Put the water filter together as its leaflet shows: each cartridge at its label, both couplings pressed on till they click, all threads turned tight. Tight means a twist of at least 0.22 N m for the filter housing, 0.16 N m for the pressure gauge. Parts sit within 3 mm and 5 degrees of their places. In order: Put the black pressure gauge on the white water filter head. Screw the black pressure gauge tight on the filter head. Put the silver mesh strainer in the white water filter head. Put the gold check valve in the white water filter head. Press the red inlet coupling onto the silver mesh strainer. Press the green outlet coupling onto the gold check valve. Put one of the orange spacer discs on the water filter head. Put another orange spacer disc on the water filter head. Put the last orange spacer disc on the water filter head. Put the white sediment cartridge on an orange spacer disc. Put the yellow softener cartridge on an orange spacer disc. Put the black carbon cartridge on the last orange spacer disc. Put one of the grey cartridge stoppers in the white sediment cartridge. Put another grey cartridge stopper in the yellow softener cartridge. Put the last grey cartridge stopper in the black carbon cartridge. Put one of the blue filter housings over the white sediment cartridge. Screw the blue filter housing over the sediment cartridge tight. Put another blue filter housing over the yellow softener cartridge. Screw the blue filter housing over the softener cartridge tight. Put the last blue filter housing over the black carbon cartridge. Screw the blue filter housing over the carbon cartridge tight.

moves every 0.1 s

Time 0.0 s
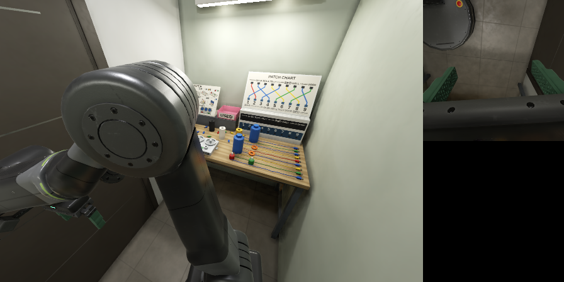C534 R405613304500600500402500520110e486515284

R501499500
B502501500
B509504500
B519508500
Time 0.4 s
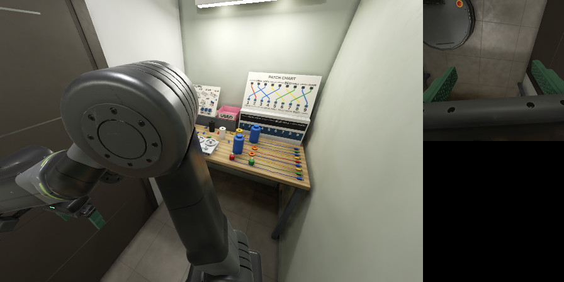C534 R404613304500600500402500519110e486515284

B528512500
B536516500
R501500501 B543519500
B550521500
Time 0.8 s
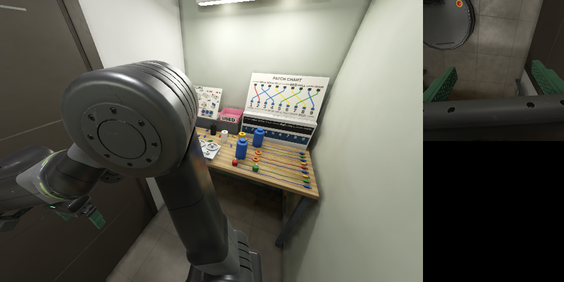C534 R405613304500600500402500520110e486515285

B555524500
B559526500
B562527500
B563527500
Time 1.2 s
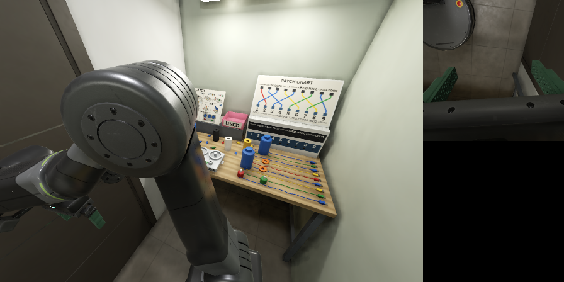C534 R405613304500600500402500520110e487515280

B563527500
B562527500
B559526500
B555524500
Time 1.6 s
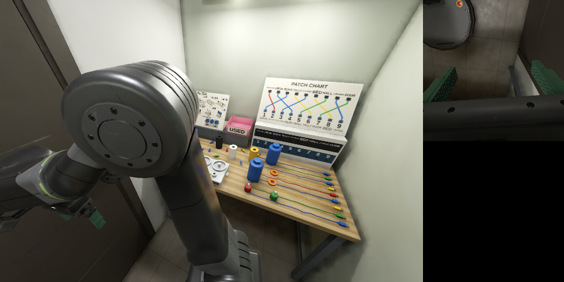C534 R405613304500600500402500520110e486515284

B549521500
B543518500
B535515500
B527512500
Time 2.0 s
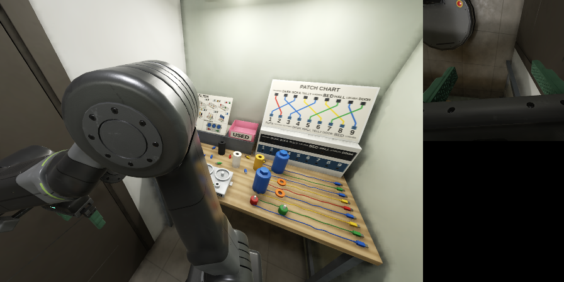C534 R405613304500600500402500520110e486515283

B518508500
B509504500
hold
hold
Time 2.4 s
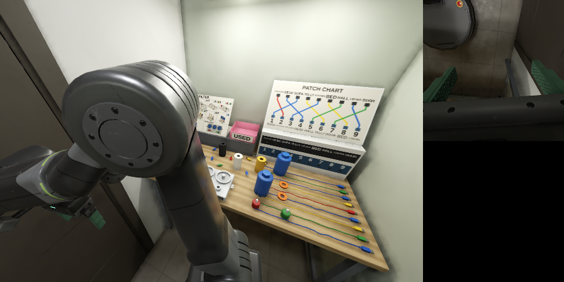C534 R405613304500600500402500520110e486515284

hold
hold
hold
hold
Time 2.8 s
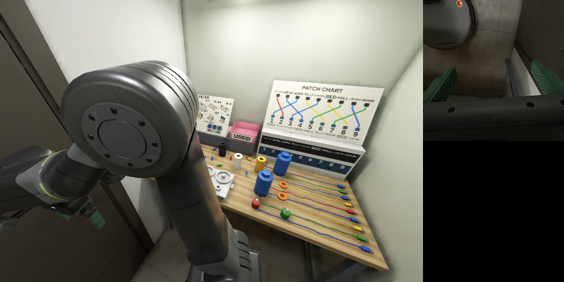C534 R405613304500600500402500520110e486515284

R503501515500492500460
R506503531500482500460
R508511548500468500460
R510518558500456500500
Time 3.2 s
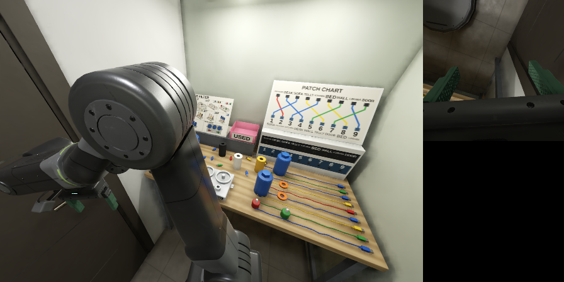C534 R407617319500600500401500484091e484516287

R511521563500450500460
R511521564500448500476
R512522564500448500500
R511522563501448500500
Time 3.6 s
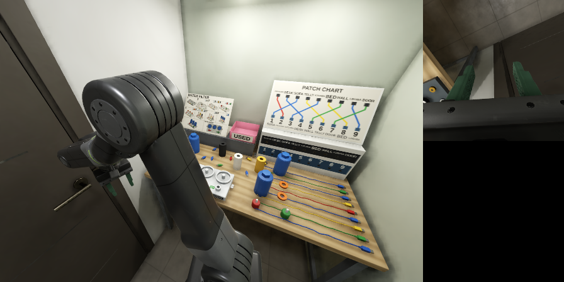C534 R411626346500600499440499420056e477520298

R511521563501448501500
R511521564501448501500
R511522564501448500500
R511522563501448500500
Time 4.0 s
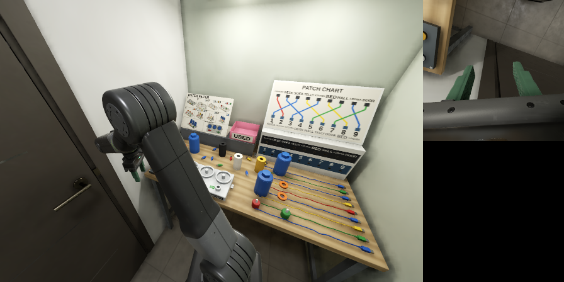C534 R415636373500600499513499401056e469527313

R511522563501448500500
R511522563501448500500
R510522563501448500500
R510521563501448501500
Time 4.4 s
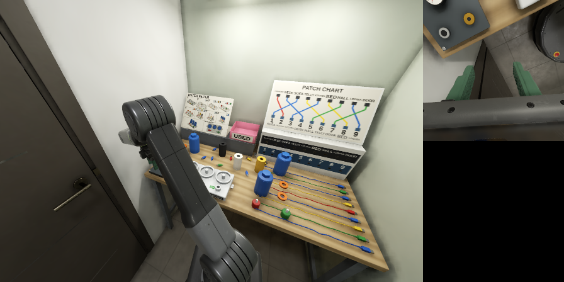C534 R419644397500600499572499430056e464538331

R510521563501448501500
R510522562501449500500
R509523559501452500500
R509522551501459500500
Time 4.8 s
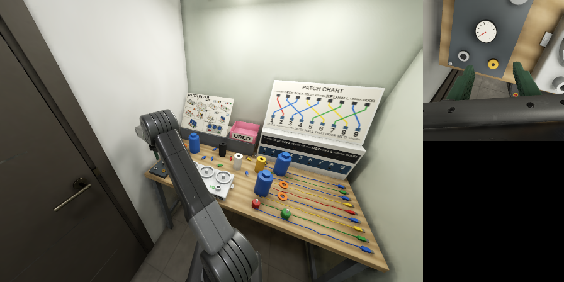C534 R422654423500600499600500498056e461555349

R506518534501476500500
R503514516501491501500
R500507504
hold
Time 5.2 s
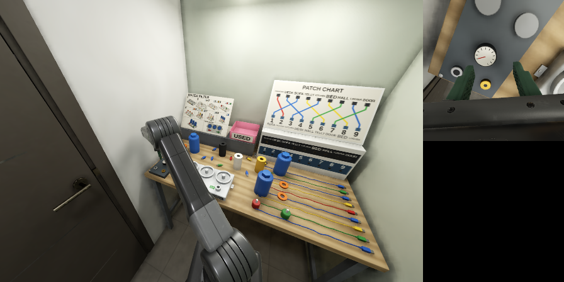C534 R424660433500600500598500520056e460563356

hold
R501499499
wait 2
R501498499
R501498498
R501498498
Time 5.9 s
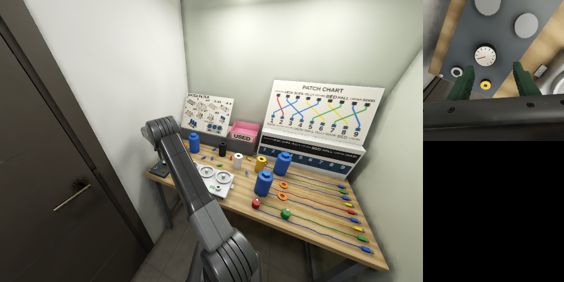C534 R424660433500600500598500520056e460563356

hold
hold
R495506501
R489515503
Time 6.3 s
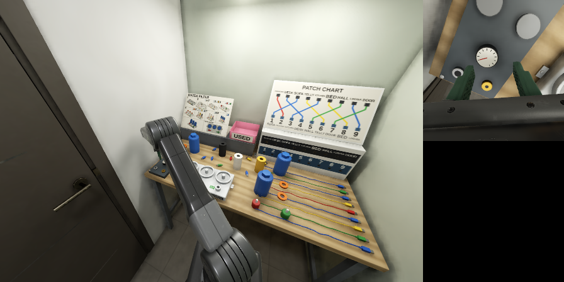C534 R423661433500600500598500520056e460564356

R491523503499500499500
R496524501
R499519499
R500512498
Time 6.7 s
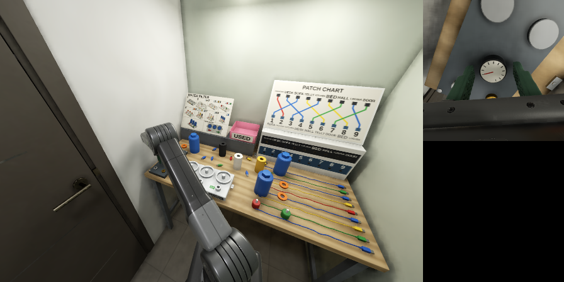C534 R420671434501600499598499520056e457572359

R501505499
hold
hold
hold
R500499499501500500460
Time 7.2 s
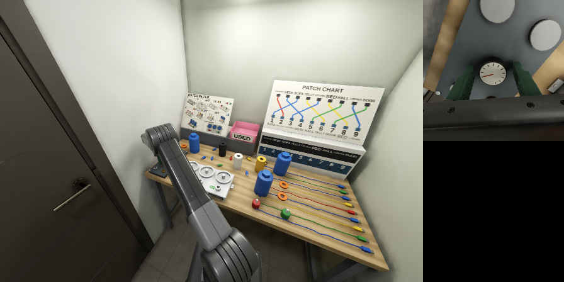C534 R421672434501600500598500520056e456572359

R500499499501500500460
R501499499500500501460
R501498499
R501498499500500500461
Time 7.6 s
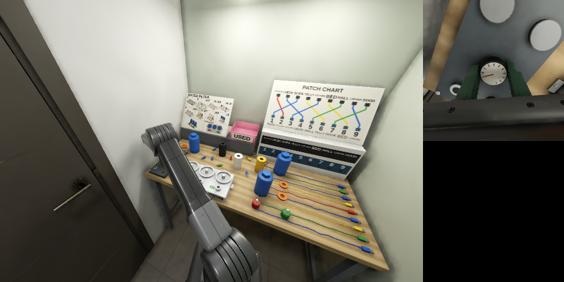C534 R421672434500600500598500520038e457572359

hold
R500494499
R500484499
R507477495
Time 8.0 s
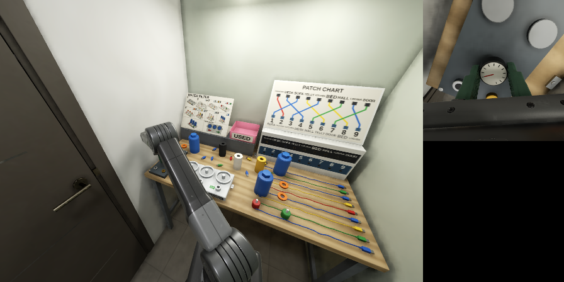C534 R421668434500600500598500520038e457571359

R518474487
R531477478
R543482470
R550486465
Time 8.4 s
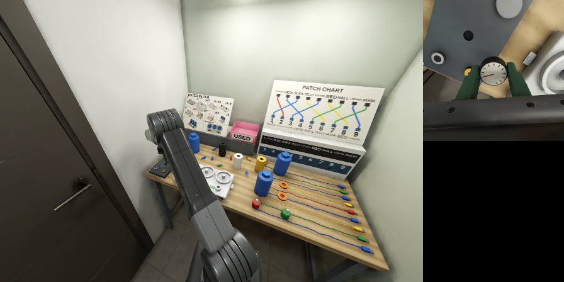C534 R435660424500600500598500520038e465555352

R552487463
R552488463
R552488464
R552488464
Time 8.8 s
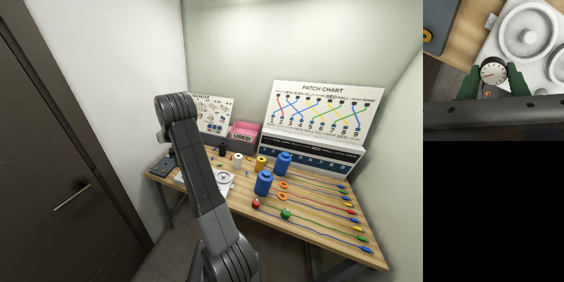C534 R457655409500600500598500520038e477538343

R552488464
R551489464
R550490464
R543498469
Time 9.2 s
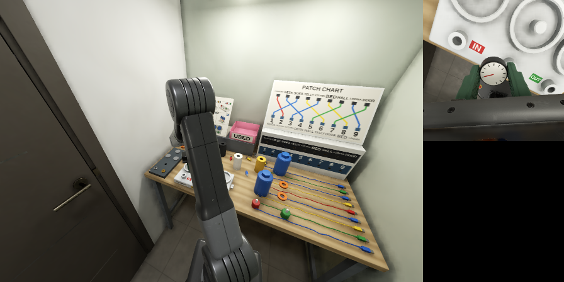C534 R479651394500600500598500520038e490527332

R532510478
R519517487
R508515494
R502509498
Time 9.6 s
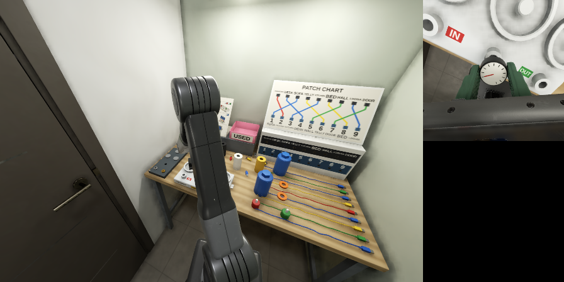C534 R485657390500600500598500520038e493526332

hold
hold
hold
R500501499
R500504500
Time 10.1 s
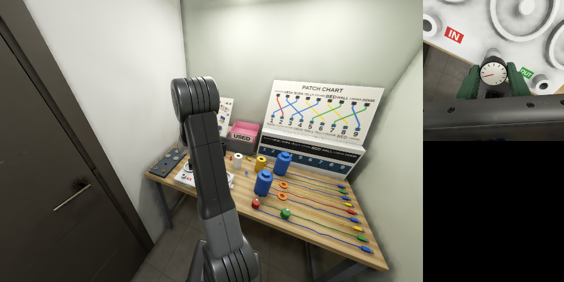C534 R485658390500600500598500520038e492527333

R500506500
R501507499
R501507498
R501506499
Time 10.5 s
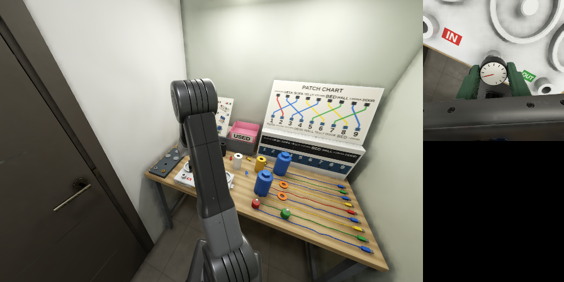C534 R485662390500600500598500520038e491528335

R500504499
R500502499
hold
hold
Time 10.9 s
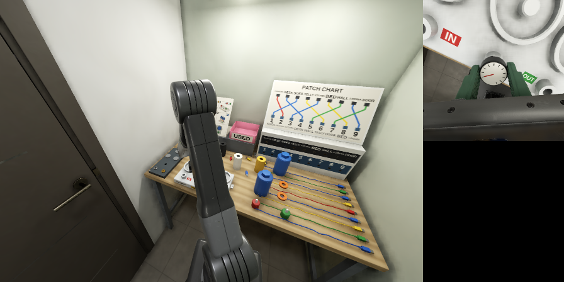C534 R485663390500600500598500520038e491529336

R501501499500524501500
R501501499500547501500
R501501499500556500500
R501501499500557500500
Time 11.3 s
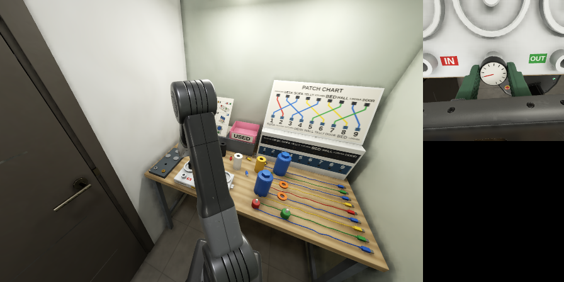C534 R485663390500600500590500457038e491529336

R501501499500557500500
R501501499500557500500
R501501499500557500500
R501500499500558500500
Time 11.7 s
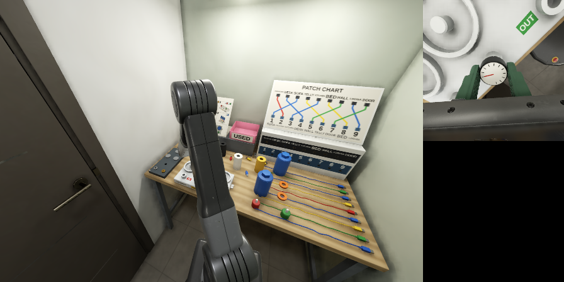C534 R485663390500600500528500404038e491529336

R501500499500558500500
R501500499500557500500
R501500499500557500500
R501500499500557499500
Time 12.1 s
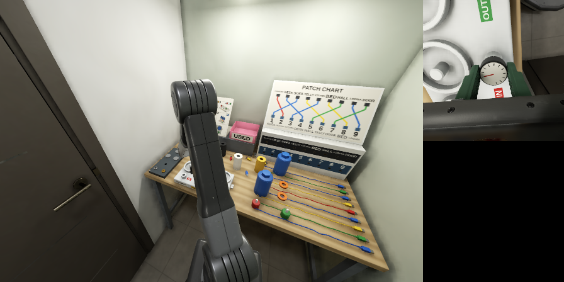C534 R485663390499600500455500411038e491529336

R501500499500556499500
R501500499500556500500
R501500499500557500500
R501500499500557499500
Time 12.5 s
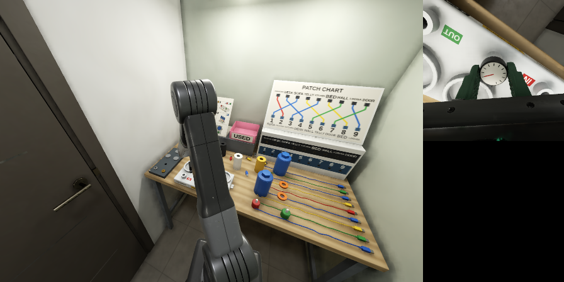C534 R485663390500600500404500474038e491529336

R501500499500557500500
R501500499500557500500
R501500499500556499500
R501500499500556500500
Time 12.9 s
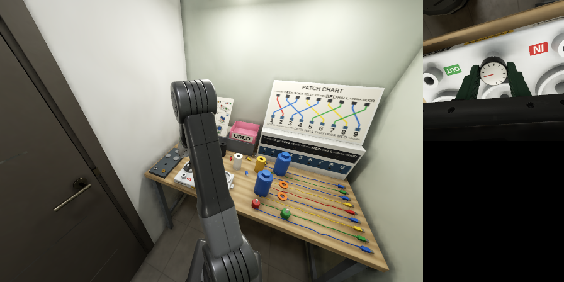C534 R485663390500600500422500563038e491529336

R501500499500557500500
R501499499500557500500
R501499499500556500500
R501499499499556500500
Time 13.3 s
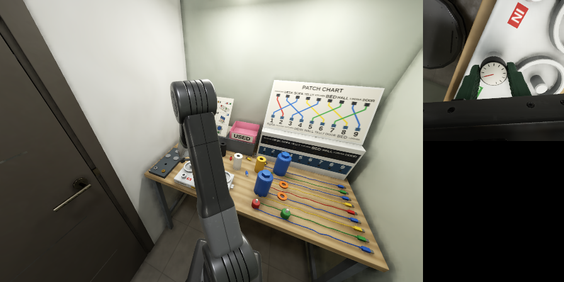C534 R485663390500600500495500600038e491529336

R500499499499557500500
R500499499500557500500
R500499499499557500500
R501499499499553500500
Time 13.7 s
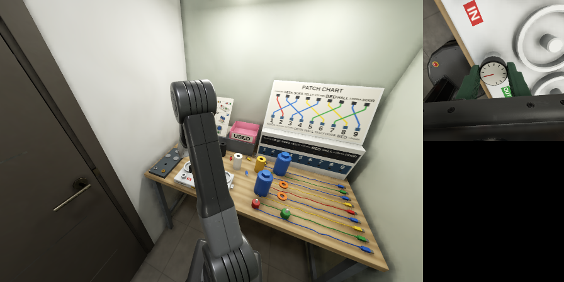C534 R485663390500600500571500570038e491529336

R501499499500533500500
R501499499500512500500
hold
hold
R500499499500500500511
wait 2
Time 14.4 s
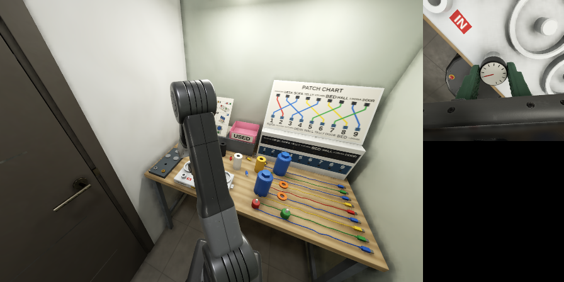C534 R485663390500600500583500555038e491529336

hold
hold
hold
R501499499500496500500
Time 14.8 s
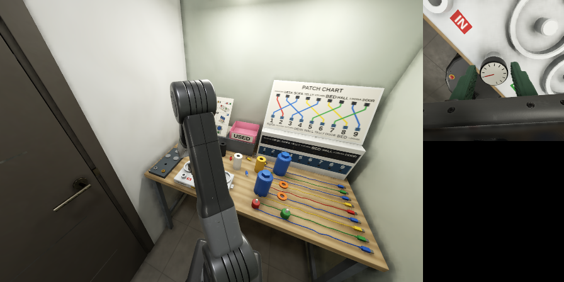C534 R485663390500600500583500556049e491529336

R501499499500476500500
R501500499500454501500
R501500499500443501500
R501499499500441500500
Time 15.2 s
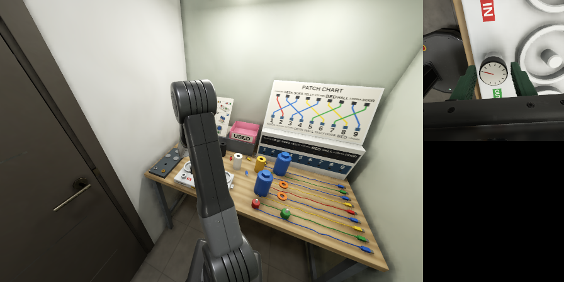C534 R485663390500600500530500595049e491529336

R501499499500441500500
R500500499500441500500
R501500499500442500500
R501499499500442500500
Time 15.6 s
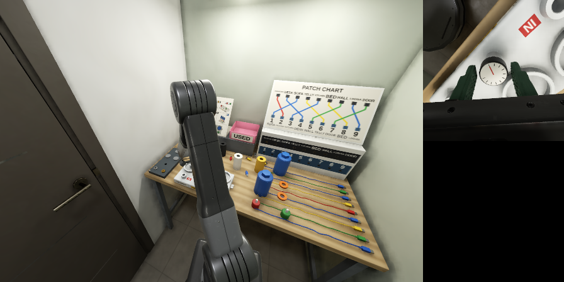C534 R485663390500600500447500585049e491529336

R501499499500441501500
R500499499500441500500
R500499499500441500500
R500499499500441500500
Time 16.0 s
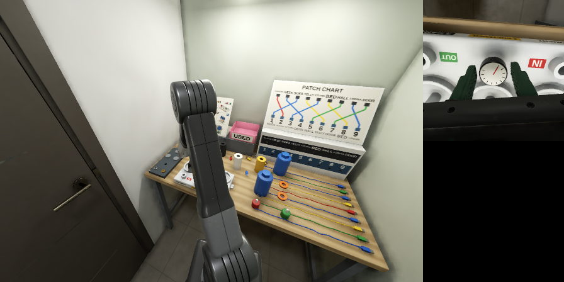C534 R485663390500600500401500513049e491529336

R501500500500441500500
R501500499500441500500
R501499499500442500500
R501499499500442500500
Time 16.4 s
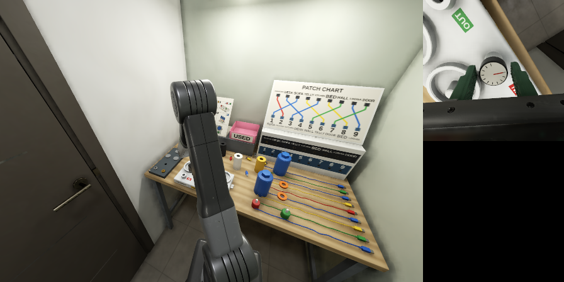C534 R485663390500600500426500432049e491529336

R501499499500441500500
R500500499500441500500
R500500499500441500500
R501499499500445500500
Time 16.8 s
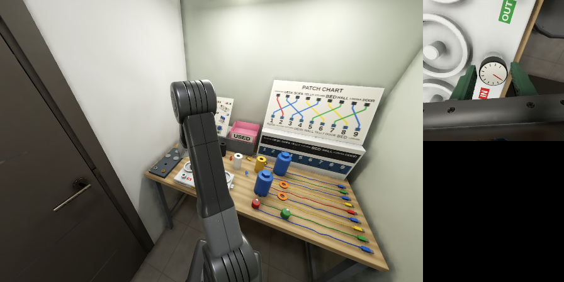C534 R485663390500600500504500400049e491529336

R501499499500466500500
R501499499500488500500
R500500499500498500500
hold
R501499499500500500460
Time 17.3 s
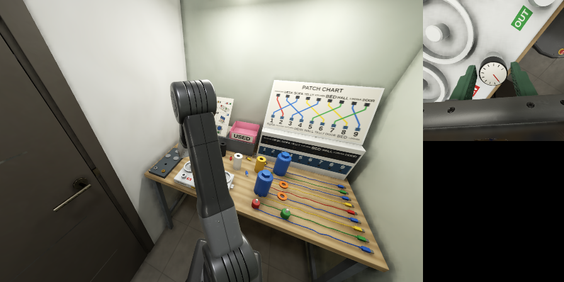C534 R485663390500600500525500403049e491529336

R501499499500500500460
R501499500500500500460
hold
R500499499501500500460
hold
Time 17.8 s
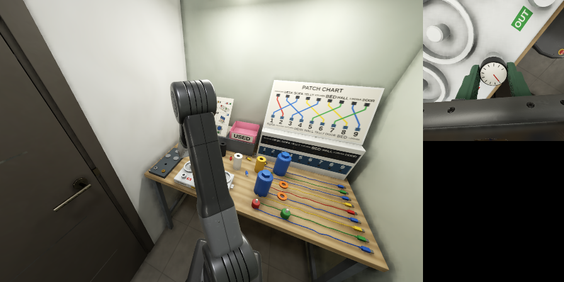C534 R485663390500600500525500403038e491529336

R500499499500504500500
R500499499500524501500
R500499499501546501500
R500499499501557500500
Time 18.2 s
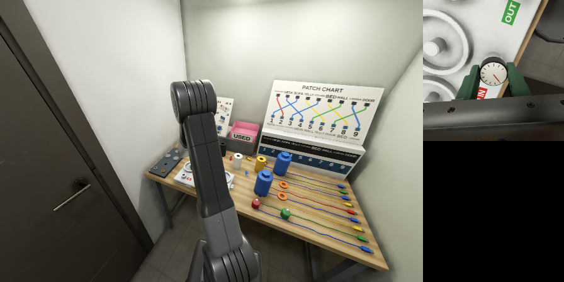C534 R485663390500600500490500400038e491529336

R500499499500559500500
R500499499501559500500
R500499499501559500500
R501499499500559500500
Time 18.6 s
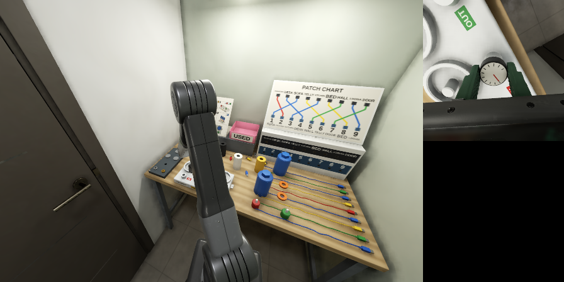C534 R485663390500600500417500444038e491529336

R501499499500559500500
R501499499500559499500
R500499499500559499500
R501499499500559499500
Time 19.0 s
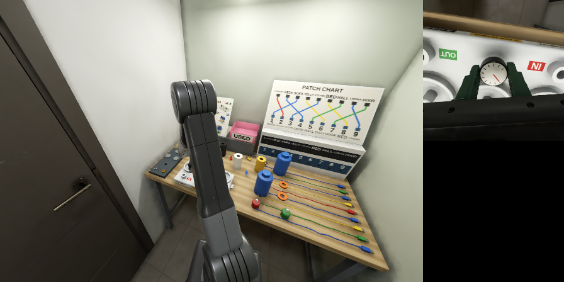C534 R485663390500600500404500528038e491529336

R501499500500559499500
R501500499500559499500
R501500499500559499500
R501500499499558499500
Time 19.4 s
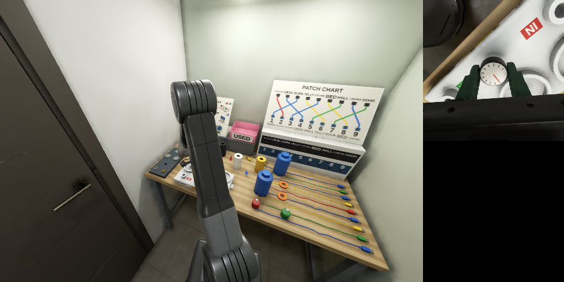C534 R485663390500600500460500592038e491529336

R501500499499558500500
R501500499499559500500
R501500499499559500500
R501500499499559500500
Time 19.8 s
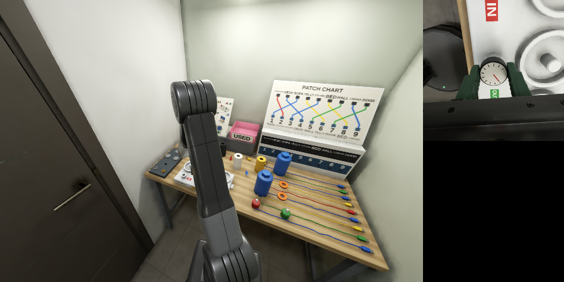C534 R485663390500600500544500590038e491529336

R501500499499555500500
R501500499499535500500
R501499499499513500500
hold
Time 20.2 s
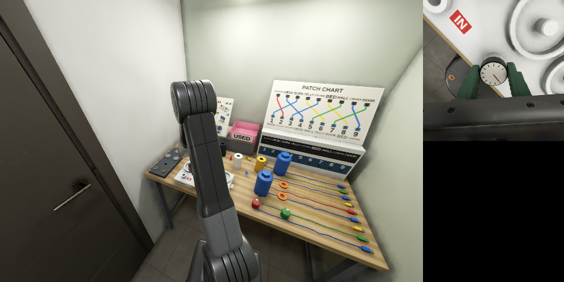C534 R485663390500600500583500555038e491529336

hold
R501499499500500500512
hold
hold
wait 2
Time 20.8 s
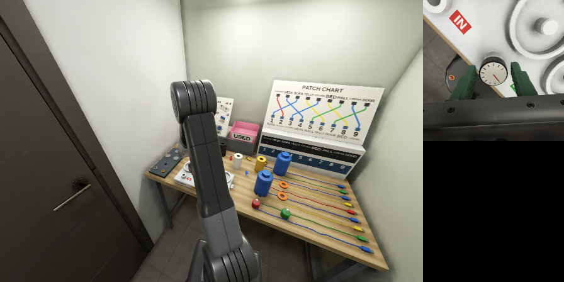C534 R485663390500600500583500555050e491529336

hold
R500500499500496500500
R500500499500476500500
R500499499500454500500
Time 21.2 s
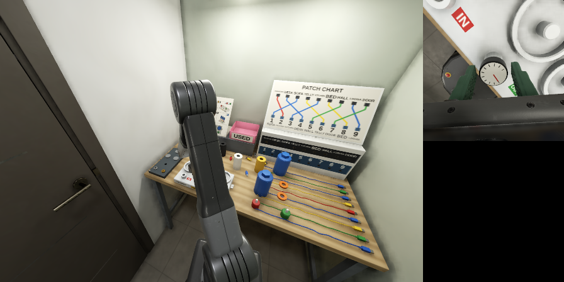C534 R485663390500600500574500567050e491529336

R501499499500443500500
R501499499500441500500
R501500499500441500500
R500499499499442500500
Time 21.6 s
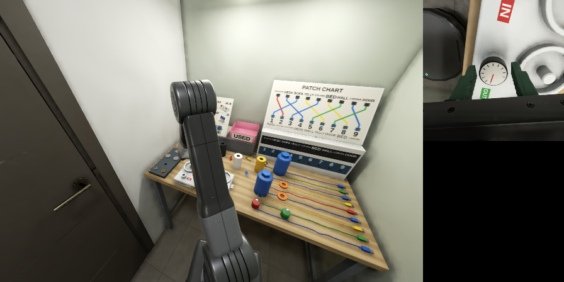C534 R485663390500600500509500600050e491529336

R501499499499442500500
R501499499500441501500
R501500499500441501500
R500500499500441500500
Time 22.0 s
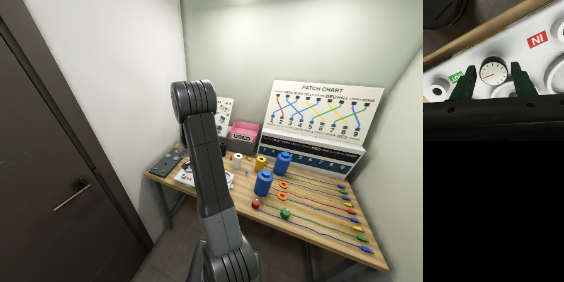C534 R485663390500600500422500563050e491529336

R500499499500441500500
R501499499500442500500
R501499499500442500500
R501500499500441500500
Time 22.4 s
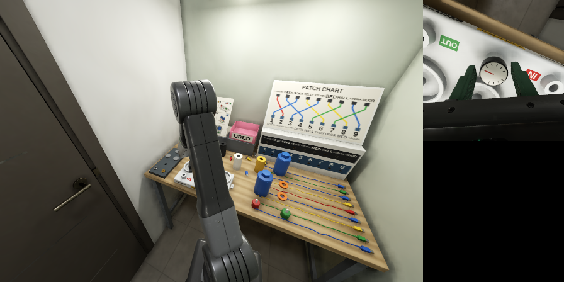C534 R485663390500600500402500481050e491529336

R500499499500441500500
R501499499500442500500
R501499499500442500500
R501499499500441500500
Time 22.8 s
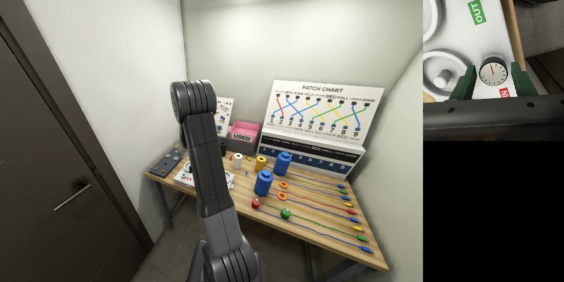C534 R485663390500600500451500413050e491529336

R500499499500441500500
R500500499500445500500
R501500500500466501500
R501499500500487501500
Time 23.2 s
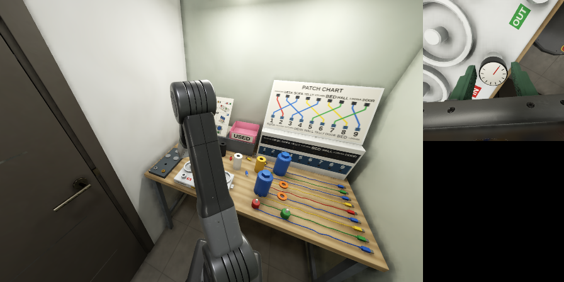C534 R485663390500600500522500402050e491529336

R501499499500498500500
hold
hold
R500499499500500500460
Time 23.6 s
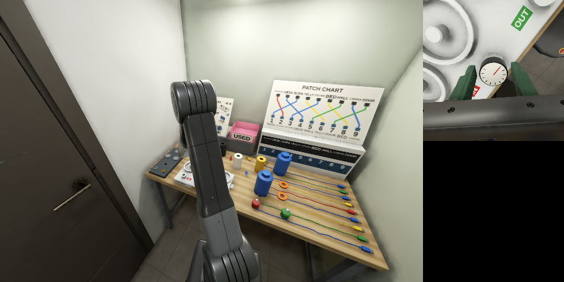C534 R485663390500600500524500403050e491529336

R500499499500500500460
R501499499501500500460
R501499499501500500461
R501499499500504500500
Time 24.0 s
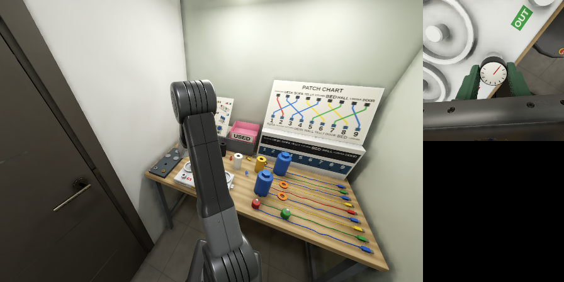C534 R485663390500600500524500403038e491529336

R501500499500525500500
R501500499501546500500
R501500499500556500500
R501500499500559500500
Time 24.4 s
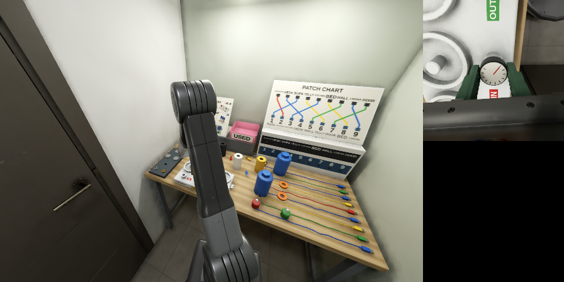C534 R485663390500600500458500409038e491529336

R501500499501559500500
R501500499500559500500
R501500499500559500500
R501500499500559499500
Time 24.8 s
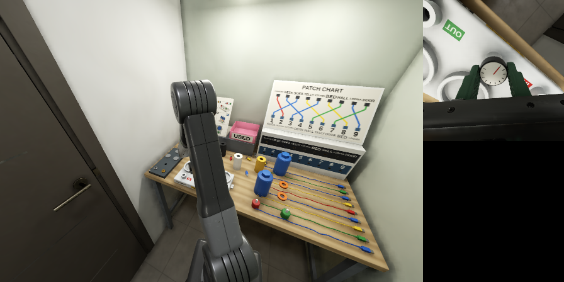C534 R485663390500600500403500474038e491529336

R501500499500558499500
R501500499500558499500
R501500499500559499500
R501500499500559499500
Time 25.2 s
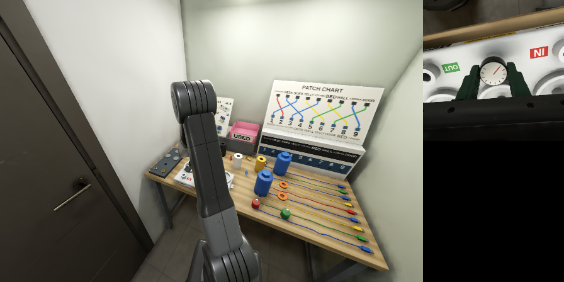C534 R485663390500600500412500548038e491529336

R501500499500559499500
R500500499500559499500
R500500499499559500500
R500500499499559500500
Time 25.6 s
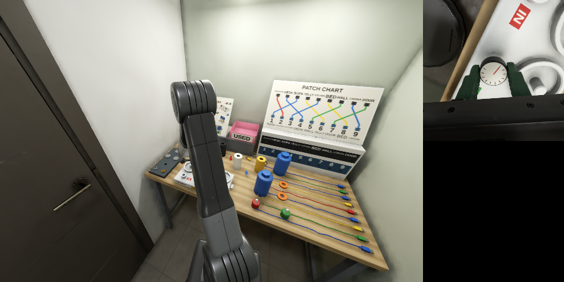C534 R485663390500600500481500598038e491529336

R500500499499559500500
R500500499499559500500
R500500499499558500500
R500500499500554500500
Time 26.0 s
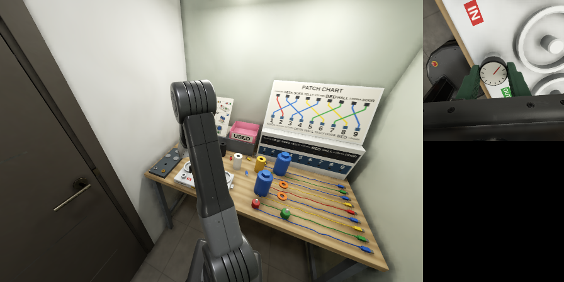C534 R485663390500600500563500578038e491529336

R500500499500535500500
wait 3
R500500499500500500512
hold
hold
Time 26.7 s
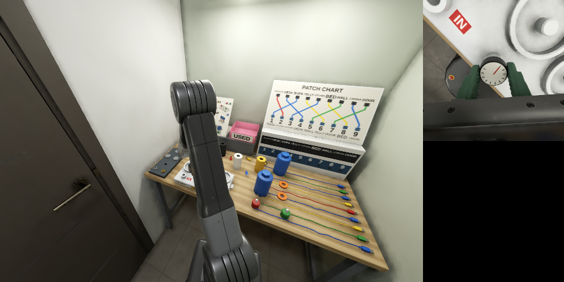C534 R485663390500600500583500555038e491529336

hold
hold
hold
R501499499500487500500
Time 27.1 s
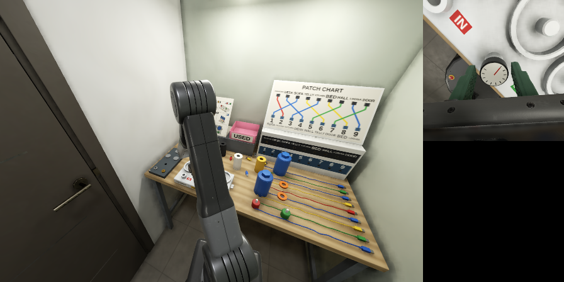C534 R485664390500600500583500555050e491529336

R501499499500464500500
R501499499500448501500
R501499499500442501500
R501499500500442500500
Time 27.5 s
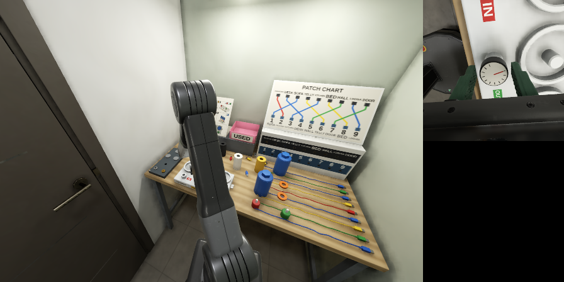C534 R485664390500600500541500591050e491529336

R501499499500442500500
R500499499500441500500
R501499499500441500500
R501500499500442500500
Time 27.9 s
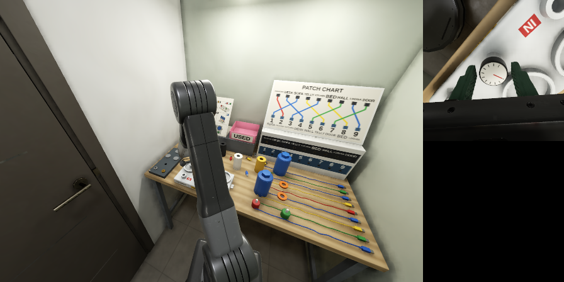C534 R485663390500600500447500585050e491529336

R501500499500442500500
R500499499500442500500
R500499499500441500500
R501499499500441500500
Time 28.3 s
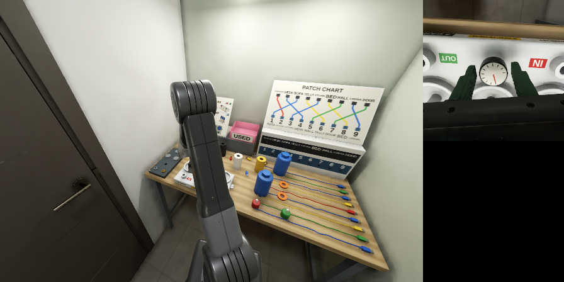C534 R485663390500600500403500525050e491529336

R501499499500442500500
R501499499500442500500
R500500499500442500500
R500500499500441500500
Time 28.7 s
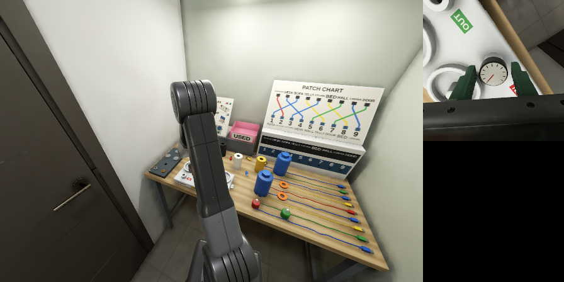C534 R485663390500600500425500434050e491529336

R500499500500441500500
R501499500500442500500
R501499499500442500500
R501499499500455500500
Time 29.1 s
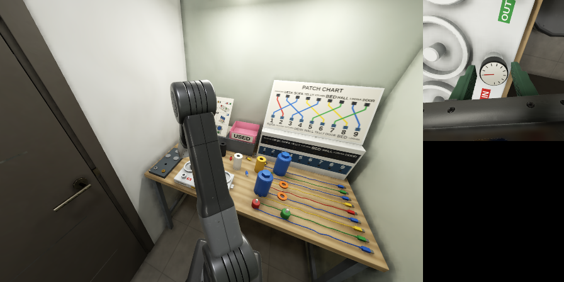C534 R485663390500600500502500400050e491529336

R501499499500478500500
R501500499500494500500
hold
hold
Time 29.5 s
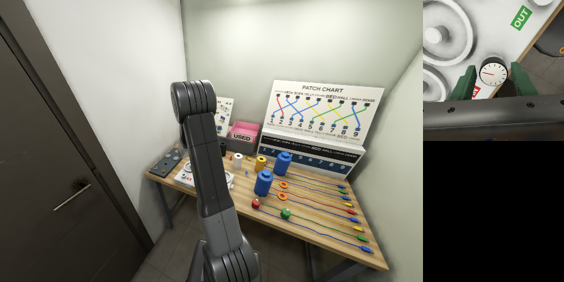C534 R485664390500600500522500402050e491529336

R500499499
R500499499500500500460
R500499499500500500460
R501499499500500501460
hold
R501499499501500500490
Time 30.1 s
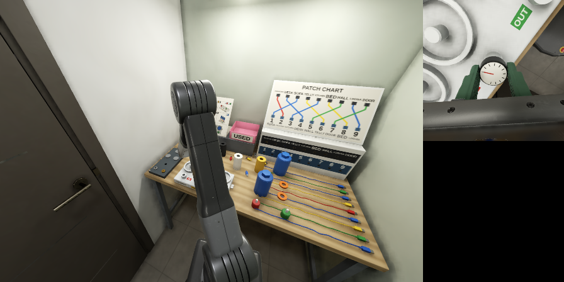C534 R485663390500600500522500403038e491529336

R501499499501500500490
R501499499500504500490
R501499499500525500500
R501499499501547500500
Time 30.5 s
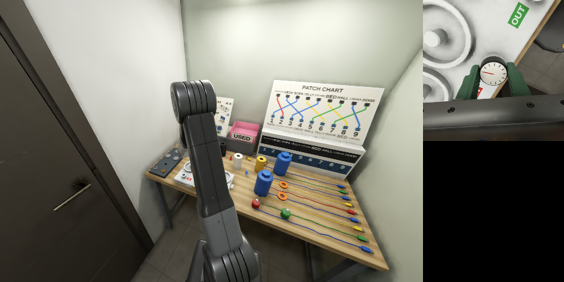C534 R485663390500600500516500401038e491529336

R501499499500557500500
R501499499500559500500
R501499499501560500500
R501499499500560500500
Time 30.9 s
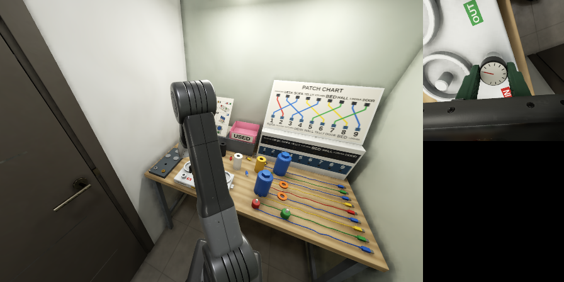C534 R485664390500600500429500430038e491529336

R501499499500559500500
R501499499500559499500
R501499499500560499500
R501499499500560499500
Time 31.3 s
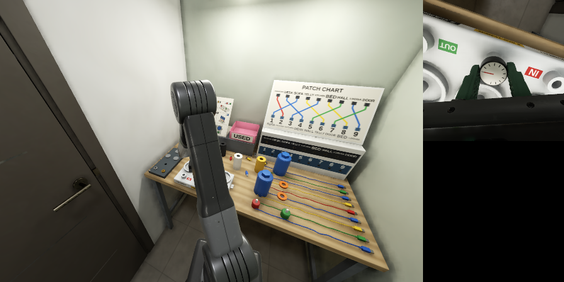C534 R485664390500600500400500499038e491529336

R501499499500559499500
R500499499500559499500
R500499499500560499500
R500499499500560500500
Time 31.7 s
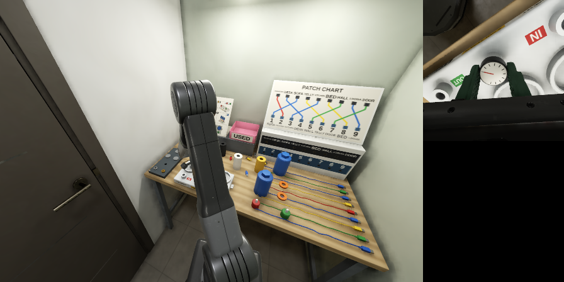C534 R485664390500600500445500584038e491529336

R500499499500560500500
R500499499499559500500
R500499499499559500500
R500499499499558500500
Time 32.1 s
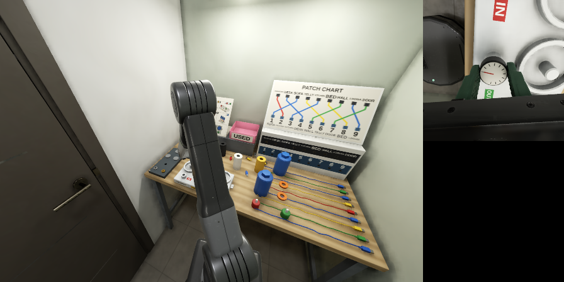C534 R485664390500600500519500598038e491529337

R500499499500549500500
R500499499500538500500
R500499499499527500500
R500499499500518500500
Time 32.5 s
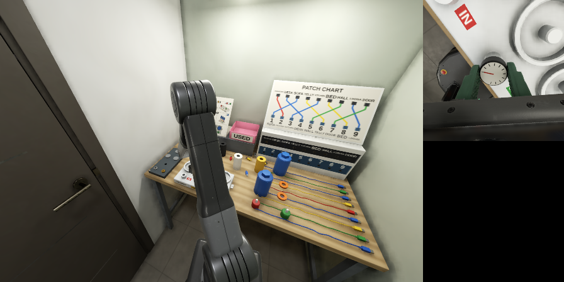C534 R485664390500600500577500564038e491529337

R500499499500510500500
hold
hold
R501499498500503500512
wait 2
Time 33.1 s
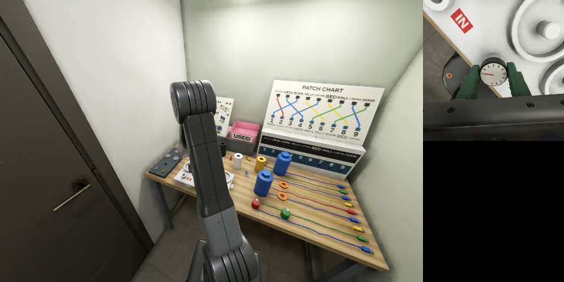C534 R485664390500600500581500559038e491529336

hold
R501499499
hold
R500497500
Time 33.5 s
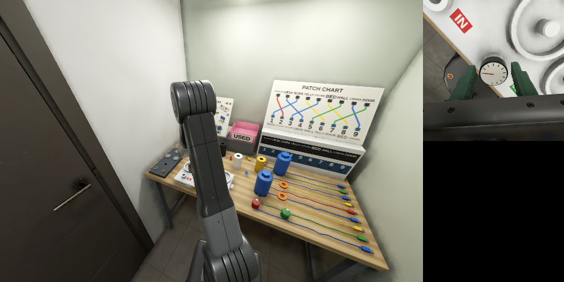C534 R485664390500600500582500557050e491529337

R500486499
R497473500500499501500
R487469504500489500500
R475475510499477499500
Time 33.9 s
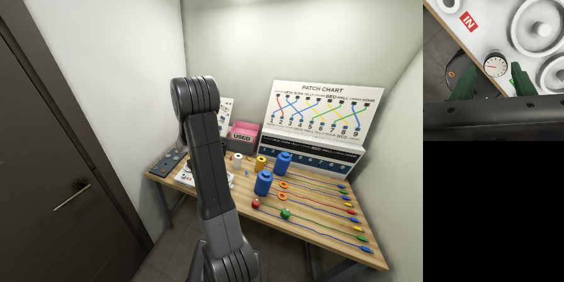C534 R483655391500600500578500562050e492526331

R463489515499463499500
R457501518499453499500
R454507519499449499500
R453508520500449499500
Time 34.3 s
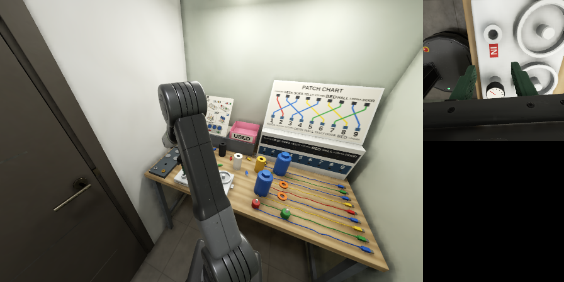C534 R468653397502600499535500594050e483531335

R453509519500449499500
R453509519500448499500
R454508520501448499500
R454508520501448500500
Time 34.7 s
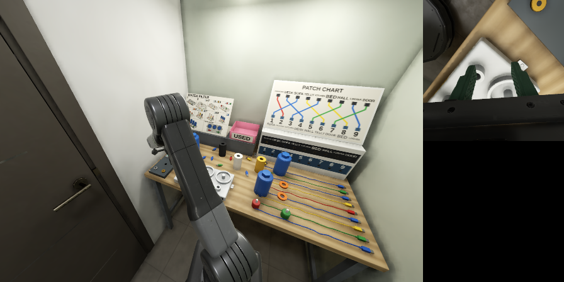C534 R445657407505600502451501587050e471540340

R453508519501448500500
R453508519501448500500
R453508519502448500500
R453509520502449500500
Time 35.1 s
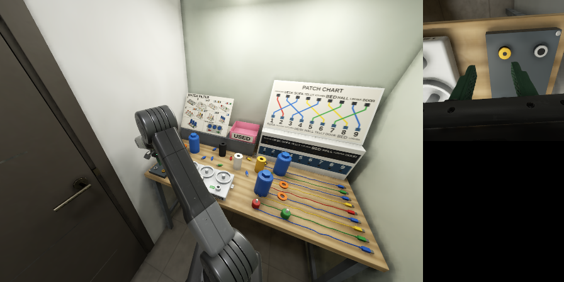C534 R424661416502600506404501528050e460551345

R455510518502452500500
R460512516502458501500
R474512510501474501500
R488510505
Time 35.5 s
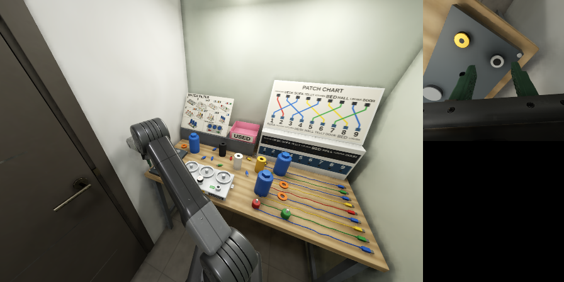C534 R408667422498600508405501470050e452563349

R497505501
hold
hold
hold
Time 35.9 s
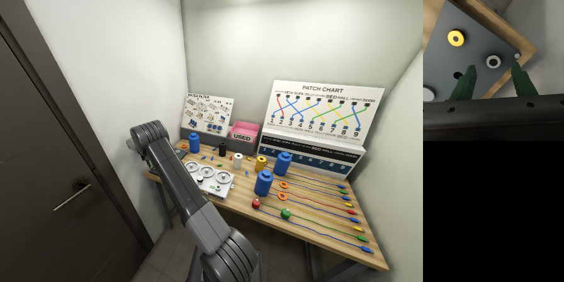C534 R406668423498600508405500470050e451564349

R501508499
R501515498
R501515498
R500508499
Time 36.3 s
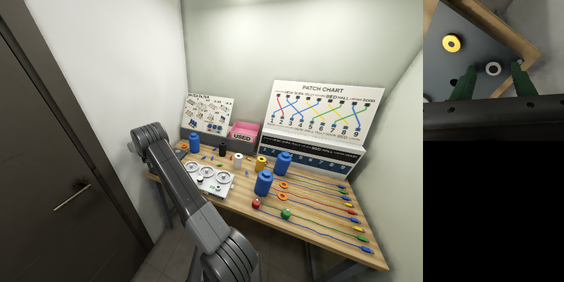C534 R406673422498600508405500470050e450567350

R501504499
hold
hold
R501499499500500500460
R500499499500500500460
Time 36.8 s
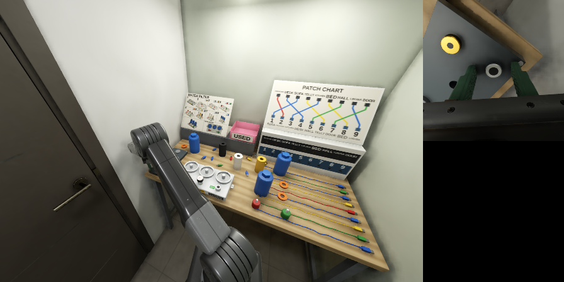C534 R406674423498600508405500470050e450567350

R500499499500500500460
R501499499500500500460
R501499499500500500477
hold
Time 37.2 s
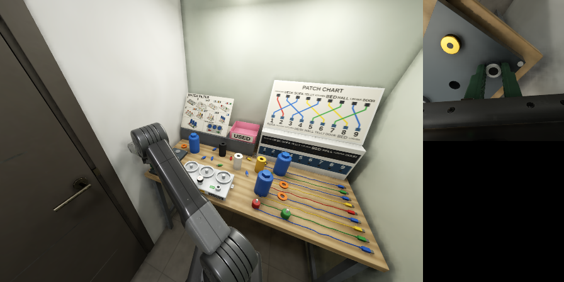C534 R406674423498600508405500470022e450568350

R501497499
R501489499
R503479498501499501500
R514472493501498501500
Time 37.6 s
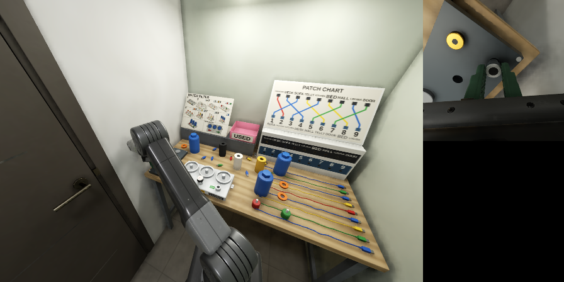C534 R408669422497600509405500469022e451565349

R528470487500497500500
R544474481499494500500
R556479476499492500500
R561482474500492499500
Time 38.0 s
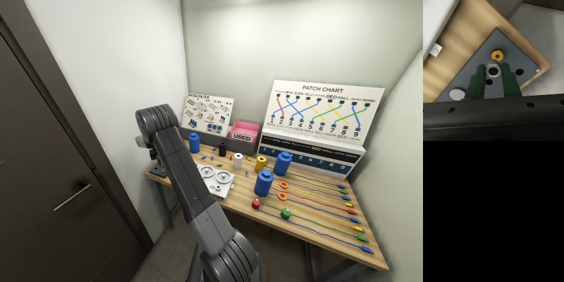C534 R427659414496600508408499460022e462548344

R562483473500492499500
R561485474500491499500
R559487475500492500500
R548499479499494500500
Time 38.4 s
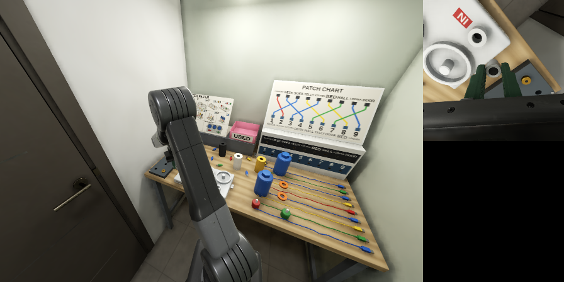C534 R452653404495600508414500449022e477533336

R534512485499496499500
R517517492500498499500
R507513497
R502506498
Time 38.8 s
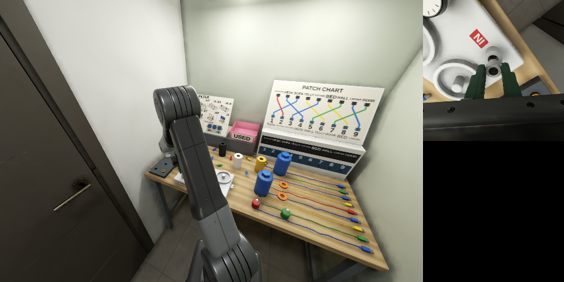C534 R459659401495600508415500447022e480533336

hold
R501499499
hold
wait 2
R500502499
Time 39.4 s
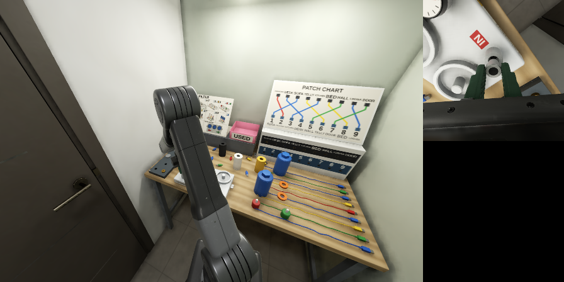C534 R459660401495600508415500447022e480533337

R500504499
R500505500
R500505500
R501506499
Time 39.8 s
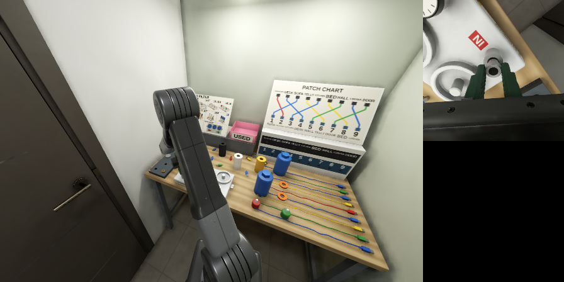C534 R459662401495600508415500447022e479534338

R501506498
R500508499
R500507499
R500504499
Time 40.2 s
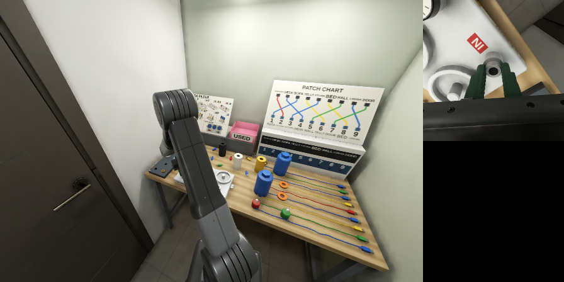C534 R459665401496600507415500447022e478536339

hold
hold
R501500499500499500518
hold
hold
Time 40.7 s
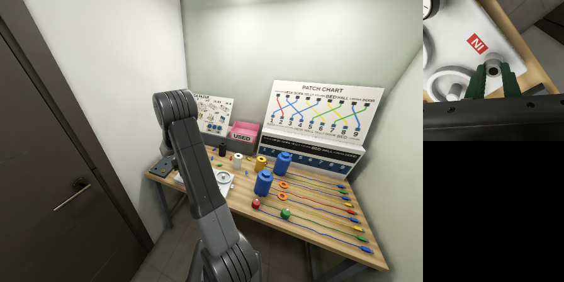C534 R459665401496600508416501446022e478536340

hold
hold
hold
R500492500
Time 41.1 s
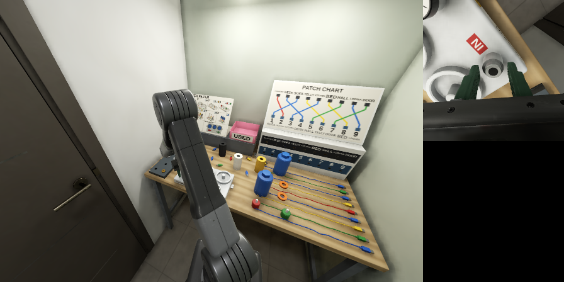C534 R459666401496600507416500446040e478536340

R499480500
R492474502
R482477506499500500500
R469488512498499499500
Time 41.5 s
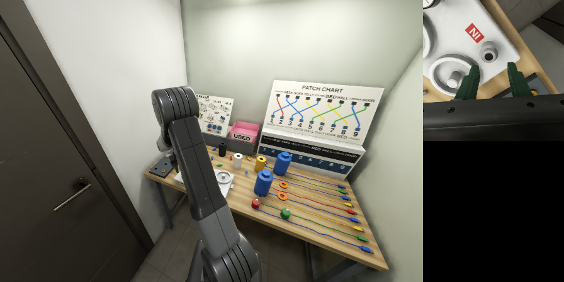C534 R456658402496600507416500446040e479533337

R458502517497498498500
R452512519497497498500
R450515520497497498500
R454515518498498499500
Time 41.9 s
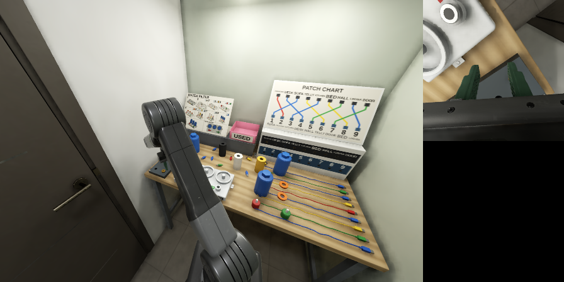C534 R435660411499600502418501443040e467545343

R460517516498498499500
R471516511
R484513506
R495507501
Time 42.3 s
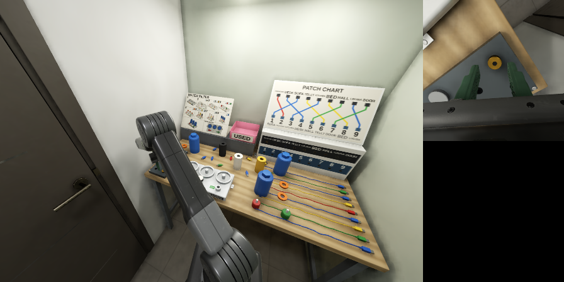C534 R422667416500600500419500442040e458556348

hold
hold
R500499499
hold
hold
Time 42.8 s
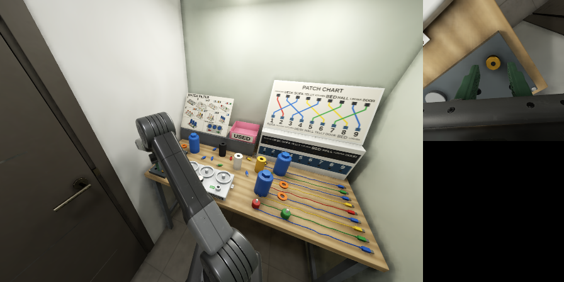C534 R421668416500600500419500442040e458557349

R501507499
R501515499
R501516499
R501510499
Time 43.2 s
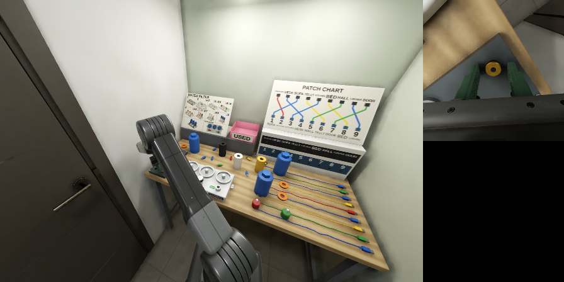C534 R422674416500600500419500442040e457559350

R501504498500500500500
hold
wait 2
R501498500500500500460
hold
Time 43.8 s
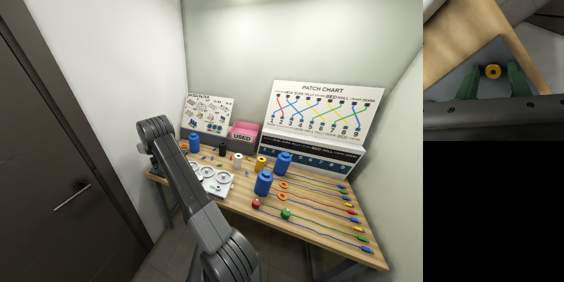C534 R422675416500600500419500442040e456560350

hold
hold
hold
hold
R500494499
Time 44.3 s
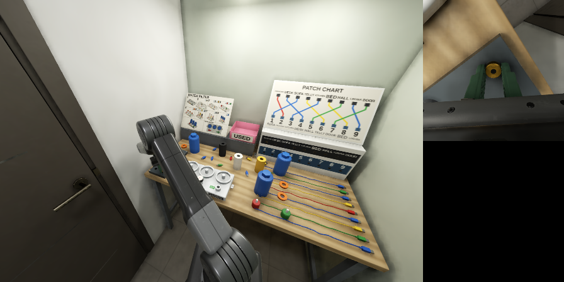C534 R422674416500600500419500442022e456560350

R500485499
R507475496
R520469490500502500500
R536470484500504500500
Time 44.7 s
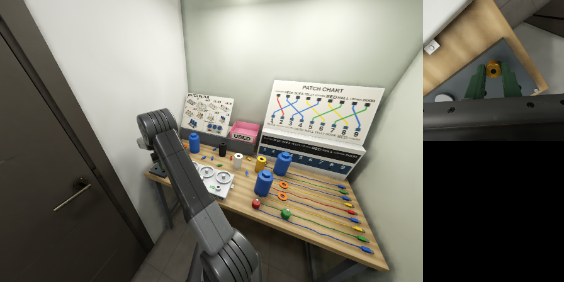C534 R427664414500600500418500443022e460553347

R549475479500506500500
R557480476499508500500
R560482474499509500500
R560485473500508499500
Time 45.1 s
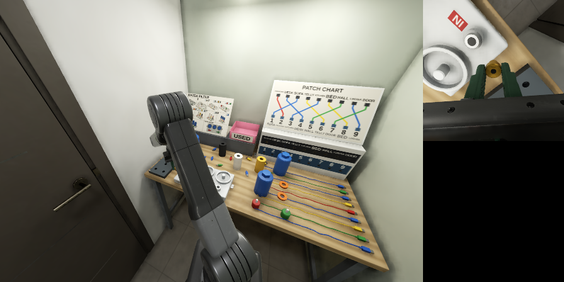C534 R451656404499600500411499453022e474538340

R561488473500508499500
R561490474500509499500
R562492474500509500500
R561494473500508500500
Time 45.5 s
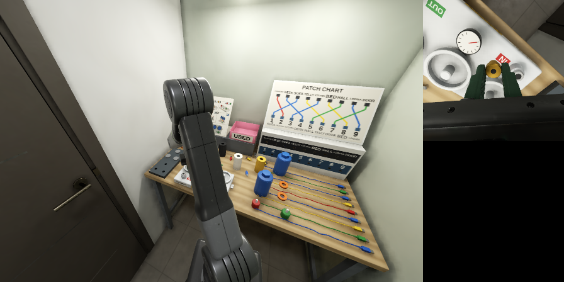C534 R477652393499600500406499465022e489527331

R561496473499508499500
R561498474499509499500
R562499474500509499500
R554506477500507499500
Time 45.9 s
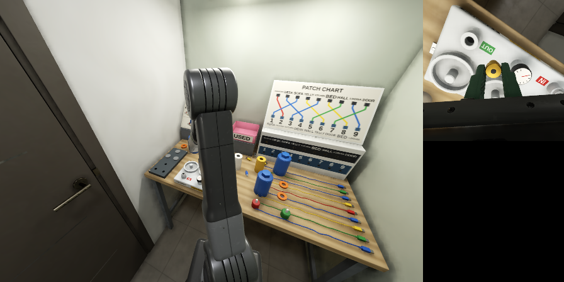C534 R503652382500600500403500477022e501521325

R540516482500505499500
R524520490
R511517496500501500500
R503510498
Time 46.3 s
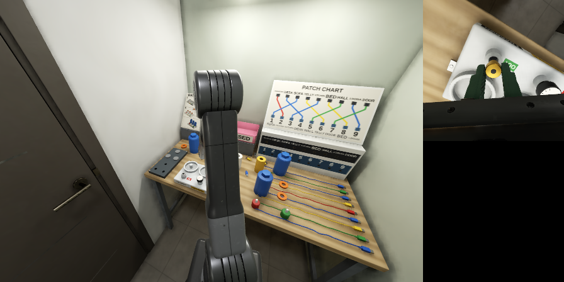C534 R512659378500600500402500481022e505522328

R500504499
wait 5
R500500499
hold
hold
hold
R500502500
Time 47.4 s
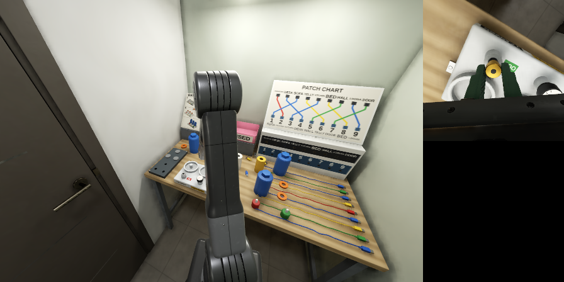C534 R511660378500600500402500481022e505523330

R501504501
R501506500
R500506499
R500506499
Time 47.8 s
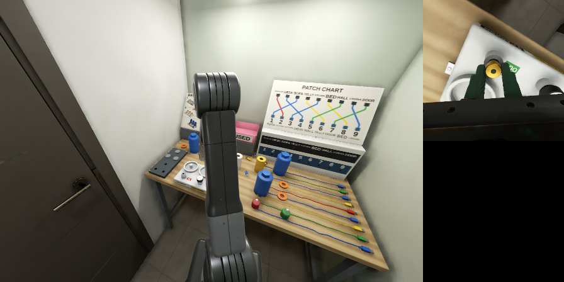C534 R512662379500600500402500481022e504524332

R500506500
R500507500
R500507500
R500504500
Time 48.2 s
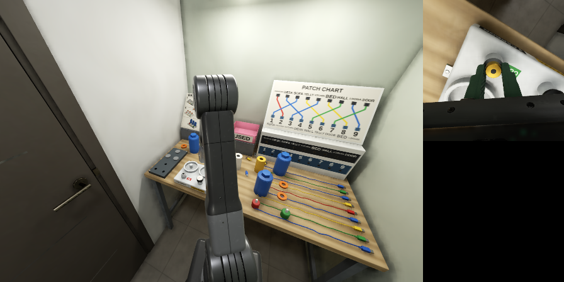C534 R512666379500600500402500481022e504526335

hold
hold
R500501499500500500536
hold
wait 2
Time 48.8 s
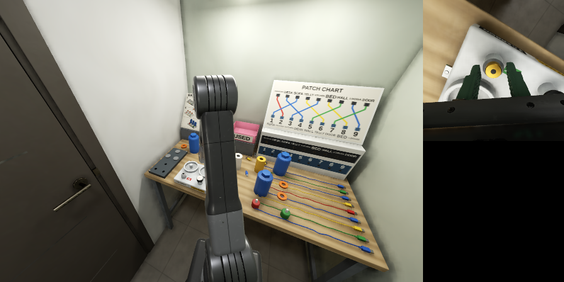C534 R511666379500600500402500481048e504526335

hold
hold
R502491499
R504477498
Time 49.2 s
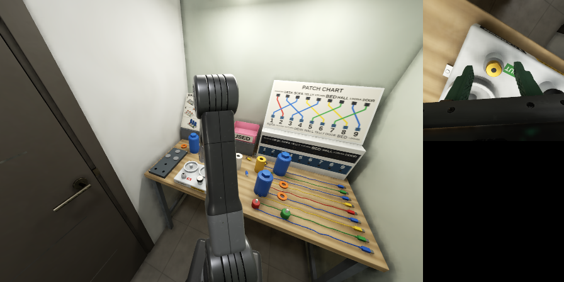C534 R512663379500600500402500480058e504525334

R515471493500501500500
R530475487500502500500
R545485481500503500500
R555496478500504500500
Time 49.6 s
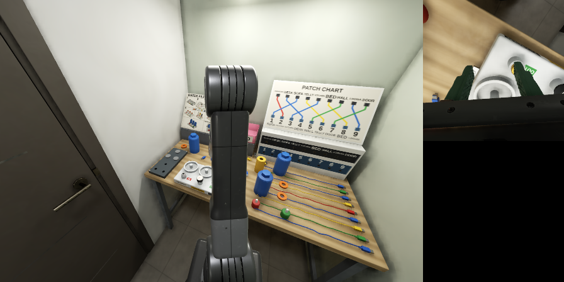C534 R526655373499600500401499484058e511520324

R561504475500505499500
R562506475500505499500
R560507475500505499500
R556509476500505499500
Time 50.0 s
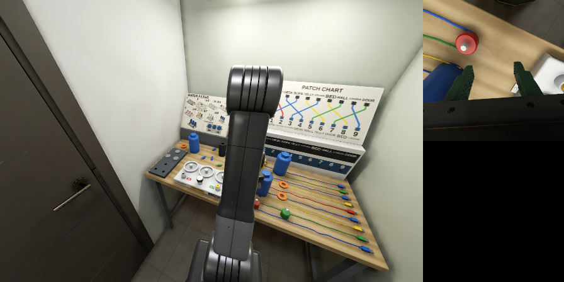C534 R549657364499600500400499490058e523520323

R543511482
R525512490500502499500
R511509496
R503505498
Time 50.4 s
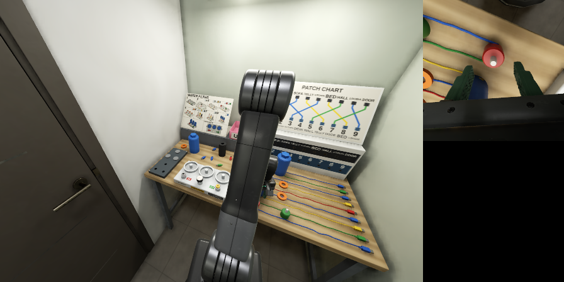C534 R562662359500600500400500494058e531522326

R500501499
hold
hold
R500510500
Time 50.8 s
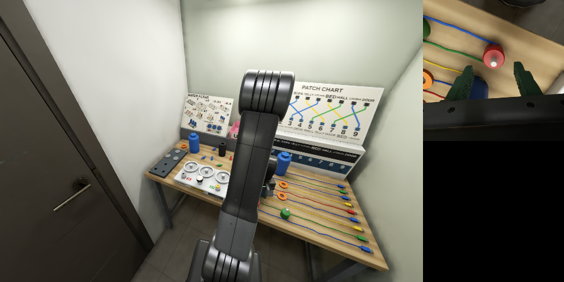C534 R562662359500600500400500494058e531522326

R499521500
R499528500
R499527500
R500521499
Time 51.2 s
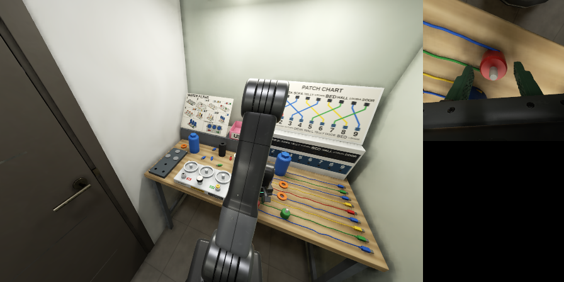C534 R562674359500600500400500494058e535528336

R500513499
R500506499
R499502499
hold
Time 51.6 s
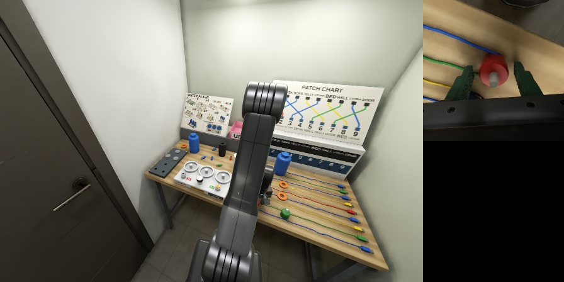C534 R562676359500600500400500494058e536531340

hold
R500499499500500500460
R500499499500500500460
R500499499500500500460
hold
R499499499500500500460
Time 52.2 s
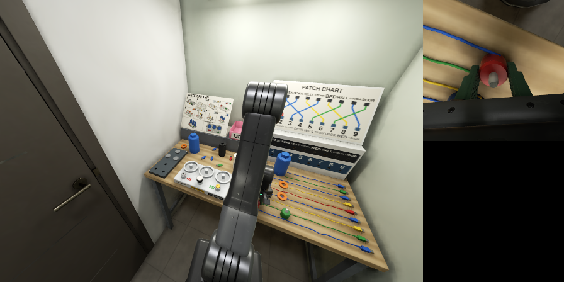C534 R562676359500600500400500494040e537531339

R499500500500500500490
R499497500500500500490
R499484500500500500490
R497471500500499500500
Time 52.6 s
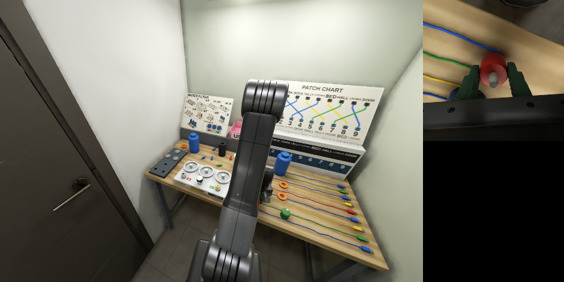C534 R561674359500600500400500494039e535529337

R486462504500498500500
R472462511500497500500
R456473518500495500500
R445485522500492500500
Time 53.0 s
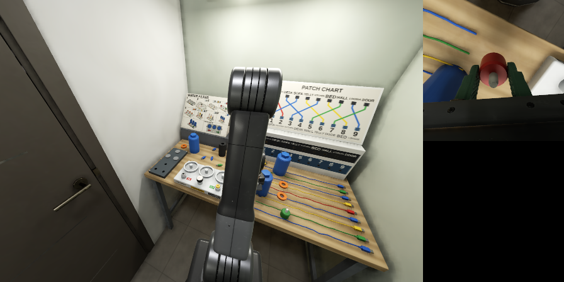C534 R548659365501600500401501488039e524521325

R440491524500491501500
R440492525500491501500
R440492525500491501500
R440493524500491501500
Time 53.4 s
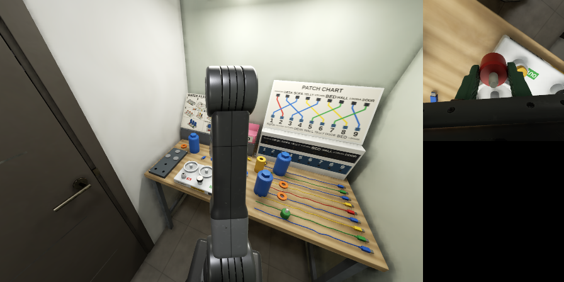C534 R525655374501600500403501476039e512520324

R440493524500491501500
R439493525500491501500
R439494525500492501500
R440495525500492501500
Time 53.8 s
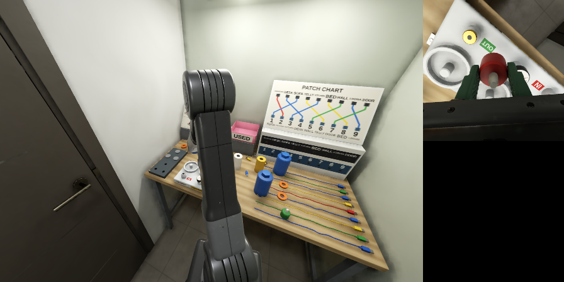C534 R496652386501600499407501463039e500522326

R440496525500491501500
R440497525501491501500
R440498524501491501500
R443501523500491501500
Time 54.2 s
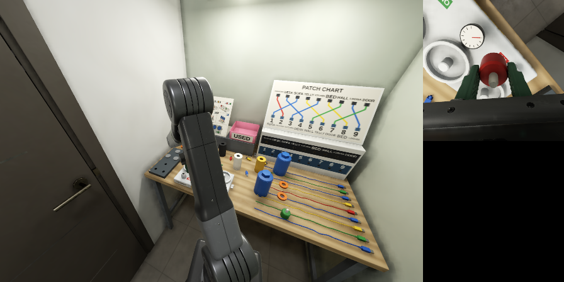C534 R470651396501600500413501451039e489527331

R455510519500494501500
R469519513500497501500
R485519506
R495513501
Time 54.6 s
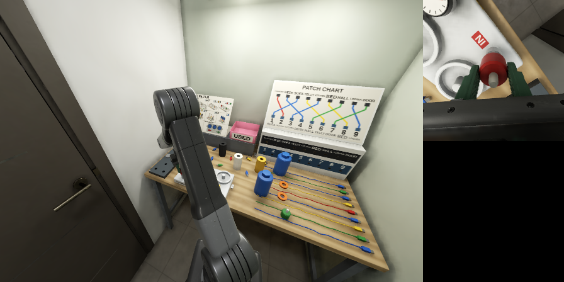C534 R459658401500600500415500447039e480534338

R500506499
R501502499
hold
hold
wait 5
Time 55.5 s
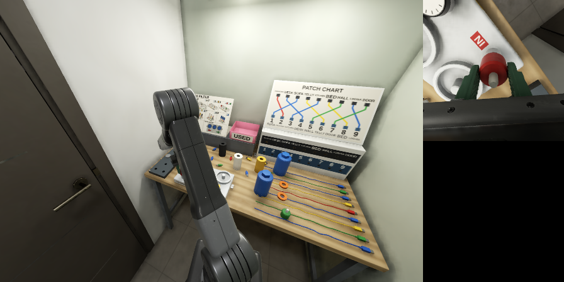C534 R459659401500600500415500447039e479535339

R502501498
R502503498500499500500
R502504498
R501505499
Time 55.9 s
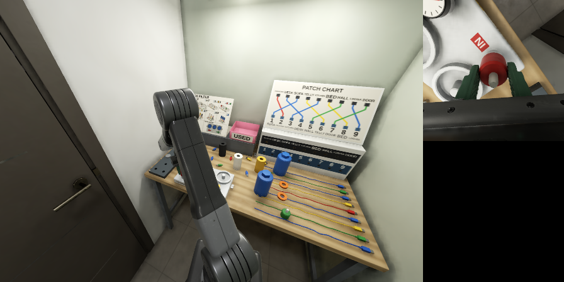C534 R459660401500600500416500446039e479535339

R501505499
R500506499
R500507499
R501509499
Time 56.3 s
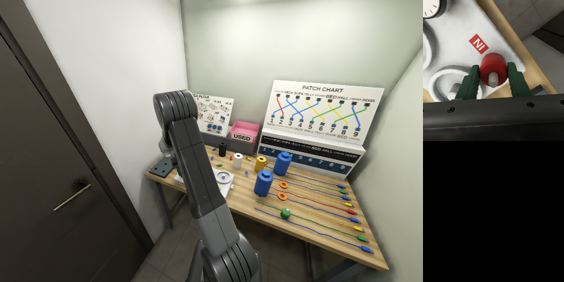C534 R459664401500600500416500446039e478537341

R501509499
R501510499
R501512499
R501512499
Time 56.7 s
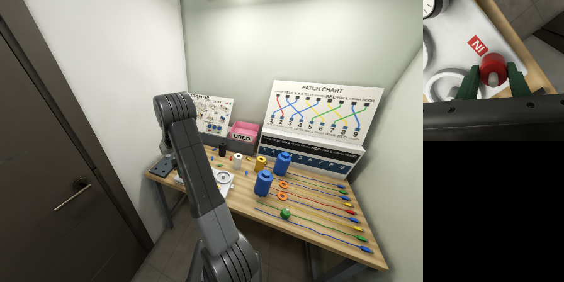C534 R459666401500600500416500446039e477538343

R501511499
hold
R501500499
R501496499
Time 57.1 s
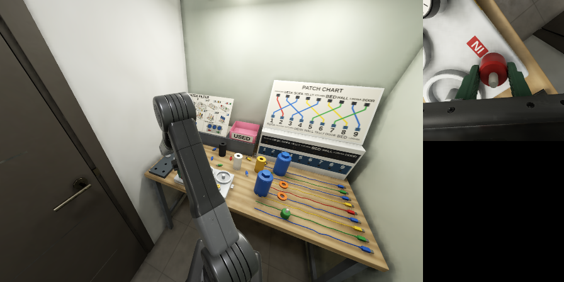C534 R459667401500600500416500446039e477539343

R501495499
hold
hold
R501495499500500500518
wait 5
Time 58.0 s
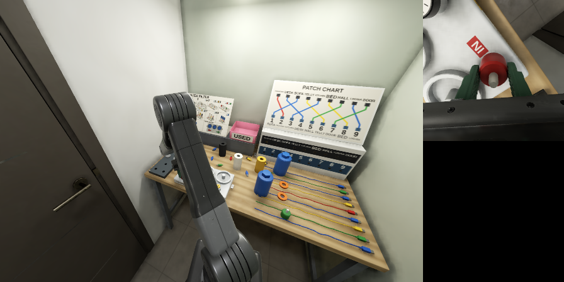C534 R459667401500600499416500446039e477539342

hold
hold
hold
hold
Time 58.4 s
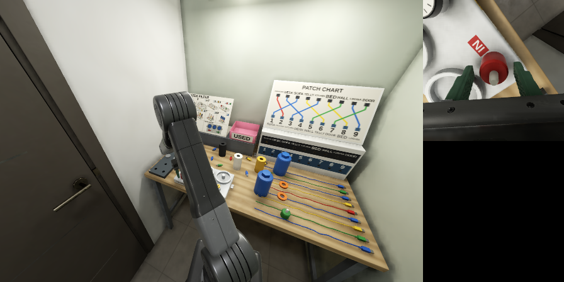C534 R459666401500600500416500446057e477538342

R501492498
R502477498
R509467496501501500500
R519466491
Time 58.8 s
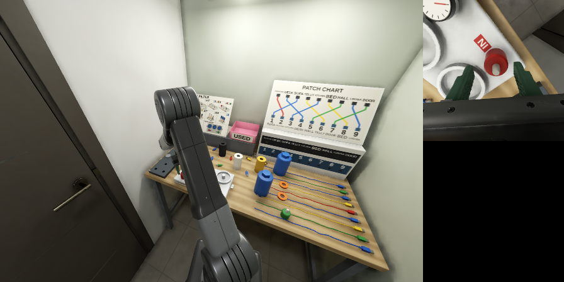C534 R461658400500600500416500446057e480534338

R533475485500502500500
R548488480500503500500
R558498476500504500500
R561502474499505500500
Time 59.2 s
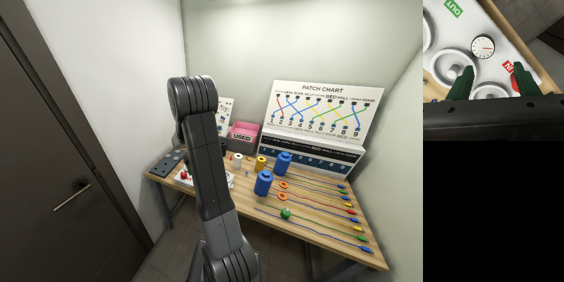C534 R482652391499600500413500451057e491526330

R562502474499505499500
R562502474500505499500
R561502474500505500500
R561503474500505500500
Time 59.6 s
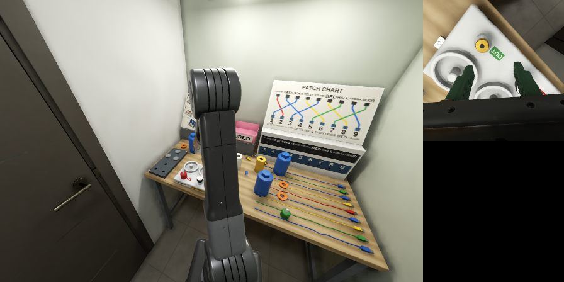C534 R508653381499600500409499458057e503521326

R562503474500505499500
R562503475500505499500
R562503475500505499500
R561502475500505499500
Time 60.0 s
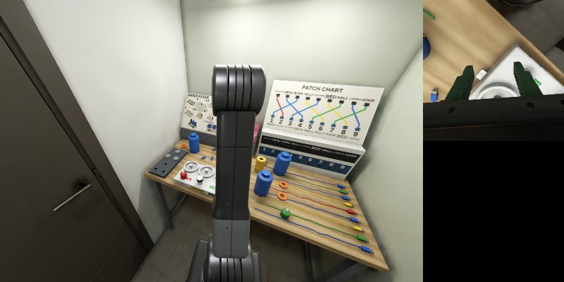C534 R535655370499600500407499465057e515519323

R561502474500505499500
R562503475500504499500
R562503475500504499500
R562503475500505499500
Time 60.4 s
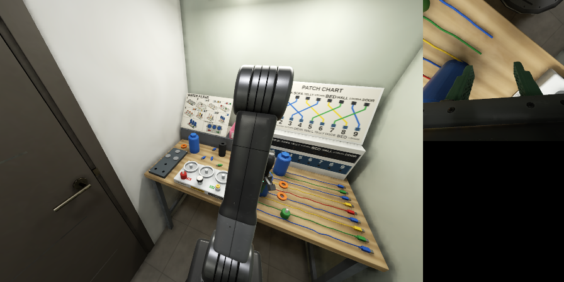C534 R561656360499600501404499471057e527520321

R561503475499505499500
R561503475499505499500
R560504476500505499500
R556506477500504499500
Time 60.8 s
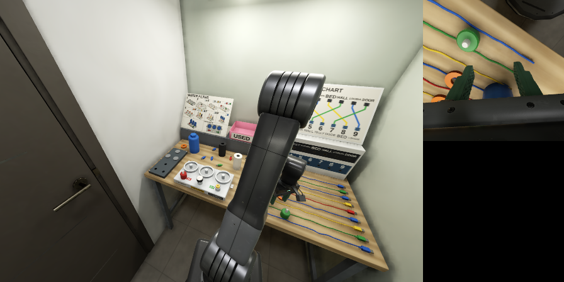C534 R586658349499600501402499478057e542522320

R543508482
R525510490499501499500
R511509496
hold
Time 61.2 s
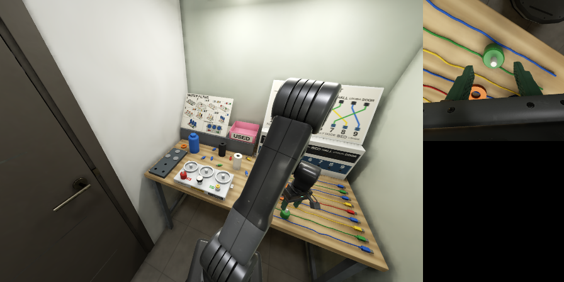C534 R596662345499600500402499480057e551526321

R500500500500500499500
hold
hold
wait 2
R498500500
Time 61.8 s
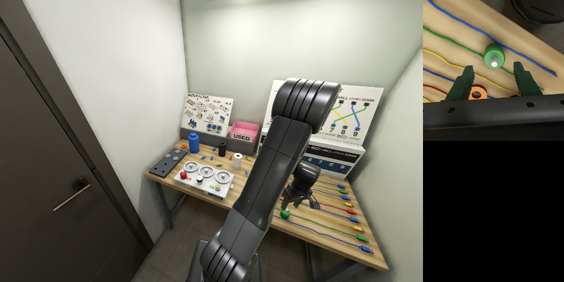C534 R596662346500600500402500480057e551526321

hold
R498500500
hold
hold
R499510500
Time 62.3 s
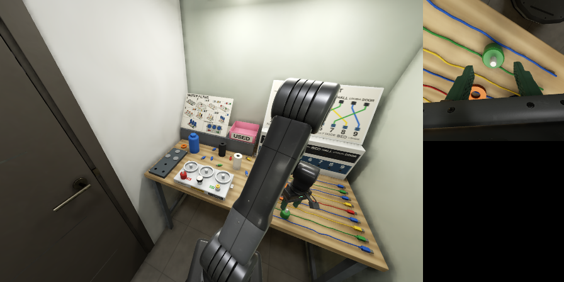C534 R596662346500600500402500480057e551526322

R499521500
R499527500
R499527499
R499521499
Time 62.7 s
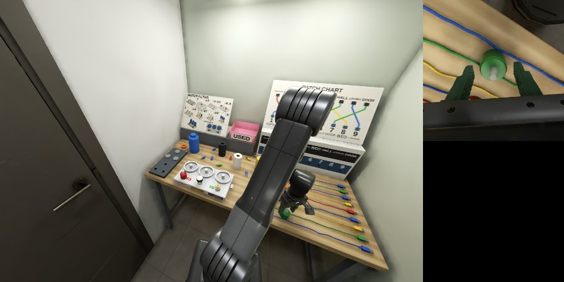C534 R596674346500600500402499480057e557532328

R499513499
R499505499
hold
hold
R499500500500500500460
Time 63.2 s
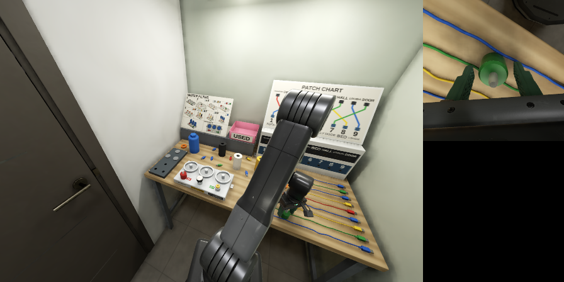C534 R596676346500600500402500480057e559534330

R499500500500500500460
R499499500500500499460
R499499499500500499460
R499499499500500500490
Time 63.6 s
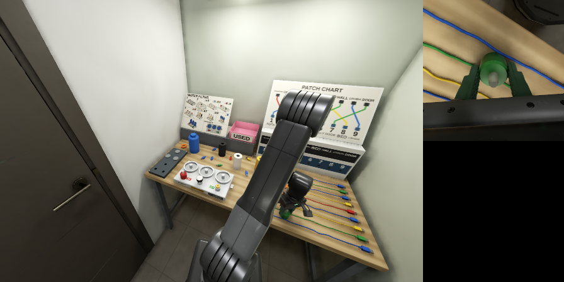C534 R596676346500600500402500480040e559534331

R499499499500500500490
R499497500500500500490
R498483500
R494468502
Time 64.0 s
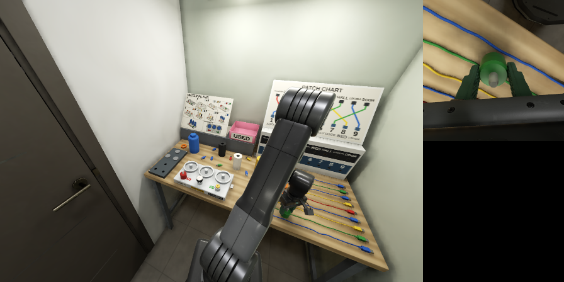C534 R595674346500600500402500480040e557532329

R479462507
R463466513
R449476519
R441485523
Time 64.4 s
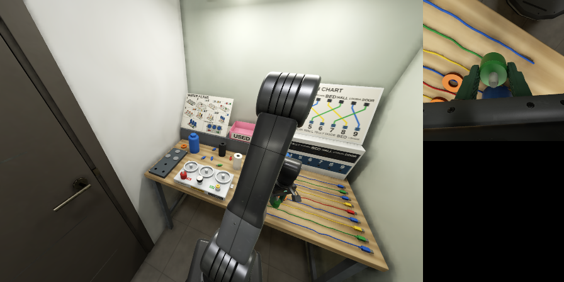C534 R578659353501600499402501480039e541523322

R437490525
R436491525
R435491525
R435491524
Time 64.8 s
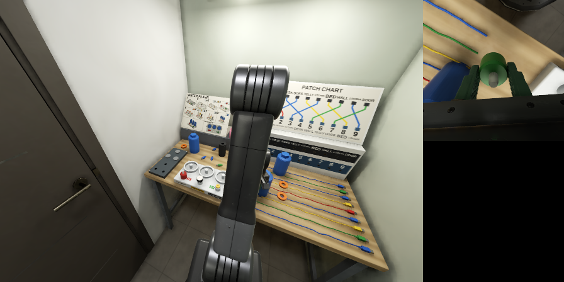C534 R551655363501600499402501480039e525519321

R436491524
R437491525
R436492526
R438495524
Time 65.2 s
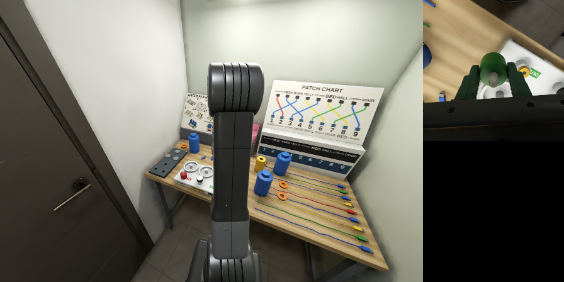C534 R524652374501600500402501480039e513518320

R450505519
R465516514
R481519508
R493515503
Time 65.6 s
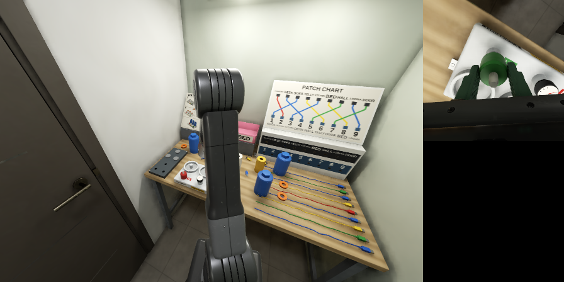C534 R512657378500600499402500480039e506522327

R499507500
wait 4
R501500499
hold
hold
hold
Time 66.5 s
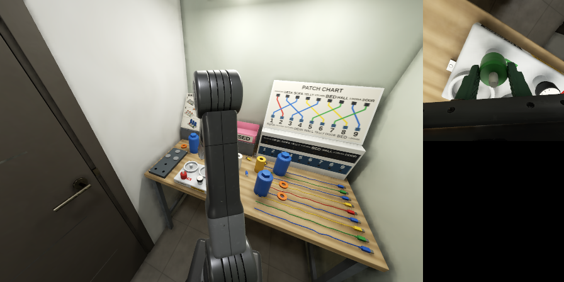C534 R511659379500600500402500480039e505523329

R501502500
R501504500
R501506500
R500506499
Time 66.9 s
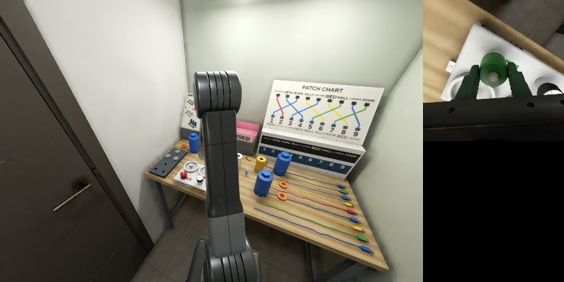C534 R512660379500600500402500480039e505523330

R500506499
R500506500
R501508499
R501510499
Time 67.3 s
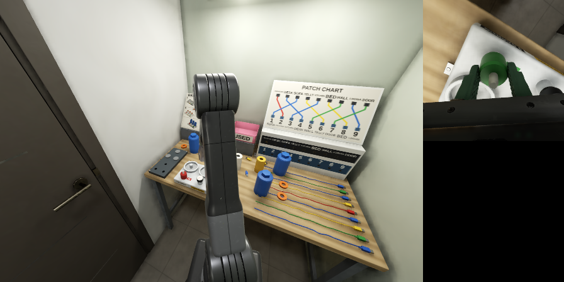C534 R512663379500600500402500480040e504525333

R500511499
R500511499
R500511499
R500512499
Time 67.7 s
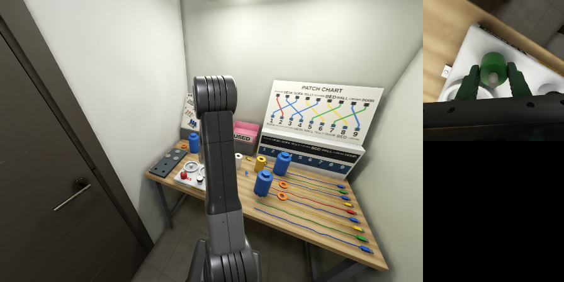C534 R512667379500600500402500480039e504526336

R500512499500500500500
R500506499
R500501500
R500497500
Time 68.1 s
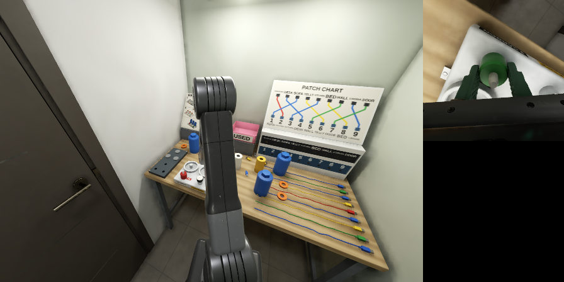C534 R512668379500600500402500479039e503527337

R500496500
hold
hold
R500496500500500500528
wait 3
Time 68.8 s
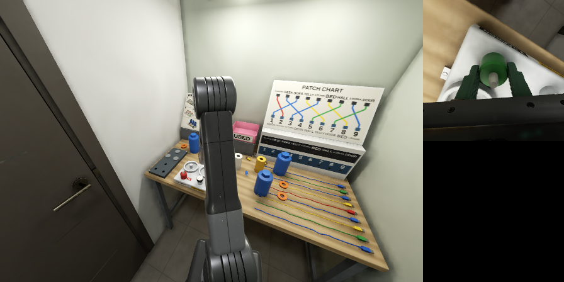C534 R512668379500600499402500479039e503527337

hold
hold
hold
hold
R501491499
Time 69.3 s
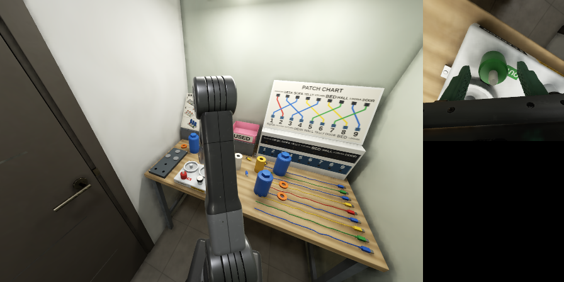C534 R511667379500600500402500479067e504527336

R501477499
R500461499
R500450499
R500444499
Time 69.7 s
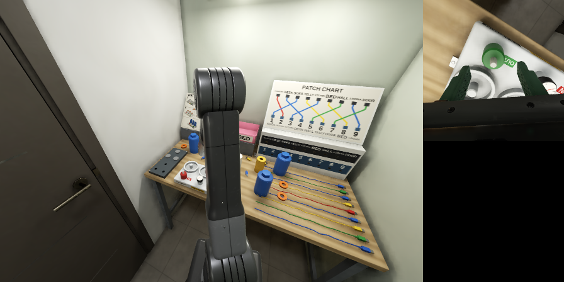C534 R512652379500600500402500479067e506520323

R500443499
R500449499
R501460499
R501474500
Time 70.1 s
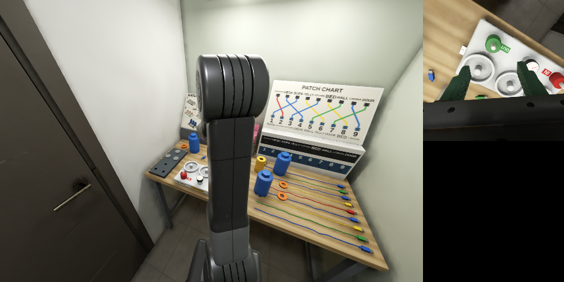C534 R512630379500600500402500479067e510514306

R500489500
hold
hold
hold
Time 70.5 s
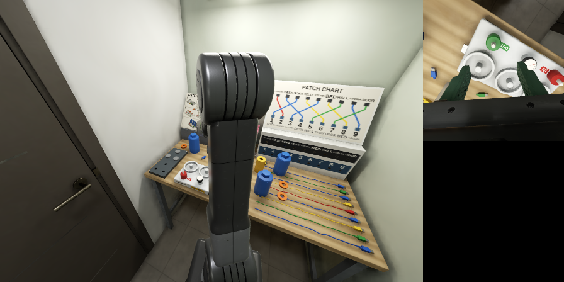C534 R512628379500600500402500479067e510514305

B502503500
B510510500
B520520500
B530530500
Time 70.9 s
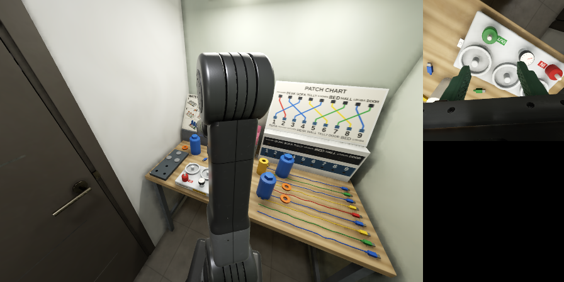C534 R511627379500600500402500479067e509514306

B537538500
B541542500
B541543500
R500499500 B539540500
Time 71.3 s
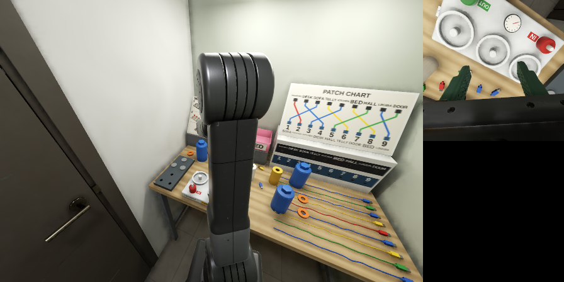C534 R512628379500600500402500479067e512514302

B534535500
B527527500
B517517500
hold
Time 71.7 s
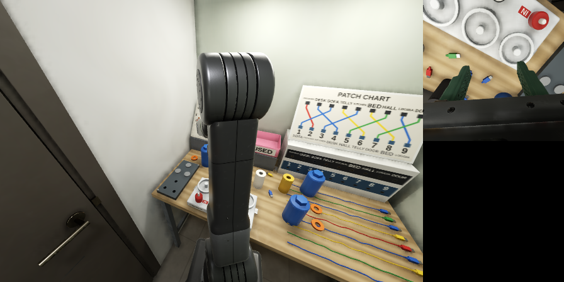C534 R512628378500600499402500479067e511514303

hold
hold
hold
hold
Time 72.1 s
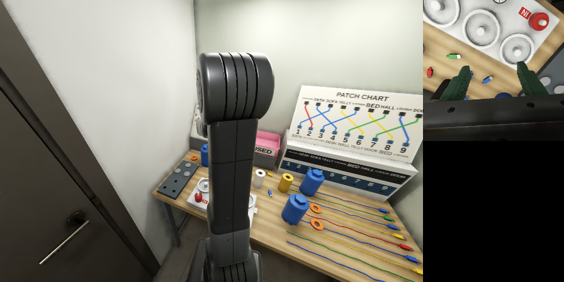C534 R512628379500600500402500479067e510514305

hold
hold
R495493509
R488488522501498500500
R479494539501497500500
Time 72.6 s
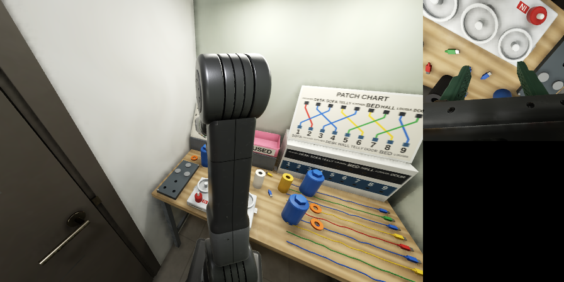C534 R509625384500600500402500478067e509515307

R472503551501496500500
R469508557502495501500
R468509558502494501500
R469508558502494501500
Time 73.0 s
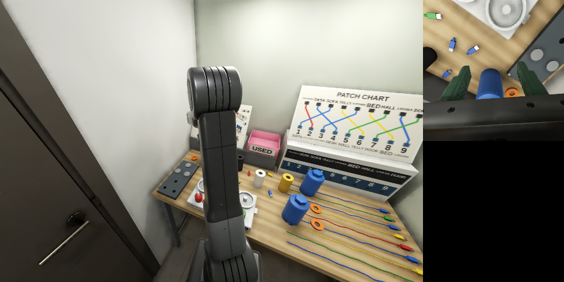C534 R496627407500600502404500472067e502522326

R468509558502495501500
R469509557503495501500
R468508557503495501500
R468508558502495501500
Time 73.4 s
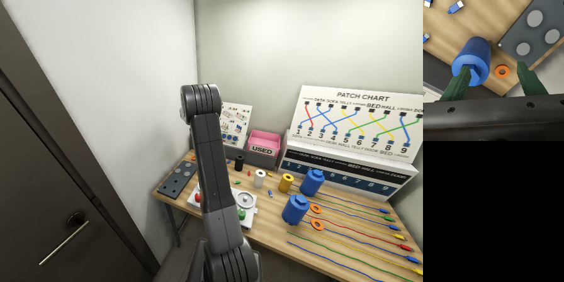C534 R484631428499600504406500465067e494535345

R470510556502495501500
R474520549502495501500
R479532538502497501500
R488548522
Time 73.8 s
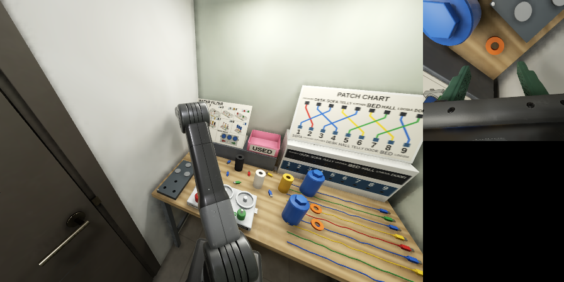C534 R471640453498600505409500459067e486553362

R496559508
R501561500
R502555499
R502539499501499500500
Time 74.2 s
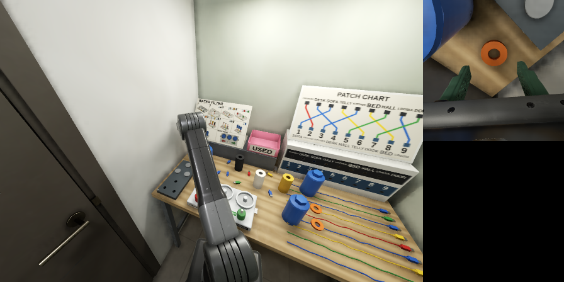C534 R469666455497600506409500459067e483565370

R501523499
R500509498
hold
R501498499
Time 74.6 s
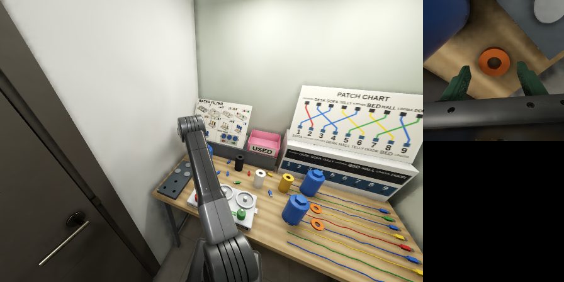C534 R469672455497600506409500458067e483568371

hold
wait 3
R501498499
hold
hold
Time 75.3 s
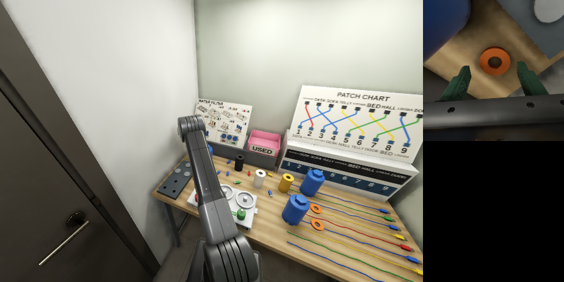C534 R470672455497600506409500458067e483568371

hold
R499510499
R498519500
R498519500
R500512499
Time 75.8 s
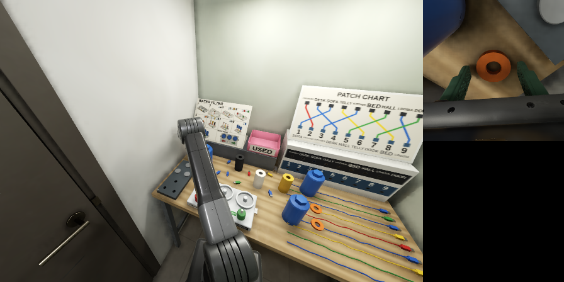C534 R469678455497600506409500458067e482571373

R501505499
R501501499500501501500
hold
R501499499500500500500
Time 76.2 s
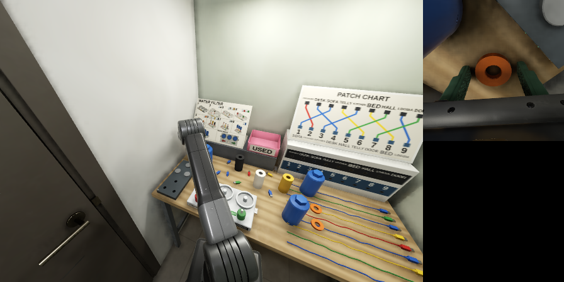C534 R469680455497600506409499459067e482572373

R501498499500500500460
R500499499500500500460
R501499499500500500460
hold
hold
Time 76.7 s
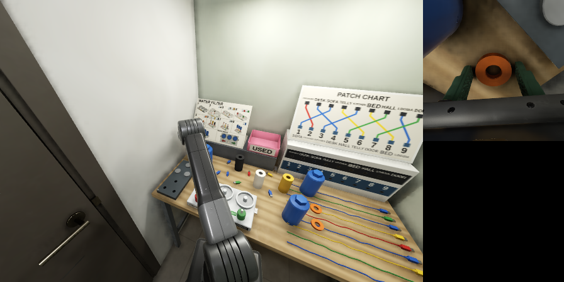C534 R469680455497600506409500458051e482572373

R500499499501500500460
R500496499501500500490
R500482499500500500490
R501465498500500500490
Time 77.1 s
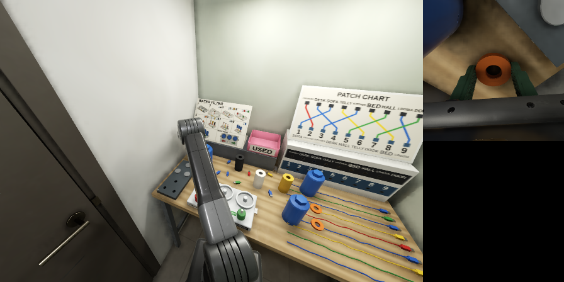C534 R469677455497600506409500458049e482571372

R501448494
R500439487
R499441472
R500452456499501500500
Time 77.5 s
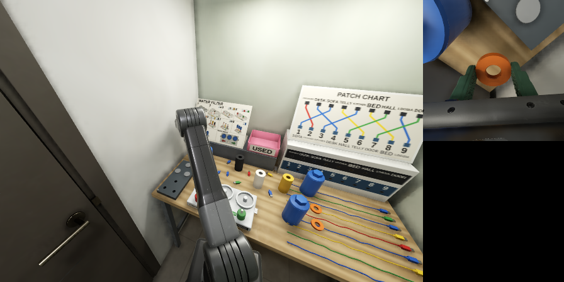C534 R469654449497600507409500458049e484555362

R503470443500502500500
R508487435500502500500
R514500432499502500500
R518506433499502500500
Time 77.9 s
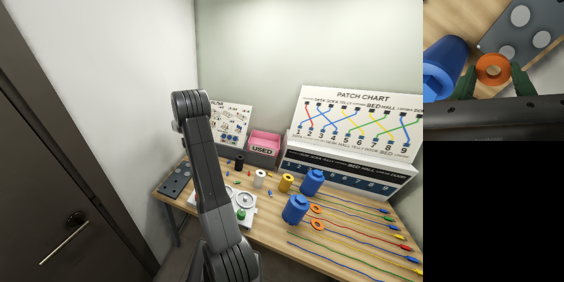C534 R472646424497600507408500461049e488535344

R524508435499502500500
R529508437499502500500
R535508441499502500500
R538510445500502500500
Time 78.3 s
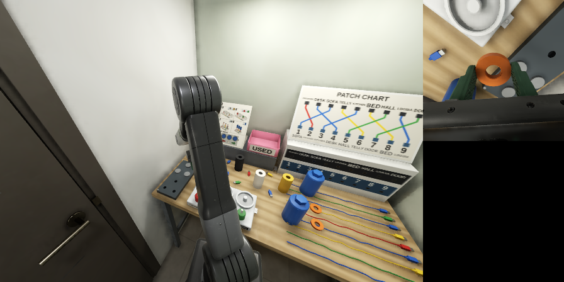C534 R484650397497600507407500464049e495525330

R533518457500502499500
R524524470
R513522484
R506515494
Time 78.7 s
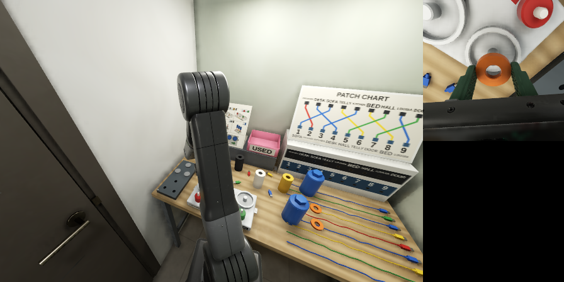C534 R494659384498600507406500465049e497523328

R502508499
hold
hold
R500499499
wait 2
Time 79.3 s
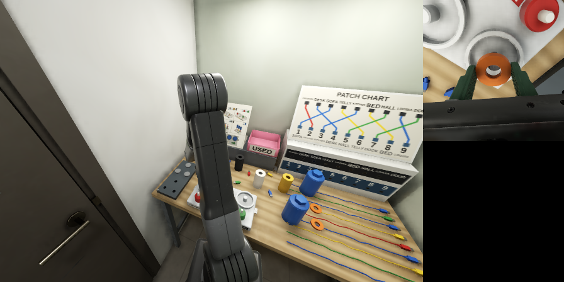C534 R495661383498600507406500465049e497524330

hold
R500500499
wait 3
R500502500
R500504500500500501500
R500506500
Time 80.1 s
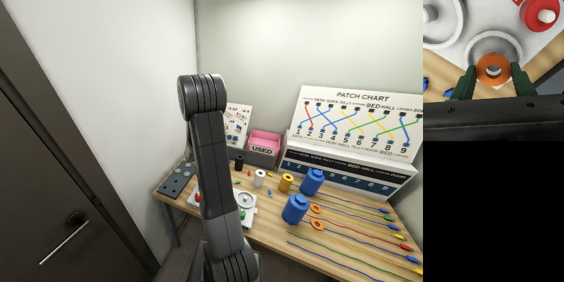C534 R494662384498600507406500465049e496525331

R500506499
R500507499
R501507499
R501508499
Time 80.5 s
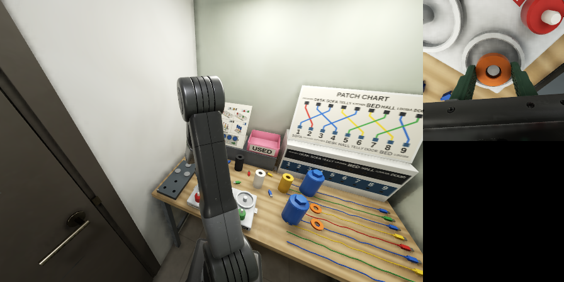C534 R494665384497600506406500465049e496527334

R501508499
R500508500
R500508500
R500508499
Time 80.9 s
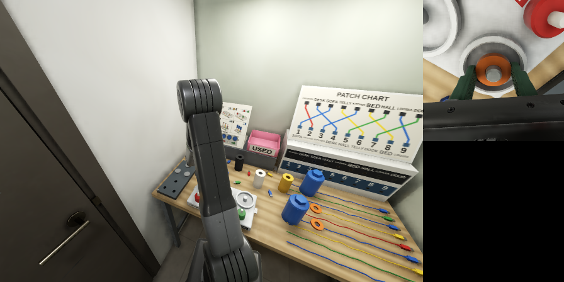C534 R494669384497600506406500465049e494529337

R501507499
R501504499
hold
hold
R500501499500500500510
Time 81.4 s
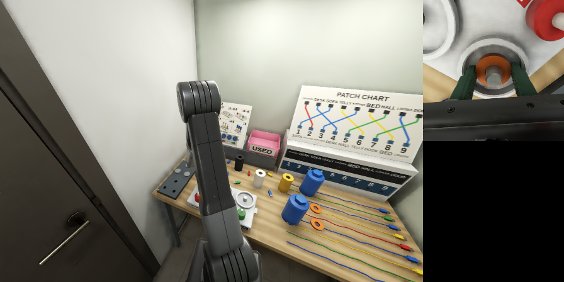C534 R494671384497600507406500465049e494530338

R500501499500500500507
hold
hold
R501495499
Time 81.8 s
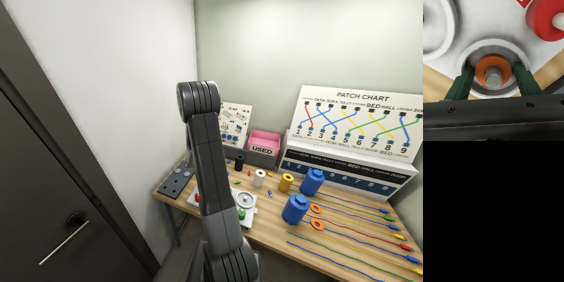C534 R494671383497600506406500465059e494530339

R501486500
R506475498
R516466494
R532466487
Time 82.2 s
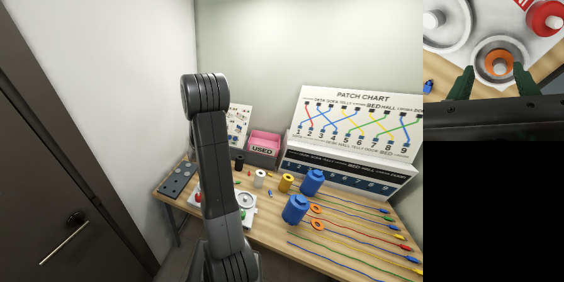C534 R499660382497600507406500465056e498524330

R548473481499499499500
R559480477
R563482477499498499500
R563483476
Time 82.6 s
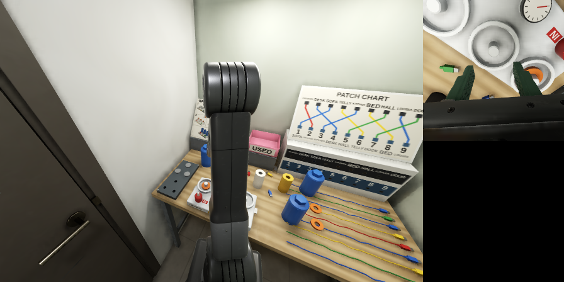C534 R524651373497600506407500463056e511518319

R563484476499499499500
R563484475499499499500
R563484476499498499500
R563484476498498499500
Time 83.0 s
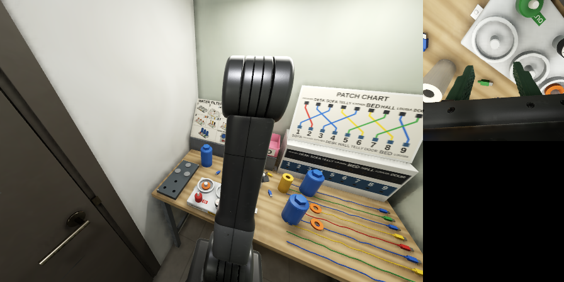C534 R547645364497600505408499462056e520515310

R563484476
R563484477499499498500
R563484477499498498500
R563484476498498499500
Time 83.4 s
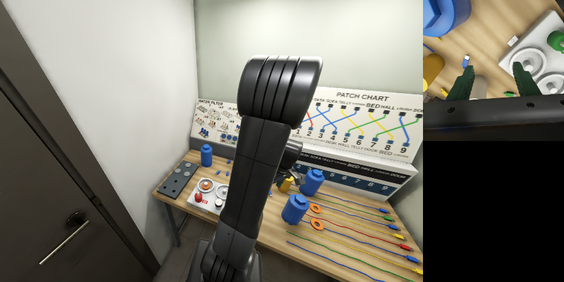C534 R577637353498600503409499459056e528515306

R563484476498498499500
R563484477
R563484477499499498500
R562489477499498498500
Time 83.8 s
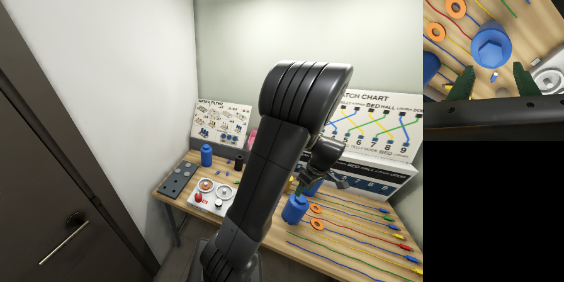C534 R604630344499600502410500457056e538517305

R560497478
R553514481498499499500
R542537484
R531554489499499499500
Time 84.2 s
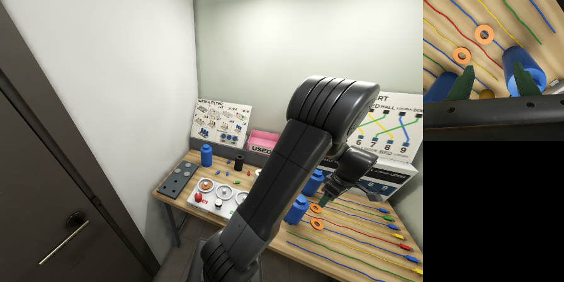C534 R625640336499600500410499456056e554523309

R522563492
R513564495
R506563497
R501552499
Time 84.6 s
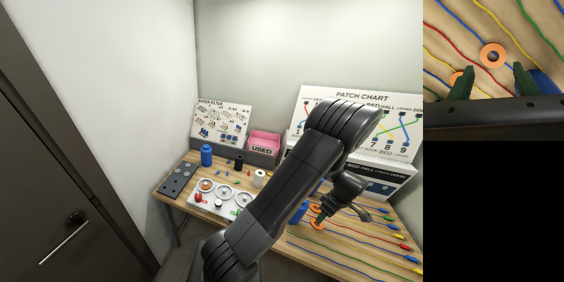C534 R630667334499600500410499455056e571535317

R499534500
R499516500
R499506500
R499501500
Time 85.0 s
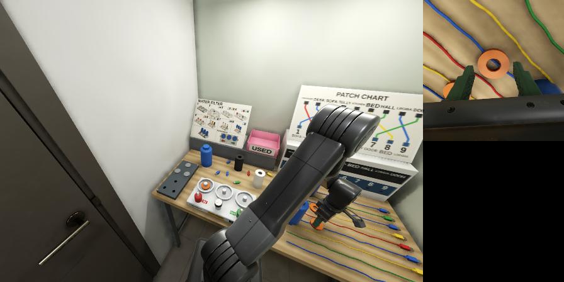C534 R630673334500600500410500455056e576540321

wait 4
R498499500
hold
hold
hold
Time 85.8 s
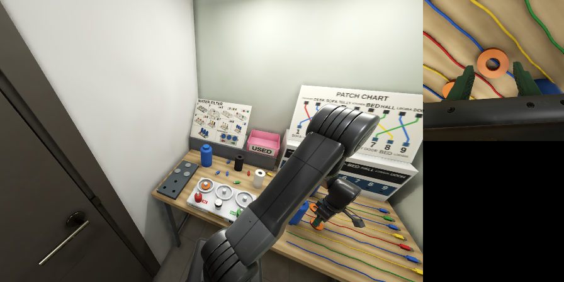C534 R630673334500600500410500455056e576540321

R499508500500500500511
R499516500
R499516500
R499509500
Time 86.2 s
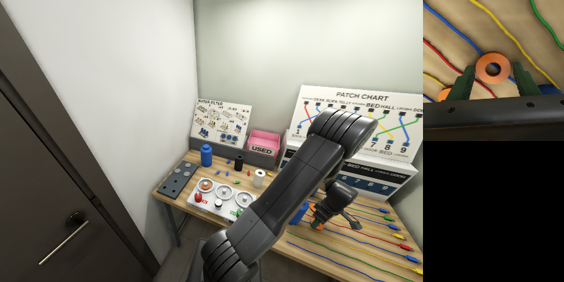C534 R630679334500600500410500455056e579543322

R499504500
hold
hold
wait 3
R499499499500500500460
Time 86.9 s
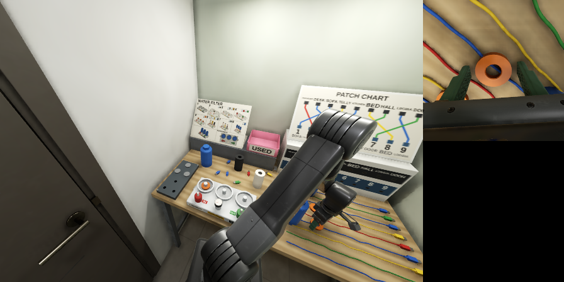C534 R630680334500600500410500455067e579544323

R499499499500500500460
R499499500500500500460
R499499500500500500460
R499500500500500500490
R499500499500500500490
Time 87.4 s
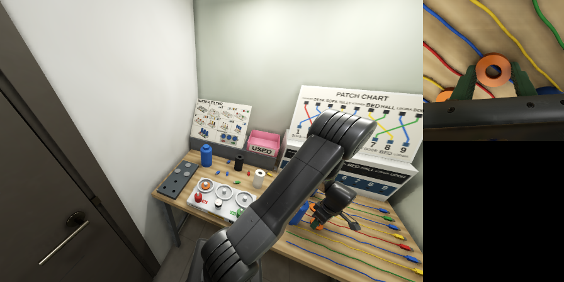C534 R630680335500600500410499455049e580544323

R499491499500500500490
R499476499
R498458500
R496444500
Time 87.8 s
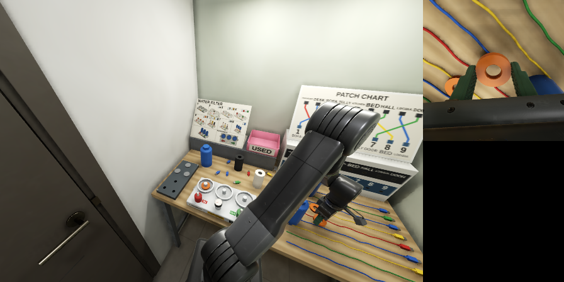C534 R629670334500600500410500455049e574539320

R490437500
R483436500500501500500
R474440501500502500500
R466446503500503500500
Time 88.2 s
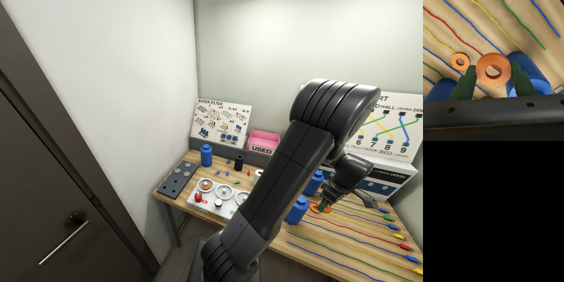C534 R621641335500600500410500457049e557525311

R455461505500503500500
R444480507500504501500
R437496510500506501500
R435505512500506501500
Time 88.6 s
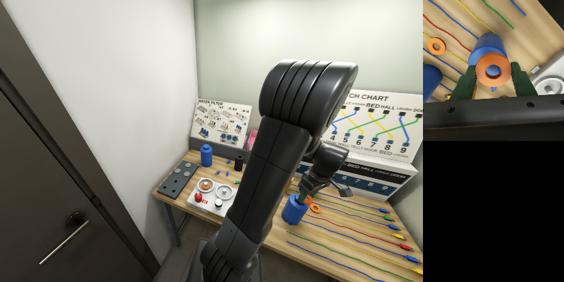C534 R598634339501600500407500464049e538516303

R435509514500506501500
R436512517500506500500
R437514519500506500500
R438515521501505501500
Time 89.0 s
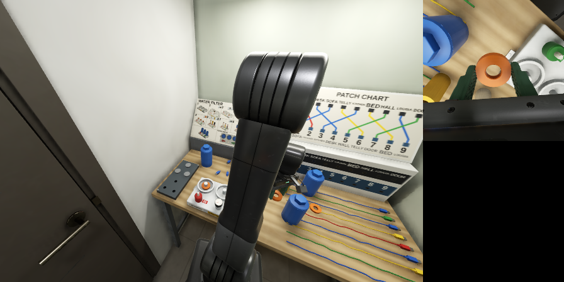C534 R571639346501600499404501472049e526514301

R439516523501505501500
R440517526500506501500
R441517528500506501500
R442517530501505501500
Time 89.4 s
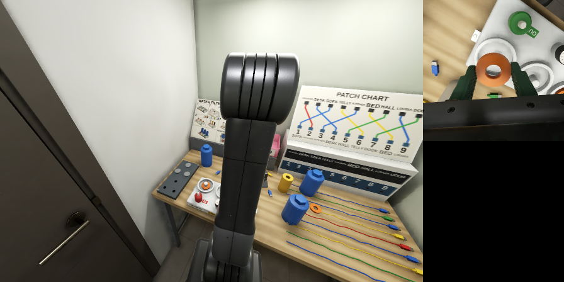C534 R548645355501600499402501479049e519514305

R443517532501505501500
R445518534501506501500
R453522530501505501500
R465527523500503501500
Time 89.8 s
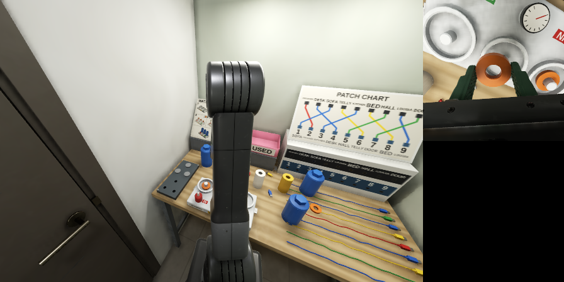C534 R524654369501600500401501487049e512518318

R479527515
R491520507
R498511501
R500505499
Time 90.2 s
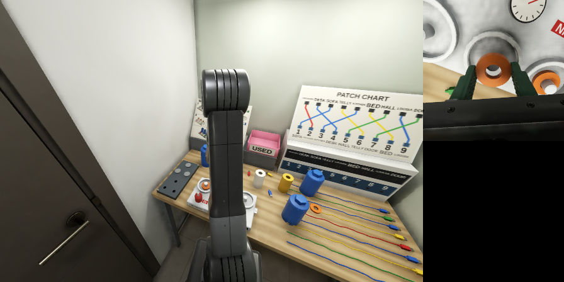C534 R520661372500600500401500488049e509522328

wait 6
R501499499
hold
hold
hold
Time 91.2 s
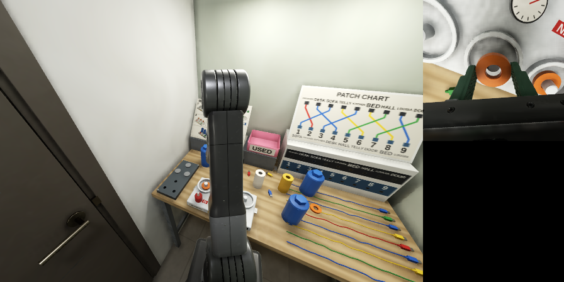C534 R521662372500600500401500488049e509522329

R500502499
R500505499
R500506500
R500506500
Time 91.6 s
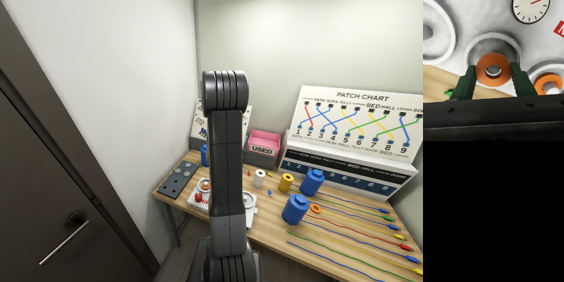C534 R521663372500600500401500488049e509523330

R500506499
R500506499
R500507499
R500508499
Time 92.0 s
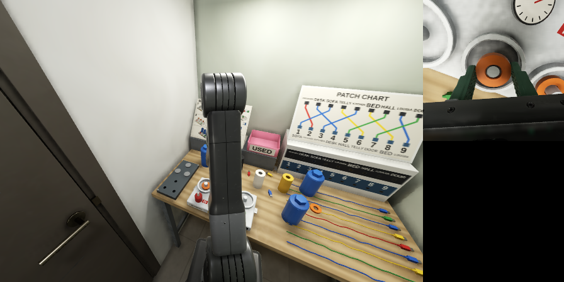C534 R520666372500600500401500488049e508525333

R500508499
R500508500
R500508500
R500508499
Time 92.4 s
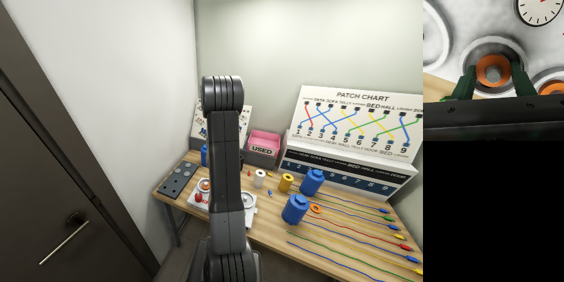C534 R520670372500600500401500488049e508527337

R500505499
hold
hold
R500501499501500500510
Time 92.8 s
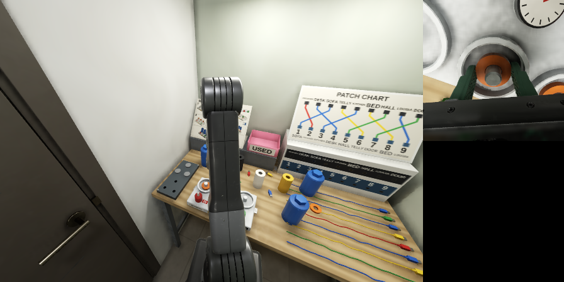C534 R520671372500600500401500488049e508527338

R500501499501500500507
hold
hold
hold
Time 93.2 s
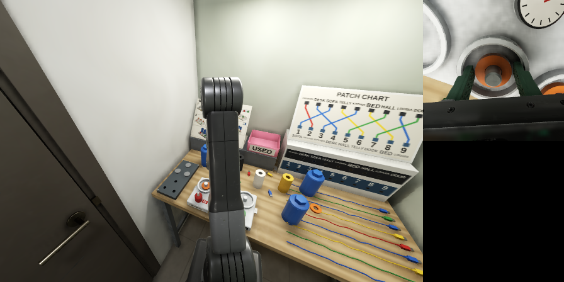C534 R520671372500600500401500488056e508527338

hold
R501494499
R501486500
R503474499
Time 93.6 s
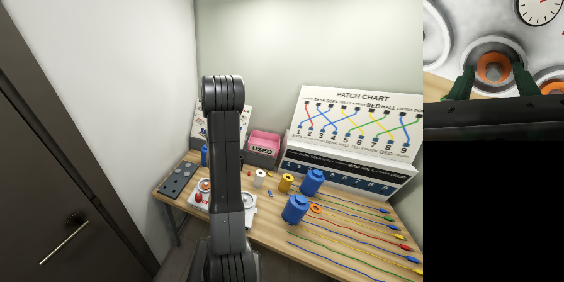C534 R521668372500600500401500488056e508526336

R506461498
R519457496
R538463494
R553473492
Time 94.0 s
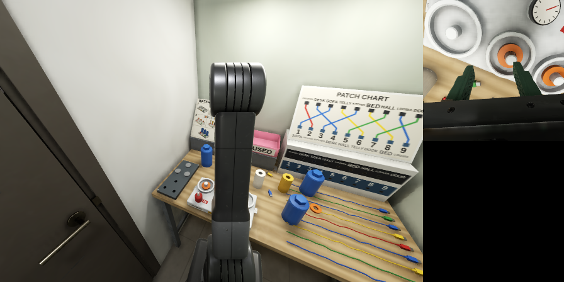C534 R532651371500600501401500488056e514518320

R561480490
R564483490
R565484489
R565485489499506499500
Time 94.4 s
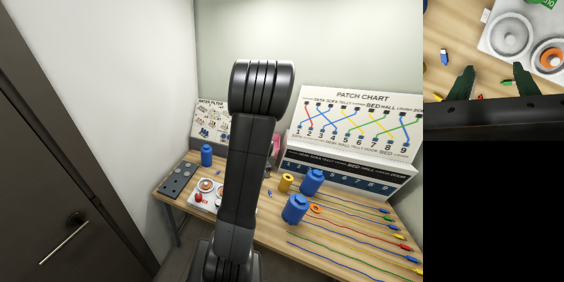C534 R559644367499600501401499489056e524517314

R564485490499516499500
R564485490499527499500
R564484490499539499500
R565487490500547499500
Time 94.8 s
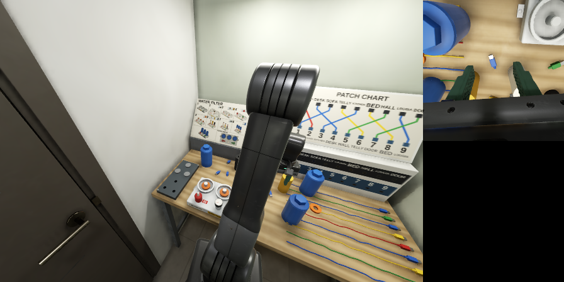C534 R586637363499600500406499534056e534518314

R565492490500549499500
R563502489499548499500
R561516490499547499500
R559528491500545499500
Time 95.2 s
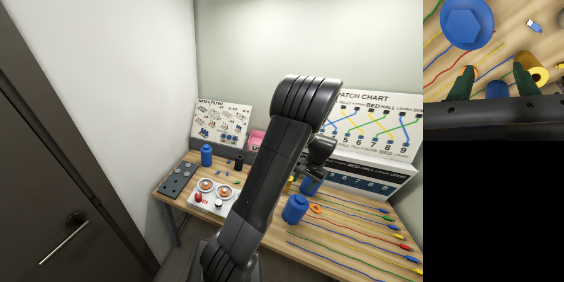C534 R613640359500600500450500587056e548524318

R557534491500544499500
R554536491500542499500
R551540491500540499500
R541546493500530499500
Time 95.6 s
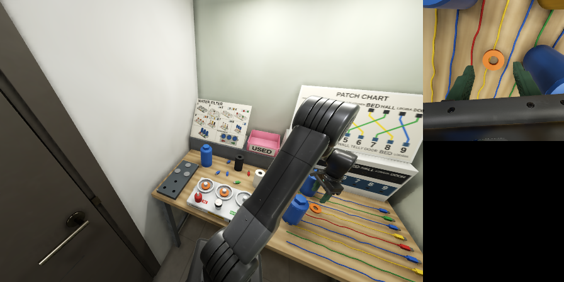C534 R636656355500600500508500600056e568537325

R525552496500515499500
R511546498
R503531499
R500516499
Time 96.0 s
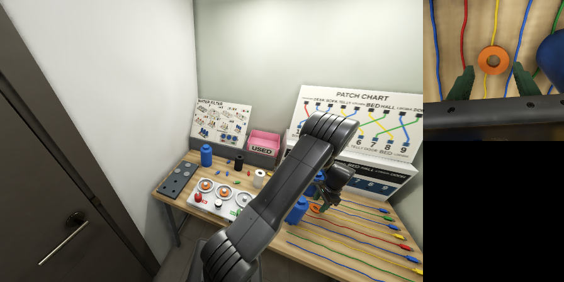C534 R641672354500600500515500599056e579548330

hold
hold
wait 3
R498499500
hold
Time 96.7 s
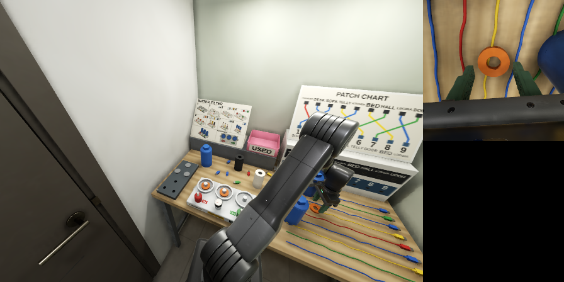C534 R640673355500600500515500599056e579549331

R498499500
hold
hold
R499508499500500500512
R499516499
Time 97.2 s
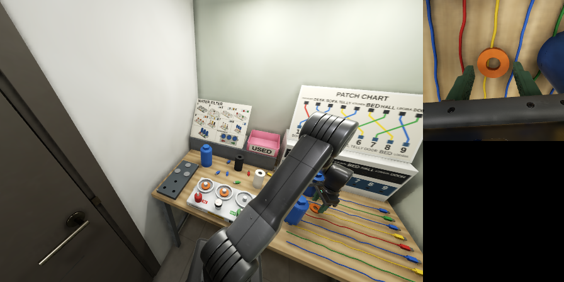C534 R640675355500600500515500599056e580549331

R499516499
R499510499
hold
R499500500
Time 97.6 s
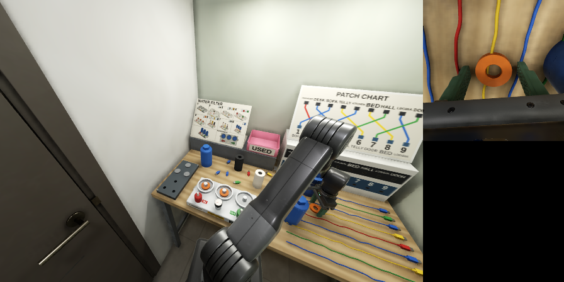C534 R640680355500600500515500599068e582552332

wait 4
R499499499500500500460
R499499499500500500460
R499499499500500500460
hold
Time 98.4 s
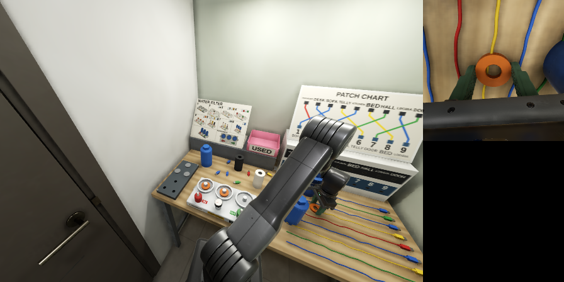C534 R640680355500600500515500599050e582552332

R499499499500500500460
R499499500500500500490
R499490500501500500490
R499475499501500500490
R496458500500499500500
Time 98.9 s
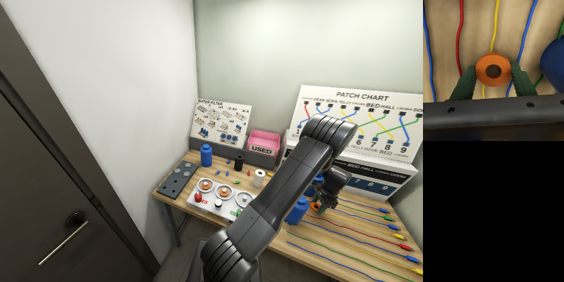C534 R640675355500600500515500599049e580550331

R491446503500498500500
R477447509500487500500
R459461515500470500500
R445475519499457500500
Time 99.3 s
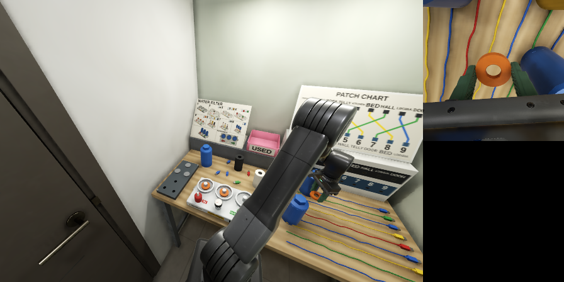C534 R633656358500600501501499600049e567537327

R438482519499450500500
R435486516500447501500
R433490512500446501500
R433496508500448501500
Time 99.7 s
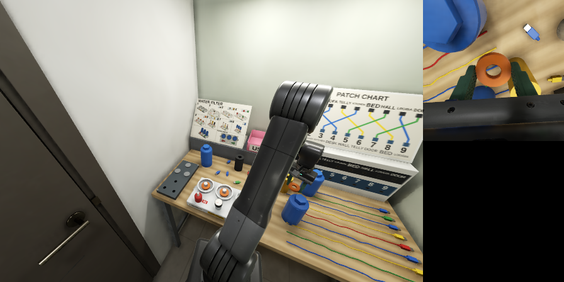C534 R604649366501600500425501567049e549527325

R432501505500450501500
R431504501500463501500
R431505497500482500500
R431506493
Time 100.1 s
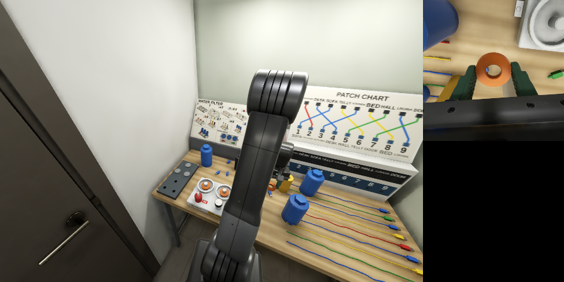C534 R578650367500600499402501520049e534521322

R432506490501500501500
R440511488
R455520489
R472524493
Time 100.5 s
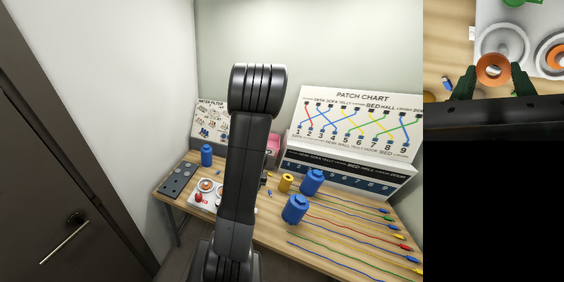C534 R550656362501600500402501518049e523519321

R487520497
R496511499
R499504499
hold
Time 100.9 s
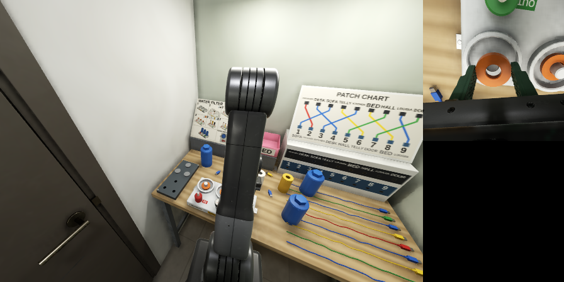C534 R546662361500600500402500519049e523521325

R500500499
hold
R501501499
R501503499
R501505500
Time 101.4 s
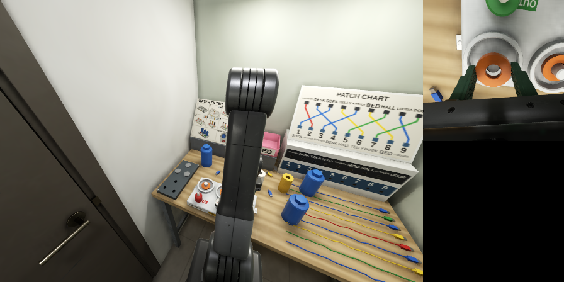C534 R547662361500600500402500519049e523521326

R501506500
R500506499
R500506499
R500506499
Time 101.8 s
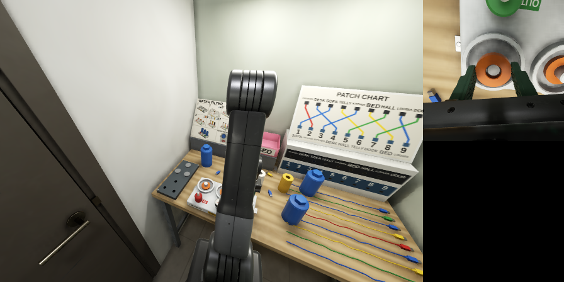C534 R547665361500600500402500519049e524523329

R500508500
R500508499
R500508499
R500508499
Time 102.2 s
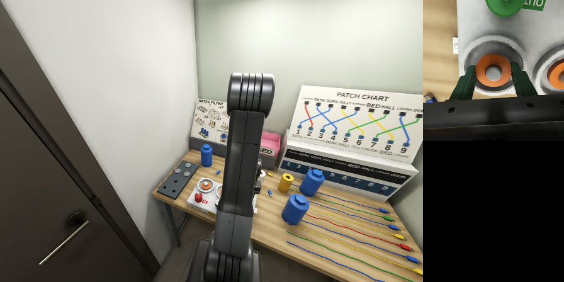C534 R547669361500600500402500519049e525525333

R500509499
R500506500
hold
R500501499
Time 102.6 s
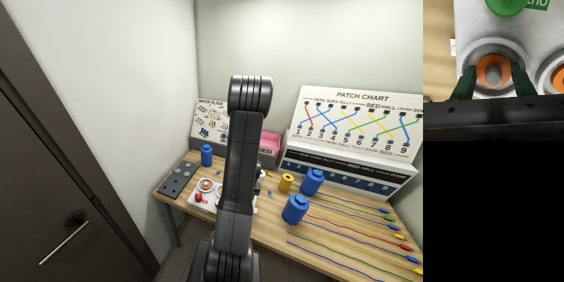C534 R547671361500600500402500519049e525526335

hold
hold
R500501499500500500510
R500501499500500500507
hold
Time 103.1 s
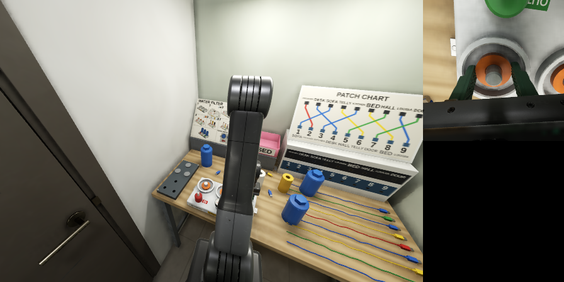C534 R547671361500600500402500519050e525526336

hold
R500494500
R500486500
R502475502
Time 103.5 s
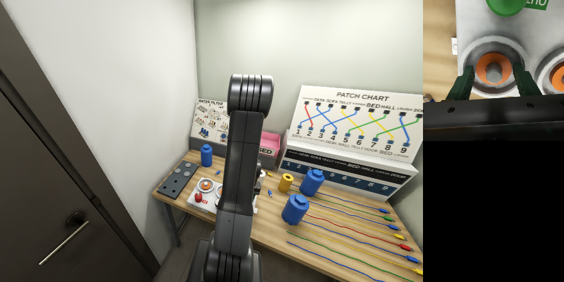C534 R547670361500600500402500519056e525525333

R507463509
R515457518
R524457528
R532465537
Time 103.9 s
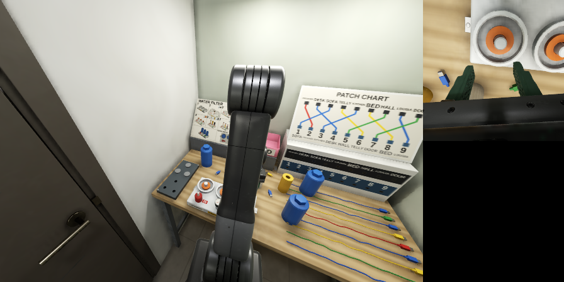C534 R552654367500600501402500519056e524519321

R537477544
R538489546
R536497544
R528503534
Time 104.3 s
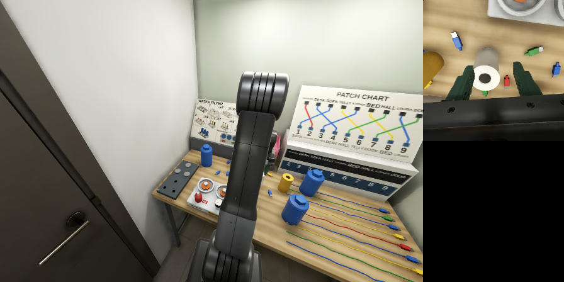C534 R569646388500600500402500519056e531525331

R516508519500499500500
R506507507
R501503501
hold
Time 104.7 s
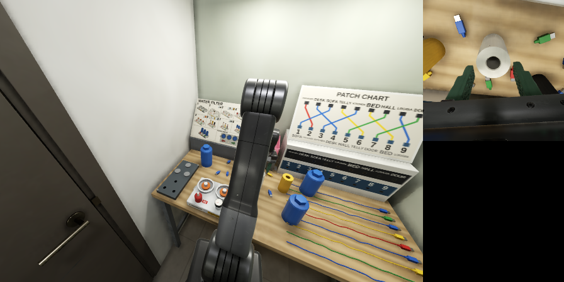C534 R573648393499600500402500518056e534528336

hold
hold
R499499499500500499517
hold
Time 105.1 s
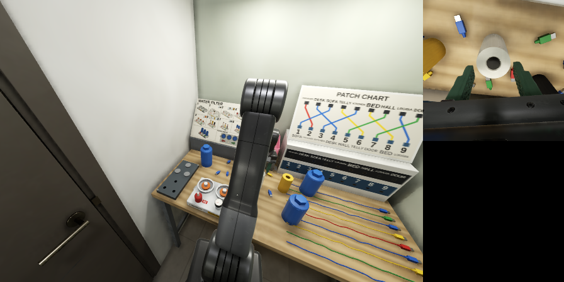C534 R573648393500600500402500518056e534528336

hold
R500500499
hold
hold
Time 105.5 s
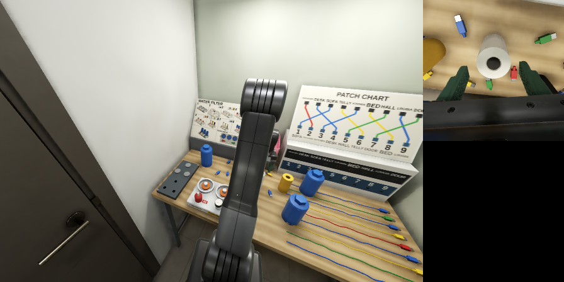C534 R573648393500600500402500518073e534528336

R499504499
R499512499
R499520499
R500523499
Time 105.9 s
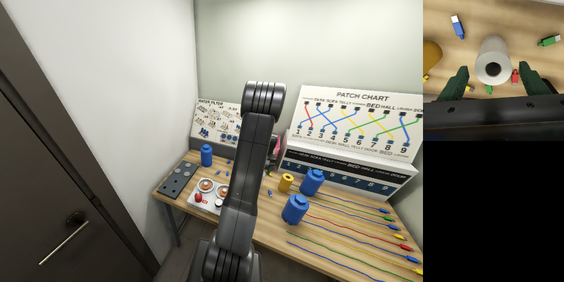C534 R573655393500600500402500518073e535530339

R500521499
R499513499
R499506499
R499502499
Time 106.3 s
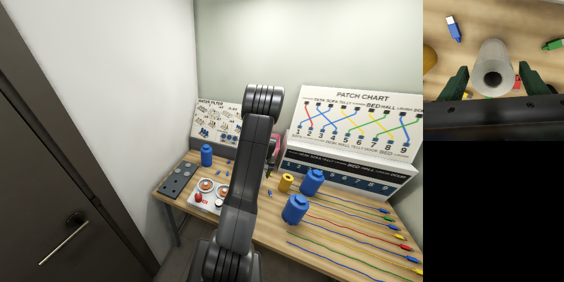C534 R573660393500600500402500518073e537533342

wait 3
R500499499500500500460
R500499499500500500460
R500499500501500500460
hold
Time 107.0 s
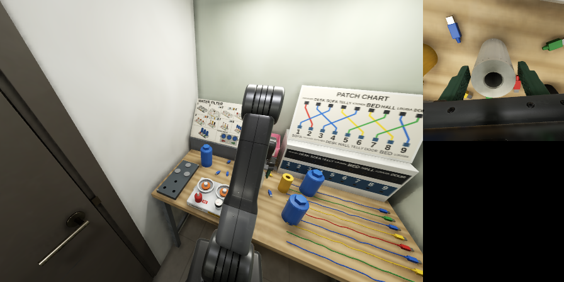C534 R573660393500600500402500518059e537533342

R499499499500500500460
R499499499500500500490
R499492499500500500490
R498478499500500500490
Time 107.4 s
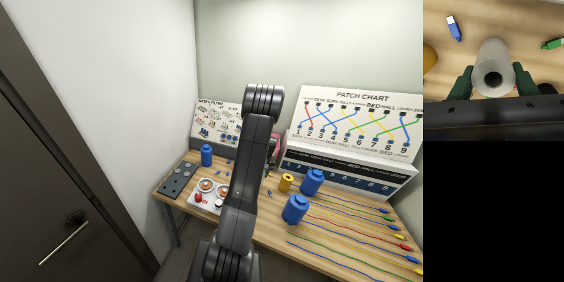C534 R573658393500600500402500518055e536532342

R490466498500499500500
R476462496500496500500
R460468495500493500500
R447479493500490500500
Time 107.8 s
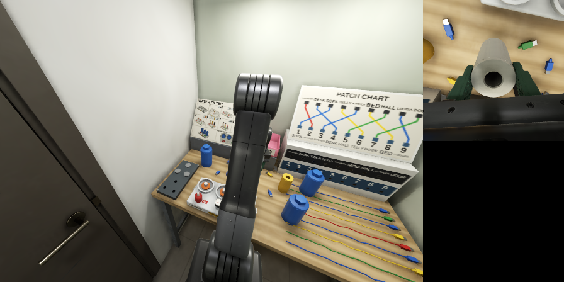C534 R561644392501600500401501511055e529525332

R440487493500488500500
R438489492500487501500
R438489492500487501500
R438490492500488501500
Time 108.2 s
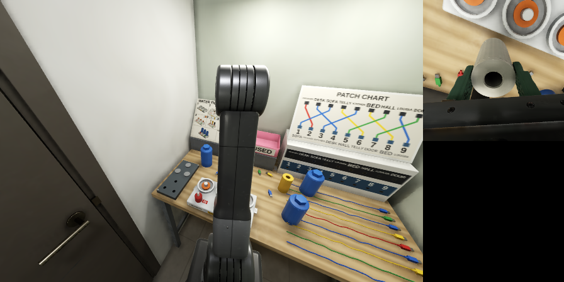C534 R535639388501600500400501492055e517520323

R438490492500488501500
R438490492500487501500
R439490492500487501500
R439492493499488500500
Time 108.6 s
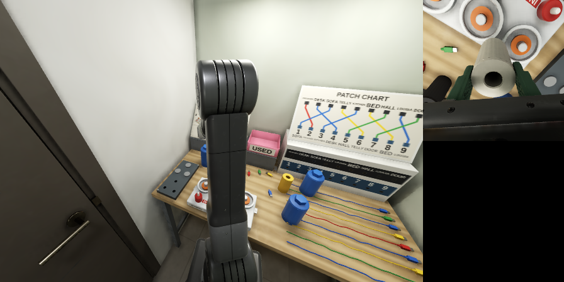C534 R508635385500600500404501474055e508517315

R448500494499490500500
R463512496500493501500
R479518497500496501500
R491516498
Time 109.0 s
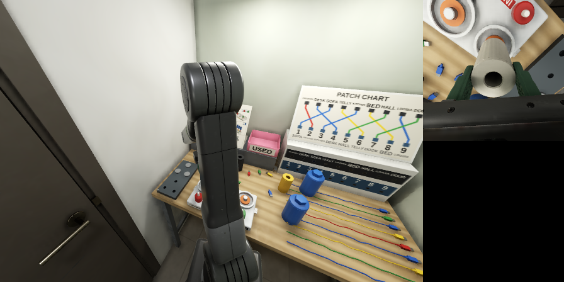C534 R495639384501600500406501465055e502518316

R498509499
R500503500
R501500500
hold
hold
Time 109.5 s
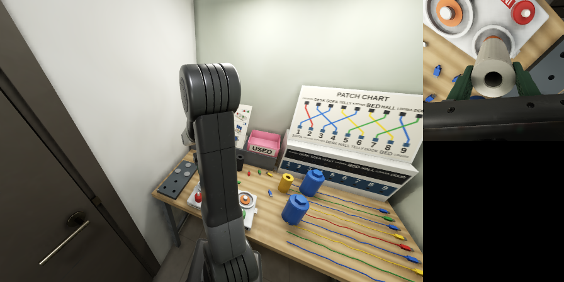C534 R494642384500600500406500465055e501519318

hold
hold
R501500499
R502500499
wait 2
R500499499
hold
R500501500
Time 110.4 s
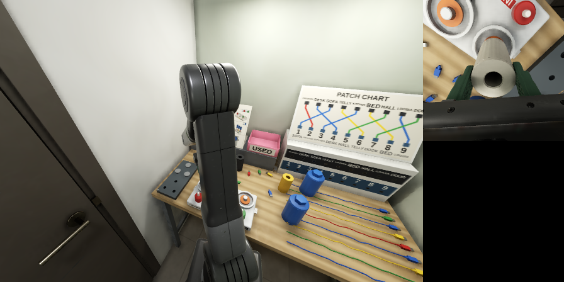C534 R494642384500600500406500465055e501519318

R500504500
R500506500
R500506499
R500506499
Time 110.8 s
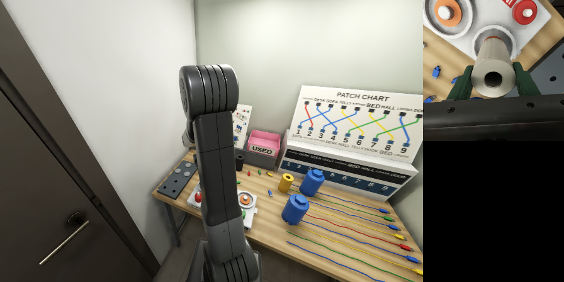C534 R494644384500600500406500465055e500519320

R500505499
R500506499
R501506499
R501507499
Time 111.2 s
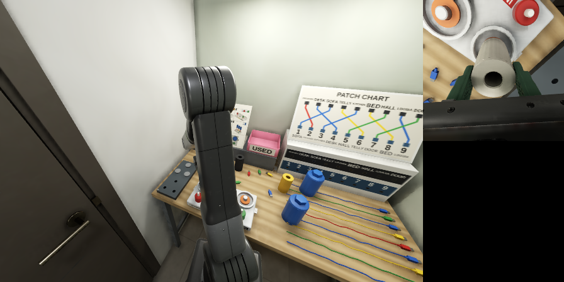C534 R494647384501600500406500465055e500520322

R500506499
R500504499
hold
hold
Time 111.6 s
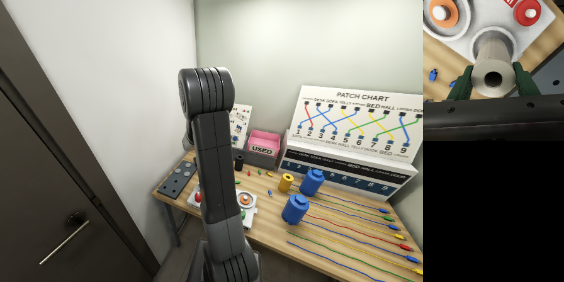C534 R494649384500600500406500465055e499521323

R501501499500500501519
hold
R500501499500500500500
hold
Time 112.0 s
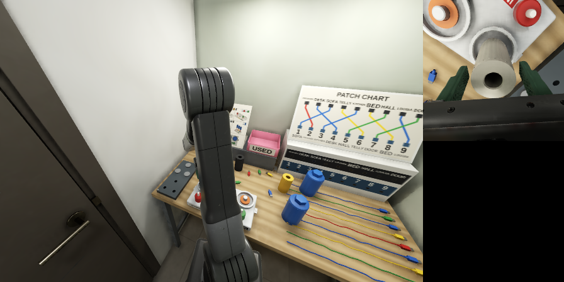C534 R494649384500600500406500465074e499521323

hold
hold
R501491500
R501476500
R506464499
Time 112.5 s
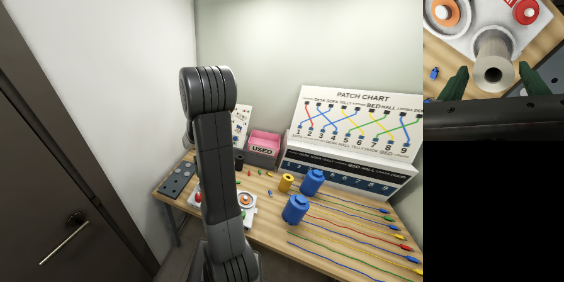C534 R494645384500600500406500465074e501519320

R515459498
R531468499500502500500
R548486500500504500500
R560500501500505500500
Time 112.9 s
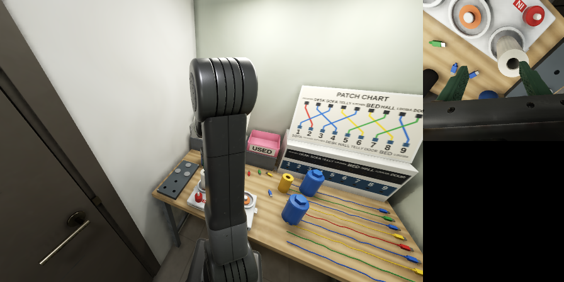C534 R507632384500600500405500468074e508516312

R565506501500505500500
R566508500500505499500
R566508499500505499500
R566508499500505499500
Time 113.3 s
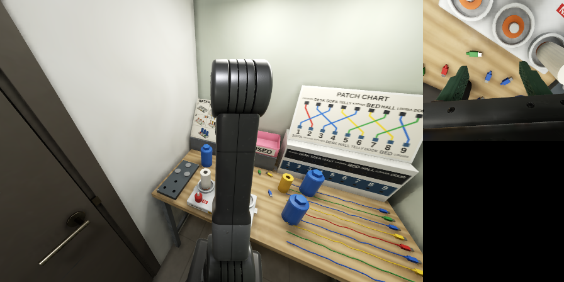C534 R534635384499600500403499475074e516517316

R566508500500505499500
R566509500500504499500
R567509500500505499500
R567508500500505499500
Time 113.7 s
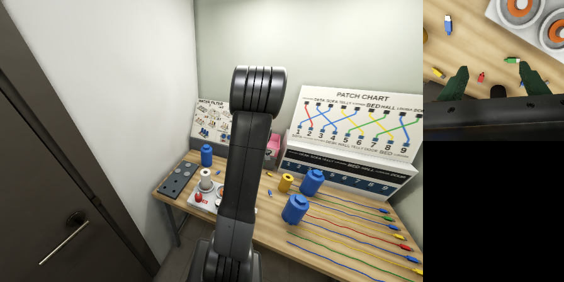C534 R559638385499600500402499481074e527521323

R566508500500505499500
R566508500500505499500
R566509500500505499500
R563510500500505499500
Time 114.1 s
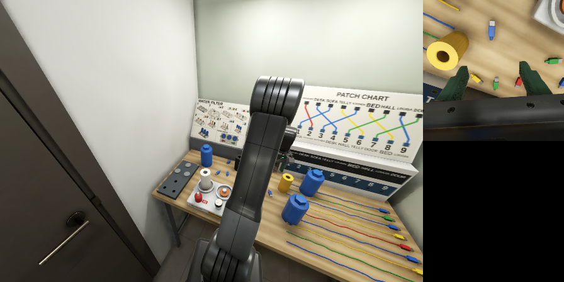C534 R590642385499600500401499489074e541527331

R559511500500504499500
R545512500500503499500
R525512499
R509509499
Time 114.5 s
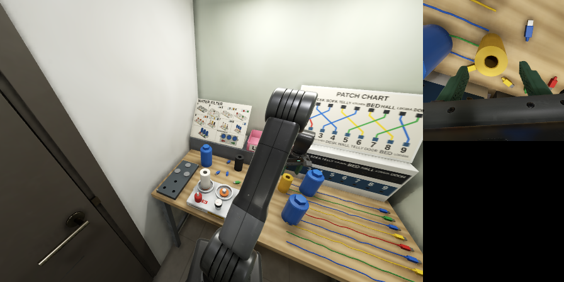C534 R609647385499600500400499494074e553534335

R502504499
hold
R499499500
hold
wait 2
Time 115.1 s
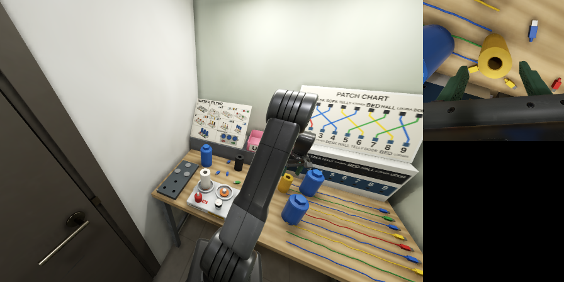C534 R610648385500600500400500494074e554535336

R497499499
hold
hold
hold
R499508499
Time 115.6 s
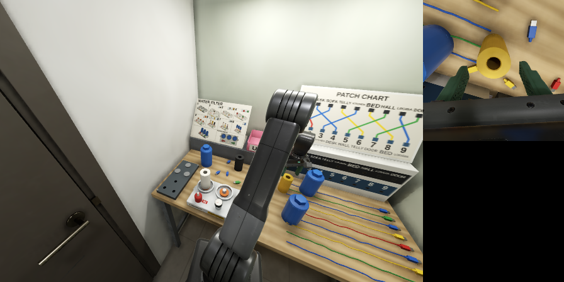C534 R610648385500600500400500494074e554535336

R498517499
R498523499
R499523499
R499517499
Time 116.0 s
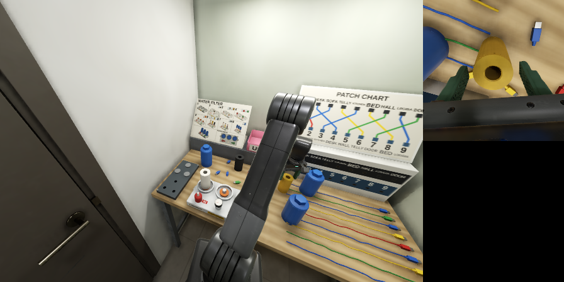C534 R610656385500600500400500494074e556538340

R499510499
hold
R499500500
hold
hold
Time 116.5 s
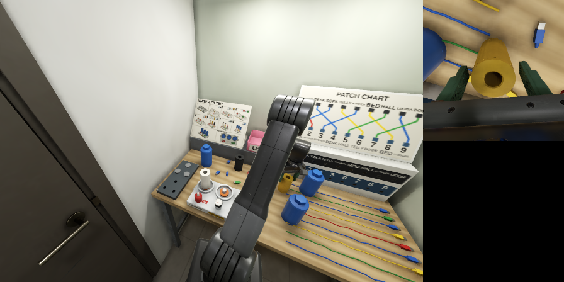C534 R610660385500600500400500494074e557540341

R499499499500500500460
R499499499500500500460
R499499499500500500460
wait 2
R499499499500500500460
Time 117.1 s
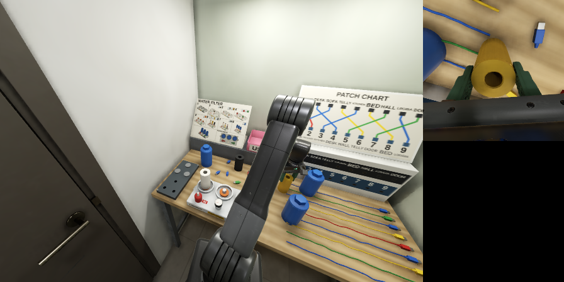C534 R610660385500600500400500494055e557540341

R499497499500500500490
R498483499500500500490
R493468499500500500490
R478461497
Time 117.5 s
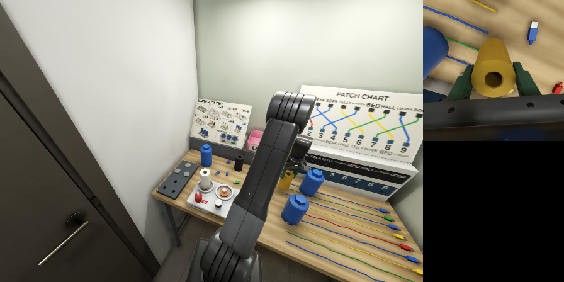C534 R608652385500600500400500494055e554537338

R461464494
R445473492500499500500
R436484490500498500500
R433489490
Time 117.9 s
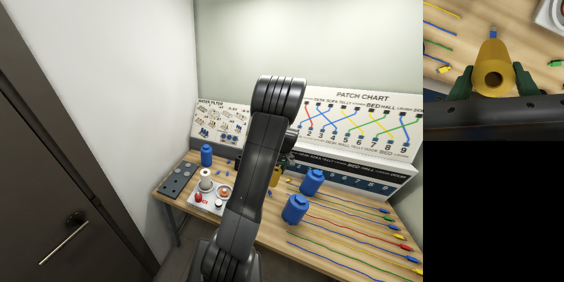C534 R588642382500600500400500492055e540525329

R432490490500499500500
R432489490500499500500
R432489490
R432490490500498501500
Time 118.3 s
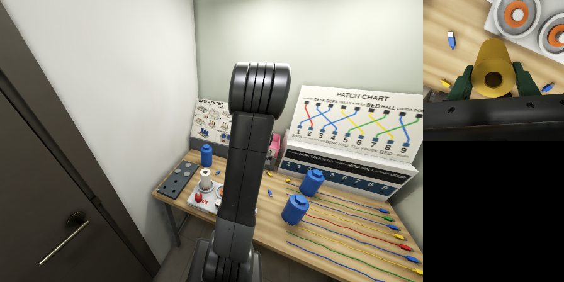C534 R555638377501600500400501491055e524518318

R432490490
R432490490500499501500
R435493490500499501500
R447504492
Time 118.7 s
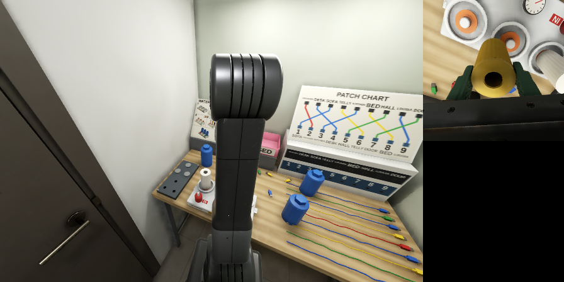C534 R528635373501600500401501489055e514514307

R463515495
R480517498
R492514499
R499507499
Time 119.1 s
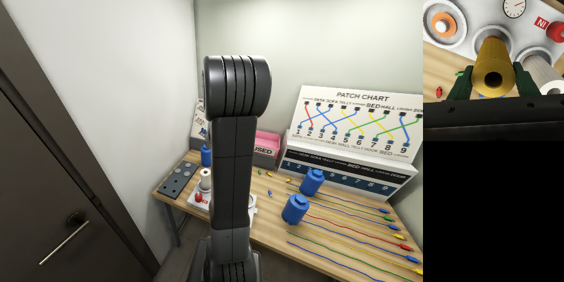C534 R520642372500600500401500489055e511515309

hold
hold
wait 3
R501500500
hold
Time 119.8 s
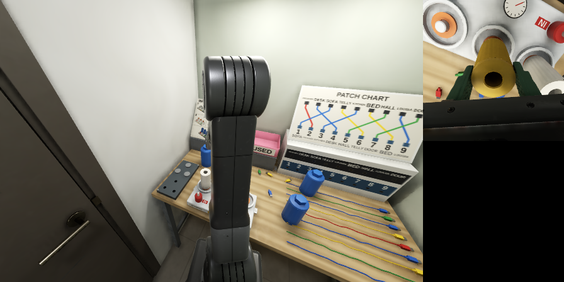C534 R520642372500600500401500489055e511515310

hold
hold
R500502499
R501504499
R501505499
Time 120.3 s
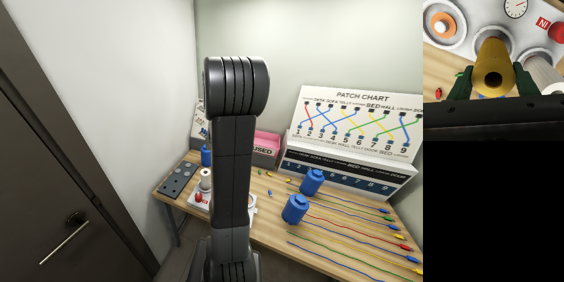C534 R521643372500600500401500489055e511516311

R500505499
R500506499
R500506500
R500506500
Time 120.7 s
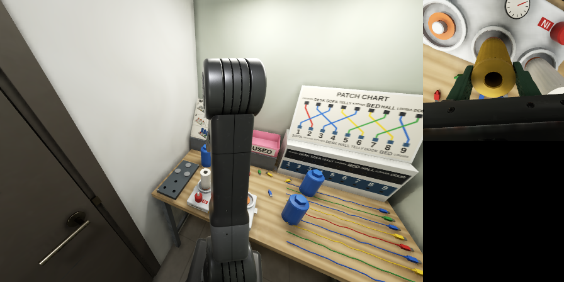C534 R521646372500600500401500489055e511516314

R500506499
R500506499
R500506499
hold
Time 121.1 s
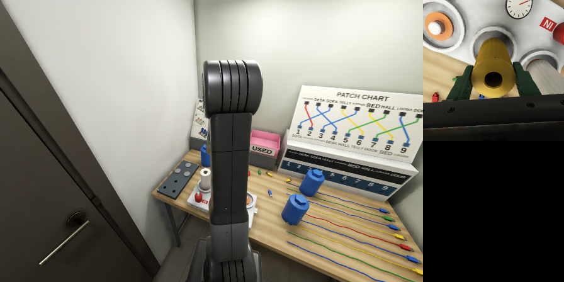C534 R521649372500600500401500489055e511517316

hold
R500501499500499500519
hold
hold
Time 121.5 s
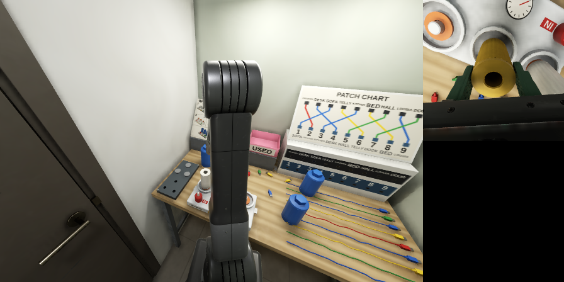C534 R521649372500600500401500488055e511517317

hold
hold
hold
R500497500
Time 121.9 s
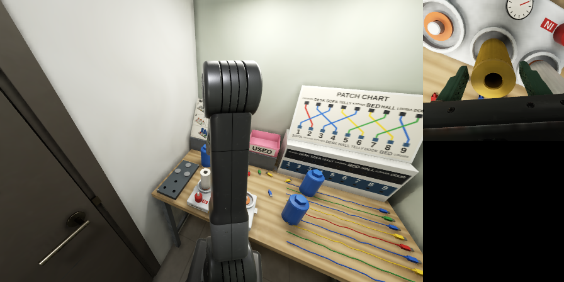C534 R521649372500600500401500488074e511517317

R500483500
R502468501500501500500
R506462509500502500500
R512467522500504500500
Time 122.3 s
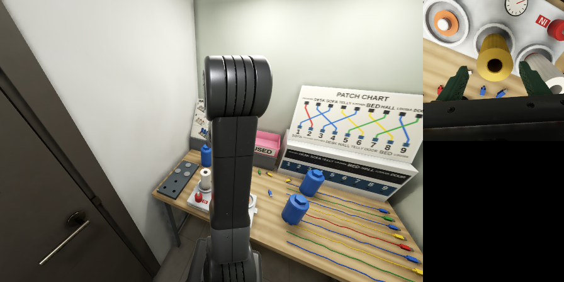C534 R521640373500600500401500489074e512515309

R520484539500508500500
R527502552500511500500
R530513558500513500500
R531515559500513500500
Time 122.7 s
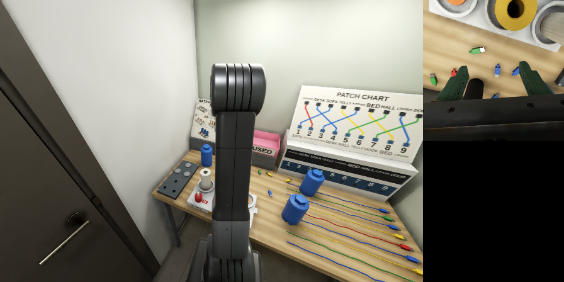C534 R530635391500600500400500502074e515520324

R531514559500513499500
R531514558500513499500
R529516555501513500500
R526517549501511500500
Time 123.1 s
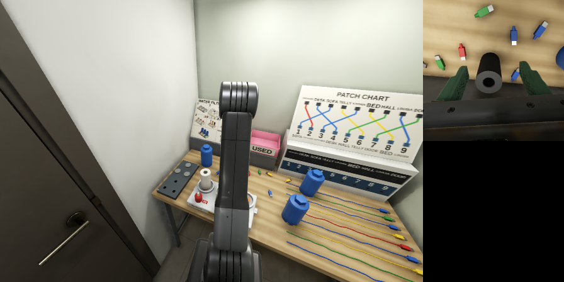C534 R543642416500600499402500521074e521533346

R518516532501507499500
R508513516
R502507505
R500501501501500500500
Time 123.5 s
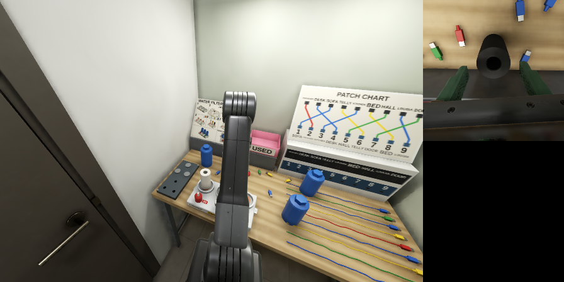C534 R549648429500600500404500529074e523540355

R500500499
hold
hold
hold
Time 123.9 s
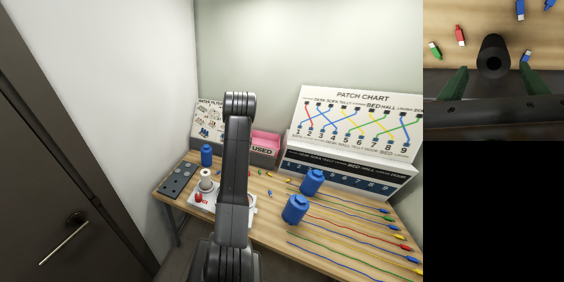C534 R549649429500600500404500529074e524540355

R500508499
R500517499
R500523499
R499522499
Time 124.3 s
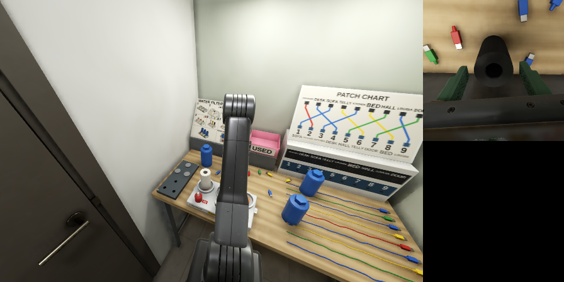C534 R549656429500600500404500529074e524543357

R499517498
R500510498
R500504499
hold
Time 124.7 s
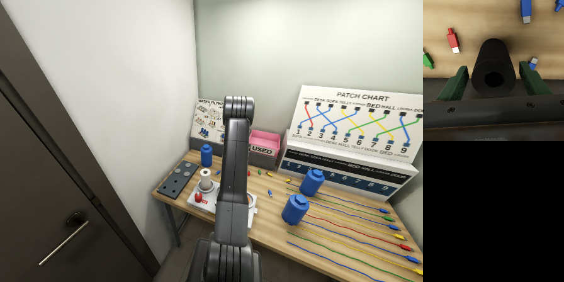C534 R549660428500600500404500529074e524545359

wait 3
R500499499500500500460
R500499499500500500460
R500499499500500500460
R500499499500500500460
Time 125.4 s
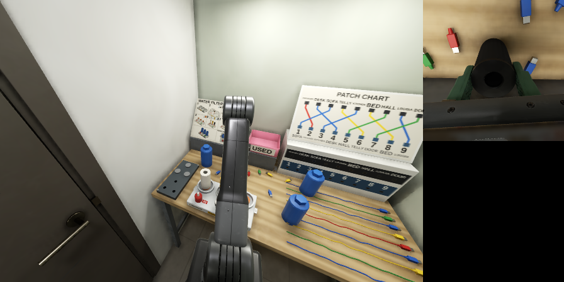C534 R549660428500600500404500529054e524545359

R500499499500500500490
R500499499500500500490
R500497499500500500490
R500485498
R500471495
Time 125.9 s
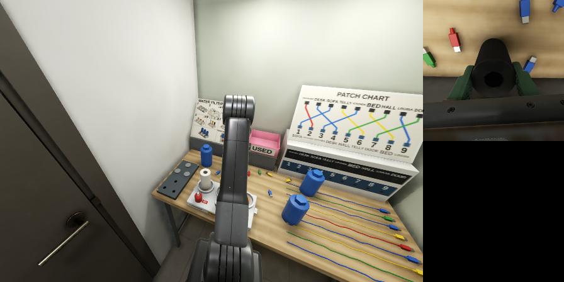C534 R549658428500600500404500529054e524544358

R499462482
R499462467500499500500
R498470452500498500500
R497481442500497500500
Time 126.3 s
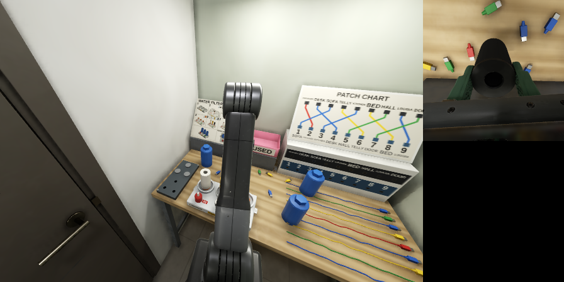C534 R549643413500600501404500527054e523532344

R497486437500497500500
R497487436499497500500
R497487436499497500500
R497488437
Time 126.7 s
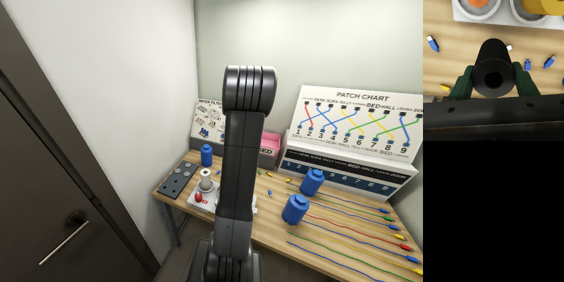C534 R548638386500600501403500523054e521520323

R497489438500498500500
R497492441499497500500
R498503453499498500500
R499515469
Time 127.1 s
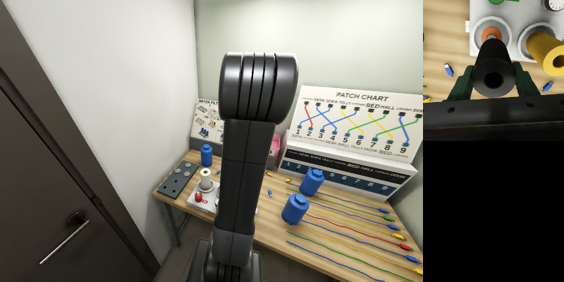C534 R547637364500600500402500520054e519514305

R500517485
R500512495500499500500
R499506499
R499502499500500500500
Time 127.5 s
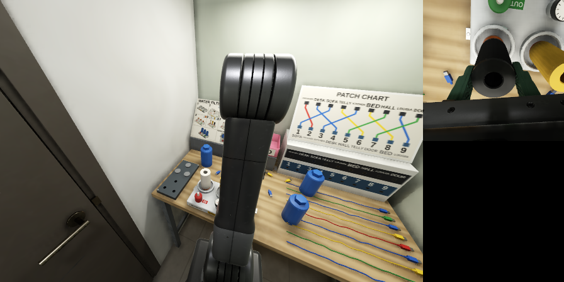C534 R547642361500600500402500520054e519514306

hold
hold
R500501500
R500504500
R500505499
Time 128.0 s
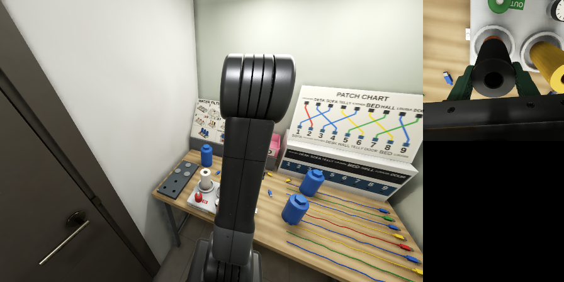C534 R547643361500600500402500520054e519515307

R500505499
R500506499
R500506500
R500506500
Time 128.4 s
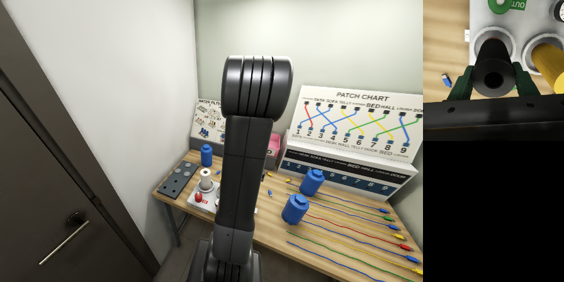C534 R547646361500600500402500520054e520515310

R500506500
R500506499
R500506499
hold
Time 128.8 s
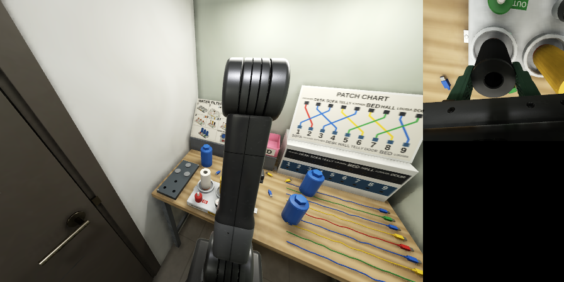C534 R547649361500600500402500520054e520516313

hold
R500500499500500500514
hold
hold
hold
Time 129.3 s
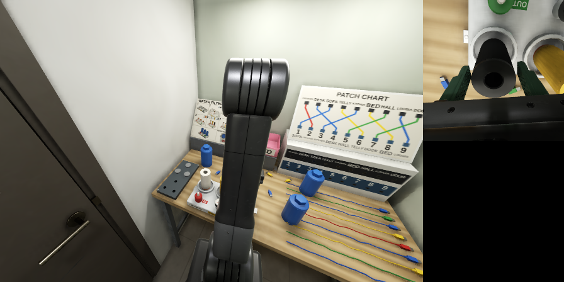C534 R547649361500600500402500520068e521516313

hold
R499500500
R499498500
R500486500
R499472500
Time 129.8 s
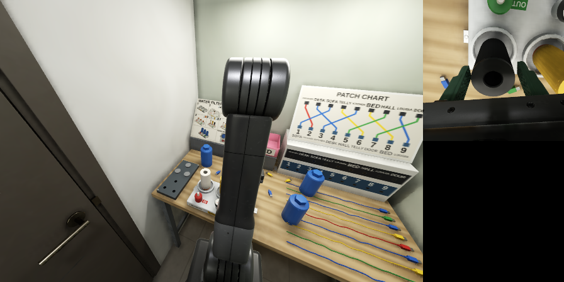C534 R547647361500600500402500520068e520516311

R493462503500498500500
R484460508500495500500
R469473517500489500500
R456489525500483500500
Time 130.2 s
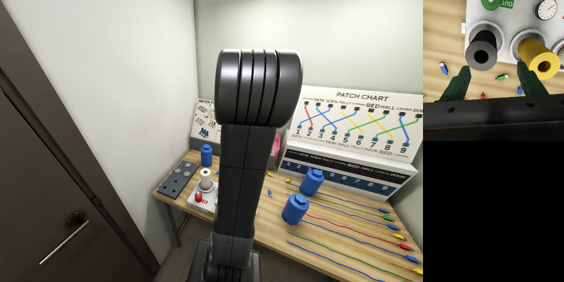C534 R540632365500600500401500512068e516513300

R449500530499480500500
R447504531500478501500
R446506531500477501500
R445505531500477501500
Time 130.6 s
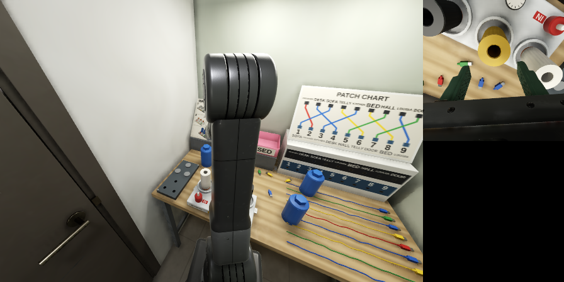C534 R518633378501600500402500480068e511515308

R445505531500477501500
R446507531500479501500
R447512531501486501500
R448518530501493501500
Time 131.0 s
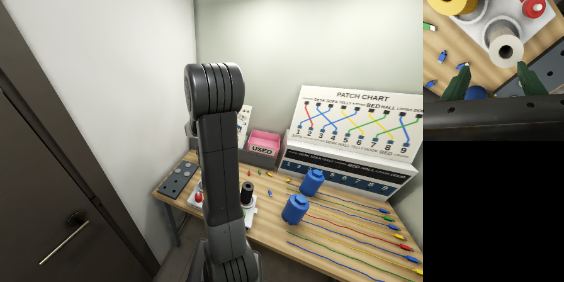C534 R497635390501600499411500455068e502519320

R452528527
R457537525
R460542523
R461544522
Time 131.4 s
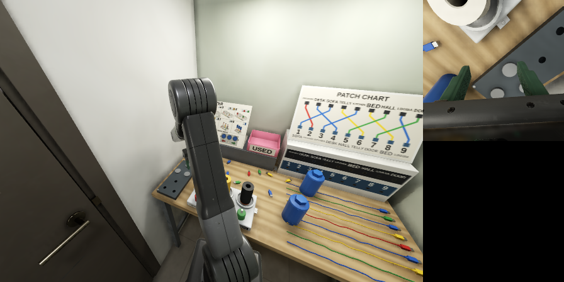C534 R475650402500600500413500451068e489529335

R465543520
R471539517
R483529510
R493518504
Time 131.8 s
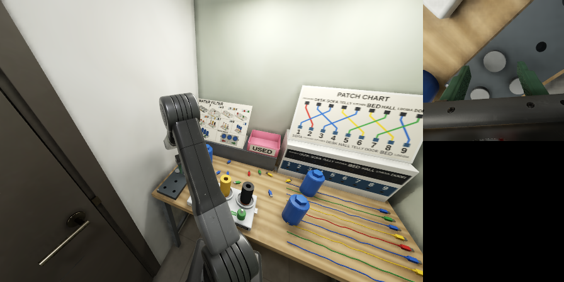C534 R463665409500600500413500451068e479541346

R499508500
hold
R501500499
hold
hold
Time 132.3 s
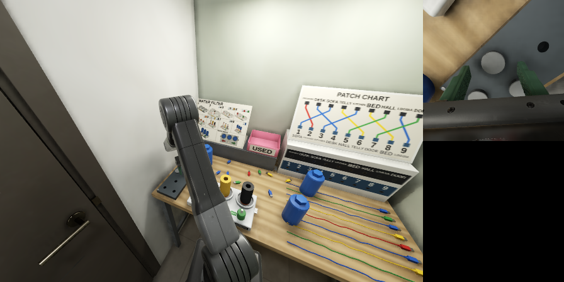C534 R462668409500600500413500452068e478542348

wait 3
R501499499
hold
hold
R501507498
R501515498
R501515499
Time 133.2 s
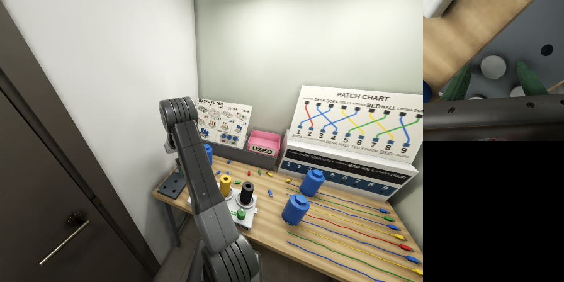C534 R462672409500600500413500452068e477544349

R501509499
R501504499
hold
hold
hold
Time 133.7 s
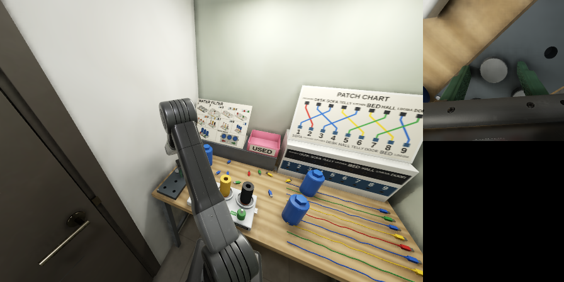C534 R462675409500600500413500452068e477545351

R500499499500499500460
R500499499500499500460
R501499499500500500460
hold
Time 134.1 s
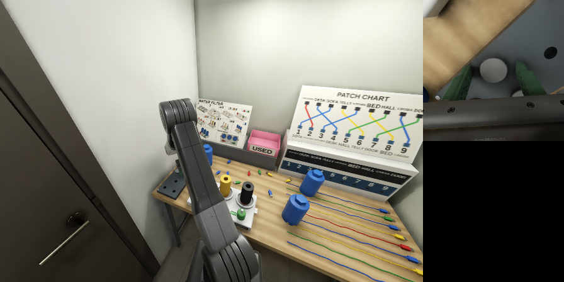C534 R462675409500600500413500451053e476545351

R501499499500500500460
R500499499500500500460
R500499499500500500490
R501499499500500500490
R501494499500500500490
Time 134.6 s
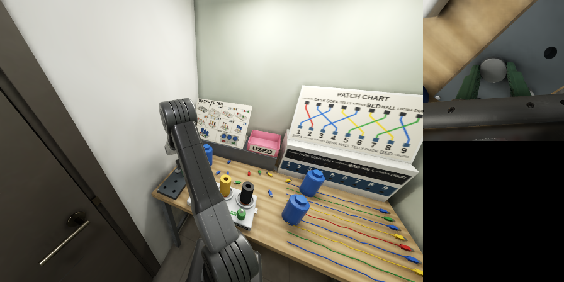C534 R462674409500600500413500451038e476546351

R501485499
R505473495
R513461489500502500500
R521453482500503500500
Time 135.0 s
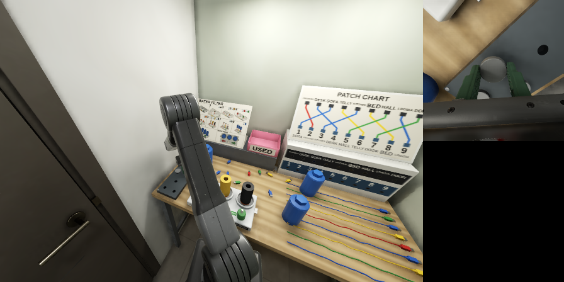C534 R465664407500600500412500452038e481539345

R528449477500504500500
R531448474500504500500
R533448473500505500500
R536453470500505499500
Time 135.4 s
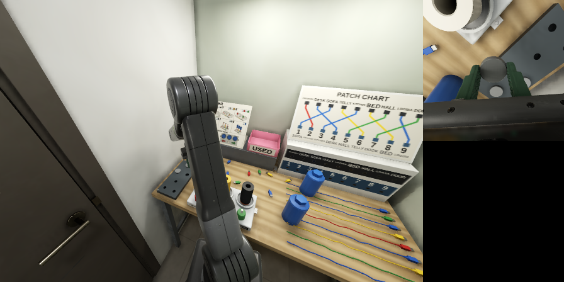C534 R477642397499600501409500458038e493524328

R539460467499505499500
R537476469499505500500
R530496476499504500500
R520510485500503499500
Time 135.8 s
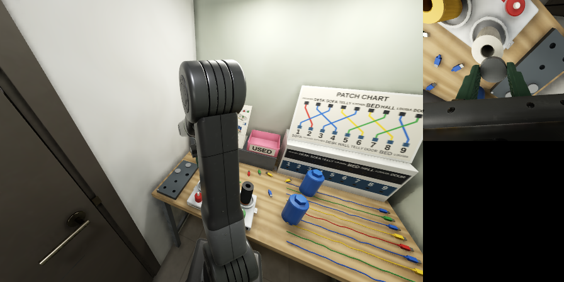C534 R491631386499600500407499464038e503517313

R509513493
R503510497500500500500
hold
hold
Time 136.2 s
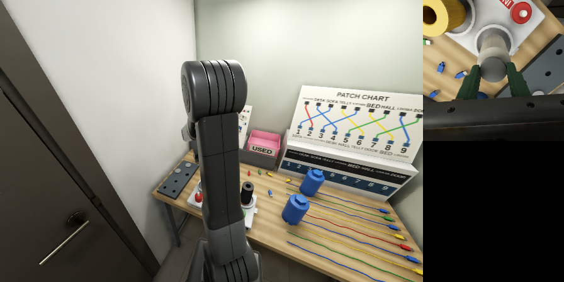C534 R494636383500600500406500465038e503517314

R500499499
hold
hold
R500502500
R499504500
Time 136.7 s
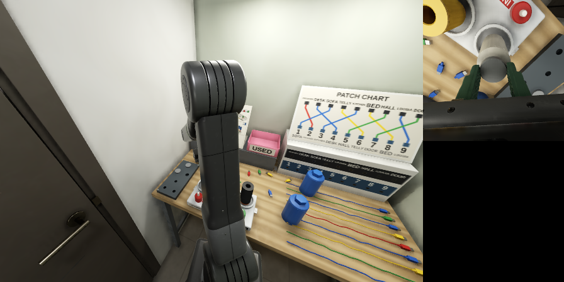C534 R494637384500600500406500465038e503517314

R499506500
R500506499
R501506499
R501506499
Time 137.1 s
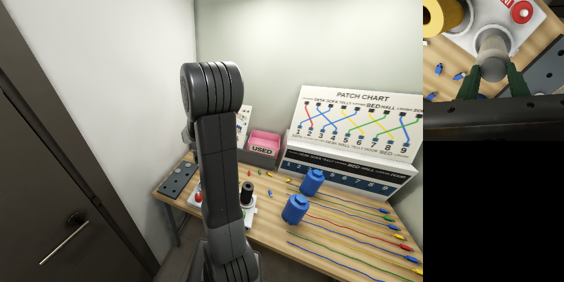C534 R494639384500600500406500465038e502518316

R500506499
R500505499
hold
R501501500
hold
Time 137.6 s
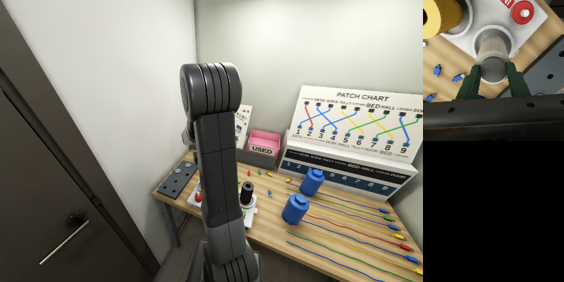C534 R494641384500600500406500465038e501518318

hold
R501501500500500500518
hold
hold
hold
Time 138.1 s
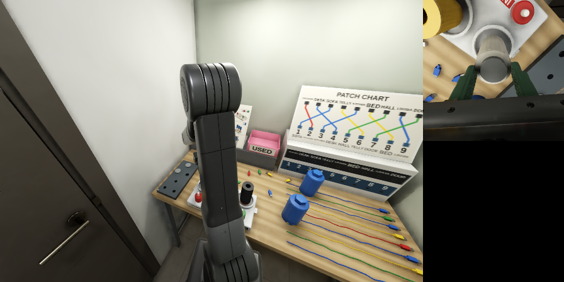C534 R494641384500600500406500465056e501518318

hold
hold
R499491500
R498477502
R494475508
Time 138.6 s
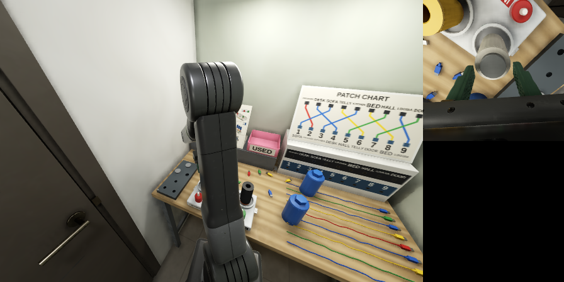C534 R494637384500600500406500465056e502518315

R487486519
R478504531
R472521541
R469532545
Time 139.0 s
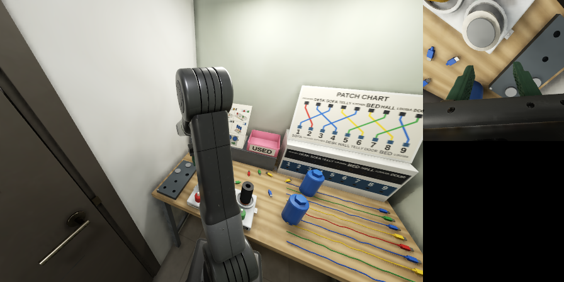C534 R485638397500600499406500465056e497522325

R468537546
R468537545
R468537545
R470537543
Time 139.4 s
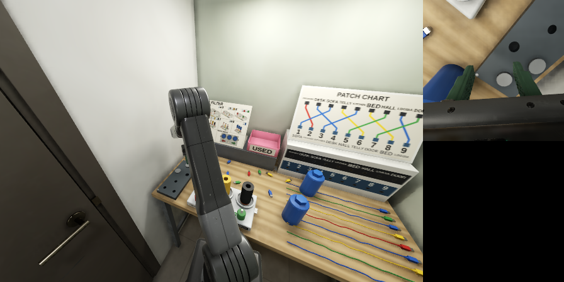C534 R473652414500600499406500465056e486537346

R472536540501499500500
R479531531
R488522517
R496512506
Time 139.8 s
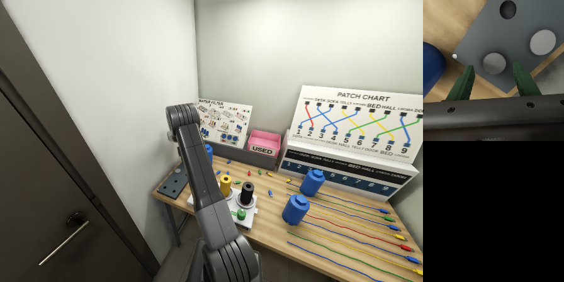C534 R462667429501600499407500464056e478552358

hold
hold
hold
R501508499
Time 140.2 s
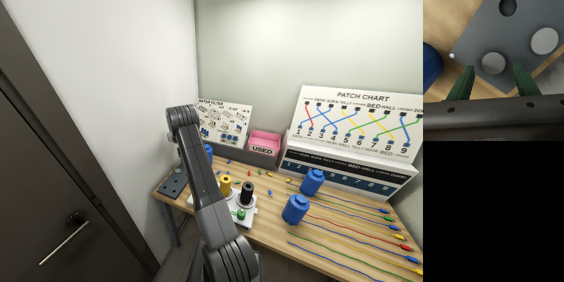C534 R461668430500600500407500464056e478553358

R501515499
R501515499
R500509499
hold
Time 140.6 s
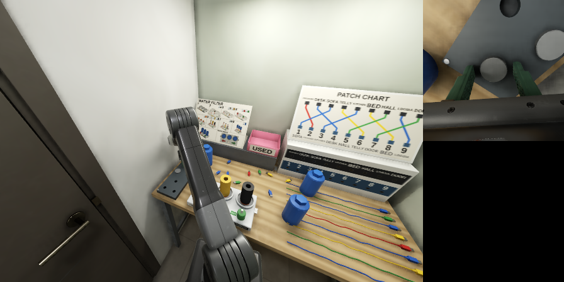C534 R461674430500600500407500464056e477556360

hold
R501499499
hold
R501499499500500500460
R501499499500500500460
R501499499500500500460
hold
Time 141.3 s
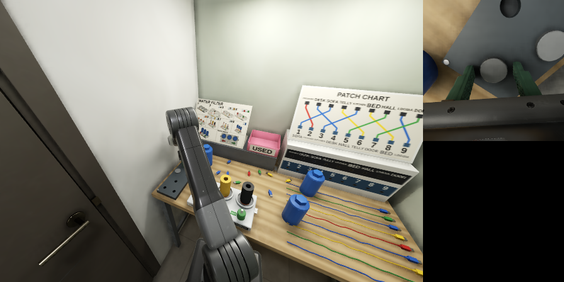C534 R461675430500600500407500464050e477556361

R500499499500500500460
R500499499501500501490
R501497499501500501490
R501489499500500500490
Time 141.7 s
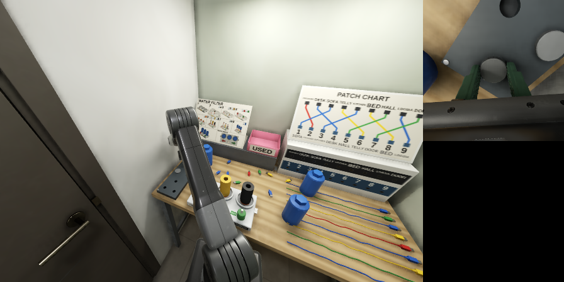C534 R461674430500600500407500464038e477556360

R502480498
R509470490500501500500
R519464481500502500500
R528461472500503500500
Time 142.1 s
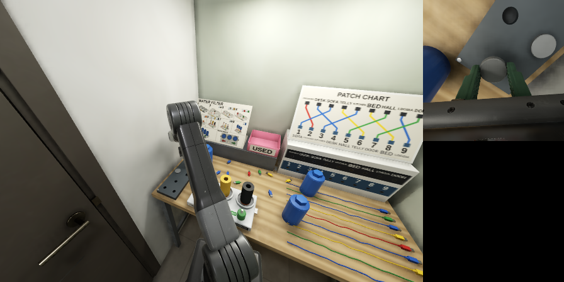C534 R465663426500600500406500466038e481547354

R534461466500504500500
R536461464499505500500
R537461464499505500500
R537462464499505499500
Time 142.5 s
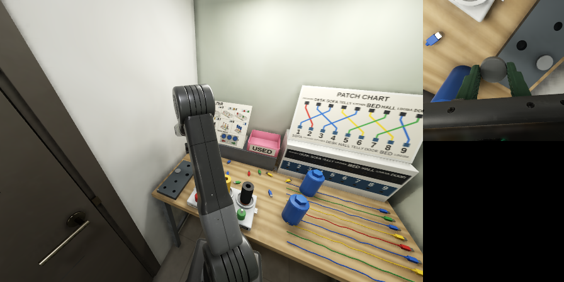C534 R480647412499600500404499472038e492531339

R537462463500505499500
R538466461500504500500
R541471460499505500500
R543479458499505500500
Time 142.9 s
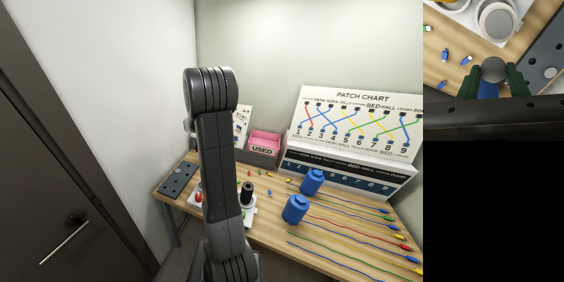C534 R496632396499600500402499479038e503520321

R544487456499505499500
R544493456500506499500
R542498458500506499500
R533508467
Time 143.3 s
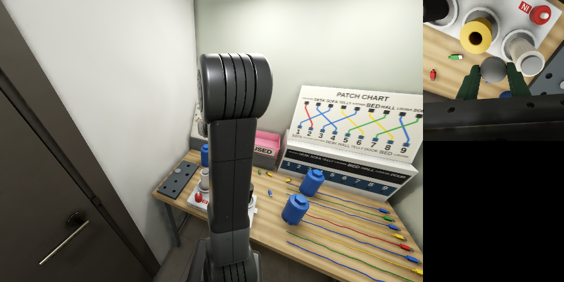C534 R515629378500600501401500487038e511514305

R522518479499502500500
R511519490
R504513496
R501506499
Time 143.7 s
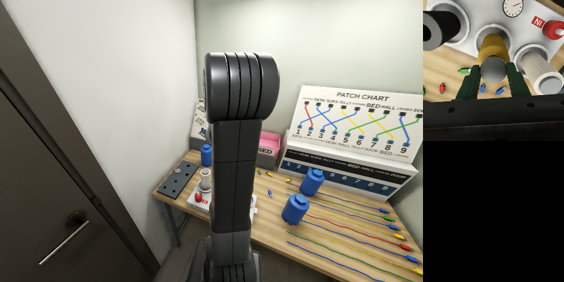C534 R521635372500600500401500489038e512514305

R500502499
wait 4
R500500500
hold
R499500500
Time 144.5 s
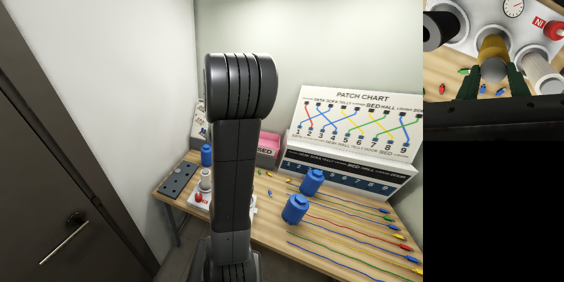C534 R521636372500600500401500489038e512514306

hold
hold
hold
R501502500
R501504500
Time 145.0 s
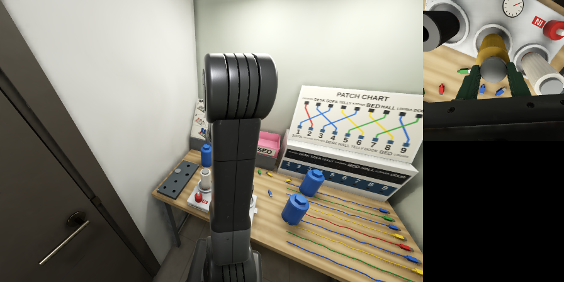C534 R520637373500600500401500489038e512514306

R501506500
R501506499
R500506499
R500506499
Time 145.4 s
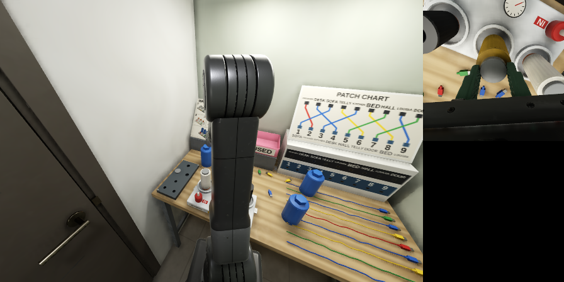C534 R521639373500600500401500489038e512515308

R500506500
R500505500
R500503499
hold
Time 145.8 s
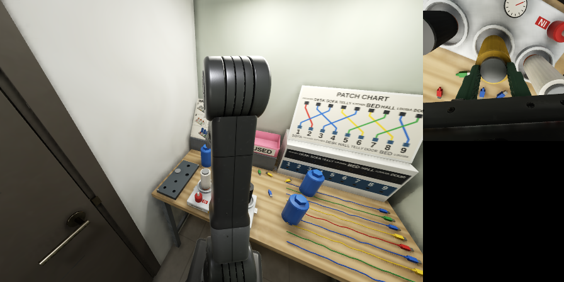C534 R521641373500600500401500489038e511515310

hold
R500501500500500500518
hold
hold
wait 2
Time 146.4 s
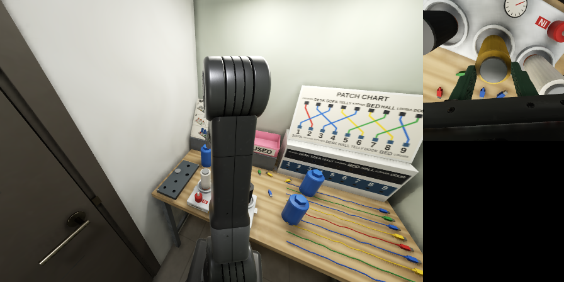C534 R521641373500600500401500489056e511515310

R500500499
R500497499
R498485500
R494473503
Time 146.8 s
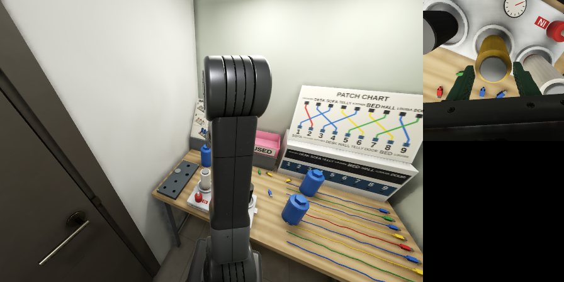C534 R521641373500600499401500489056e511515308

R481472511502497500500
R466480520503494500500
R453493528503491501500
R446504532503490501500
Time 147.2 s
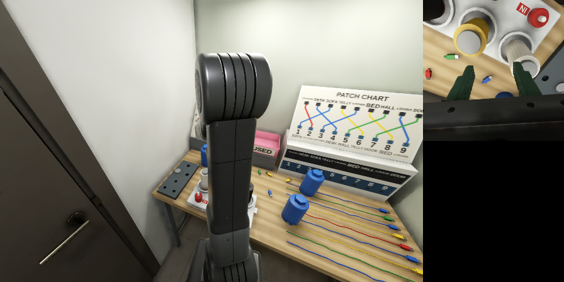C534 R507631381500600503402500481056e508515307

R444509534504490501500
R443512534504489502500
R445519532504489502500
R448527531504490502500
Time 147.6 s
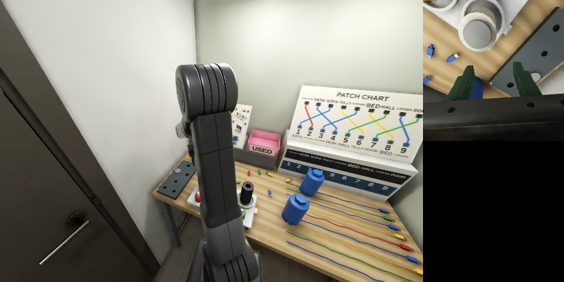C534 R486635393498600507405500468056e498520320

R451533529504491502500
R452537528504491502500
R453538528503491502500
R454538527503491502500
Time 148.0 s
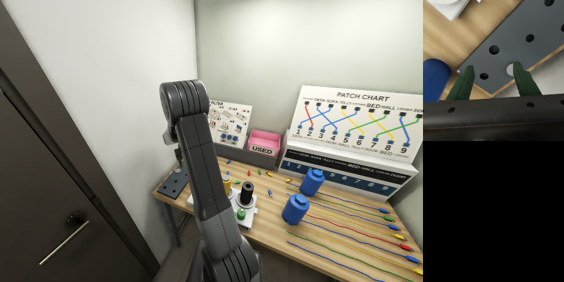C534 R462651407494599512411500454056e484530335

R457537525503492502500
R463535522503493502500
R477527514502496502500
R490517507
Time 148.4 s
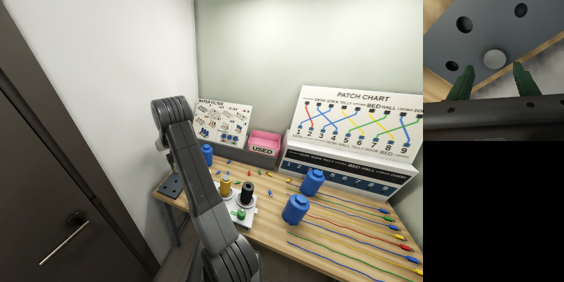C534 R446666416491599514416500445056e473543345

R498507502501499501500
hold
R501500499
hold
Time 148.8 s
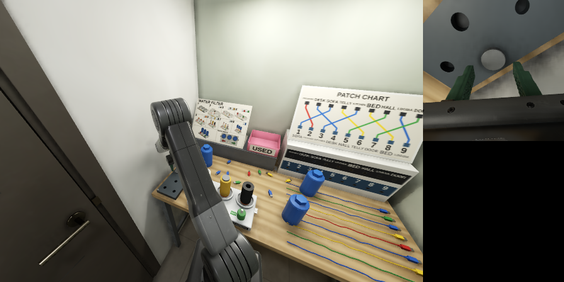C534 R445668417490598514417500445056e472544347

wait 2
R501499498
hold
R501498499
R501498499
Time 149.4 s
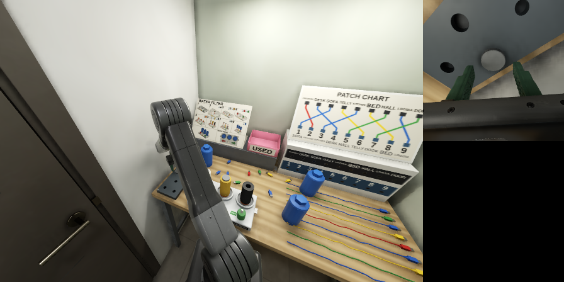C534 R446668417490598514417500445056e472544347

hold
hold
R501508499
R501515498
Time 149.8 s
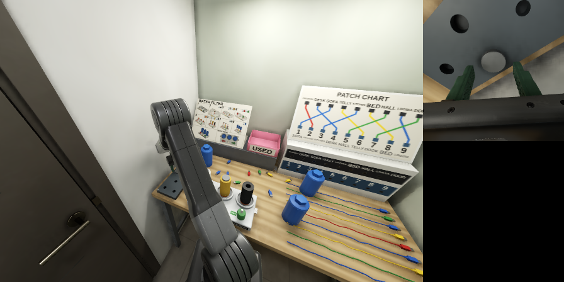C534 R446670417490598514417500445056e472545347

R501515498
R500509499
R501504499
hold
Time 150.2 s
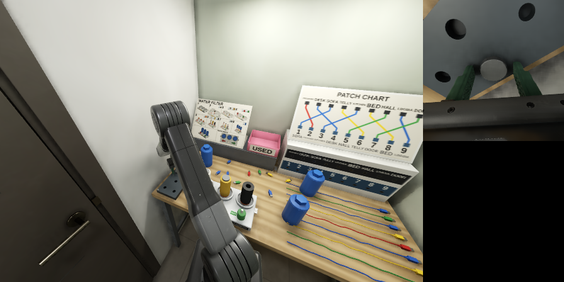C534 R446674416490598514417500445056e471547349

hold
R500499499
hold
hold
R501499499500500500460
R501499499500500500460
R501499499500500500460
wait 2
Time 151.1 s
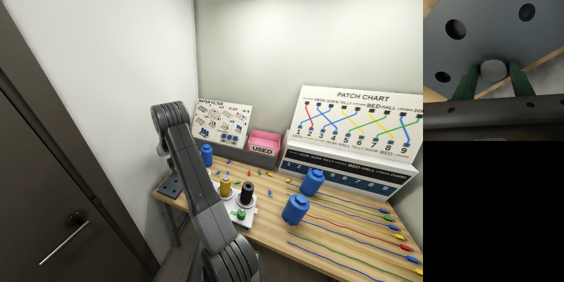C534 R446674416490599514417500445039e471547349

R500499499500500500461
hold
hold
R501494499
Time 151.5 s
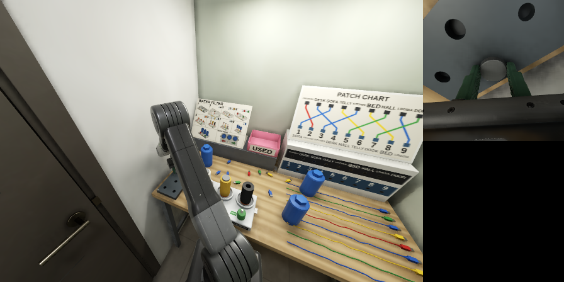C534 R446674416491599514417500445038e471547349

R501484499
R507473496501502500500
R518465490501503500500
R530461483500505500500
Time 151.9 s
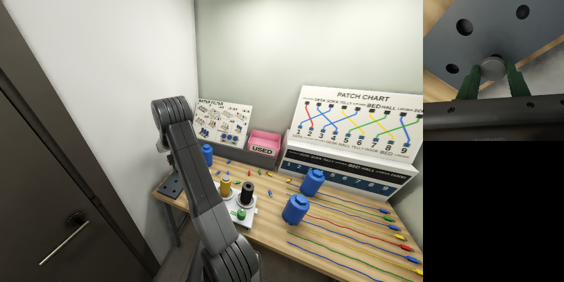C534 R449664415491598515415500447038e475540344

R540460478499508500500
R545460475500510500500
R546459474500511500500
R546459473500511500500
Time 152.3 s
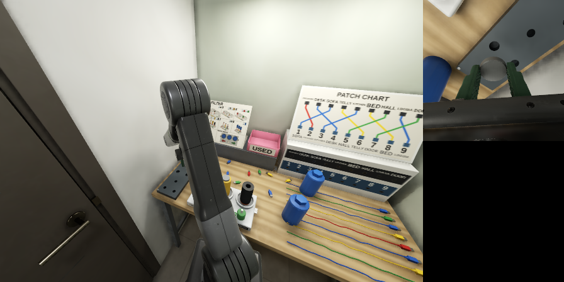C534 R467647405492598516409500459038e489526330

R547460474499511499500
R548464473499511499500
R551470472500512499500
R555479470500512500500
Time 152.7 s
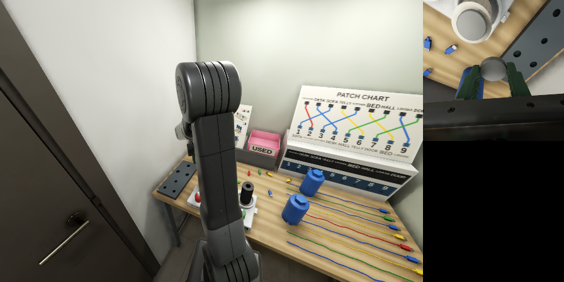C534 R487632394495598517403500474038e502517312

R557489468500513500500
R558495467499513499500
R558497468499513499500
R558497468500514499500
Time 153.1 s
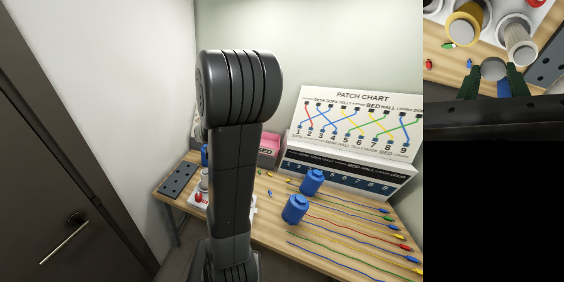C534 R512629381498598518400499493038e511513298

R558497468500514499500
R558497468500514499500
R558499468499513499500
R551505472499511499500
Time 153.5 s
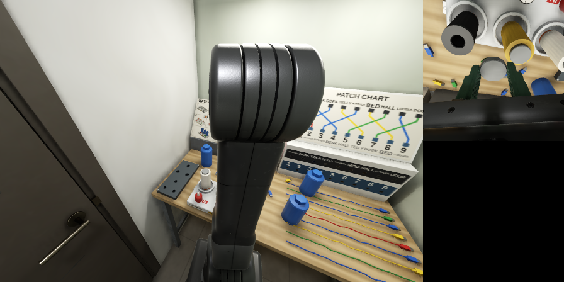C534 R536628367502598518401499513038e515512288

R537516480499508499500
R522520489500504499500
R510518495
R503510498
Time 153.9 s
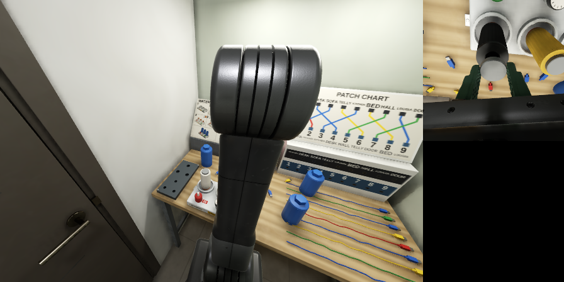C534 R547634361503598517402500520038e516512292

R500504499
hold
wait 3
R499500501
R499501502
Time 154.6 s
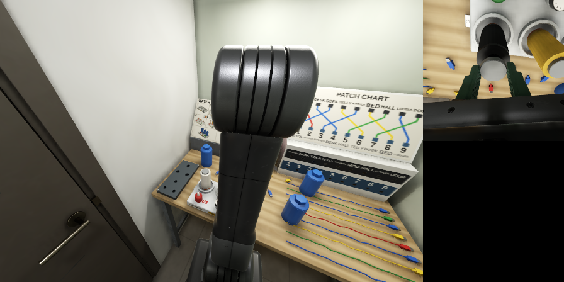C534 R547636361504598517402500520038e516512293

hold
hold
R500499499
hold
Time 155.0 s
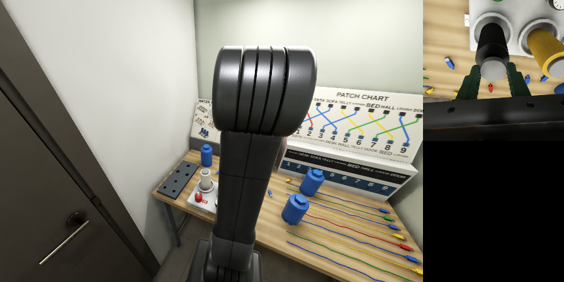C534 R547636362504598517402500520038e516512293

R500502499
R500505498
R501506499
R500506500
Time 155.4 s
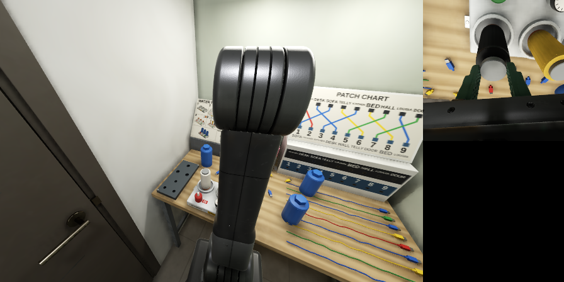C534 R547637361504598517402500520038e517512295

R500506500
R500506499
R500506499
R500505500
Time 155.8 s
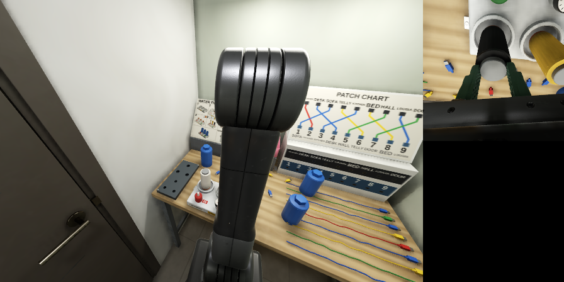C534 R547640361504598517402500520038e517513297

hold
R500501499
hold
hold
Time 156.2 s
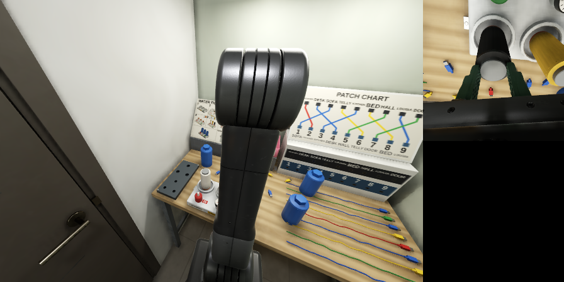C534 R547641361504598518402500520038e517513298

R500501500499500500522
hold
hold
hold
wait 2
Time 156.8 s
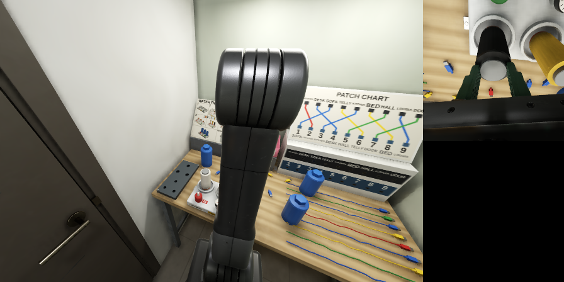C534 R547641361504598517402500520038e518513298

hold
hold
hold
hold
R499497500
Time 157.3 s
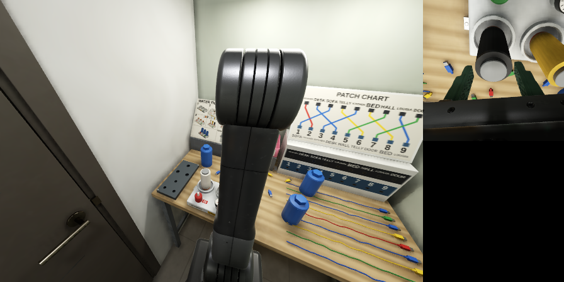C534 R547641361504599517402500520060e518513298

R498484502
R495472506500498500500
R486471519499488500500
R476479535498477500500
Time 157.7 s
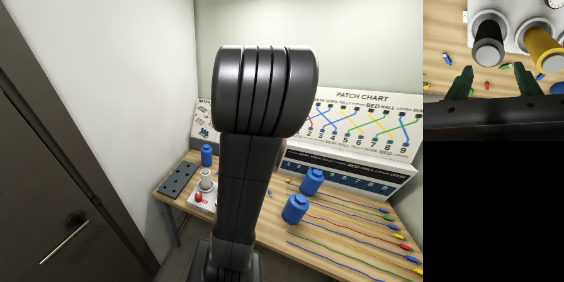C534 R544632365503599517401500513060e516512293

R468490547497467500500
R464498553497461500500
R463502555497459500500
R463503555497458499500
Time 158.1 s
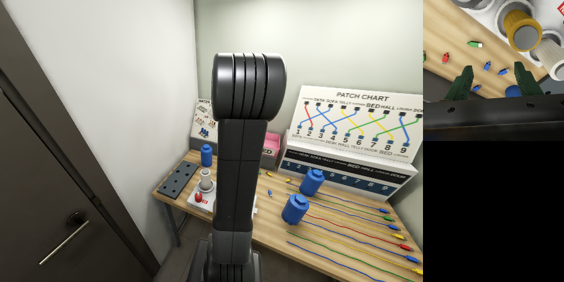C534 R530629386496599511408500460060e515515309

R463502555497458499500
R464502554498459498500
R464503554498459498500
R464502554499459498500
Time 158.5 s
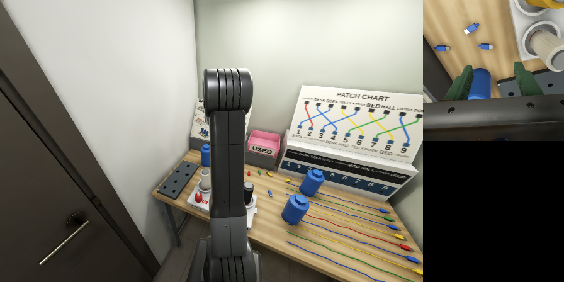C534 R514630410495600503449500414060e509523330

R465502555500459497500
R466502554500459497500
R467504551500461497500
R471507545501466498500
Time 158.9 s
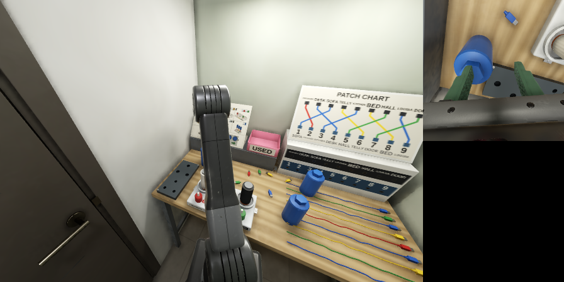C534 R499632433499600499507499400060e501536349

R481509530501479499500
R491510514
R498506504
hold
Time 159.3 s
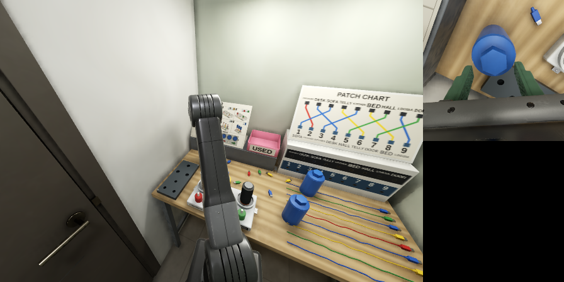C534 R493636442500600499525499403060e497543356

R501499499501500500500
hold
R501501499
R502510499
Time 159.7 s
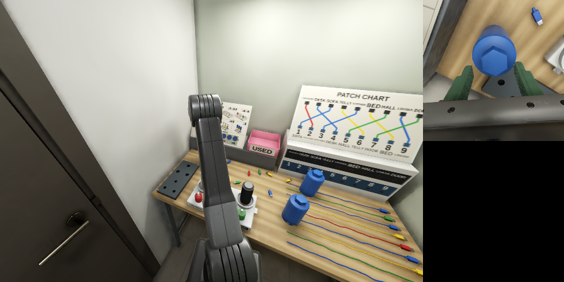C534 R493636442500600500525500403060e497543356

R502519498
R501519498
R501512499
R501505499
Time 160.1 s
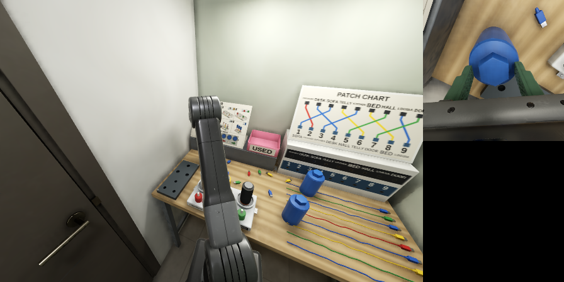C534 R493643442500600500525500403060e497545358

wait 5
R501499498
hold
R501498498
hold
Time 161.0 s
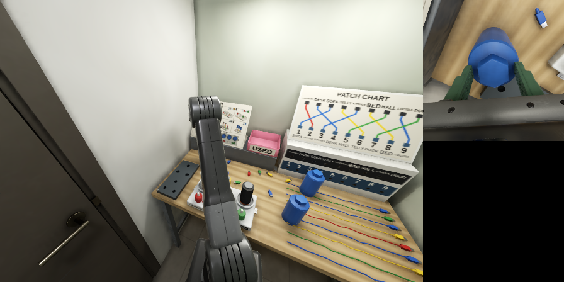C534 R494644441500600500525500403060e497545358

hold
R500500499500500500460
R500500499500500500460
R501499499500500500460
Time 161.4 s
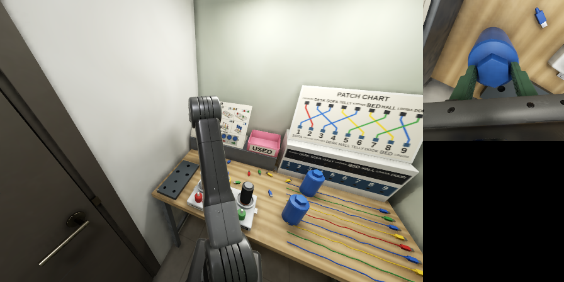C534 R493644441500600500525500403041e497545358

R501498499500500500460
R501499499500500500490
R501499499500500500490
R501496498500500500490
R501483497
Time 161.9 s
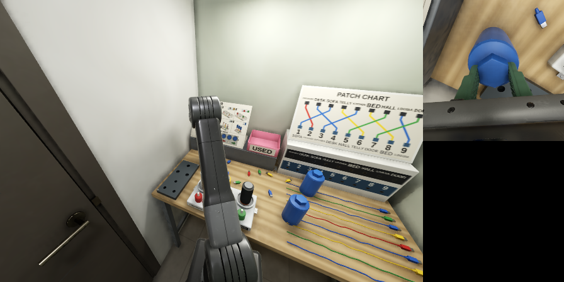C534 R494643441500600500525500403040e497545358

R500467495
R500452485
R501446472
R501447460
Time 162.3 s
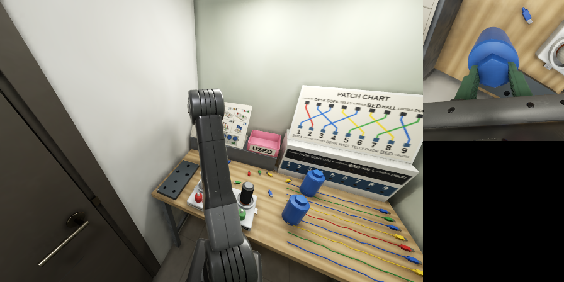C534 R494629437500600500525500403040e498536348

R501451454500498500500
R501454451500492500500
R501455450500485500500
R501459447499473500500
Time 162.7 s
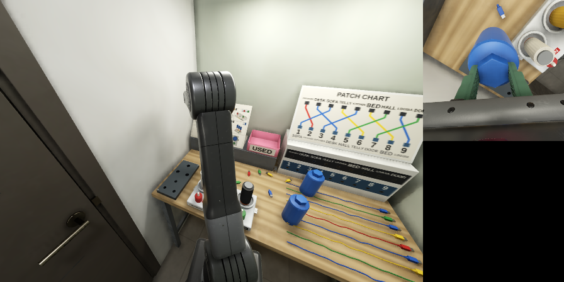C534 R494606415500600501536501407040e502522326

R501464444499462500500
R501472442500456500500
R501482443500457500500
R501501454499467500500
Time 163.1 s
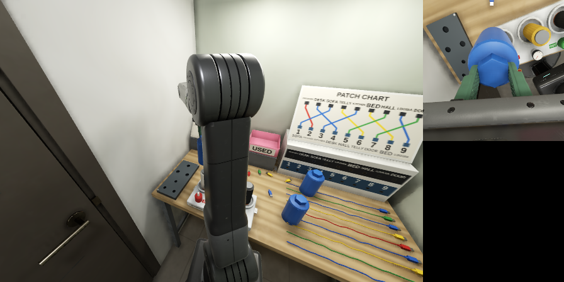C534 R494595395500600501578500437040e507514303

R501520469499479500500
R500535484499489500500
R500541494
R500543499
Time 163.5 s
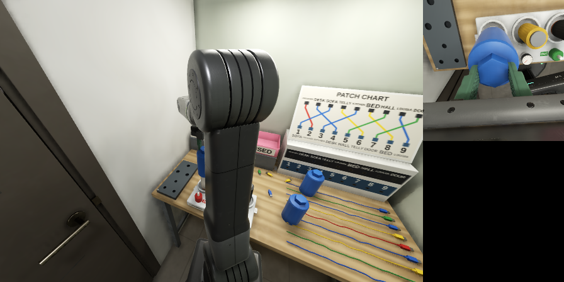C534 R494607384500600500592500461040e508513300

R501542500
R501540499
R501536499
R500526499
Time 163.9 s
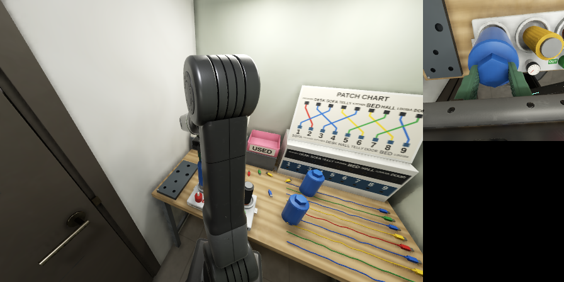C534 R494625384500600500592500461040e505515307

R500515499
R501505498
R501501499
hold
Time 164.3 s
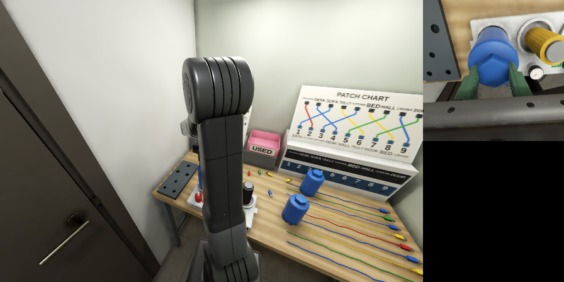C534 R494629383500600500592500461040e504516310

hold
R500501499
R500503499
R500505499
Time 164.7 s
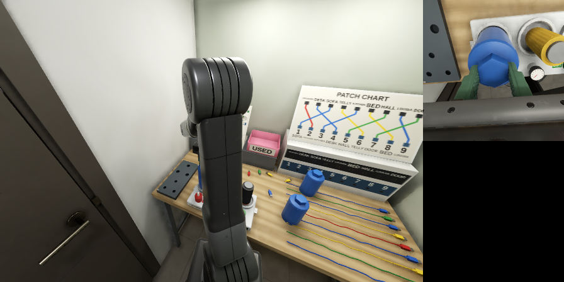C534 R494630384500600500592500461040e504516310

R500506499
R500506499
R500505499
hold
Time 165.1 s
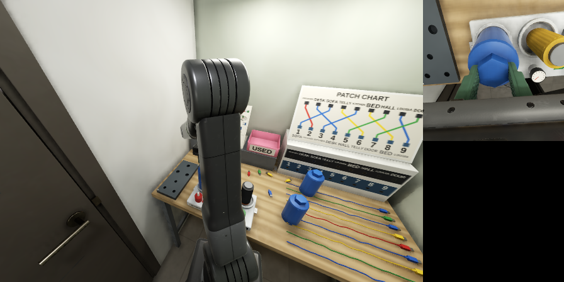C534 R494633384500600500592500461040e503516312

R500501499
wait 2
R500501499500523501500
R500501500500546501500
R500501500500555500500
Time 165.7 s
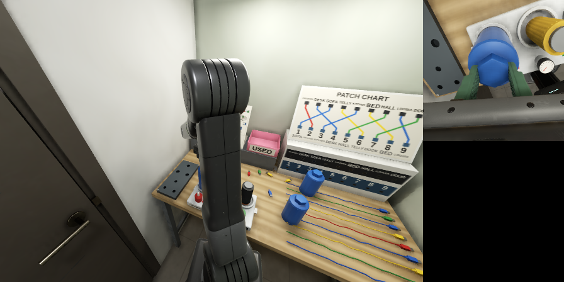C534 R494633384500600500581500441040e503516312

R500501500501555500500
R500501500501556500500
R500501500501556500500
R500501500501556500500
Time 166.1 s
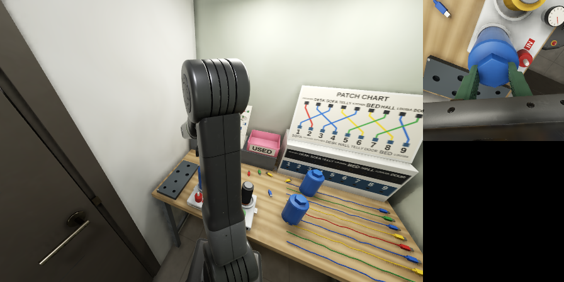C534 R494633384500600500503500400040e503516312

R501501500500556500500
R501501500500556499500
R501500499500556499500
R501500499500556499500
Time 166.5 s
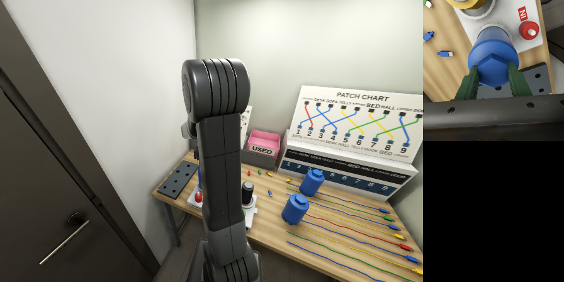C534 R494633384500600500436500423040e504516312

R501500499500556499500
R501500499500555499500
R501500499500555499500
R501500499500555499500
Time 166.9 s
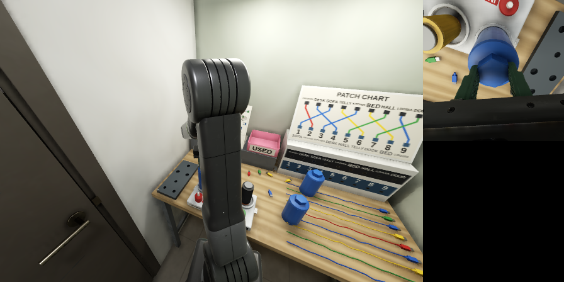C534 R494633384500600500400500495040e504516312

R501500499499555499500
R501500499499556499500
R501500499499556499500
R500500499499555500500
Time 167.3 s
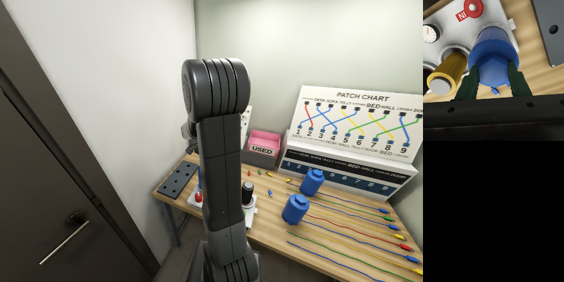C534 R494633384500600500429499570040e504516312

R500499499499555500500
R500499499499555500500
R500499499499555500500
R500499499499555500500
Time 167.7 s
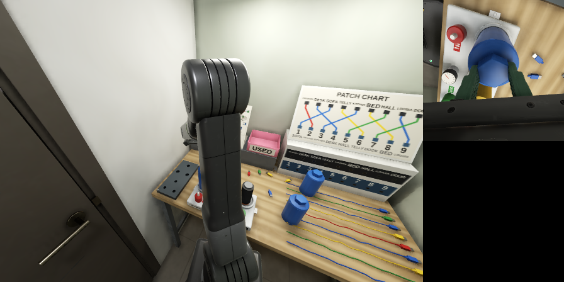C534 R494633384500600501513499599040e503516312

R500499499498555500500
R500499499499555500500
R500499499499552500500
R500499499499533501500
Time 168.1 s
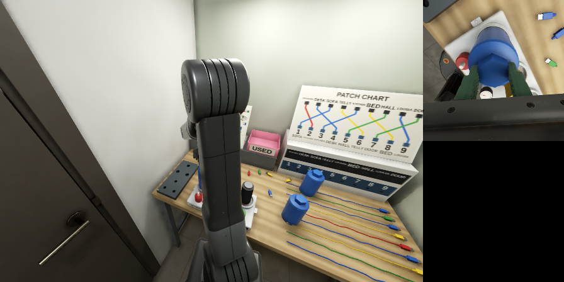C534 R494633384500600500580500560040e503516312

R500499499499512501500
hold
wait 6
R499500499500500501516
hold
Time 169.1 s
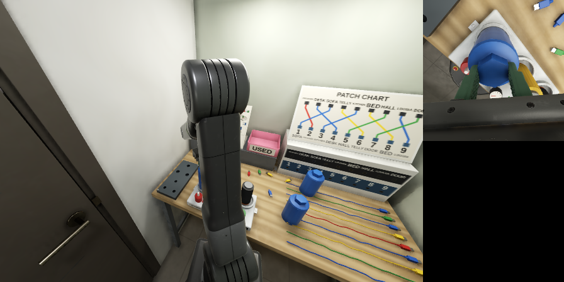C534 R494633384500600500586500551040e503516312

hold
hold
R501499499500487500500
R501499499500464500500
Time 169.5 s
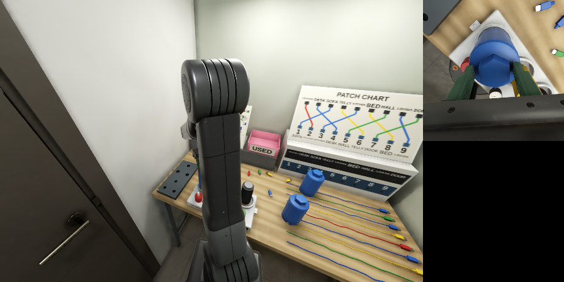C534 R494633383500600500582500557056e503516312

R501500499500448500500
R501500499500442500500
R501500500500441500500
R500499500500441500500
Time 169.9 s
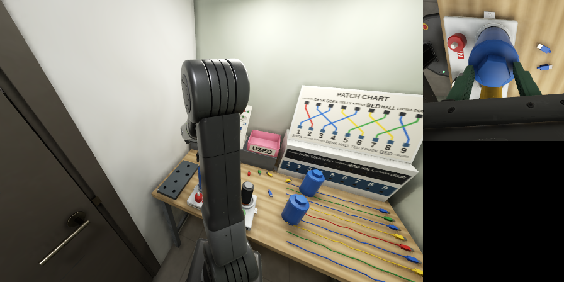C534 R494633384500600500515500599056e503516312

R500499499500442500500
R501500499500442500500
R501500499500441500500
R501500499499441500500
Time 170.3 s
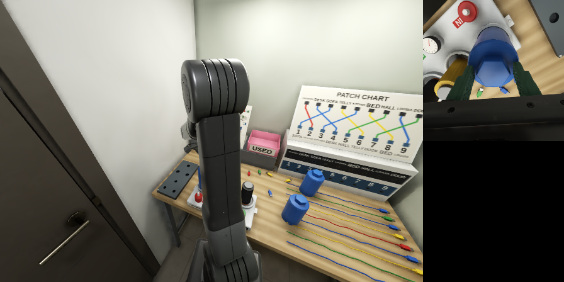C534 R494634384500600500434500575056e503516312

R500499499499441500500
R500499500500442500500
R500499500500442500500
R501500499500441500500
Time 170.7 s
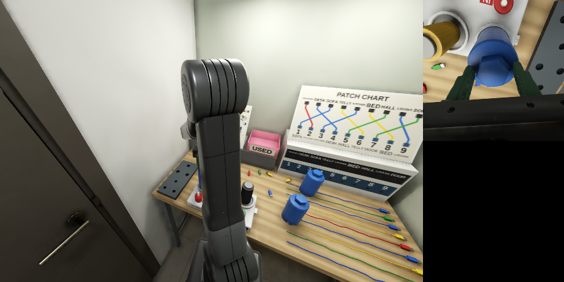C534 R494633384501600500400501498056e503517312

R501500499500441500500
R501500499500442500500
R500499500500442500500
R500499500500441500500
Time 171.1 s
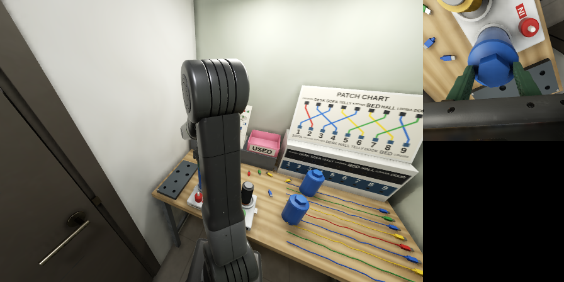C534 R494633384500600500437500422056e503516312

R500500499500441500500
R501500499500441500500
R501499499500441500500
R500499499500442500500
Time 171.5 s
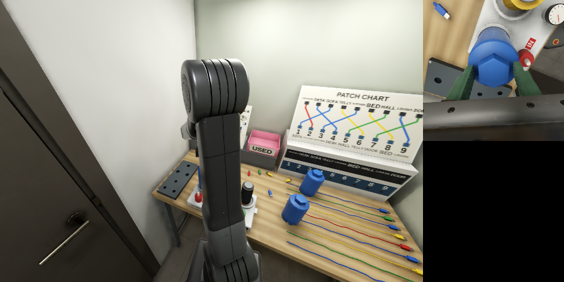C534 R494634384500600500510500400056e503516312

R500500499500442500500
R500500499500441500500
R501500499500454500500
R501499499500478500500
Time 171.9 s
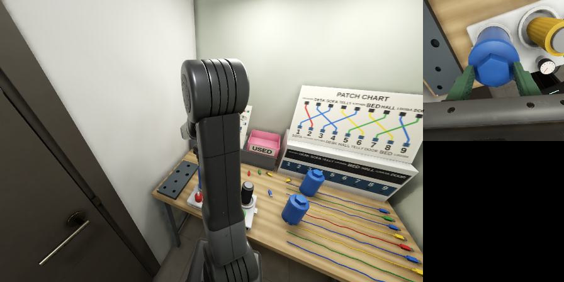C534 R494634383500600500584500446056e503516312

hold
hold
R500500500
R500500500500500501460
R500500499500500501460
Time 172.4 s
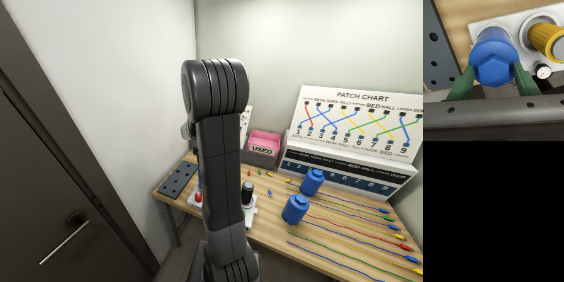C534 R494634384500600500587500451056e503517312

R501499499500500500460
hold
R500499500500500500460
hold
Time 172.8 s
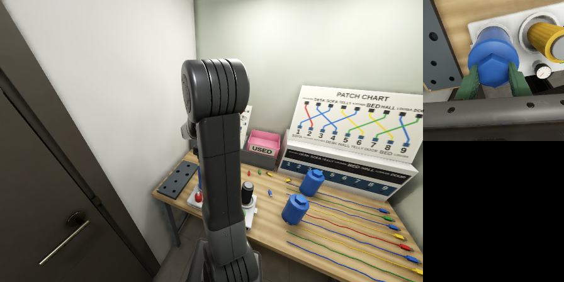C534 R494634383500600500587500451040e503516312

R500499500500513500500
R500499500500536500500
R500499500500553500500
R500499500500559500500
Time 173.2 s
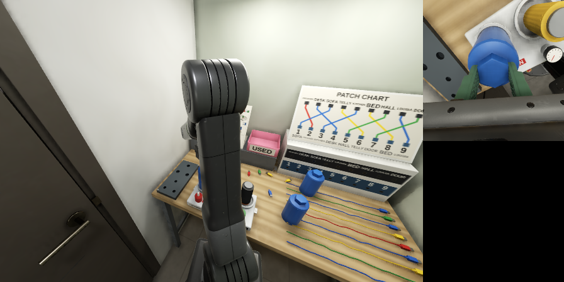C534 R494634384500600500557500418040e503517312

R500499500500559500500
R500499500500559500500
R500499500500559500500
R500499500500558500500
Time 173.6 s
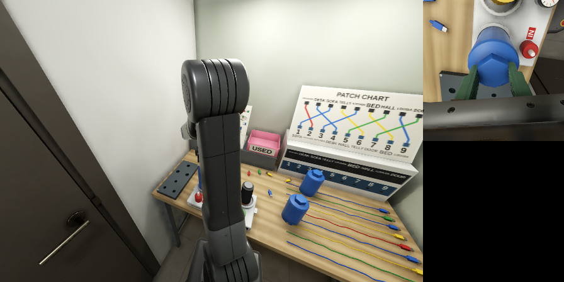C534 R494634384500600500473500404040e503517312

R500499500500558500500
R500500500500559500500
R500500500500559500500
R500500499500559500500
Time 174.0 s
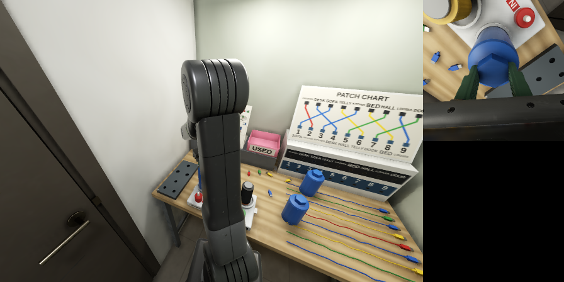C534 R494634384500600500409500459040e503517313

R500500499500559500500
R500500499500558500500
R500500499500558500500
R500500499500559500500
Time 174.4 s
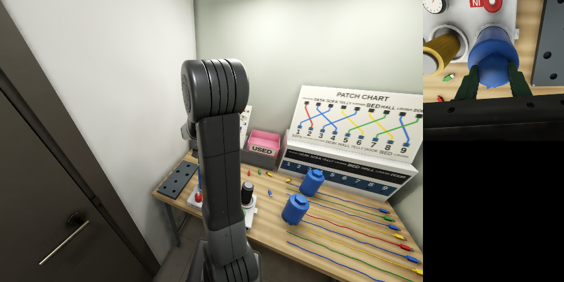C534 R494634384500600500410500543040e503517313

R500499499500559500500
R500499499500559500500
R500499499500558500500
R500499499500558500500
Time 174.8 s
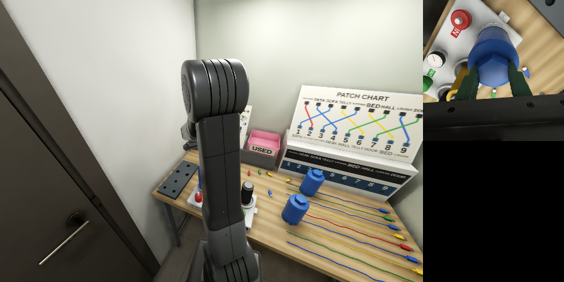C534 R494634384500600500475500597040e503517313

R500499500500559500500
R500499500500559500500
R500499500500559500500
R500499500500559500500
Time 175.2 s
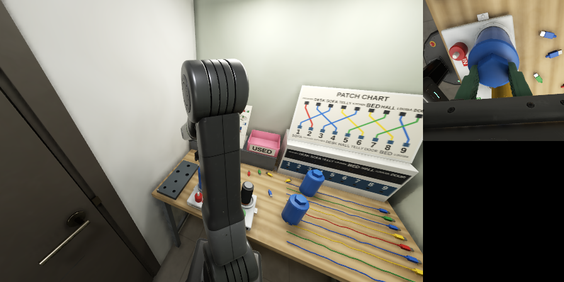C534 R494634384500600500559500581040e503517313

R500499500500545500500
R500499500500522500500
hold
hold
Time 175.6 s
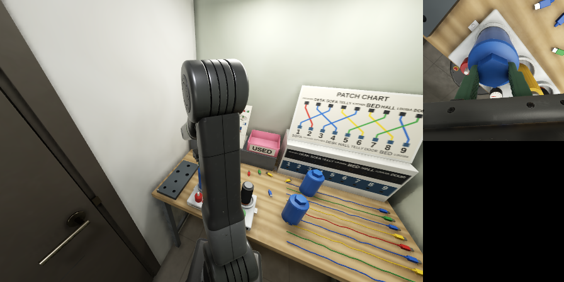C534 R494634384500600500586500550040e503517313

R500499500500500500516
hold
hold
hold
hold
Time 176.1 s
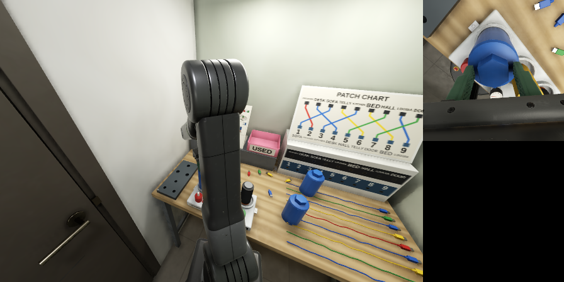C534 R494634384500600500586500550056e503517313

hold
R500500499500496500500
R500500499500476500500
R501500499500456500500
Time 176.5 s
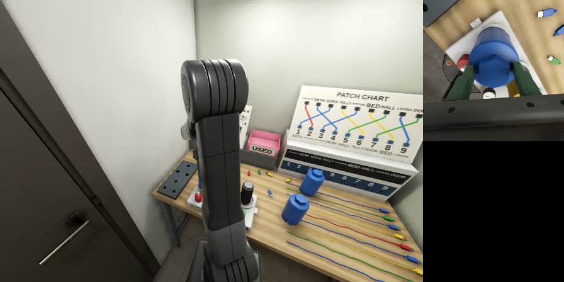C534 R494634384500600500578500562056e503517313

R501499499500446500500
R501499499500444501500
R500499499500444501500
R500500500500444500500
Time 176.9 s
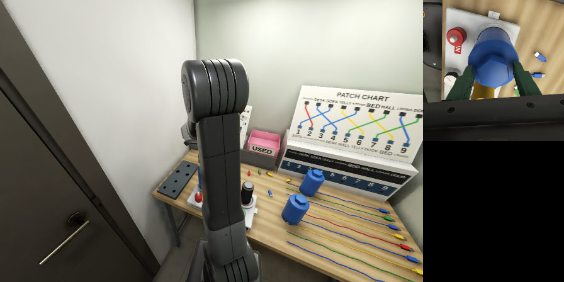C534 R494634384500600500508500600056e503517313

R500500500500443500500
R501500499500443500500
R501499499500444500500
R500499499500444500500
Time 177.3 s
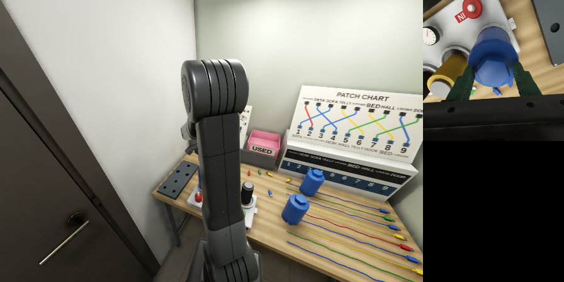C534 R494634384500600500431500573056e503517313

R500499499500444500500
R501500499500444500500
R501500499500444500500
R500500500500444500500
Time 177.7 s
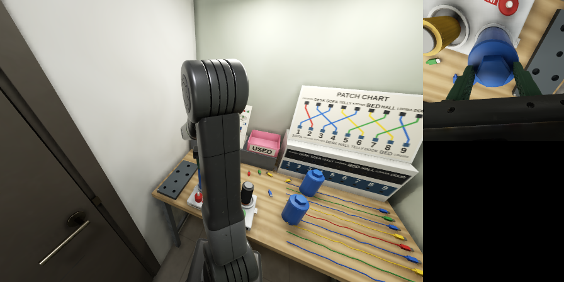C534 R494634384500600500401500487056e503517313

R500499500500444500500
R500499499500444500500
R501499499500443500500
R501500499500443500500
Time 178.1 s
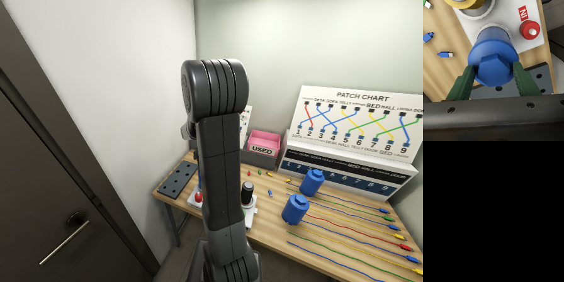C534 R494634384500600500444500417056e503517313

R501500499500444500500
R500500499500448500500
R500499499500467500500
R500499500500488500500
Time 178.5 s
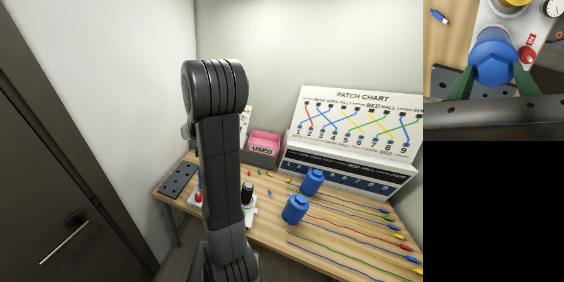C534 R494634384500600500501500400056e503517313

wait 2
R501500499500500500460
R501500499500500500460
R501499499500500500460
hold
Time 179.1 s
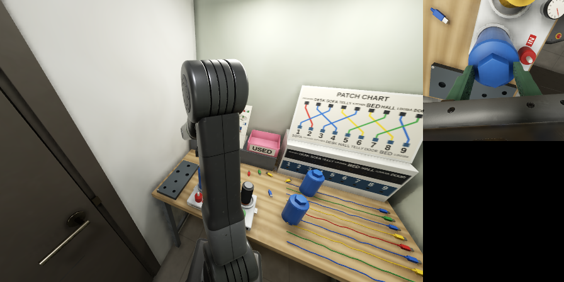C534 R494634384500600500501500400050e503517313

R500499499500500500460
R500500500501500500490
R500500500501504500490
R500500500501524500490
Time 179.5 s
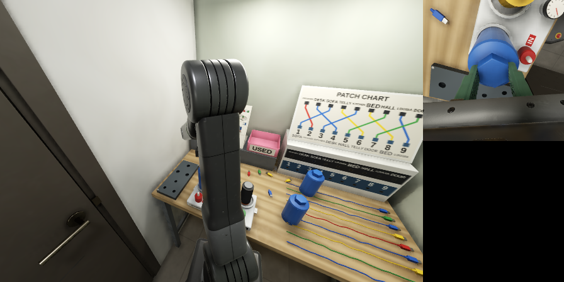C534 R494634384500600500499500400040e503517313

R500500500501544500500
R500500500501554500500
R500500500501556500500
R500500500501556500500
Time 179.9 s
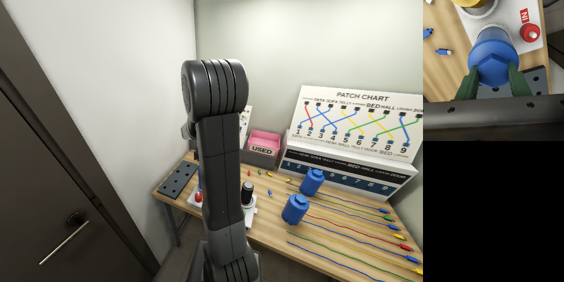C534 R494634384500600500432500427040e503517313

R500500500501556500500
R500500500500556499500
R500500500500557499500
R500500499500557499500
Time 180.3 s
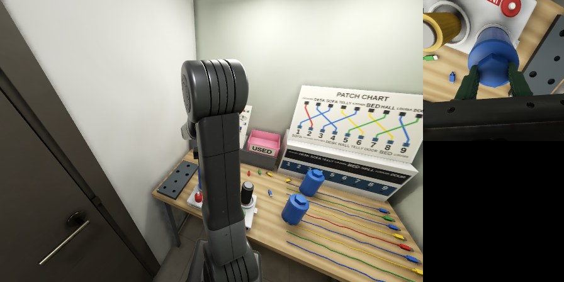C534 R494634384500600500400500501040e503517313

R500500499500556499500
R500500499500556499500
R500500499500556499500
R500500499500556499500
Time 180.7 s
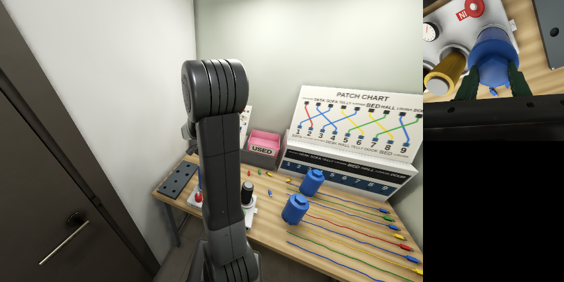C534 R494634384499600500434500575040e503517313

R500500499500556499500
R500500499500556499500
R500500499499556499500
R500500499499556499500
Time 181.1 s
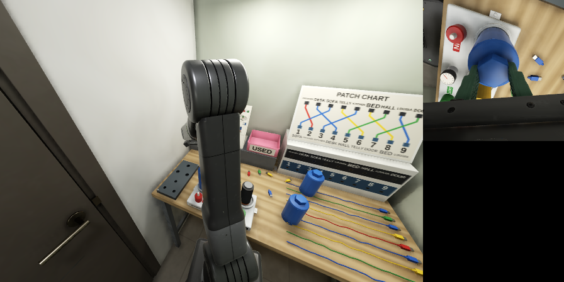C534 R494635384500600500512500599040e503517313

R500500499499556500500
R500500499499557500500
R500500500499553500500
R500500500499533500500
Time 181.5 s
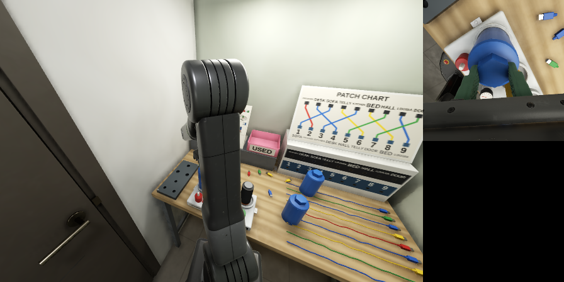C534 R494635384500600501581500559040e503517313

R500500500499512500500
hold
hold
R500500500499500500516
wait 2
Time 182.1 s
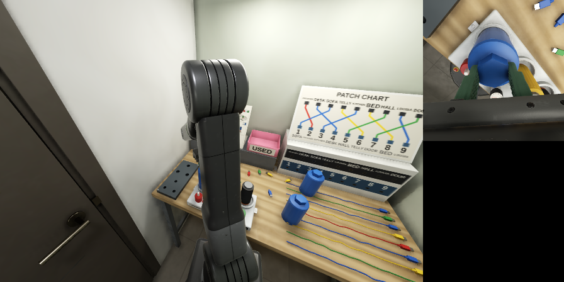C534 R494635384500600501587500550040e503517313

hold
R500500499499499500500
hold
R501499499500496500500
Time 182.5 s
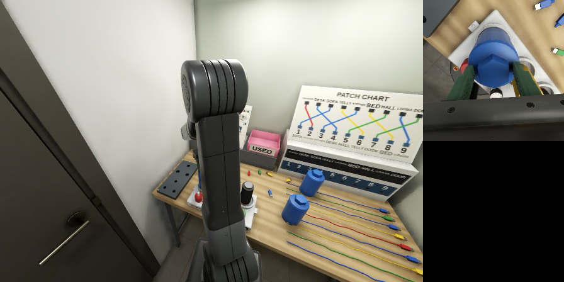C534 R494635384500600500586500550056e503517313

R501499499500477500500
R501499499500456500500
R500500499500446500500
R500500499500444500500
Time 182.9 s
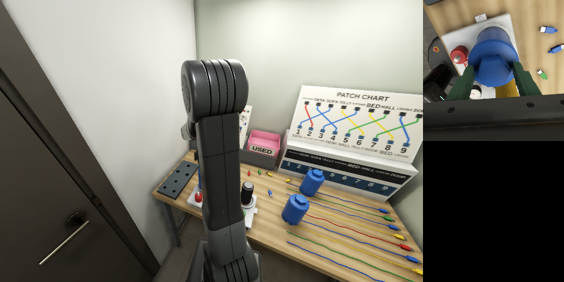C534 R494635384500600500548500588056e503517313

R500500499500443500500
R501499500500443500500
R501499500500444500500
R501499499499444500500
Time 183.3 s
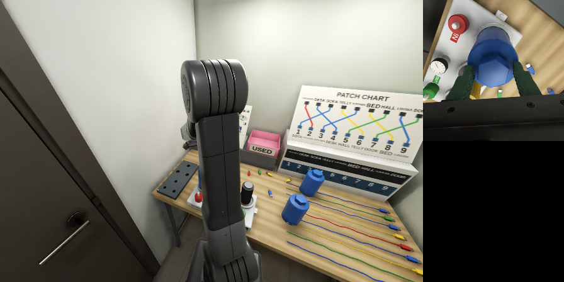C534 R494635384500600500467500594056e503517313

R500500499499444500500
R500500499500444501500
R500500499500444501500
R501499499500444500500
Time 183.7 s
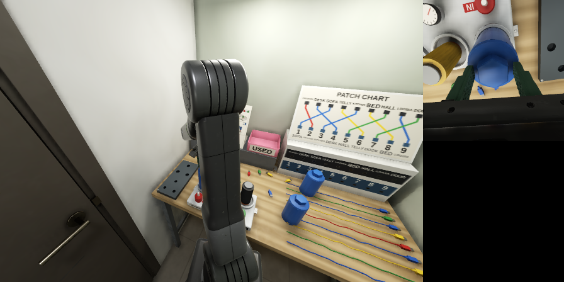C534 R494635384500600500408500539056e503517313

R501499500500444500500
R500499500500443500500
R500500499500443500500
R500500499500444500500
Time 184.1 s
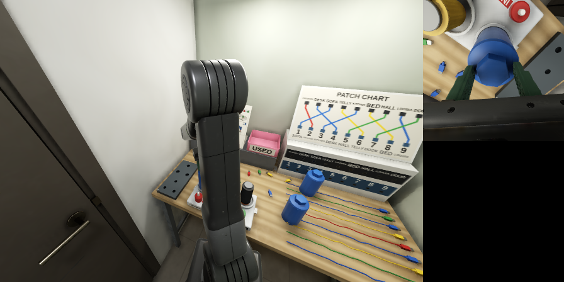C534 R494635384500600500410500457056e503517313

R501500499500444500500
R501499499500444500500
R501499499500444500500
R500499500500448500500
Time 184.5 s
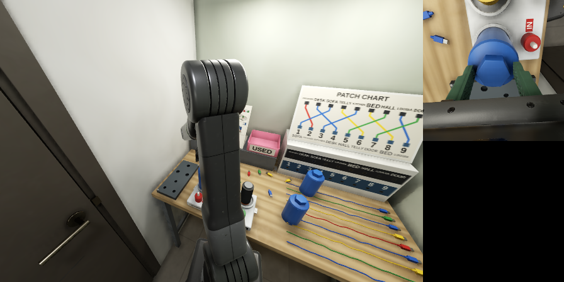C534 R494635384500600500462500408056e503517313

R500500500500467500500
R500500499500488500500
hold
hold
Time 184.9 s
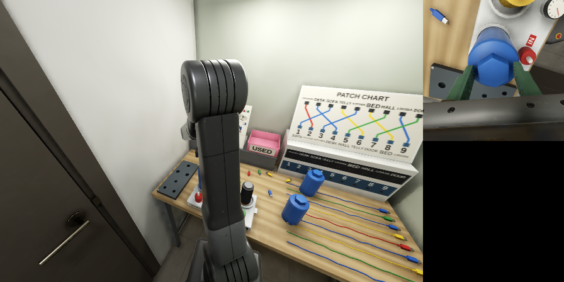C534 R494635384500600500501500400056e503517313

R501499499500500500460
R501499499500500500460
R501500500500500501460
R500500500
hold
R500499500501500500460
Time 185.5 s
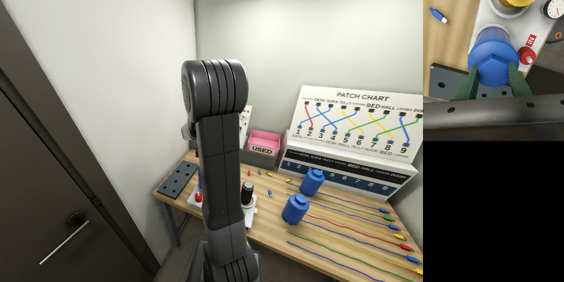C534 R494635384500600500501500400040e503517313

R500499500501504500500
R500499500501523500500
R500499500501544500500
R500499500501555499500
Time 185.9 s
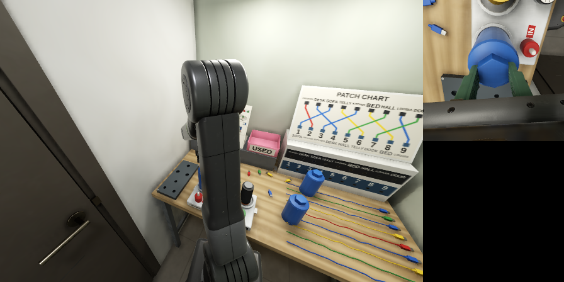C534 R494635384500600500468500405040e503517313

R500499500500556499500
R500499500500556500500
R500499500500556500500
R500499500500556500500
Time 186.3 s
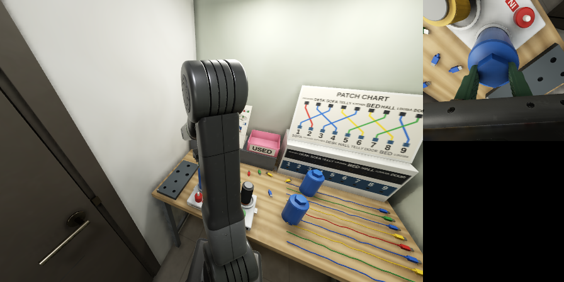C534 R494635384500600500413500451040e503517313

R500499500500556499500
R500499500500557499500
R500499500500557499500
R500499500500556499500
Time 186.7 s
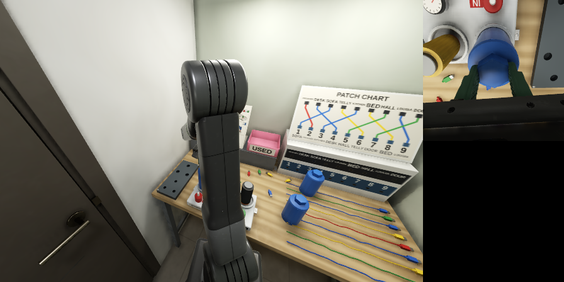C534 R494635384500600500405500533040e503517314

R500499500500556499500
R500499499500556499500
R500499499500556499500
R500499499500556499500
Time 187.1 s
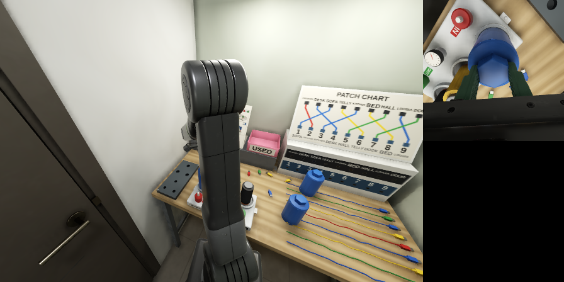C534 R494635384500600500470500596040e503517313

R500499499500556499500
R500499499499557499500
R500499499499555499500
R500499499499546500500
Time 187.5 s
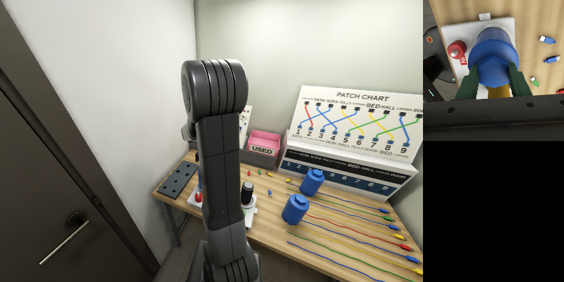C534 R494635384500600500551500586040e503517313

R500499500499537500500
R500499500499527500500
R500499500499518500500
R500499500500510500500
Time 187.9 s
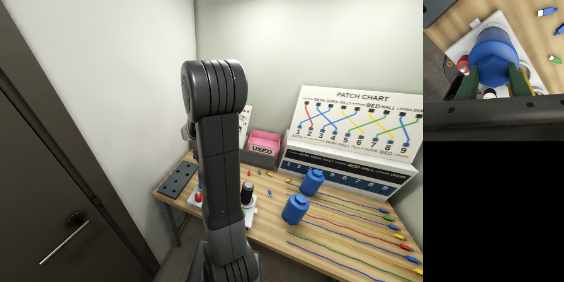C534 R494635384500600500580500560040e503517314

hold
hold
R500499499500504500520
hold
hold
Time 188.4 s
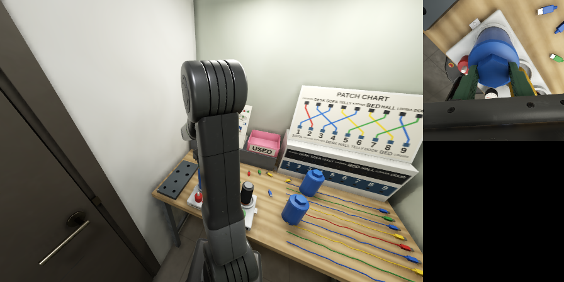C534 R494635384500600500581500558055e503517314

hold
R501497499
R502485499
R505473498500499500500
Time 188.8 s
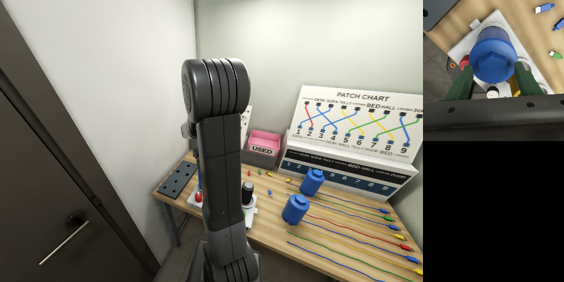C534 R495631383500600500583500556060e504516312

R516469493500491500500
R529473488500481500500
R544485483500468500500
R554498479500457500500
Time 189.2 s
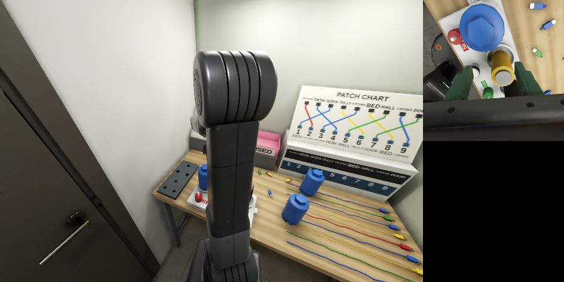C534 R509622378500600500557500582060e509513302

R559505477500451500500
R559506477500450500500
R559506477500450499500
R559506477500450499500
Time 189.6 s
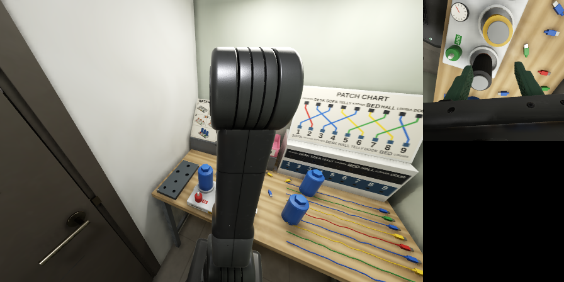C534 R534625369500600500487500599060e514512296

R558506478500451499500
R558506479500452499500
R557506478499452499500
R557506478499452499500
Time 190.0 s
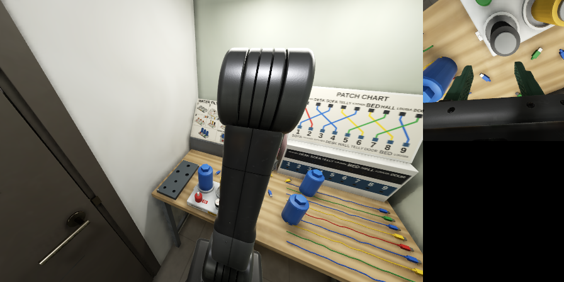C534 R555627361499600500431499573060e519513297

R557506478500452499500
R558507478500451499500
R559506478500450499500
R560507478500450499500
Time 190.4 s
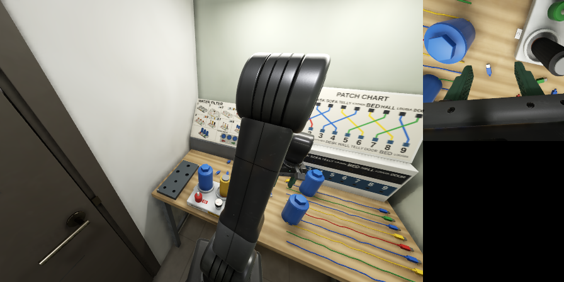C534 R580629352499600500400499508060e527514302

R556508479500454499500
R550510481500459498500
R535511487500474498500
R518512493500490499500
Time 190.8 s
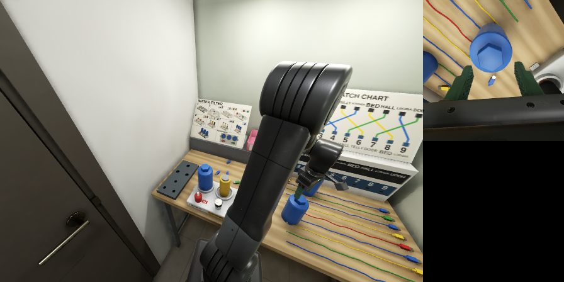C534 R600633344499600501411500454060e538517306

R506508498
R501503499
hold
hold
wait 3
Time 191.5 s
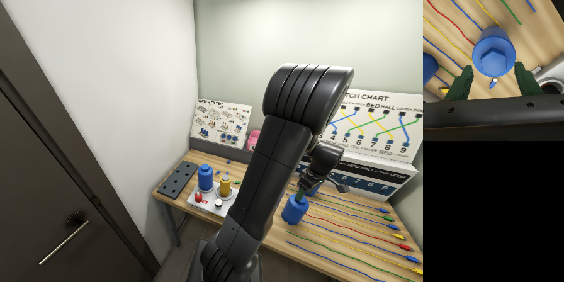C534 R602636343500600500412500452060e541518307

R498499501
hold
hold
hold
R499511499500498500500
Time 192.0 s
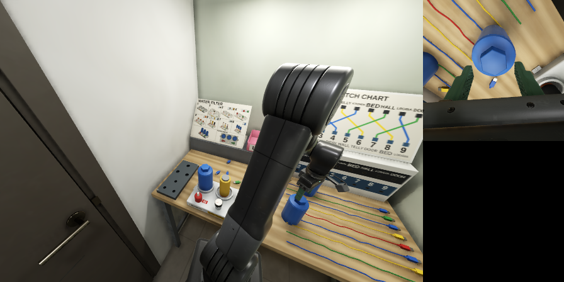C534 R602636344500600500412500452060e540518307

R499521499500497500500
R500520500500498500500
R499513499
R498506499
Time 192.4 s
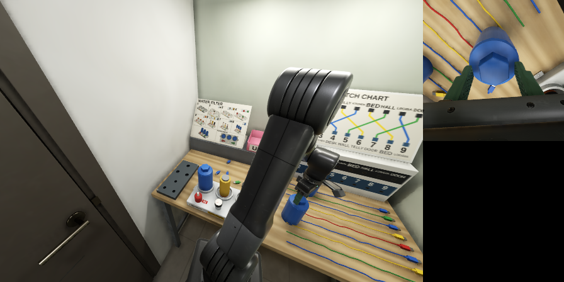C534 R602643343500600500414500450060e544520311

hold
hold
hold
R500499500500500500460
R500499500500500500460
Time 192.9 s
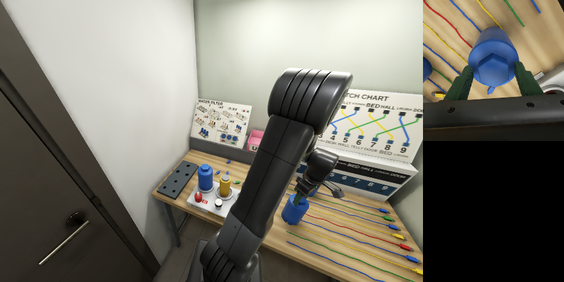C534 R602644344500600500414500450060e545520311

R499499499500500500460
hold
R499500499500500499460
R499500500500500499490
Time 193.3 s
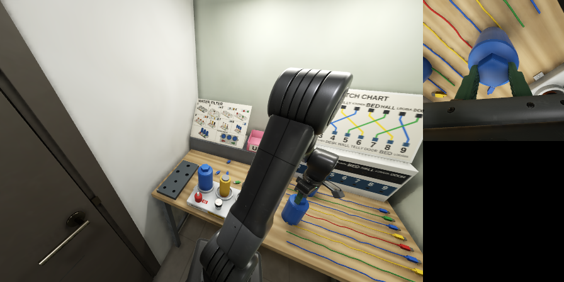C534 R602644343500600500414500450040e544520311

R499491500500500500490
R498477501500500500490
R491461503500495499500
R479450506500487499500
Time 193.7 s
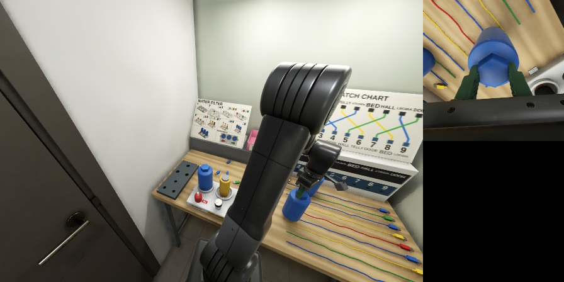C534 R600635344500600500415500447040e539518307

R468447511500478500500
R459450514500470500500
R454455516500464501500
R453456516500462501500
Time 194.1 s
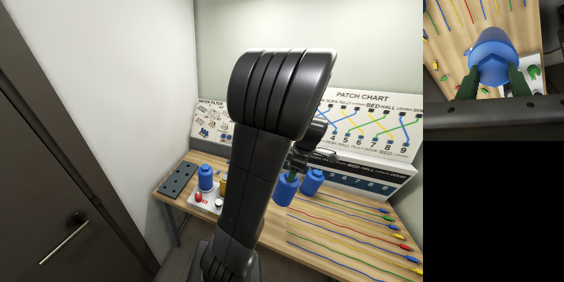C534 R582612350500600500449500414040e523513295

R452458517500461501500
R449462518501460500500
R446470520501457501500
R442478521500454501500
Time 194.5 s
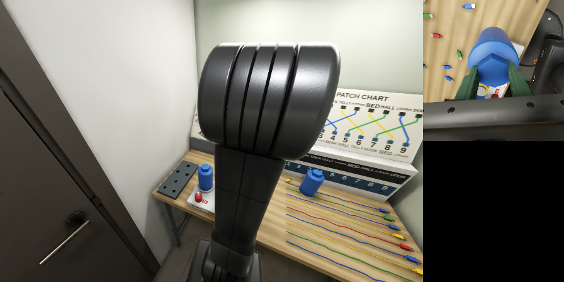C534 R561597358500600500508500400040e515512284

R440486522500451501500
R438490522500450501500
R439493522500451501500
R440495522500452501500
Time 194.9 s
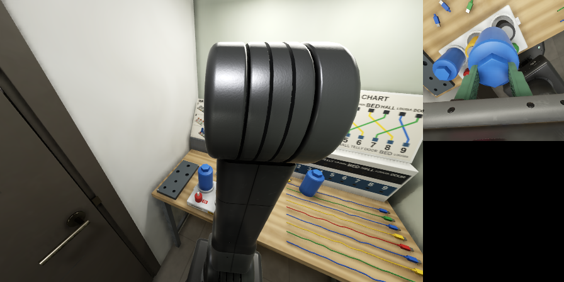C534 R538593366501600500566499425040e514512280

R448504519501459501500
R462520514501473501500
R477533508500486501500
R490540504500494501500
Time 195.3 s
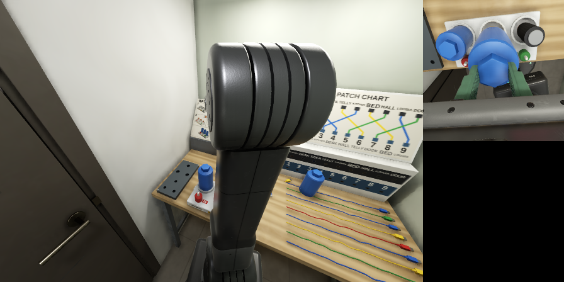C534 R521602373500600500592500460040e514512285

R497543501
R500544499
R500542499
R500539499
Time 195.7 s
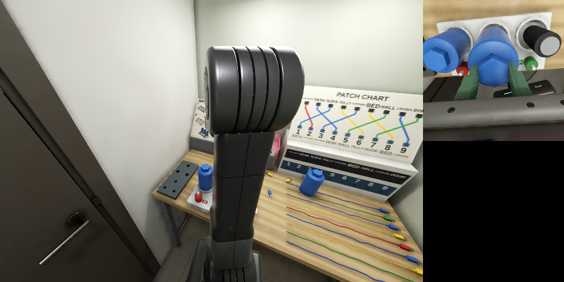C534 R520621373499600500592501461040e513512294

R500531499
R500520499
R500510499
hold
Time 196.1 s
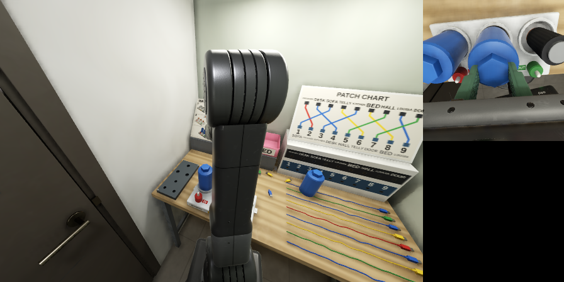C534 R520629372500600500592500461040e512513300

hold
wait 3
R501499499
hold
hold
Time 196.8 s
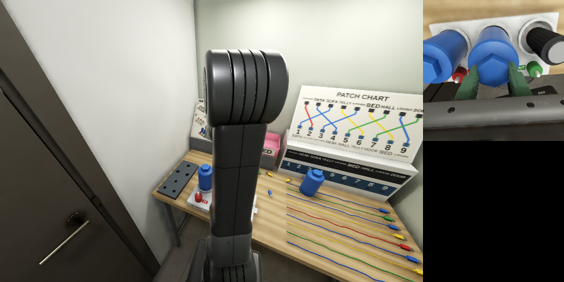C534 R520629372500600500592501461040e512513300

hold
R501502499500501500500
R502504499500502500500
R501505499500502500500
R500505500
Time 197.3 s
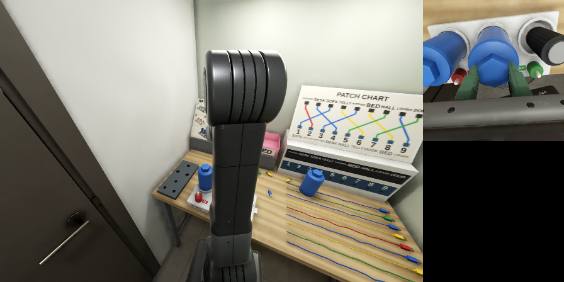C534 R521631372500600500591501459040e512513301

R500506499
R500506499
hold
R501502499
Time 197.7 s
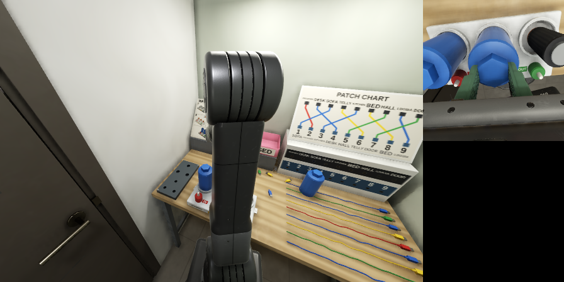C534 R521633372500600500591501459040e512514303

hold
hold
R501502499500524500500
R501502499500548500500
R500502499500557500500
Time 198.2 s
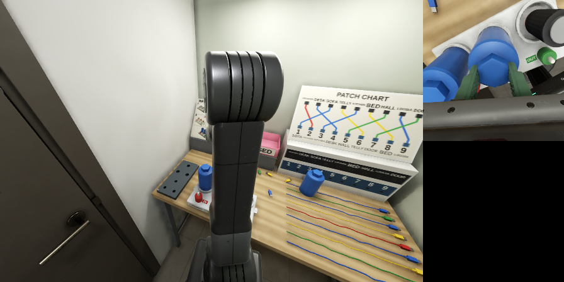C534 R521633372500600500564501424040e512514303

R500502499500558500500
R500502499499558500500
R500502499499558500500
R500502499499558500500
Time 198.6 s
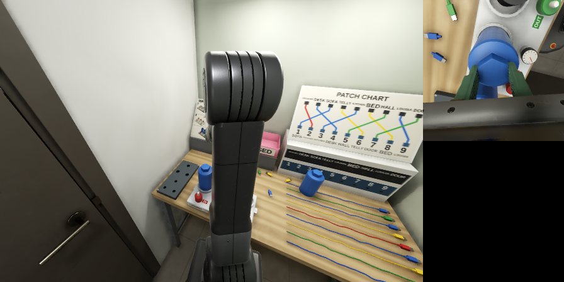C534 R521633373500600501485501401040e512514303

R500501500499558500500
R500501500499558500500
R500501500499558500500
R500501500500558500500
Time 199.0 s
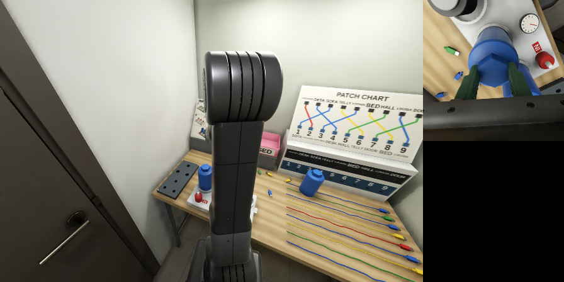C534 R521633373500600501422501438040e512514303

R500501500500559500500
R500501501500559500500
R500501501500558500500
R501501501500558500500
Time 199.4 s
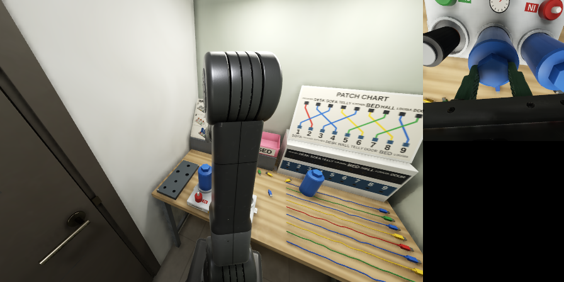C534 R521633373501600500404500529040e512514304

R501501501500558500500
R501500501500558500500
R501500501500558500500
R501500501500558500500
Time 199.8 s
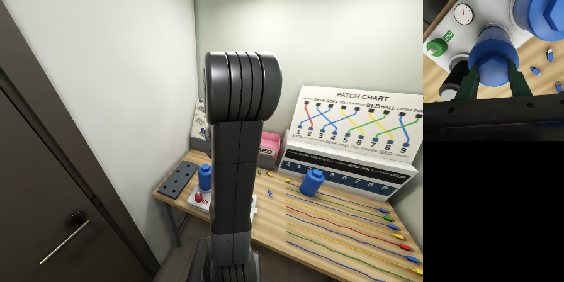C534 R521633373500600500459500591040e512514304

R501500501500558500500
R501500500500559500500
R502500500500559500500
R502500500500558500500
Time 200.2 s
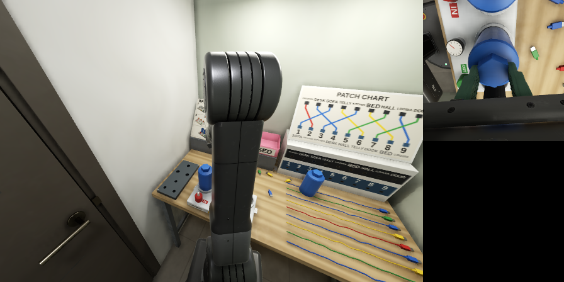C534 R521633372500600500543500590040e512514304

R502500500500558500500
R502500500500558500500
R501500499500554500500
R501499499500535500500
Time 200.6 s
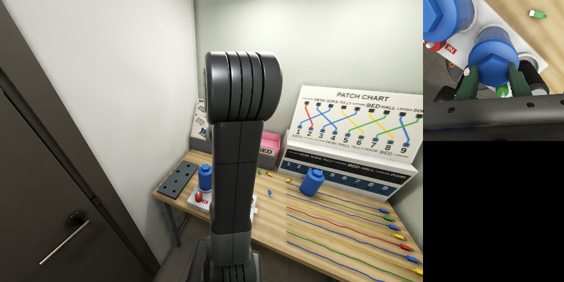C534 R521633372500600500594500533040e512514303

hold
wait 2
R502500499500500500516
hold
hold
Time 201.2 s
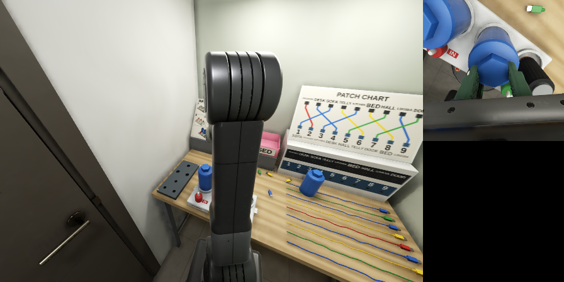C534 R521633372500600500596500528046e512514303

hold
hold
hold
R500499500500487500500
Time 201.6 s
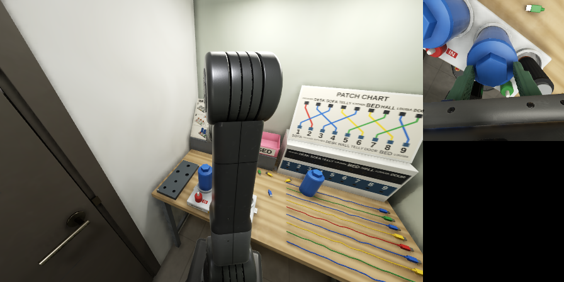C534 R521633372500600500595500530056e512514304

R500499500500464500500
R500500500500448500500
R500500500500442500500
R499500500500441500500
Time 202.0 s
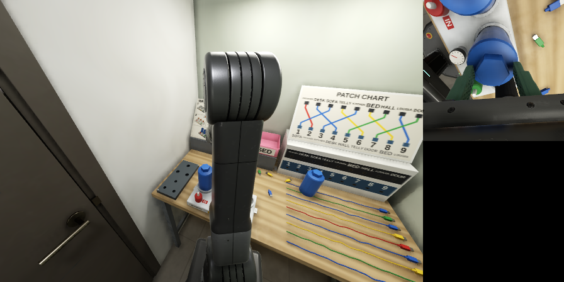C534 R521633372500600500548500588056e512514304

R499500500500442500500
R500500499500442500500
R500499499500441501500
R500499499500441501500
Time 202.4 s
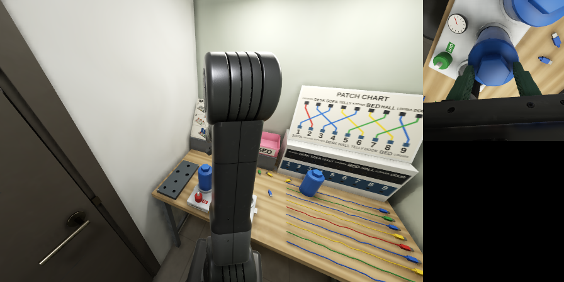C534 R521633372500600500464500593056e512514304

R500500500500442500500
R500500500500442500500
R500500499500441500500
R500500499500441500500
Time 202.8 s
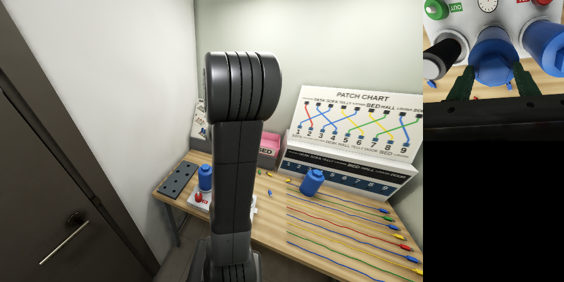C534 R521633372500600500405500532056e512514304

R500500499500441500500
R500499499500442500500
R500499499500442500500
R500500500500441500500
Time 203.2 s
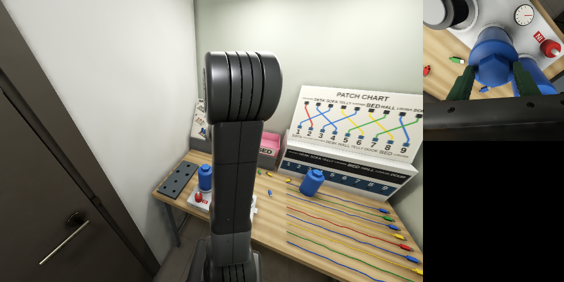C534 R521633372500600500409500458056e512514303

R500500500500441500500
R500500500500442500500
R500500499500442500500
R500500499500441500500
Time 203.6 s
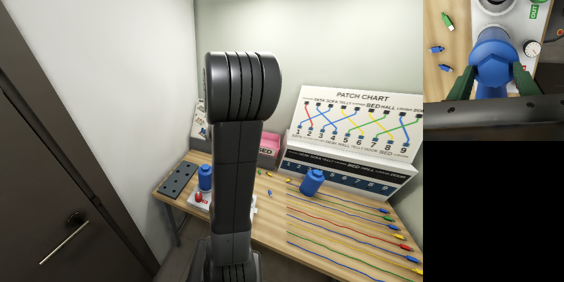C534 R521634372500600500484500401056e512514304

R501499499500441500500
R501499499500441500500
R500500500500442500500
R500500500500455500500
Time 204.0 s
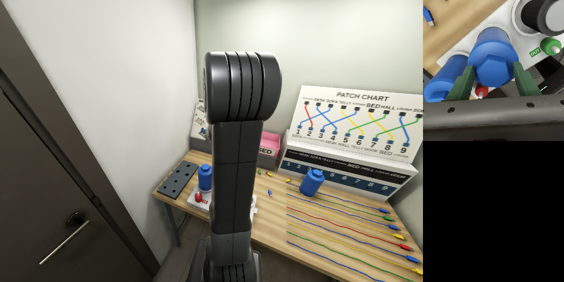C534 R521634373500600500564500423056e512514304

R500500500500477500500
hold
hold
R500499499500501500460
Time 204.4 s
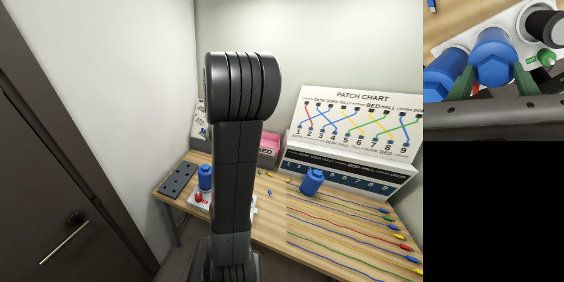C534 R521634373500600500573500431056e512514304

R500499499500501500460
R500500499500500500460
R500500500500500500460
R500500499500500500490
R500500499500500500490
R500500499500504500490
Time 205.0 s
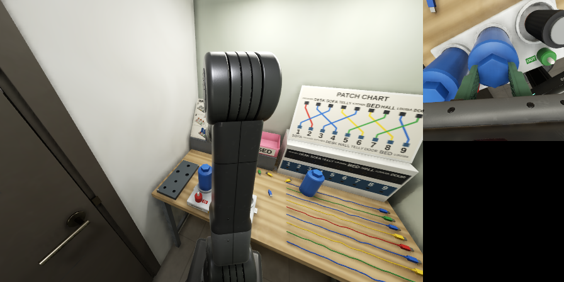C534 R521633372500600500572500431040e512514304

R500500499500524500500
R500500499500546500500
R500500499501557500500
R500500500501559500500
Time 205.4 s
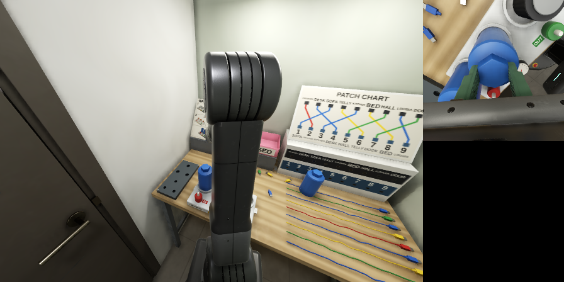C534 R521633372500600500524500403040e512514304

R500500500501558500500
R500500500501558500500
R500500500500559500500
R500500500500559499500
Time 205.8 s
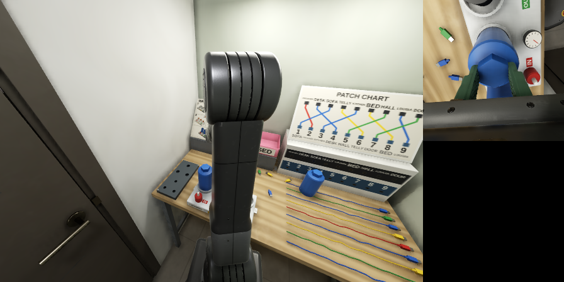C534 R521634372500600500441500419040e512514304

R500500500500558499500
R500500500500558499500
R501500500500559499500
R501500500500559499500
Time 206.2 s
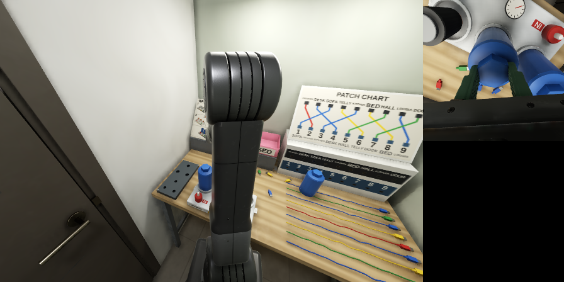C534 R521634372500600500400500493040e512514304

R501500500500558499500
R501500500500558499500
R501500500499559499500
R501500500499559499500
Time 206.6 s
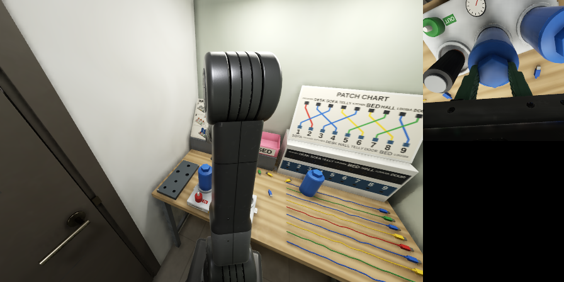C534 R521634372500600500423500564040e512514304

R501500500499558500500
R501500500499558500500
R501500500499559500500
R501500500499559500500
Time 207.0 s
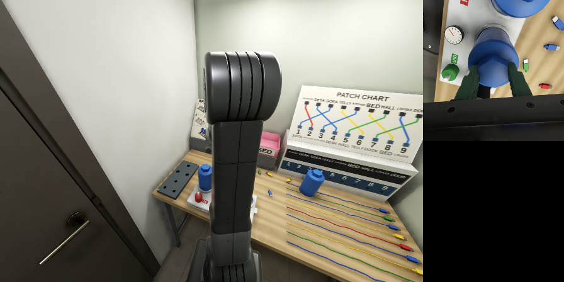C534 R521634373500600501511499599040e512514304

R501500500499558500500
R501500500499558500500
R501500499499559500500
R501500499499555500500
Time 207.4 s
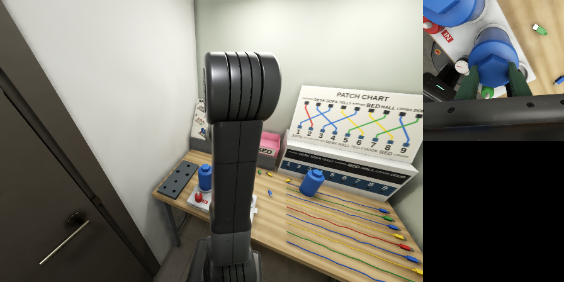C534 R521634373500600500583500556040e512514304

R501500499499534501500
R501500499499512501500
hold
hold
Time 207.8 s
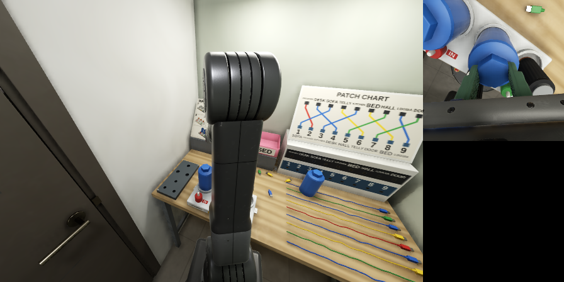C534 R521634372500600500596500528040e512514304

R501500499500500501516
hold
hold
hold
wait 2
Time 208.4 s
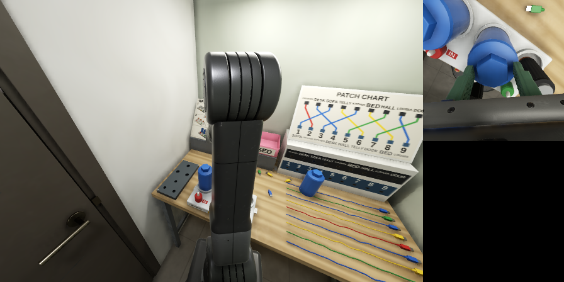C534 R521634372500600500596500528056e512514304

R500500500500496500500
R500500500500477500500
R500499499500456500500
R500499499500445500500
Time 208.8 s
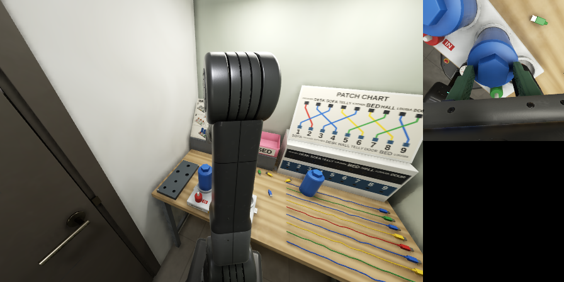C534 R521634372500600500582500558056e512514304

R500500499500444500500
R500500500500444500500
R500500499500444500500
R500500499500443500500
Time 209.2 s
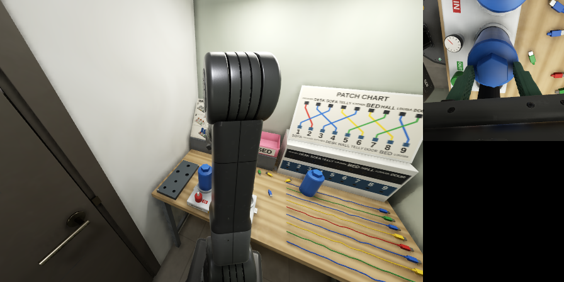C534 R521634372500600500512500599056e512514304

R500499499500443500500
R500499500500444500500
R500500500500444500500
R500500499500444500500
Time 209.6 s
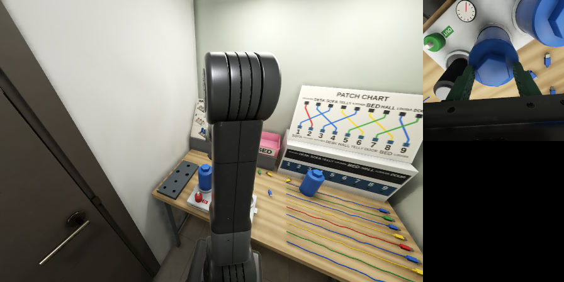C534 R521634373500600500442500581056e512514304

R500500499500444500500
R500499499500444500500
R500500500500444500500
R500500500500444500500
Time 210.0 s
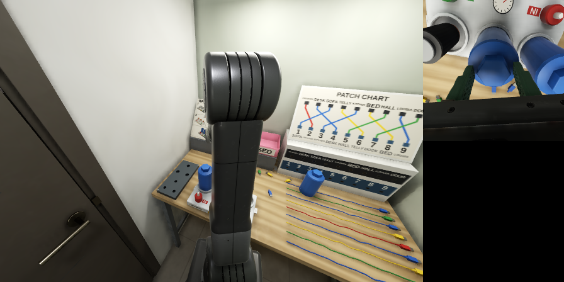C534 R521634372500600500400500501056e512514304

R501500500500444500500
R501499499500444500500
R500499499500443500500
R500500499500443500500
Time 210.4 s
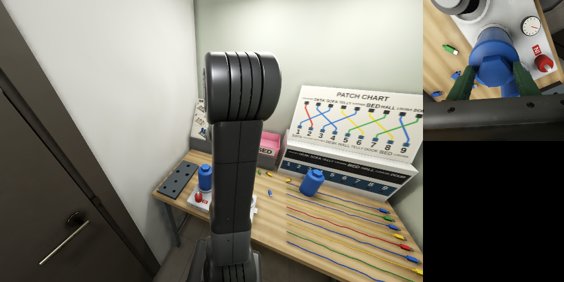C534 R521634372500600500432500426056e512514304

R500500500500448500500
R500500500500467500500
hold
hold
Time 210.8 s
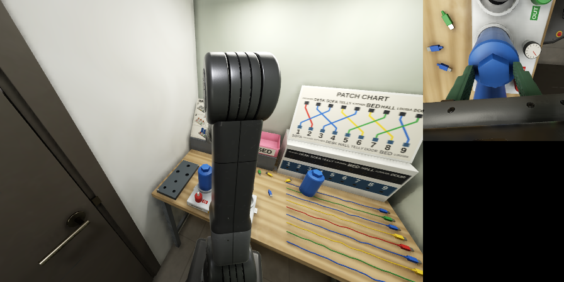C534 R521634373500600500476500403056e512514304

hold
R500499499500500500460
R500499499500500500460
R500500499500500500460
hold
R500500500500500500460
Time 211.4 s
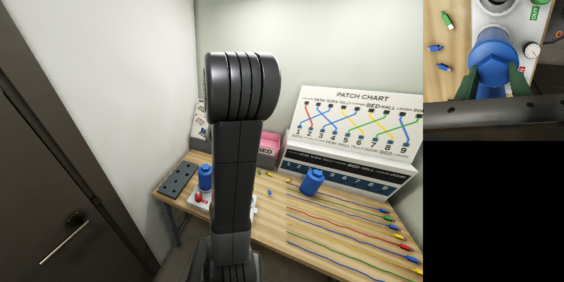C534 R521634372500600500477500403040e512514304

R500499500500500500490
R500499500500513500490
R500500500500535500490
R500500500500550500500
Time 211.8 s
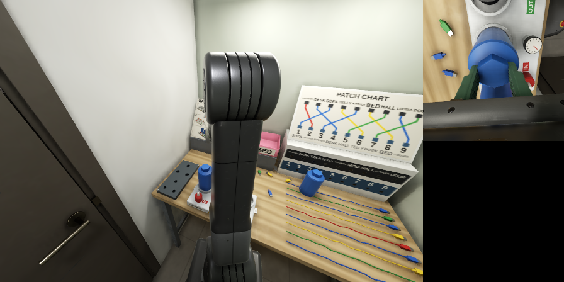C534 R521634372500600500463500407040e512514304

R501500500500555500500
R501500500500556500500
R501500500500557499500
R501500500500557499500
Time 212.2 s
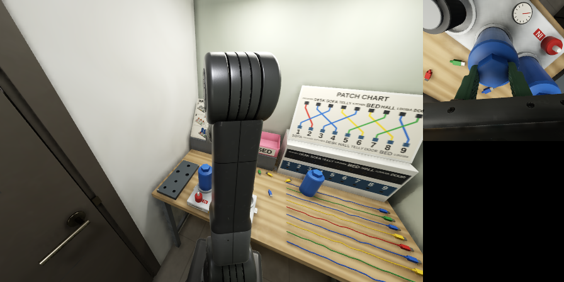C534 R521634372500600500407500464040e512514304

R501500500500556499500
R501500500500556499500
R501500500500556499500
R501500500500556499500
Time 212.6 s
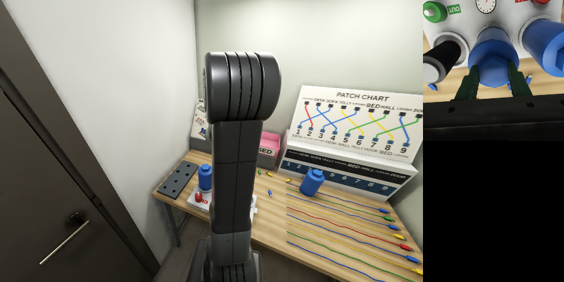C534 R521634372500600500416500554040e512514304

R501500500499556499500
R501500500499556500500
R501500500499556500500
R501500500499556500500
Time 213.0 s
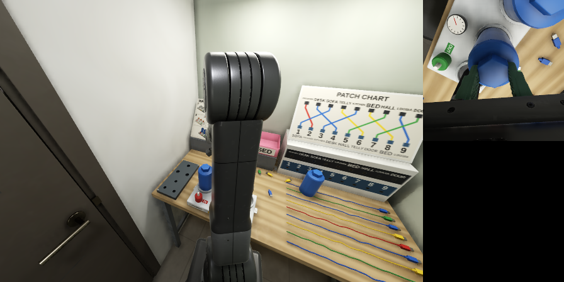C534 R521634372500600500484500599040e512514304

R501500499499556500500
R501500499499557500500
R501500499499557500500
R501500499499556500500
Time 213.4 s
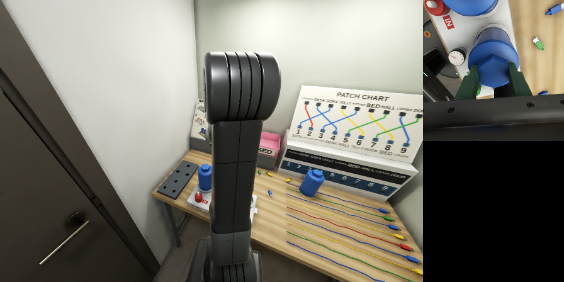C534 R521635372500600500563500578040e512514304

R501500499499556500500
R501500499499544500500
R501500499499521500500
hold
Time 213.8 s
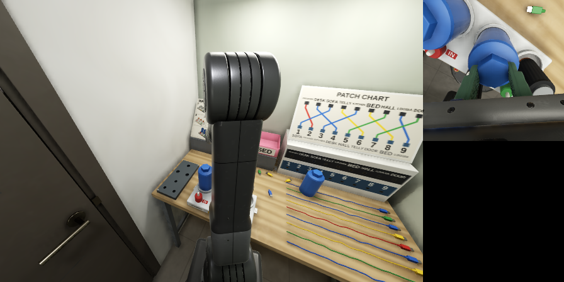C534 R521635372500600500596500529040e512514304

hold
R501499499499500500516
hold
hold
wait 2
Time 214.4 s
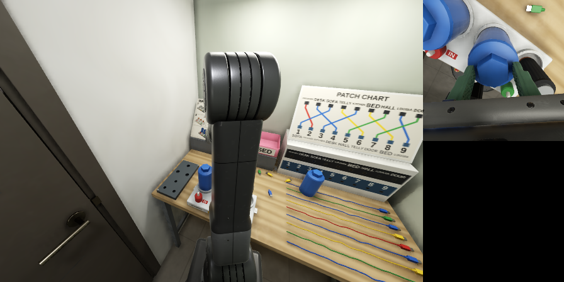C534 R521635372500600500596500528054e512514304

hold
R500500499500496500500
R500500499500477500500
R500500500500456500500
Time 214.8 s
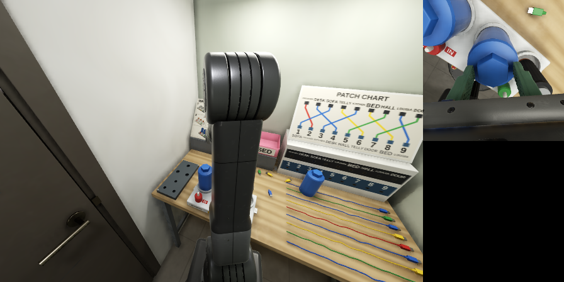C534 R521635372500600500591500541056e512514304

R500500500500446501500
R500500499500444501500
R500500499500443500500
R500499499500443500500
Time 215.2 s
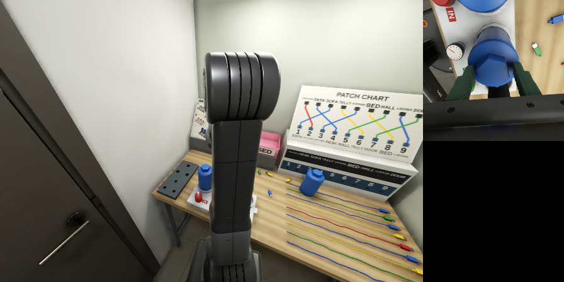C534 R521635372500600500542500591056e512514304

R500499500500444500500
R500500500500444500500
R500500499500444500500
R500500499500444500500
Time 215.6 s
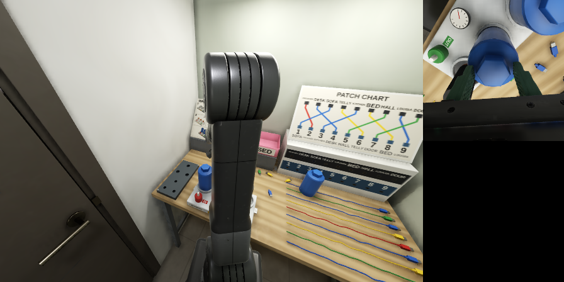C534 R521635372500600500451500587056e512514304

R500500499500444500500
R500500500500444500500
R501499500500444500500
R501499500500444500500
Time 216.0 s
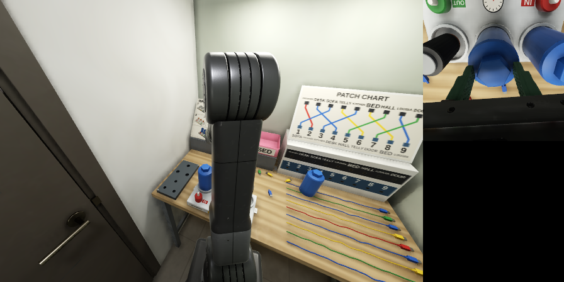C534 R521635372500600500402500522056e512514304

R500500499500443500500
R500500499500443500500
R500500499500444500500
R500499500500444500500
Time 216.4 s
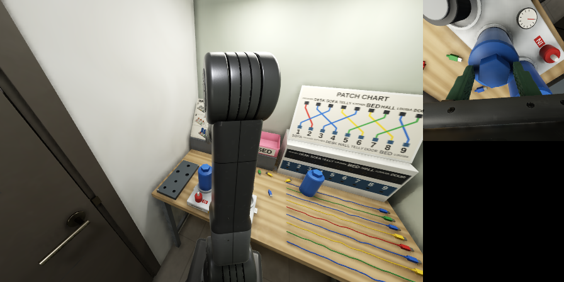C534 R521635372500600500419500442056e512514304

R500499500500444500500
R500500500500448500500
R500500499500467500500
R500500499500488500500
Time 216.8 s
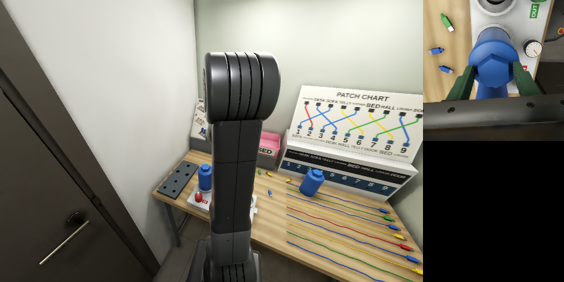C534 R521635372500600500475500403056e512514304

hold
hold
R500499500500500500460
R500499500500500500460
R500500499500500500460
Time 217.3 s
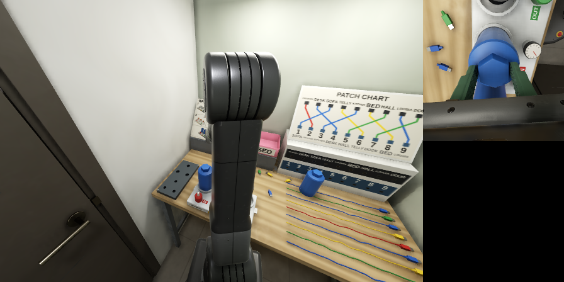C534 R521635373500600500477500403048e512514304

R500500499500500500460
R501500500500500500490
R501500500500500500490
R501500500500512500490
R501500500500533500500
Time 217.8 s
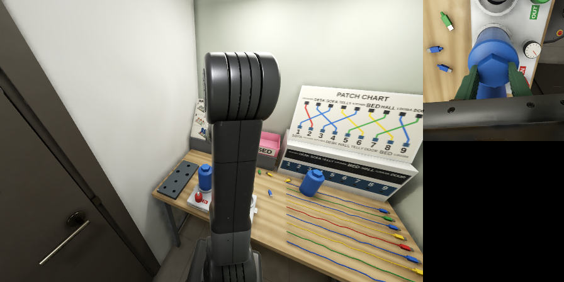C534 R521635372500600500470500405040e512514305

R500500500500548500500
R500500500500553500500
R500500500500553500500
R501500500500553500500
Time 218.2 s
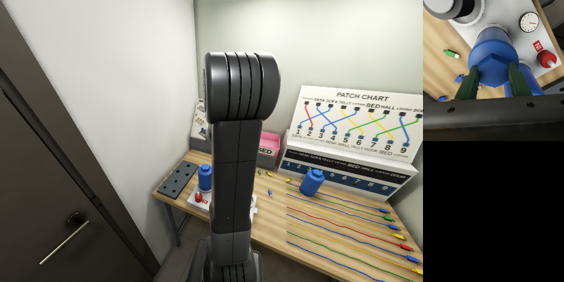C534 R521635372500600500419500442040e512514305

R501500500500553500500
R501500500500553500500
R501500500500553500500
R501500500500553500500
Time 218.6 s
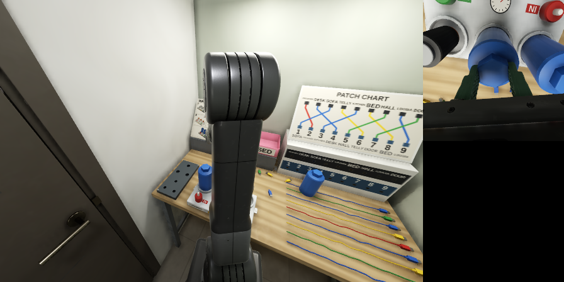C534 R521635372500600500403500526040e512514305

R501500500500553500500
R501500500500553500500
R501500500500553500500
R501500500499553500500
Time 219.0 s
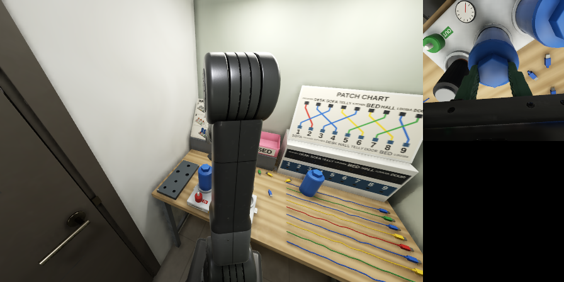C534 R521635372500600500451500587040e512514305

R501500500499553500500
R501500500499553500500
R501500500499553500500
R501500500499553500500
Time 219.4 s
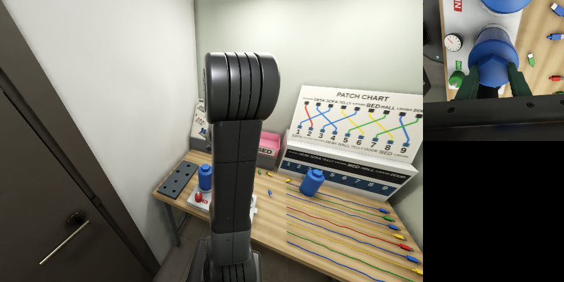C534 R521635373500600500527500596040e512514305

R501500500499548500500
R501500500499540500500
R501500500499531500500
R501500500499522500500
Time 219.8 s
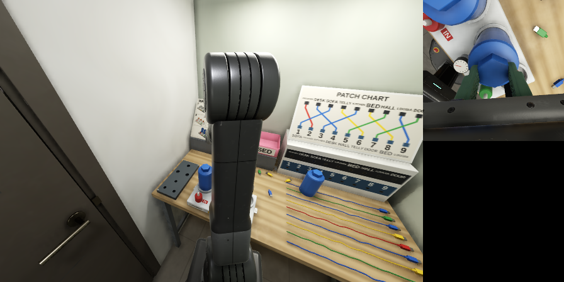C534 R521635373500600500577500564040e512514305

R501500500499514500500
hold
hold
R501500500500504500500
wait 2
R501500500500504500520
hold
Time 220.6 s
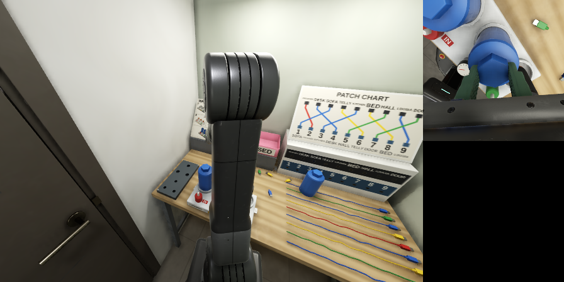C534 R521635372500600500582500557040e512514305

hold
hold
hold
hold
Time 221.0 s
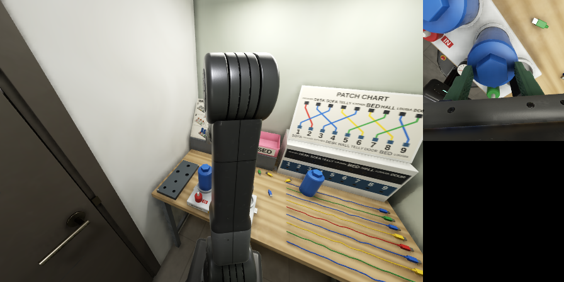C534 R521635373500600500584500555060e512514305

R500491499
R502476499
R512468500500494500500
R528470501500483500500
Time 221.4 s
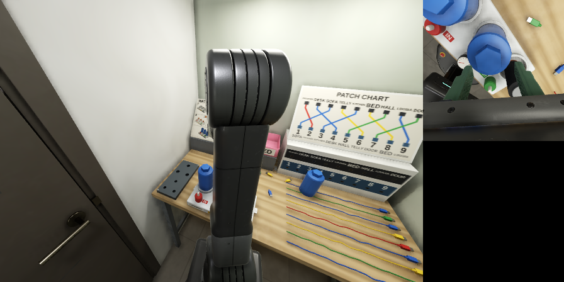C534 R523627373500600500582500557060e513513299

R544481503500471500500
R556494504500459500500
R562503505500452500500
R564506505500450500500
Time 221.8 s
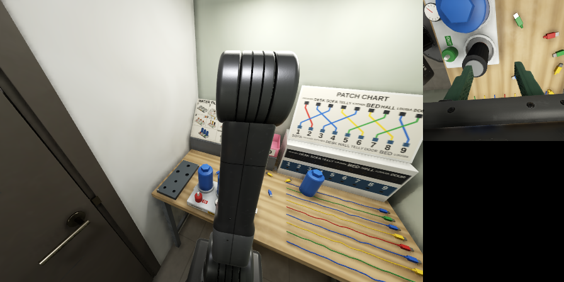C534 R548623375499600500531500595060e517513302

R565507505500450499500
R566506504500449499500
R566506504500448499500
R567506505500447499500
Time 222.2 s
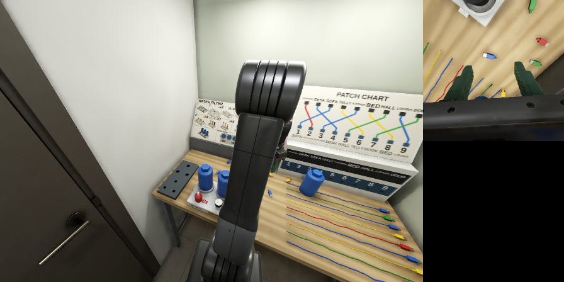C534 R576625377499600500457500590060e528517313

R567507505500447499500
R567507505500447499500
R567506504500447499500
R567506505500447499500
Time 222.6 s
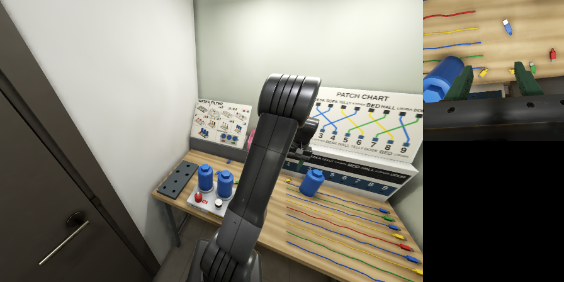C534 R605628379500600500406500533060e543524323

R566506505500447499500
R566507505501448500500
R565507505501449500500
R561509504500452499500
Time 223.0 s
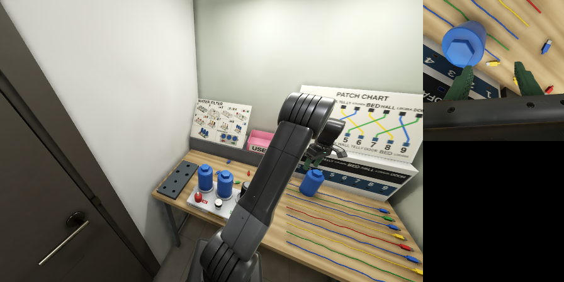C534 R633631382499600500409499459060e561536332

R550510503500462499500
R530512502501480499500
R513510501501494499500
R503504500
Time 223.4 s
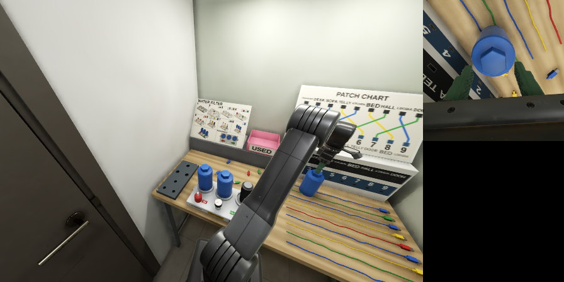C534 R645635383499600500423500436060e571545336

R500501500500500499500
hold
hold
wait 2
R497498499
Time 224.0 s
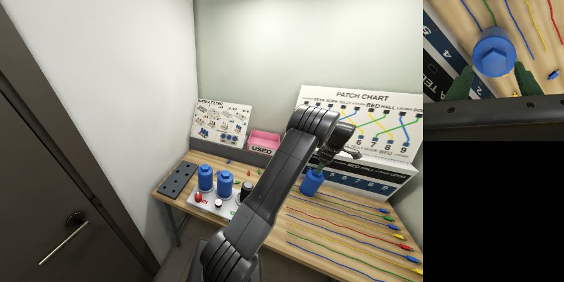C534 R645636383500600500423500436060e571546336

hold
hold
hold
R499510499
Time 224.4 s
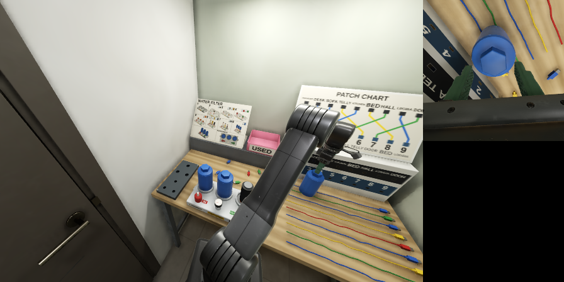C534 R645636383500600500423500436060e571545336

R499520499
R499520499
R499512499
R498505498
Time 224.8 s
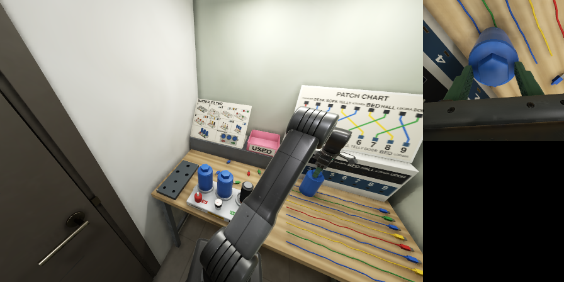C534 R645644383500600500423500436060e572548337

hold
hold
R499499500
hold
hold
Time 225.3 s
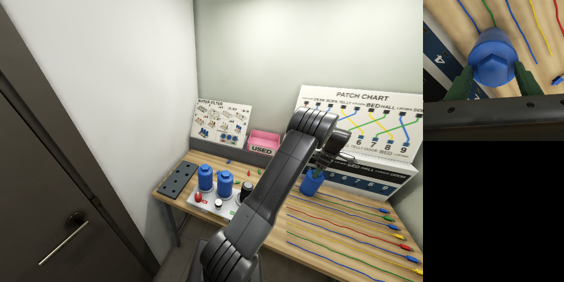C534 R645644383500600500423500436060e572548337

R499499499500499500460
R499499499500499500460
R499499499500500500460
hold
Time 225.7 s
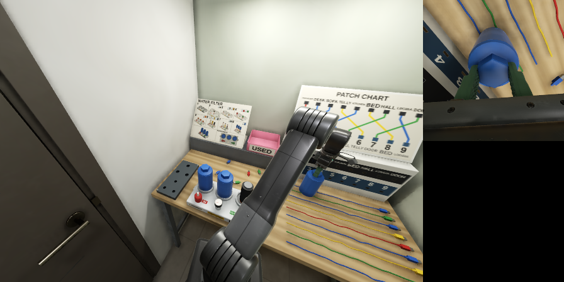C534 R645644383500600500423500436040e573548337

R499499499500500500460
hold
R498491499
R497477499
R489463498500496499500
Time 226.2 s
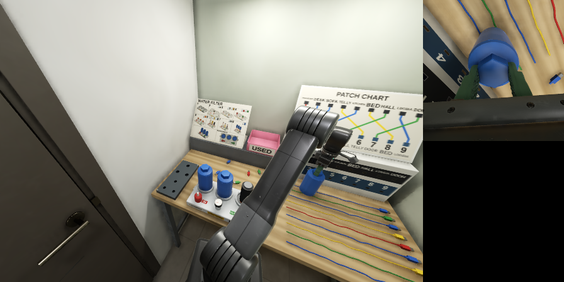C534 R644640382500600500424500436040e571546336

R474455494500488499500
R459457491500479500500
R448465488500470500500
R443473487500465501500
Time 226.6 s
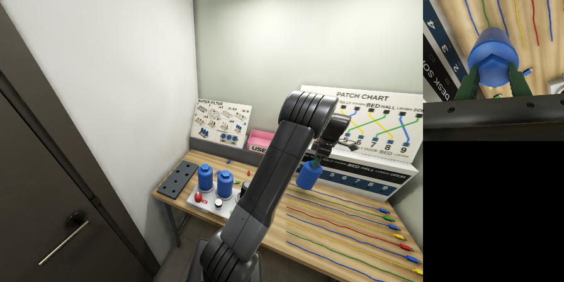C534 R629623379501600500445500416040e558532328

R440475487500464501500
R441475487500464500500
R441475487500464500500
R441476487500464501500
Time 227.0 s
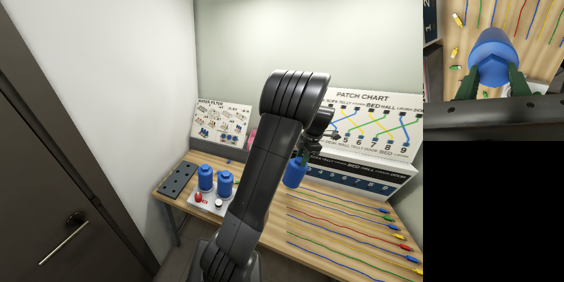C534 R604613374501600500496500400040e540520316

R441476487500464501500
R441475487500464500500
R440475487500464500500
R440475487500464501500
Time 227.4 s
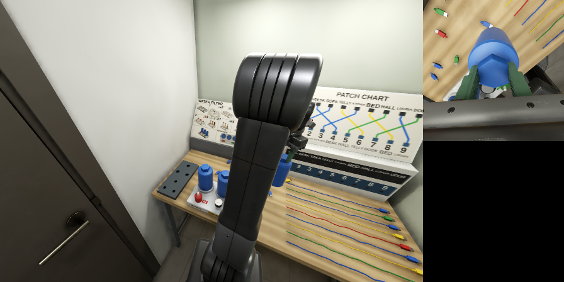C534 R579603368501600500548500412040e524514300

R441475488500464501500
R443478488500465501500
R446483488500466501500
R456497491500473501500
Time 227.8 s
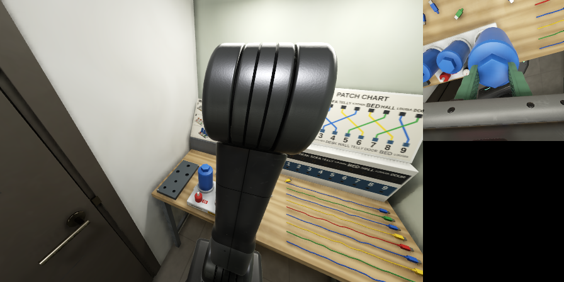C534 R555594363500600500586500448040e515512283

R470516494500485500500
R484532498500494500500
R494539499
R498541500
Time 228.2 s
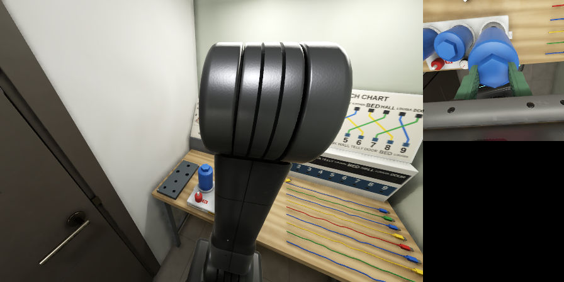C534 R547606361500600500592500461040e514512282

R500541500
R500540500
R500537500
R499529500
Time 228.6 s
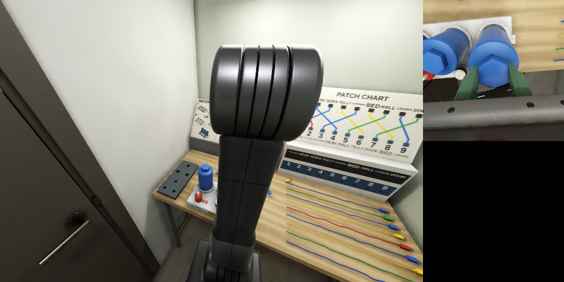C534 R547623361500600500592500461040e516512292

R499519499
R500510499
hold
hold
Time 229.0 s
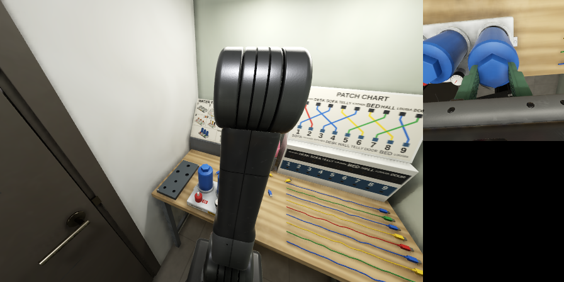C534 R547629361500600500592500461040e517512296

hold
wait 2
R501500500
hold
hold
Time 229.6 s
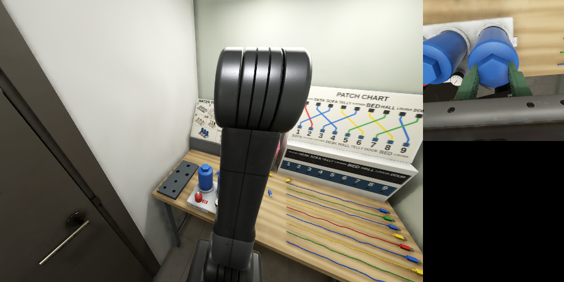C534 R547629361500600500592500461040e517512296

hold
R500501499
R500504499
R500506499
R499505499
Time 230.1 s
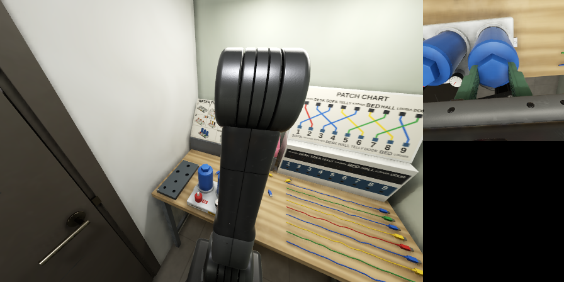C534 R547631361500600500592500461040e517513297

R499505499
R500505499
hold
R500501499
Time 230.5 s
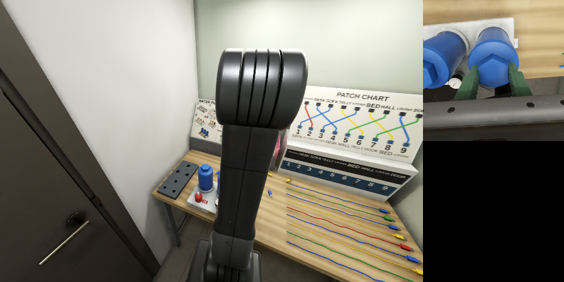C534 R547633361500600500592500461040e518513298

hold
hold
R500501499499523501500
R500501499500547501500
R500501499500556501500
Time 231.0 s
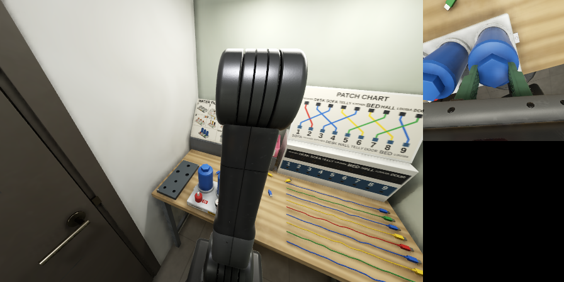C534 R547633361500600500574500433040e518513298

R499501499500557501500
R499501499500557501500
R499501499500557501500
R499501499500557500500
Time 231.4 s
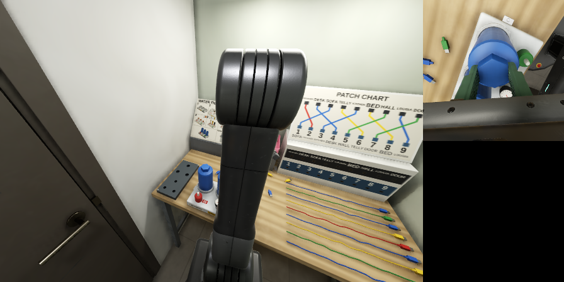C534 R547633361500600500500500400040e518513299

R499501500500557500500
R499501500500558500500
R499501500500558500500
R499501500500557500500
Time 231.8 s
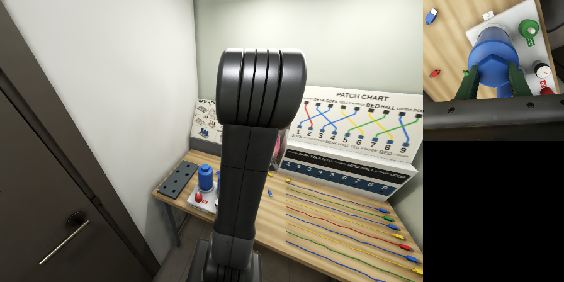C534 R547633361500600500432500427040e518513299

R500501500500557500500
R500501500500557500500
R500500500500557500500
R500500500500557500500
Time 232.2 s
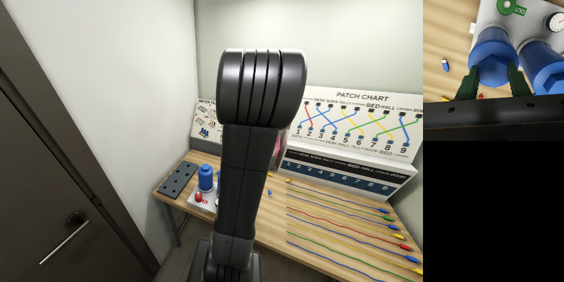C534 R547633361500600500401500513040e518513299

R500500500500557500500
R500500500500557500500
R500500500500557500500
R500500500500556500500
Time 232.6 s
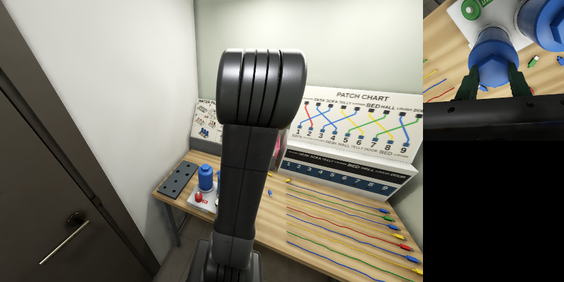C534 R547633361500600500444500583040e518513299

R501500500500556500500
R501500500500557500500
R501500500500557500500
R501500500499557500500
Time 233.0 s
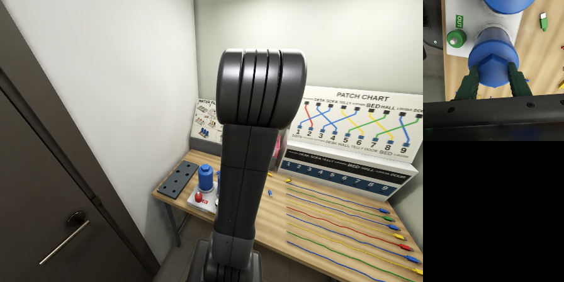C534 R547633361500600500524500597040e518513299

R501500500499557500500
R501500499499556500500
R501500499499556500500
R500500499499557500500
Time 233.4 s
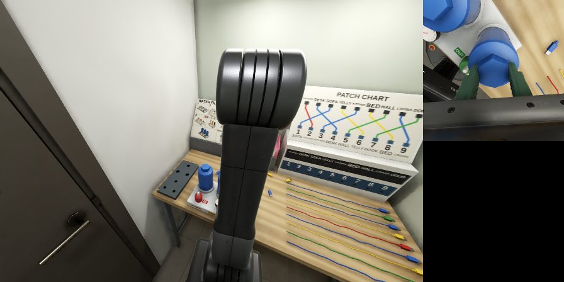C534 R547633361500600500583500556040e518513299

R500500499499553500500
R500499499499533500500
R500499499499512500500
hold
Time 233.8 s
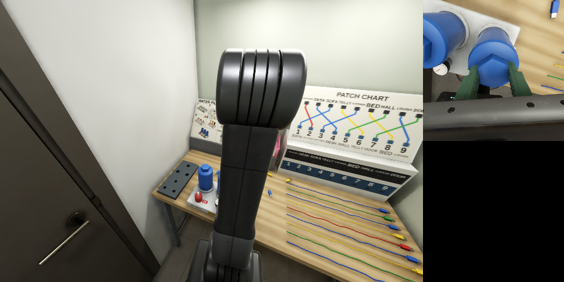C534 R547633361500600500600500497040e518513299

hold
R500500499499500500516
hold
hold
hold
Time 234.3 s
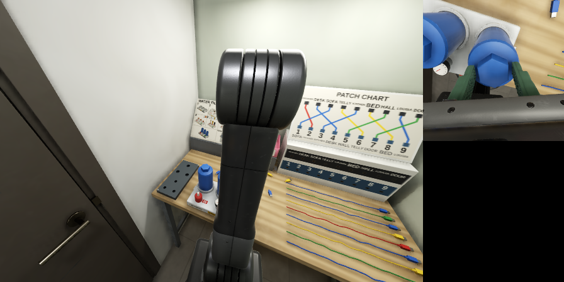C534 R547633361500600500600500497053e518513299

R500500499500496500500
R500500499500476500500
R500499500500454500500
R500499500500443500500
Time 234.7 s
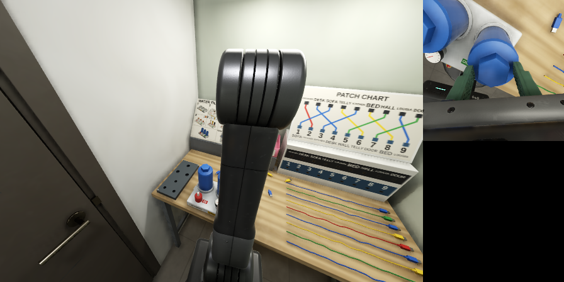C534 R547633361500600500595500532056e518513299

R500500500500442500500
R500500500500442500500
R500500500500441500500
R499499500500441500500
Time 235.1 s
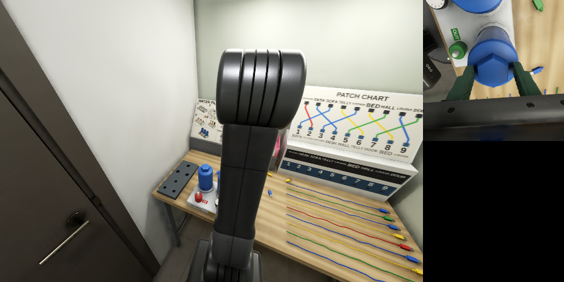C534 R547634361500600500537500593056e518513299

R499499499500441500500
R500500499500442500500
R500500499499442500500
R500500500499441500500
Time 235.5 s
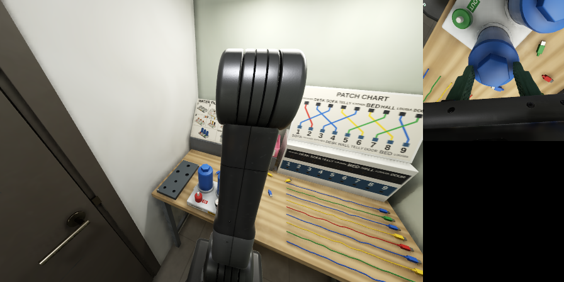C534 R547633361500600500453500588056e518513299

R500500500500441500500
R500500500500442501500
R500499499500442500500
R500499500500441500500
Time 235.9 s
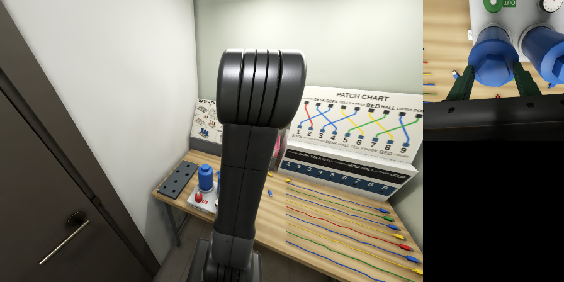C534 R547633361500600500402500520056e518513299

R499499499500441500500
R500500500500442500500
R500500500500442500500
R500500500500441500500
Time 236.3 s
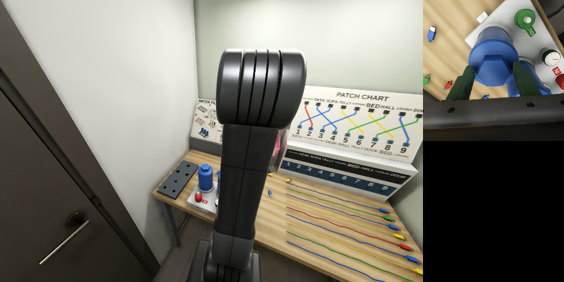C534 R547633361500600500421500438056e518513299

R500500499500441500500
R500500499500441500500
R500499499500442500500
R500499500500442500500
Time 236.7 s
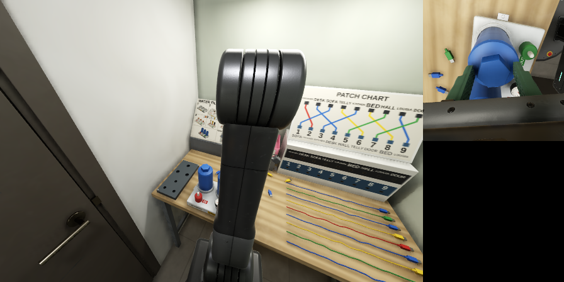C534 R547634361500600500486500401056e518513299

R500500500500445500500
R499500500500465500500
hold
hold
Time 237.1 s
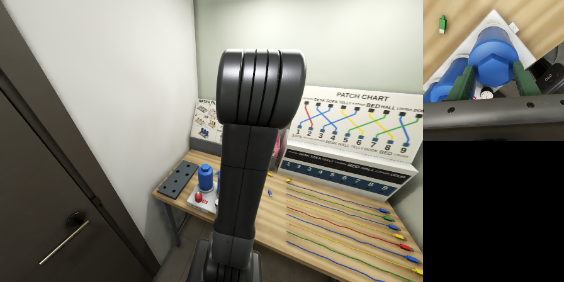C534 R547633361500600500548500412056e518513299

hold
R500500499500500500460
R500500499500500500460
R500500500500500500460
R500499500500500500460
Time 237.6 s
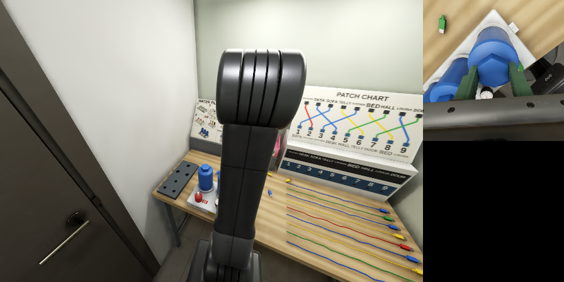C534 R547633361500600500548500412040e518513299

R500499500500500500490
R500499500500500500490
R500499500500513500490
R500500500501536500500
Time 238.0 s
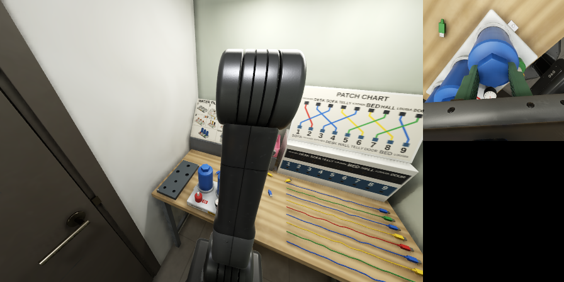C534 R547633361500600500534500406040e518513299

R500500500501553500500
R500500500501558500500
R500500500500558500500
R500500500500558500500
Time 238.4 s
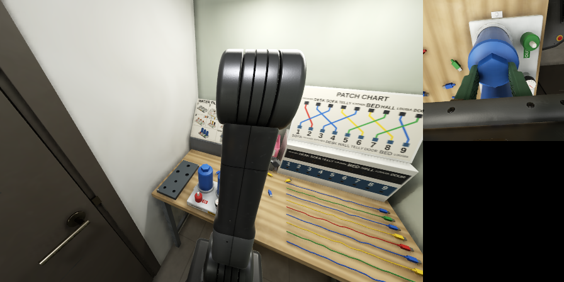C534 R547634361500600500462500408040e518513299

R500500500500559499500
R500500499500559499500
R500500499500558499500
R500500499500558499500
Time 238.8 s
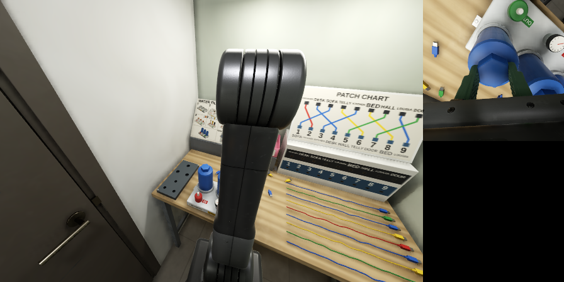C534 R547634361500600500405500470040e518513299

R500500499500559499500
R500500499500559499500
R500500499499558499500
R500500499499558500500
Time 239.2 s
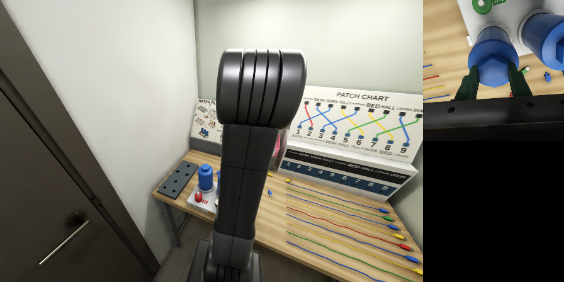C534 R547634361500600500422500562040e518513299

R500500499499559500500
R500500499499559500500
R500500499499559500500
R500500499499558500500
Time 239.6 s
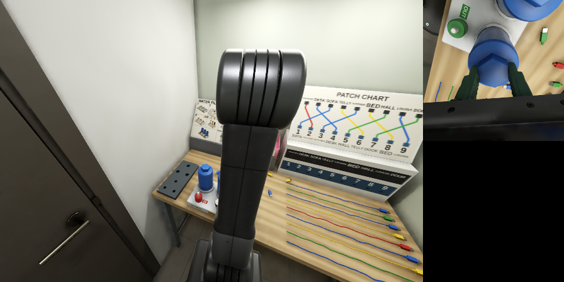C534 R547634361500600501498499600040e518513299

R500500499499558500500
R500500499499559500500
R500500499499559500500
R500500499499559501500
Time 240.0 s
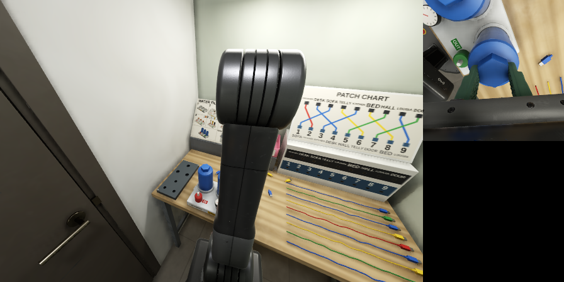C534 R547634361500600500575499566040e518513299

R500500500499559501500
R500500500500558501500
R500500500500545501500
R500499500500523501500
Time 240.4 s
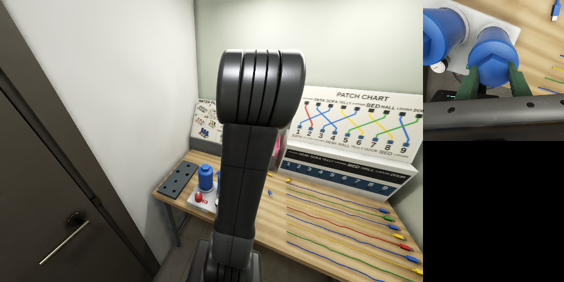C534 R547634361500600500600500499040e518513300

hold
hold
R500499500500500501516
hold
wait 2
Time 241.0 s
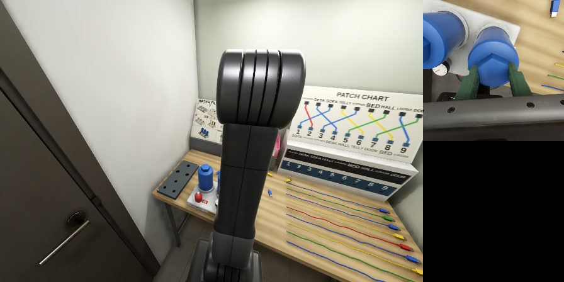C534 R547634361500600500600500497044e518513300

hold
hold
R499500499500496500500
R499500499500476500500
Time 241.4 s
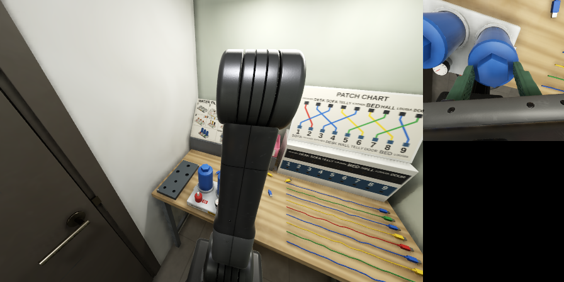C534 R547634361500600500600500499056e518513299

R500500499500456500500
R500500500500446500500
R500500500500444500500
R500500499500444500500
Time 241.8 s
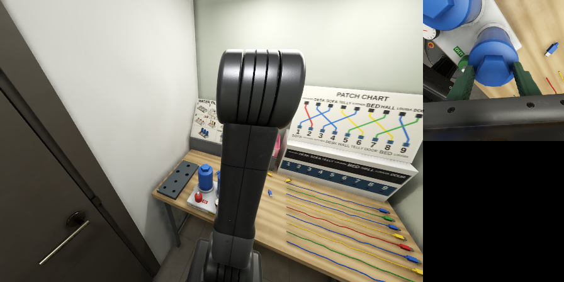C534 R547634361500600500581500558056e518513300

R500500499500444500500
R500499500500443500500
R500499500500443500500
R500500500500444500500
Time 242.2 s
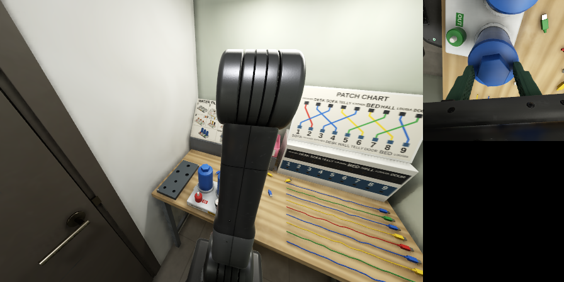C534 R547634361500600500511500599056e518513299

R500500499500444500500
R500500499500444500500
R500500499500444500500
R499500500500444500500
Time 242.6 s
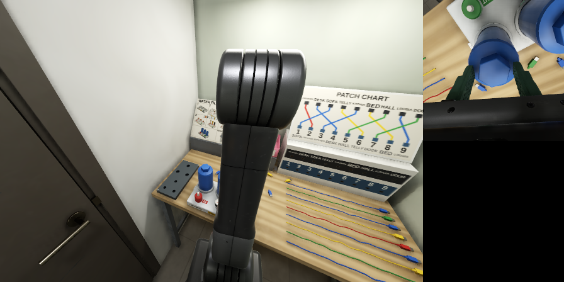C534 R547634361500600500426500567056e518513299

R499499500500444500500
R500499500500444500500
R500500499500444500500
R500500499500443500500
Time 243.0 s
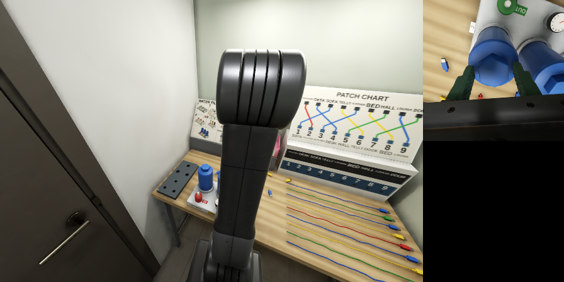C534 R547634361500600500400500490056e518513299

R500500500500443500500
R500500500500444500500
R500500500500448500500
R500499500500467499500
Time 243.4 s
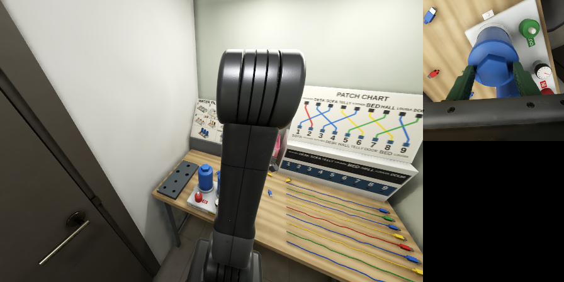C534 R547634361500600500439500421056e518513300

R500499500500488499500
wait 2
R500500499500500500460
R500500499500500500460
R500500499500500500460
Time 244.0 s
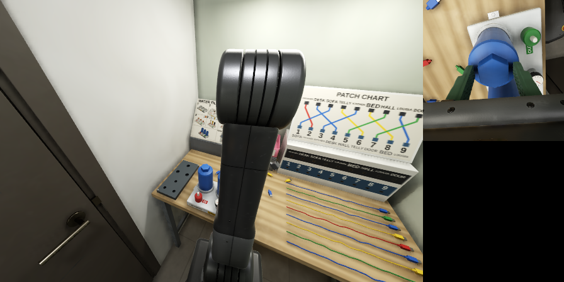C534 R547634361500600500448500415056e518513299

hold
R499499500500500500460
R499499500500500500490
R499499500500504500490
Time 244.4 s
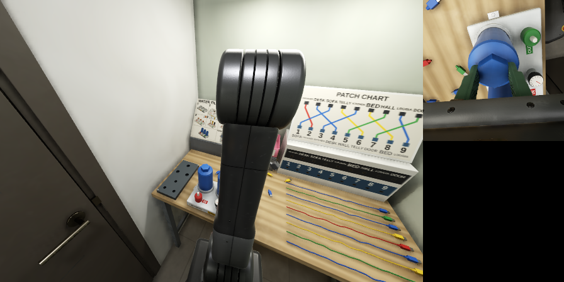C534 R547634361500600500448500415040e518513299

R500500500500524500490
R500500500500545500500
R500500500500554500500
R500500500500556500500
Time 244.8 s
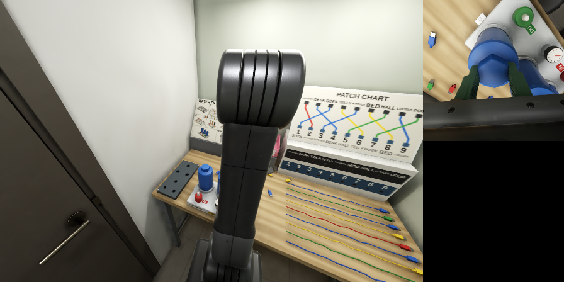C534 R547634361500600500407500463040e518513300

R500500500500556500500
R500500500500556500500
R500500500500556500500
R500500500500556500500
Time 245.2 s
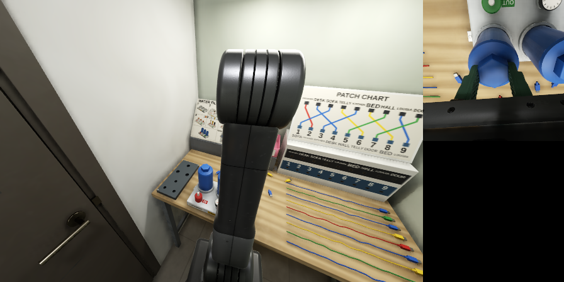C534 R547634361500600500410500545040e518513300

R500500500500556500500
R500500500500556500500
R500500500500557499500
R501500500500557499500
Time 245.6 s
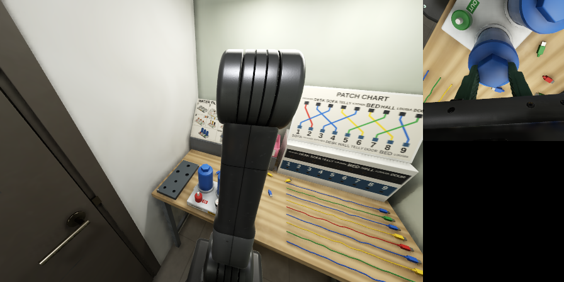C534 R547634361500600500474500596040e518513300

R501500500500556499500
R501500499500556499500
R501500499499556500500
R500500499499556500500
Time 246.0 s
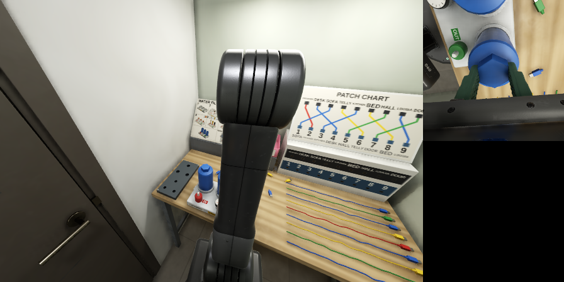C534 R547634361500600500545500589040e518513300

R500500499499556500500
R500500499499556500500
R500500499499556500500
R500500499499553500500
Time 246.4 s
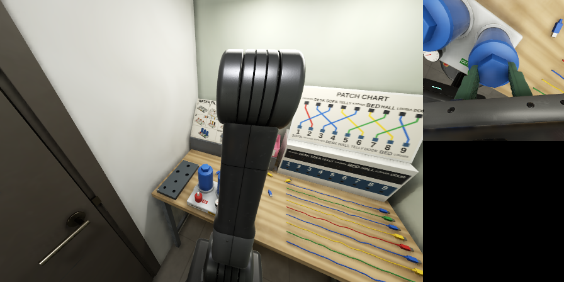C534 R547635361500600501599500517040e518513300

R500500499499533500500
R500500499499512500500
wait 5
R500500498
hold
hold
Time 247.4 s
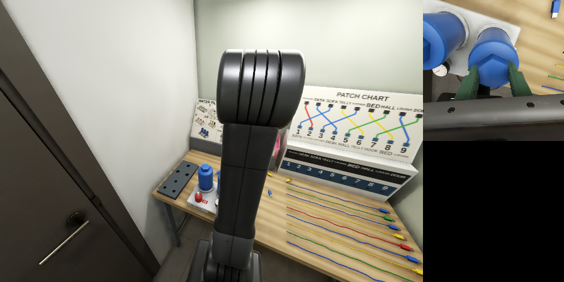C534 R547635361500600501600500497040e518513300

R500500498499500500516
hold
hold
hold
hold
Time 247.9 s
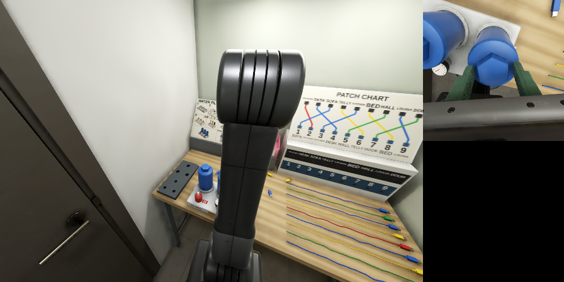C534 R547635361500600500600500497056e518513300

hold
R500500500500487500500
R500500500500465500500
R500499500500450500500
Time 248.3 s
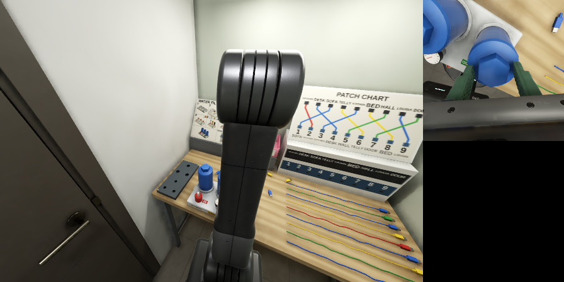C534 R547635361500600500595500531056e518513300

R499499500500445500500
R500500499500444501500
R500500499500443501500
R500500500500443500500
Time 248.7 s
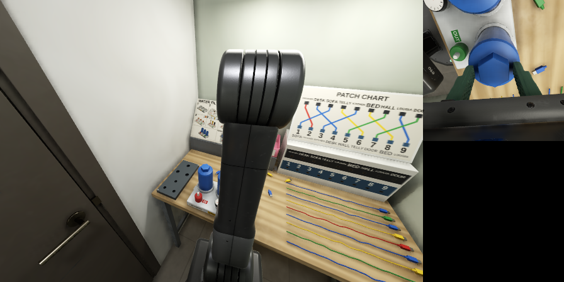C534 R547635361500600500550501586056e518513300

R500499500500444500500
R500500499500444500500
R500500500500444500500
R499500500500444500500
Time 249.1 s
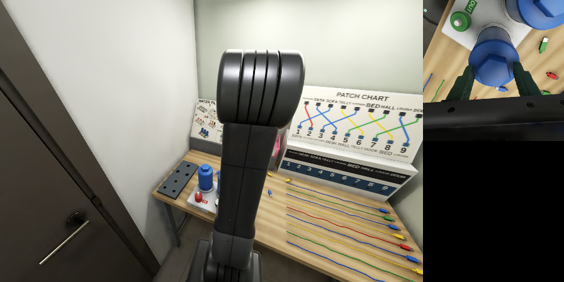C534 R547635361500600500470500595056e518513300

R500499500500444500500
R500499499500444500500
R500500499500444500500
R500500499500444500500
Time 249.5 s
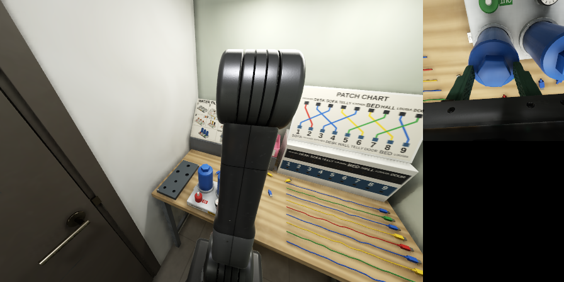C534 R547635361500600500405500532056e518513300

R500500500500444500500
R500500500500443500500
R499500499500443500500
R499499499500444500500
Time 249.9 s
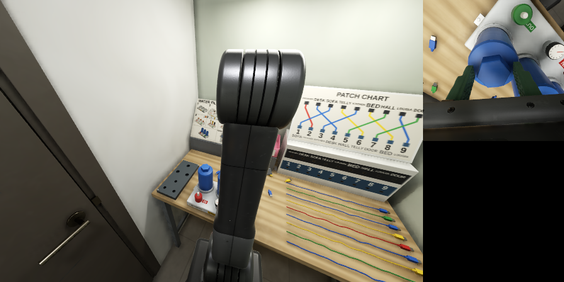C534 R547635361500600501413500450056e518513300

R500499500500444500500
R500500500500456500500
R500500500500479500500
R500500499500495500500
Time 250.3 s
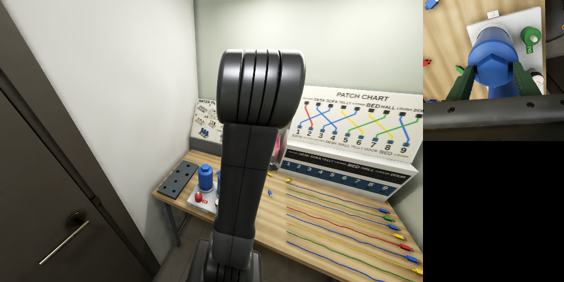C534 R547635361500600500448500415056e518513300

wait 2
R500499500500500500460
R500499500500500500460
R500500500500500500460
hold
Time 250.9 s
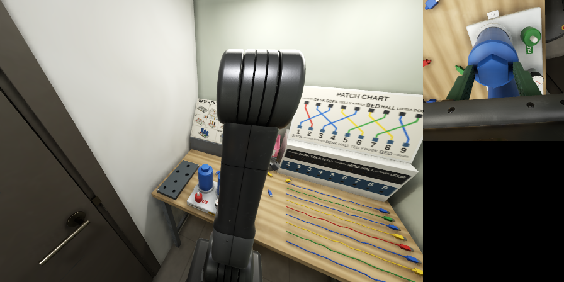C534 R547635361500600500448500415052e518513300

hold
R499499499500500500460
R499499499500500500490
R499499499500500500490
R499499499500512500490
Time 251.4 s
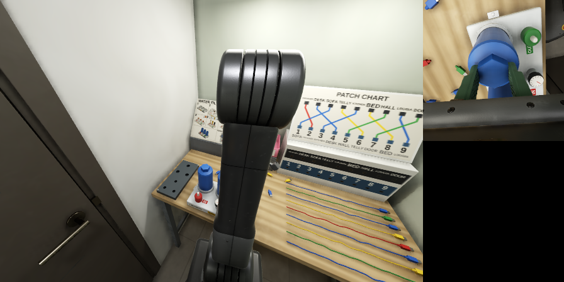C534 R547635361500600500446500416040e518513300

R499499499500533500500
R499500499500549500500
R499500499500554500500
R500500499500554500500
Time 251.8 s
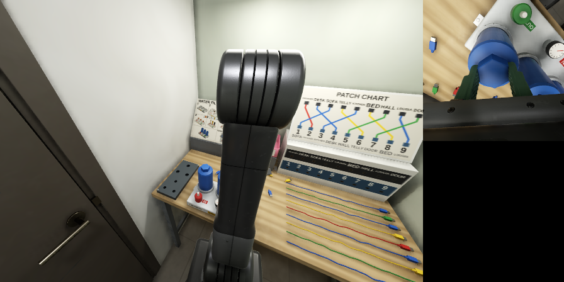C534 R547635361500600500404500471040e518513300

R500500500500554500500
R500500500499554500500
R500500500499554500500
R500500500499554500500
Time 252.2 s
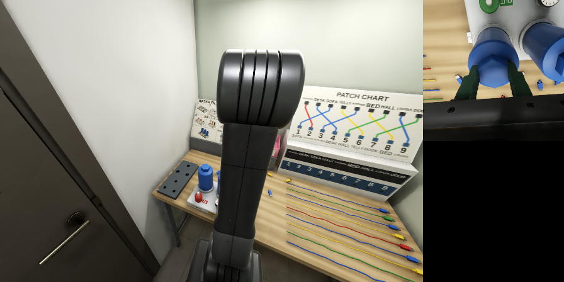C534 R547635361500600500413500549040e518513300

R500500500500554500500
R500500499500554500500
R500500499500554500500
R500500499500554500500
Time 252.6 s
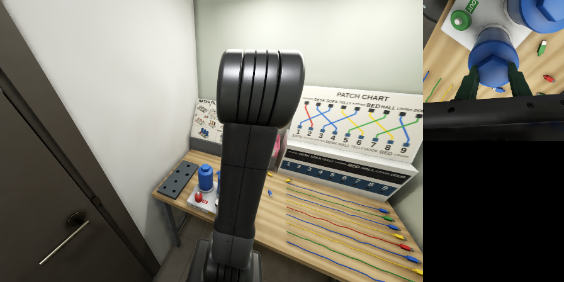C534 R547635361500600500465500594040e518513300

R500500499500554500500
R500500499500554500500
R501499499500554500500
R501499499500549500500
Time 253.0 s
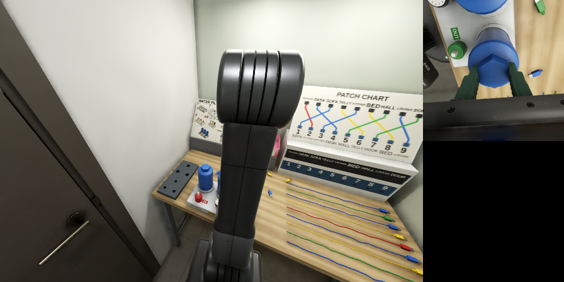C534 R547635361500600500543500590040e518513300

R500499499500540500500
R500499499500531500500
R500499499500522500500
R500499499500514500500
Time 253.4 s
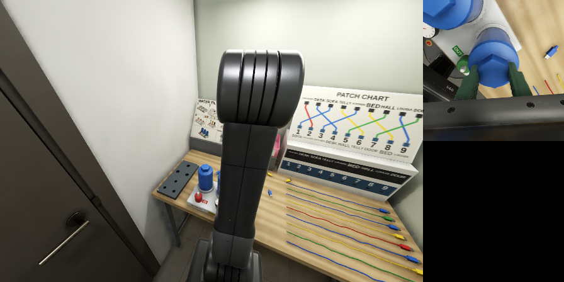C534 R547635361500600500580500560040e518513300

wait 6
R500498499
hold
hold
R500498499500504500540
R500498499500504500540
R500498499500504500540
R500498499500504500540
R500498499500504500540
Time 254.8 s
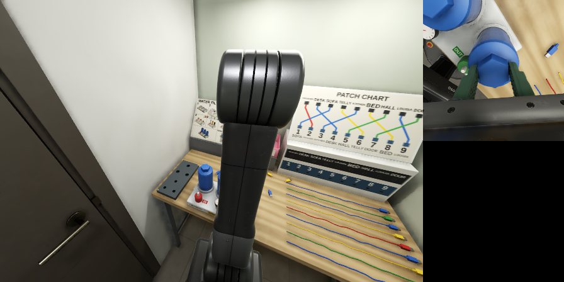C534 R547635361500600500581500559055e518513300

R500499499500503500540
R500500499500502500523
hold
R500500500
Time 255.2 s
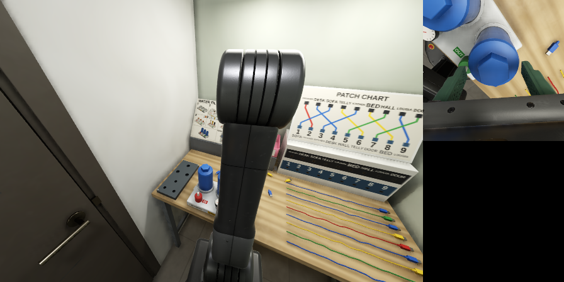C534 R547635361500600500583500556080e518513300

hold
hold
hold
R500493499
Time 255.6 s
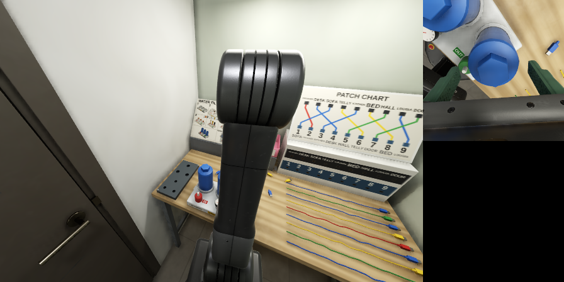C534 R547635361500600500583500556099e518513300

R500483499
R502470499
R506460497
R516460492
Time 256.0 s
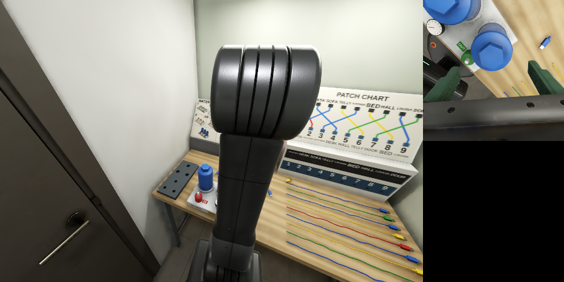C534 R549621360500600500583500556099e516512291

R529469487
R534479485
R530487487
R520493491
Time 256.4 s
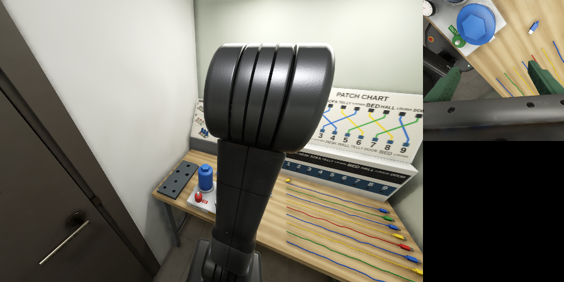C534 R562612355500600500583500556099e516512286

R509498496
hold
hold
hold
hold
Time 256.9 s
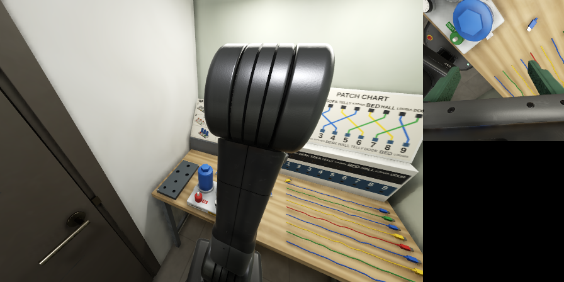C534 R563612354500600500583500556099e516512287

hold
hold
R500500501
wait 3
R499500499
hold
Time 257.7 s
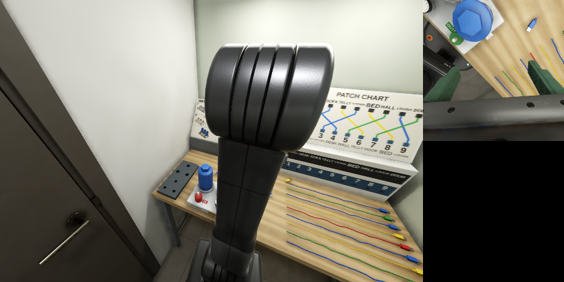C534 R563613354500600500583500556099e516512287

hold
hold
hold
hold
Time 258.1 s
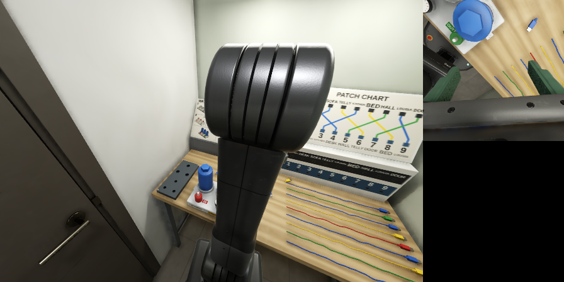C534 R563613354500600500583500556099e516512287

hold
hold
hold
hold
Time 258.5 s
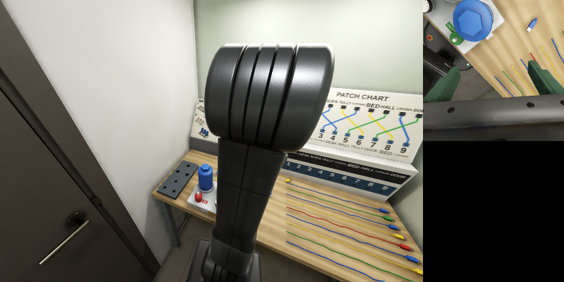C534 R563613354500600500583500556099e516512287

done
